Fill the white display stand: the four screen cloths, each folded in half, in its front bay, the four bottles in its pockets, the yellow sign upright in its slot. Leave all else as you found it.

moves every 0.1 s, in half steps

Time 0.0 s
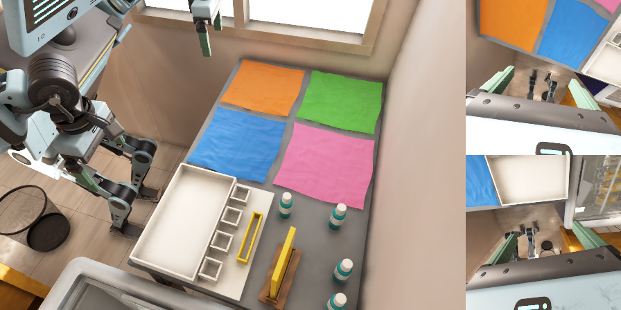C553 R426633351499600500478500402110e353588328 L479630449500600501478501402110e447598515

hold
B502497497
B507491491
B514483483
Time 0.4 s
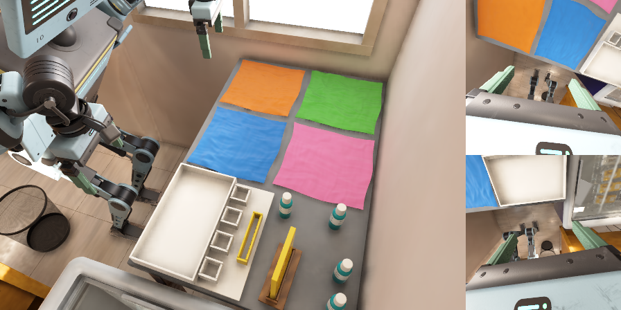C553 R425632347499600500476500403110e353588326 L479630445500600500476500403110e448598512

B520475476
B523471471
B523470470
B521473473
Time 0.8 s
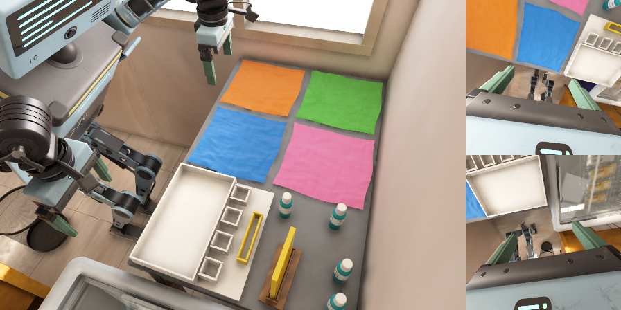C553 R423633325499600500468500405110e348588312 L485630418500600501468501405110e458598489

B517479479
B511487486
hold
hold
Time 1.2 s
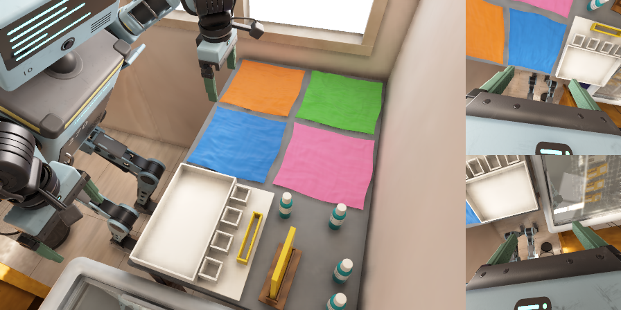C553 R421633316499600500465500406110e345588304 L486630407500600501465501406110e464598476

B500500500
R500500500
R499504493502500499500
R496504493503502497500
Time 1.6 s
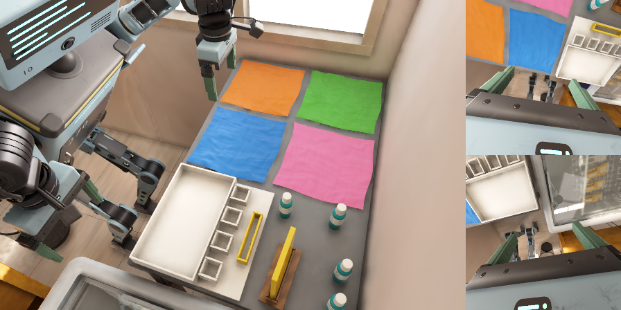C553 R420633316500600501465501406110e345588304 L486630407500600501465501406110e463598476

R492504494503504497500
R490510488505504496500e478510492
R489514483506504492500e471514490
R486516483508506491500e467522489
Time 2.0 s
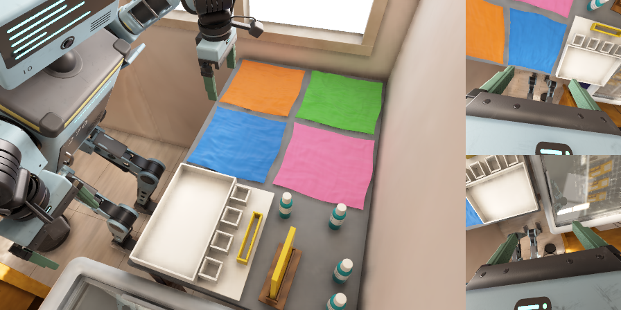C553 R418635313504600505462506408110e340591302 L486630407500600501465501406110e464598476

R483520483511506491500e464528486
R483522483512506490500e462534483
R486526486514506488500e460538481
R485534492515506487500e460546481
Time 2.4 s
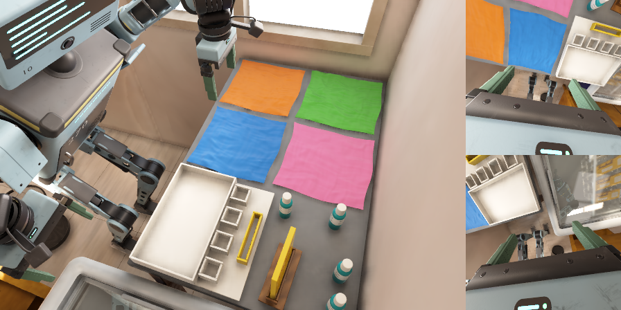C553 R415641310513598514458518411110e332598298 L486630407500600501465501406110e464598476

R488538495517504486500e459554479
R491542502521502485500e464560478
R496544511523500484500e468568477
R502546521524498482500e475576477
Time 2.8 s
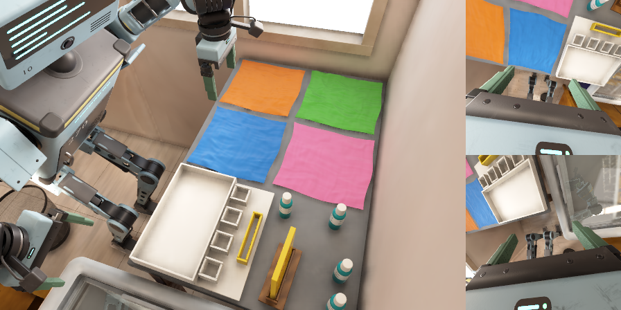C553 R413650311525592529461537416110e324611294 L486630407500600501465501406110e464598476

R510546533524496482500e484580477
R516544547526492481500e493582480
R522540560527488480500
R528534576529486478500e516590481
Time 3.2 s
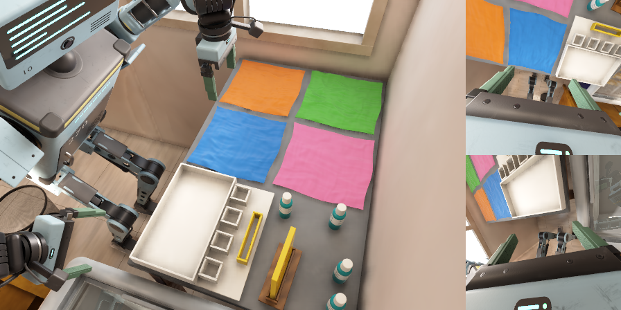C553 R417659323535580549473558423110e322629289 L486630407500600501465501406110e464598476

R530528592529482478500e530590483
R529518606529476478500e542588485
R529508603524474479500e556580489
R535500567513476481500e560562491
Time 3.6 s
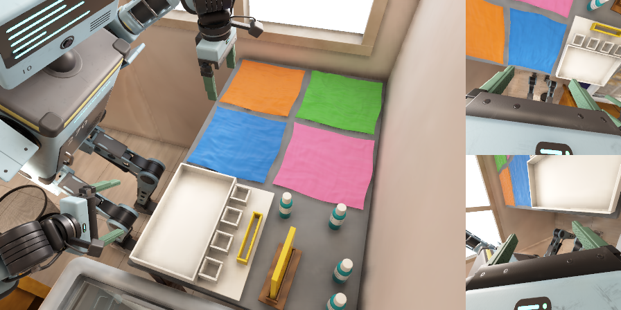C553 R424663344536563569497575434110e331649286 L486630407500600501465501406110e464598476

R539500527506478485500e564546496
R543500511500478487500e568536497
R544500515495476488500e575526499
R545500522493474488500e579514501
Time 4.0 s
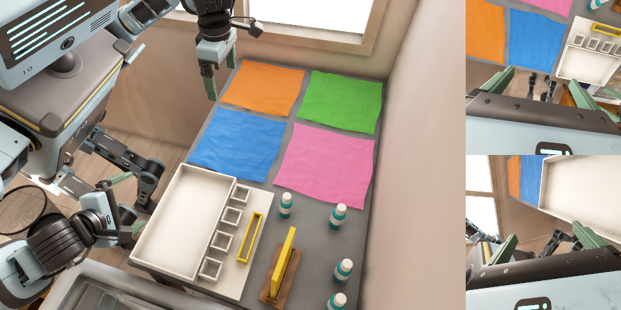C553 R433663348529560574516573434110e346657285 L486630407500600501465501406110e464598476

R544500528488472489500e585506504
R543500532487470490500e589498509
R541500536484470490500e586488512
R538498536481470490500e584476516
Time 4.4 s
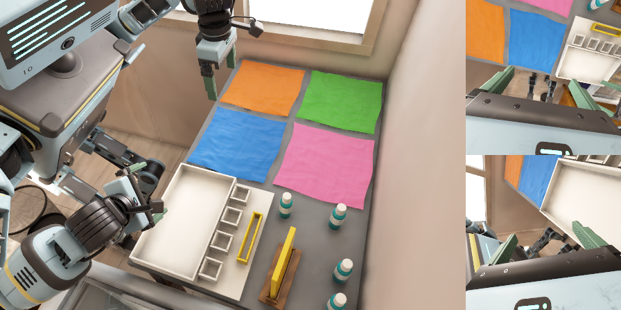C553 R442663355517567573537564433110e365657287 L486630407500600501465501406110e463598476

R538498536478470492500e584468519
R535498536476470494500e578460521
R533498533474472493500e573452525
R530494530472474492500e569448529
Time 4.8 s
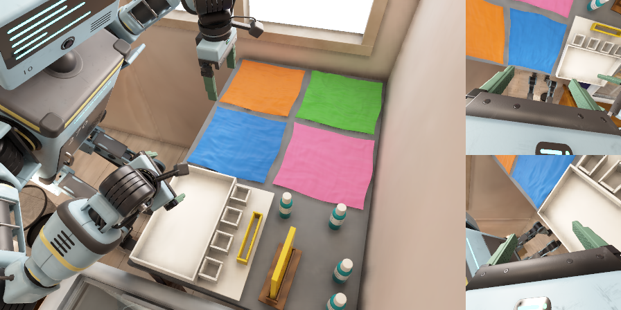C553 R450662362506579562555549432110e383648291 L486630407500600501465501406110e464598476

R526494525471476493500e559444529
R525494521469476495500e553440531
R524492516469478495500e551442536
R523490512471480496500e544442536
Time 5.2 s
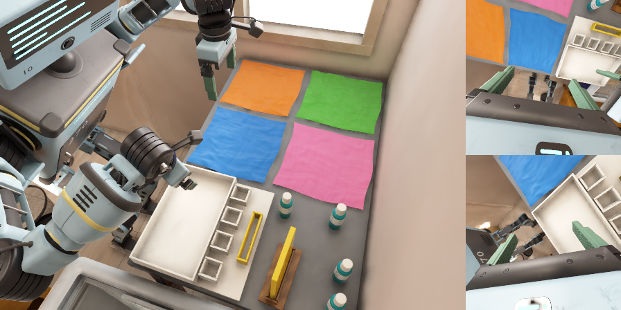C553 R455661367500590543569531434110e395636298 L486630407500600501465501406110e464598476

R522488508471484496500e534440534
R519488505472486495500e526440533
R517488501473486496500e523448533
R514486498473488496500e520452533
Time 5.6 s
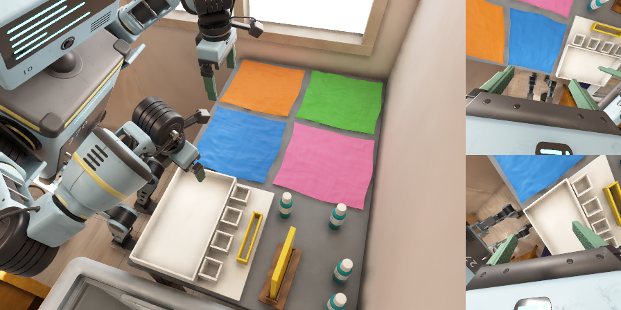C553 R460658367498597523577516438110e402623306 L486630407500600501465501406110e464598476

R513484497475492498500e516456531
R512484495479494497500e509458526
R510486494482494497500e508464525
R509488495483494499500e507468523
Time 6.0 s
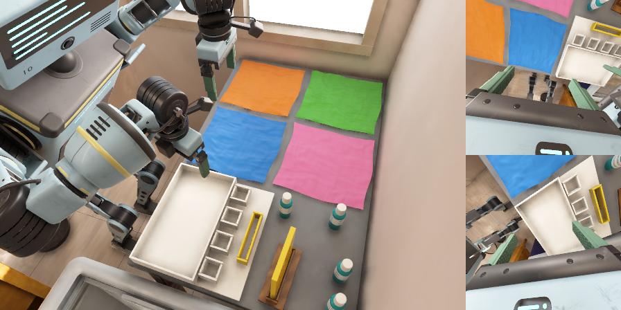C553 R462655366499600507580505440110e404614312 L486630407500600501465501406110e464598476

R507490496486496499500
R506492498490498498500
R503494497493498498500
R502496499
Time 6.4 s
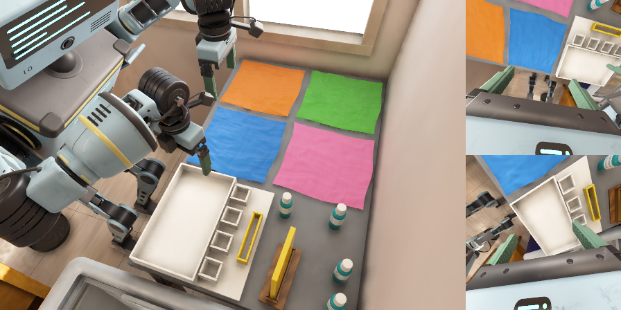C553 R463653366500600500581500442110e406611315 L486630407500600501465501406110e464598476

hold
hold
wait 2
L503504503500504500500
L508510506500510500500
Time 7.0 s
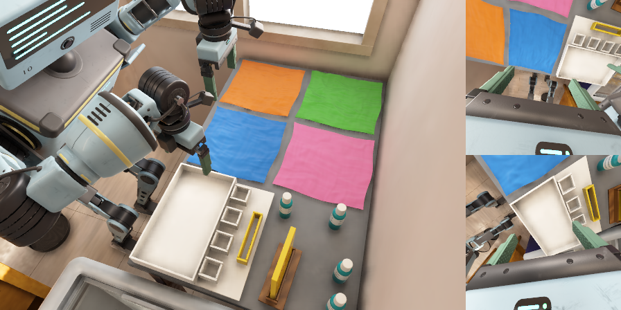C553 R463653366500600500581500442110e406611315 L486630407500600501462501407110e464598477

L512516511500518497500e503502513
L516522513500524497500e501500517
L518526519500530497500e504502520
L522532523502534499500e505506525
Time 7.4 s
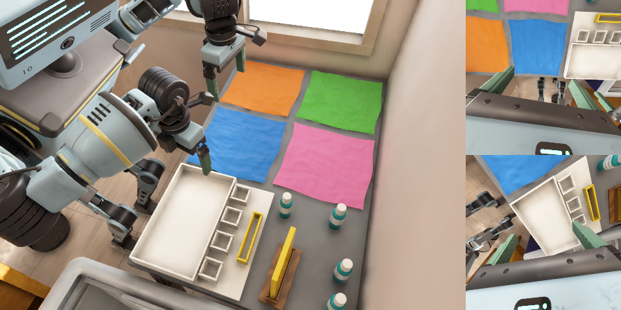C553 R463653366500600500581500442110e406611315 L490635411502600501445502416110e464599480

L525538526500540497500e506508529
L524544529500544497500e507510530
L524546535502548499500e506510535
L522550536502552499500e506510535
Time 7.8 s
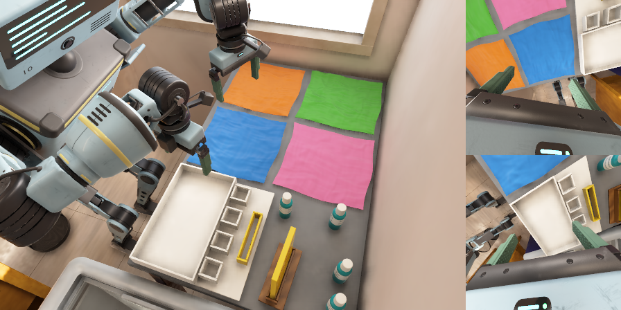C553 R463653366500600500581500442110e406611315 L495645418503600501420503440110e466601487

L519554539502552499500e504512539
L518554540503552500500e504514539
L515554540503554500500e502514537
L511554538501552502500e501512536
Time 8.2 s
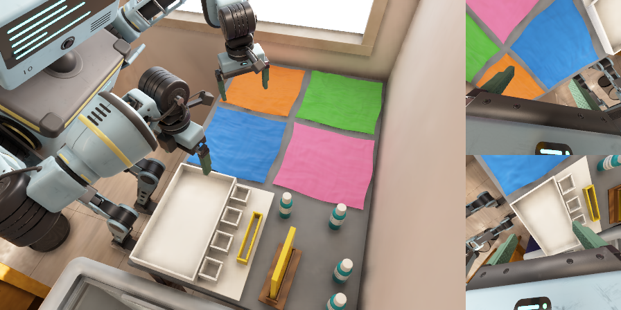C553 R463653366500600500581500442110e406611315 L499657426503600501403503476110e467604495

L508552538501550502500e500512537
L504548536501546502500e499510533
L501546533500542503500e499512530
L500538528500536503500e498510528
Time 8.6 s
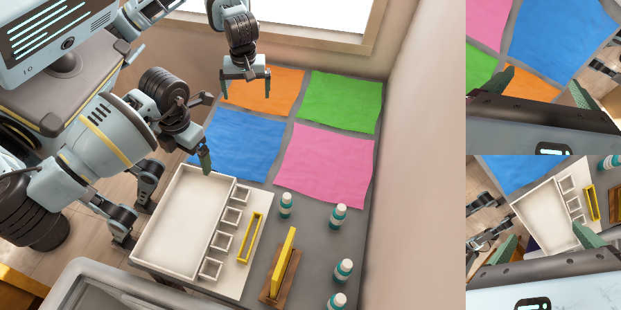C553 R463653366500600500581500442110e406611315 L499668434501600500400501510110e467606502

L499532524498530501500e498508523
L497526518500524500500e499506517
L498518513501518502500e499506511
L500510506500510500500e500504506
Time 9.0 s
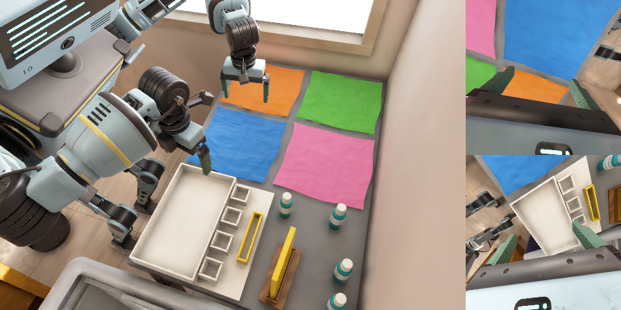C553 R463653366500600500581500442110e406611315 L499673437500600500403500526110e466608506

L500504503500504500500e500502503
Le500498500
hold
hold
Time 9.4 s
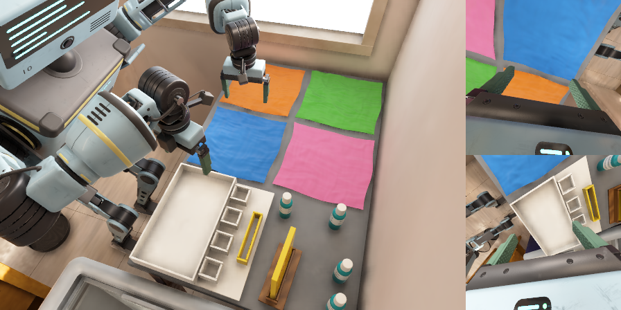C553 R463653366500600500581500442110e406610315 L499673438500600500404500527110e466608507

R510508515498498501495 L500506500500500500495
R523516533498494501486 L501510502500502500486e505516506
R534528553500490500500e537506544 L501518504500504500500e508524506
R541538565500490500491e542510553 L502522506500504500491e506522508
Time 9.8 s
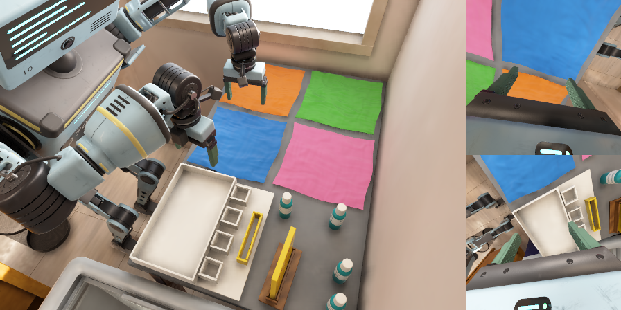C553 R469658374500600500584500446089e411611321 L499676438500600500404500529089e467611507

R541544565500488500500e545518556 L501524504498504501500e508524506
R539548559500488500490e542524553 L503526503498504501490e508526506
R535552554500488500500e536528548 L503530503500504500500
R531554550500488500491e533532545 L503530503500504500491
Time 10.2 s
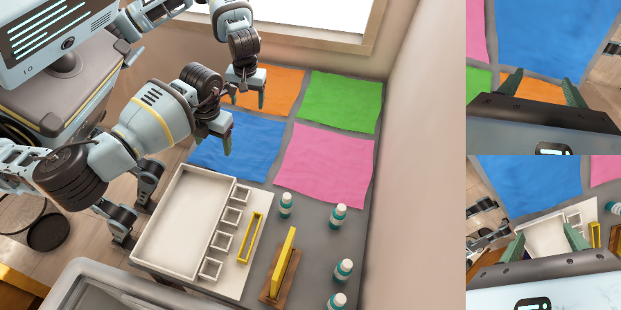C553 R477668387499600500589501454070e420616333 L499682439500600500405500532070e469616509

R526558541500488500500e525532536 L500532503500506500500
R523560533500488497492e522534529 L500534503500506500492
R519564526500490500500e518536524 L501536502
R515566521500492500493e515532521 L501538502500502500493
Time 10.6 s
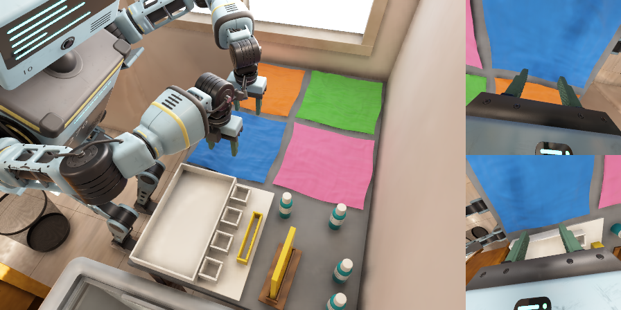C553 R481682394499600500592501461054e425624340 L500689439500600500406500535054e470619509

R513570518502494499500 L501538502
R509576514500496500497 L500540503500500500497
R508564509499496498500 L501532502
R504548505 L501526502
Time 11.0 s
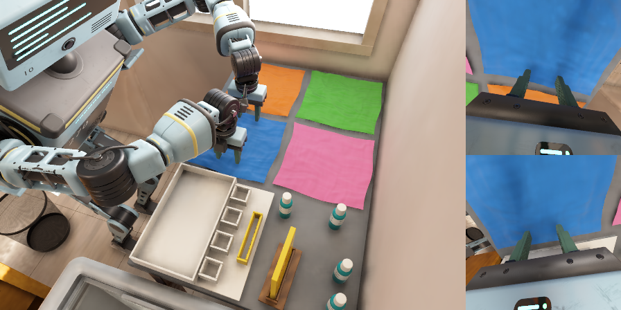C553 R483697396500600499593500465050e428632344 L500697440500600500406500535050e471623509

R501526502 L500514500
hold
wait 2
R500502500 L500502500
R500510500 L500510500
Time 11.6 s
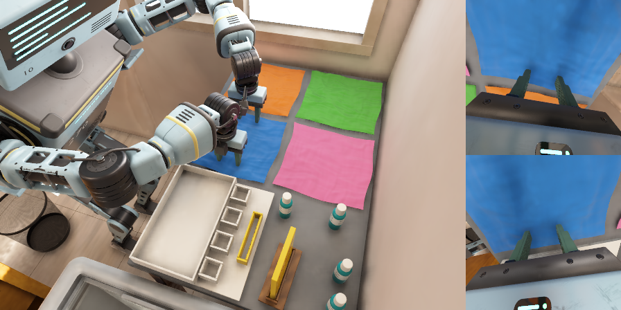C553 R483699397500600499593500465050e428634344 L500698440500600500406500535050e471624509

R500514500 L500514500
R500510500 L500510500
R500506500 L500506500
R499506498 L500506500
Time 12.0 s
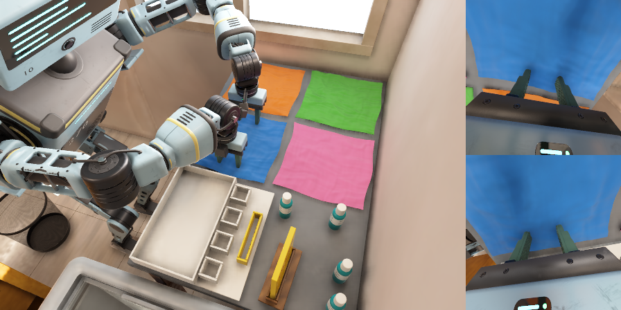C553 R483701397500600499593500464050e428635344 L500701440500600500406500535050e471625509

R500508500 L500508500
R500508500 L500508500
hold
L500508500
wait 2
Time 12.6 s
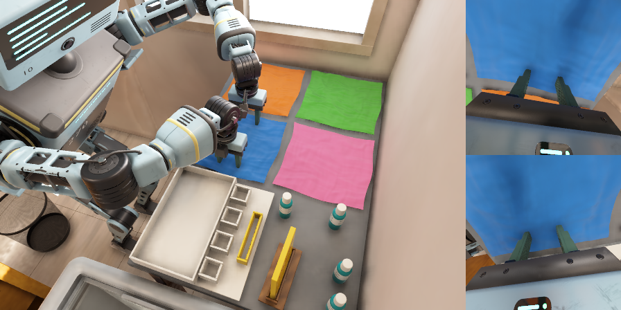C553 R483701397500600500593500464050e428636344 L500701440500600500406500535050e472626508

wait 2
R500508500501500502500 L500506500
L500506500501500502500
R499508498500500503500
hold
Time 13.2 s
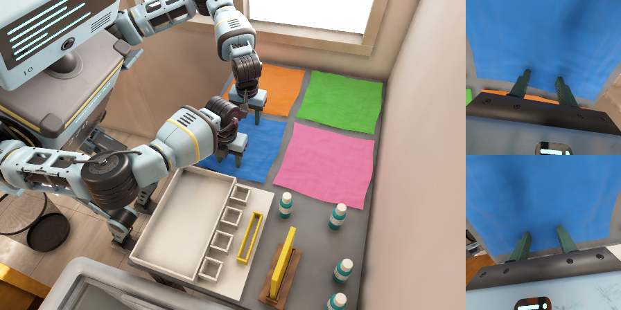C553 R483701397499600500593501465050e428636344 L500701440499600501406499535050e472626508

hold
hold
L498508501500500503500
hold
hold
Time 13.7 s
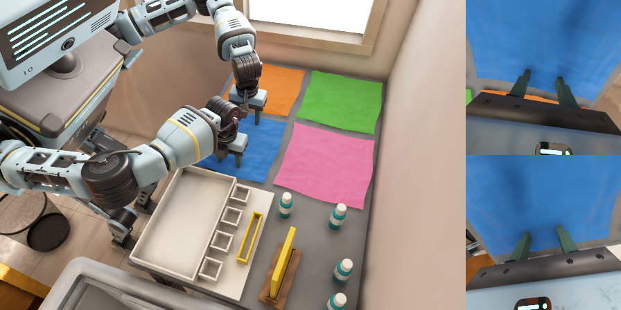C553 R483701397499600500593501465050e428636344 L500701440499600500406499535050e472626508

L500506500
L500506500500500500500
hold
hold
R500506500500500500495 L500508500498500501495
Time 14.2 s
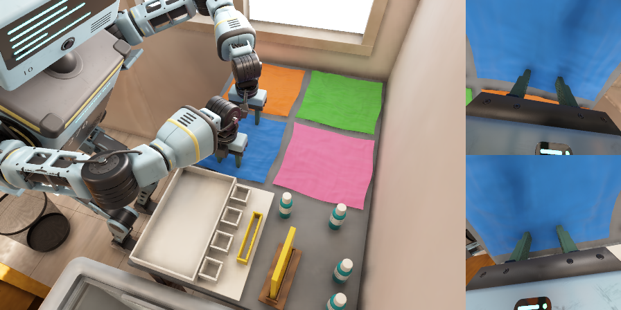C553 R483701397499600500593501465050e428636344 L500701440499600500406499535050e472626508

R500508500
hold
L500506500
R500508500500500503495 L500506500501500502495
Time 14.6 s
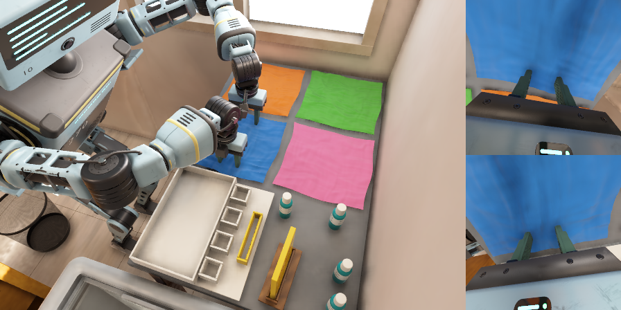C553 R483701397499600500594501465045e428636344 L500701440499600500406499535046e472626508

hold
R499508498500500500497 L500508500500500500497
hold
R499508498500500503497 L498506501500500500497
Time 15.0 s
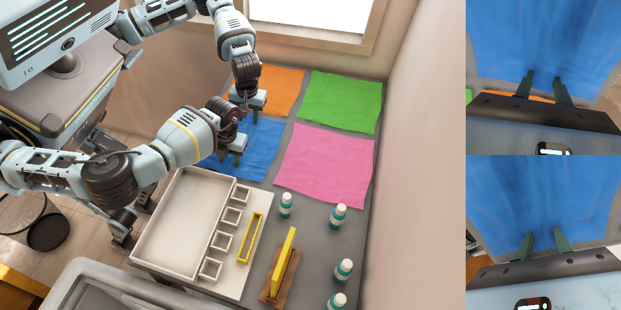C553 R483701397500600500594500465038e428636344 L500701440499600500406499535038e472626508

hold
R500508500 L501506502498500501497
R500508500500500500500
hold
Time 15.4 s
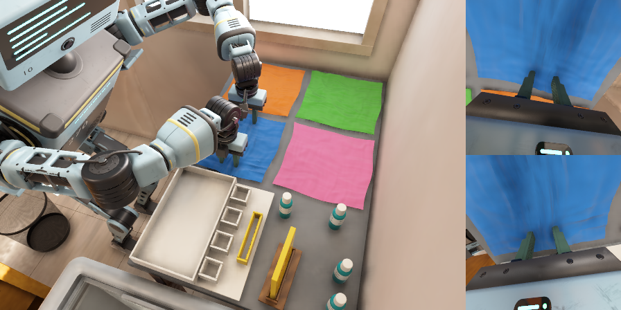C553 R483701397499600500594501465035e428636344 L499701440499600500406499535033e472626508

L501508502
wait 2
L501506502
hold
L501508502501500502503
hold
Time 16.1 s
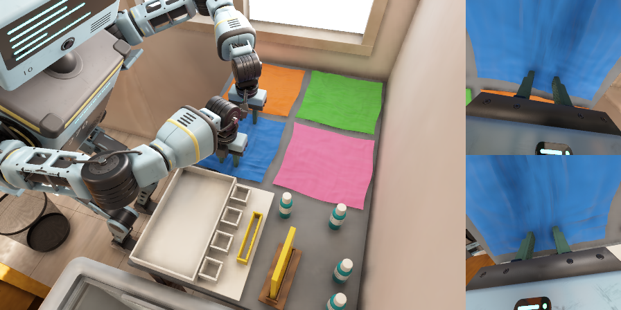C553 R483701397499600500594501465035e428636344 L499701440499600500406499535036e472626508

hold
L503506500500500500497
hold
R500510500500500500497
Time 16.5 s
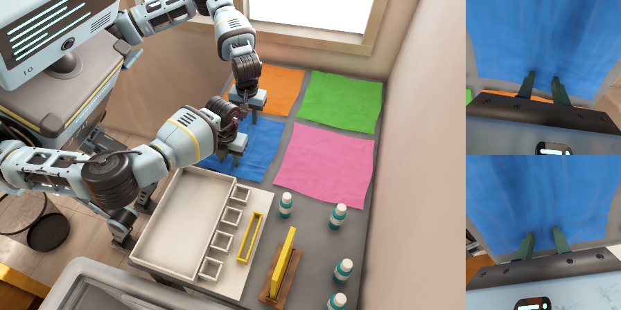C553 R483701397499600500594501465035e428636344 L500701440499600500406499535033e472626508

R500508500500500500490
R500508500500500503497 L500508500
R502508499500500503504 L500508500500500500497
hold
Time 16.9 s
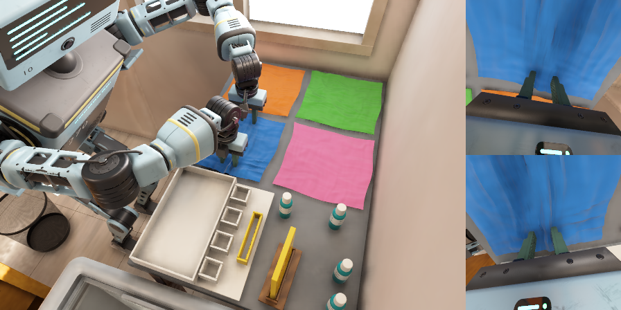C553 R483701397499600500594501465030e428636344 L500701440499600500406499535031e472626508

R499508498500500500500 L501506502
hold
R499508498500500500495 L500506500500500500495
hold
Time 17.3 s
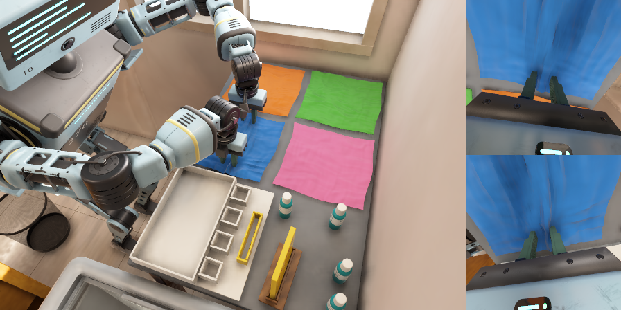C553 R483701397500600500594500465026e428636344 L500701440499600500406499535026e472626508

L500508500501500502497
R500508500500500503500
R500508500500500503495 L501506502500500500497
hold
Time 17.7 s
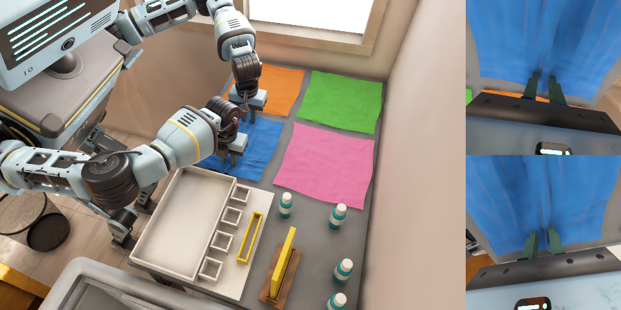C553 R483701397499600500594501465021e428636344 L500701440499600500406499535021e472626508

R499508498500500500497 L498506501498500501497
hold
R499508498498500501497 L500508500500500500497
hold
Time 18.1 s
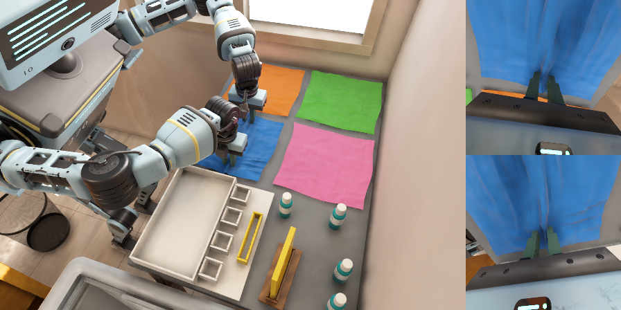C553 R483701397499600500594501465016e428636344 L500701440500600500406500535016e472626508

R500508500500500503497
L501506502501500502497
R500508500500500500497 L501506502501500502494
hold
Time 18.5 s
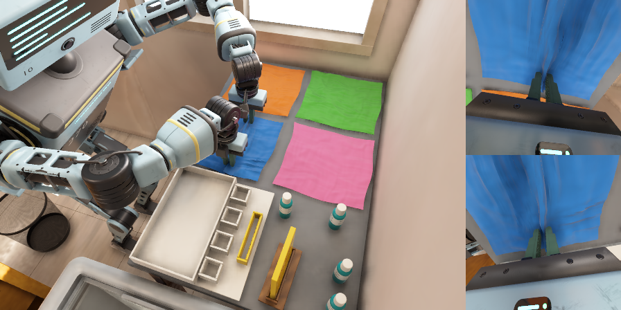C553 R483701397499600500594501465011e428636344 L500701440499600501406499535010e472626508

R499508498500500500497
L500508500
R499508498500500503497 L498508501500500500497
hold
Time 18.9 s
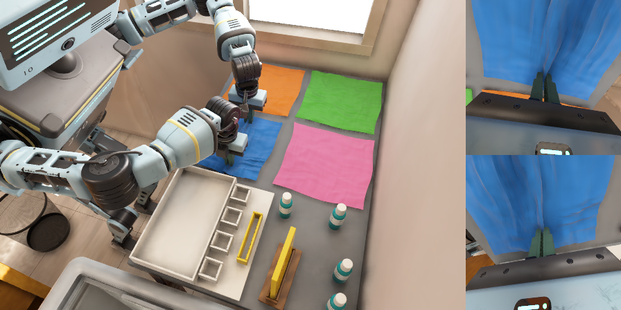C553 R484701397499600500594501465002e428636344 L500701440500600500407500535005e472626508

R497508500500500503505 L500506503
hold
R499510498500500500495 L498508501498498501495
hold
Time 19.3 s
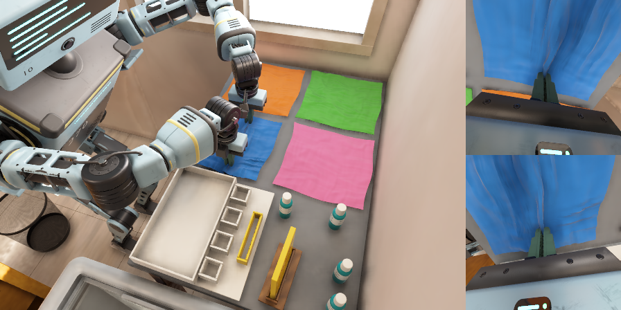C553 R483701397500600500594501465002e428636344 L500701440500600500406500535002e472626508

R497508500 L498508501501500502500
hold
hold
L498506501
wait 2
R497494500 L498492501
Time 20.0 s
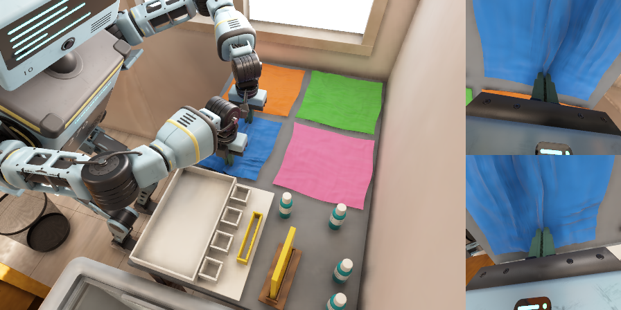C553 R483701397499600500594501465002e428636344 L500701440499600500406499535002e472626508

R498478501 L500478503
R500456500 L500456503
R500442500 L498442501e491472508
R500436500 L500436500e491468502
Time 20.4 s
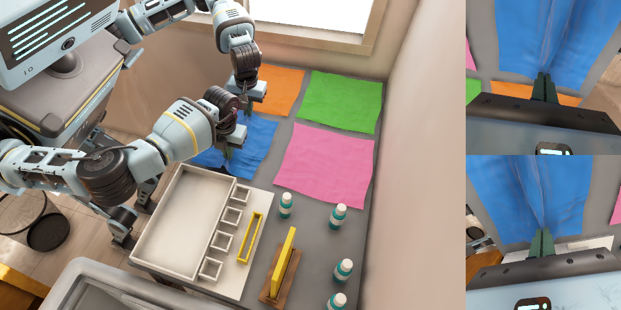C553 R483691397499600500594501465002e428632344 L500691440499600500406499535002e471623509

R499436498497502500500 L500434500e490468503
R496432498 L496432498500500500500
R493428495500500500500 L492428494
R489428491e488460492 L488428492
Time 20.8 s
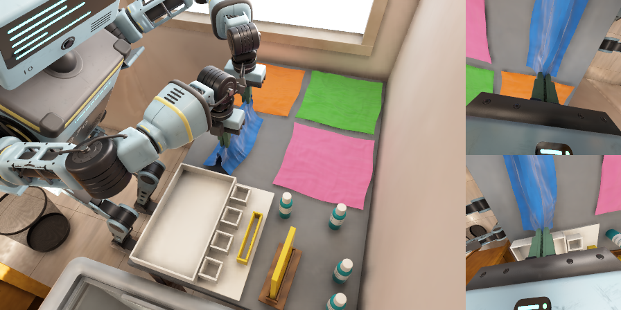C553 R482676396499600500593501465002e427625344 L499676439499600500406499535002e469616510

R485432489e487458490 L485434489e496488498
R483446489 L484446487
R481462484 L483462486
R476472478 L478472480
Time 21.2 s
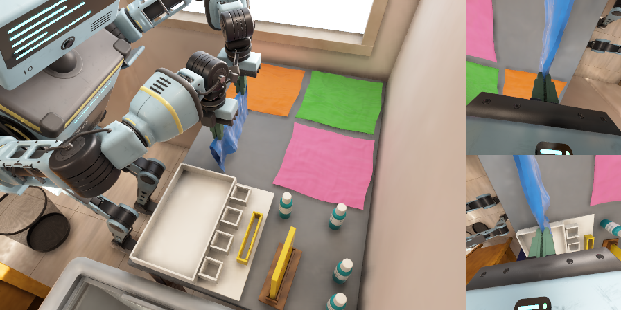C553 R479665393499600500594501465002e424618341 L495665436499600500406499535002e468613508

R472482474 L471482472
R466486466 L465488464
R460488458 L460490458
R456490451e467488442 L454490452e509502467
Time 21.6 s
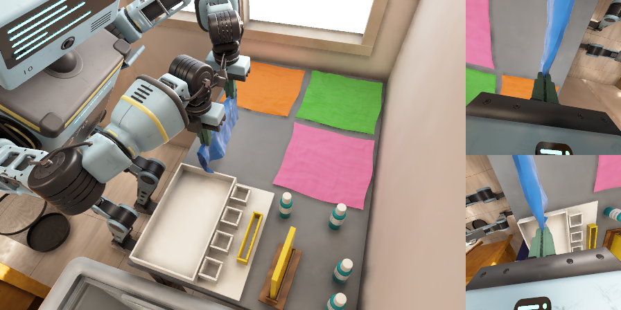C553 R471662385499600500594500465002e419616331 L487662428499600500406499535002e468611503

R455492446e461488441 L453490448
R452492443 L452494443
R451494442 L453494441
R454494442 L454494442
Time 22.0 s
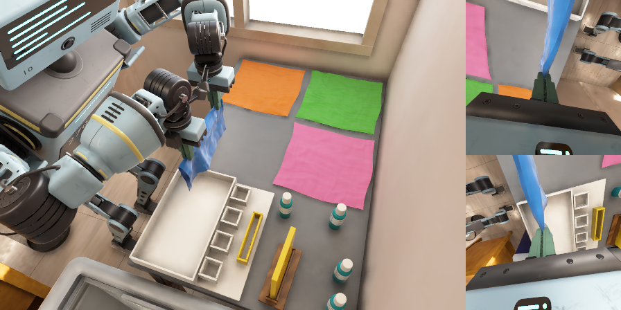C553 R460660373499600500593500465002e410615318 L477660416500600500406500535002e470610493

R460496443 L457496442e499488446
R464498444 L462500443e496486449
R466500445 L466500445e494488450
R468500446 L468500446e494494450
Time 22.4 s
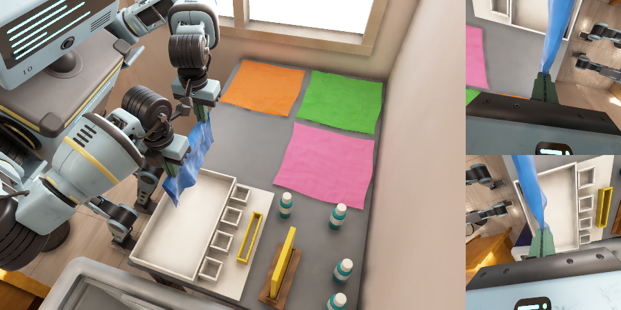C553 R452660360499600500593501464002e400616307 L468660403500600500406500535002e469607482

R468500446 L468500446e495498447
R469500445 L471500446e492496447
R471500444 L471502444e488494445
R472502442 L472502442e486496443
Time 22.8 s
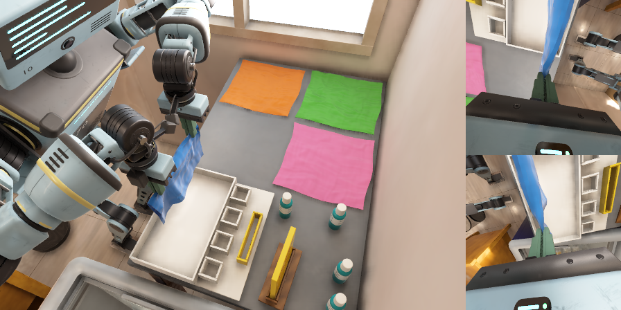C553 R445660348499600500594501465002e390618299 L462660391499600500406499535002e467606470

R472502442 L472502442e485498445
R474502441 L474502441e484502443
R475504443 L475504443e482504445
R481504453 L481504453e484504456
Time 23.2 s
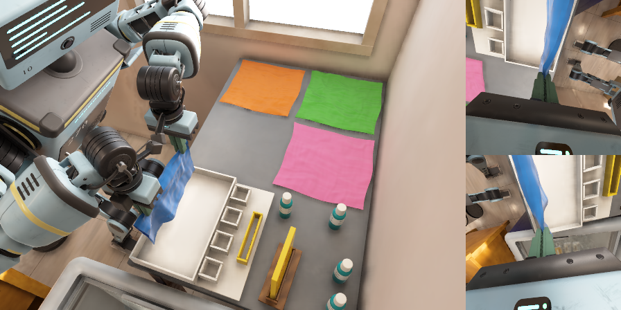C553 R440661336499600500593501465002e380621293 L456661379500600500406499535002e463606457

R487504466 L487504466e487502469
R493500482 L493502482
hold
hold
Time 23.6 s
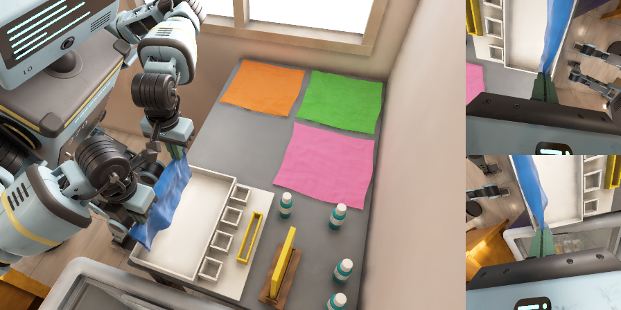C553 R438661332499600500594501465002e376622291 L455661376500600500406500535002e461606452

R501500502 L501500502
hold
hold
hold
R490504503 L490504503
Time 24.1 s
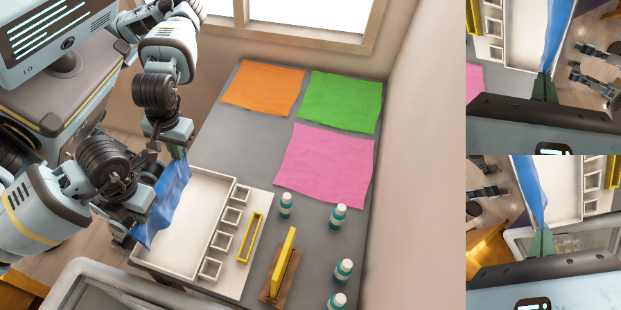C553 R439661333499600500593501465002e376622291 L455661376500600500406500535002e461607452

R481508505 L481508505
R477512507 L475512508
R477516507 L475516508
R484520506502500499500 L483520504501502502500
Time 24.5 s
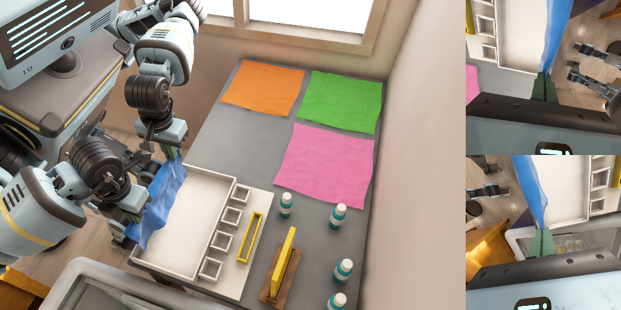C553 R434663334499600500594501465002e373624290 L450664377500600500406500535002e462607453

R491524502 L493522501
R503526497 L503526497
R515526496e506506500 L512528495
R519526495e511502504 L519526495
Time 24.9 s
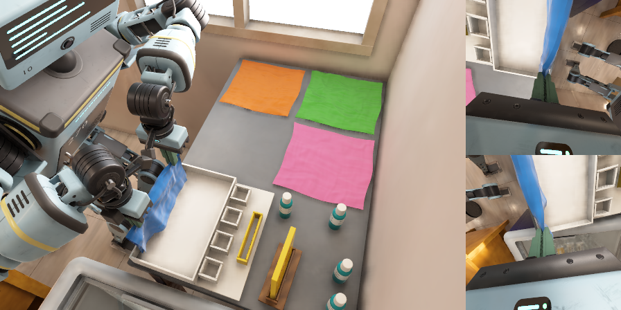C553 R434669334500600500594500465002e373626289 L450669377499600501407499536002e463610452

R519526492 L520524493
R519524492 L519524492
R519524492 L519524492
R522522492 L522522492
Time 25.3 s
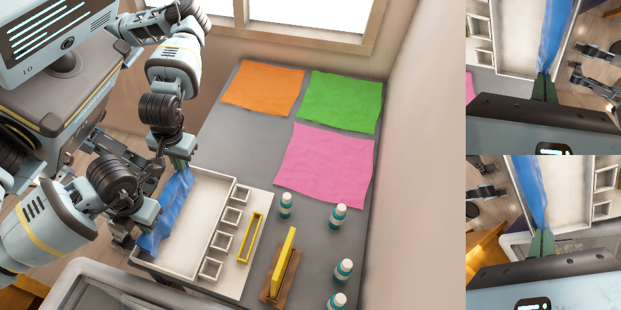C553 R438674332500600500594501465002e375628289 L455674375499600501407499536002e464613451

R522522492 L522520492e500508494
R522520492 L522522492
R522522492 L522522492
R522522492 L522524492
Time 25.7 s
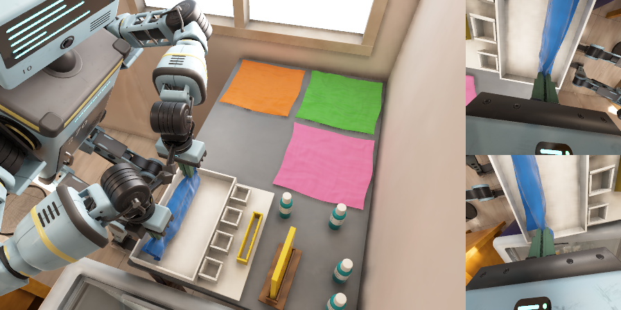C553 R443679330499600500594501465002e378629290 L459679373499600501407499536002e464616449

R522522492 L522522492499500498500
R520522493 L521522490
R520522493 L519522492
R522522492 L520522493
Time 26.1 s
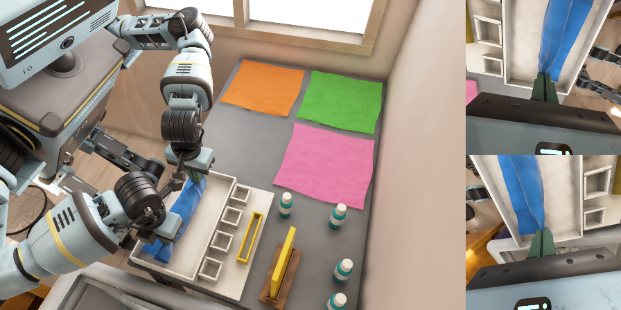C553 R448684329500600500593501465002e381632291 L464684372499600500407499536002e465620448

R522524492 L522522492
R522522492 L522522492
R519522492 L519524492
R519522492 L520524493
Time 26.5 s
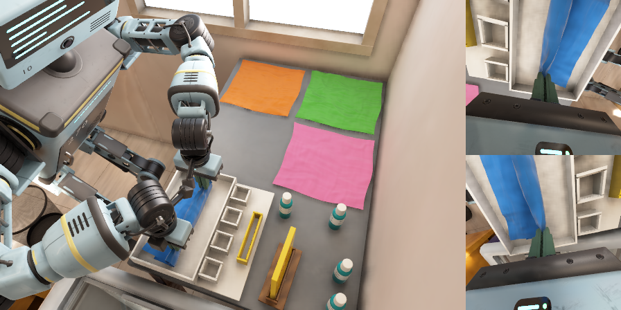C553 R452689327499600500594501465002e384634292 L468689370499600500407499536002e465624446

R522522492e512504505 L522522492
R522522492e516502507 L522522492e495514491
R522520492 L522520492e495510488
R522520492 L522518489e494510490
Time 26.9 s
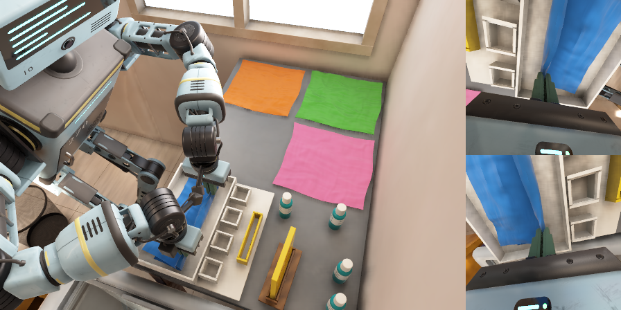C553 R457694325500600500593501465002e387635293 L473694368499600500407499536002e464628444

R522522492 L522522492
R518516493 L518518493
R512512495 L512512495
R506506498 L506506498
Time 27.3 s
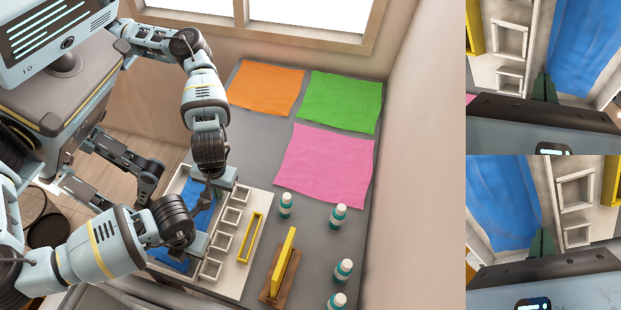C553 R461697324500600500594500465002e390637295 L477697367499600500407499536002e463631441

hold
hold
R500500500
R500500500500500500511 L500500500500500500511
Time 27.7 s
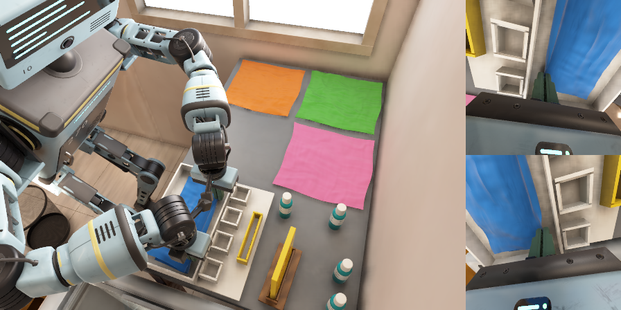C553 R461698324500600500594500465002e390637295 L477698367499600500407499536003e463631441

hold
hold
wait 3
R502492499 L502492499
R500482497500500500504 L503484500498498501504
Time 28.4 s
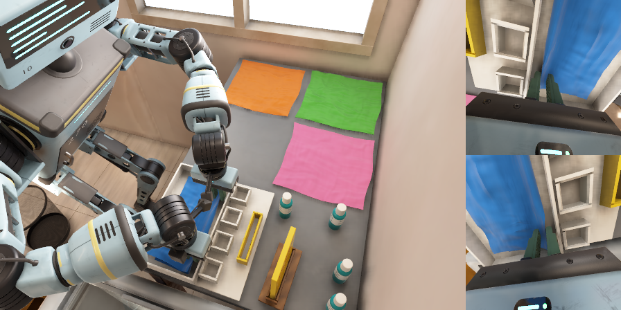C553 R461697324500600500594500465013e390637295 L477697367499600500407499536013e463631441

R502472499 L501472502
R500466500500500500509 L501466502500498500505
R498462501 L499462498
R496462501501500502505 L497462500500500500506
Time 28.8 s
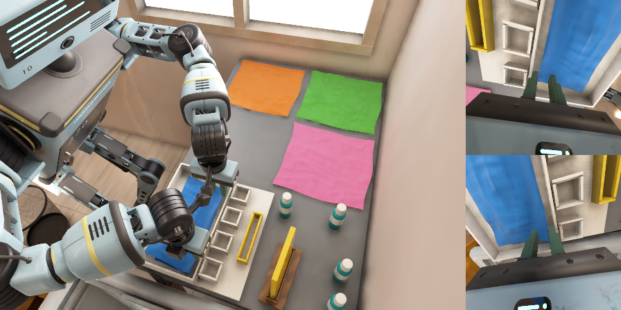C553 R461690323500600500594500465022e390634295 L478690367499600500406499535022e463628442

R494462502 L494462502
R494462502500500500503 L493464504
R493470504 L493470504e495474504
R494480502 L494478502e497482503
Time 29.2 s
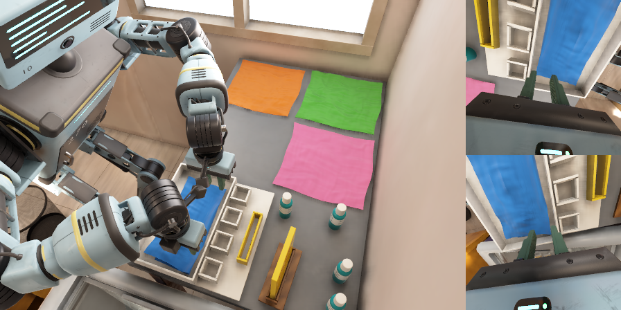C553 R460682324499600501594501465030e389631295 L476683367499600500406499535028e463623443

R497490500 L497488500e498494501
R500496500 L500498500500500500503e500500500
Re501492502 L500500500
hold
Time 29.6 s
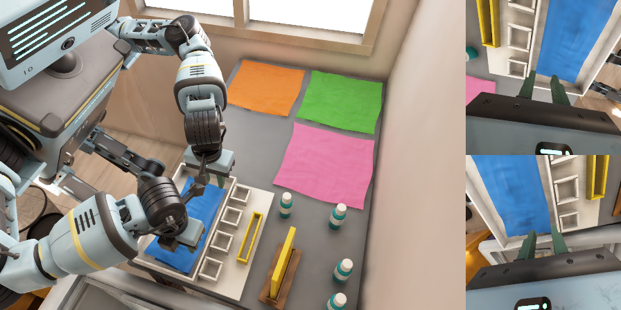C553 R460681324499600501594501465030e388630295 L476681367499600500406499535031e463622443

hold
hold
hold
hold
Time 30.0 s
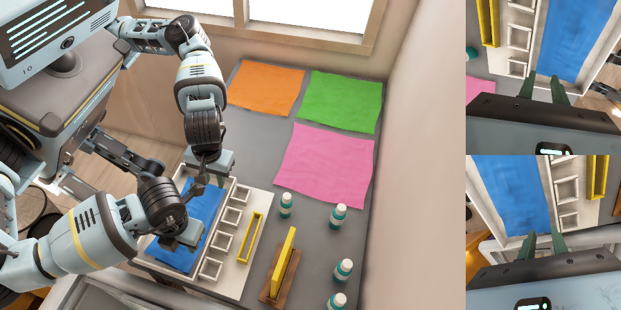C553 R460681324499600501594501465030e388630295 L476681367499600500406499535031e463622443

R493500501500500500503 L506496516503500500504
R484502503499500498507 L512492537506500498512
R475502505 L519486560507500496500
R471502506499500498504 L525484576509502495509
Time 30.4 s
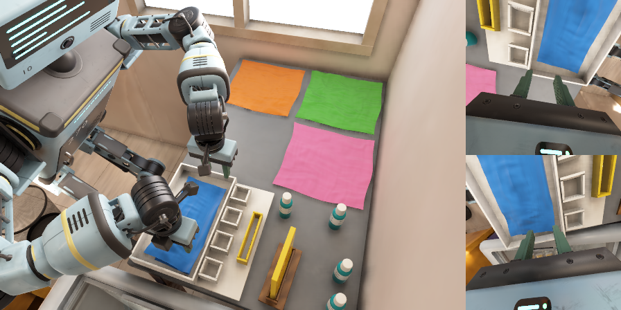C553 R456681325500600500594500465041e386630294 L479679377501600504406500535050e465620449

R468504506499500498500 L527486582510502497500e519476563
R471506506499500498504 L527490582510500497509e515476558
R473508505 L527492582512500495500e513482559
R474508503499500498505 L528494583512500495510e512486558
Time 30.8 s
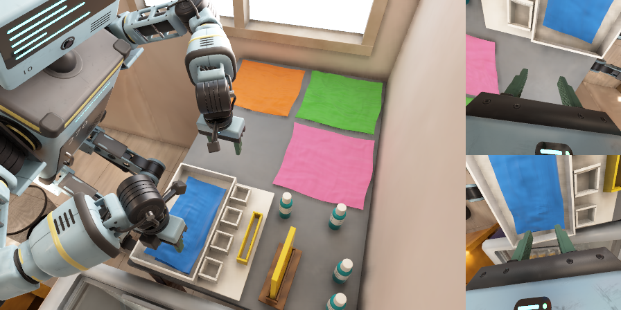C553 R449683326501600499594498465050e381631291 L485677395504599512407500535067e469615462

R475510505 L528498583510500497500e511488559
R477512504500500497504 L528502583512500495510e508490559
R479514502 L528502583512500495500e507494555
R479516502499500498504 L527504582513500497510e505498556
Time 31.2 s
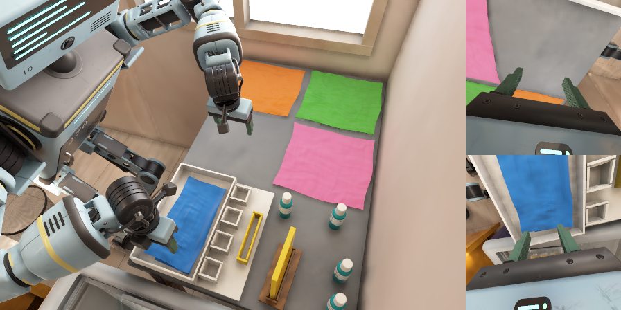C553 R444685327503600499593496465058e376632289 L491677413508598520407500536088e471613475

R481518505499500498500 L528506583513500497500e503496553
R484520503499500498500 L528508583510500497507e501496554
R487520500499500498500 L527510582512500495500
R490518501 L527512579512500495505
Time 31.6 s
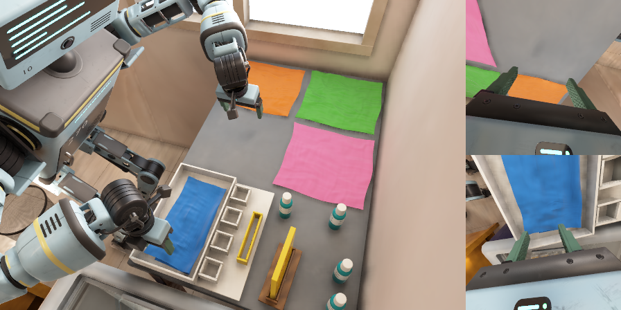C553 R441689327505600498593495465058e373634288 L497679431511595528407500536103e471613487

R490520501 L529518578512500495500
R493522501499500498503 L529524578512500495505e498506544
R493522501 L526530577512500495500e496506542
R494522500 L525532573512500495500e497510539
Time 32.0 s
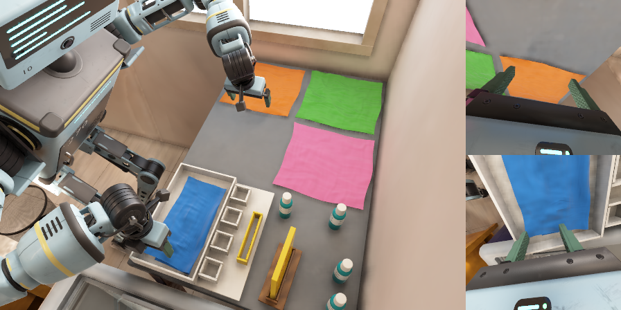C553 R439694327505600497593494465061e372636287 L503685448514592536407500536108e471615498

R497518500 L522528560510500497500
R500514500 L515520542506500498500
L508510522
hold
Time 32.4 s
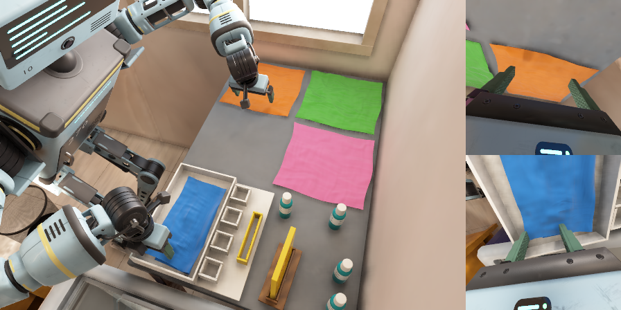C553 R439697328505600497593494465061e372637287 L506688456515591539407500536108e471617503

L500500500
hold
hold
R503504497
R508508494
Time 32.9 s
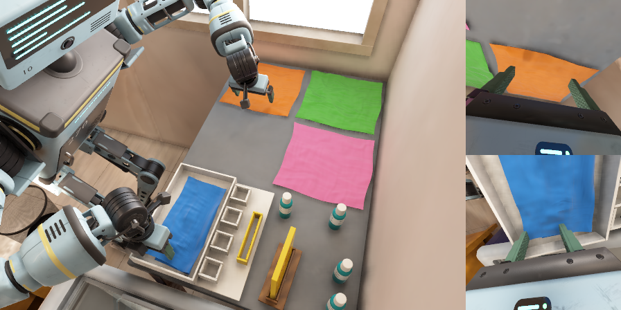C553 R440697327505600497593494465061e372637287 L506688456515591539407500536108e471617503

R506508495
R502504499502500499500
R500502500
R500502500 L500500500
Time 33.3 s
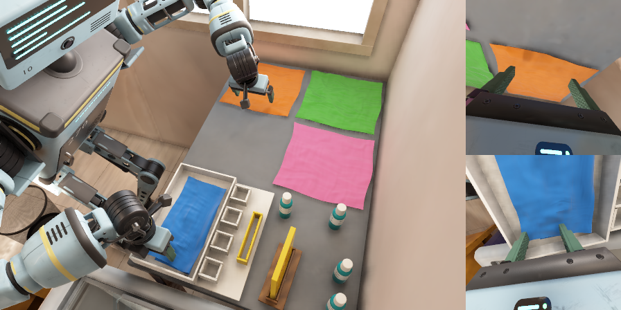C553 R440698327506600498593494465061e372638287 L506688456515591539407500536108e471617503

R500504500
R500504500
hold
R500504500
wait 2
R502504499
R505502496
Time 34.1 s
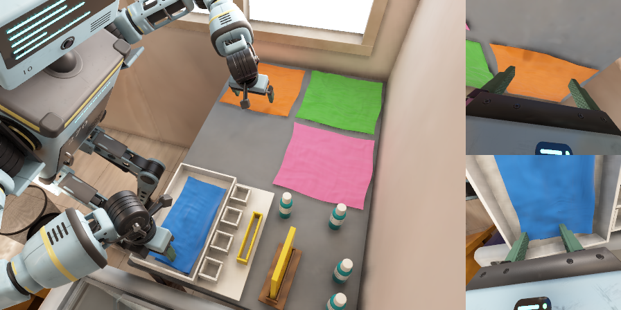C553 R440698327506600498593494465061e372638287 L506688456515591539407500536108e471617503

R508502494
R508502494
R508502494
R508502494
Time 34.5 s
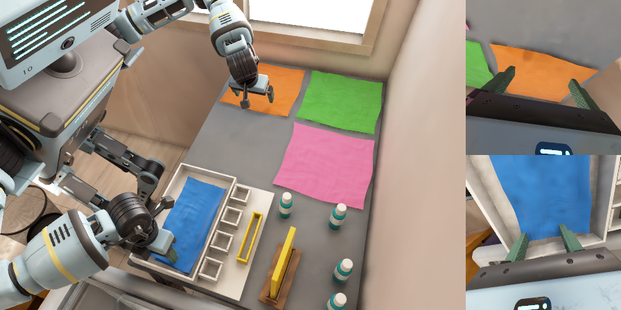C553 R442698325506600498593494465061e372638287 L506688456515591539407500536108e471617503

R508502494
R508502494
R508502494
R508502494
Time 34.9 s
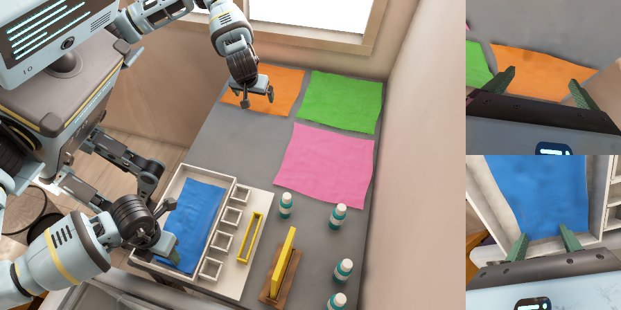C553 R443698324506600498593494465061e373638288 L506688456515591539407500536108e471617503

R508502494
R508502494
hold
R502502496
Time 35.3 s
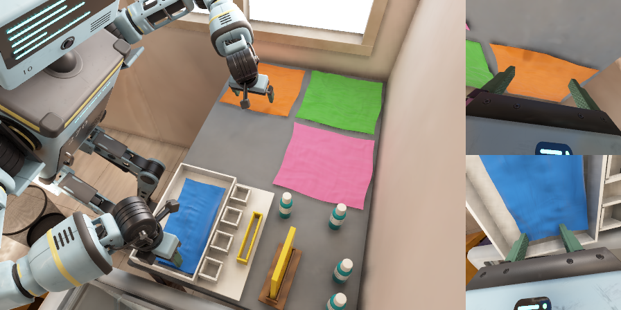C553 R445698323506600498593494465061e374638288 L506688456515591539407500536108e471617503

hold
hold
hold
R498488501 L502508506
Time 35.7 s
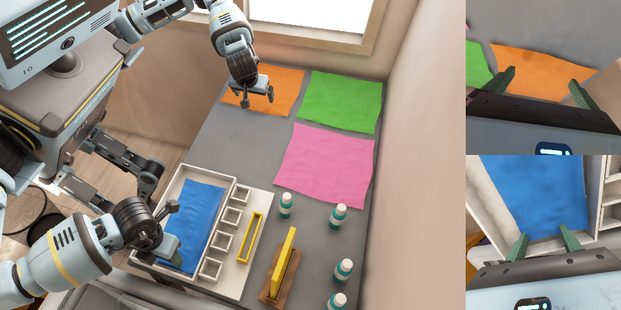C553 R445698323505600498593494465061e374638288 L506688456515591539407500536108e471617503

R498474501498500501497 L503516510503498500500
R498456501500500503500 L503522513
R500442503503500503495 L502526512
R502438506503500503500 L501526510
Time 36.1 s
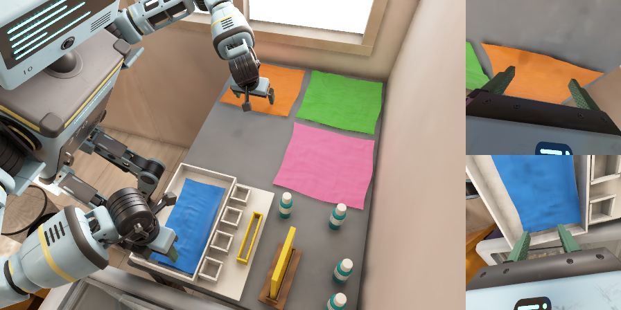C553 R445688323504600499593496465055e374635288 L506694458514590541406499535108e471619504

R506438510501500504496 L502522506
R512440514501500504500e523468512 L501520504e501506502
R516442516501500504500 L500516503e502504499
R514454514501500504500 L500512500e500500500
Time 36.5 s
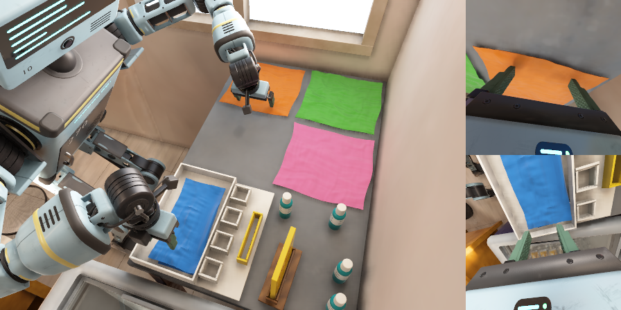C553 R447675326501600499594499465051e378629290 L506697459514590540406499535108e472621504

R512468511 L500508500
R507484505
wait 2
L500500500
L501504502
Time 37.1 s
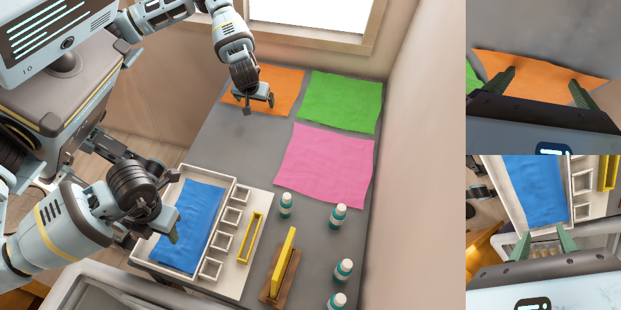C553 R448672327500600499593500465051e381627292 L506698459515590540406499535108e472621504

R500500500 L501508502
L501508502
L501506502
L501506502
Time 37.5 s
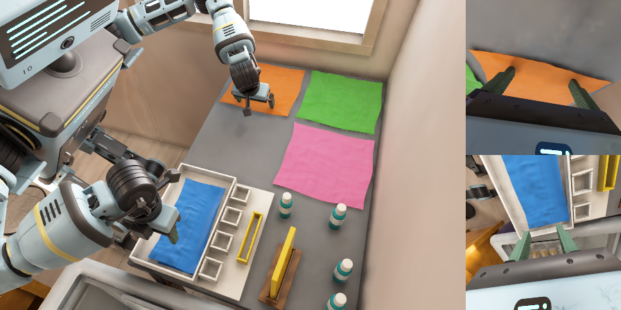C553 R448672327500600499593500465051e381627292 L507700460515590540406499535108e472622504

hold
L500504503
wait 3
L501504502500500500500
hold
hold
L498504501
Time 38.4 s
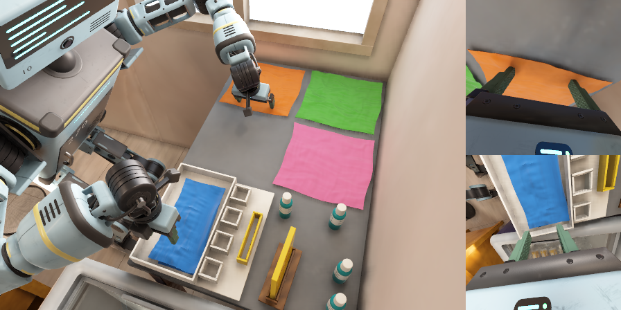C553 R448672327500600499593500465051e381627292 L507700460514590540406499535108e472622504

L498506494
L494506487
L489508475
L486510465
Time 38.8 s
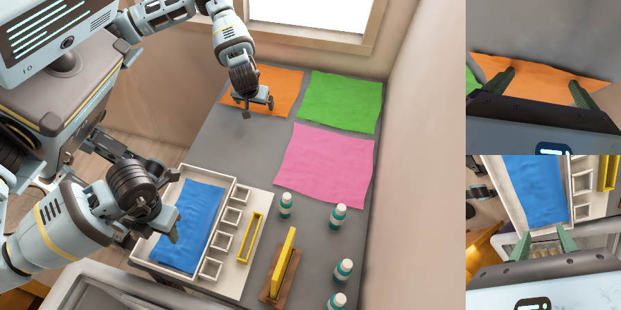C553 R448672327500600499594500465051e381627292 L506700457514590541406499535108e473622502

L483514455
L482518450
L479522447
L478524443
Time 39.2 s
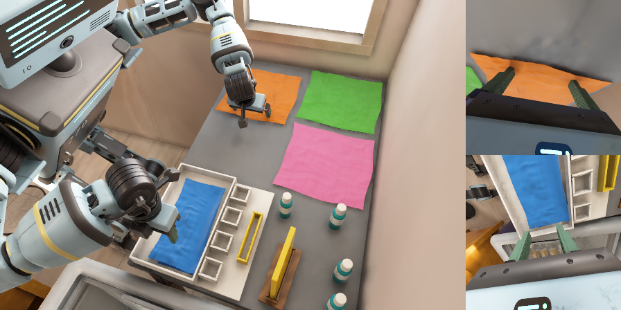C553 R448672328500600499594500465051e381627292 L503700449515589543406499535108e474623495

L475526440
R503502497 L474528438
L474530438
L473532437
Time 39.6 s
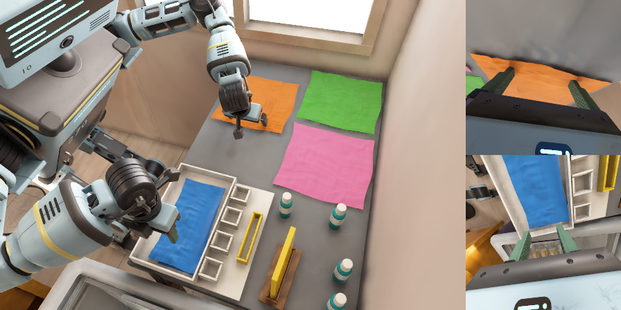C553 R448672328500600499594500465051e381627292 L499700439516589544406499535108e475624486

L473532434
L472534432
L472534432
L472534432
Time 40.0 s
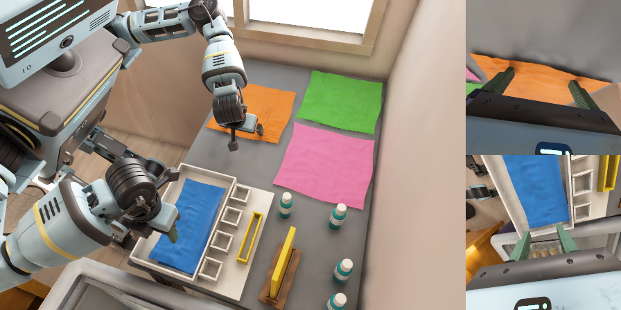C553 R448672328500600499594500465051e381627292 L495700428516588544406499535108e475626476

L472536432
L470536431
L469536429
L469536429
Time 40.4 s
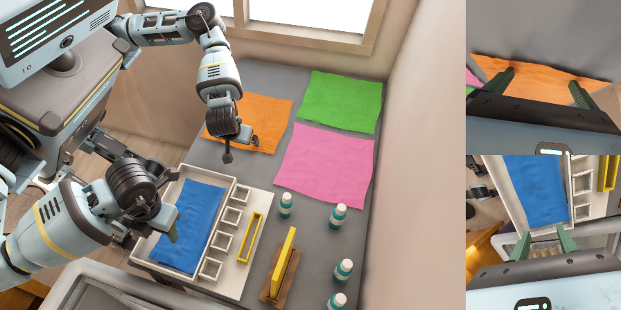C553 R448672328500600499594500465051e381627292 L492700418516588545406499535108e473627467

L470536431
L470538431
L469538429
L469538429
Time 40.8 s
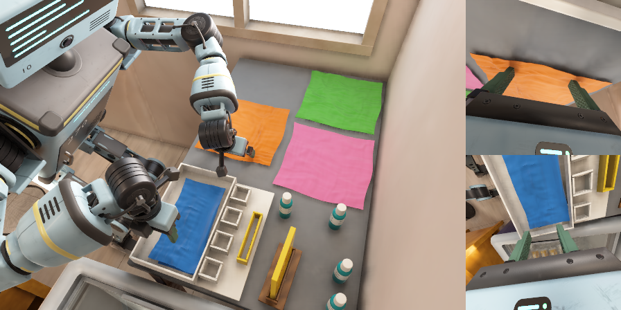C553 R448672328500600499594500465051e381627292 L488700407516588545406499534108e471630457

L470538434
L473536439488500505500
L476536447
L480534457
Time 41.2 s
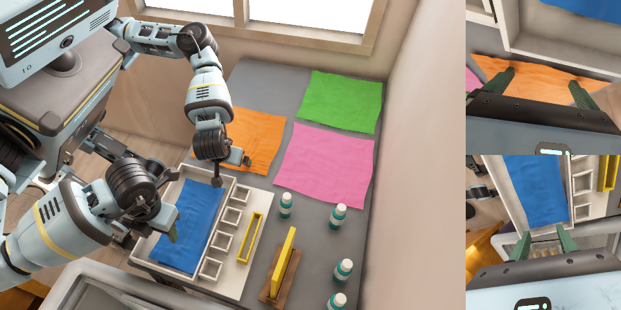C553 R448672328500600499593500465051e381627292 L485700400516588544406500534108e468632449

L483534467
hold
hold
hold
L487512482488502505497
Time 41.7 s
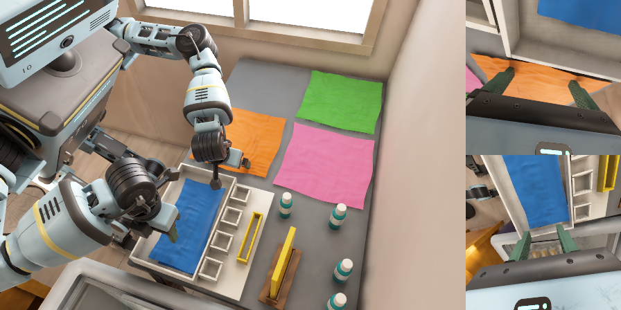C553 R448672328500600499593500465051e381627292 L485700398515589544406500534108e467632448

L490492485484502506490
L498468501482500507490
L507448520480500507488
L516454544478500508500e525468586
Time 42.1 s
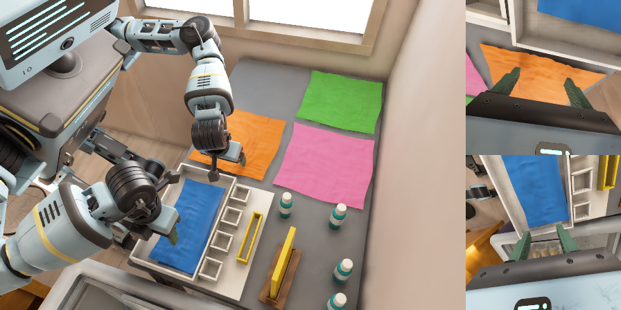C553 R448672327500600499593500464051e381627292 L484694398512594533407499536086e470628455

L524470563478500508490e525476604
L530480576479500510500e521490615
L533482582479500510491e514496622
L530484582481500508500
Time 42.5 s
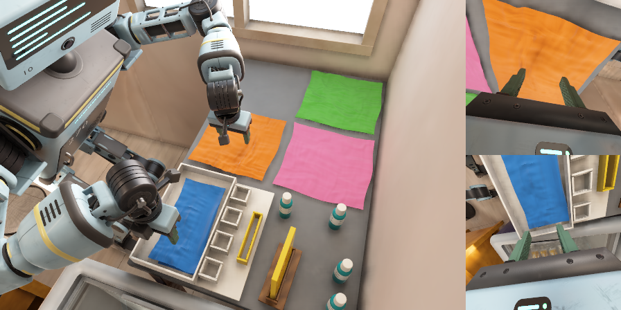C553 R448672327500600499593500465051e381628292 L490688414506598517407499536067e475625480

L530482576484500506492
L529484575487500506500
L528488571485500507496
L523492559488500505500e487504568
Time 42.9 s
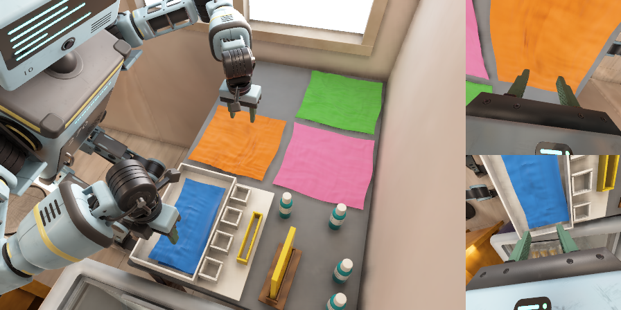C553 R448672327500600499593500465051e381628292 L496685430501600505407499536055e474627501

L515494542491500502500e489500546
L508496522496500501500
hold
hold
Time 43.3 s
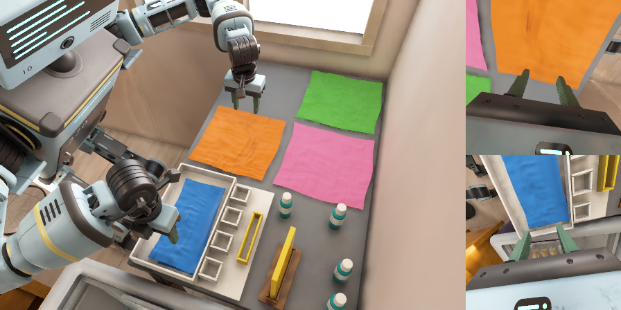C553 R449672327500600499593500465051e381627292 L498684436500600501407499536055e472627508

hold
R508500519500500500497
R518500540 L500500500500500500497
R527502561
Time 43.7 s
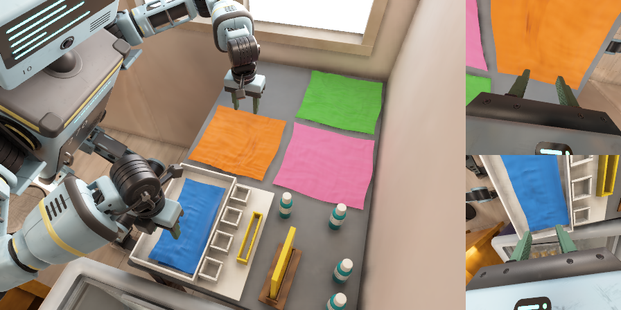C553 R450672331500600499593500465048e384627293 L498684436500600501407499536052e472627508

R535504575501500502500 L501502502
R535504583e564490542 L503502503
R537504581500500500497e563486547 L503502503500500500495
R536504580e557490546 L500500503
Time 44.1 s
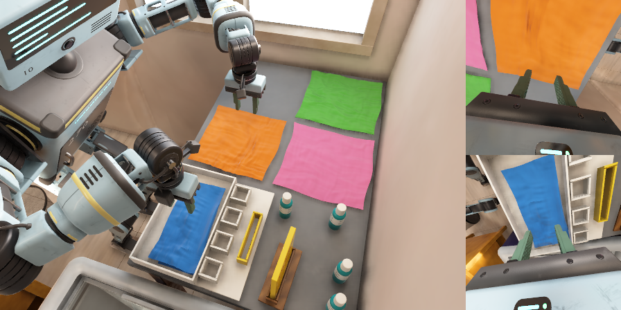C553 R458673348499600500593501464045e397625302 L499684437499600501407499536047e472627508

R536508577e558496550 L500500503
R535512575e551500548 L501504504
R536510574502498499497e548498551 L503502503498500501496
R535510573 L501502504
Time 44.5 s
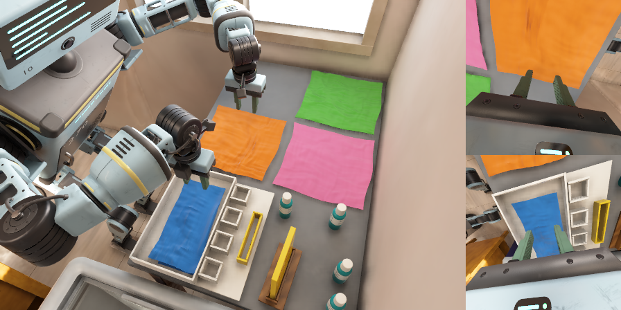C553 R466675365499600500594501465042e409624313 L499685437499600501407499536043e472628509

R534510571500500500500 L501504504
R534512568 L501504504
R533516567500500500495 L502506506500498500494
R533522567 L502506506
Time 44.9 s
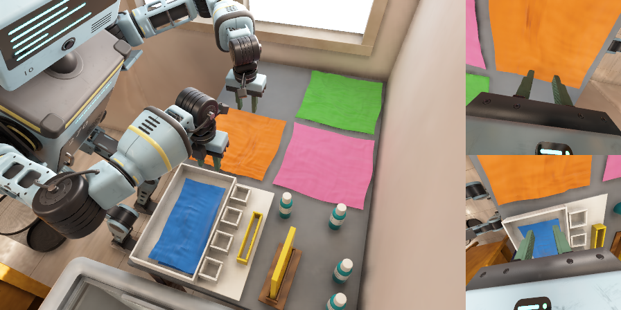C553 R473677380499600500594501465037e419626326 L499685439499600500406499535037e472629510

R533528564502500499496e535514560 L501510504500500500496
R533540561e532518560 L500516506
R530550558500500500500e527522561 L501520507e501502507
R524546548 L502520506
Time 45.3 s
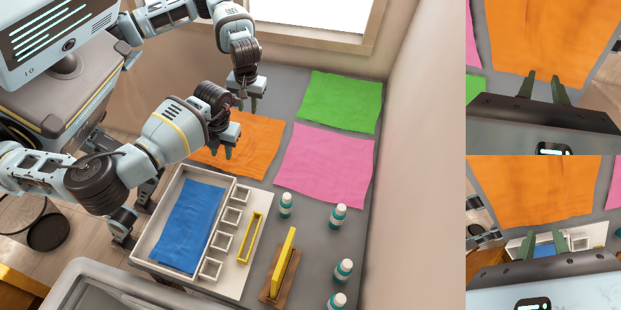C553 R480686393499600500594501465033e426630339 L499689440499600501406499535033e472630511

R519534531 L501514504
R507522515
R504504505502500499497
L500500500
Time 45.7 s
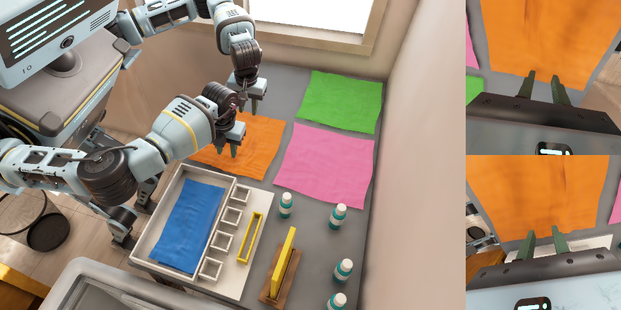C553 R483691398499600500594501465030e428633344 L500690440499600500406499535033e472630511

hold
hold
hold
R499510498 L500508500
R497520500 L500520500
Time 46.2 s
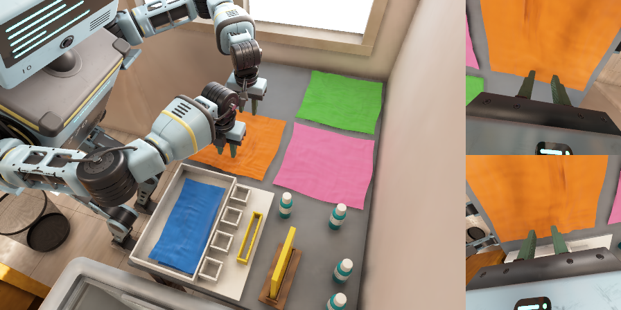C553 R483691398499600501594501465030e428633344 L500691440499600500406499535033e472630511

R497532500 L503532500
R498538501 L503536500
R498534501 L502532499
R497524500 L500524500
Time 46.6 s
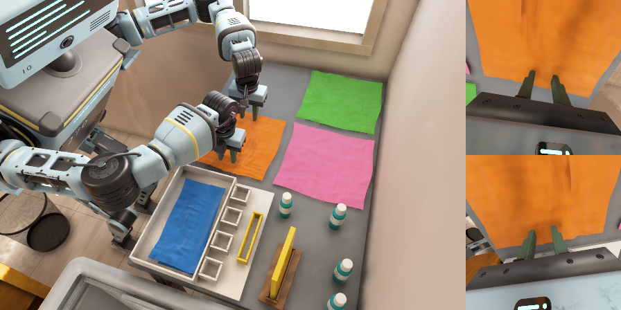C553 R482698398499600501594501465030e428637343 L500698440499600501406499535033e472634511

R497514500 L500512500
R500504500
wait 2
R500500500
R500504500 L500504500
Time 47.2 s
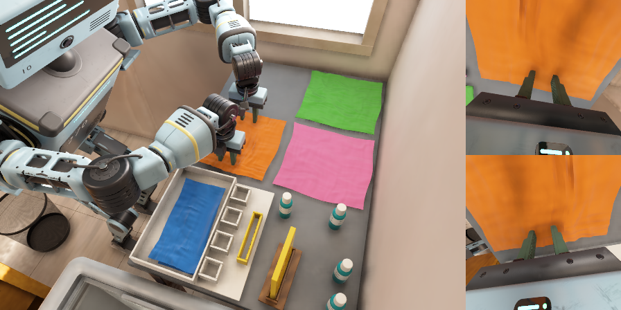C553 R482700398499600501594501465030e428638343 L500700440499600500406499535033e472635511

R500506500 L500506500
R500508500 L500508500
R500508500 L500508500
R500508500 L500508500
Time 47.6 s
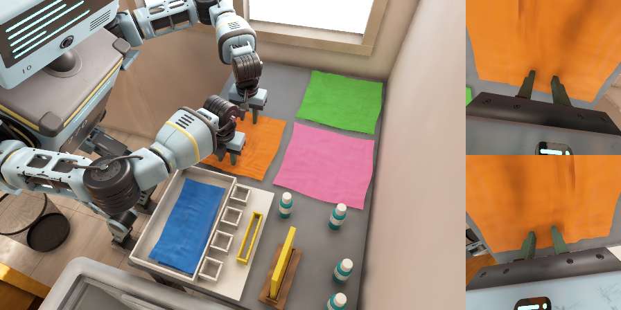C553 R482701398499600501594501465030e428639343 L500701440499600500406499535033e472635511

R500510500498500501500 L500508500500500500497
hold
hold
R500508500500500500500
hold
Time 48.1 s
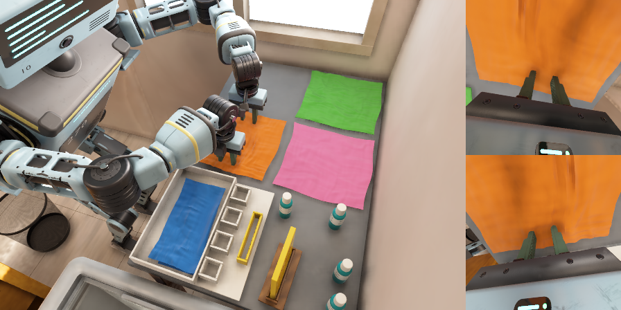C553 R482701398499600500594501465030e428639343 L500701440499600500406499535030e472635511

hold
R500510500500500500495 L500508500500500500495
hold
R500508500 L500508500500500500497
hold
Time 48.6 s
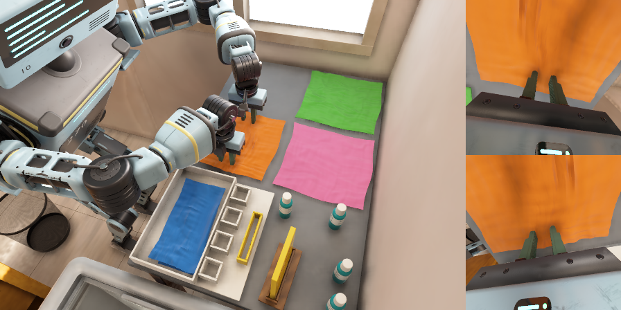C553 R482701398499600500594501465026e428639343 L500701440500600500406500535023e472635511

R502508499500500500495 L501508502498500501497
hold
R502510499500500500497
hold
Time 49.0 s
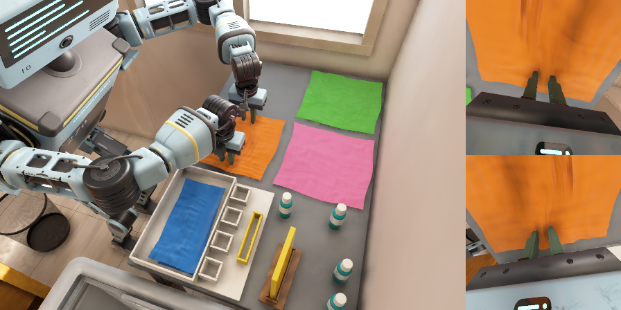C553 R482701398499600500594501465019e428639343 L500701440499600500407500536021e472636511

R503508497500500500496 L503508500500500500494
hold
hold
R502510499
R502510499500500500495 L500508500500498500495
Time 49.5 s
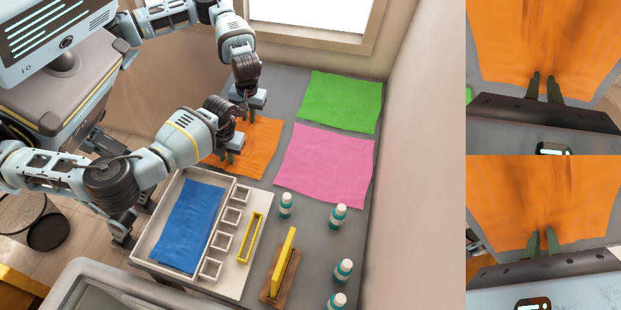C553 R482701398499600500594501465016e428639343 L500701440499600500407500536016e472636511

hold
R503508497498500501497 L500508500501500502497
hold
R502510499500500500495 L503508500500500500495
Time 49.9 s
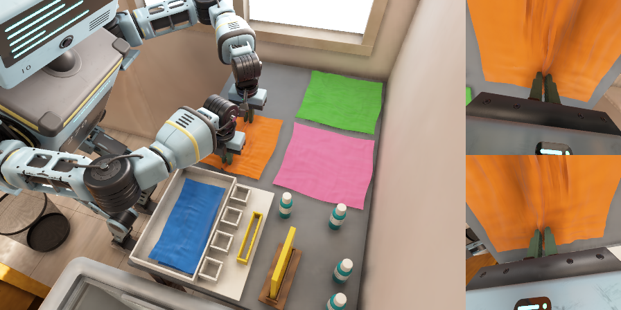C553 R482701398499600500594501465007e428639344 L500701440499600500406499535007e472636511

hold
R502508499
hold
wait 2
R502496499 L500496500
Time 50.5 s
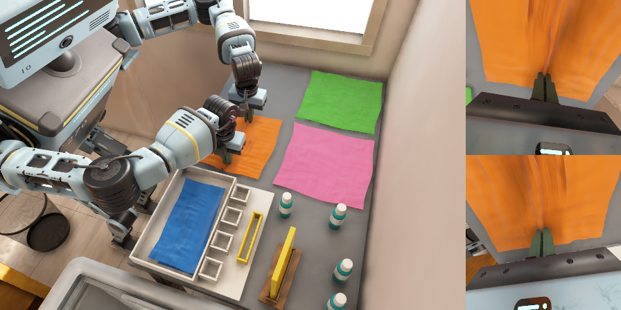C553 R482701398499600500594501465002e428639343 L500701440500600500406500535002e472636511

R502480499 L500480500
R502456499 L500456500
R500440497 L497440500
R500436497 L497436500501500502500
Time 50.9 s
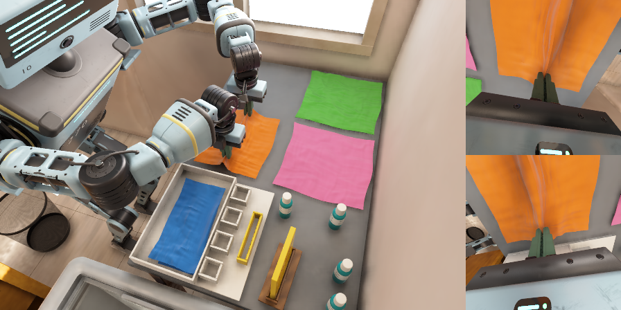C553 R482691397499600500594501465002e428635343 L499691440500600500406500535002e472633512

R499436498 L497436497
R496432495 L495434494
R492430491e492458494 L491430492e495462494
R487430488 L487430488
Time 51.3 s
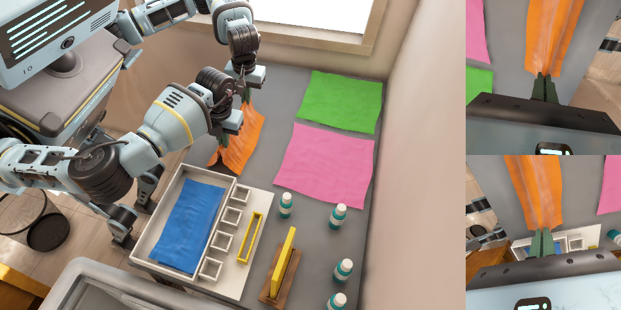C553 R481676396499600500594501465002e427628343 L498676439499600500406499535002e471626511

R486434486 L483434486
R484446484 L481444484
R480458480 L480458483
R477472475 L475472477
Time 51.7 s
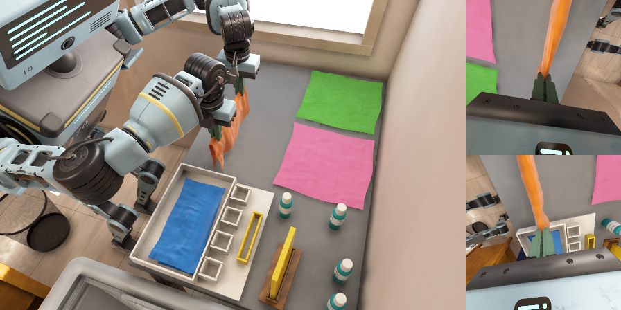C553 R477665392499600500594501465002e424622339 L494665435499600501406499535002e471621508

R473480471 L471480469
R468486465e478486458 L465486464
R462488458 L460488458
R456488454 L456488454
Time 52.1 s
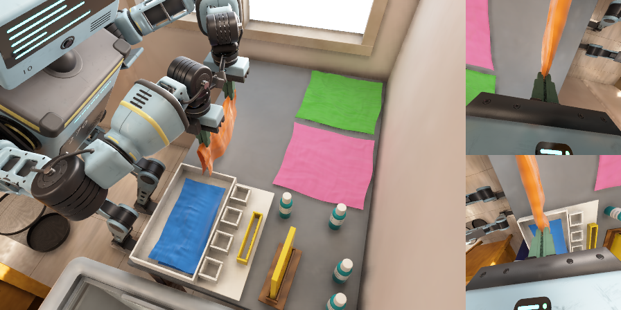C553 R470662384499600500594501465002e419619330 L486662427499600501406499535002e471618502

R452490449 L453490451e500480463
R452492446 L451492447
R452494446 L451492445
R454494445e454496445 L454496445
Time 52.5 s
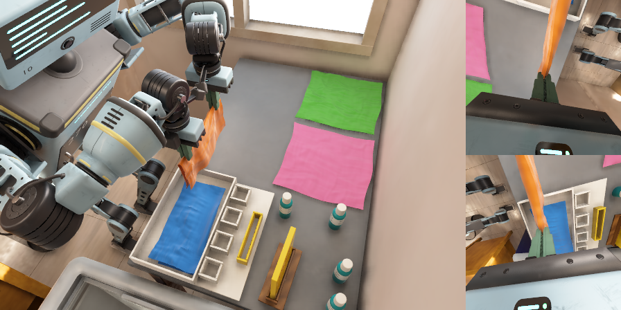C553 R459660372499600500594501465002e411619317 L476660415499600501406499535002e471614493

R456496445 L456498445
R459498448 L459498448
R462500448 L462500448e494486450
R465500449 L463500447
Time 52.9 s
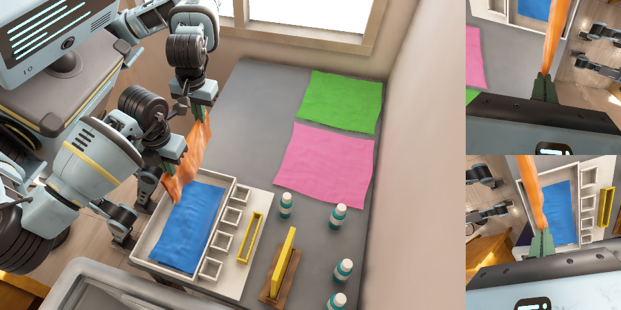C553 R451660361499600500594501465002e401620306 L467660404499600501406499535002e471612481

R465500449 L463500447498500501500
R466502447 L465502449
R466502447 L467502449
R466504445 L468502446e486494443
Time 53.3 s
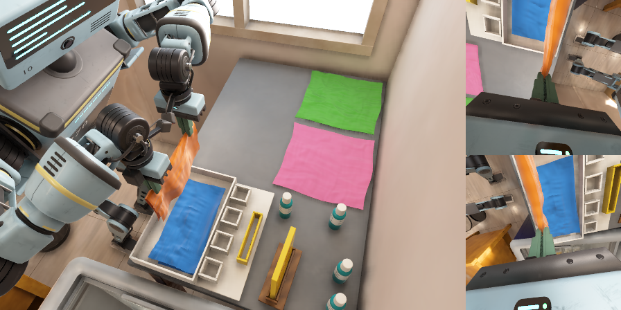C553 R443660349499600500594501465002e391623298 L459660392499600500406499535002e469611470

R466504445 L466504445e483492446
R469504445 L468504443
R471506446e447506474 L471506446
R475506455 L477506457
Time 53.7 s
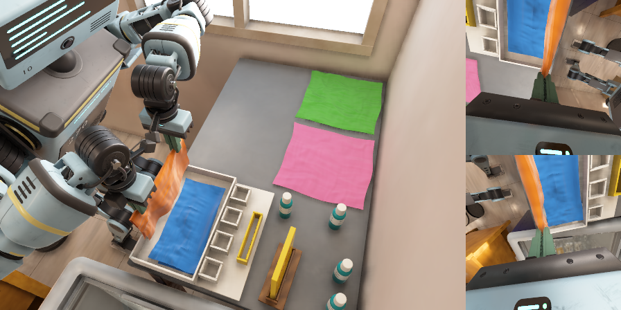C553 R436661337499600500594501465002e379625292 L453661381499600500406499535002e465610458

R484504469 L484504469
R493502485 L491502484
R498500494
L500500500
hold
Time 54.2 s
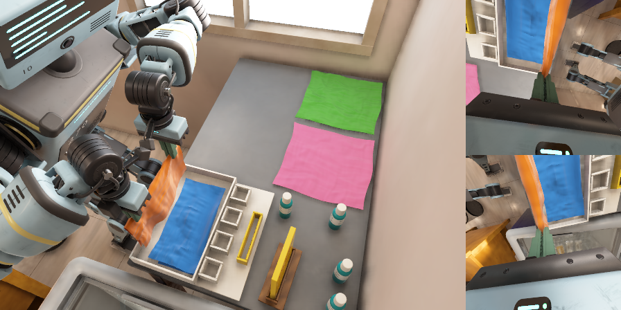C553 R434662334499600500594501465002e375626290 L451661377499600500406499535002e464611453

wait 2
R502506499 L500506497
R502512496 L500514494
R505520493499502498500 L502520493502502499500
R506524492500502497500 L504524492
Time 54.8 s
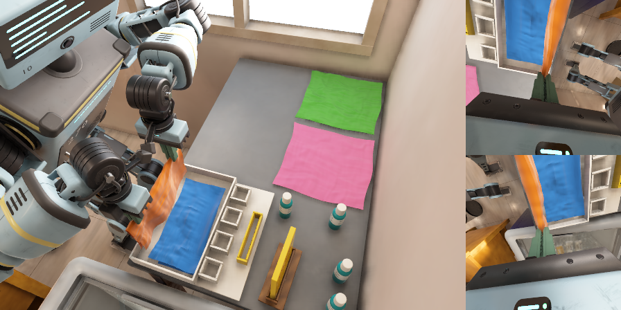C553 R435664334499600500593501465002e375627289 L451664377499600500407499536002e464612452

R508526494 L508528494
R510526494 L513528494
R516526494 L516526494
R516524494 L516524494
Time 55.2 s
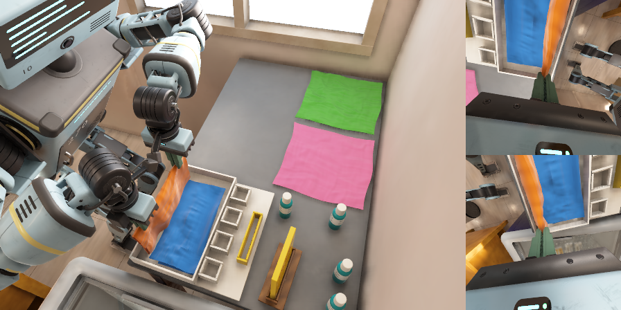C553 R437670332500600500593500464002e375630289 L453670375499600501407499536002e465616451

R518524493 L518522493e500506497
R520522493 L518522493
R520520493 L519520492
R520520493 L520520493
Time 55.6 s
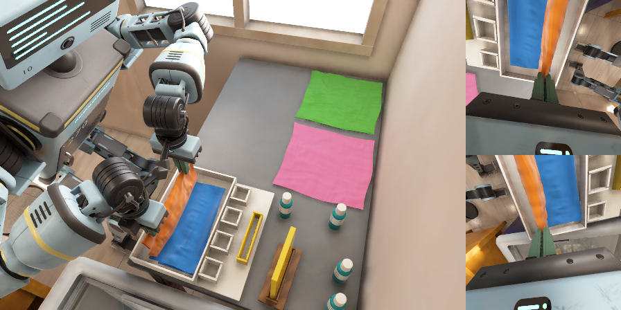C553 R441675331500600500593500464002e377632290 L457675374499600501407499536002e465618450

R521520490 L520520493
R519520492 L520520493
R520520493 L519522492
R520520493 L521522490
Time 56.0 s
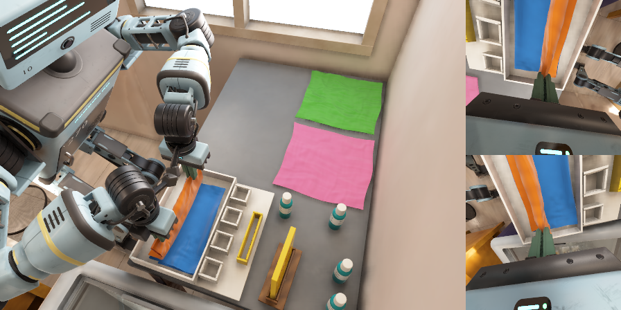C553 R446679329500600500593500464002e380634290 L462679372499600501407499536002e465621448

R520522493e512500505 L522520492
R519522492 L520520493
R519520492 L519522495
R519520492 L519522492
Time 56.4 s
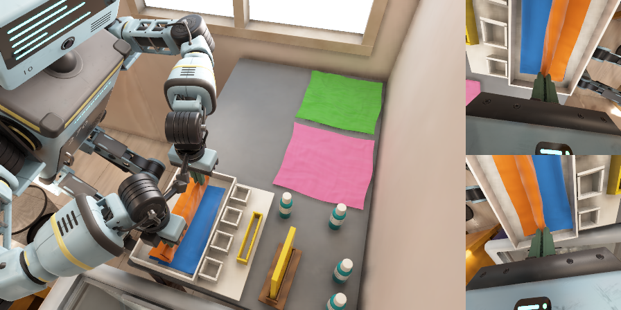C553 R450684327500600500593500464002e382635291 L466684370499600501407499536002e465625447

R520520493 L519522492
R520520493 L519520492
R520520493 L520520493
R520522493 L520520493
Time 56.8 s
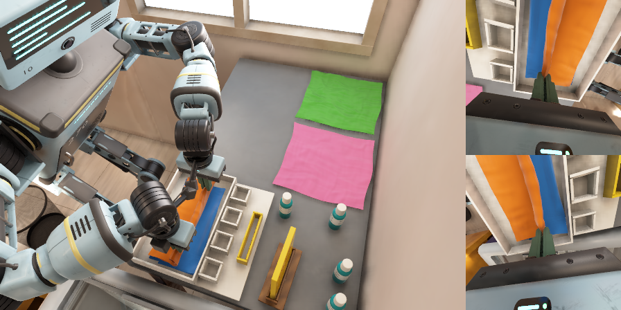C553 R455688326500600500593500464002e385637292 L470689369499600501407499536002e465628445

R521522490 L520520493
R521520490 L522520492e495510488
R520520493 L521522490e494510490
R520518493 L519520492e495512491
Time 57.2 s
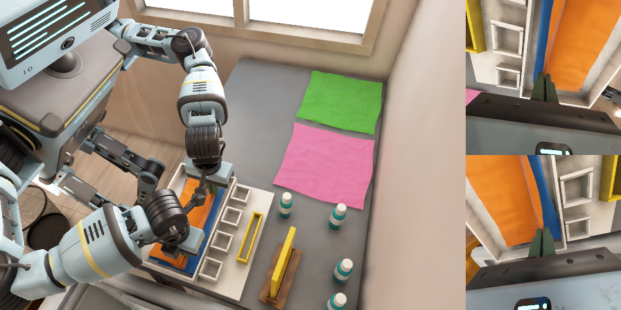C553 R459693324500600500593500464002e388639294 L475693367499600501407499536002e464631442

R516514494 L516516494
R512510495 L512510495
R506506498 L506504498
hold
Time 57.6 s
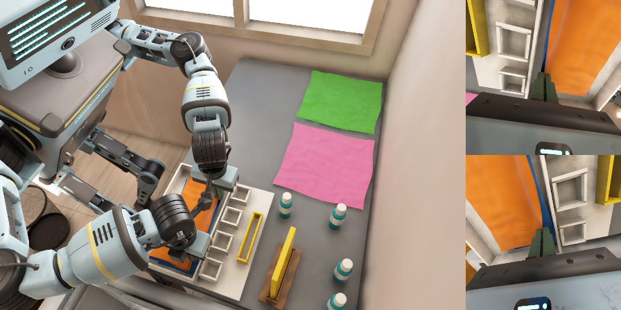C553 R462695323500600500593500464002e390640295 L478696366499600501407499536002e464633441

hold
hold
R500500500500500500511 L500500500500500500511
hold
hold
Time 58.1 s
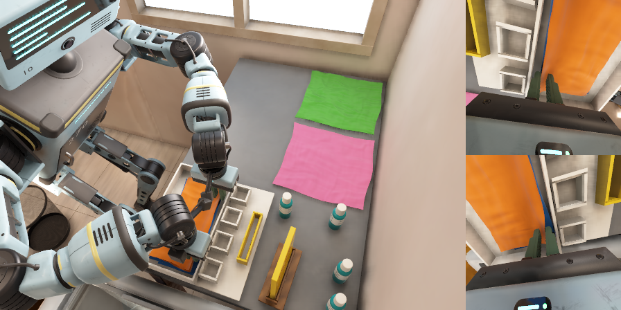C553 R462695323500600500593500464013e390640295 L478696366499600501407499536013e464633441

hold
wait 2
R500490500 L501490502500498500500
R500478500500500503506 L503478500498498501508
R500464500 L500464500
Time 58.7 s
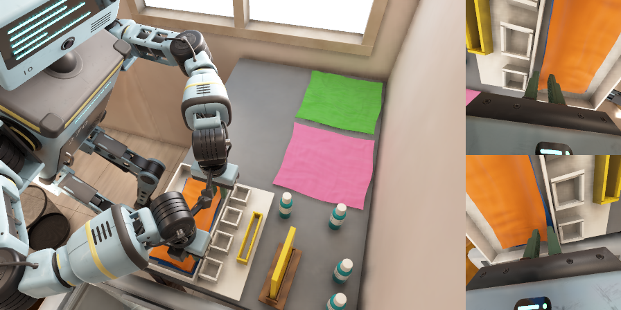C553 R462692323499600500593501464019e390639295 L478693366499600500406499535021e464632441

R498454501500498500511 L498454501500500500512
R496450501e498472501 L496450501
R493452504500500500504 L494452502500500500505
R493462504 L494460502
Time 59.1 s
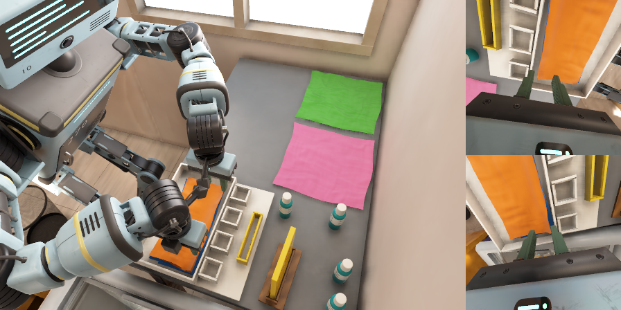C553 R461682324499600500594501465030e390634295 L477682366499600500406499535035e463627442

R494474502 L494474502
R497484500 L496486501
hold
hold
hold
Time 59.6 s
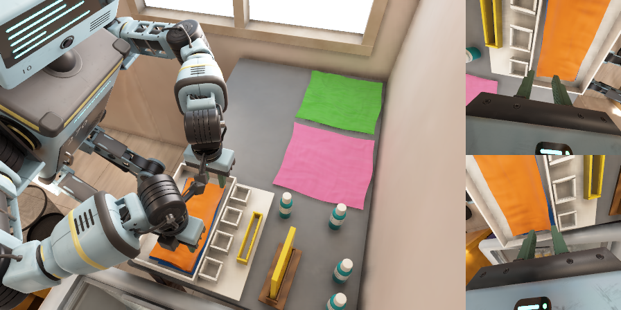C553 R460679324499600500594501465030e389633295 L476679367499600500406499535035e463625442

L513498515499500498500
Re499500498 L527496532499500496497e517488536
L544494552498500494500e525488555
L557496565498500494497e528492565
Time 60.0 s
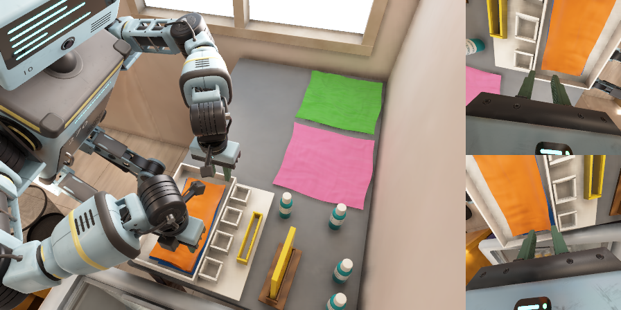C553 R460679324499600500594501465030e389633295 L482679373502600499406502535032e466623449

L565494565496500493500e526492565
L567498561498500491500e521496556
L568500555498500491500e517500548
L569500551496500493500e515504545
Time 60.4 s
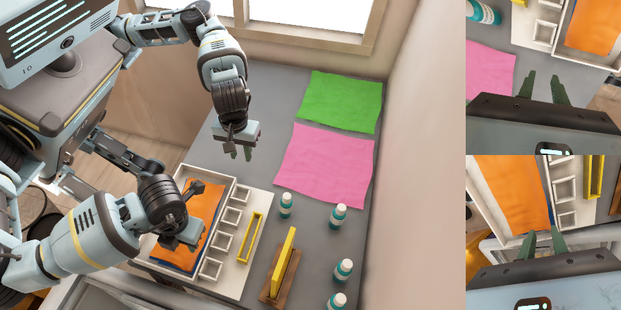C553 R460679324499600500594501465030e389632295 L496678386508600497407508535032e471622462

L577508551498500491500e512510539
L584510544498500491500e508508528
L588518539497500490500
R500500500 L588522536497500490500
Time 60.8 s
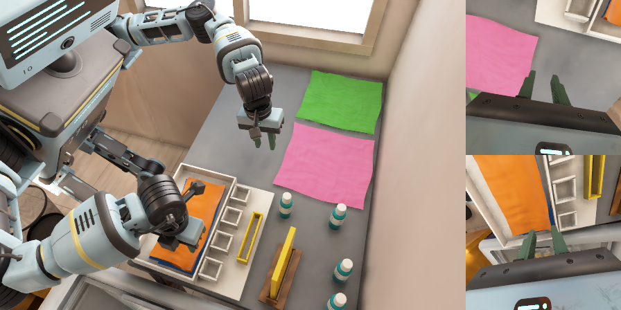C553 R460679324499600500594501465030e389633295 L514680396514599494407515535032e473625469

L585530533497500490500
L579536525497500490500
L567548517497500490500
L555554509497498490500
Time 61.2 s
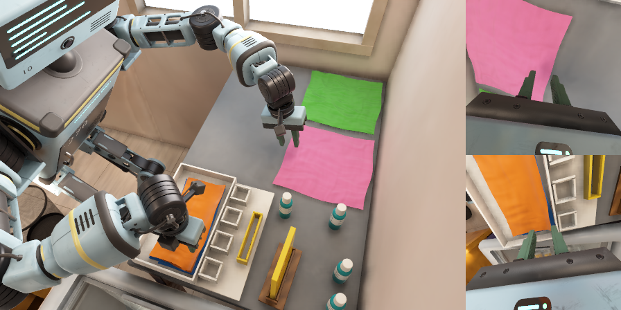C553 R460679324499600500594501465030e389633295 L531689402521598492409522535032e475632469

L537554503
L524544501499500496500e498520491
L510526499
L503506500
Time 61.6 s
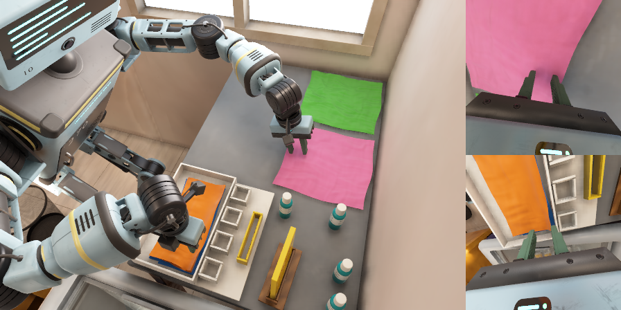C553 R460679324499600500594501465030e389633295 L536698403524597491409525534032e475637467

L500500500499500498500
L500500500
hold
hold
L500502500
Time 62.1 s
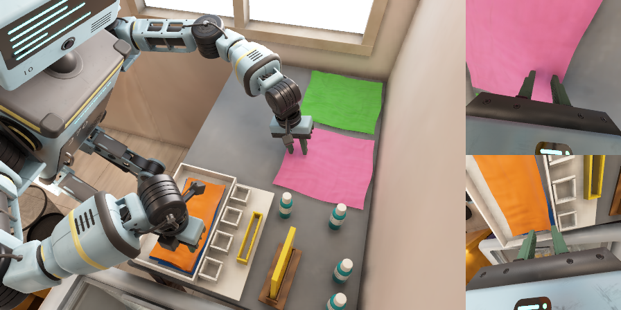C553 R460679324499600500594501465030e389633295 L536698403525596491410526534032e475637467

hold
L500504500
L500504500
L500506500
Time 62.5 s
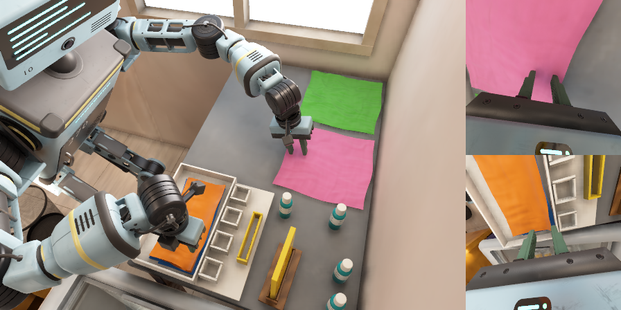C553 R460679324499600500594501465030e389633295 L536699403525596491410526534032e475637467

L500506500
L500504500
L500504500
hold
L500504500
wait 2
L496504501
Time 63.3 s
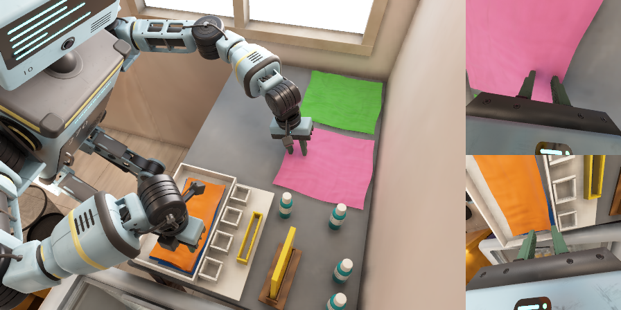C553 R460679324499600500594501465030e389633295 L536700403525596491410526534032e475638467

L490506503
L480504507
L468504511
L460506515
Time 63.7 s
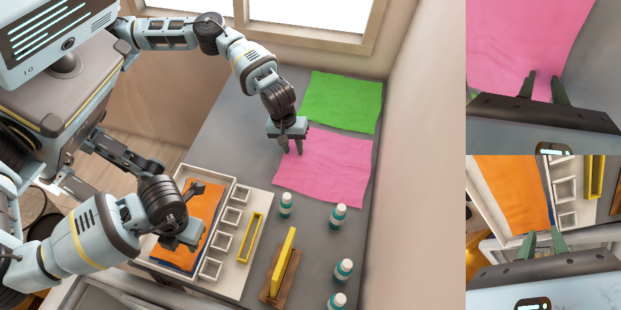C553 R460679324499600500594501465030e389633295 L533700404525596490410527534031e476636472

L455506517
L449506520
L447506521
L449506520
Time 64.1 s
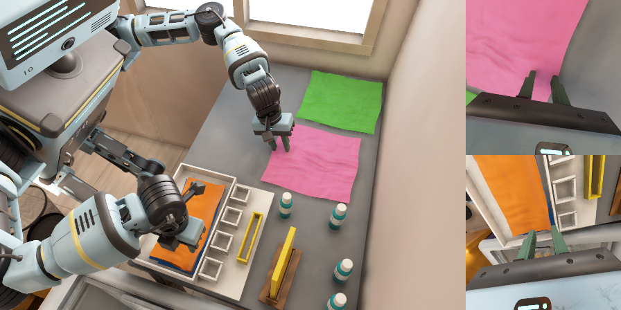C553 R460679324499600500594501465030e389633295 L523699408525596490410527534031e476634482

L449506520
L447506521
L447506521
L449506520
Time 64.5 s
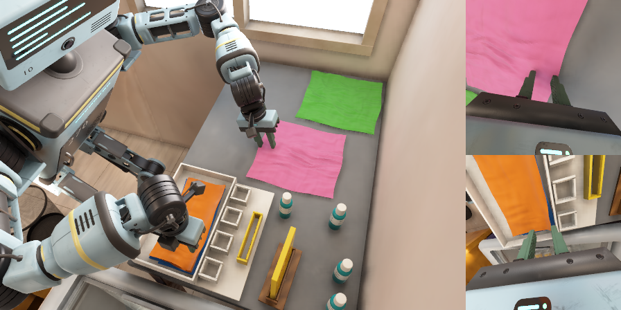C553 R460679324499600500594501465030e389633295 L512699412525596490410527534031e476633489

L449506520
L447506521
L447506521
L449506520
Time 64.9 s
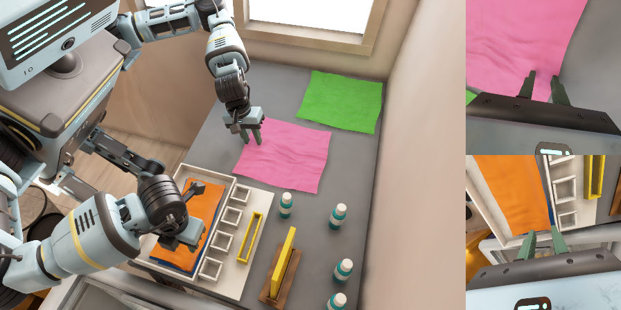C553 R460679324499600500594501465030e389633295 L502699416526596490410527534031e475632496

L449506520
L447506521
L447506521
L447506521
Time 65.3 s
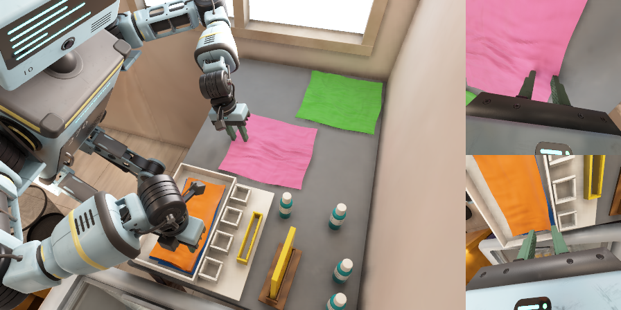C553 R460679324499600500594501465030e389633295 L491699419526596490410527534031e475632500

L447506521
L447506521
L447506521503500503500
L450506518
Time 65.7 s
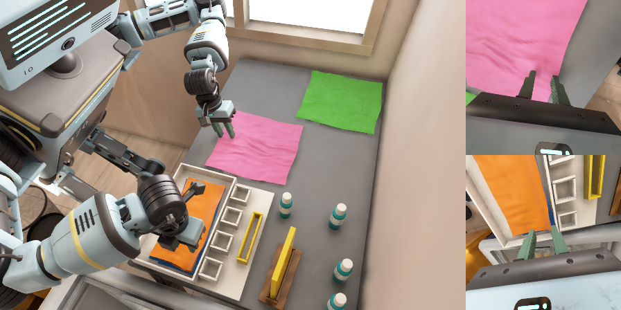C553 R460679324499600500594501465030e389633295 L481699423525596490410527534031e474632504

L455506517
L462506514
L472504510
L481504508
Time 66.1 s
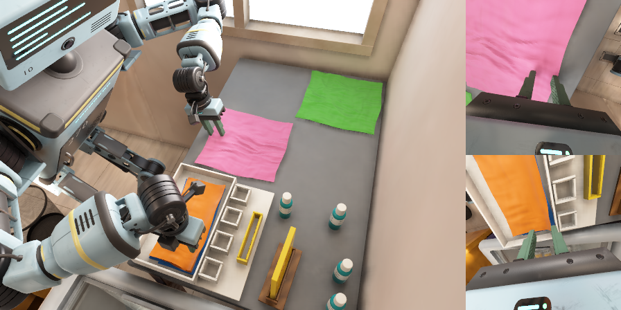C553 R460679324499600500594501465030e389633295 L473699426525596490410527534031e473632506

hold
hold
hold
R507498518 L498494501
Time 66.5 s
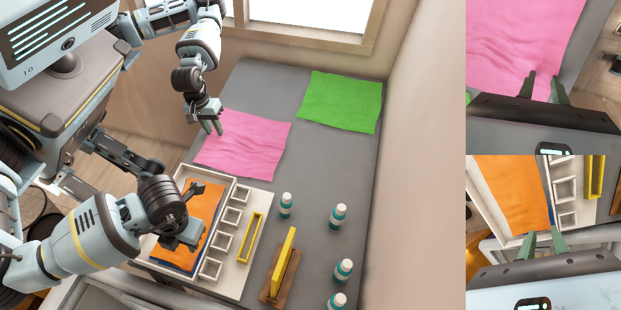C553 R460679324499600500594501465030e389633295 L472699427525596491410527534031e473632506

R515498540 L501480502502500506500
R523498562 L510466502504500507500
R529498578 L515464503502500509500
R532498585e553492541 L519470505502500509500
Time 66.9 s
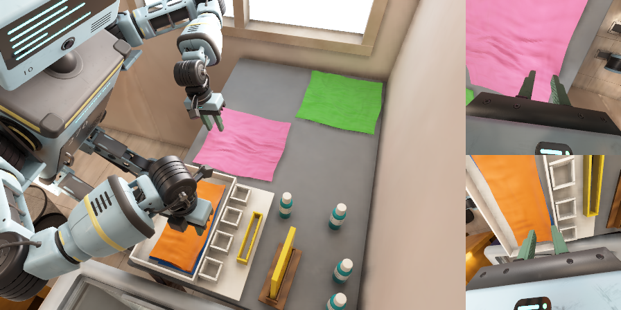C553 R465679336499600500594501465030e397633300 L474693427520598492409522534032e473629507

R534500587e556490547 L526478509505500509500
R534502587e552492550 L533482514505500509500e495490509
R532504585e552496553 L538486517502500509500e496492514
R532504585e549500555 L544488521502500509500
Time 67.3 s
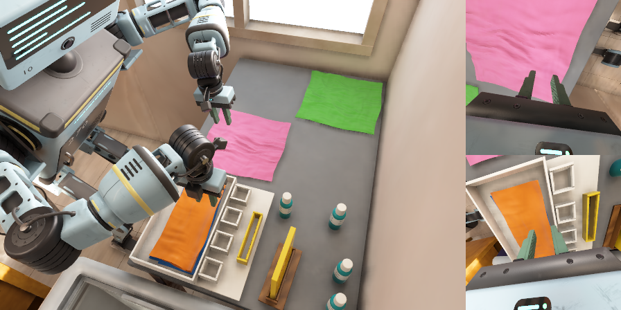C553 R472679355499600500594501465030e409631311 L481689430513599495407514535032e472627509

R532506585e547498559 L545492522504500507500
R532506585 L548492523504500507500
R533508582 L548496520504500507500
R531514581 L547502518504500507500
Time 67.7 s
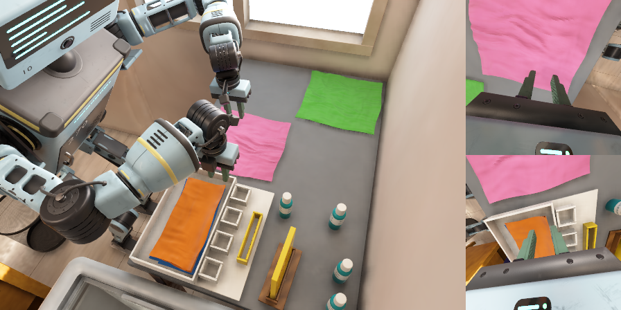C553 R479680373499600500594501465030e420631325 L491688434507600498407507535032e471628511

R531522581 L545506517504500507500
R532532578 L544510515502500509500
R531540574e527514569 L544514515502500506500
R523536559 L537514513502500506500
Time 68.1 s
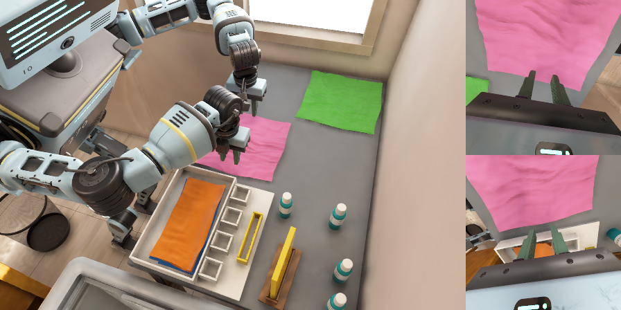C553 R486687390499600500594501465030e427634341 L501690438501600500406501535032e472630509

R515526542 L526512509
R508514522 L514506504
L506502500
hold
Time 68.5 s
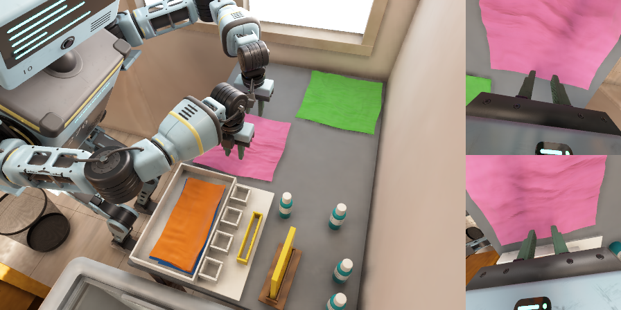C553 R488691396499600500594501465030e429636347 L505691439499600500406499535032e473632509

hold
R499510498 L497508497
R497520497 L496518495
R496532495 L493528495
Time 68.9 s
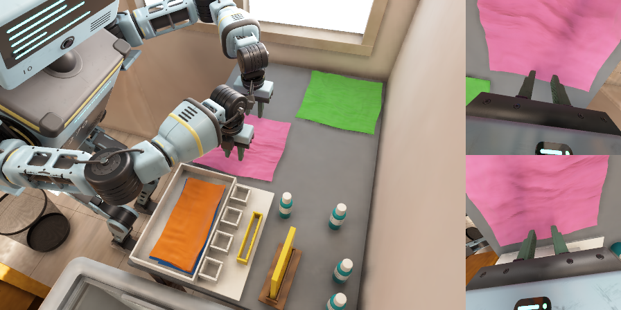C553 R488693396499600500594501465030e429637346 L504693439499600500406499535032e473632508

R493538495 L492534494e502506496
R495534497 L495530494
R496524495 L496520495
R499512498 L496512498
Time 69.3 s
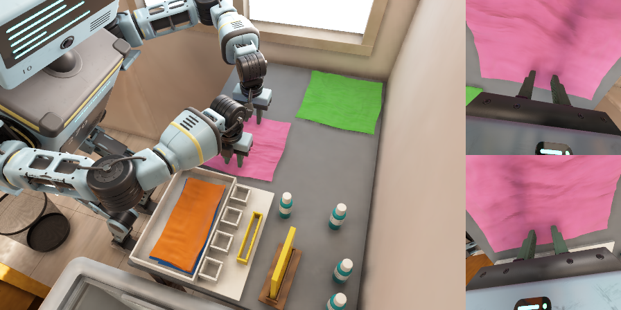C553 R487700395499600500594501465030e429641345 L503699438499600500406499535032e473634507

hold
R498500501
hold
hold
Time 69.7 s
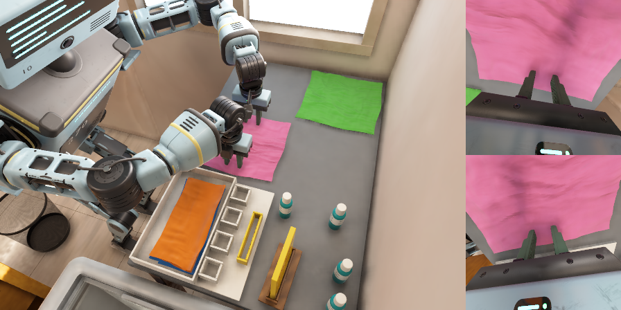C553 R487700395499600500594501465030e429641344 L503700438499600500406499535032e473634507

R500502500 L500504500
R500506500 L500506500
R500508500 L500508500
R500508500 L500508500
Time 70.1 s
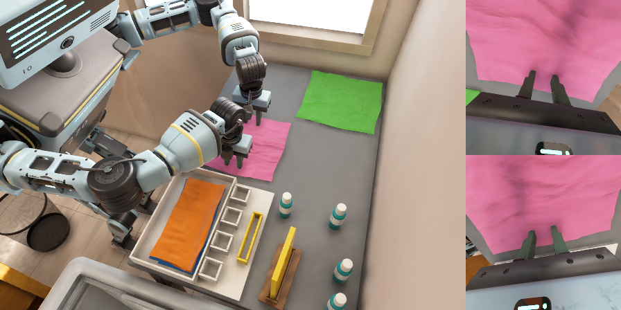C553 R487701395499600500594501465030e429642344 L503701438499600500406499535032e473635507

R500508500 L500508500
R500510500 L500508500500500500497
L500508500501500502508
R500510500501500502500
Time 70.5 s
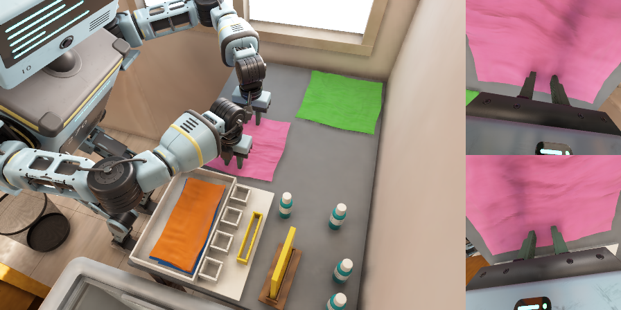C553 R487701395500600500594500465030e429642344 L503701438499600501406499535030e473635507

hold
R500508500
hold
hold
R500508500500500500495 L501508502500500500496
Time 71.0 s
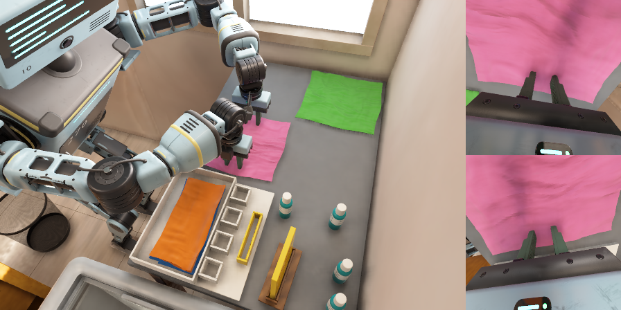C553 R487701395499600501594501465030e429642344 L503701438499600501406499535030e473635507

hold
R500510500500500500497 L503508500500500500496
hold
R502508499501500502497 L500508500500500500495
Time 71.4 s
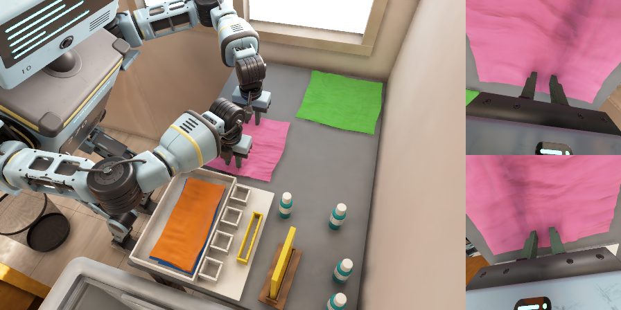C553 R487701395500600501594501465021e429642344 L503701437500600501406499535021e473635507

hold
R502510499500500500497 L500508500500500503497
hold
R500508500500500500497 L501508502500500500497
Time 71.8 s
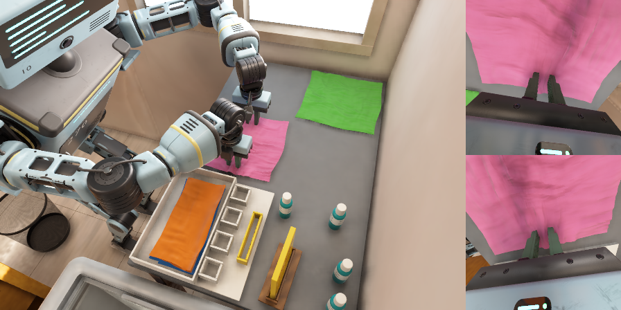C553 R487701395500600501594501465016e429642344 L503701437499600500406499535016e473635507

hold
R500508500500500500497 L500508500500500500497
hold
R502510499498500501497 L500508500501500502496
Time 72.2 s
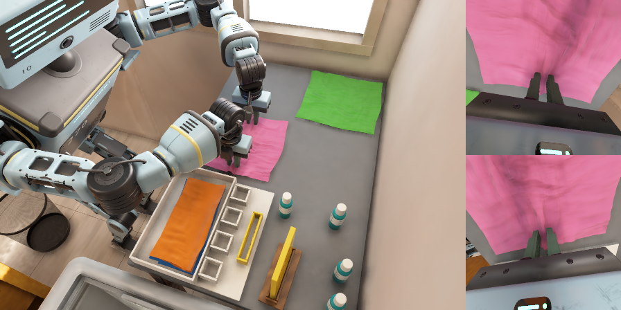C553 R487701395500600501594500465011e429642344 L503701437500600500406500535010e473635507

hold
R502508499501500502497
hold
R500510500500502500495 L501508502500500500495
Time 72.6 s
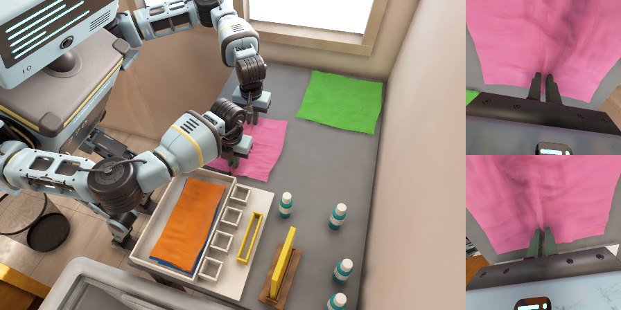C553 R487701395499600501594501465002e429642344 L503701437499600501406499535004e473635507

L501508502500500500495
R500508500
hold
hold
hold
hold
R500510500
hold
R500508500
hold
L500510503
hold
R500510500 L501508502
hold
hold
R500508500
hold
hold
hold
hold
R500510500
hold
hold
R500508500
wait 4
R500510500
hold
hold
R500508500
hold
hold
hold
R500510500
hold
R500508500
hold
hold
R500510500
hold
R500508500
hold
hold
R500510500
hold
R500508500
hold
hold
hold
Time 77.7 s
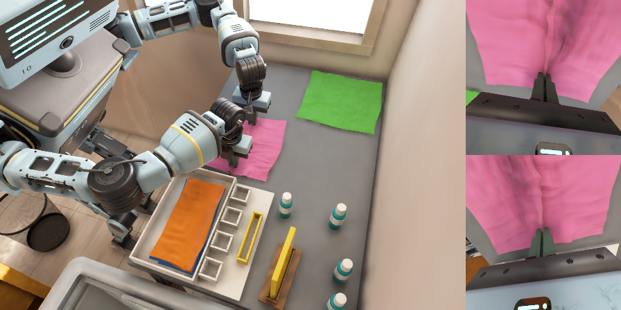C553 R487701395500600501593501464002e429643344 L503701437500600500406499535002e473635507

R500496500 L498496501
R500480500 L498482501
R500458500500498500500 L500460500
R499444498 L500444500498500501500
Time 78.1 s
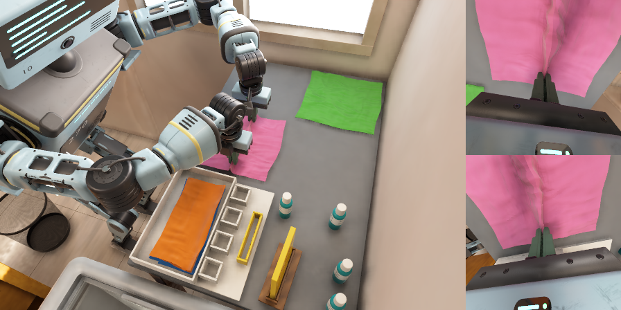C553 R487695395499600501594501465002e429641344 L503695437499600501406499535002e473634508

R499440498 L500438500
R497440500 L499440498
R496436498 L495438497
R492436494e496460498 L493434495e493466495
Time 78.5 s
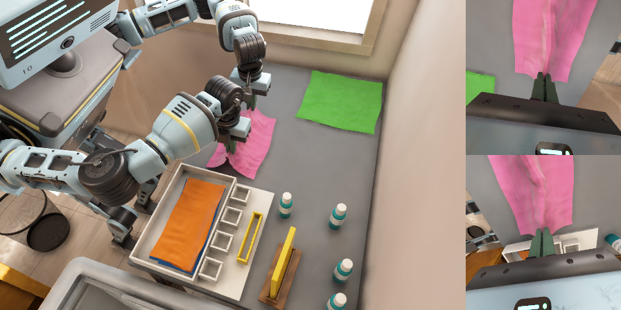C553 R486681394499600501594501465002e428634344 L502682437499600500406499535002e472629508

R488434492 L489432493e495462491
R484434490 L484434490
R481440487 L481440487
R478450487 L480450486
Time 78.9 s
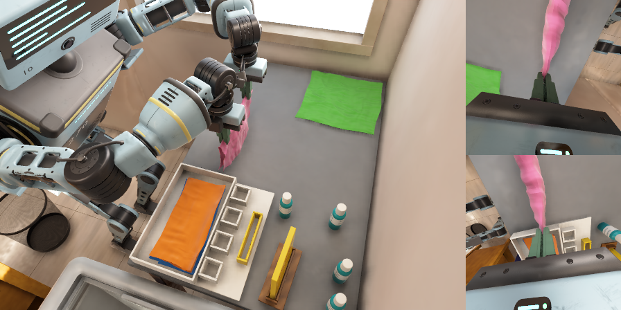C553 R483668392500600501594501465002e426626342 L499668435499600500406499535002e471622506

R477464482 L477464482
R475476479 L475476479
R470482473 L469482476
R466484469 L464484470e500484479
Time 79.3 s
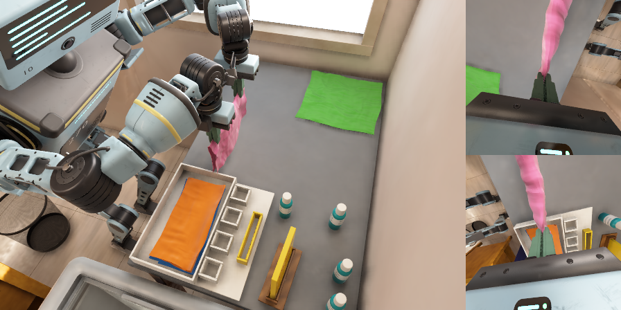C553 R477662387500600500594501465002e423623335 L493662430499600500406499535002e471619503

R461486463 L458486462e499480474
R455488459 L455488456
R453490453e466494445 L453490453
R453492451e461488444 L452492452
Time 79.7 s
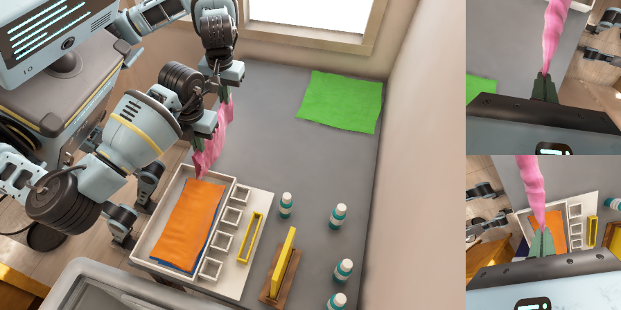C553 R467660377500600501594500465002e417622324 L483660420499600500406499535002e471615497

R452492449e454478445 L453492451
R453494451e455482449 L453494448
R456496451e457494452 L455496449
R460498450e460504455 L459498451
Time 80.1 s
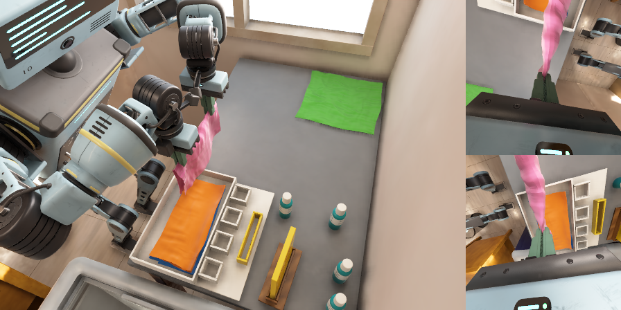C553 R457659367500600501594501465002e407619312 L473659409499600500406499535002e471612487

R463500450e460506458 L463500453
R464500452e459506461 L464500452
R467500452e460504465 L467500452
R467502452 L467500452
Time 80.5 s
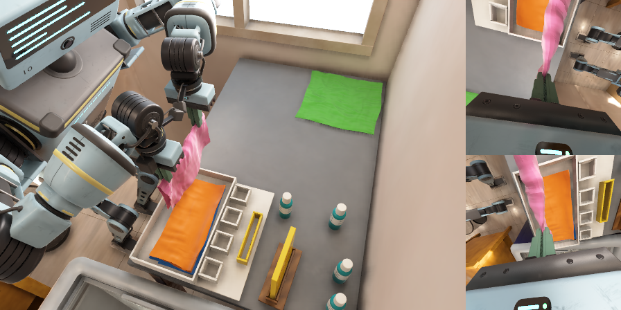C553 R449659356499600501594501465002e398621303 L465658399499600500406499535002e470610477

R467502449 L467502449
R467502449 L467504449
R469502448 L469502448e485492448
R469504448 L469502448
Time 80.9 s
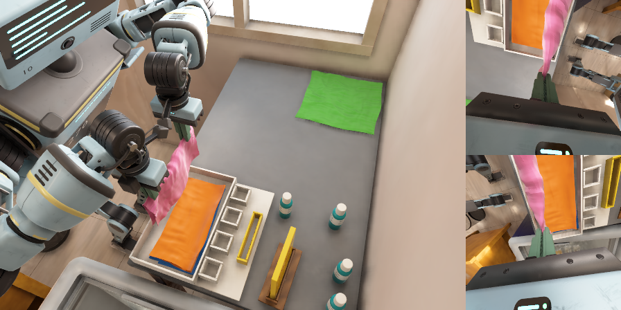C553 R442659345499600501594501465002e388623296 L458659388499600500406499535002e467609465

R471504446 L469504448
R473506449 L472506448
R480504457 L480506457
R484504469e473502489 L486504470
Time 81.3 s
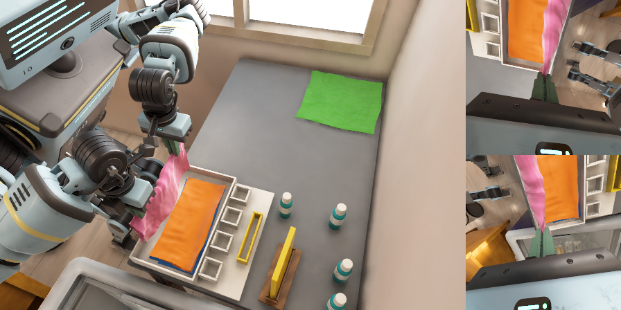C553 R437660334499600501594501465002e378626291 L453660377499600500406499535002e464610454

R491502484e482496494 L493502485
hold
L500500500
hold
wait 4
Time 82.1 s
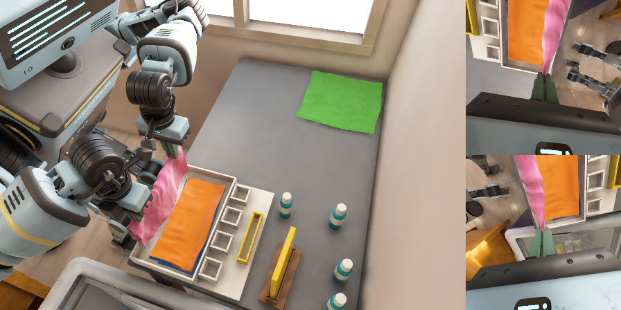C553 R436660333499600501594501465002e376626290 L452660376499600500406499535002e463610452

R502508499 L500506497
R502514499 L499514496
R502522496 L500522494
R505528496 L506528495e502508496
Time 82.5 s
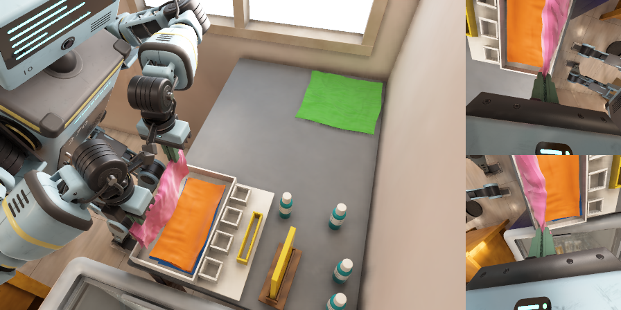C553 R437664333499600501594501465002e376627290 L452664375499600500406499535002e463612451

R509530495 L509530495
R513528494 L512528495
R516524494 L515526496
R516524494 L518524493
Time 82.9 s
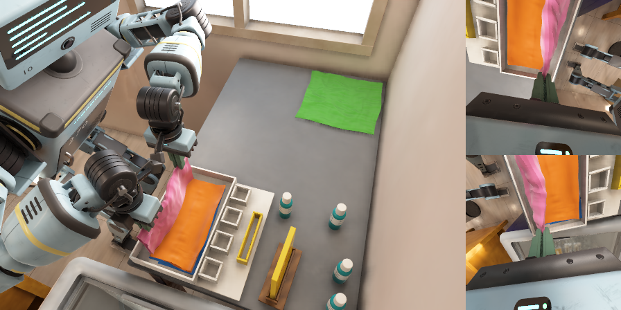C553 R439670332499600501594501465002e377630290 L455670374499600500406499535002e464614451

R519524495 L519524492
R522522492 L521522490
R524522491 L522522492
R522522492 L522522492
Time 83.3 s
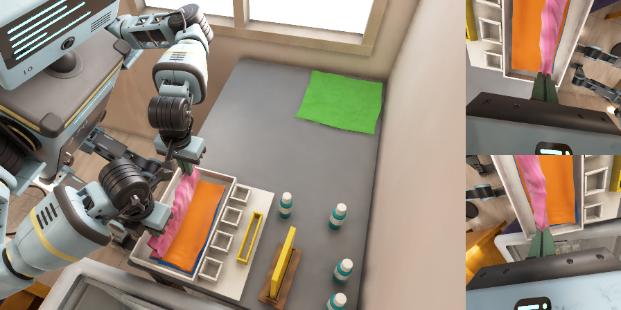C553 R444675330499600501594501465002e379632290 L460675372499600500406499535002e465618449

R522522492499500498500 L522522492
R520522493 L522522492
R519522492 L520522493
R519522492 L520522493e499508493
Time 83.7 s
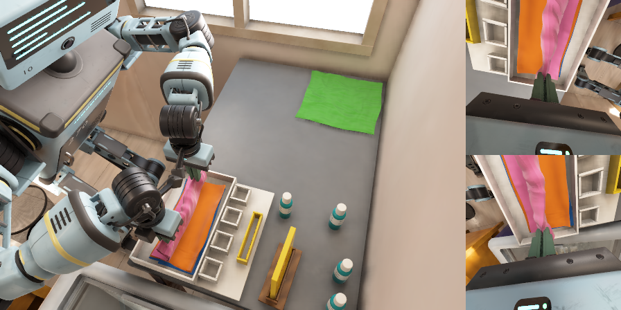C553 R448680328499600500594501465002e381634291 L464680371499600500406499535002e465622448

R520522493 L520522493
R522522492 L519524492
R522524492 L519524492
R520522493 L522522492
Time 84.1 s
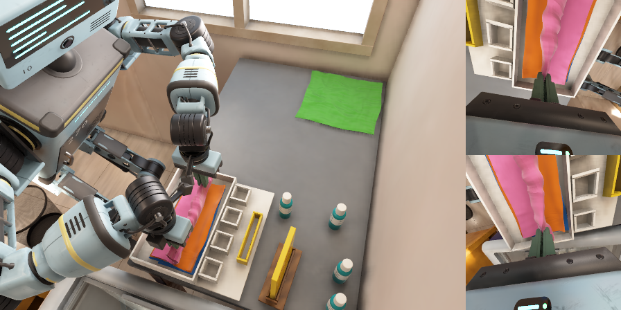C553 R453685327499600500594501465002e384636292 L469685369499600500406499535002e465625446

R520522493 L522522492
R520522493 L520522493
R519522492 L520522493
R521522490 L522522492
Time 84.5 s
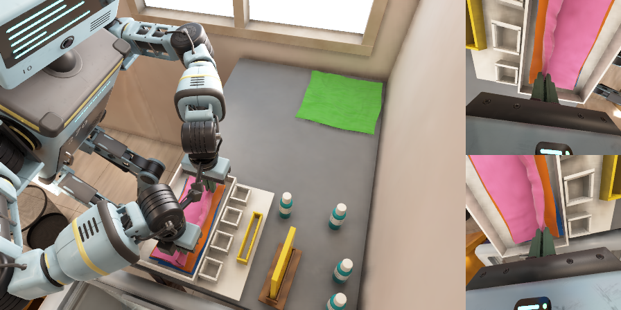C553 R457690325499600500594501465002e387639293 L473690368499600500406499535002e465628444

R522522492e514502507 L521522490
R520520493 L519520492
R516514494 L516516494
R512512495 L512512495
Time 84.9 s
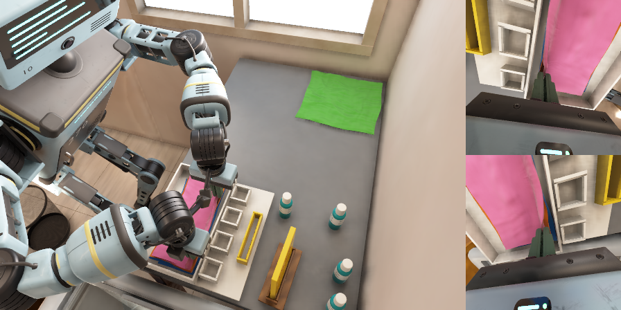C553 R461694323500600500594501465002e390639295 L477694366499600500406499535002e464632441

L506506498
R502502499 L502502499
hold
R500500500
R500500500500500500511 L500500500500500500511
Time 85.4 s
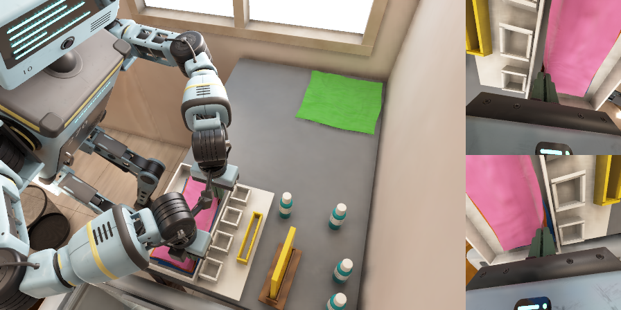C553 R462694323500600500594500465002e390640295 L478694366499600500406499535002e464633441

hold
hold
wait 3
R500490500 L503490500
R500478500501500502506 L503478500500500500506
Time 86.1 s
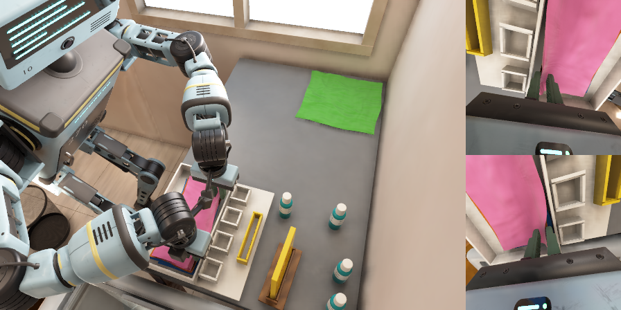C553 R462694323500600500594500465013e390640295 L478693366499600500406499535013e464632441

R500464500 L502464499e495476494
R500454500500500500511 L500456500500500500513
R496450501 L497450503
R494454502500500500504 L494452502500500500517
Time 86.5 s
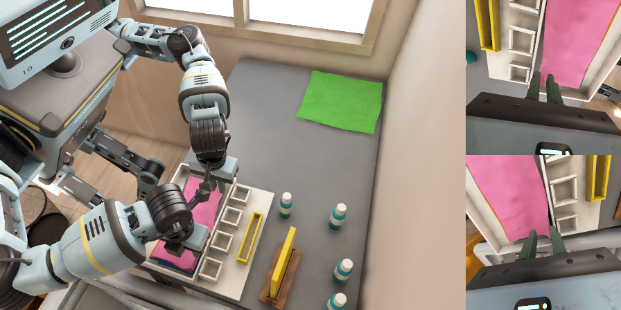C553 R462684323499600500594501465026e390636295 L478684366499600500406499535013e463627441

R494462502 L494462502
R496472501 L494472502
hold
R498496501 L500496500
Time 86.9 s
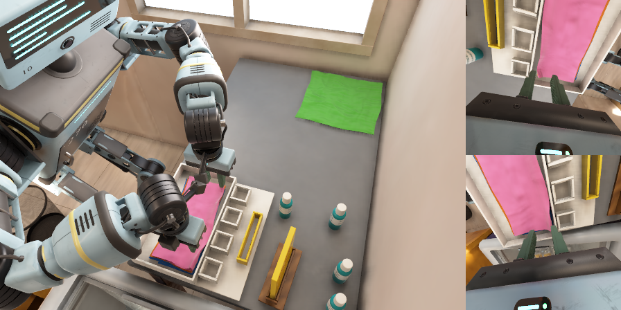C553 R461678324499600500594501465030e390634295 L477678366499600500406499535030e462624442

hold
R500500500
hold
hold
L512500514
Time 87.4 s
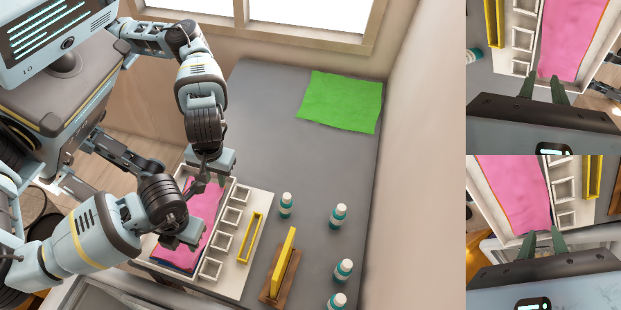C553 R461678324499600500594501465030e390634295 L477678366499600500406499535030e462624441

L524498532500500497500
L541496552499500496500e524486548
Re500494500 L553494563498500494500e527482563
L557496567498500494500
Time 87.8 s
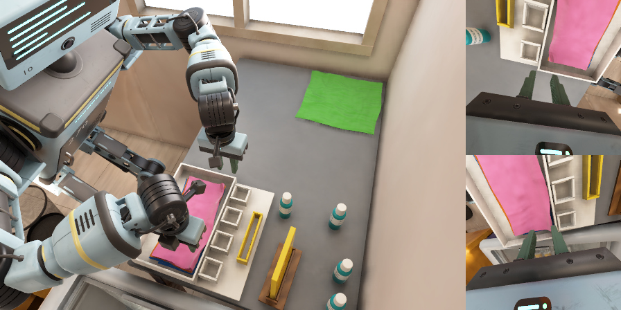C553 R461678324499600500594501465030e390633295 L487677378503600499406503535030e467622451

L557498567499500496500
L558500566499500496500
L558498566499500496500
L558498566499500496500e512494555
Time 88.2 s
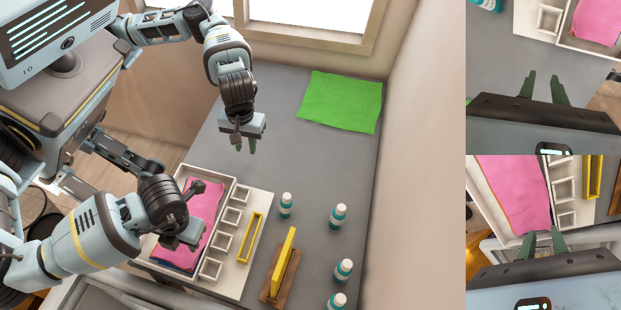C553 R461678324499600500594501465030e390633295 L499677392506600498407506535030e472622465

L558498563498500494500
L560500562498500494500
L561502563498500494500
L563504565498500494500
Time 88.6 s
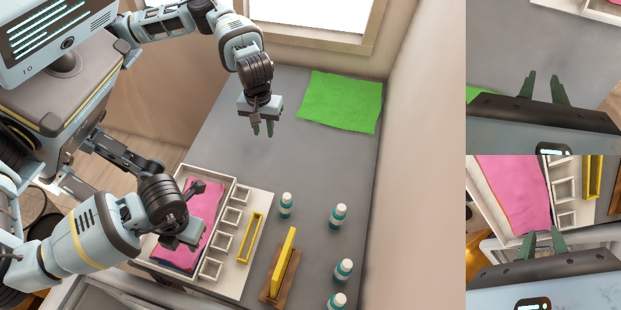C553 R461678324499600501594501465030e390633295 L512677406510599496407511535030e474623477

L563508565499500493500e503504544
L564512564499500493500
L566514562498500494500
L566518562498500494500
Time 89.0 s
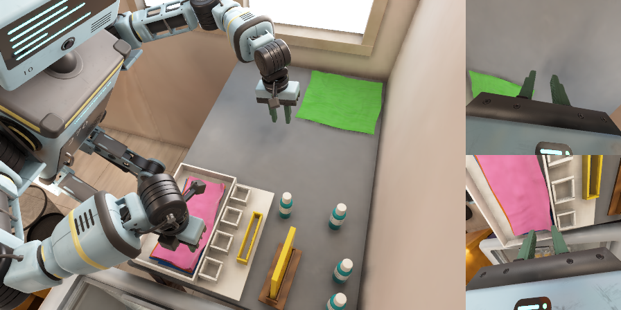C553 R461678324499600500594501465030e390633295 L526680420514599495408515535030e475625486

L566520562498500494500
L563522559498500494500e501516526
L562526555499498493500e498514520
L559526552499500493500e500516513
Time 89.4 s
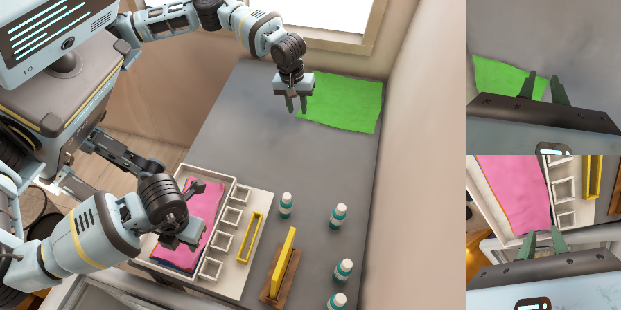C553 R461678324499600500594501465030e390633295 L540685433519598493408520535030e475629491

L560530549498500494500
L559540545496500493500
L552550540498500494500
L541546531499500496500
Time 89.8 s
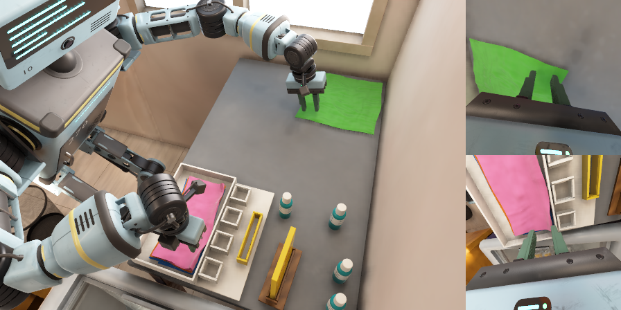C553 R461678324499600500594501465030e390633295 L552694442522597491409524534030e476635491

L530536520499500496500
L516518510
hold
hold
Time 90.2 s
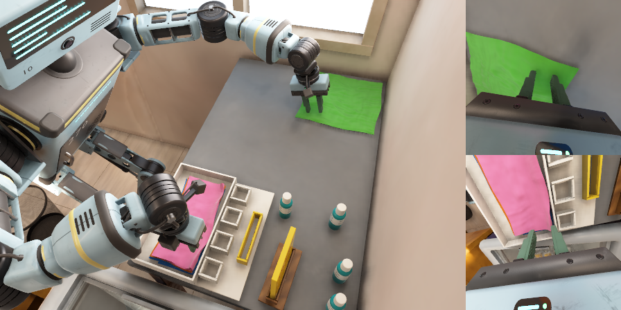C553 R461678324499600500594501465030e390633295 L555698444524597491410526534030e477639490

hold
L500502500
L500504500
L500504500
L500504500
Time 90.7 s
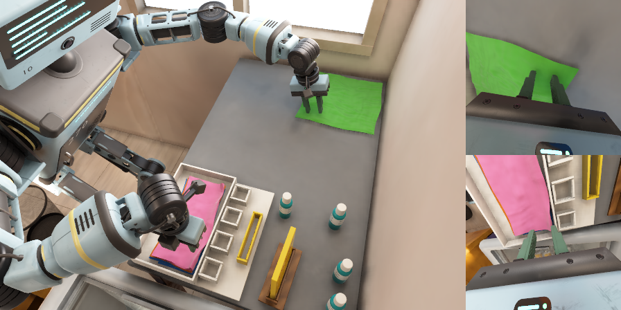C553 R461678324499600500594501465030e390633295 L555698444524597491410526534030e477639490

L500506500
L500506500
L500506500
L500504500
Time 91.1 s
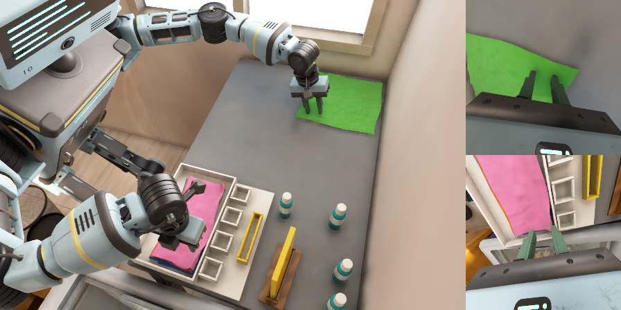C553 R461678324499600500594501465030e390633295 L555700444524597491410526534030e477640490

L500504500
L500506500
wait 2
L496506498
L489506493
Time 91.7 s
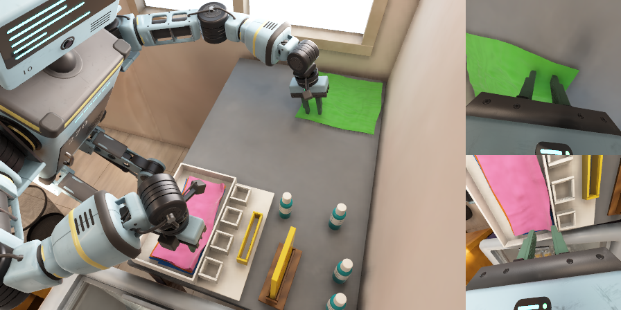C553 R461678324499600500594501465030e390633295 L554700444524597491410526534030e477640490

L478506490
L469506485
L460506481
L455506478
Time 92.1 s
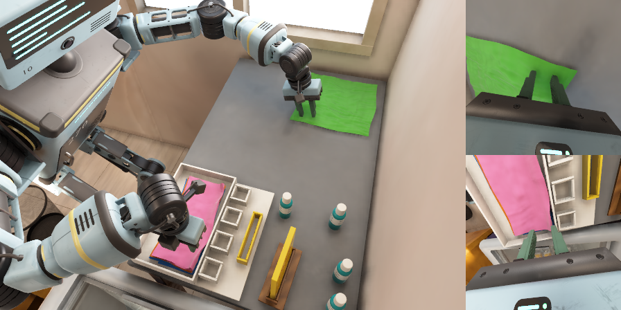C553 R461678324499600500594501465030e390633295 L548700441525596491410526534030e476639495

L451506476
L449506477
L448506476
L448506476
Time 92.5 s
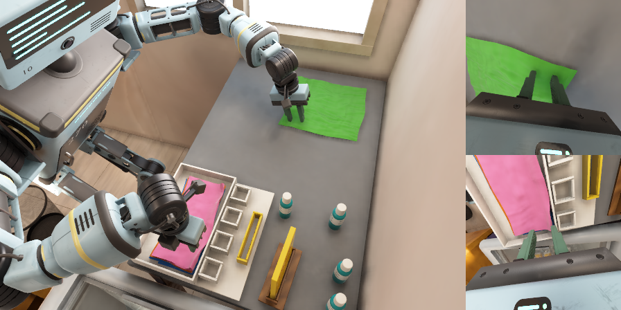C553 R461678324499600500594501465030e390633295 L538700436525596491410527534030e475637499

L449506477
L449506477
L448508476
L448508476
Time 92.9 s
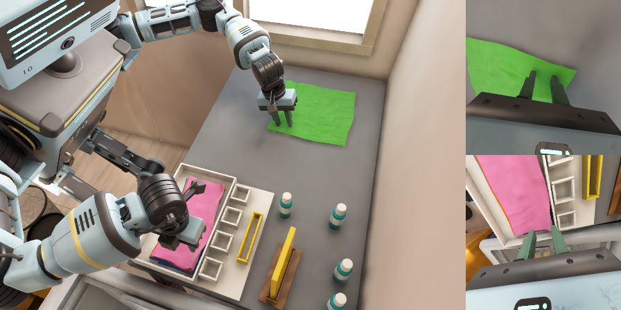C553 R461678324499600500594501465030e390633295 L528700432525596491410527534030e475636502

L448506476
L448506476
L448506476
L448506476
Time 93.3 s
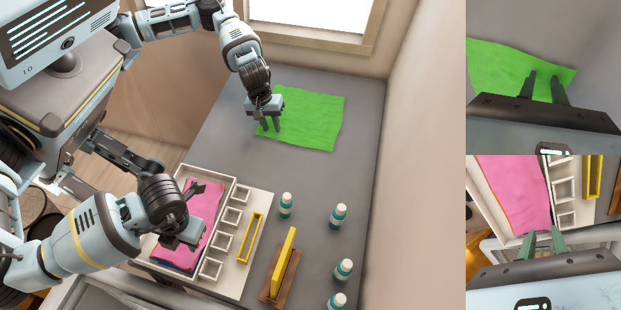C553 R461678324499600500594501465030e390633295 L517700427525596491410527534030e475636502

L448506476
L448506476
L448506476
L448506476
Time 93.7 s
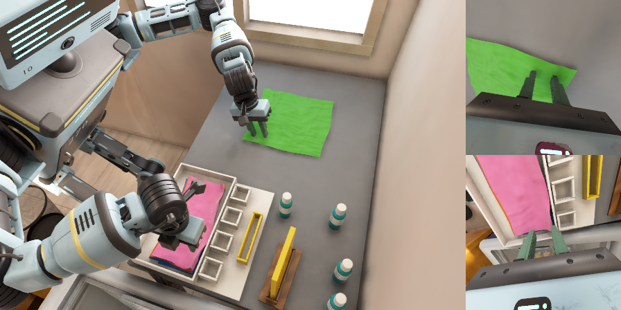C553 R461678324499600500594501465030e390633295 L507700422525596491410527534030e475635501

L448506476
L448506476
L448506476
L448506476
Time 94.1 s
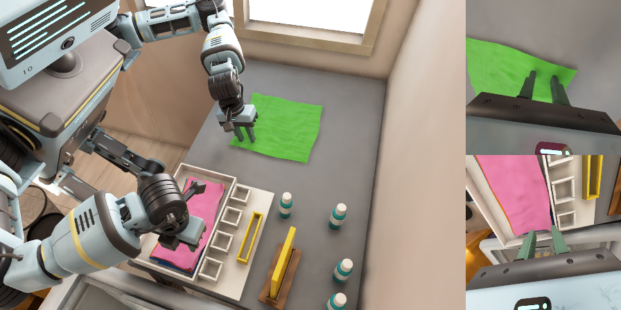C553 R461678324499600500594501465030e390633295 L497699417525596491410527534030e475635498

L448506476
L448506476
L449506477
L449506477
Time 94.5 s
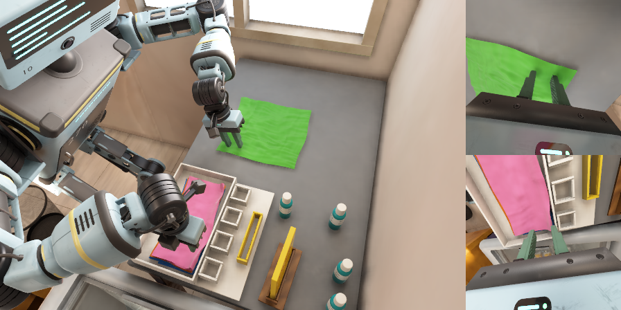C553 R461678324499600500594501465030e390633295 L487699412525596491410527534030e476635494

L448506476
L448506476
L448506476500500503500
L448506476
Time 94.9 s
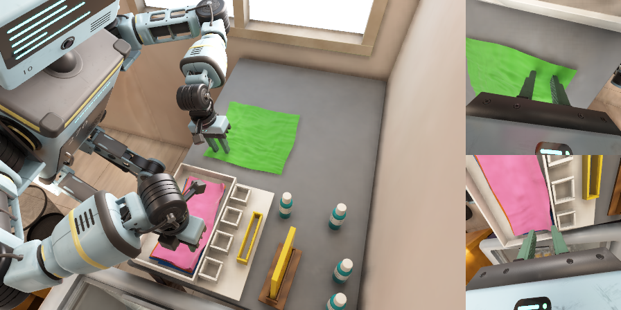C553 R461678324499600500594501465030e390633295 L477699408525596491410526534030e476635488

L449506477
L455506481
L463506484
L471506488
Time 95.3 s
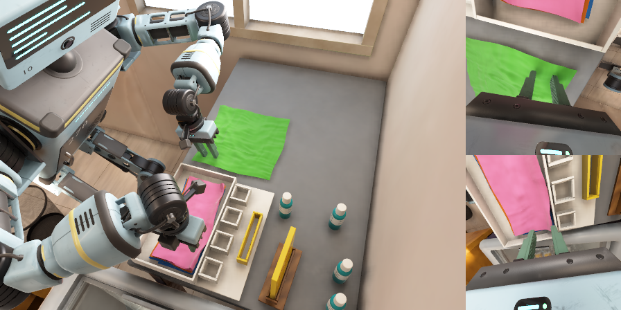C553 R461678324499600500594501465030e390633295 L469699404525596491410526534030e476635482

L482506491
L491506495
hold
hold
R506500516 L498486501501500504500
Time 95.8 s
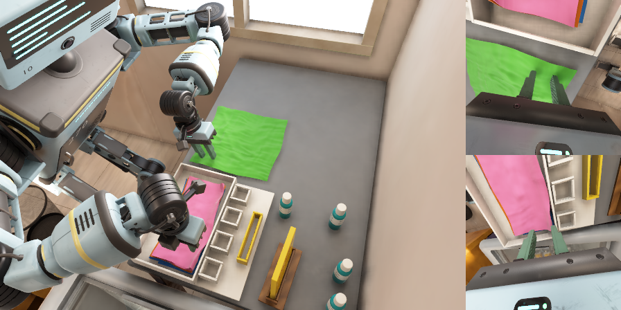C553 R461678324499600500594501465030e390633295 L468699403525596491410526534030e476635481

R514500538 L503466503502500509500
R522500563 L516456510502500509500
R524500579 L524460519503500510500
R528502586e552492540 L530470530503500510500
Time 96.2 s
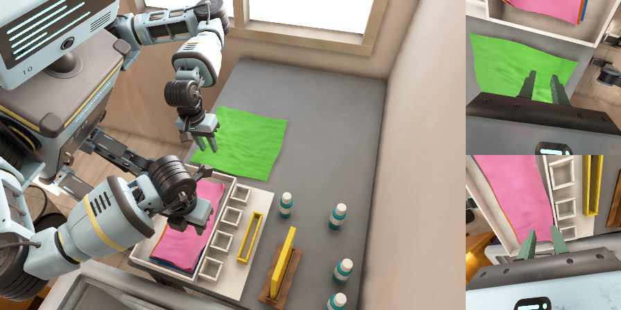C553 R465678336499600500594501465030e397633300 L470691406518598493408519535030e476632484

R529502588e554490546 L537480537502500509500
R528502586e554494549 L540484547504500507500
R528504586e550496550 L544488555504500507500e494496552
R530506585 L543492558504500507500e493496553
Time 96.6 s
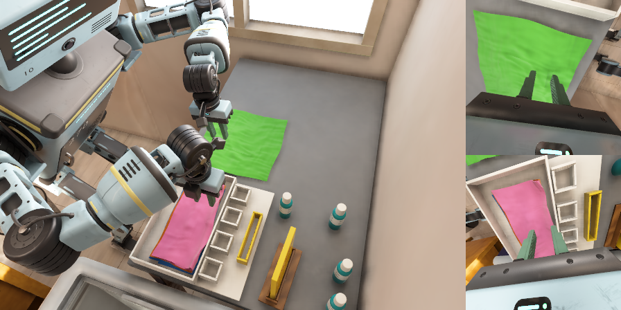C553 R471679355499600500594501465030e409631311 L479688415512599496407513535030e475631495

R528504586 L546494558504500507500e491498552
R527508585 L546498555504500507500
R527510582 L544498549504500507500
R527518579 L543502545502500506500
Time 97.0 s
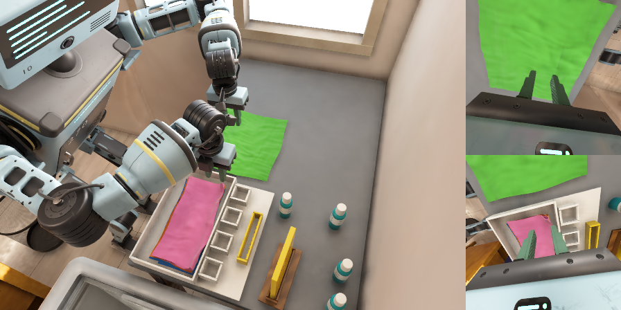C553 R477680373499600500594501465030e419632324 L489687427506600498407506536030e474632504

R527524579 L542508543502498506500
R527532579 L542514541504500507500
R525540576e530516566 L542516538504500507500
R519538560e522512554 L536514530502500506500e496504511
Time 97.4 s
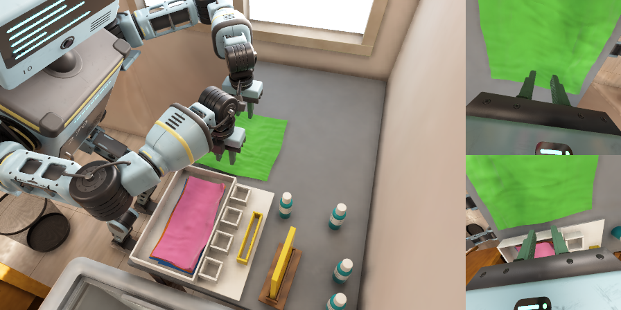C553 R483687390499600500594501465030e426635338 L498689436500600500406500535030e473634509

R514526541 L525512521
R507512520 L513504510
hold
hold
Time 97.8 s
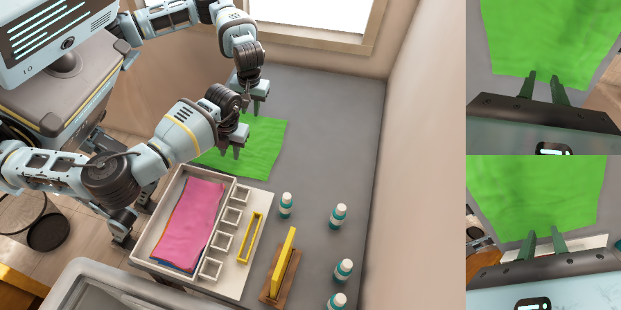C553 R485691396499600500594501465030e428637344 L501691439499600500406499535030e473635510

R500500500 L499500498
R500502500 L499502498
R500508500 L497508500
R497518500 L498518501
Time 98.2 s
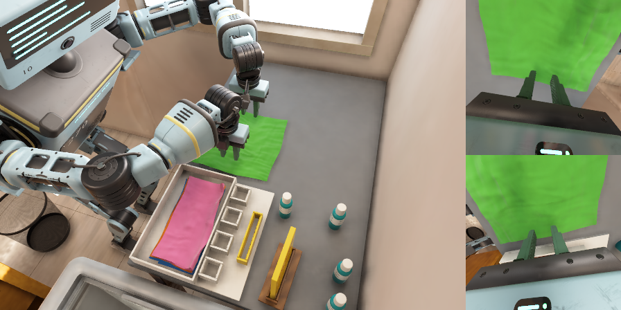C553 R485692396499600500594501465030e428637344 L501692439499600500407499536030e473635510

R497530500 L497530503
R498536501 L497536503
R498532501 L497532503
R498524501 L498524501
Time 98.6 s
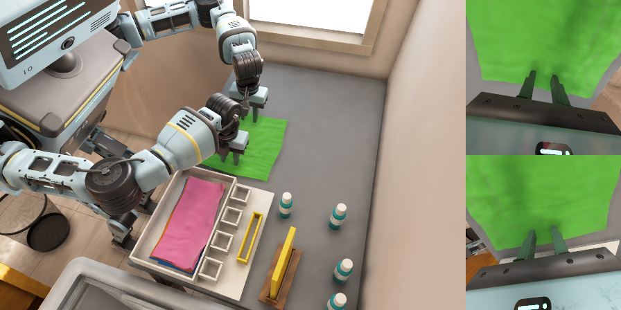C553 R484699396499600500594501465030e428641343 L500699440499600500407499536030e473638511

R497512500 L498512501
hold
R500500500
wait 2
R500504500 L500504500
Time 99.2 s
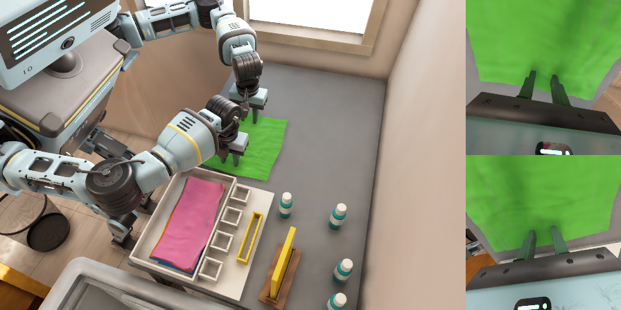C553 R484700396499600500594501465030e428642343 L500700440499600500407499535030e473639511

R500506500 L500506500
R500508500 L500508500
R500508500 L500506500
R500508500 L499508498
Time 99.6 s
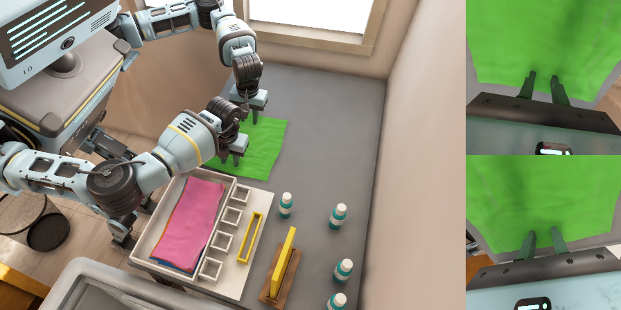C553 R484701396499600501594501465030e428643343 L500701440499600500407499535030e473640511

R500508500 L500508500
R500510500
hold
hold
R500508500
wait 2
R500508500500502500495 L499508498501500502495
hold
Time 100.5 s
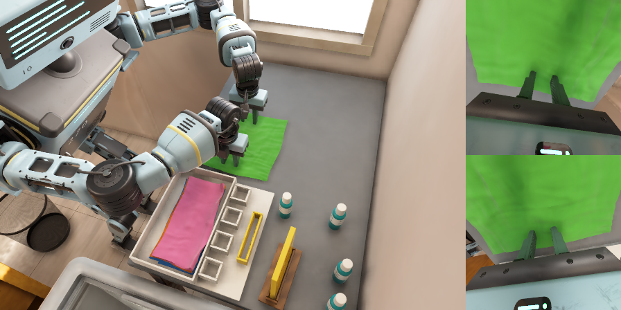C553 R484701396500600500593501464026e428643343 L500701440499600501406499535026e473640510

L500508500498500501497
L500508500498500501500
R502508499498500501495 L500508500501500502497
hold
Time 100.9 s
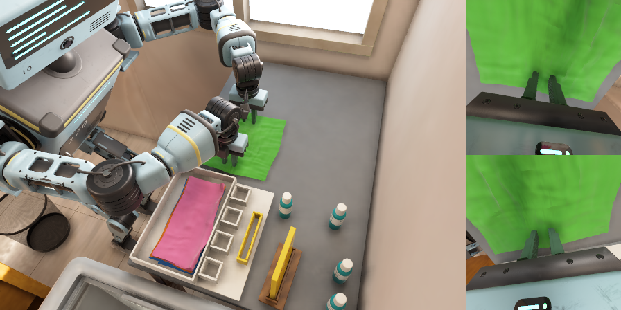C553 R484701396499600500593501464021e428643343 L500701440499600501406499535021e473640510

R502508499500500500497 L500508500500500500497
hold
R500508500500500500496 L500508500500500503497
hold
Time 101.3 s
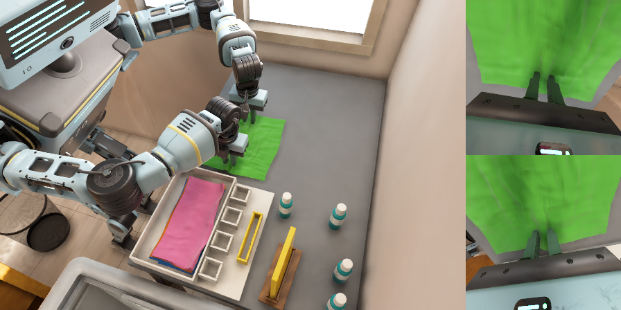C553 R484701396499600500593501464016e428643343 L500701439499600500406499535016e473640510

L500508500500500500497
L498508501500500500500
R500510500500500500495 L498508501501500502497
hold
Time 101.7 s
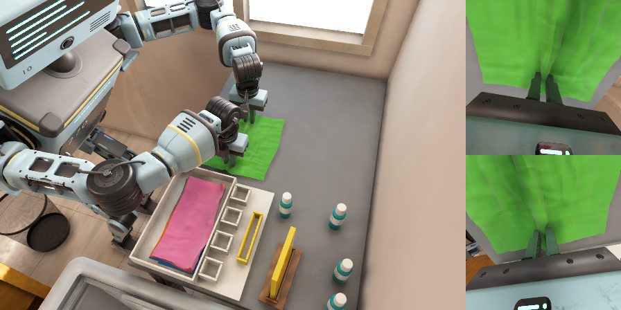C553 R484701396500600500593500464011e428643343 L500701439499600500406499535011e473640510

R502508499500500500497 L500508500501500502497
hold
R502508499500500500495 L500508500498500501495
hold
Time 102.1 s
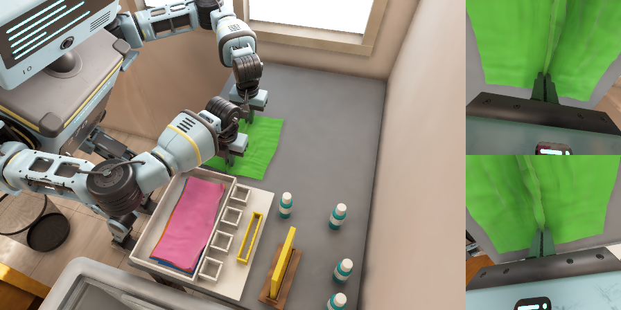C553 R484701396500600500593501464002e428643343 L500701439499600500406499535002e473640510

hold
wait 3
R502496499 L498496501
R502480499 L498482501
R500458500500498500500 L500460500
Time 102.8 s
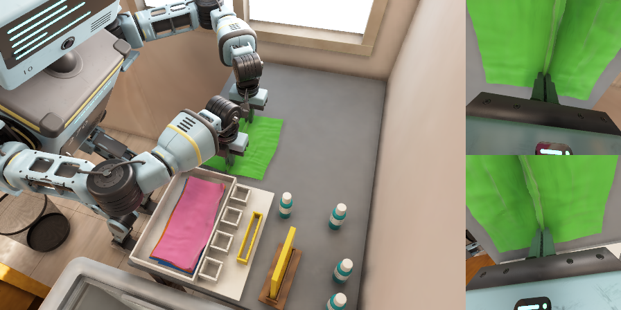C553 R484700396499600500593501464002e428642343 L500700440499600500406499535002e473639511

R499444498 L500444500
R499438498 L500438500
R499440498 L499438498
R497436497 L496438495e499468493
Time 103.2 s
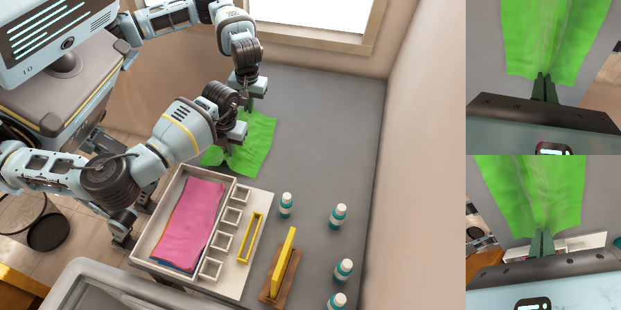C553 R484687396500600500594500465002e428636343 L500687439499600500406499535002e472635511

R493434495e496458501 L492434494e501464492
R489432491 L489432491e501468489
R487434488 L490434488e498468486
R486442486 L486442486
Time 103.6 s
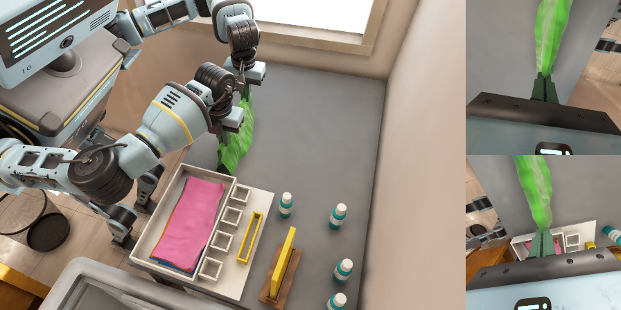C553 R482672394500600500594500465002e426628342 L498672437499600500406499535002e472627509

R484446484 L483446483
R482460481 L480460480
R479474478 L479474478
R474482472 L475482474
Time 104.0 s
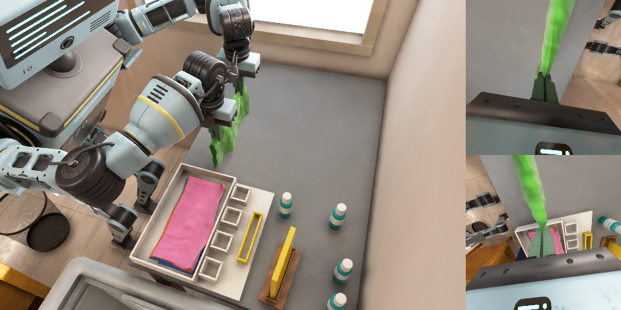C553 R478663390500600500594500465002e424624337 L494663433499600500406499535002e472623505

R467484467 L469484469
R462484461e477492454 L461486463
R458486457e473486452 L457486455
R456490454e463478447 L456488451
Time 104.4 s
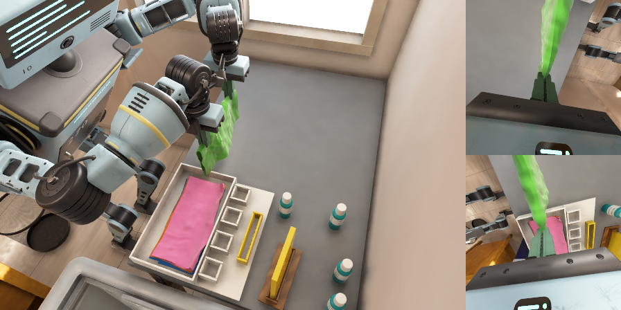C553 R470660382500600500594500465002e419622327 L486660425499600500406499535002e473620499

R455492449e458476447 L453492451501500502500e501480457
R453490448e456486445 L453492451
R455492446e460496450 L453492448
R459496448500498503500 L458496447
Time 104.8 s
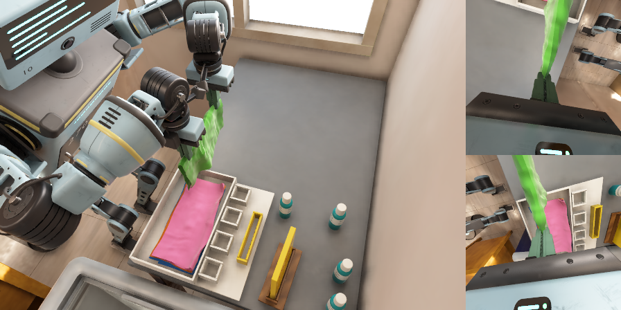C553 R460658371500600500594500465002e409619315 L476658414499600501406498535002e473616489

R462498448 L462498448
R463500450 L463500450
R466500450 L464500452
R467500452 L467502452
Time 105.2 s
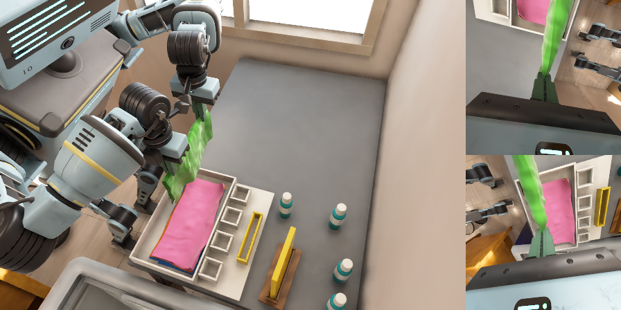C553 R452657360499600500594501465002e401621306 L468658403499600501406499535002e472615478

R469500450e456506464 L469502450
R467502449e452502465 L467502449
R467502449 L467500449
R469502448 L469502448e486494449
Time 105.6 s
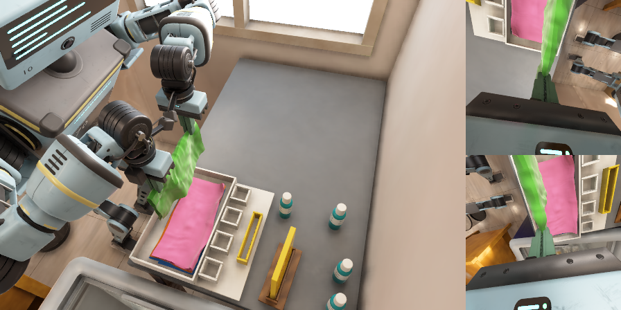C553 R445658349499600500594501466002e391622298 L461658392499600501406498535002e470614467

R471502446 L471502446e483492449
R472504445 L471504446e482496447
R475504448 L472506448e480498449
R480504457 L480506457
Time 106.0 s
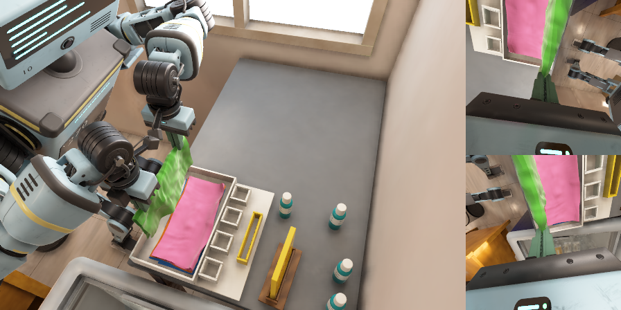C553 R439658337499600500594501465002e380625292 L454659380499600501406498535002e466613455

R484502469 L486504470
R493502485 L493502485
hold
R500500500
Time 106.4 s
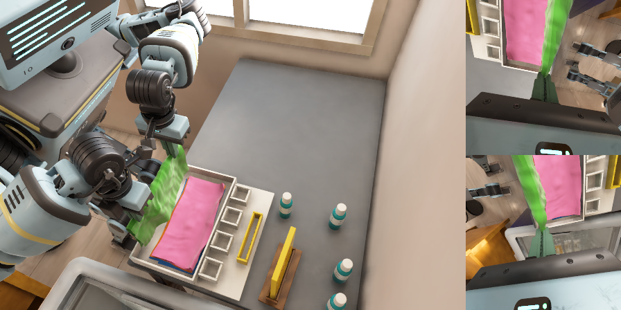C553 R437659333499600500594501466002e377626290 L452659376499600501406499535002e464614451

hold
hold
hold
L500500500
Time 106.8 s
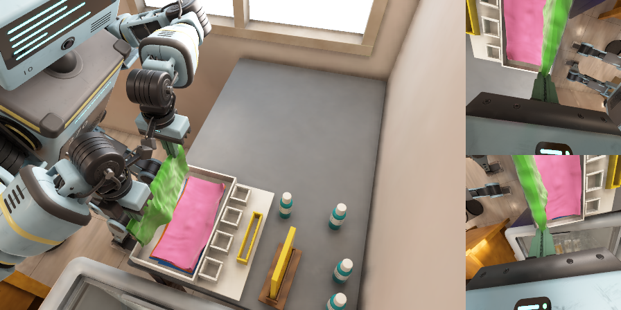C553 R437659333499600500594501466002e377626290 L452659376499600501406499535002e464614451

hold
hold
hold
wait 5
R500508497 L500506497
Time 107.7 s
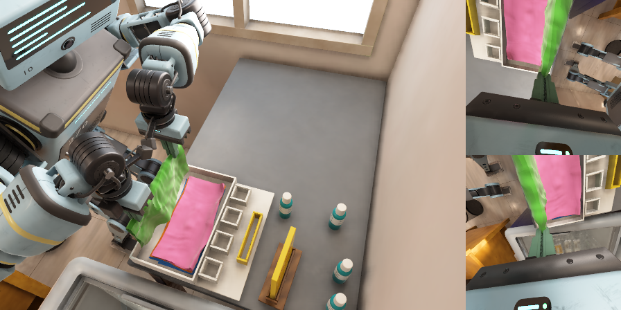C553 R437659333499600500594501465002e377626290 L452659376499600501406499535002e464614451

R500514497500502497500 L502512496
R500522494 L503520495
R502526496 L503524495499500498500
R507528496 L509528495
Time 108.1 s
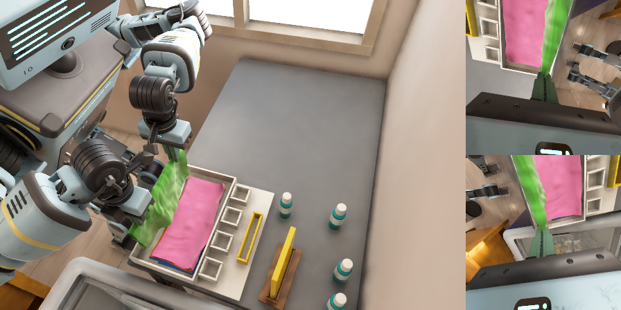C553 R437663332500600500594500465002e376628289 L453663375499600500406499535002e465616451

R513526494 L515528496
R518526493 L516526494
R520524493 L518524493
R520522493 L519522492
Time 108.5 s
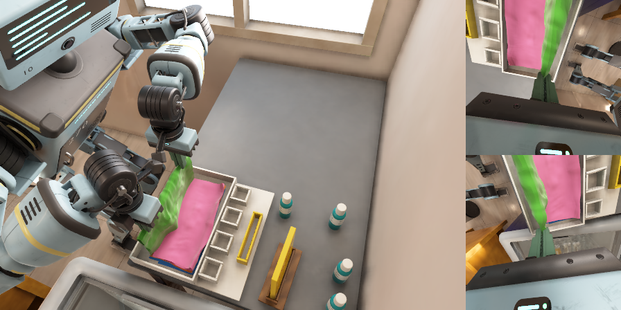C553 R440669331500600500594500465002e377631290 L456669374499600500406499535002e466619450

R520522493 L520522493
R521522490e507502502 L522520492
R522520492 L522520492
R522520492 L522522492
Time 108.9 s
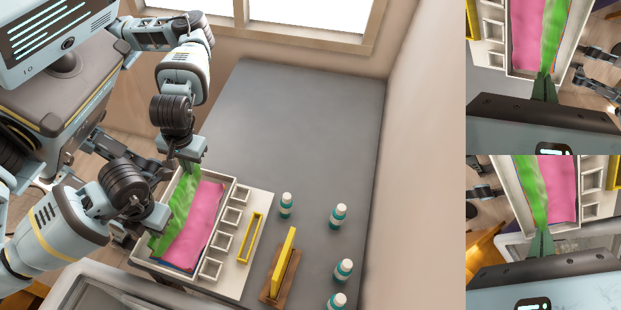C553 R445673329500600500594500465002e379632290 L461673372499600500406499535002e466622449

R520522493 L522522492
R519522492 L519522492e498506491
R519522492 L518522493
R519522492 L520522493
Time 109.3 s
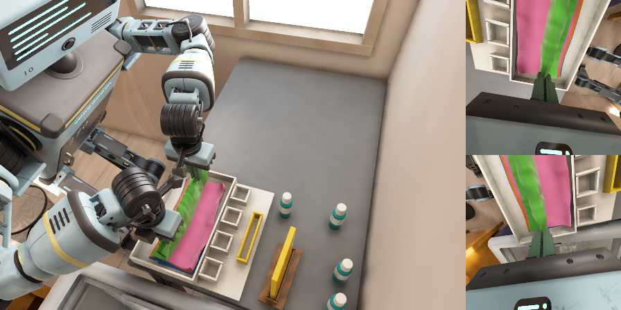C553 R449679327500600500594500465002e382634291 L465678371499600500406499535002e466625447

R520522493 L520522493
R520522493 L520522493
R519522492 L519522492
R519522492 L519524492
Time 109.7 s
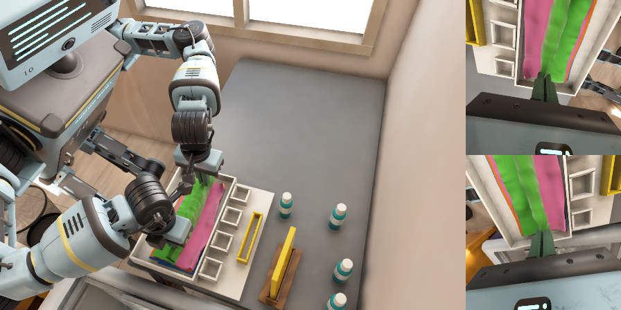C553 R453683326500600500594500465002e385636292 L470683369499600500406499535002e466628446

R520522493 L520524493
R520522493 L520522493
R519522492e509504505 L519522492
R519522492e511502507 L519522492
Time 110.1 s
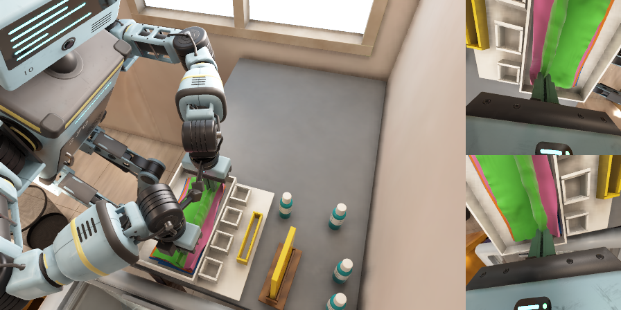C553 R458688324500600500594500465002e387638293 L474688367499600500406499535002e465632444

R520522493 L519522492
R516520494 L516520494
R510514497 L510514497
R506506498 L506504498
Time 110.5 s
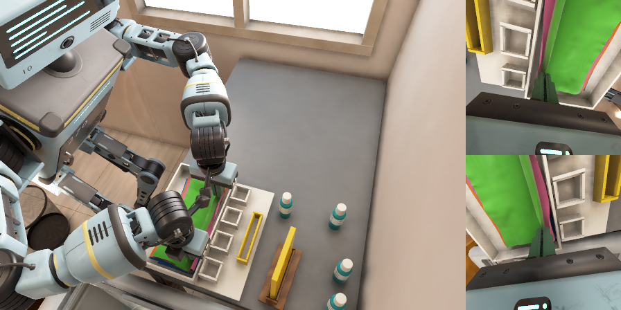C553 R461692323500600500594500465002e389639295 L477692366499600500406499535002e464634442

hold
hold
hold
R498500501500500500511 L498500501500500500511
hold
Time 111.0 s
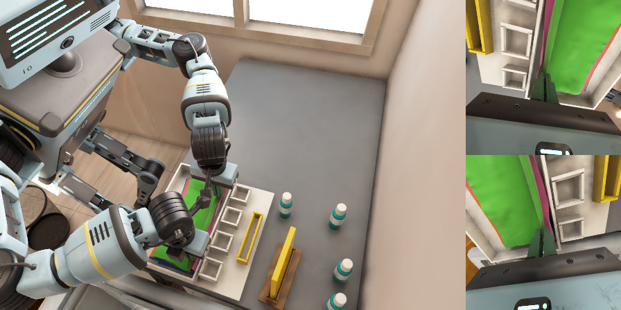C553 R461693323500600500594500465012e390640295 L477693366499600500406499535005e464634442

L500500500
hold
hold
hold
R503490500 L502492499
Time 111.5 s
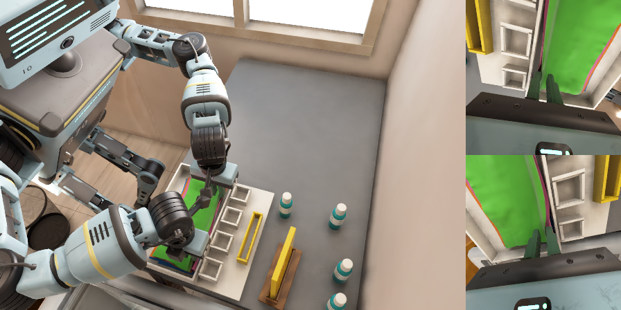C553 R461692323500600500594500465013e389640295 L477692366499600500406499535013e464634442

R504482499500500500507 L503482497500500500507
R504472499 L504472499
R502466499500500503513 L503466500500500500509
R500460500 L500462500
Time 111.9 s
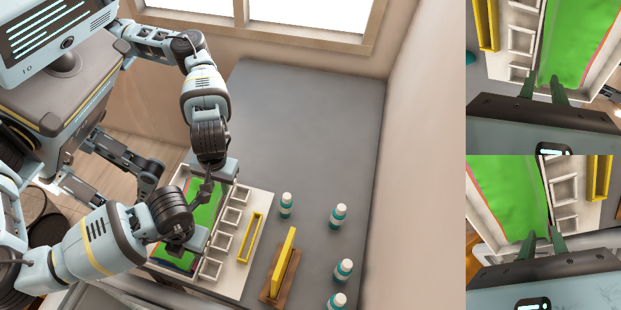C553 R462686323499600500594501465030e390637295 L478686366499600500406499535029e464632441

R498460501500500500510 L498460501500500500511
R497460503 L498460501
R496462501500500500505 L497462500500500500505
R497470503 L496470501e497478500
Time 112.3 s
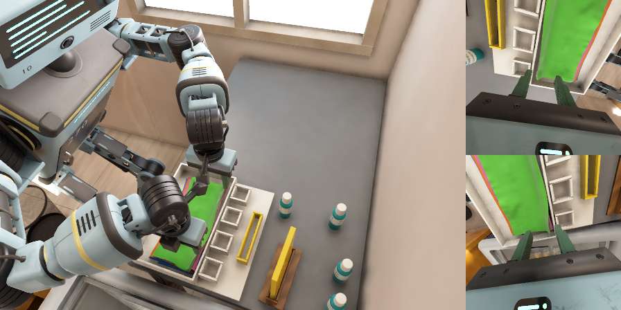C553 R461678323499600500594501465045e391634296 L477678366499600500406499535045e463628441

R497478503e498484501 L497478503
hold
R500496500 L500496500
hold
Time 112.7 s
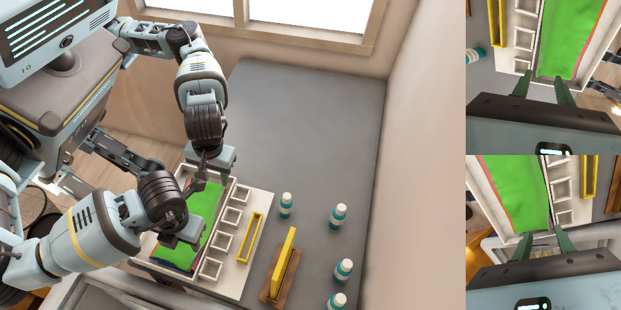C553 R461675323499600500594501465045e390632296 L477676366499600500406499535045e462625441

hold
R501496504500508497500 L505494509
R501492510500516497500 L513488518
R500488516500522497500 L522480529
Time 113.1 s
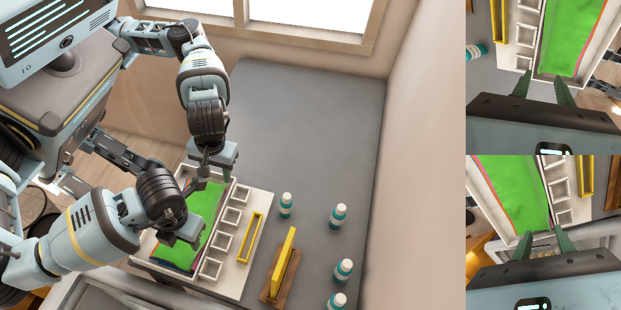C553 R461674324500600500590500457045e390632296 L479674369499600500406499535045e463624443

R500486518499528496500 L525476536
R501484520500532494500 L528476539
R501484523500532494500 L528476539
R502486521500532494500 L529476538502500499500
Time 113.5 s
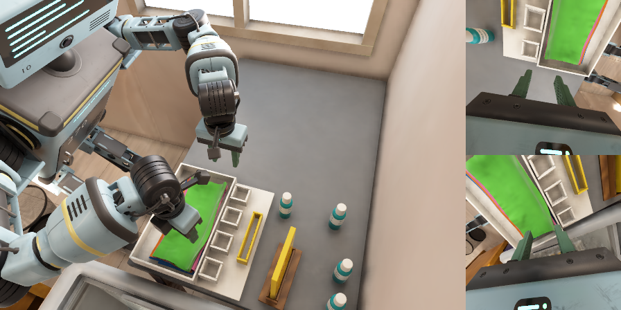C553 R461671329505600499578496437045e391631296 L485668377499600500406499535045e467622450

R504488523500532494503e503488503 L528478536
R504490523500530494500e504486505 L528480536
R504488523500530494500 L529480538
R505488522500532494500 L528480536
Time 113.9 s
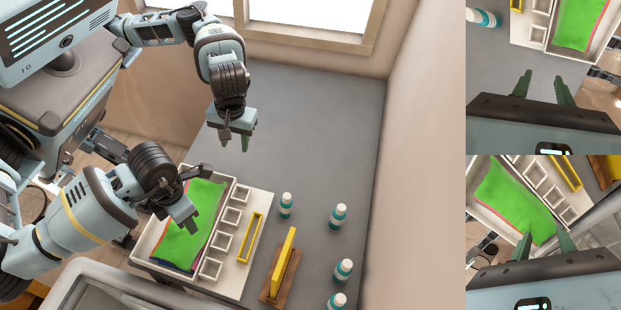C553 R462668334509600498561493421048e392628297 L492664385500600500406500535045e469620457

R505492522500532494500 L527482535
R505492522500532494500 L528482536499500498500
R507492523502532496500 L528484536
R507494523503530495500 L528486536e503488526
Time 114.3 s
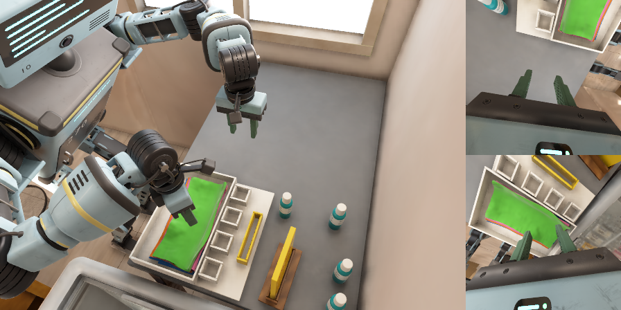C553 R464667339512599496539492408048e394627299 L498660393500600500406500535045e471619463

R507494523502530493500e506488508 L528486534
R508494525502532493500 L528486534
R509492526505532493503 L528484534
R511496525505530493500 L528488534
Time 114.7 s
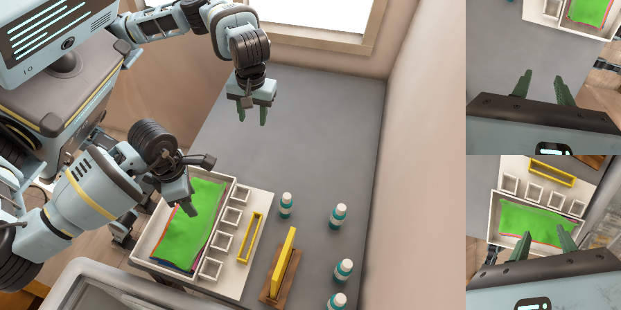C553 R465665344516599495516492402051e396625301 L504657400500600500406500535045e471617468

R511496525505530493500 L527488532
R511496525505530493500 L528488534
R511496525504530492500 L527490532
R512496527504532492500 L527490532
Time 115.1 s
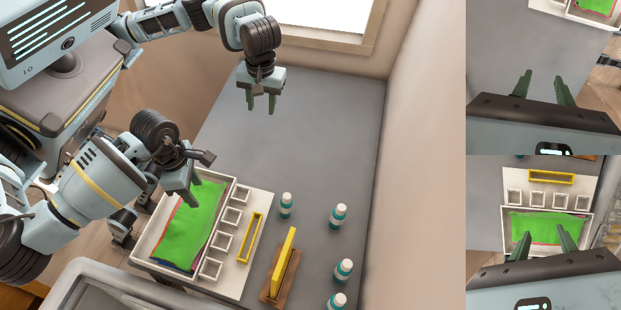C553 R468665350520598493493495400051e399624303 L510655408500600500406500535045e472617472

R513498525505532493500 L527490532
R513498525505530493500 L527492532
R513498525505530493500e513488515 L526494531
R510498521503524495500 L521496524e499490508
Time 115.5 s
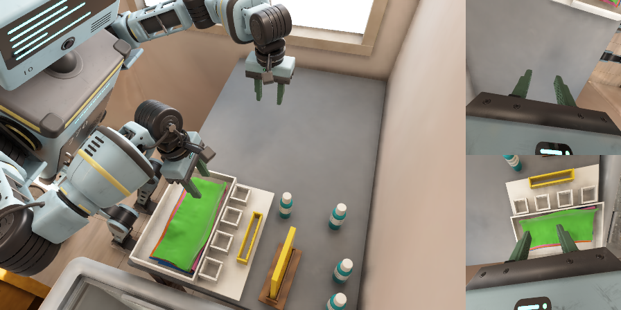C553 R471664355523597492470499405051e402623307 L515653414500600500406500535045e472617475

R507500515502518496500 L515496518e498490507
Le500496503
hold
R500500500 L500500500
L500500500
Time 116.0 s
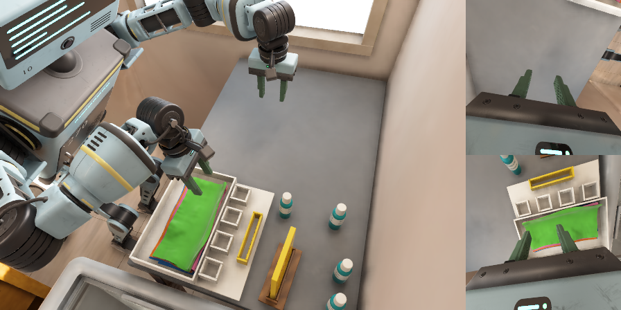C553 R471664357524597491465500406051e404622308 L517653416500600500406500535045e472616476

B501500500
B507502500
B520506500
B534511500
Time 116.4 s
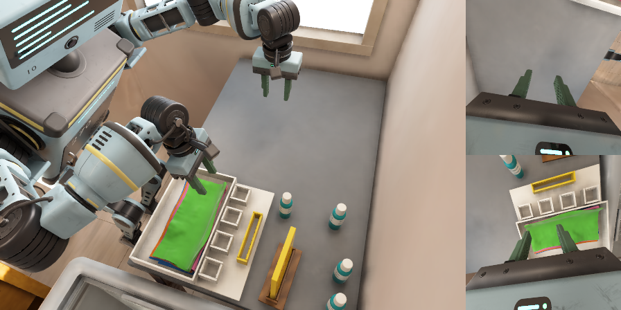C553 R476663356525596491465500406051e407622308 L522652416501600500406501535045e476616476

B545515500
B553517500
B556517500
B555517500
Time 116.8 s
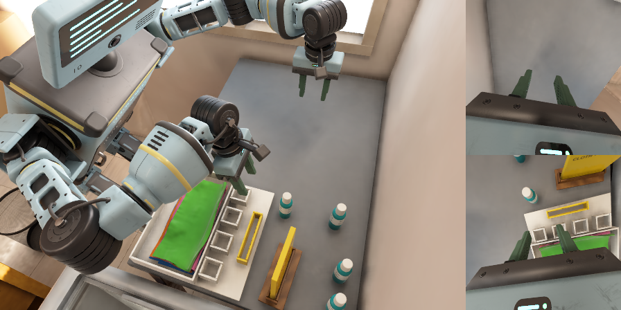C553 R501664355524597491465500406051e430622306 L547653414500600500406500535045e499616474

B550515500
B541513500
B529509500
B516505499
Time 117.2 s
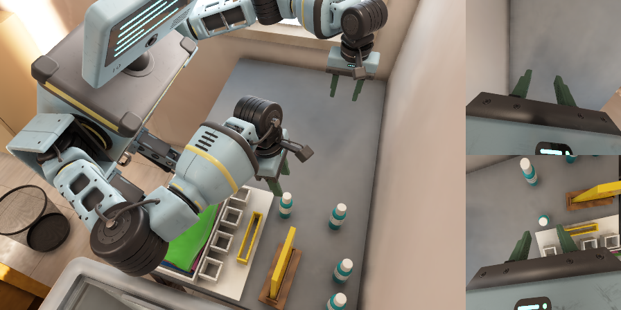C553 R519664354524597491465500406051e450622305 L564653413500600500406500535045e518616473

hold
hold
hold
hold
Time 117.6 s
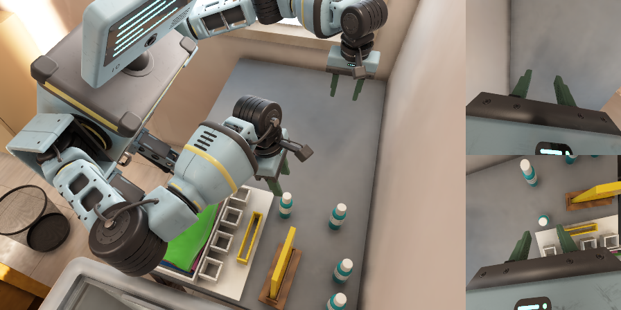C553 R518664354524597491465500406051e450622305 L564653413500600500407500536045e519616473

hold
hold
hold
R503512500
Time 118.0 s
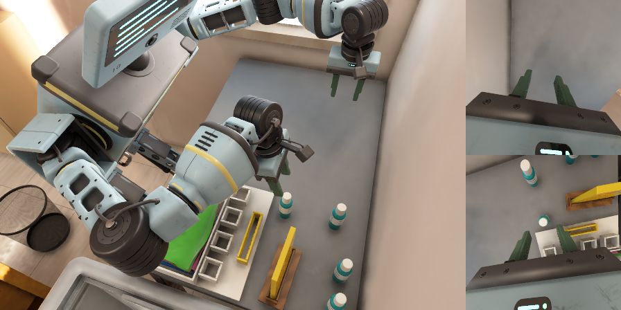C553 R518664354524597491465500406051e451622305 L564653413500600500406500535045e519616473

R507524499500500500496
R509540498
R510550497500500500495
R512554495
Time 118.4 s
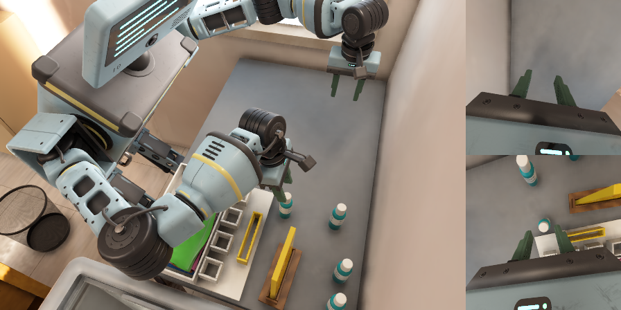C553 R521673353524597491465500406044e452626305 L564653413500600500406500535045e519616473

R510552497
R509542498
R506530498
R503516500
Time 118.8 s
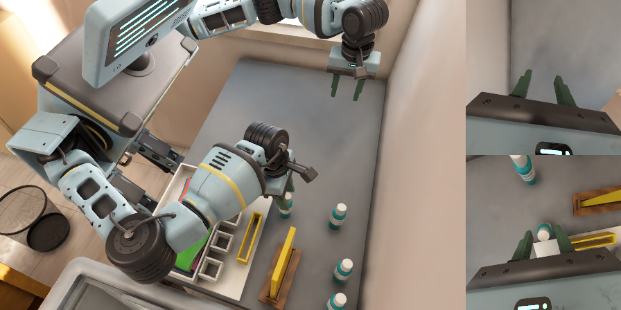C553 R522682353524597491465500406044e453631305 L564653413500600500406500535045e519616473

hold
hold
hold
R500500500500500500495
Re497490500
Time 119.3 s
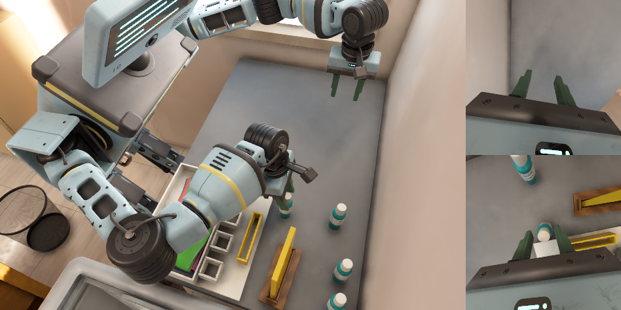C553 R522682353524597491465500406039e453631305 L564653413500600500406500535045e519616473

R500500500500500500495
hold
R499502498500500500495
hold
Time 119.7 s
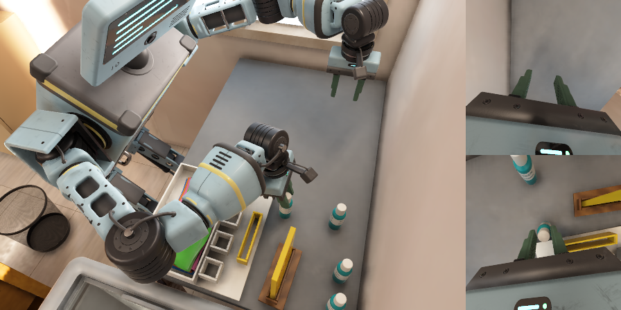C553 R522682353524597491465500406029e453630305 L564653413500600500406500535045e519615473

R500498500500500500495
hold
R500500500500500500495
hold
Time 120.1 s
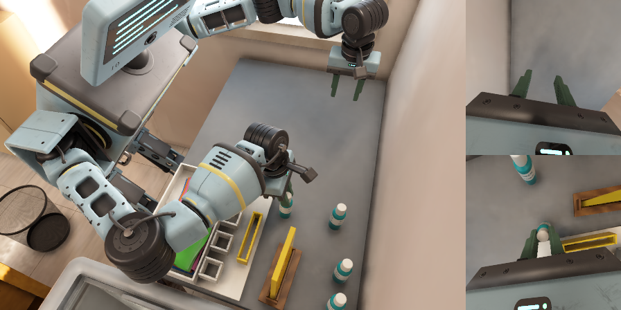C553 R522682353524597491465500406021e453630305 L564653413500600500406500535045e519615473

R500500500500500500495
hold
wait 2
R500484500
R498468501500500500505
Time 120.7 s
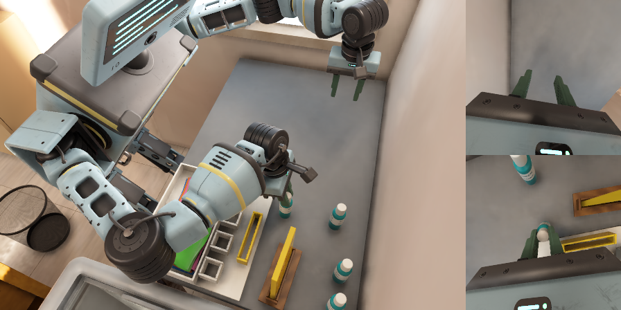C553 R522681353524597491465500406020e453630305 L564653413500600500406500535045e519615473

R494452502
R487448506
R470450514
R454460523
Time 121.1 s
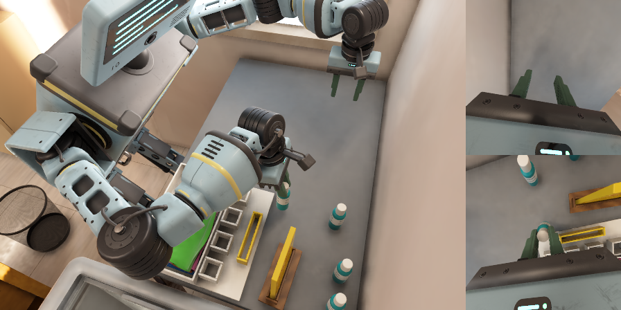C553 R519670354524597491465500406020e451625305 L564653413500600500406500535045e519615473

R444474526e481476490
R438490529
R438498529
R439498530
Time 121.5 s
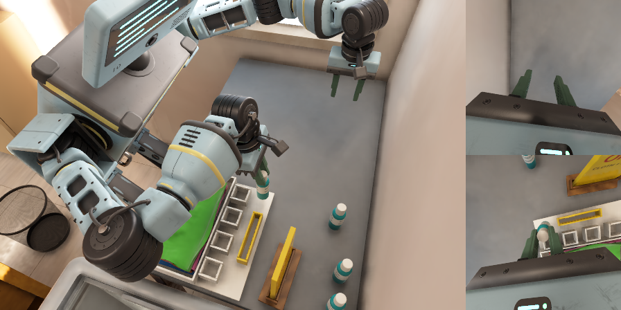C553 R506667360525596491465500406020e448621303 L564653413500600500407500535045e519616473

R441502529
R445508525
R460518518
R473522512
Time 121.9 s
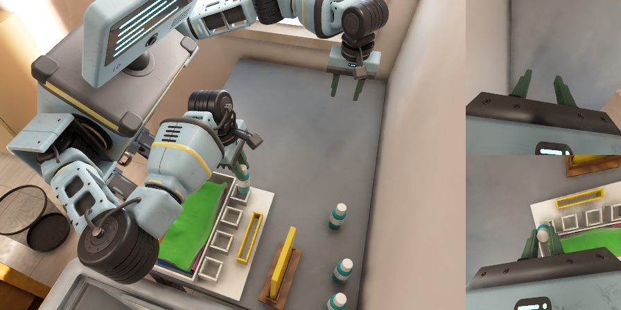C553 R495668366525596491465500406020e447621302 L564653413500600500407500535045e519616473

R487516506
hold
hold
hold
R500504494
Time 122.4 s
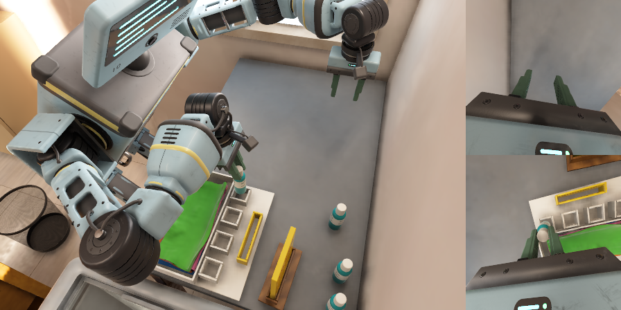C553 R493670367524597491465500406020e447622302 L564653413500600500406500535045e519616473

R501510489
R499508490
hold
hold
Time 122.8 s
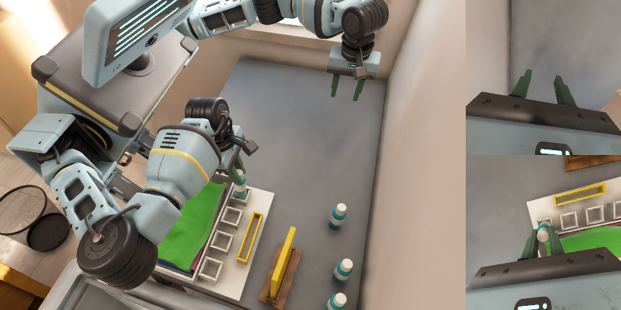C553 R493672365524597491465500406020e446623301 L564653413500600500406500535045e519616473

hold
R500502500
R501506502
R501510502e501498502
R500512500
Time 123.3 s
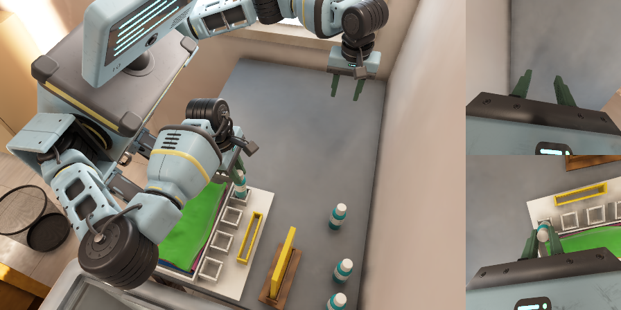C553 R493673365524597491465500406020e446623301 L564653413500600500407500535045e519616473

R500512500
R500512500
R500510500
R500510500
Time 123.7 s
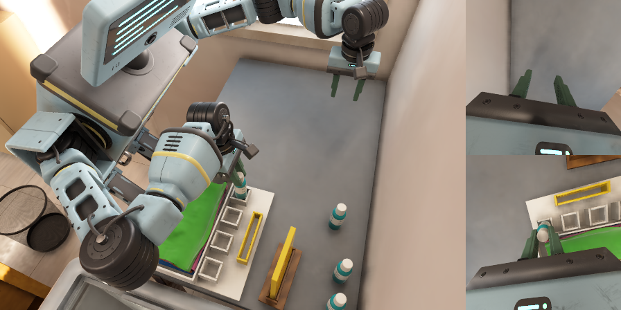C553 R493676365524597491465500406020e446624300 L564653413500600500406500535045e519615473

R500510500
R500512500
R500512500
R500510500
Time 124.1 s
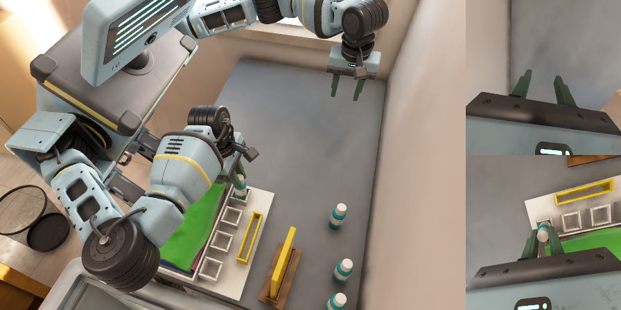C553 R493678365524597491465500406020e447626300 L564653413500600500406500535045e519615473

R501510502
R501512502
R500508500
R500500500
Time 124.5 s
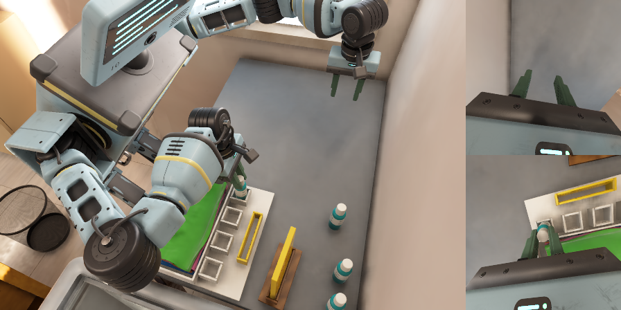C553 R493680365525596491465500406020e447627300 L564653413500600500406500535045e519615473

hold
hold
hold
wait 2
R500500500500498500520
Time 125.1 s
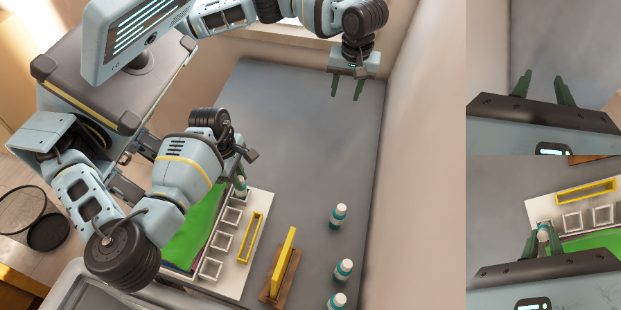C553 R493680365524597491465500406020e447627300 L564653413500600500406500535045e519615473

hold
hold
hold
hold
hold
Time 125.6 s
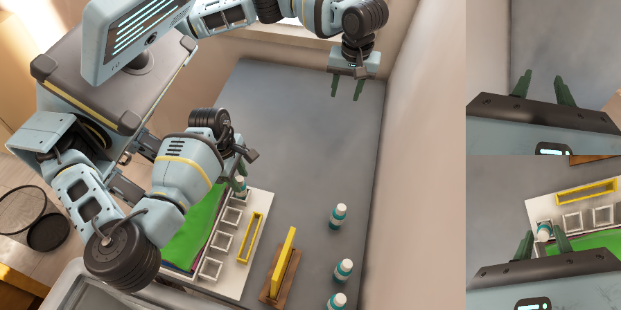C553 R493680365524597491466500406040e447627300 L564653413500600500406500535045e519615473

R499480498498502501500
R500458500
R509448498
R522450492500500500503
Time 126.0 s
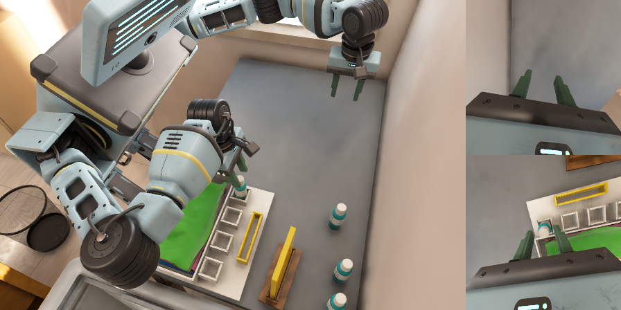C553 R494672365524597490465499406040e447623301 L564653413500600500406500535045e519615473

R551458480
R576470472
R585484470e516494516
R582494470
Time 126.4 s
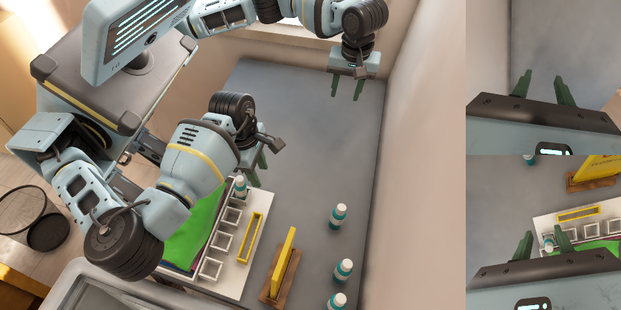C553 R508666360523597491465499406043e449621304 L564653413500600500406500535045e519616473

R581498471
R579502473
R579504473
R581504471
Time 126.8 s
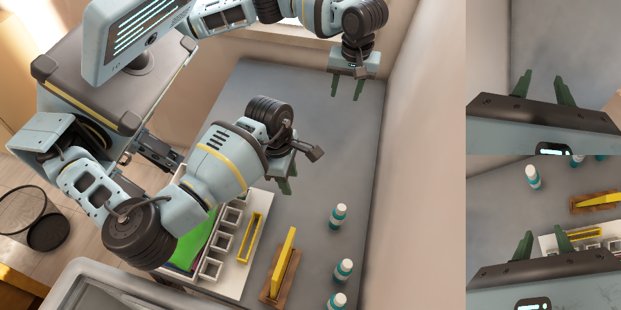C553 R525666354523597491465499406043e455623309 L564653413500600500406500535045e519616473

R579504473e531504534
R577506474e532502538
R576514472e533508540
R572522474e532514541
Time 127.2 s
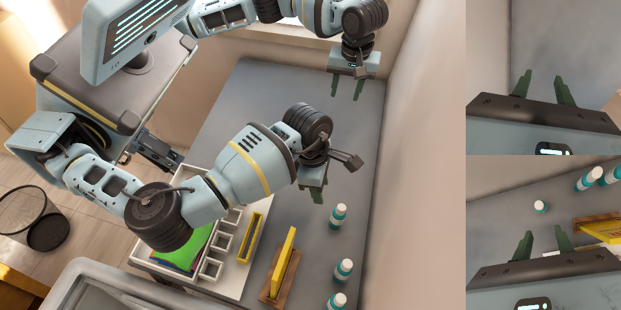C553 R542668348523597491465499406043e462625317 L564653413500600500406500535045e519615473

R559524479
R541520486
R520512493
R507504496
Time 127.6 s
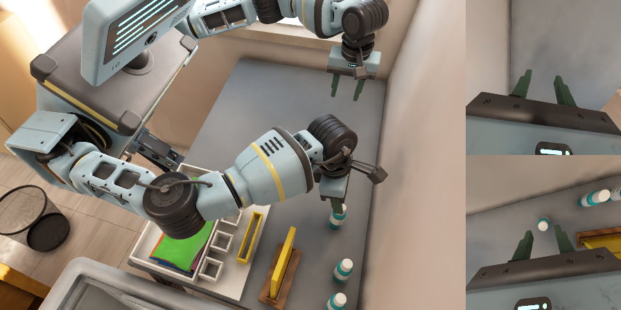C553 R551672344523597490465499406043e466627323 L564653413500600500406500535045e519615473

hold
hold
R501510502
R504522499
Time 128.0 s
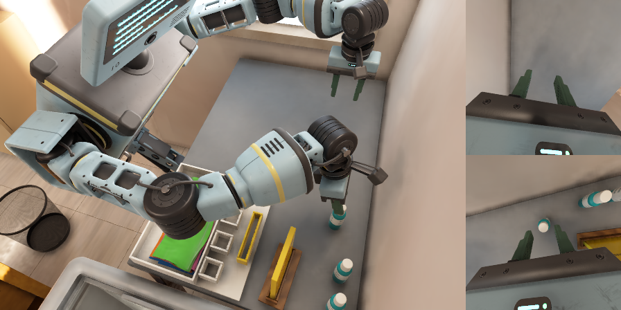C553 R552673344524597490465499406043e466628323 L564653413500600500407500535045e519615473

R507534499
R509540498502500499500
R507536499
R504526499
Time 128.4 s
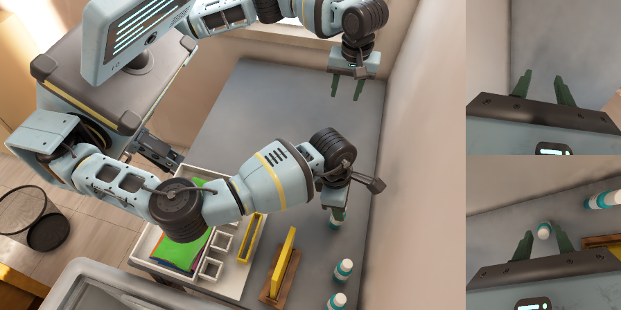C553 R553681344524597491465500406043e467632323 L564653413500600500406500535045e519615473

R503514500
hold
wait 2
R500500500500500500495
hold
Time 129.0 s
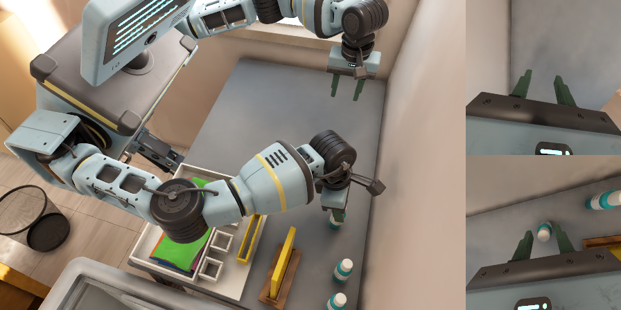C553 R553682344524597491465500406043e467633323 L564653413500600500406500535045e519615473

hold
R500500500500500500495
hold
R500500500500500500495
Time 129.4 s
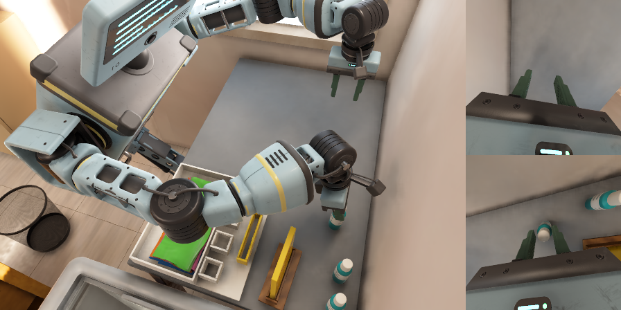C553 R553682344524597491465500406033e467633323 L564653413500600500406500535045e519615473

hold
R500500500500500500495
hold
R500500500500500500495
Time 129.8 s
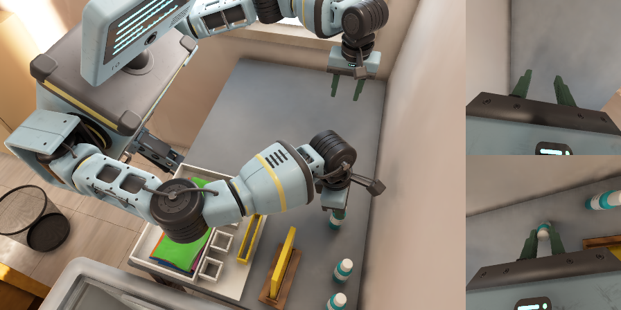C553 R553682344524597491465500406023e467633323 L564653413500600500406500535045e519615473

hold
R500498500500500500495
hold
hold
R500500500
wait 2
R498482501
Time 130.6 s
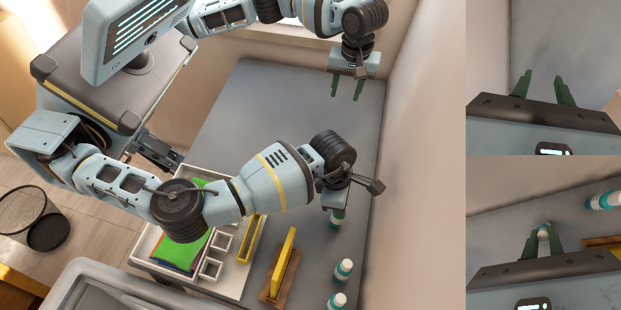C553 R553682344524597491465500406020e467633323 L564653413500600500406500535045e519615473

R497464500
R494450502e496468501
R485448504
R464454507
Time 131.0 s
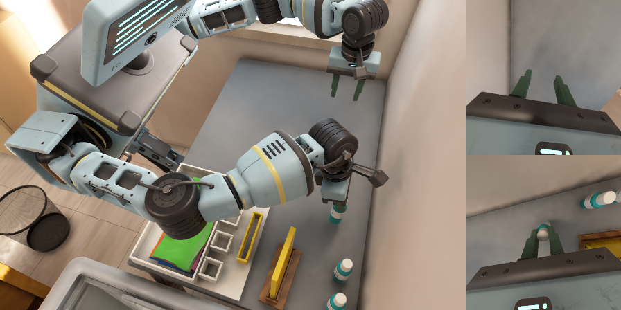C553 R552673344525597491465500406020e466628323 L564653413500600500406500535045e519616473

R444466511
R429476512
R424484515
R424492512e460486455
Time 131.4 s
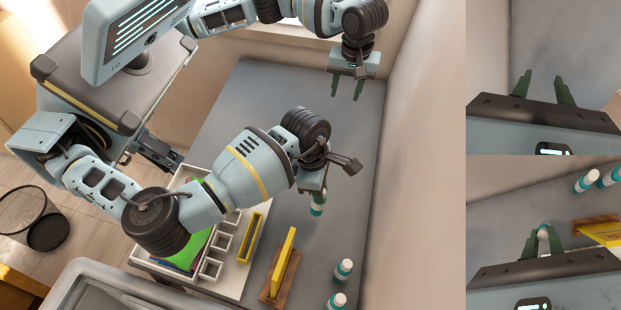C553 R538667347525596491465500406020e459625313 L564653413500600500407500535045e519615473

R427496506
R429498502
R428496501
R428498498
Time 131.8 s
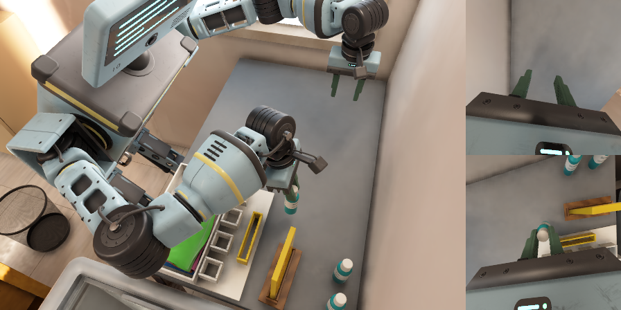C553 R522666348525596491465500406020e450624304 L564653413500600500407500535045e519616473

R428500495
R428502495
R428502495e456496469
R428504495
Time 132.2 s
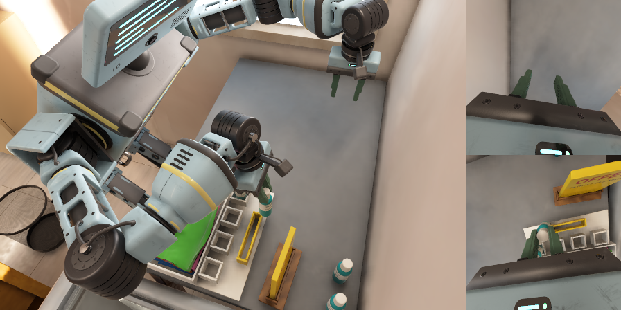C553 R506666347525596491465500406020e440624296 L564653413500600500407500535045e519616473

R428506495
R430512501
R436514507
R449516511
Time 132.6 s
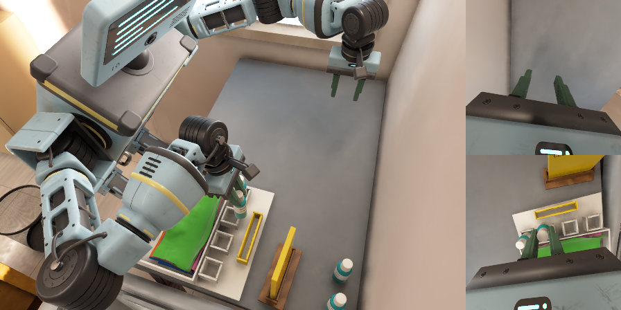C553 R491668347525596491465500406020e432625291 L564653413500600500407500535045e519616473

R465516511
R482510507
hold
R500500500
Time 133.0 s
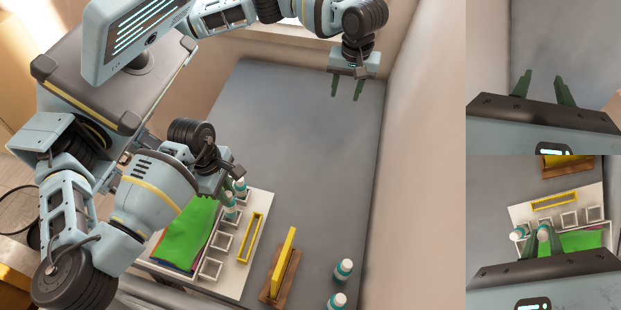C553 R486670349524597491465500406020e430626290 L564653413500600500406500535045e519615473

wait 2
R502502499
R502506499
R502512499
R502514499e498496501
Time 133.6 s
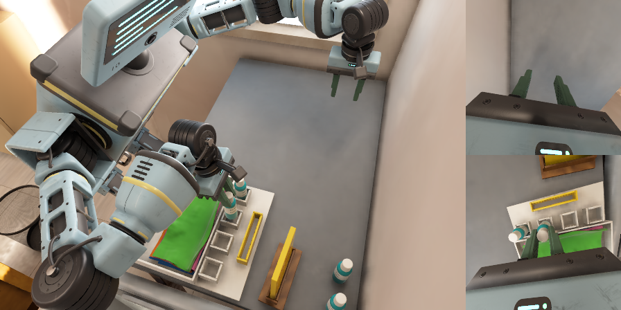C553 R487672349524597491465500406020e430627290 L564653413500600500406500535045e519615473

R502512499e498496501
R500506500e500502500
hold
R500502500
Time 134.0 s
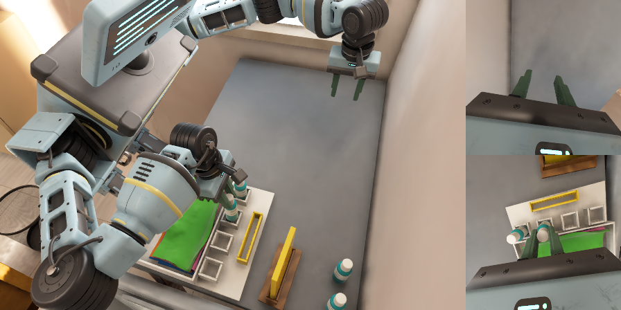C553 R487673348524597491465500406020e430626290 L564653413500600500407500535045e519615473

hold
hold
hold
R500502500
R500508500498500501500
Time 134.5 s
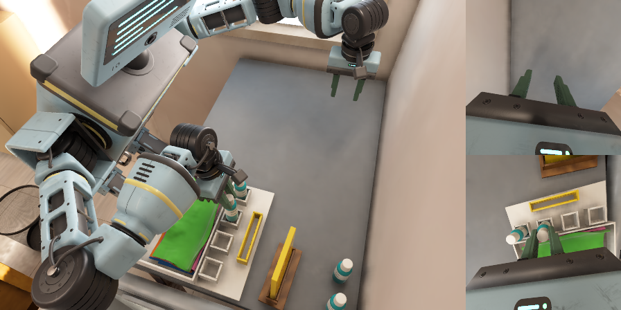C553 R487674348524597491465500406020e430627290 L564653413500600500407500535045e519616473

R499510498
R500510500
R500510500
R498512501
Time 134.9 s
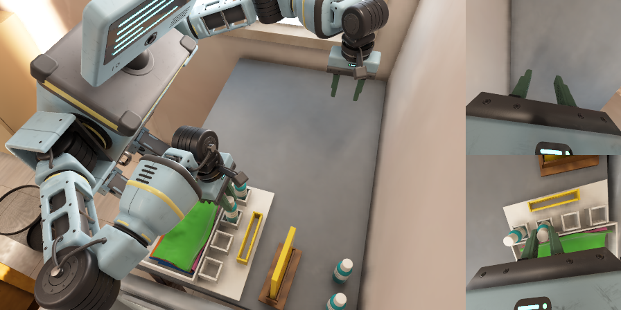C553 R487676348524597490465499406020e431628290 L564653413500600500406500535045e519616473

R497512500
R499510498
R502508499
R500510500
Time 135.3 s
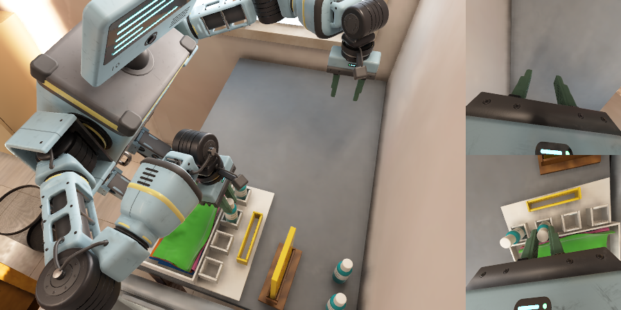C553 R487679348524597490465499406020e430629290 L564653413500600500406500535045e519616473

R500510500
R500510500
R500500500
hold
hold
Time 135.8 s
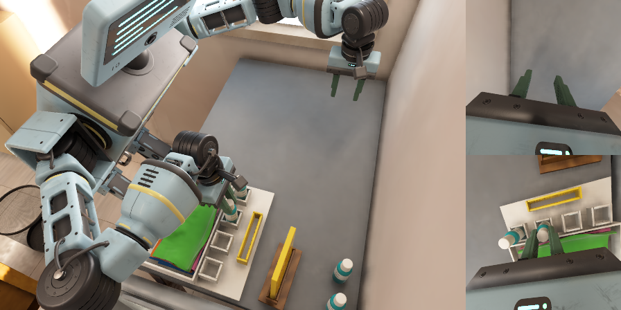C553 R486680348524597490465499406020e430630289 L564653413500600500406500535045e519616473

hold
hold
hold
R500500500500500500520
hold
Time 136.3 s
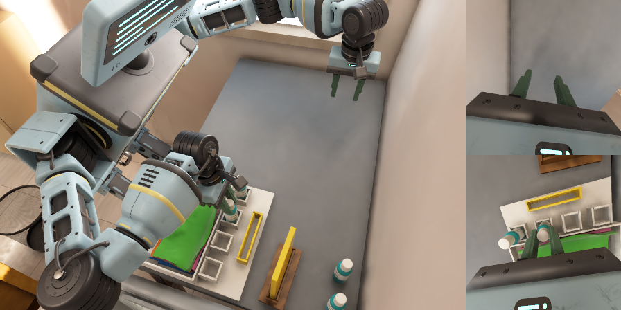C553 R486680348524597490465499406029e430630289 L564653413500600500406500535045e519616473

hold
hold
hold
hold
R501480502
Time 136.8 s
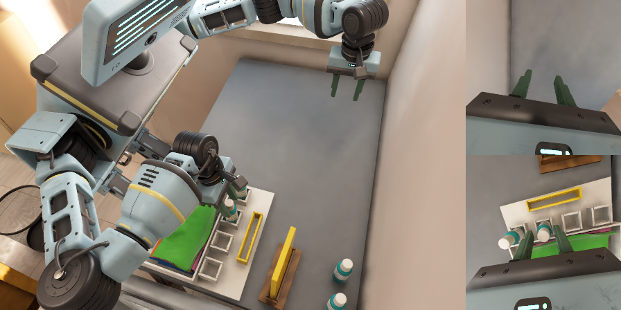C553 R486680348524597490465499406040e430630289 L564653413500600500406500535045e519616473

R503460500
R509444495503500500500
R518434487
R535434476
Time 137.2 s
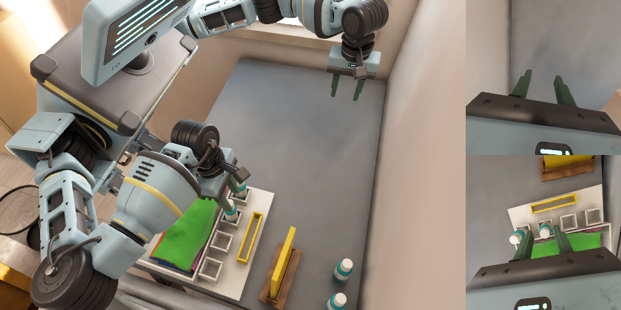C553 R489668347524597492465501406040e430626290 L564653413500600500406500535045e519616473

R551438465
R560450457e508478509
R564460454
R566472455
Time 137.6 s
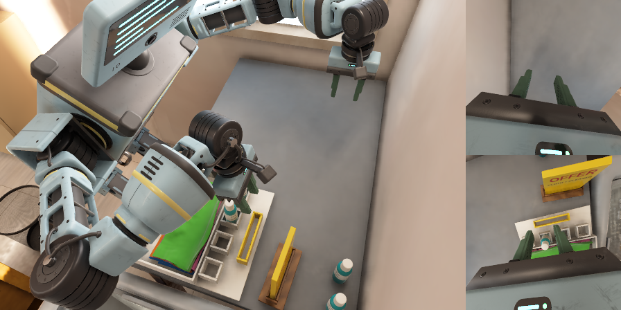C553 R501657338523597492465501406040e432621292 L564653413500600500406500535045e519616473

R568480453
R571486454
R571490454
R572498455e531496521
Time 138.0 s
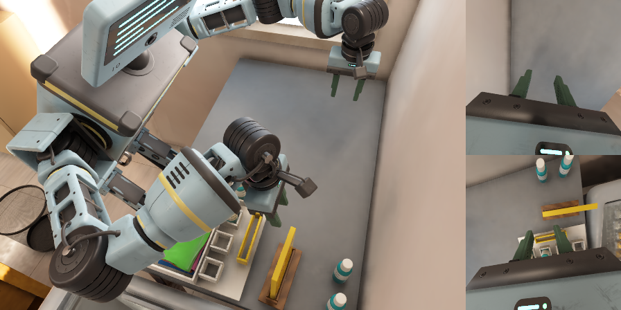C553 R516654328523597492465501406040e439621296 L564653413500600500406500535045e519616473

R575504455
R577510458
R574518461
R568524463
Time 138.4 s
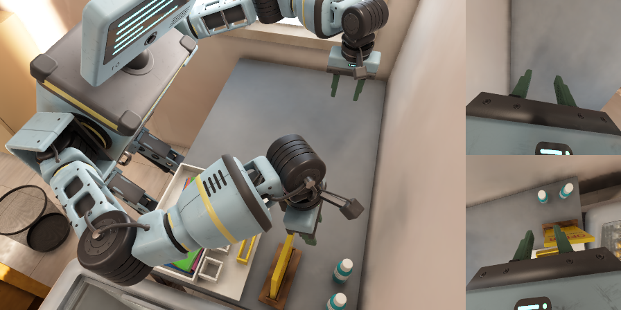C553 R532656319523597492465501406040e448622302 L564653413500600500406500535045e519615473

R562532468
R555548472
R549562477
R537560482e524524519
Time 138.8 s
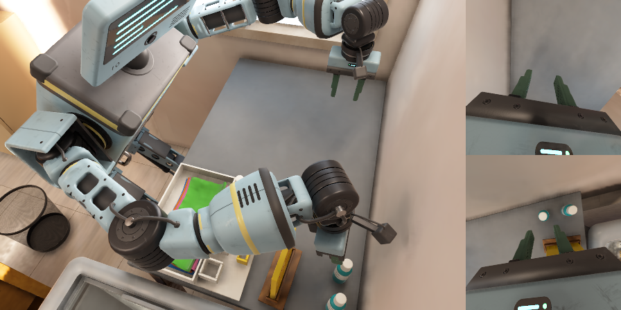C553 R544666312523597492465501406040e456627309 L564653413500600500406500535045e519615473

R525546489e513518512
R512524495e508508506
hold
R500500500
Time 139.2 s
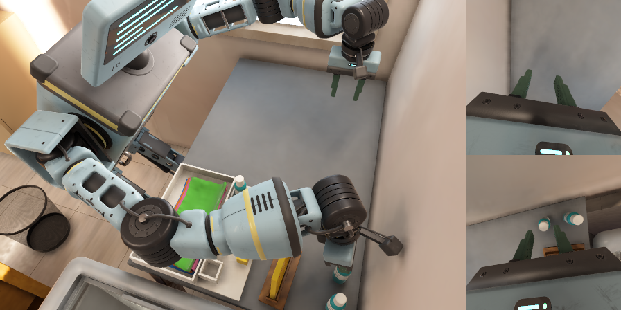C553 R548672311524597492465500406040e458629311 L564653413500600500407500535045e519615473

hold
hold
R502504499
R503508500
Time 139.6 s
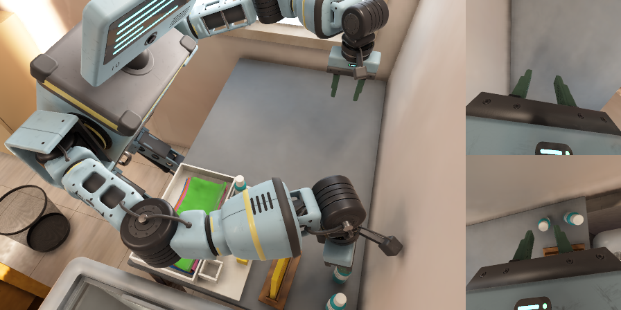C553 R548672311524597491465500406040e458629311 L564653413500600500407500535045e519615473

R503512500
R503512500
R502512499
R502510499499500498500
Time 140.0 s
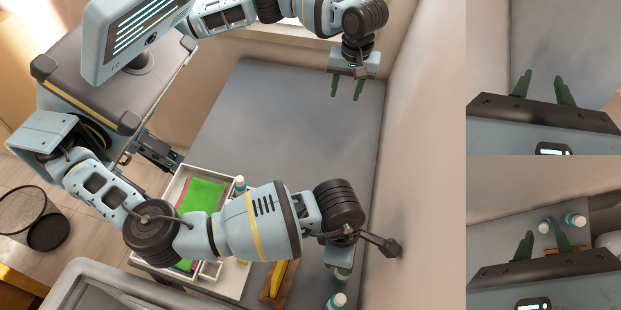C553 R548675311524597491465500406040e459631311 L564653413500600500406500535045e519615473

R503510497
R503512497
R503512500
R503510500
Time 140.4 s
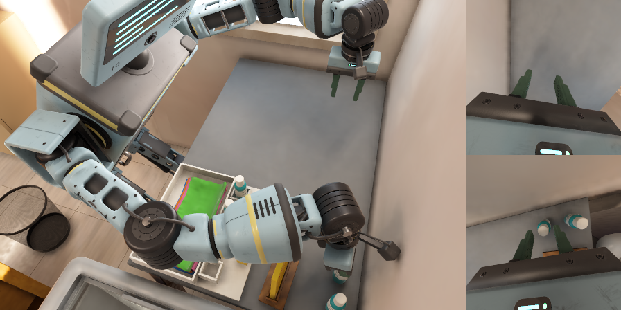C553 R549677311524597491465500406040e459632311 L564653413500600500406500535045e519615473

R503510500
R503512500
R503512500
R502512499
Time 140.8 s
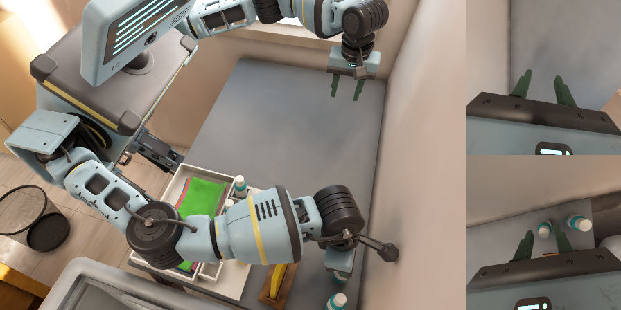C553 R549680311524597491465500406040e459633311 L564653413500600500406500535045e519615473

R502512499
R502508499
hold
hold
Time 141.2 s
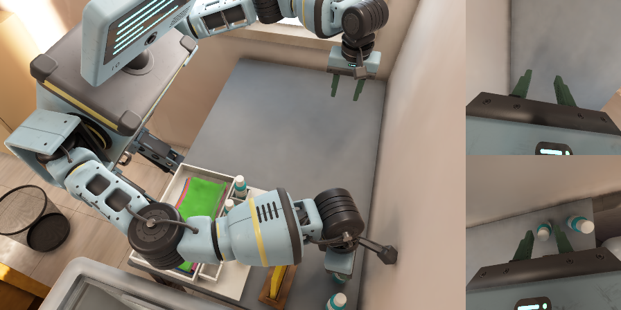C553 R550681310524597491465500406040e459634311 L564653413500600500406500535045e519615473

R500500500500500500495
hold
R500500500500500500495
hold
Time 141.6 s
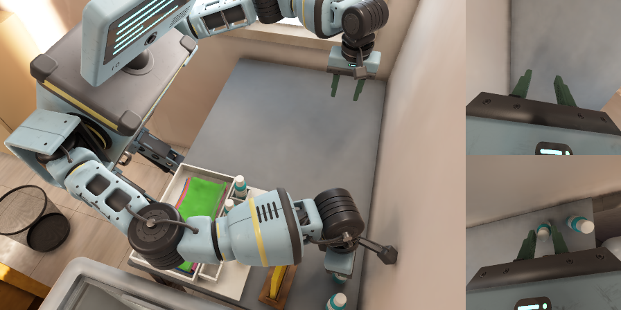C553 R550681310524597491465500406030e459634311 L564653413500600500406500535045e519615473

R500500500500500500495
hold
R500500500500500500495
hold
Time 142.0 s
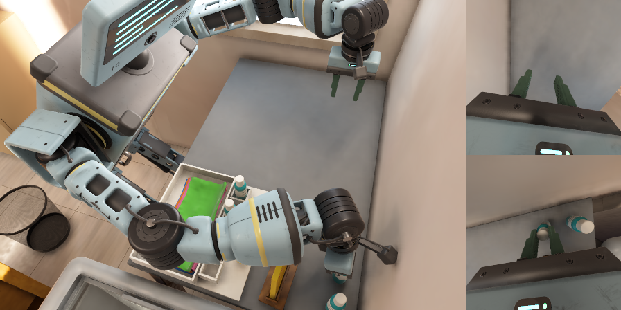C553 R550681310524597491465500406021e459634311 L564653413500600500407500535045e519615473

R501500502500500500495
hold
R500500500
hold
R500500500500500500505
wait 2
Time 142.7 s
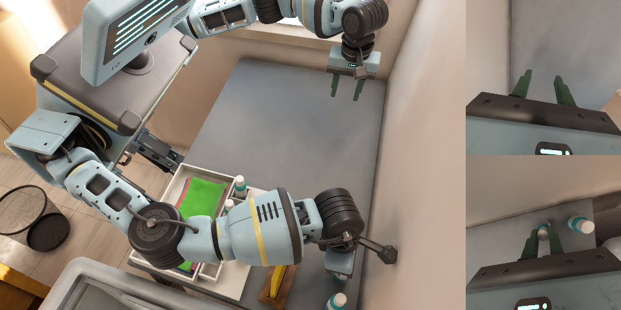C553 R550681310524597491465500406020e459634311 L564653413500600500406500535045e519615473

R498482501
R496462501
R494438502
R490426503
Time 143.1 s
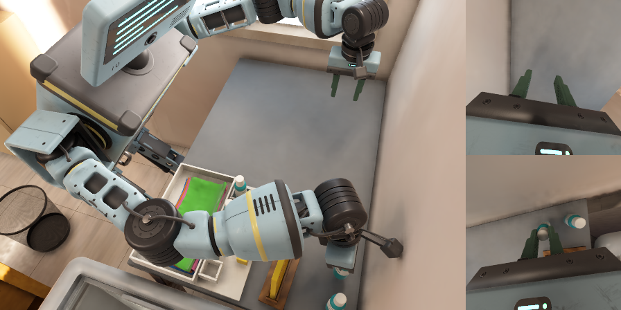C553 R549672311524597491465500407020e459631312 L564653413500600500406500535045e519615473

R485416507e493454501
R481418508e487454500
R475420508e485458497
R471428509
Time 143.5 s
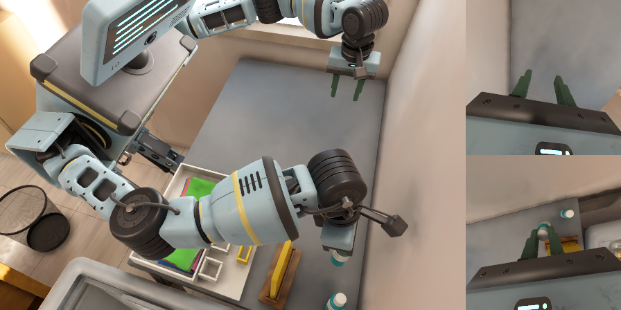C553 R544654312524597491465500406020e457622312 L564653413500600500406500535045e519615473

R464426510
R455426515
R443438516
R436454517
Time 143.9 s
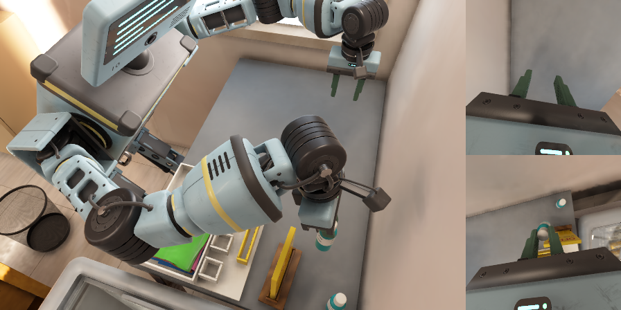C553 R534640316525596490464500407020e451615308 L564653413500600500407500535045e519616473

R432474518e453486463
R426490521e447496459
R420498523e444500458
R418502524
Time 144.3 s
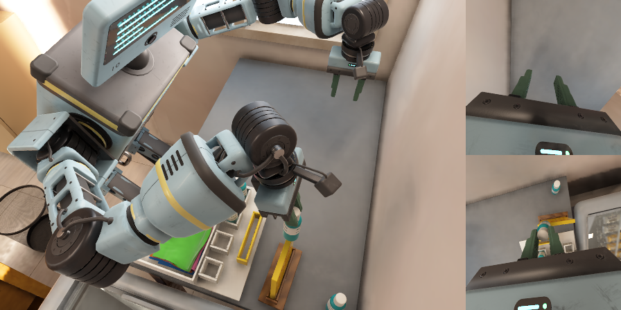C553 R517637320525596490464500407020e439614299 L564653413500600500406500535045e519616473

R421506522
R427512519
R432530518
R436548517
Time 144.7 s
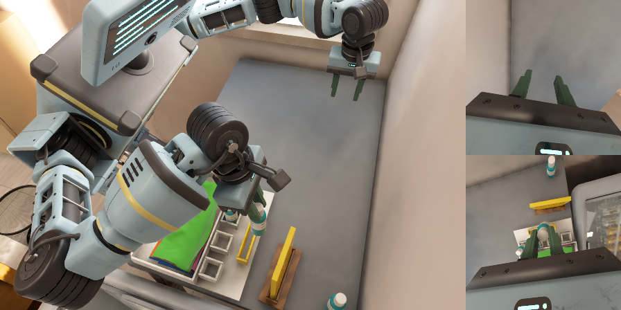C553 R501642325525596490464500407020e429617292 L564653413500600500406500535045e519616473

R439562515e454524473
R440566516
R442564518
R446562519
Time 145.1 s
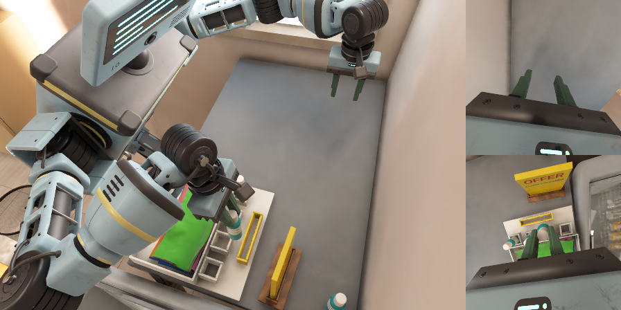C553 R488655328525596491464500407020e419623286 L564653413500600500406500535045e519615473

R452562517
R458564515
R471556512
R485542507
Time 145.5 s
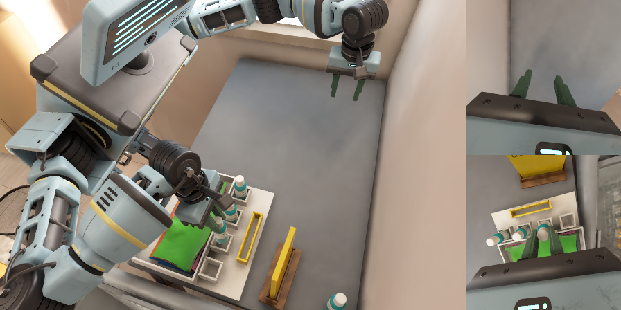C553 R481668331524597491465500407020e413629284 L564653413500600500406500535045e519615473

R494522502
hold
R500500500
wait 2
R500502500
R500506500
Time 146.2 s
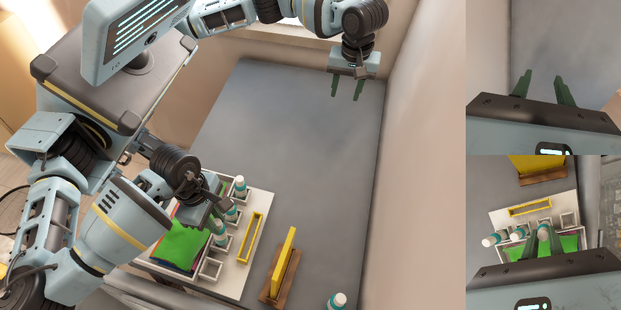C553 R480670331524597491465500406020e412630283 L564653413500600500406500535045e519615473

R502510499
R502512499
R502512499
R500508500
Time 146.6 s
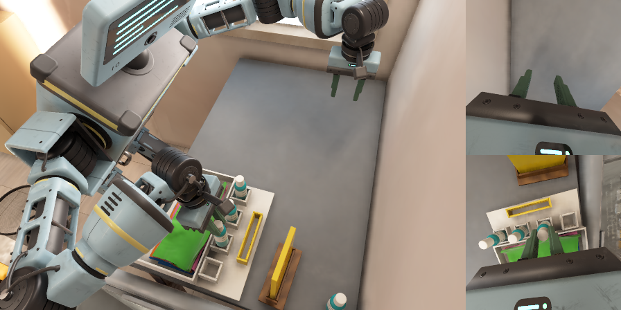C553 R480673331524597491465500406020e412631283 L564653413500600500407500535045e519615473

hold
hold
hold
R500502500498498501500
R500506500e501496502
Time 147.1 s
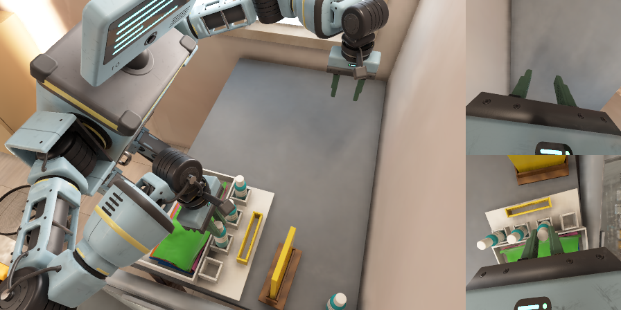C553 R480673331524597491465499406020e412631283 L564653413500600500406500535045e519615473

R501510502500500500500e500498500
R501510502e496498498
R500510500e499504498
R500510500e500506500
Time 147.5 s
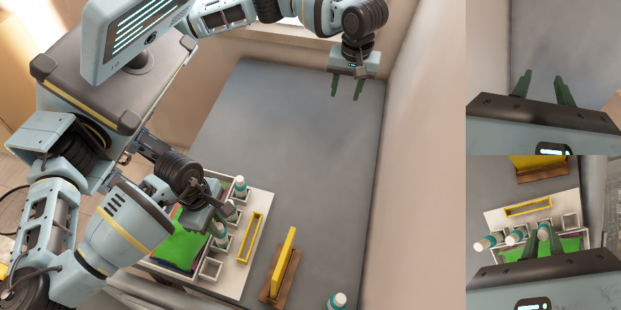C553 R480676331524597491465500406020e412631283 L564653413500600500407500535045e519615473

R500512500
R500510500
R500508500
R500510500
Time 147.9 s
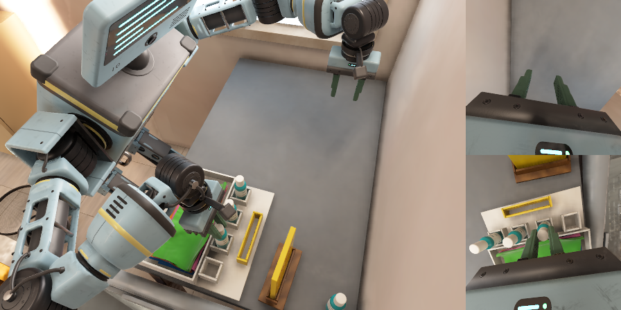C553 R480678331524597491465500406020e412632283 L564653413500600500406500535045e519616473

R500512500
R500512500
R500500500
hold
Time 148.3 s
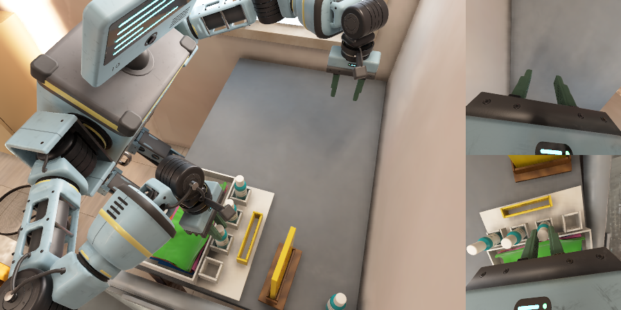C553 R480679332524597491465500406020e412633283 L564653413500600500406500535045e519616473

hold
hold
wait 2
R500500500500500500520
hold
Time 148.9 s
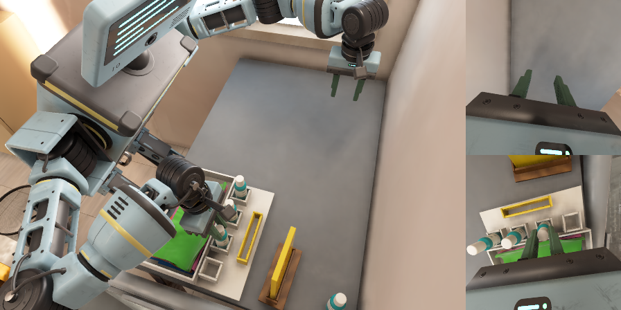C553 R480679332524597491465500406024e412633283 L564653413500600500407500535045e519616473

hold
hold
hold
hold
R500480500
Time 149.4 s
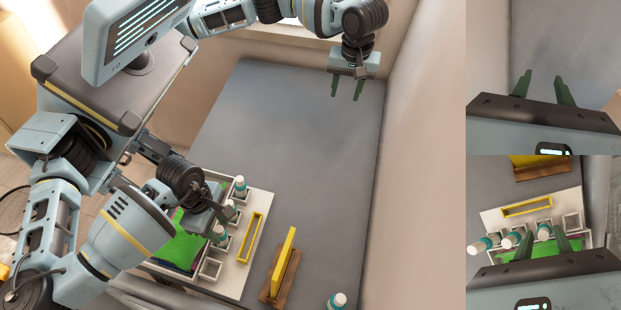C553 R480679332524597491465500406040e412633283 L564653413500600500407500535045e519616473

R502460499
R508444494
R517436486
R535434476
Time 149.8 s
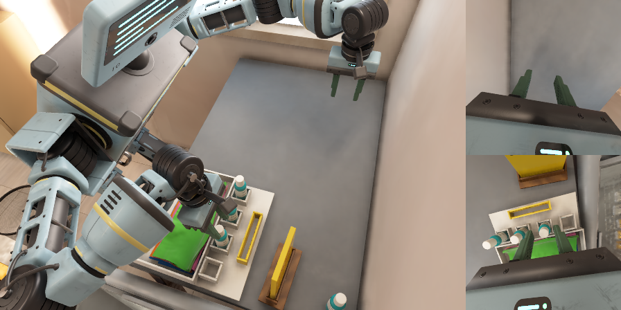C553 R482668330524597491465500406040e413629284 L564653413500600500406500535045e519616473

R551440465
R560452457e529478512
R566464455e533480514
R568474453e534490513
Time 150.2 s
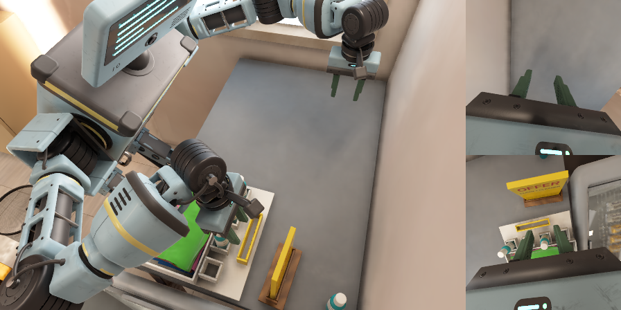C553 R495657321524597491465500406040e419625286 L564653413500600500406500535045e519616473

R568480453e536490514
R569486455
R572490455
R575498455
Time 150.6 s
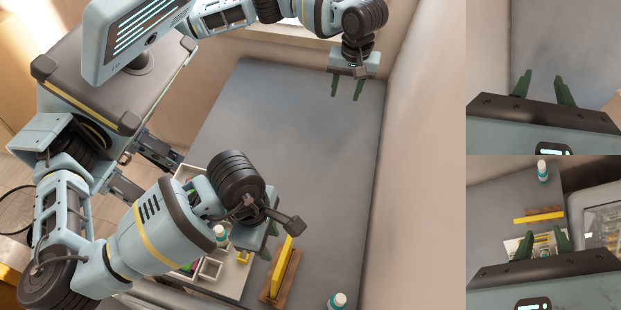C553 R510654311524597491465500406040e428623290 L564653413500600500406500535045e519616473

R575504455
R575510455
R573516459
R567526465e547500531
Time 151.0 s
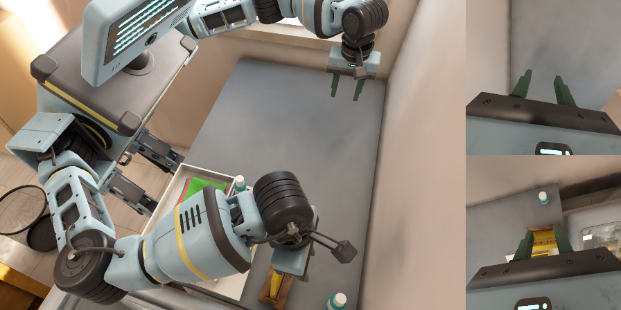C553 R526655302524597491465500406040e440624296 L564653413500600500406500535045e519616473

R560534468
R554548471
R548564476
R537562482
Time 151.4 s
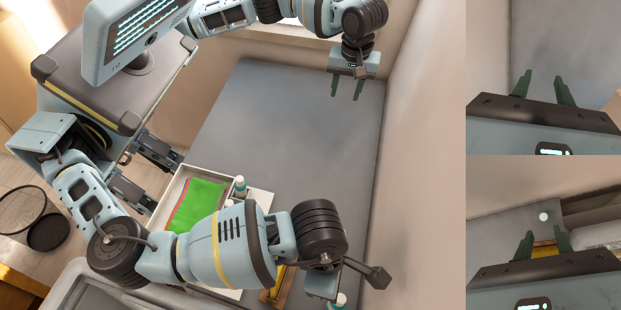C553 R538666295524597491465500406040e449627302 L564653413500600500406500535045e519616473

R524548488
R512526495
hold
R500500500
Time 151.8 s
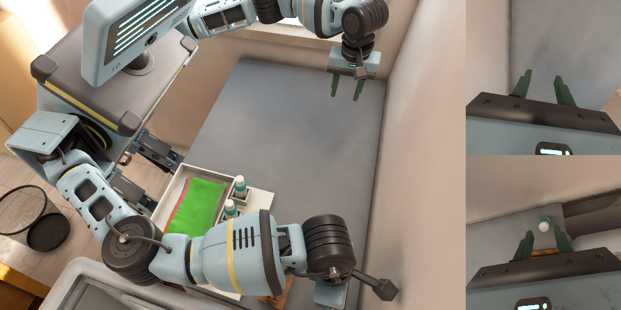C553 R541672294524597491465500406040e452631304 L564653413500600500407500535045e519616473

hold
R500502500
R500506500
R502510499
R503510500
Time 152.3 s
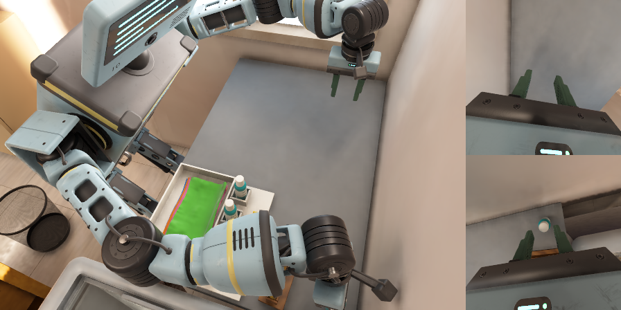C553 R541673294524597491465500406040e451631303 L564653413500600500406500535045e519616473

R503510500
R503512500
R502512499
R502510499
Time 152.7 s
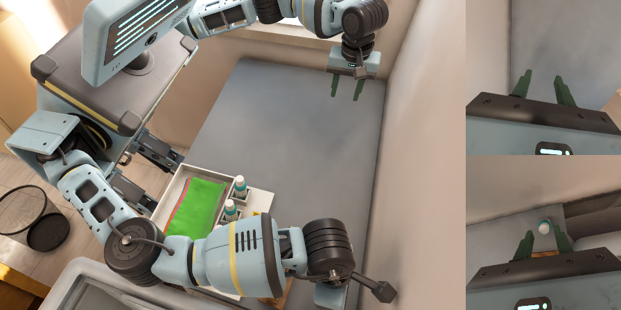C553 R542676294524597491465500406040e452633304 L564653413500600500406500535045e519616473

R502510499
R503512500
R504512499502502499500
R504512499
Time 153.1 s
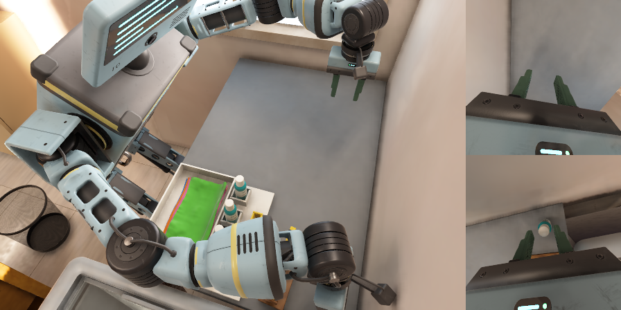C553 R542678293524597491465500406040e452634304 L564653413500600500406500535045e519616473

R502510499
R502510499
R502510499
R503512500
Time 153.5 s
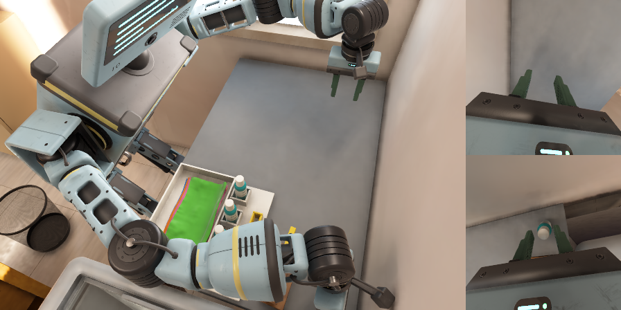C553 R542681293525597491464500407040e452635304 L564653413500600500406500535045e519616473

hold
hold
hold
R500500500500500500495
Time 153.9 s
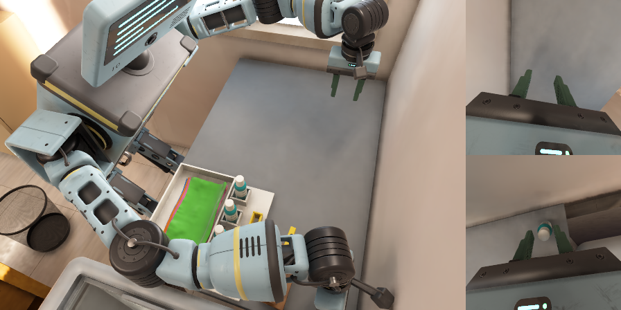C553 R543681293525597491464500407040e453636304 L564653413500600500406500535045e519616473

hold
R500500500500500500495
R500500500500500500495
R500500500500500500495
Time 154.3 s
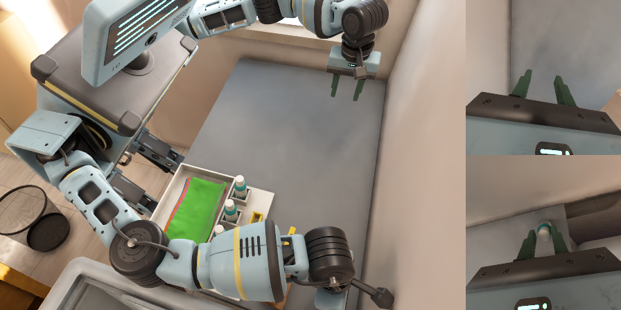C553 R543681293525597491464500407028e453636304 L564653413500600500406500535045e519616473

R500500500500500500495
R500500500500500500495
R500500500500500500495
R500500500500500500495
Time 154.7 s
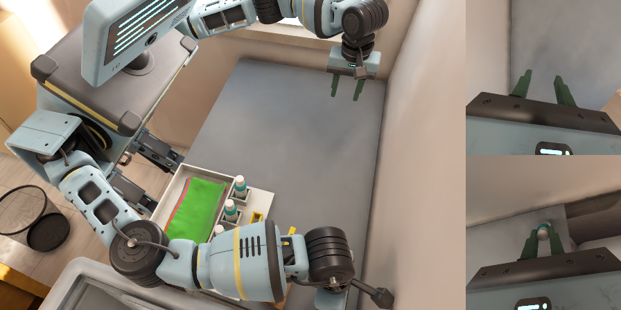C553 R543681293525597491464500407021e453636304 L564653413500600500406500535045e519616473

hold
hold
R500500500500500500495
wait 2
R498482501
R496462501
R494438502498498501500e502464506
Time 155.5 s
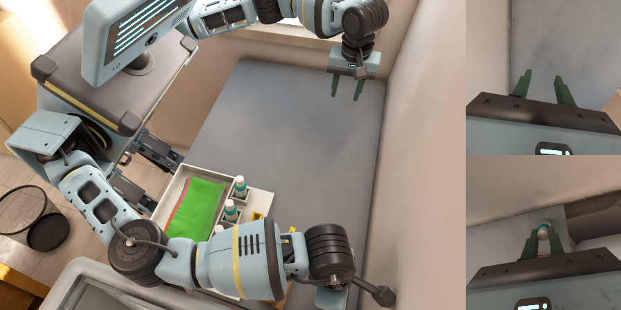C553 R542678293525597491464500407021e452634304 L564653413500600500406500535045e519616473

R491424505e504456507
R487416506e498458504
R482418507e491460502
R478422508
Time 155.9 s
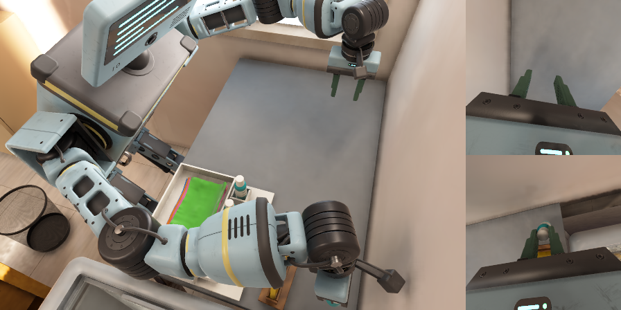C553 R540660294524597491465500406021e452625305 L564653413500600500406500535045e519616473

R474424509
R465424511
R453428513
R443440516
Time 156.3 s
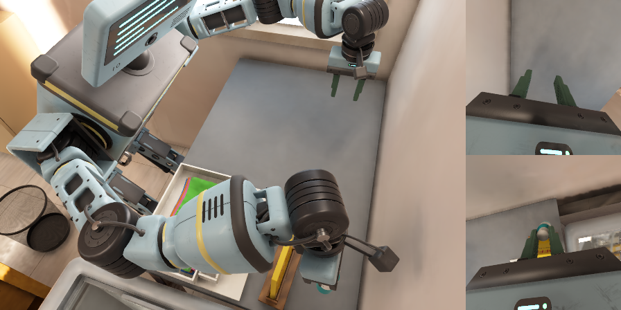C553 R532644297524597490465499406021e447618303 L564653413500600500406500535045e519616473

R436454517501500502500e451482470
R430472520e445488465
R427490522e439500462
R423498523e441506464
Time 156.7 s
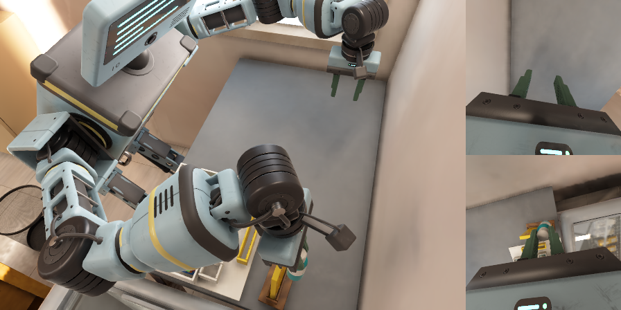C553 R518637301524597490465499406021e435616295 L564653413500600500406500535045e519616473

R418500524
R420504523
R426512521
R432530518
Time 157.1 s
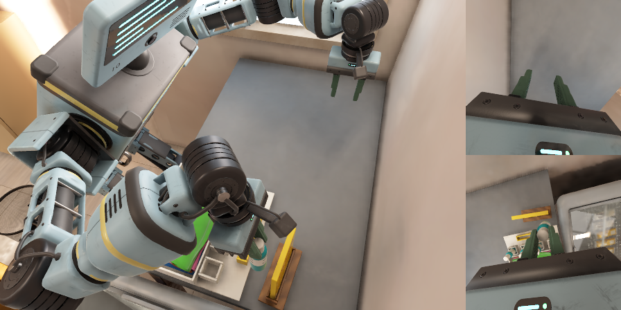C553 R501638306524597490465500406021e422619288 L564653413500600500407500535045e519616473

R436548517
R440560516e442528478
R442566518e442528481
R442564518e446528485
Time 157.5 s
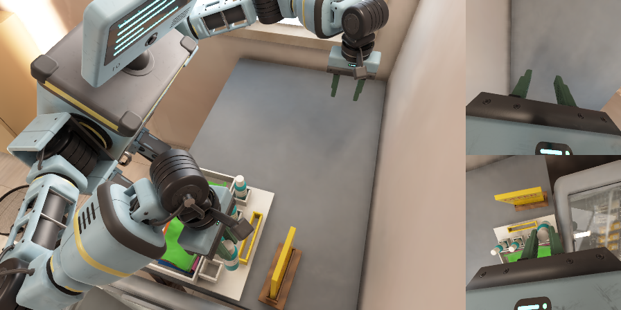C553 R487650310524597491465500406021e409625284 L564653413500600500407500535045e519616473

R445562518
R450562518
R459562516
R471556512
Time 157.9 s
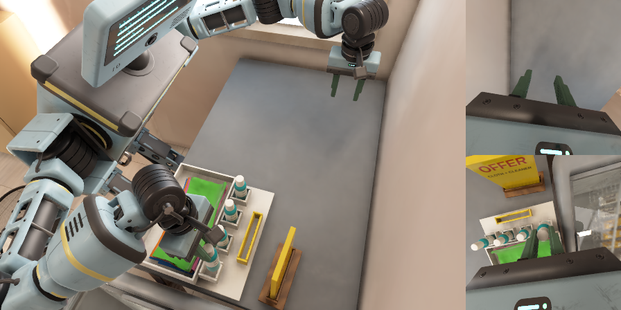C553 R476664314524597491465500406021e399631281 L564653413500600500407500535045e519616473

R484542506
R494522502
hold
R500500500
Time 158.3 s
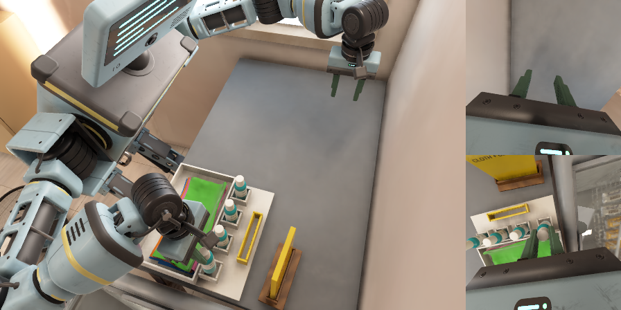C553 R474670315524597491465500406021e396634281 L564653413500600500406500535045e519616473

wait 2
R502502499
R502506499
R500512500
R500514500
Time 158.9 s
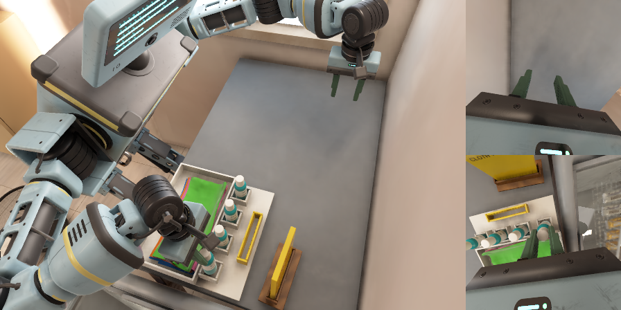C553 R474671315524597491465500406021e396634281 L564653413500600500406500535045e519616473

R500512500
R500510500
hold
hold
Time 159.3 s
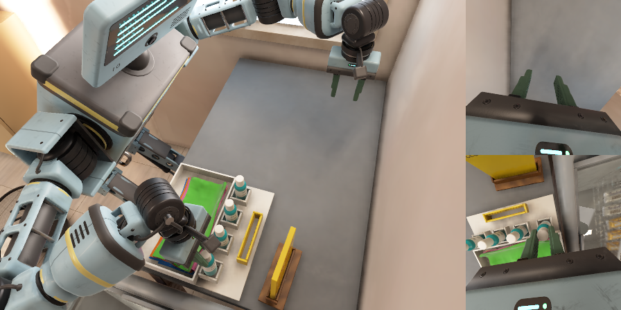C553 R474673315524597491465500406021e396635281 L564653413500600500406500535045e519616473

hold
R501502502
R501506502499502498500
R500510500
R500510500
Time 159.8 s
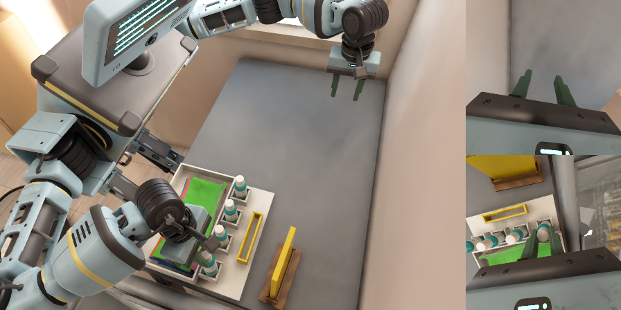C553 R474675315524597490464500407021e396635281 L564653413500600500406500535045e519616473

R500510500
R500510500
R500510500
R500510500
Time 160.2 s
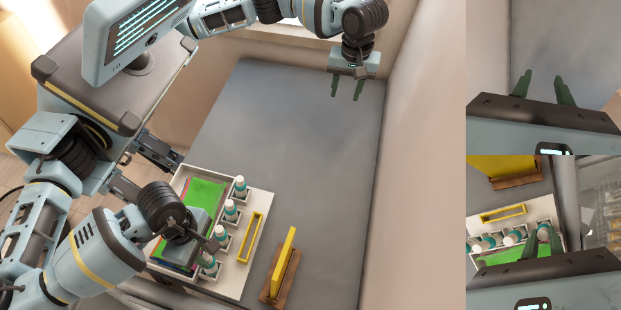C553 R474677315524597490464499407021e395636281 L564653413500600500407500535045e519616473

R500510500
R501510502
R501510502
R500510500
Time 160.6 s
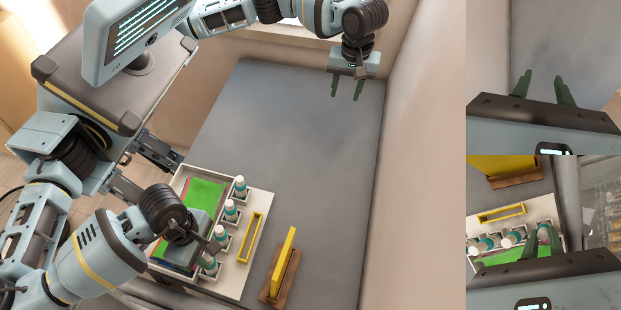C553 R474679315524597490464500407021e395637281 L564653413500600500406500535045e519616473

R500508500502500499500
R500500500500500500500
hold
hold
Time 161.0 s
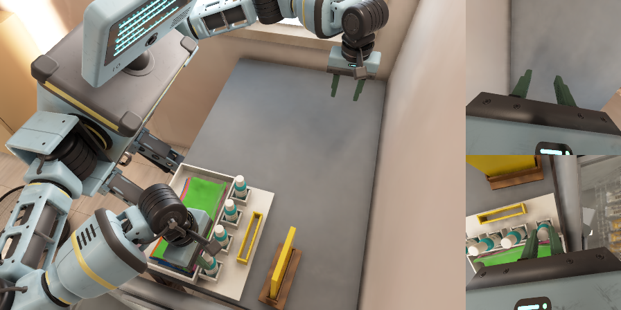C553 R474679315524596490464500407021e395637281 L564653413500600500406500535045e519616473

hold
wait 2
R500500500500500500519
hold
hold
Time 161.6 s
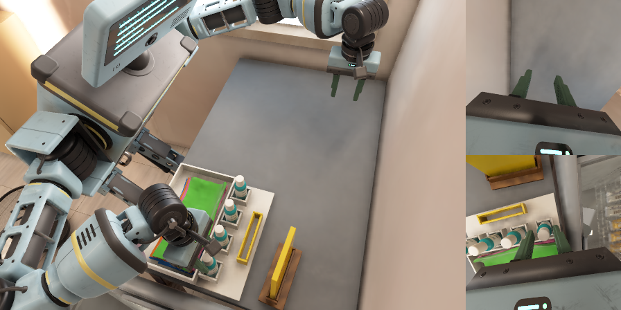C553 R474679315524596490464500407040e395637281 L564653413500600500406500535045e519616473

hold
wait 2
R499478498
R500456497503498500500
R503446497501492502500
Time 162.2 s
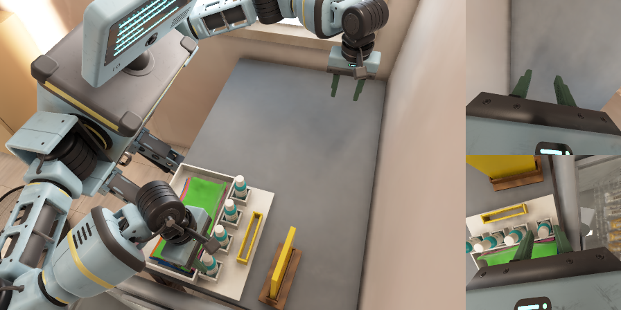C553 R474674315525597491465500406040e395636281 L564653413500600500406500535045e519616473

R507446499498484504500
R513450500497476505500
R520456499496470508500
R527466498495468509500
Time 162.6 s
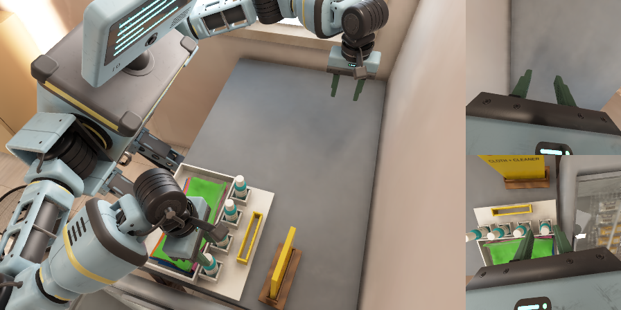C553 R477663314522597493481498402040e401632281 L564653413500600500406500535045e519616473

R533470499495468509500
R534476497495468507500e542480509
R537480498495468507503
R534484497495468507500
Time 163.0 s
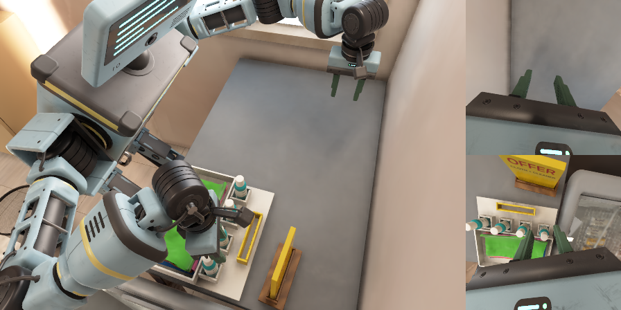C553 R484658314517598495506494400041e410628283 L564653413500600500406500535045e519616473

R533488499496468508500
R533492499498468507500
R533494499497468505500
R534494500497468505500
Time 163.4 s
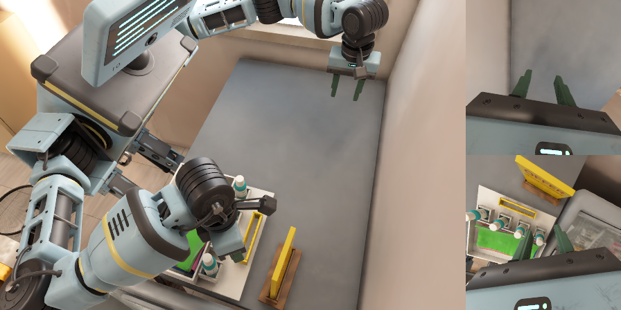C553 R492656313513599497530493405043e418627285 L564653413500600500406500535045e519616473

R534494500500468506500
R534494500500468506500
R533496501497468505500e534488516
R533496501497468505500
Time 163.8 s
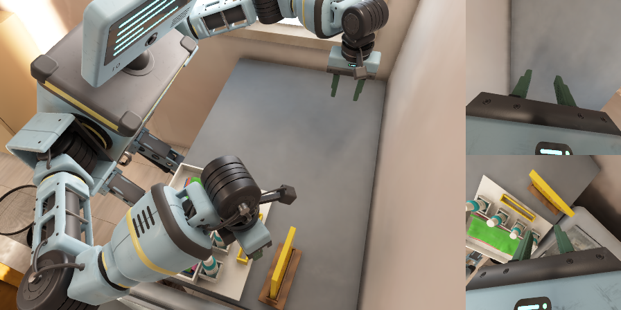C553 R499655313508600498553494415043e426626288 L564653413500600500406500535045e519616473

R534496500498468504500
R534500500500468506500
R533502499500468506500
R533504499500468506500
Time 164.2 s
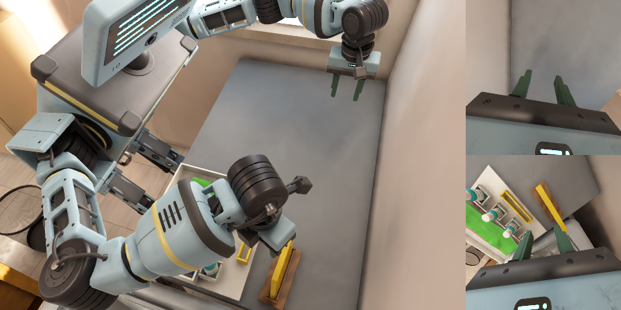C553 R506654313504600500572497431043e434625292 L564653413500600500406500535045e519616473

R533506499498466504500
R533510499500466503500
R530512498501468504500
R524510498501476504500
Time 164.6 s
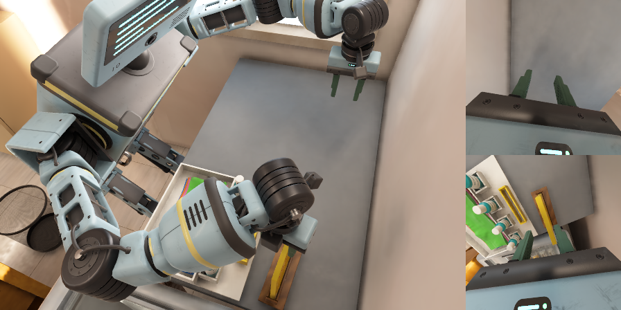C553 R513656313501600501587500451043e441625297 L564653413500600500406500535045e519616473

R517508499500482503500
R509504498
R503502500
hold
hold
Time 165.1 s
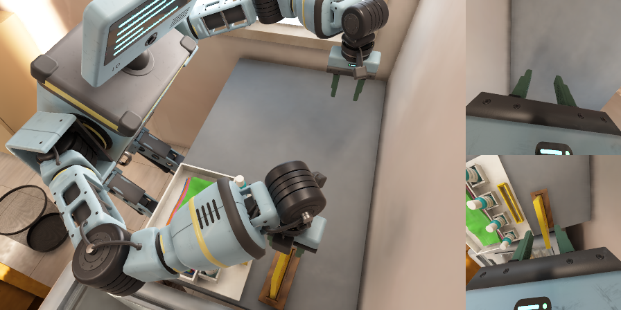C553 R516658313499600501591501458043e444626298 L564653413500600500407500535045e519616473

R499508498
R499518498500498500497e493504495
R499530498e495506494
R500536500
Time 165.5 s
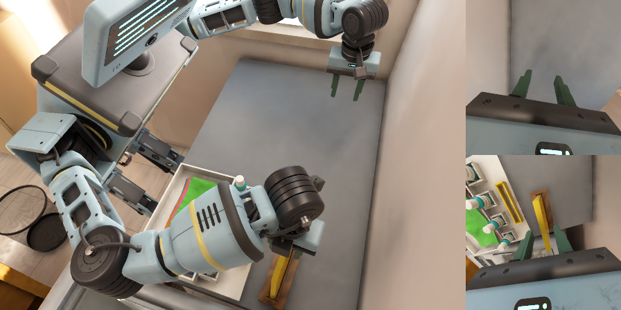C553 R515661313499600501591501459040e443627297 L564653413500600500406500535045e519616473

R499540498
R499542498500500500496
R499532498
R499522498
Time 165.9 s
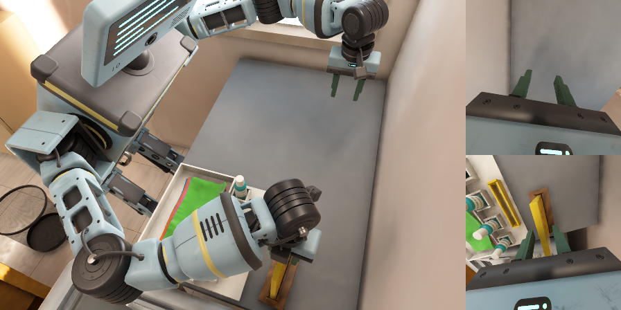C553 R515670312499600501591501459036e442631296 L564653413500600500407500535045e519616473

R500512500
R500504500
hold
hold
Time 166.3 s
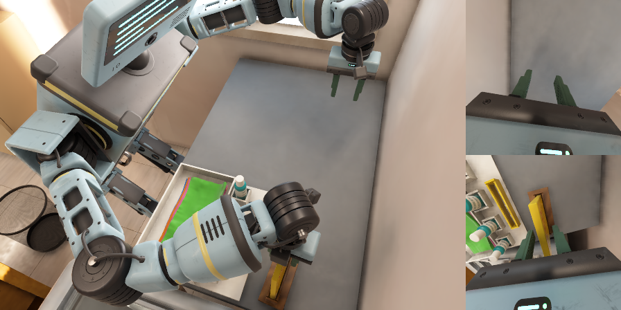C553 R515671312499600501591501459036e442631296 L564653413500600500406500535045e519616473

R500500500500500500494
hold
R500500500500500500494
hold
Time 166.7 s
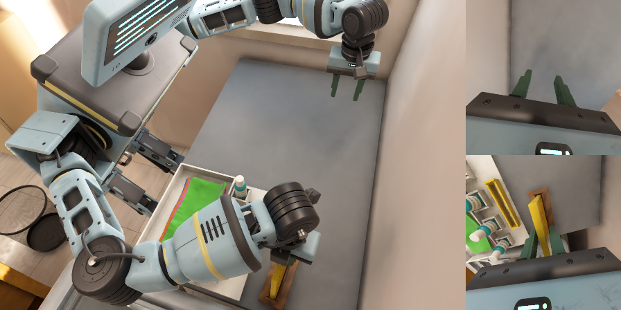C553 R515671312500600501591501459024e442631296 L564653413500600500406500535045e519616473

R500500500500500500494
hold
R500500500500500500494
hold
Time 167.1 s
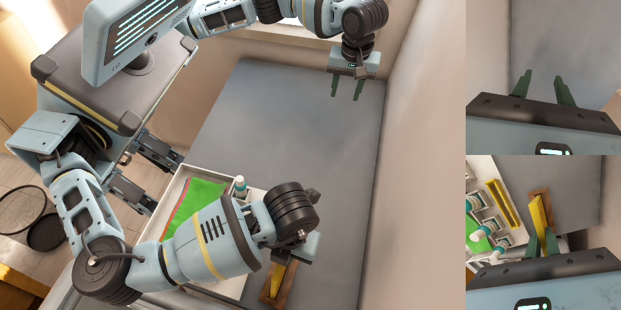C553 R515671312500600501591501459012e442631296 L564653413500600500406500535045e519616473

R500500500500500500496
hold
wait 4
R500494500
R500486500
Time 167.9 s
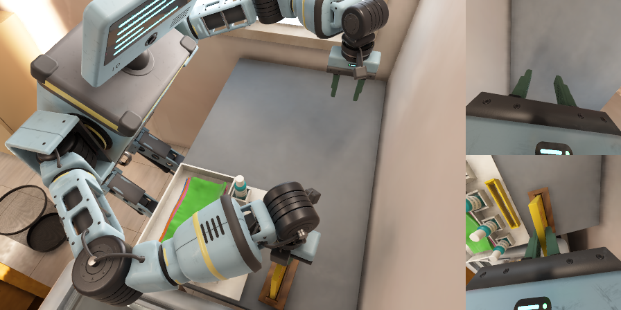C553 R515671312499600501591501459012e442631296 L564653413500600500406500535045e519616473

R500476500
R498470501
R498468501
R500470500
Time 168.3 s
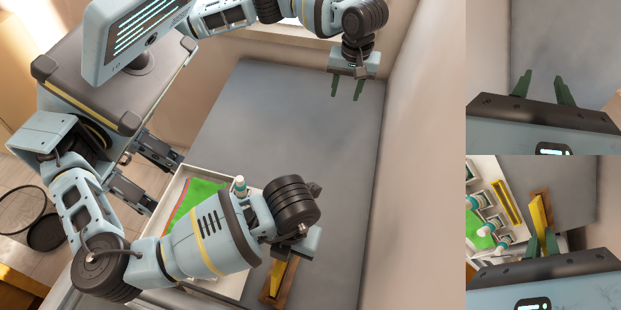C553 R515665312500600501591501459012e442629296 L564653413500600500406500535045e519616473

R500476500
R500482500
R500490500
hold
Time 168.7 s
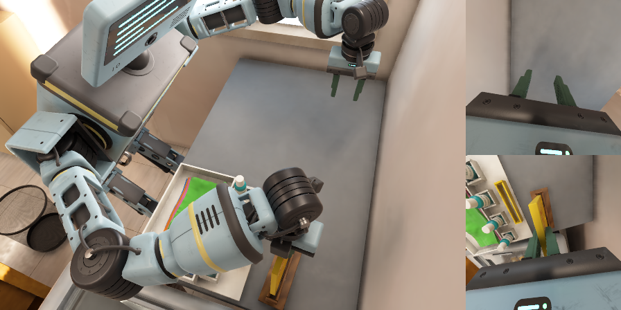C553 R515661312500600500591501459012e443627297 L564653413500600500406500535045e519616473

hold
R494496508
R484492519497498500500e488490495
R475492529e484480493
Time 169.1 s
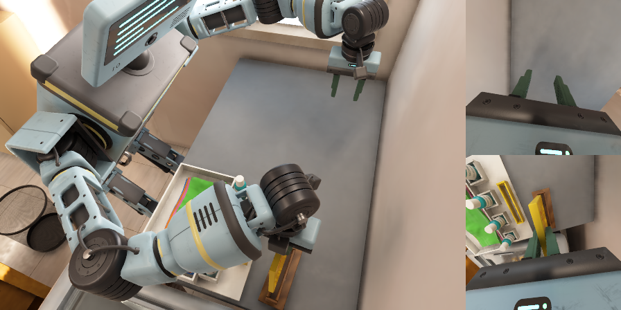C553 R514660314500600500591500459012e442626296 L564653413500600500407500535045e519616473

R471494537500496500500e477478491
R468496543
R468498543501496502500
R468500543501496502500
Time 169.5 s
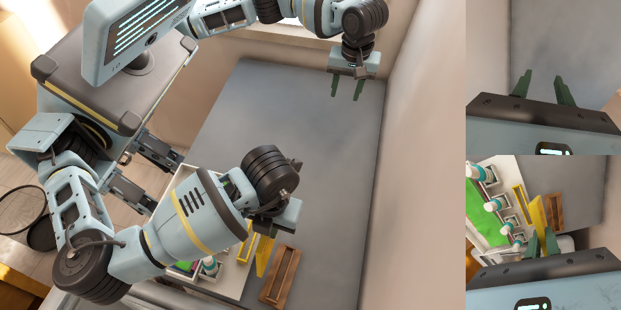C553 R507659323500600499592500462012e438624295 L564653413500600500406500535045e519616473

R468500543500496500500
R467502541500496500500
R467506538
R472508529501498502500e492496496
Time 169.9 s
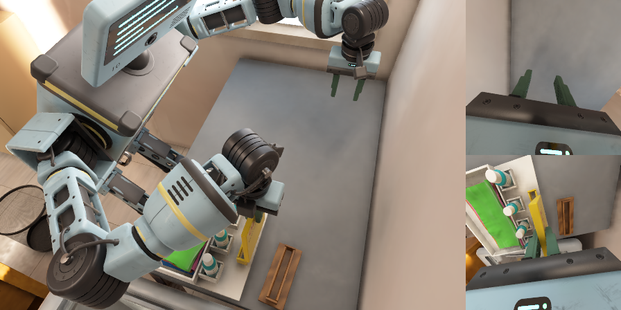C553 R500660332500600499593500464012e436624293 L564653413500600500406500535045e519616473

R478508521
R488504510500498500500
hold
hold
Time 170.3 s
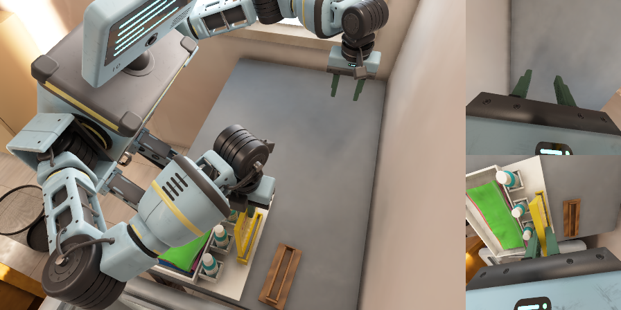C553 R497661335499600500594500465012e435624293 L564653413500600500406500535045e519616473

hold
R504502502
R508506504
hold
hold
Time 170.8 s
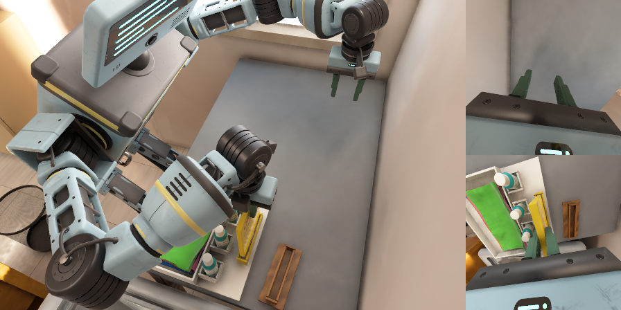C553 R498662335499600500594500465012e436624293 L564653413500600500406500535045e519616473

hold
hold
R500504500
R500508500
R500510500
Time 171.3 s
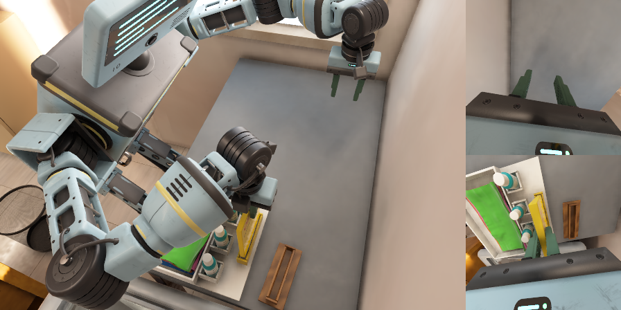C553 R498663335499600500594500465012e436625293 L564653413500600500407500535045e519616473

R500510500
R500510500
R500510500
R500510500
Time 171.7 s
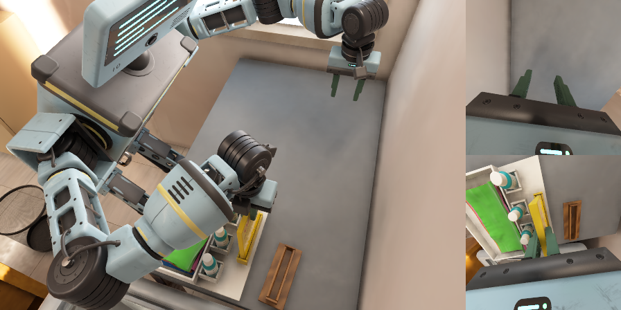C553 R498666335499600500594500465012e435626293 L564653413500600500406500535045e519616473

R500510500
R500510500
R500510500
R500510500
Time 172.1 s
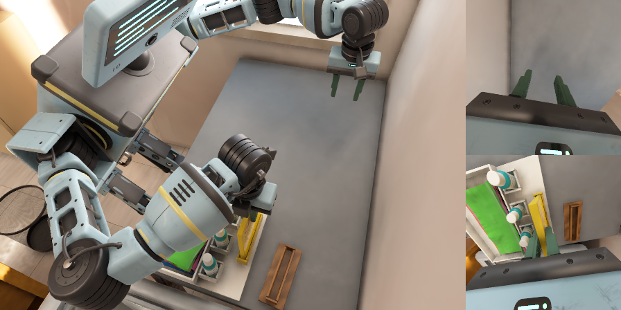C553 R498668335500600500594500465012e435627293 L564653413500600500406500535045e519616473

R500510500
R500510500
R500510500
R500508500
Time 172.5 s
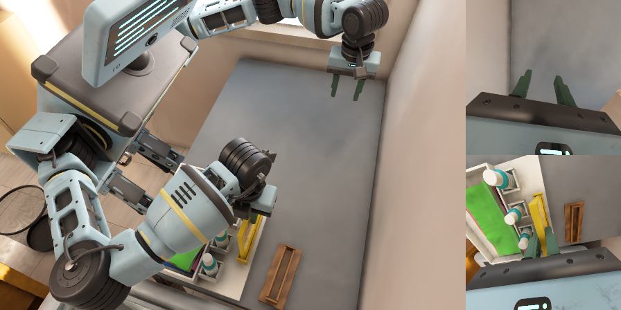C553 R498670335499600500594500465012e435628292 L564653413500600500406500535045e519616473

R500508500
R500508500
R500500500
hold
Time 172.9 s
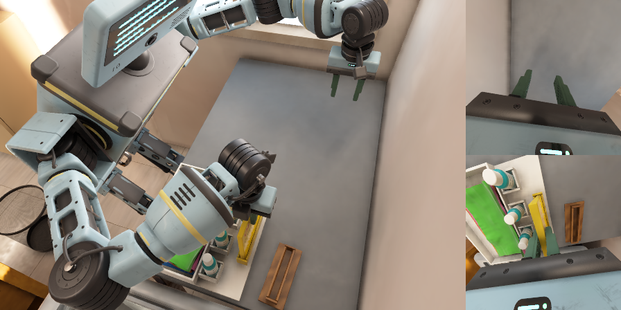C553 R498670335500600500594500465012e435628292 L564653413500600500406500535045e519616473

hold
hold
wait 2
R500500500500500500518
hold
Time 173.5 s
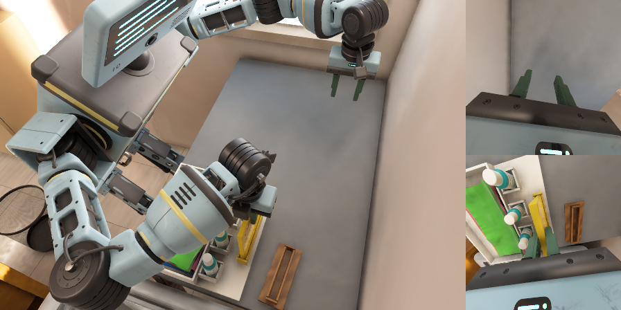C553 R498670335500600500594500465012e435628292 L564653413500600500406500535045e519616473

hold
hold
hold
hold
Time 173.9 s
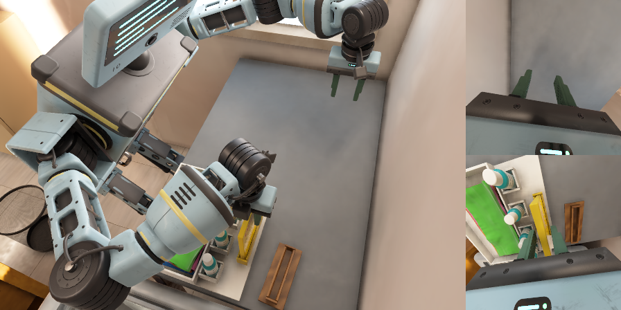C553 R498670335500600500594500465030e435628292 L564653413500600500406500535045e519616473

R500486500500500500504 L500500500500500500505
R498472501500500500511 L500498500500500500516
R498456501
R500448500500500500511 L500498500500500500513
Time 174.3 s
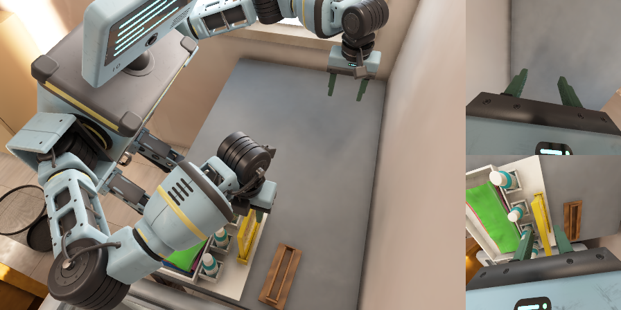C553 R498665335500600500594500465041e435626293 L564653413500600500406500535061e519616473

R500448500 L498496501
R497454497500500500523 L498496501500500500514
R493458488 L494496502
R489462475500500500533 L490496503500500500515
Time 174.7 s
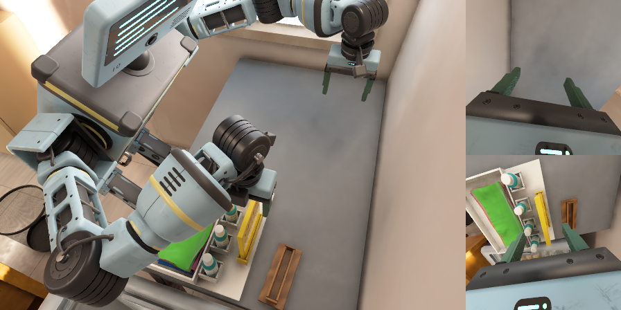C553 R497654334500600500594500465075e435622294 L563652413500600500407500535088e519615473

R485466460e473486489 L485494504
R480470454500502500521e467490486 L482494507500500500508
R480476457e471494488 L484496506
R484484466 L488498505
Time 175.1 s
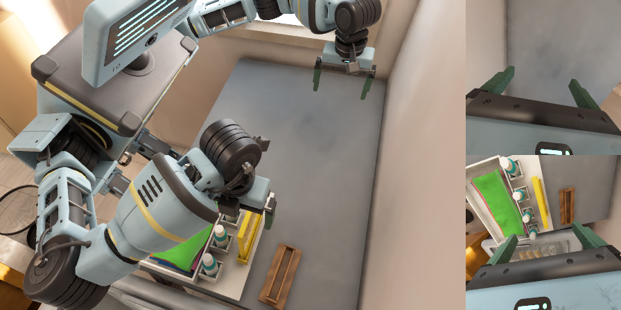C553 R493648325500600500594500465110e429620291 L560651414500600500407500535110e519615477

R495494481
L498500501
R500500500
hold
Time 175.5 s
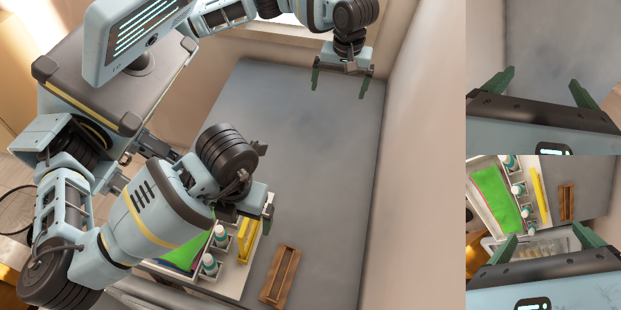C553 R492647323500600500594500465110e428620291 L559651415500600500407500536110e519615478

B499500500
B492500500
B480500500
B465500500
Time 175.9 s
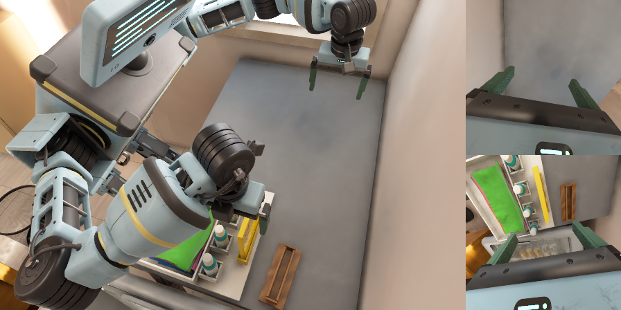C553 R490647324499600500594501465110e425620292 L557651416500600500407500536110e516615479

B453500500
B445500500
B441500500
B441500500
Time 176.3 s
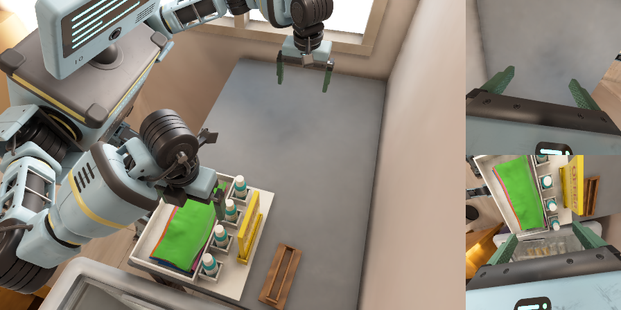C553 R468647332500600500594500465110e403620300 L534651424500600500407500536110e495615487

B445500500
B453500500
B464500500
B478500500
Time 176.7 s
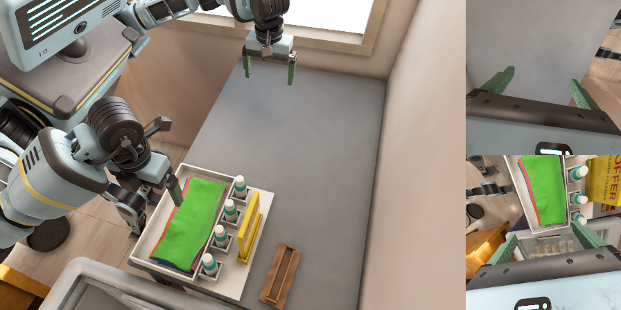C553 R447646340500600500594500465110e384620308 L514650432500600500407500536110e475615495

hold
R506504498
hold
hold
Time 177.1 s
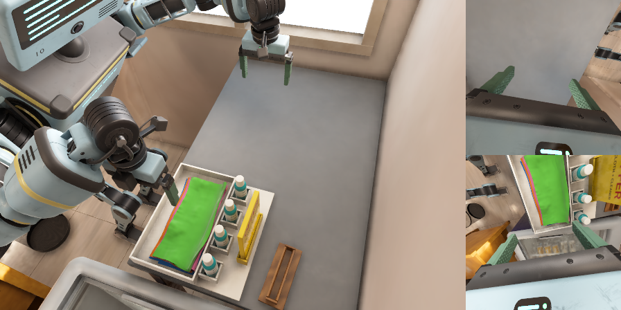C553 R447647340500600500593500465110e382620308 L514651432500600500407500535110e473615495

hold
hold
hold
hold
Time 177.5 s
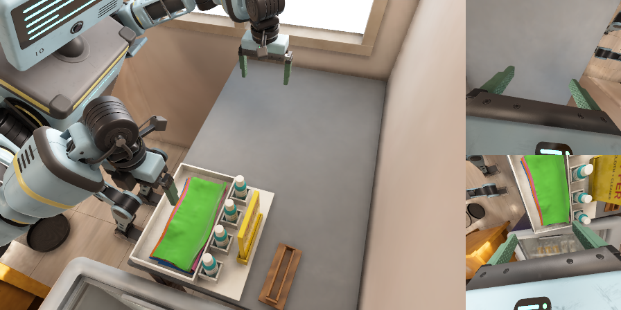C553 R446647340500600500594500465110e382620308 L513651432500600500407500536110e473615495

hold
hold
hold
hold
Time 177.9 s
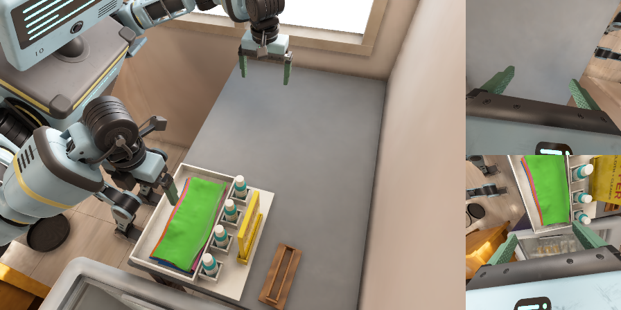C553 R446647340500600500594500465110e382620308 L513651432500600500407500536110e473615495

hold
hold
hold
hold
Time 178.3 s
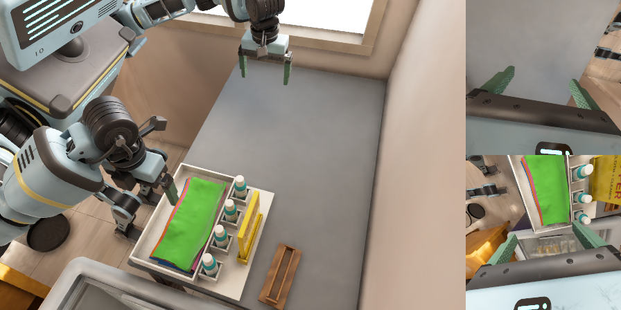C553 R446647340500600500594500465110e382620308 L513651432500600500407500536110e473615495

done
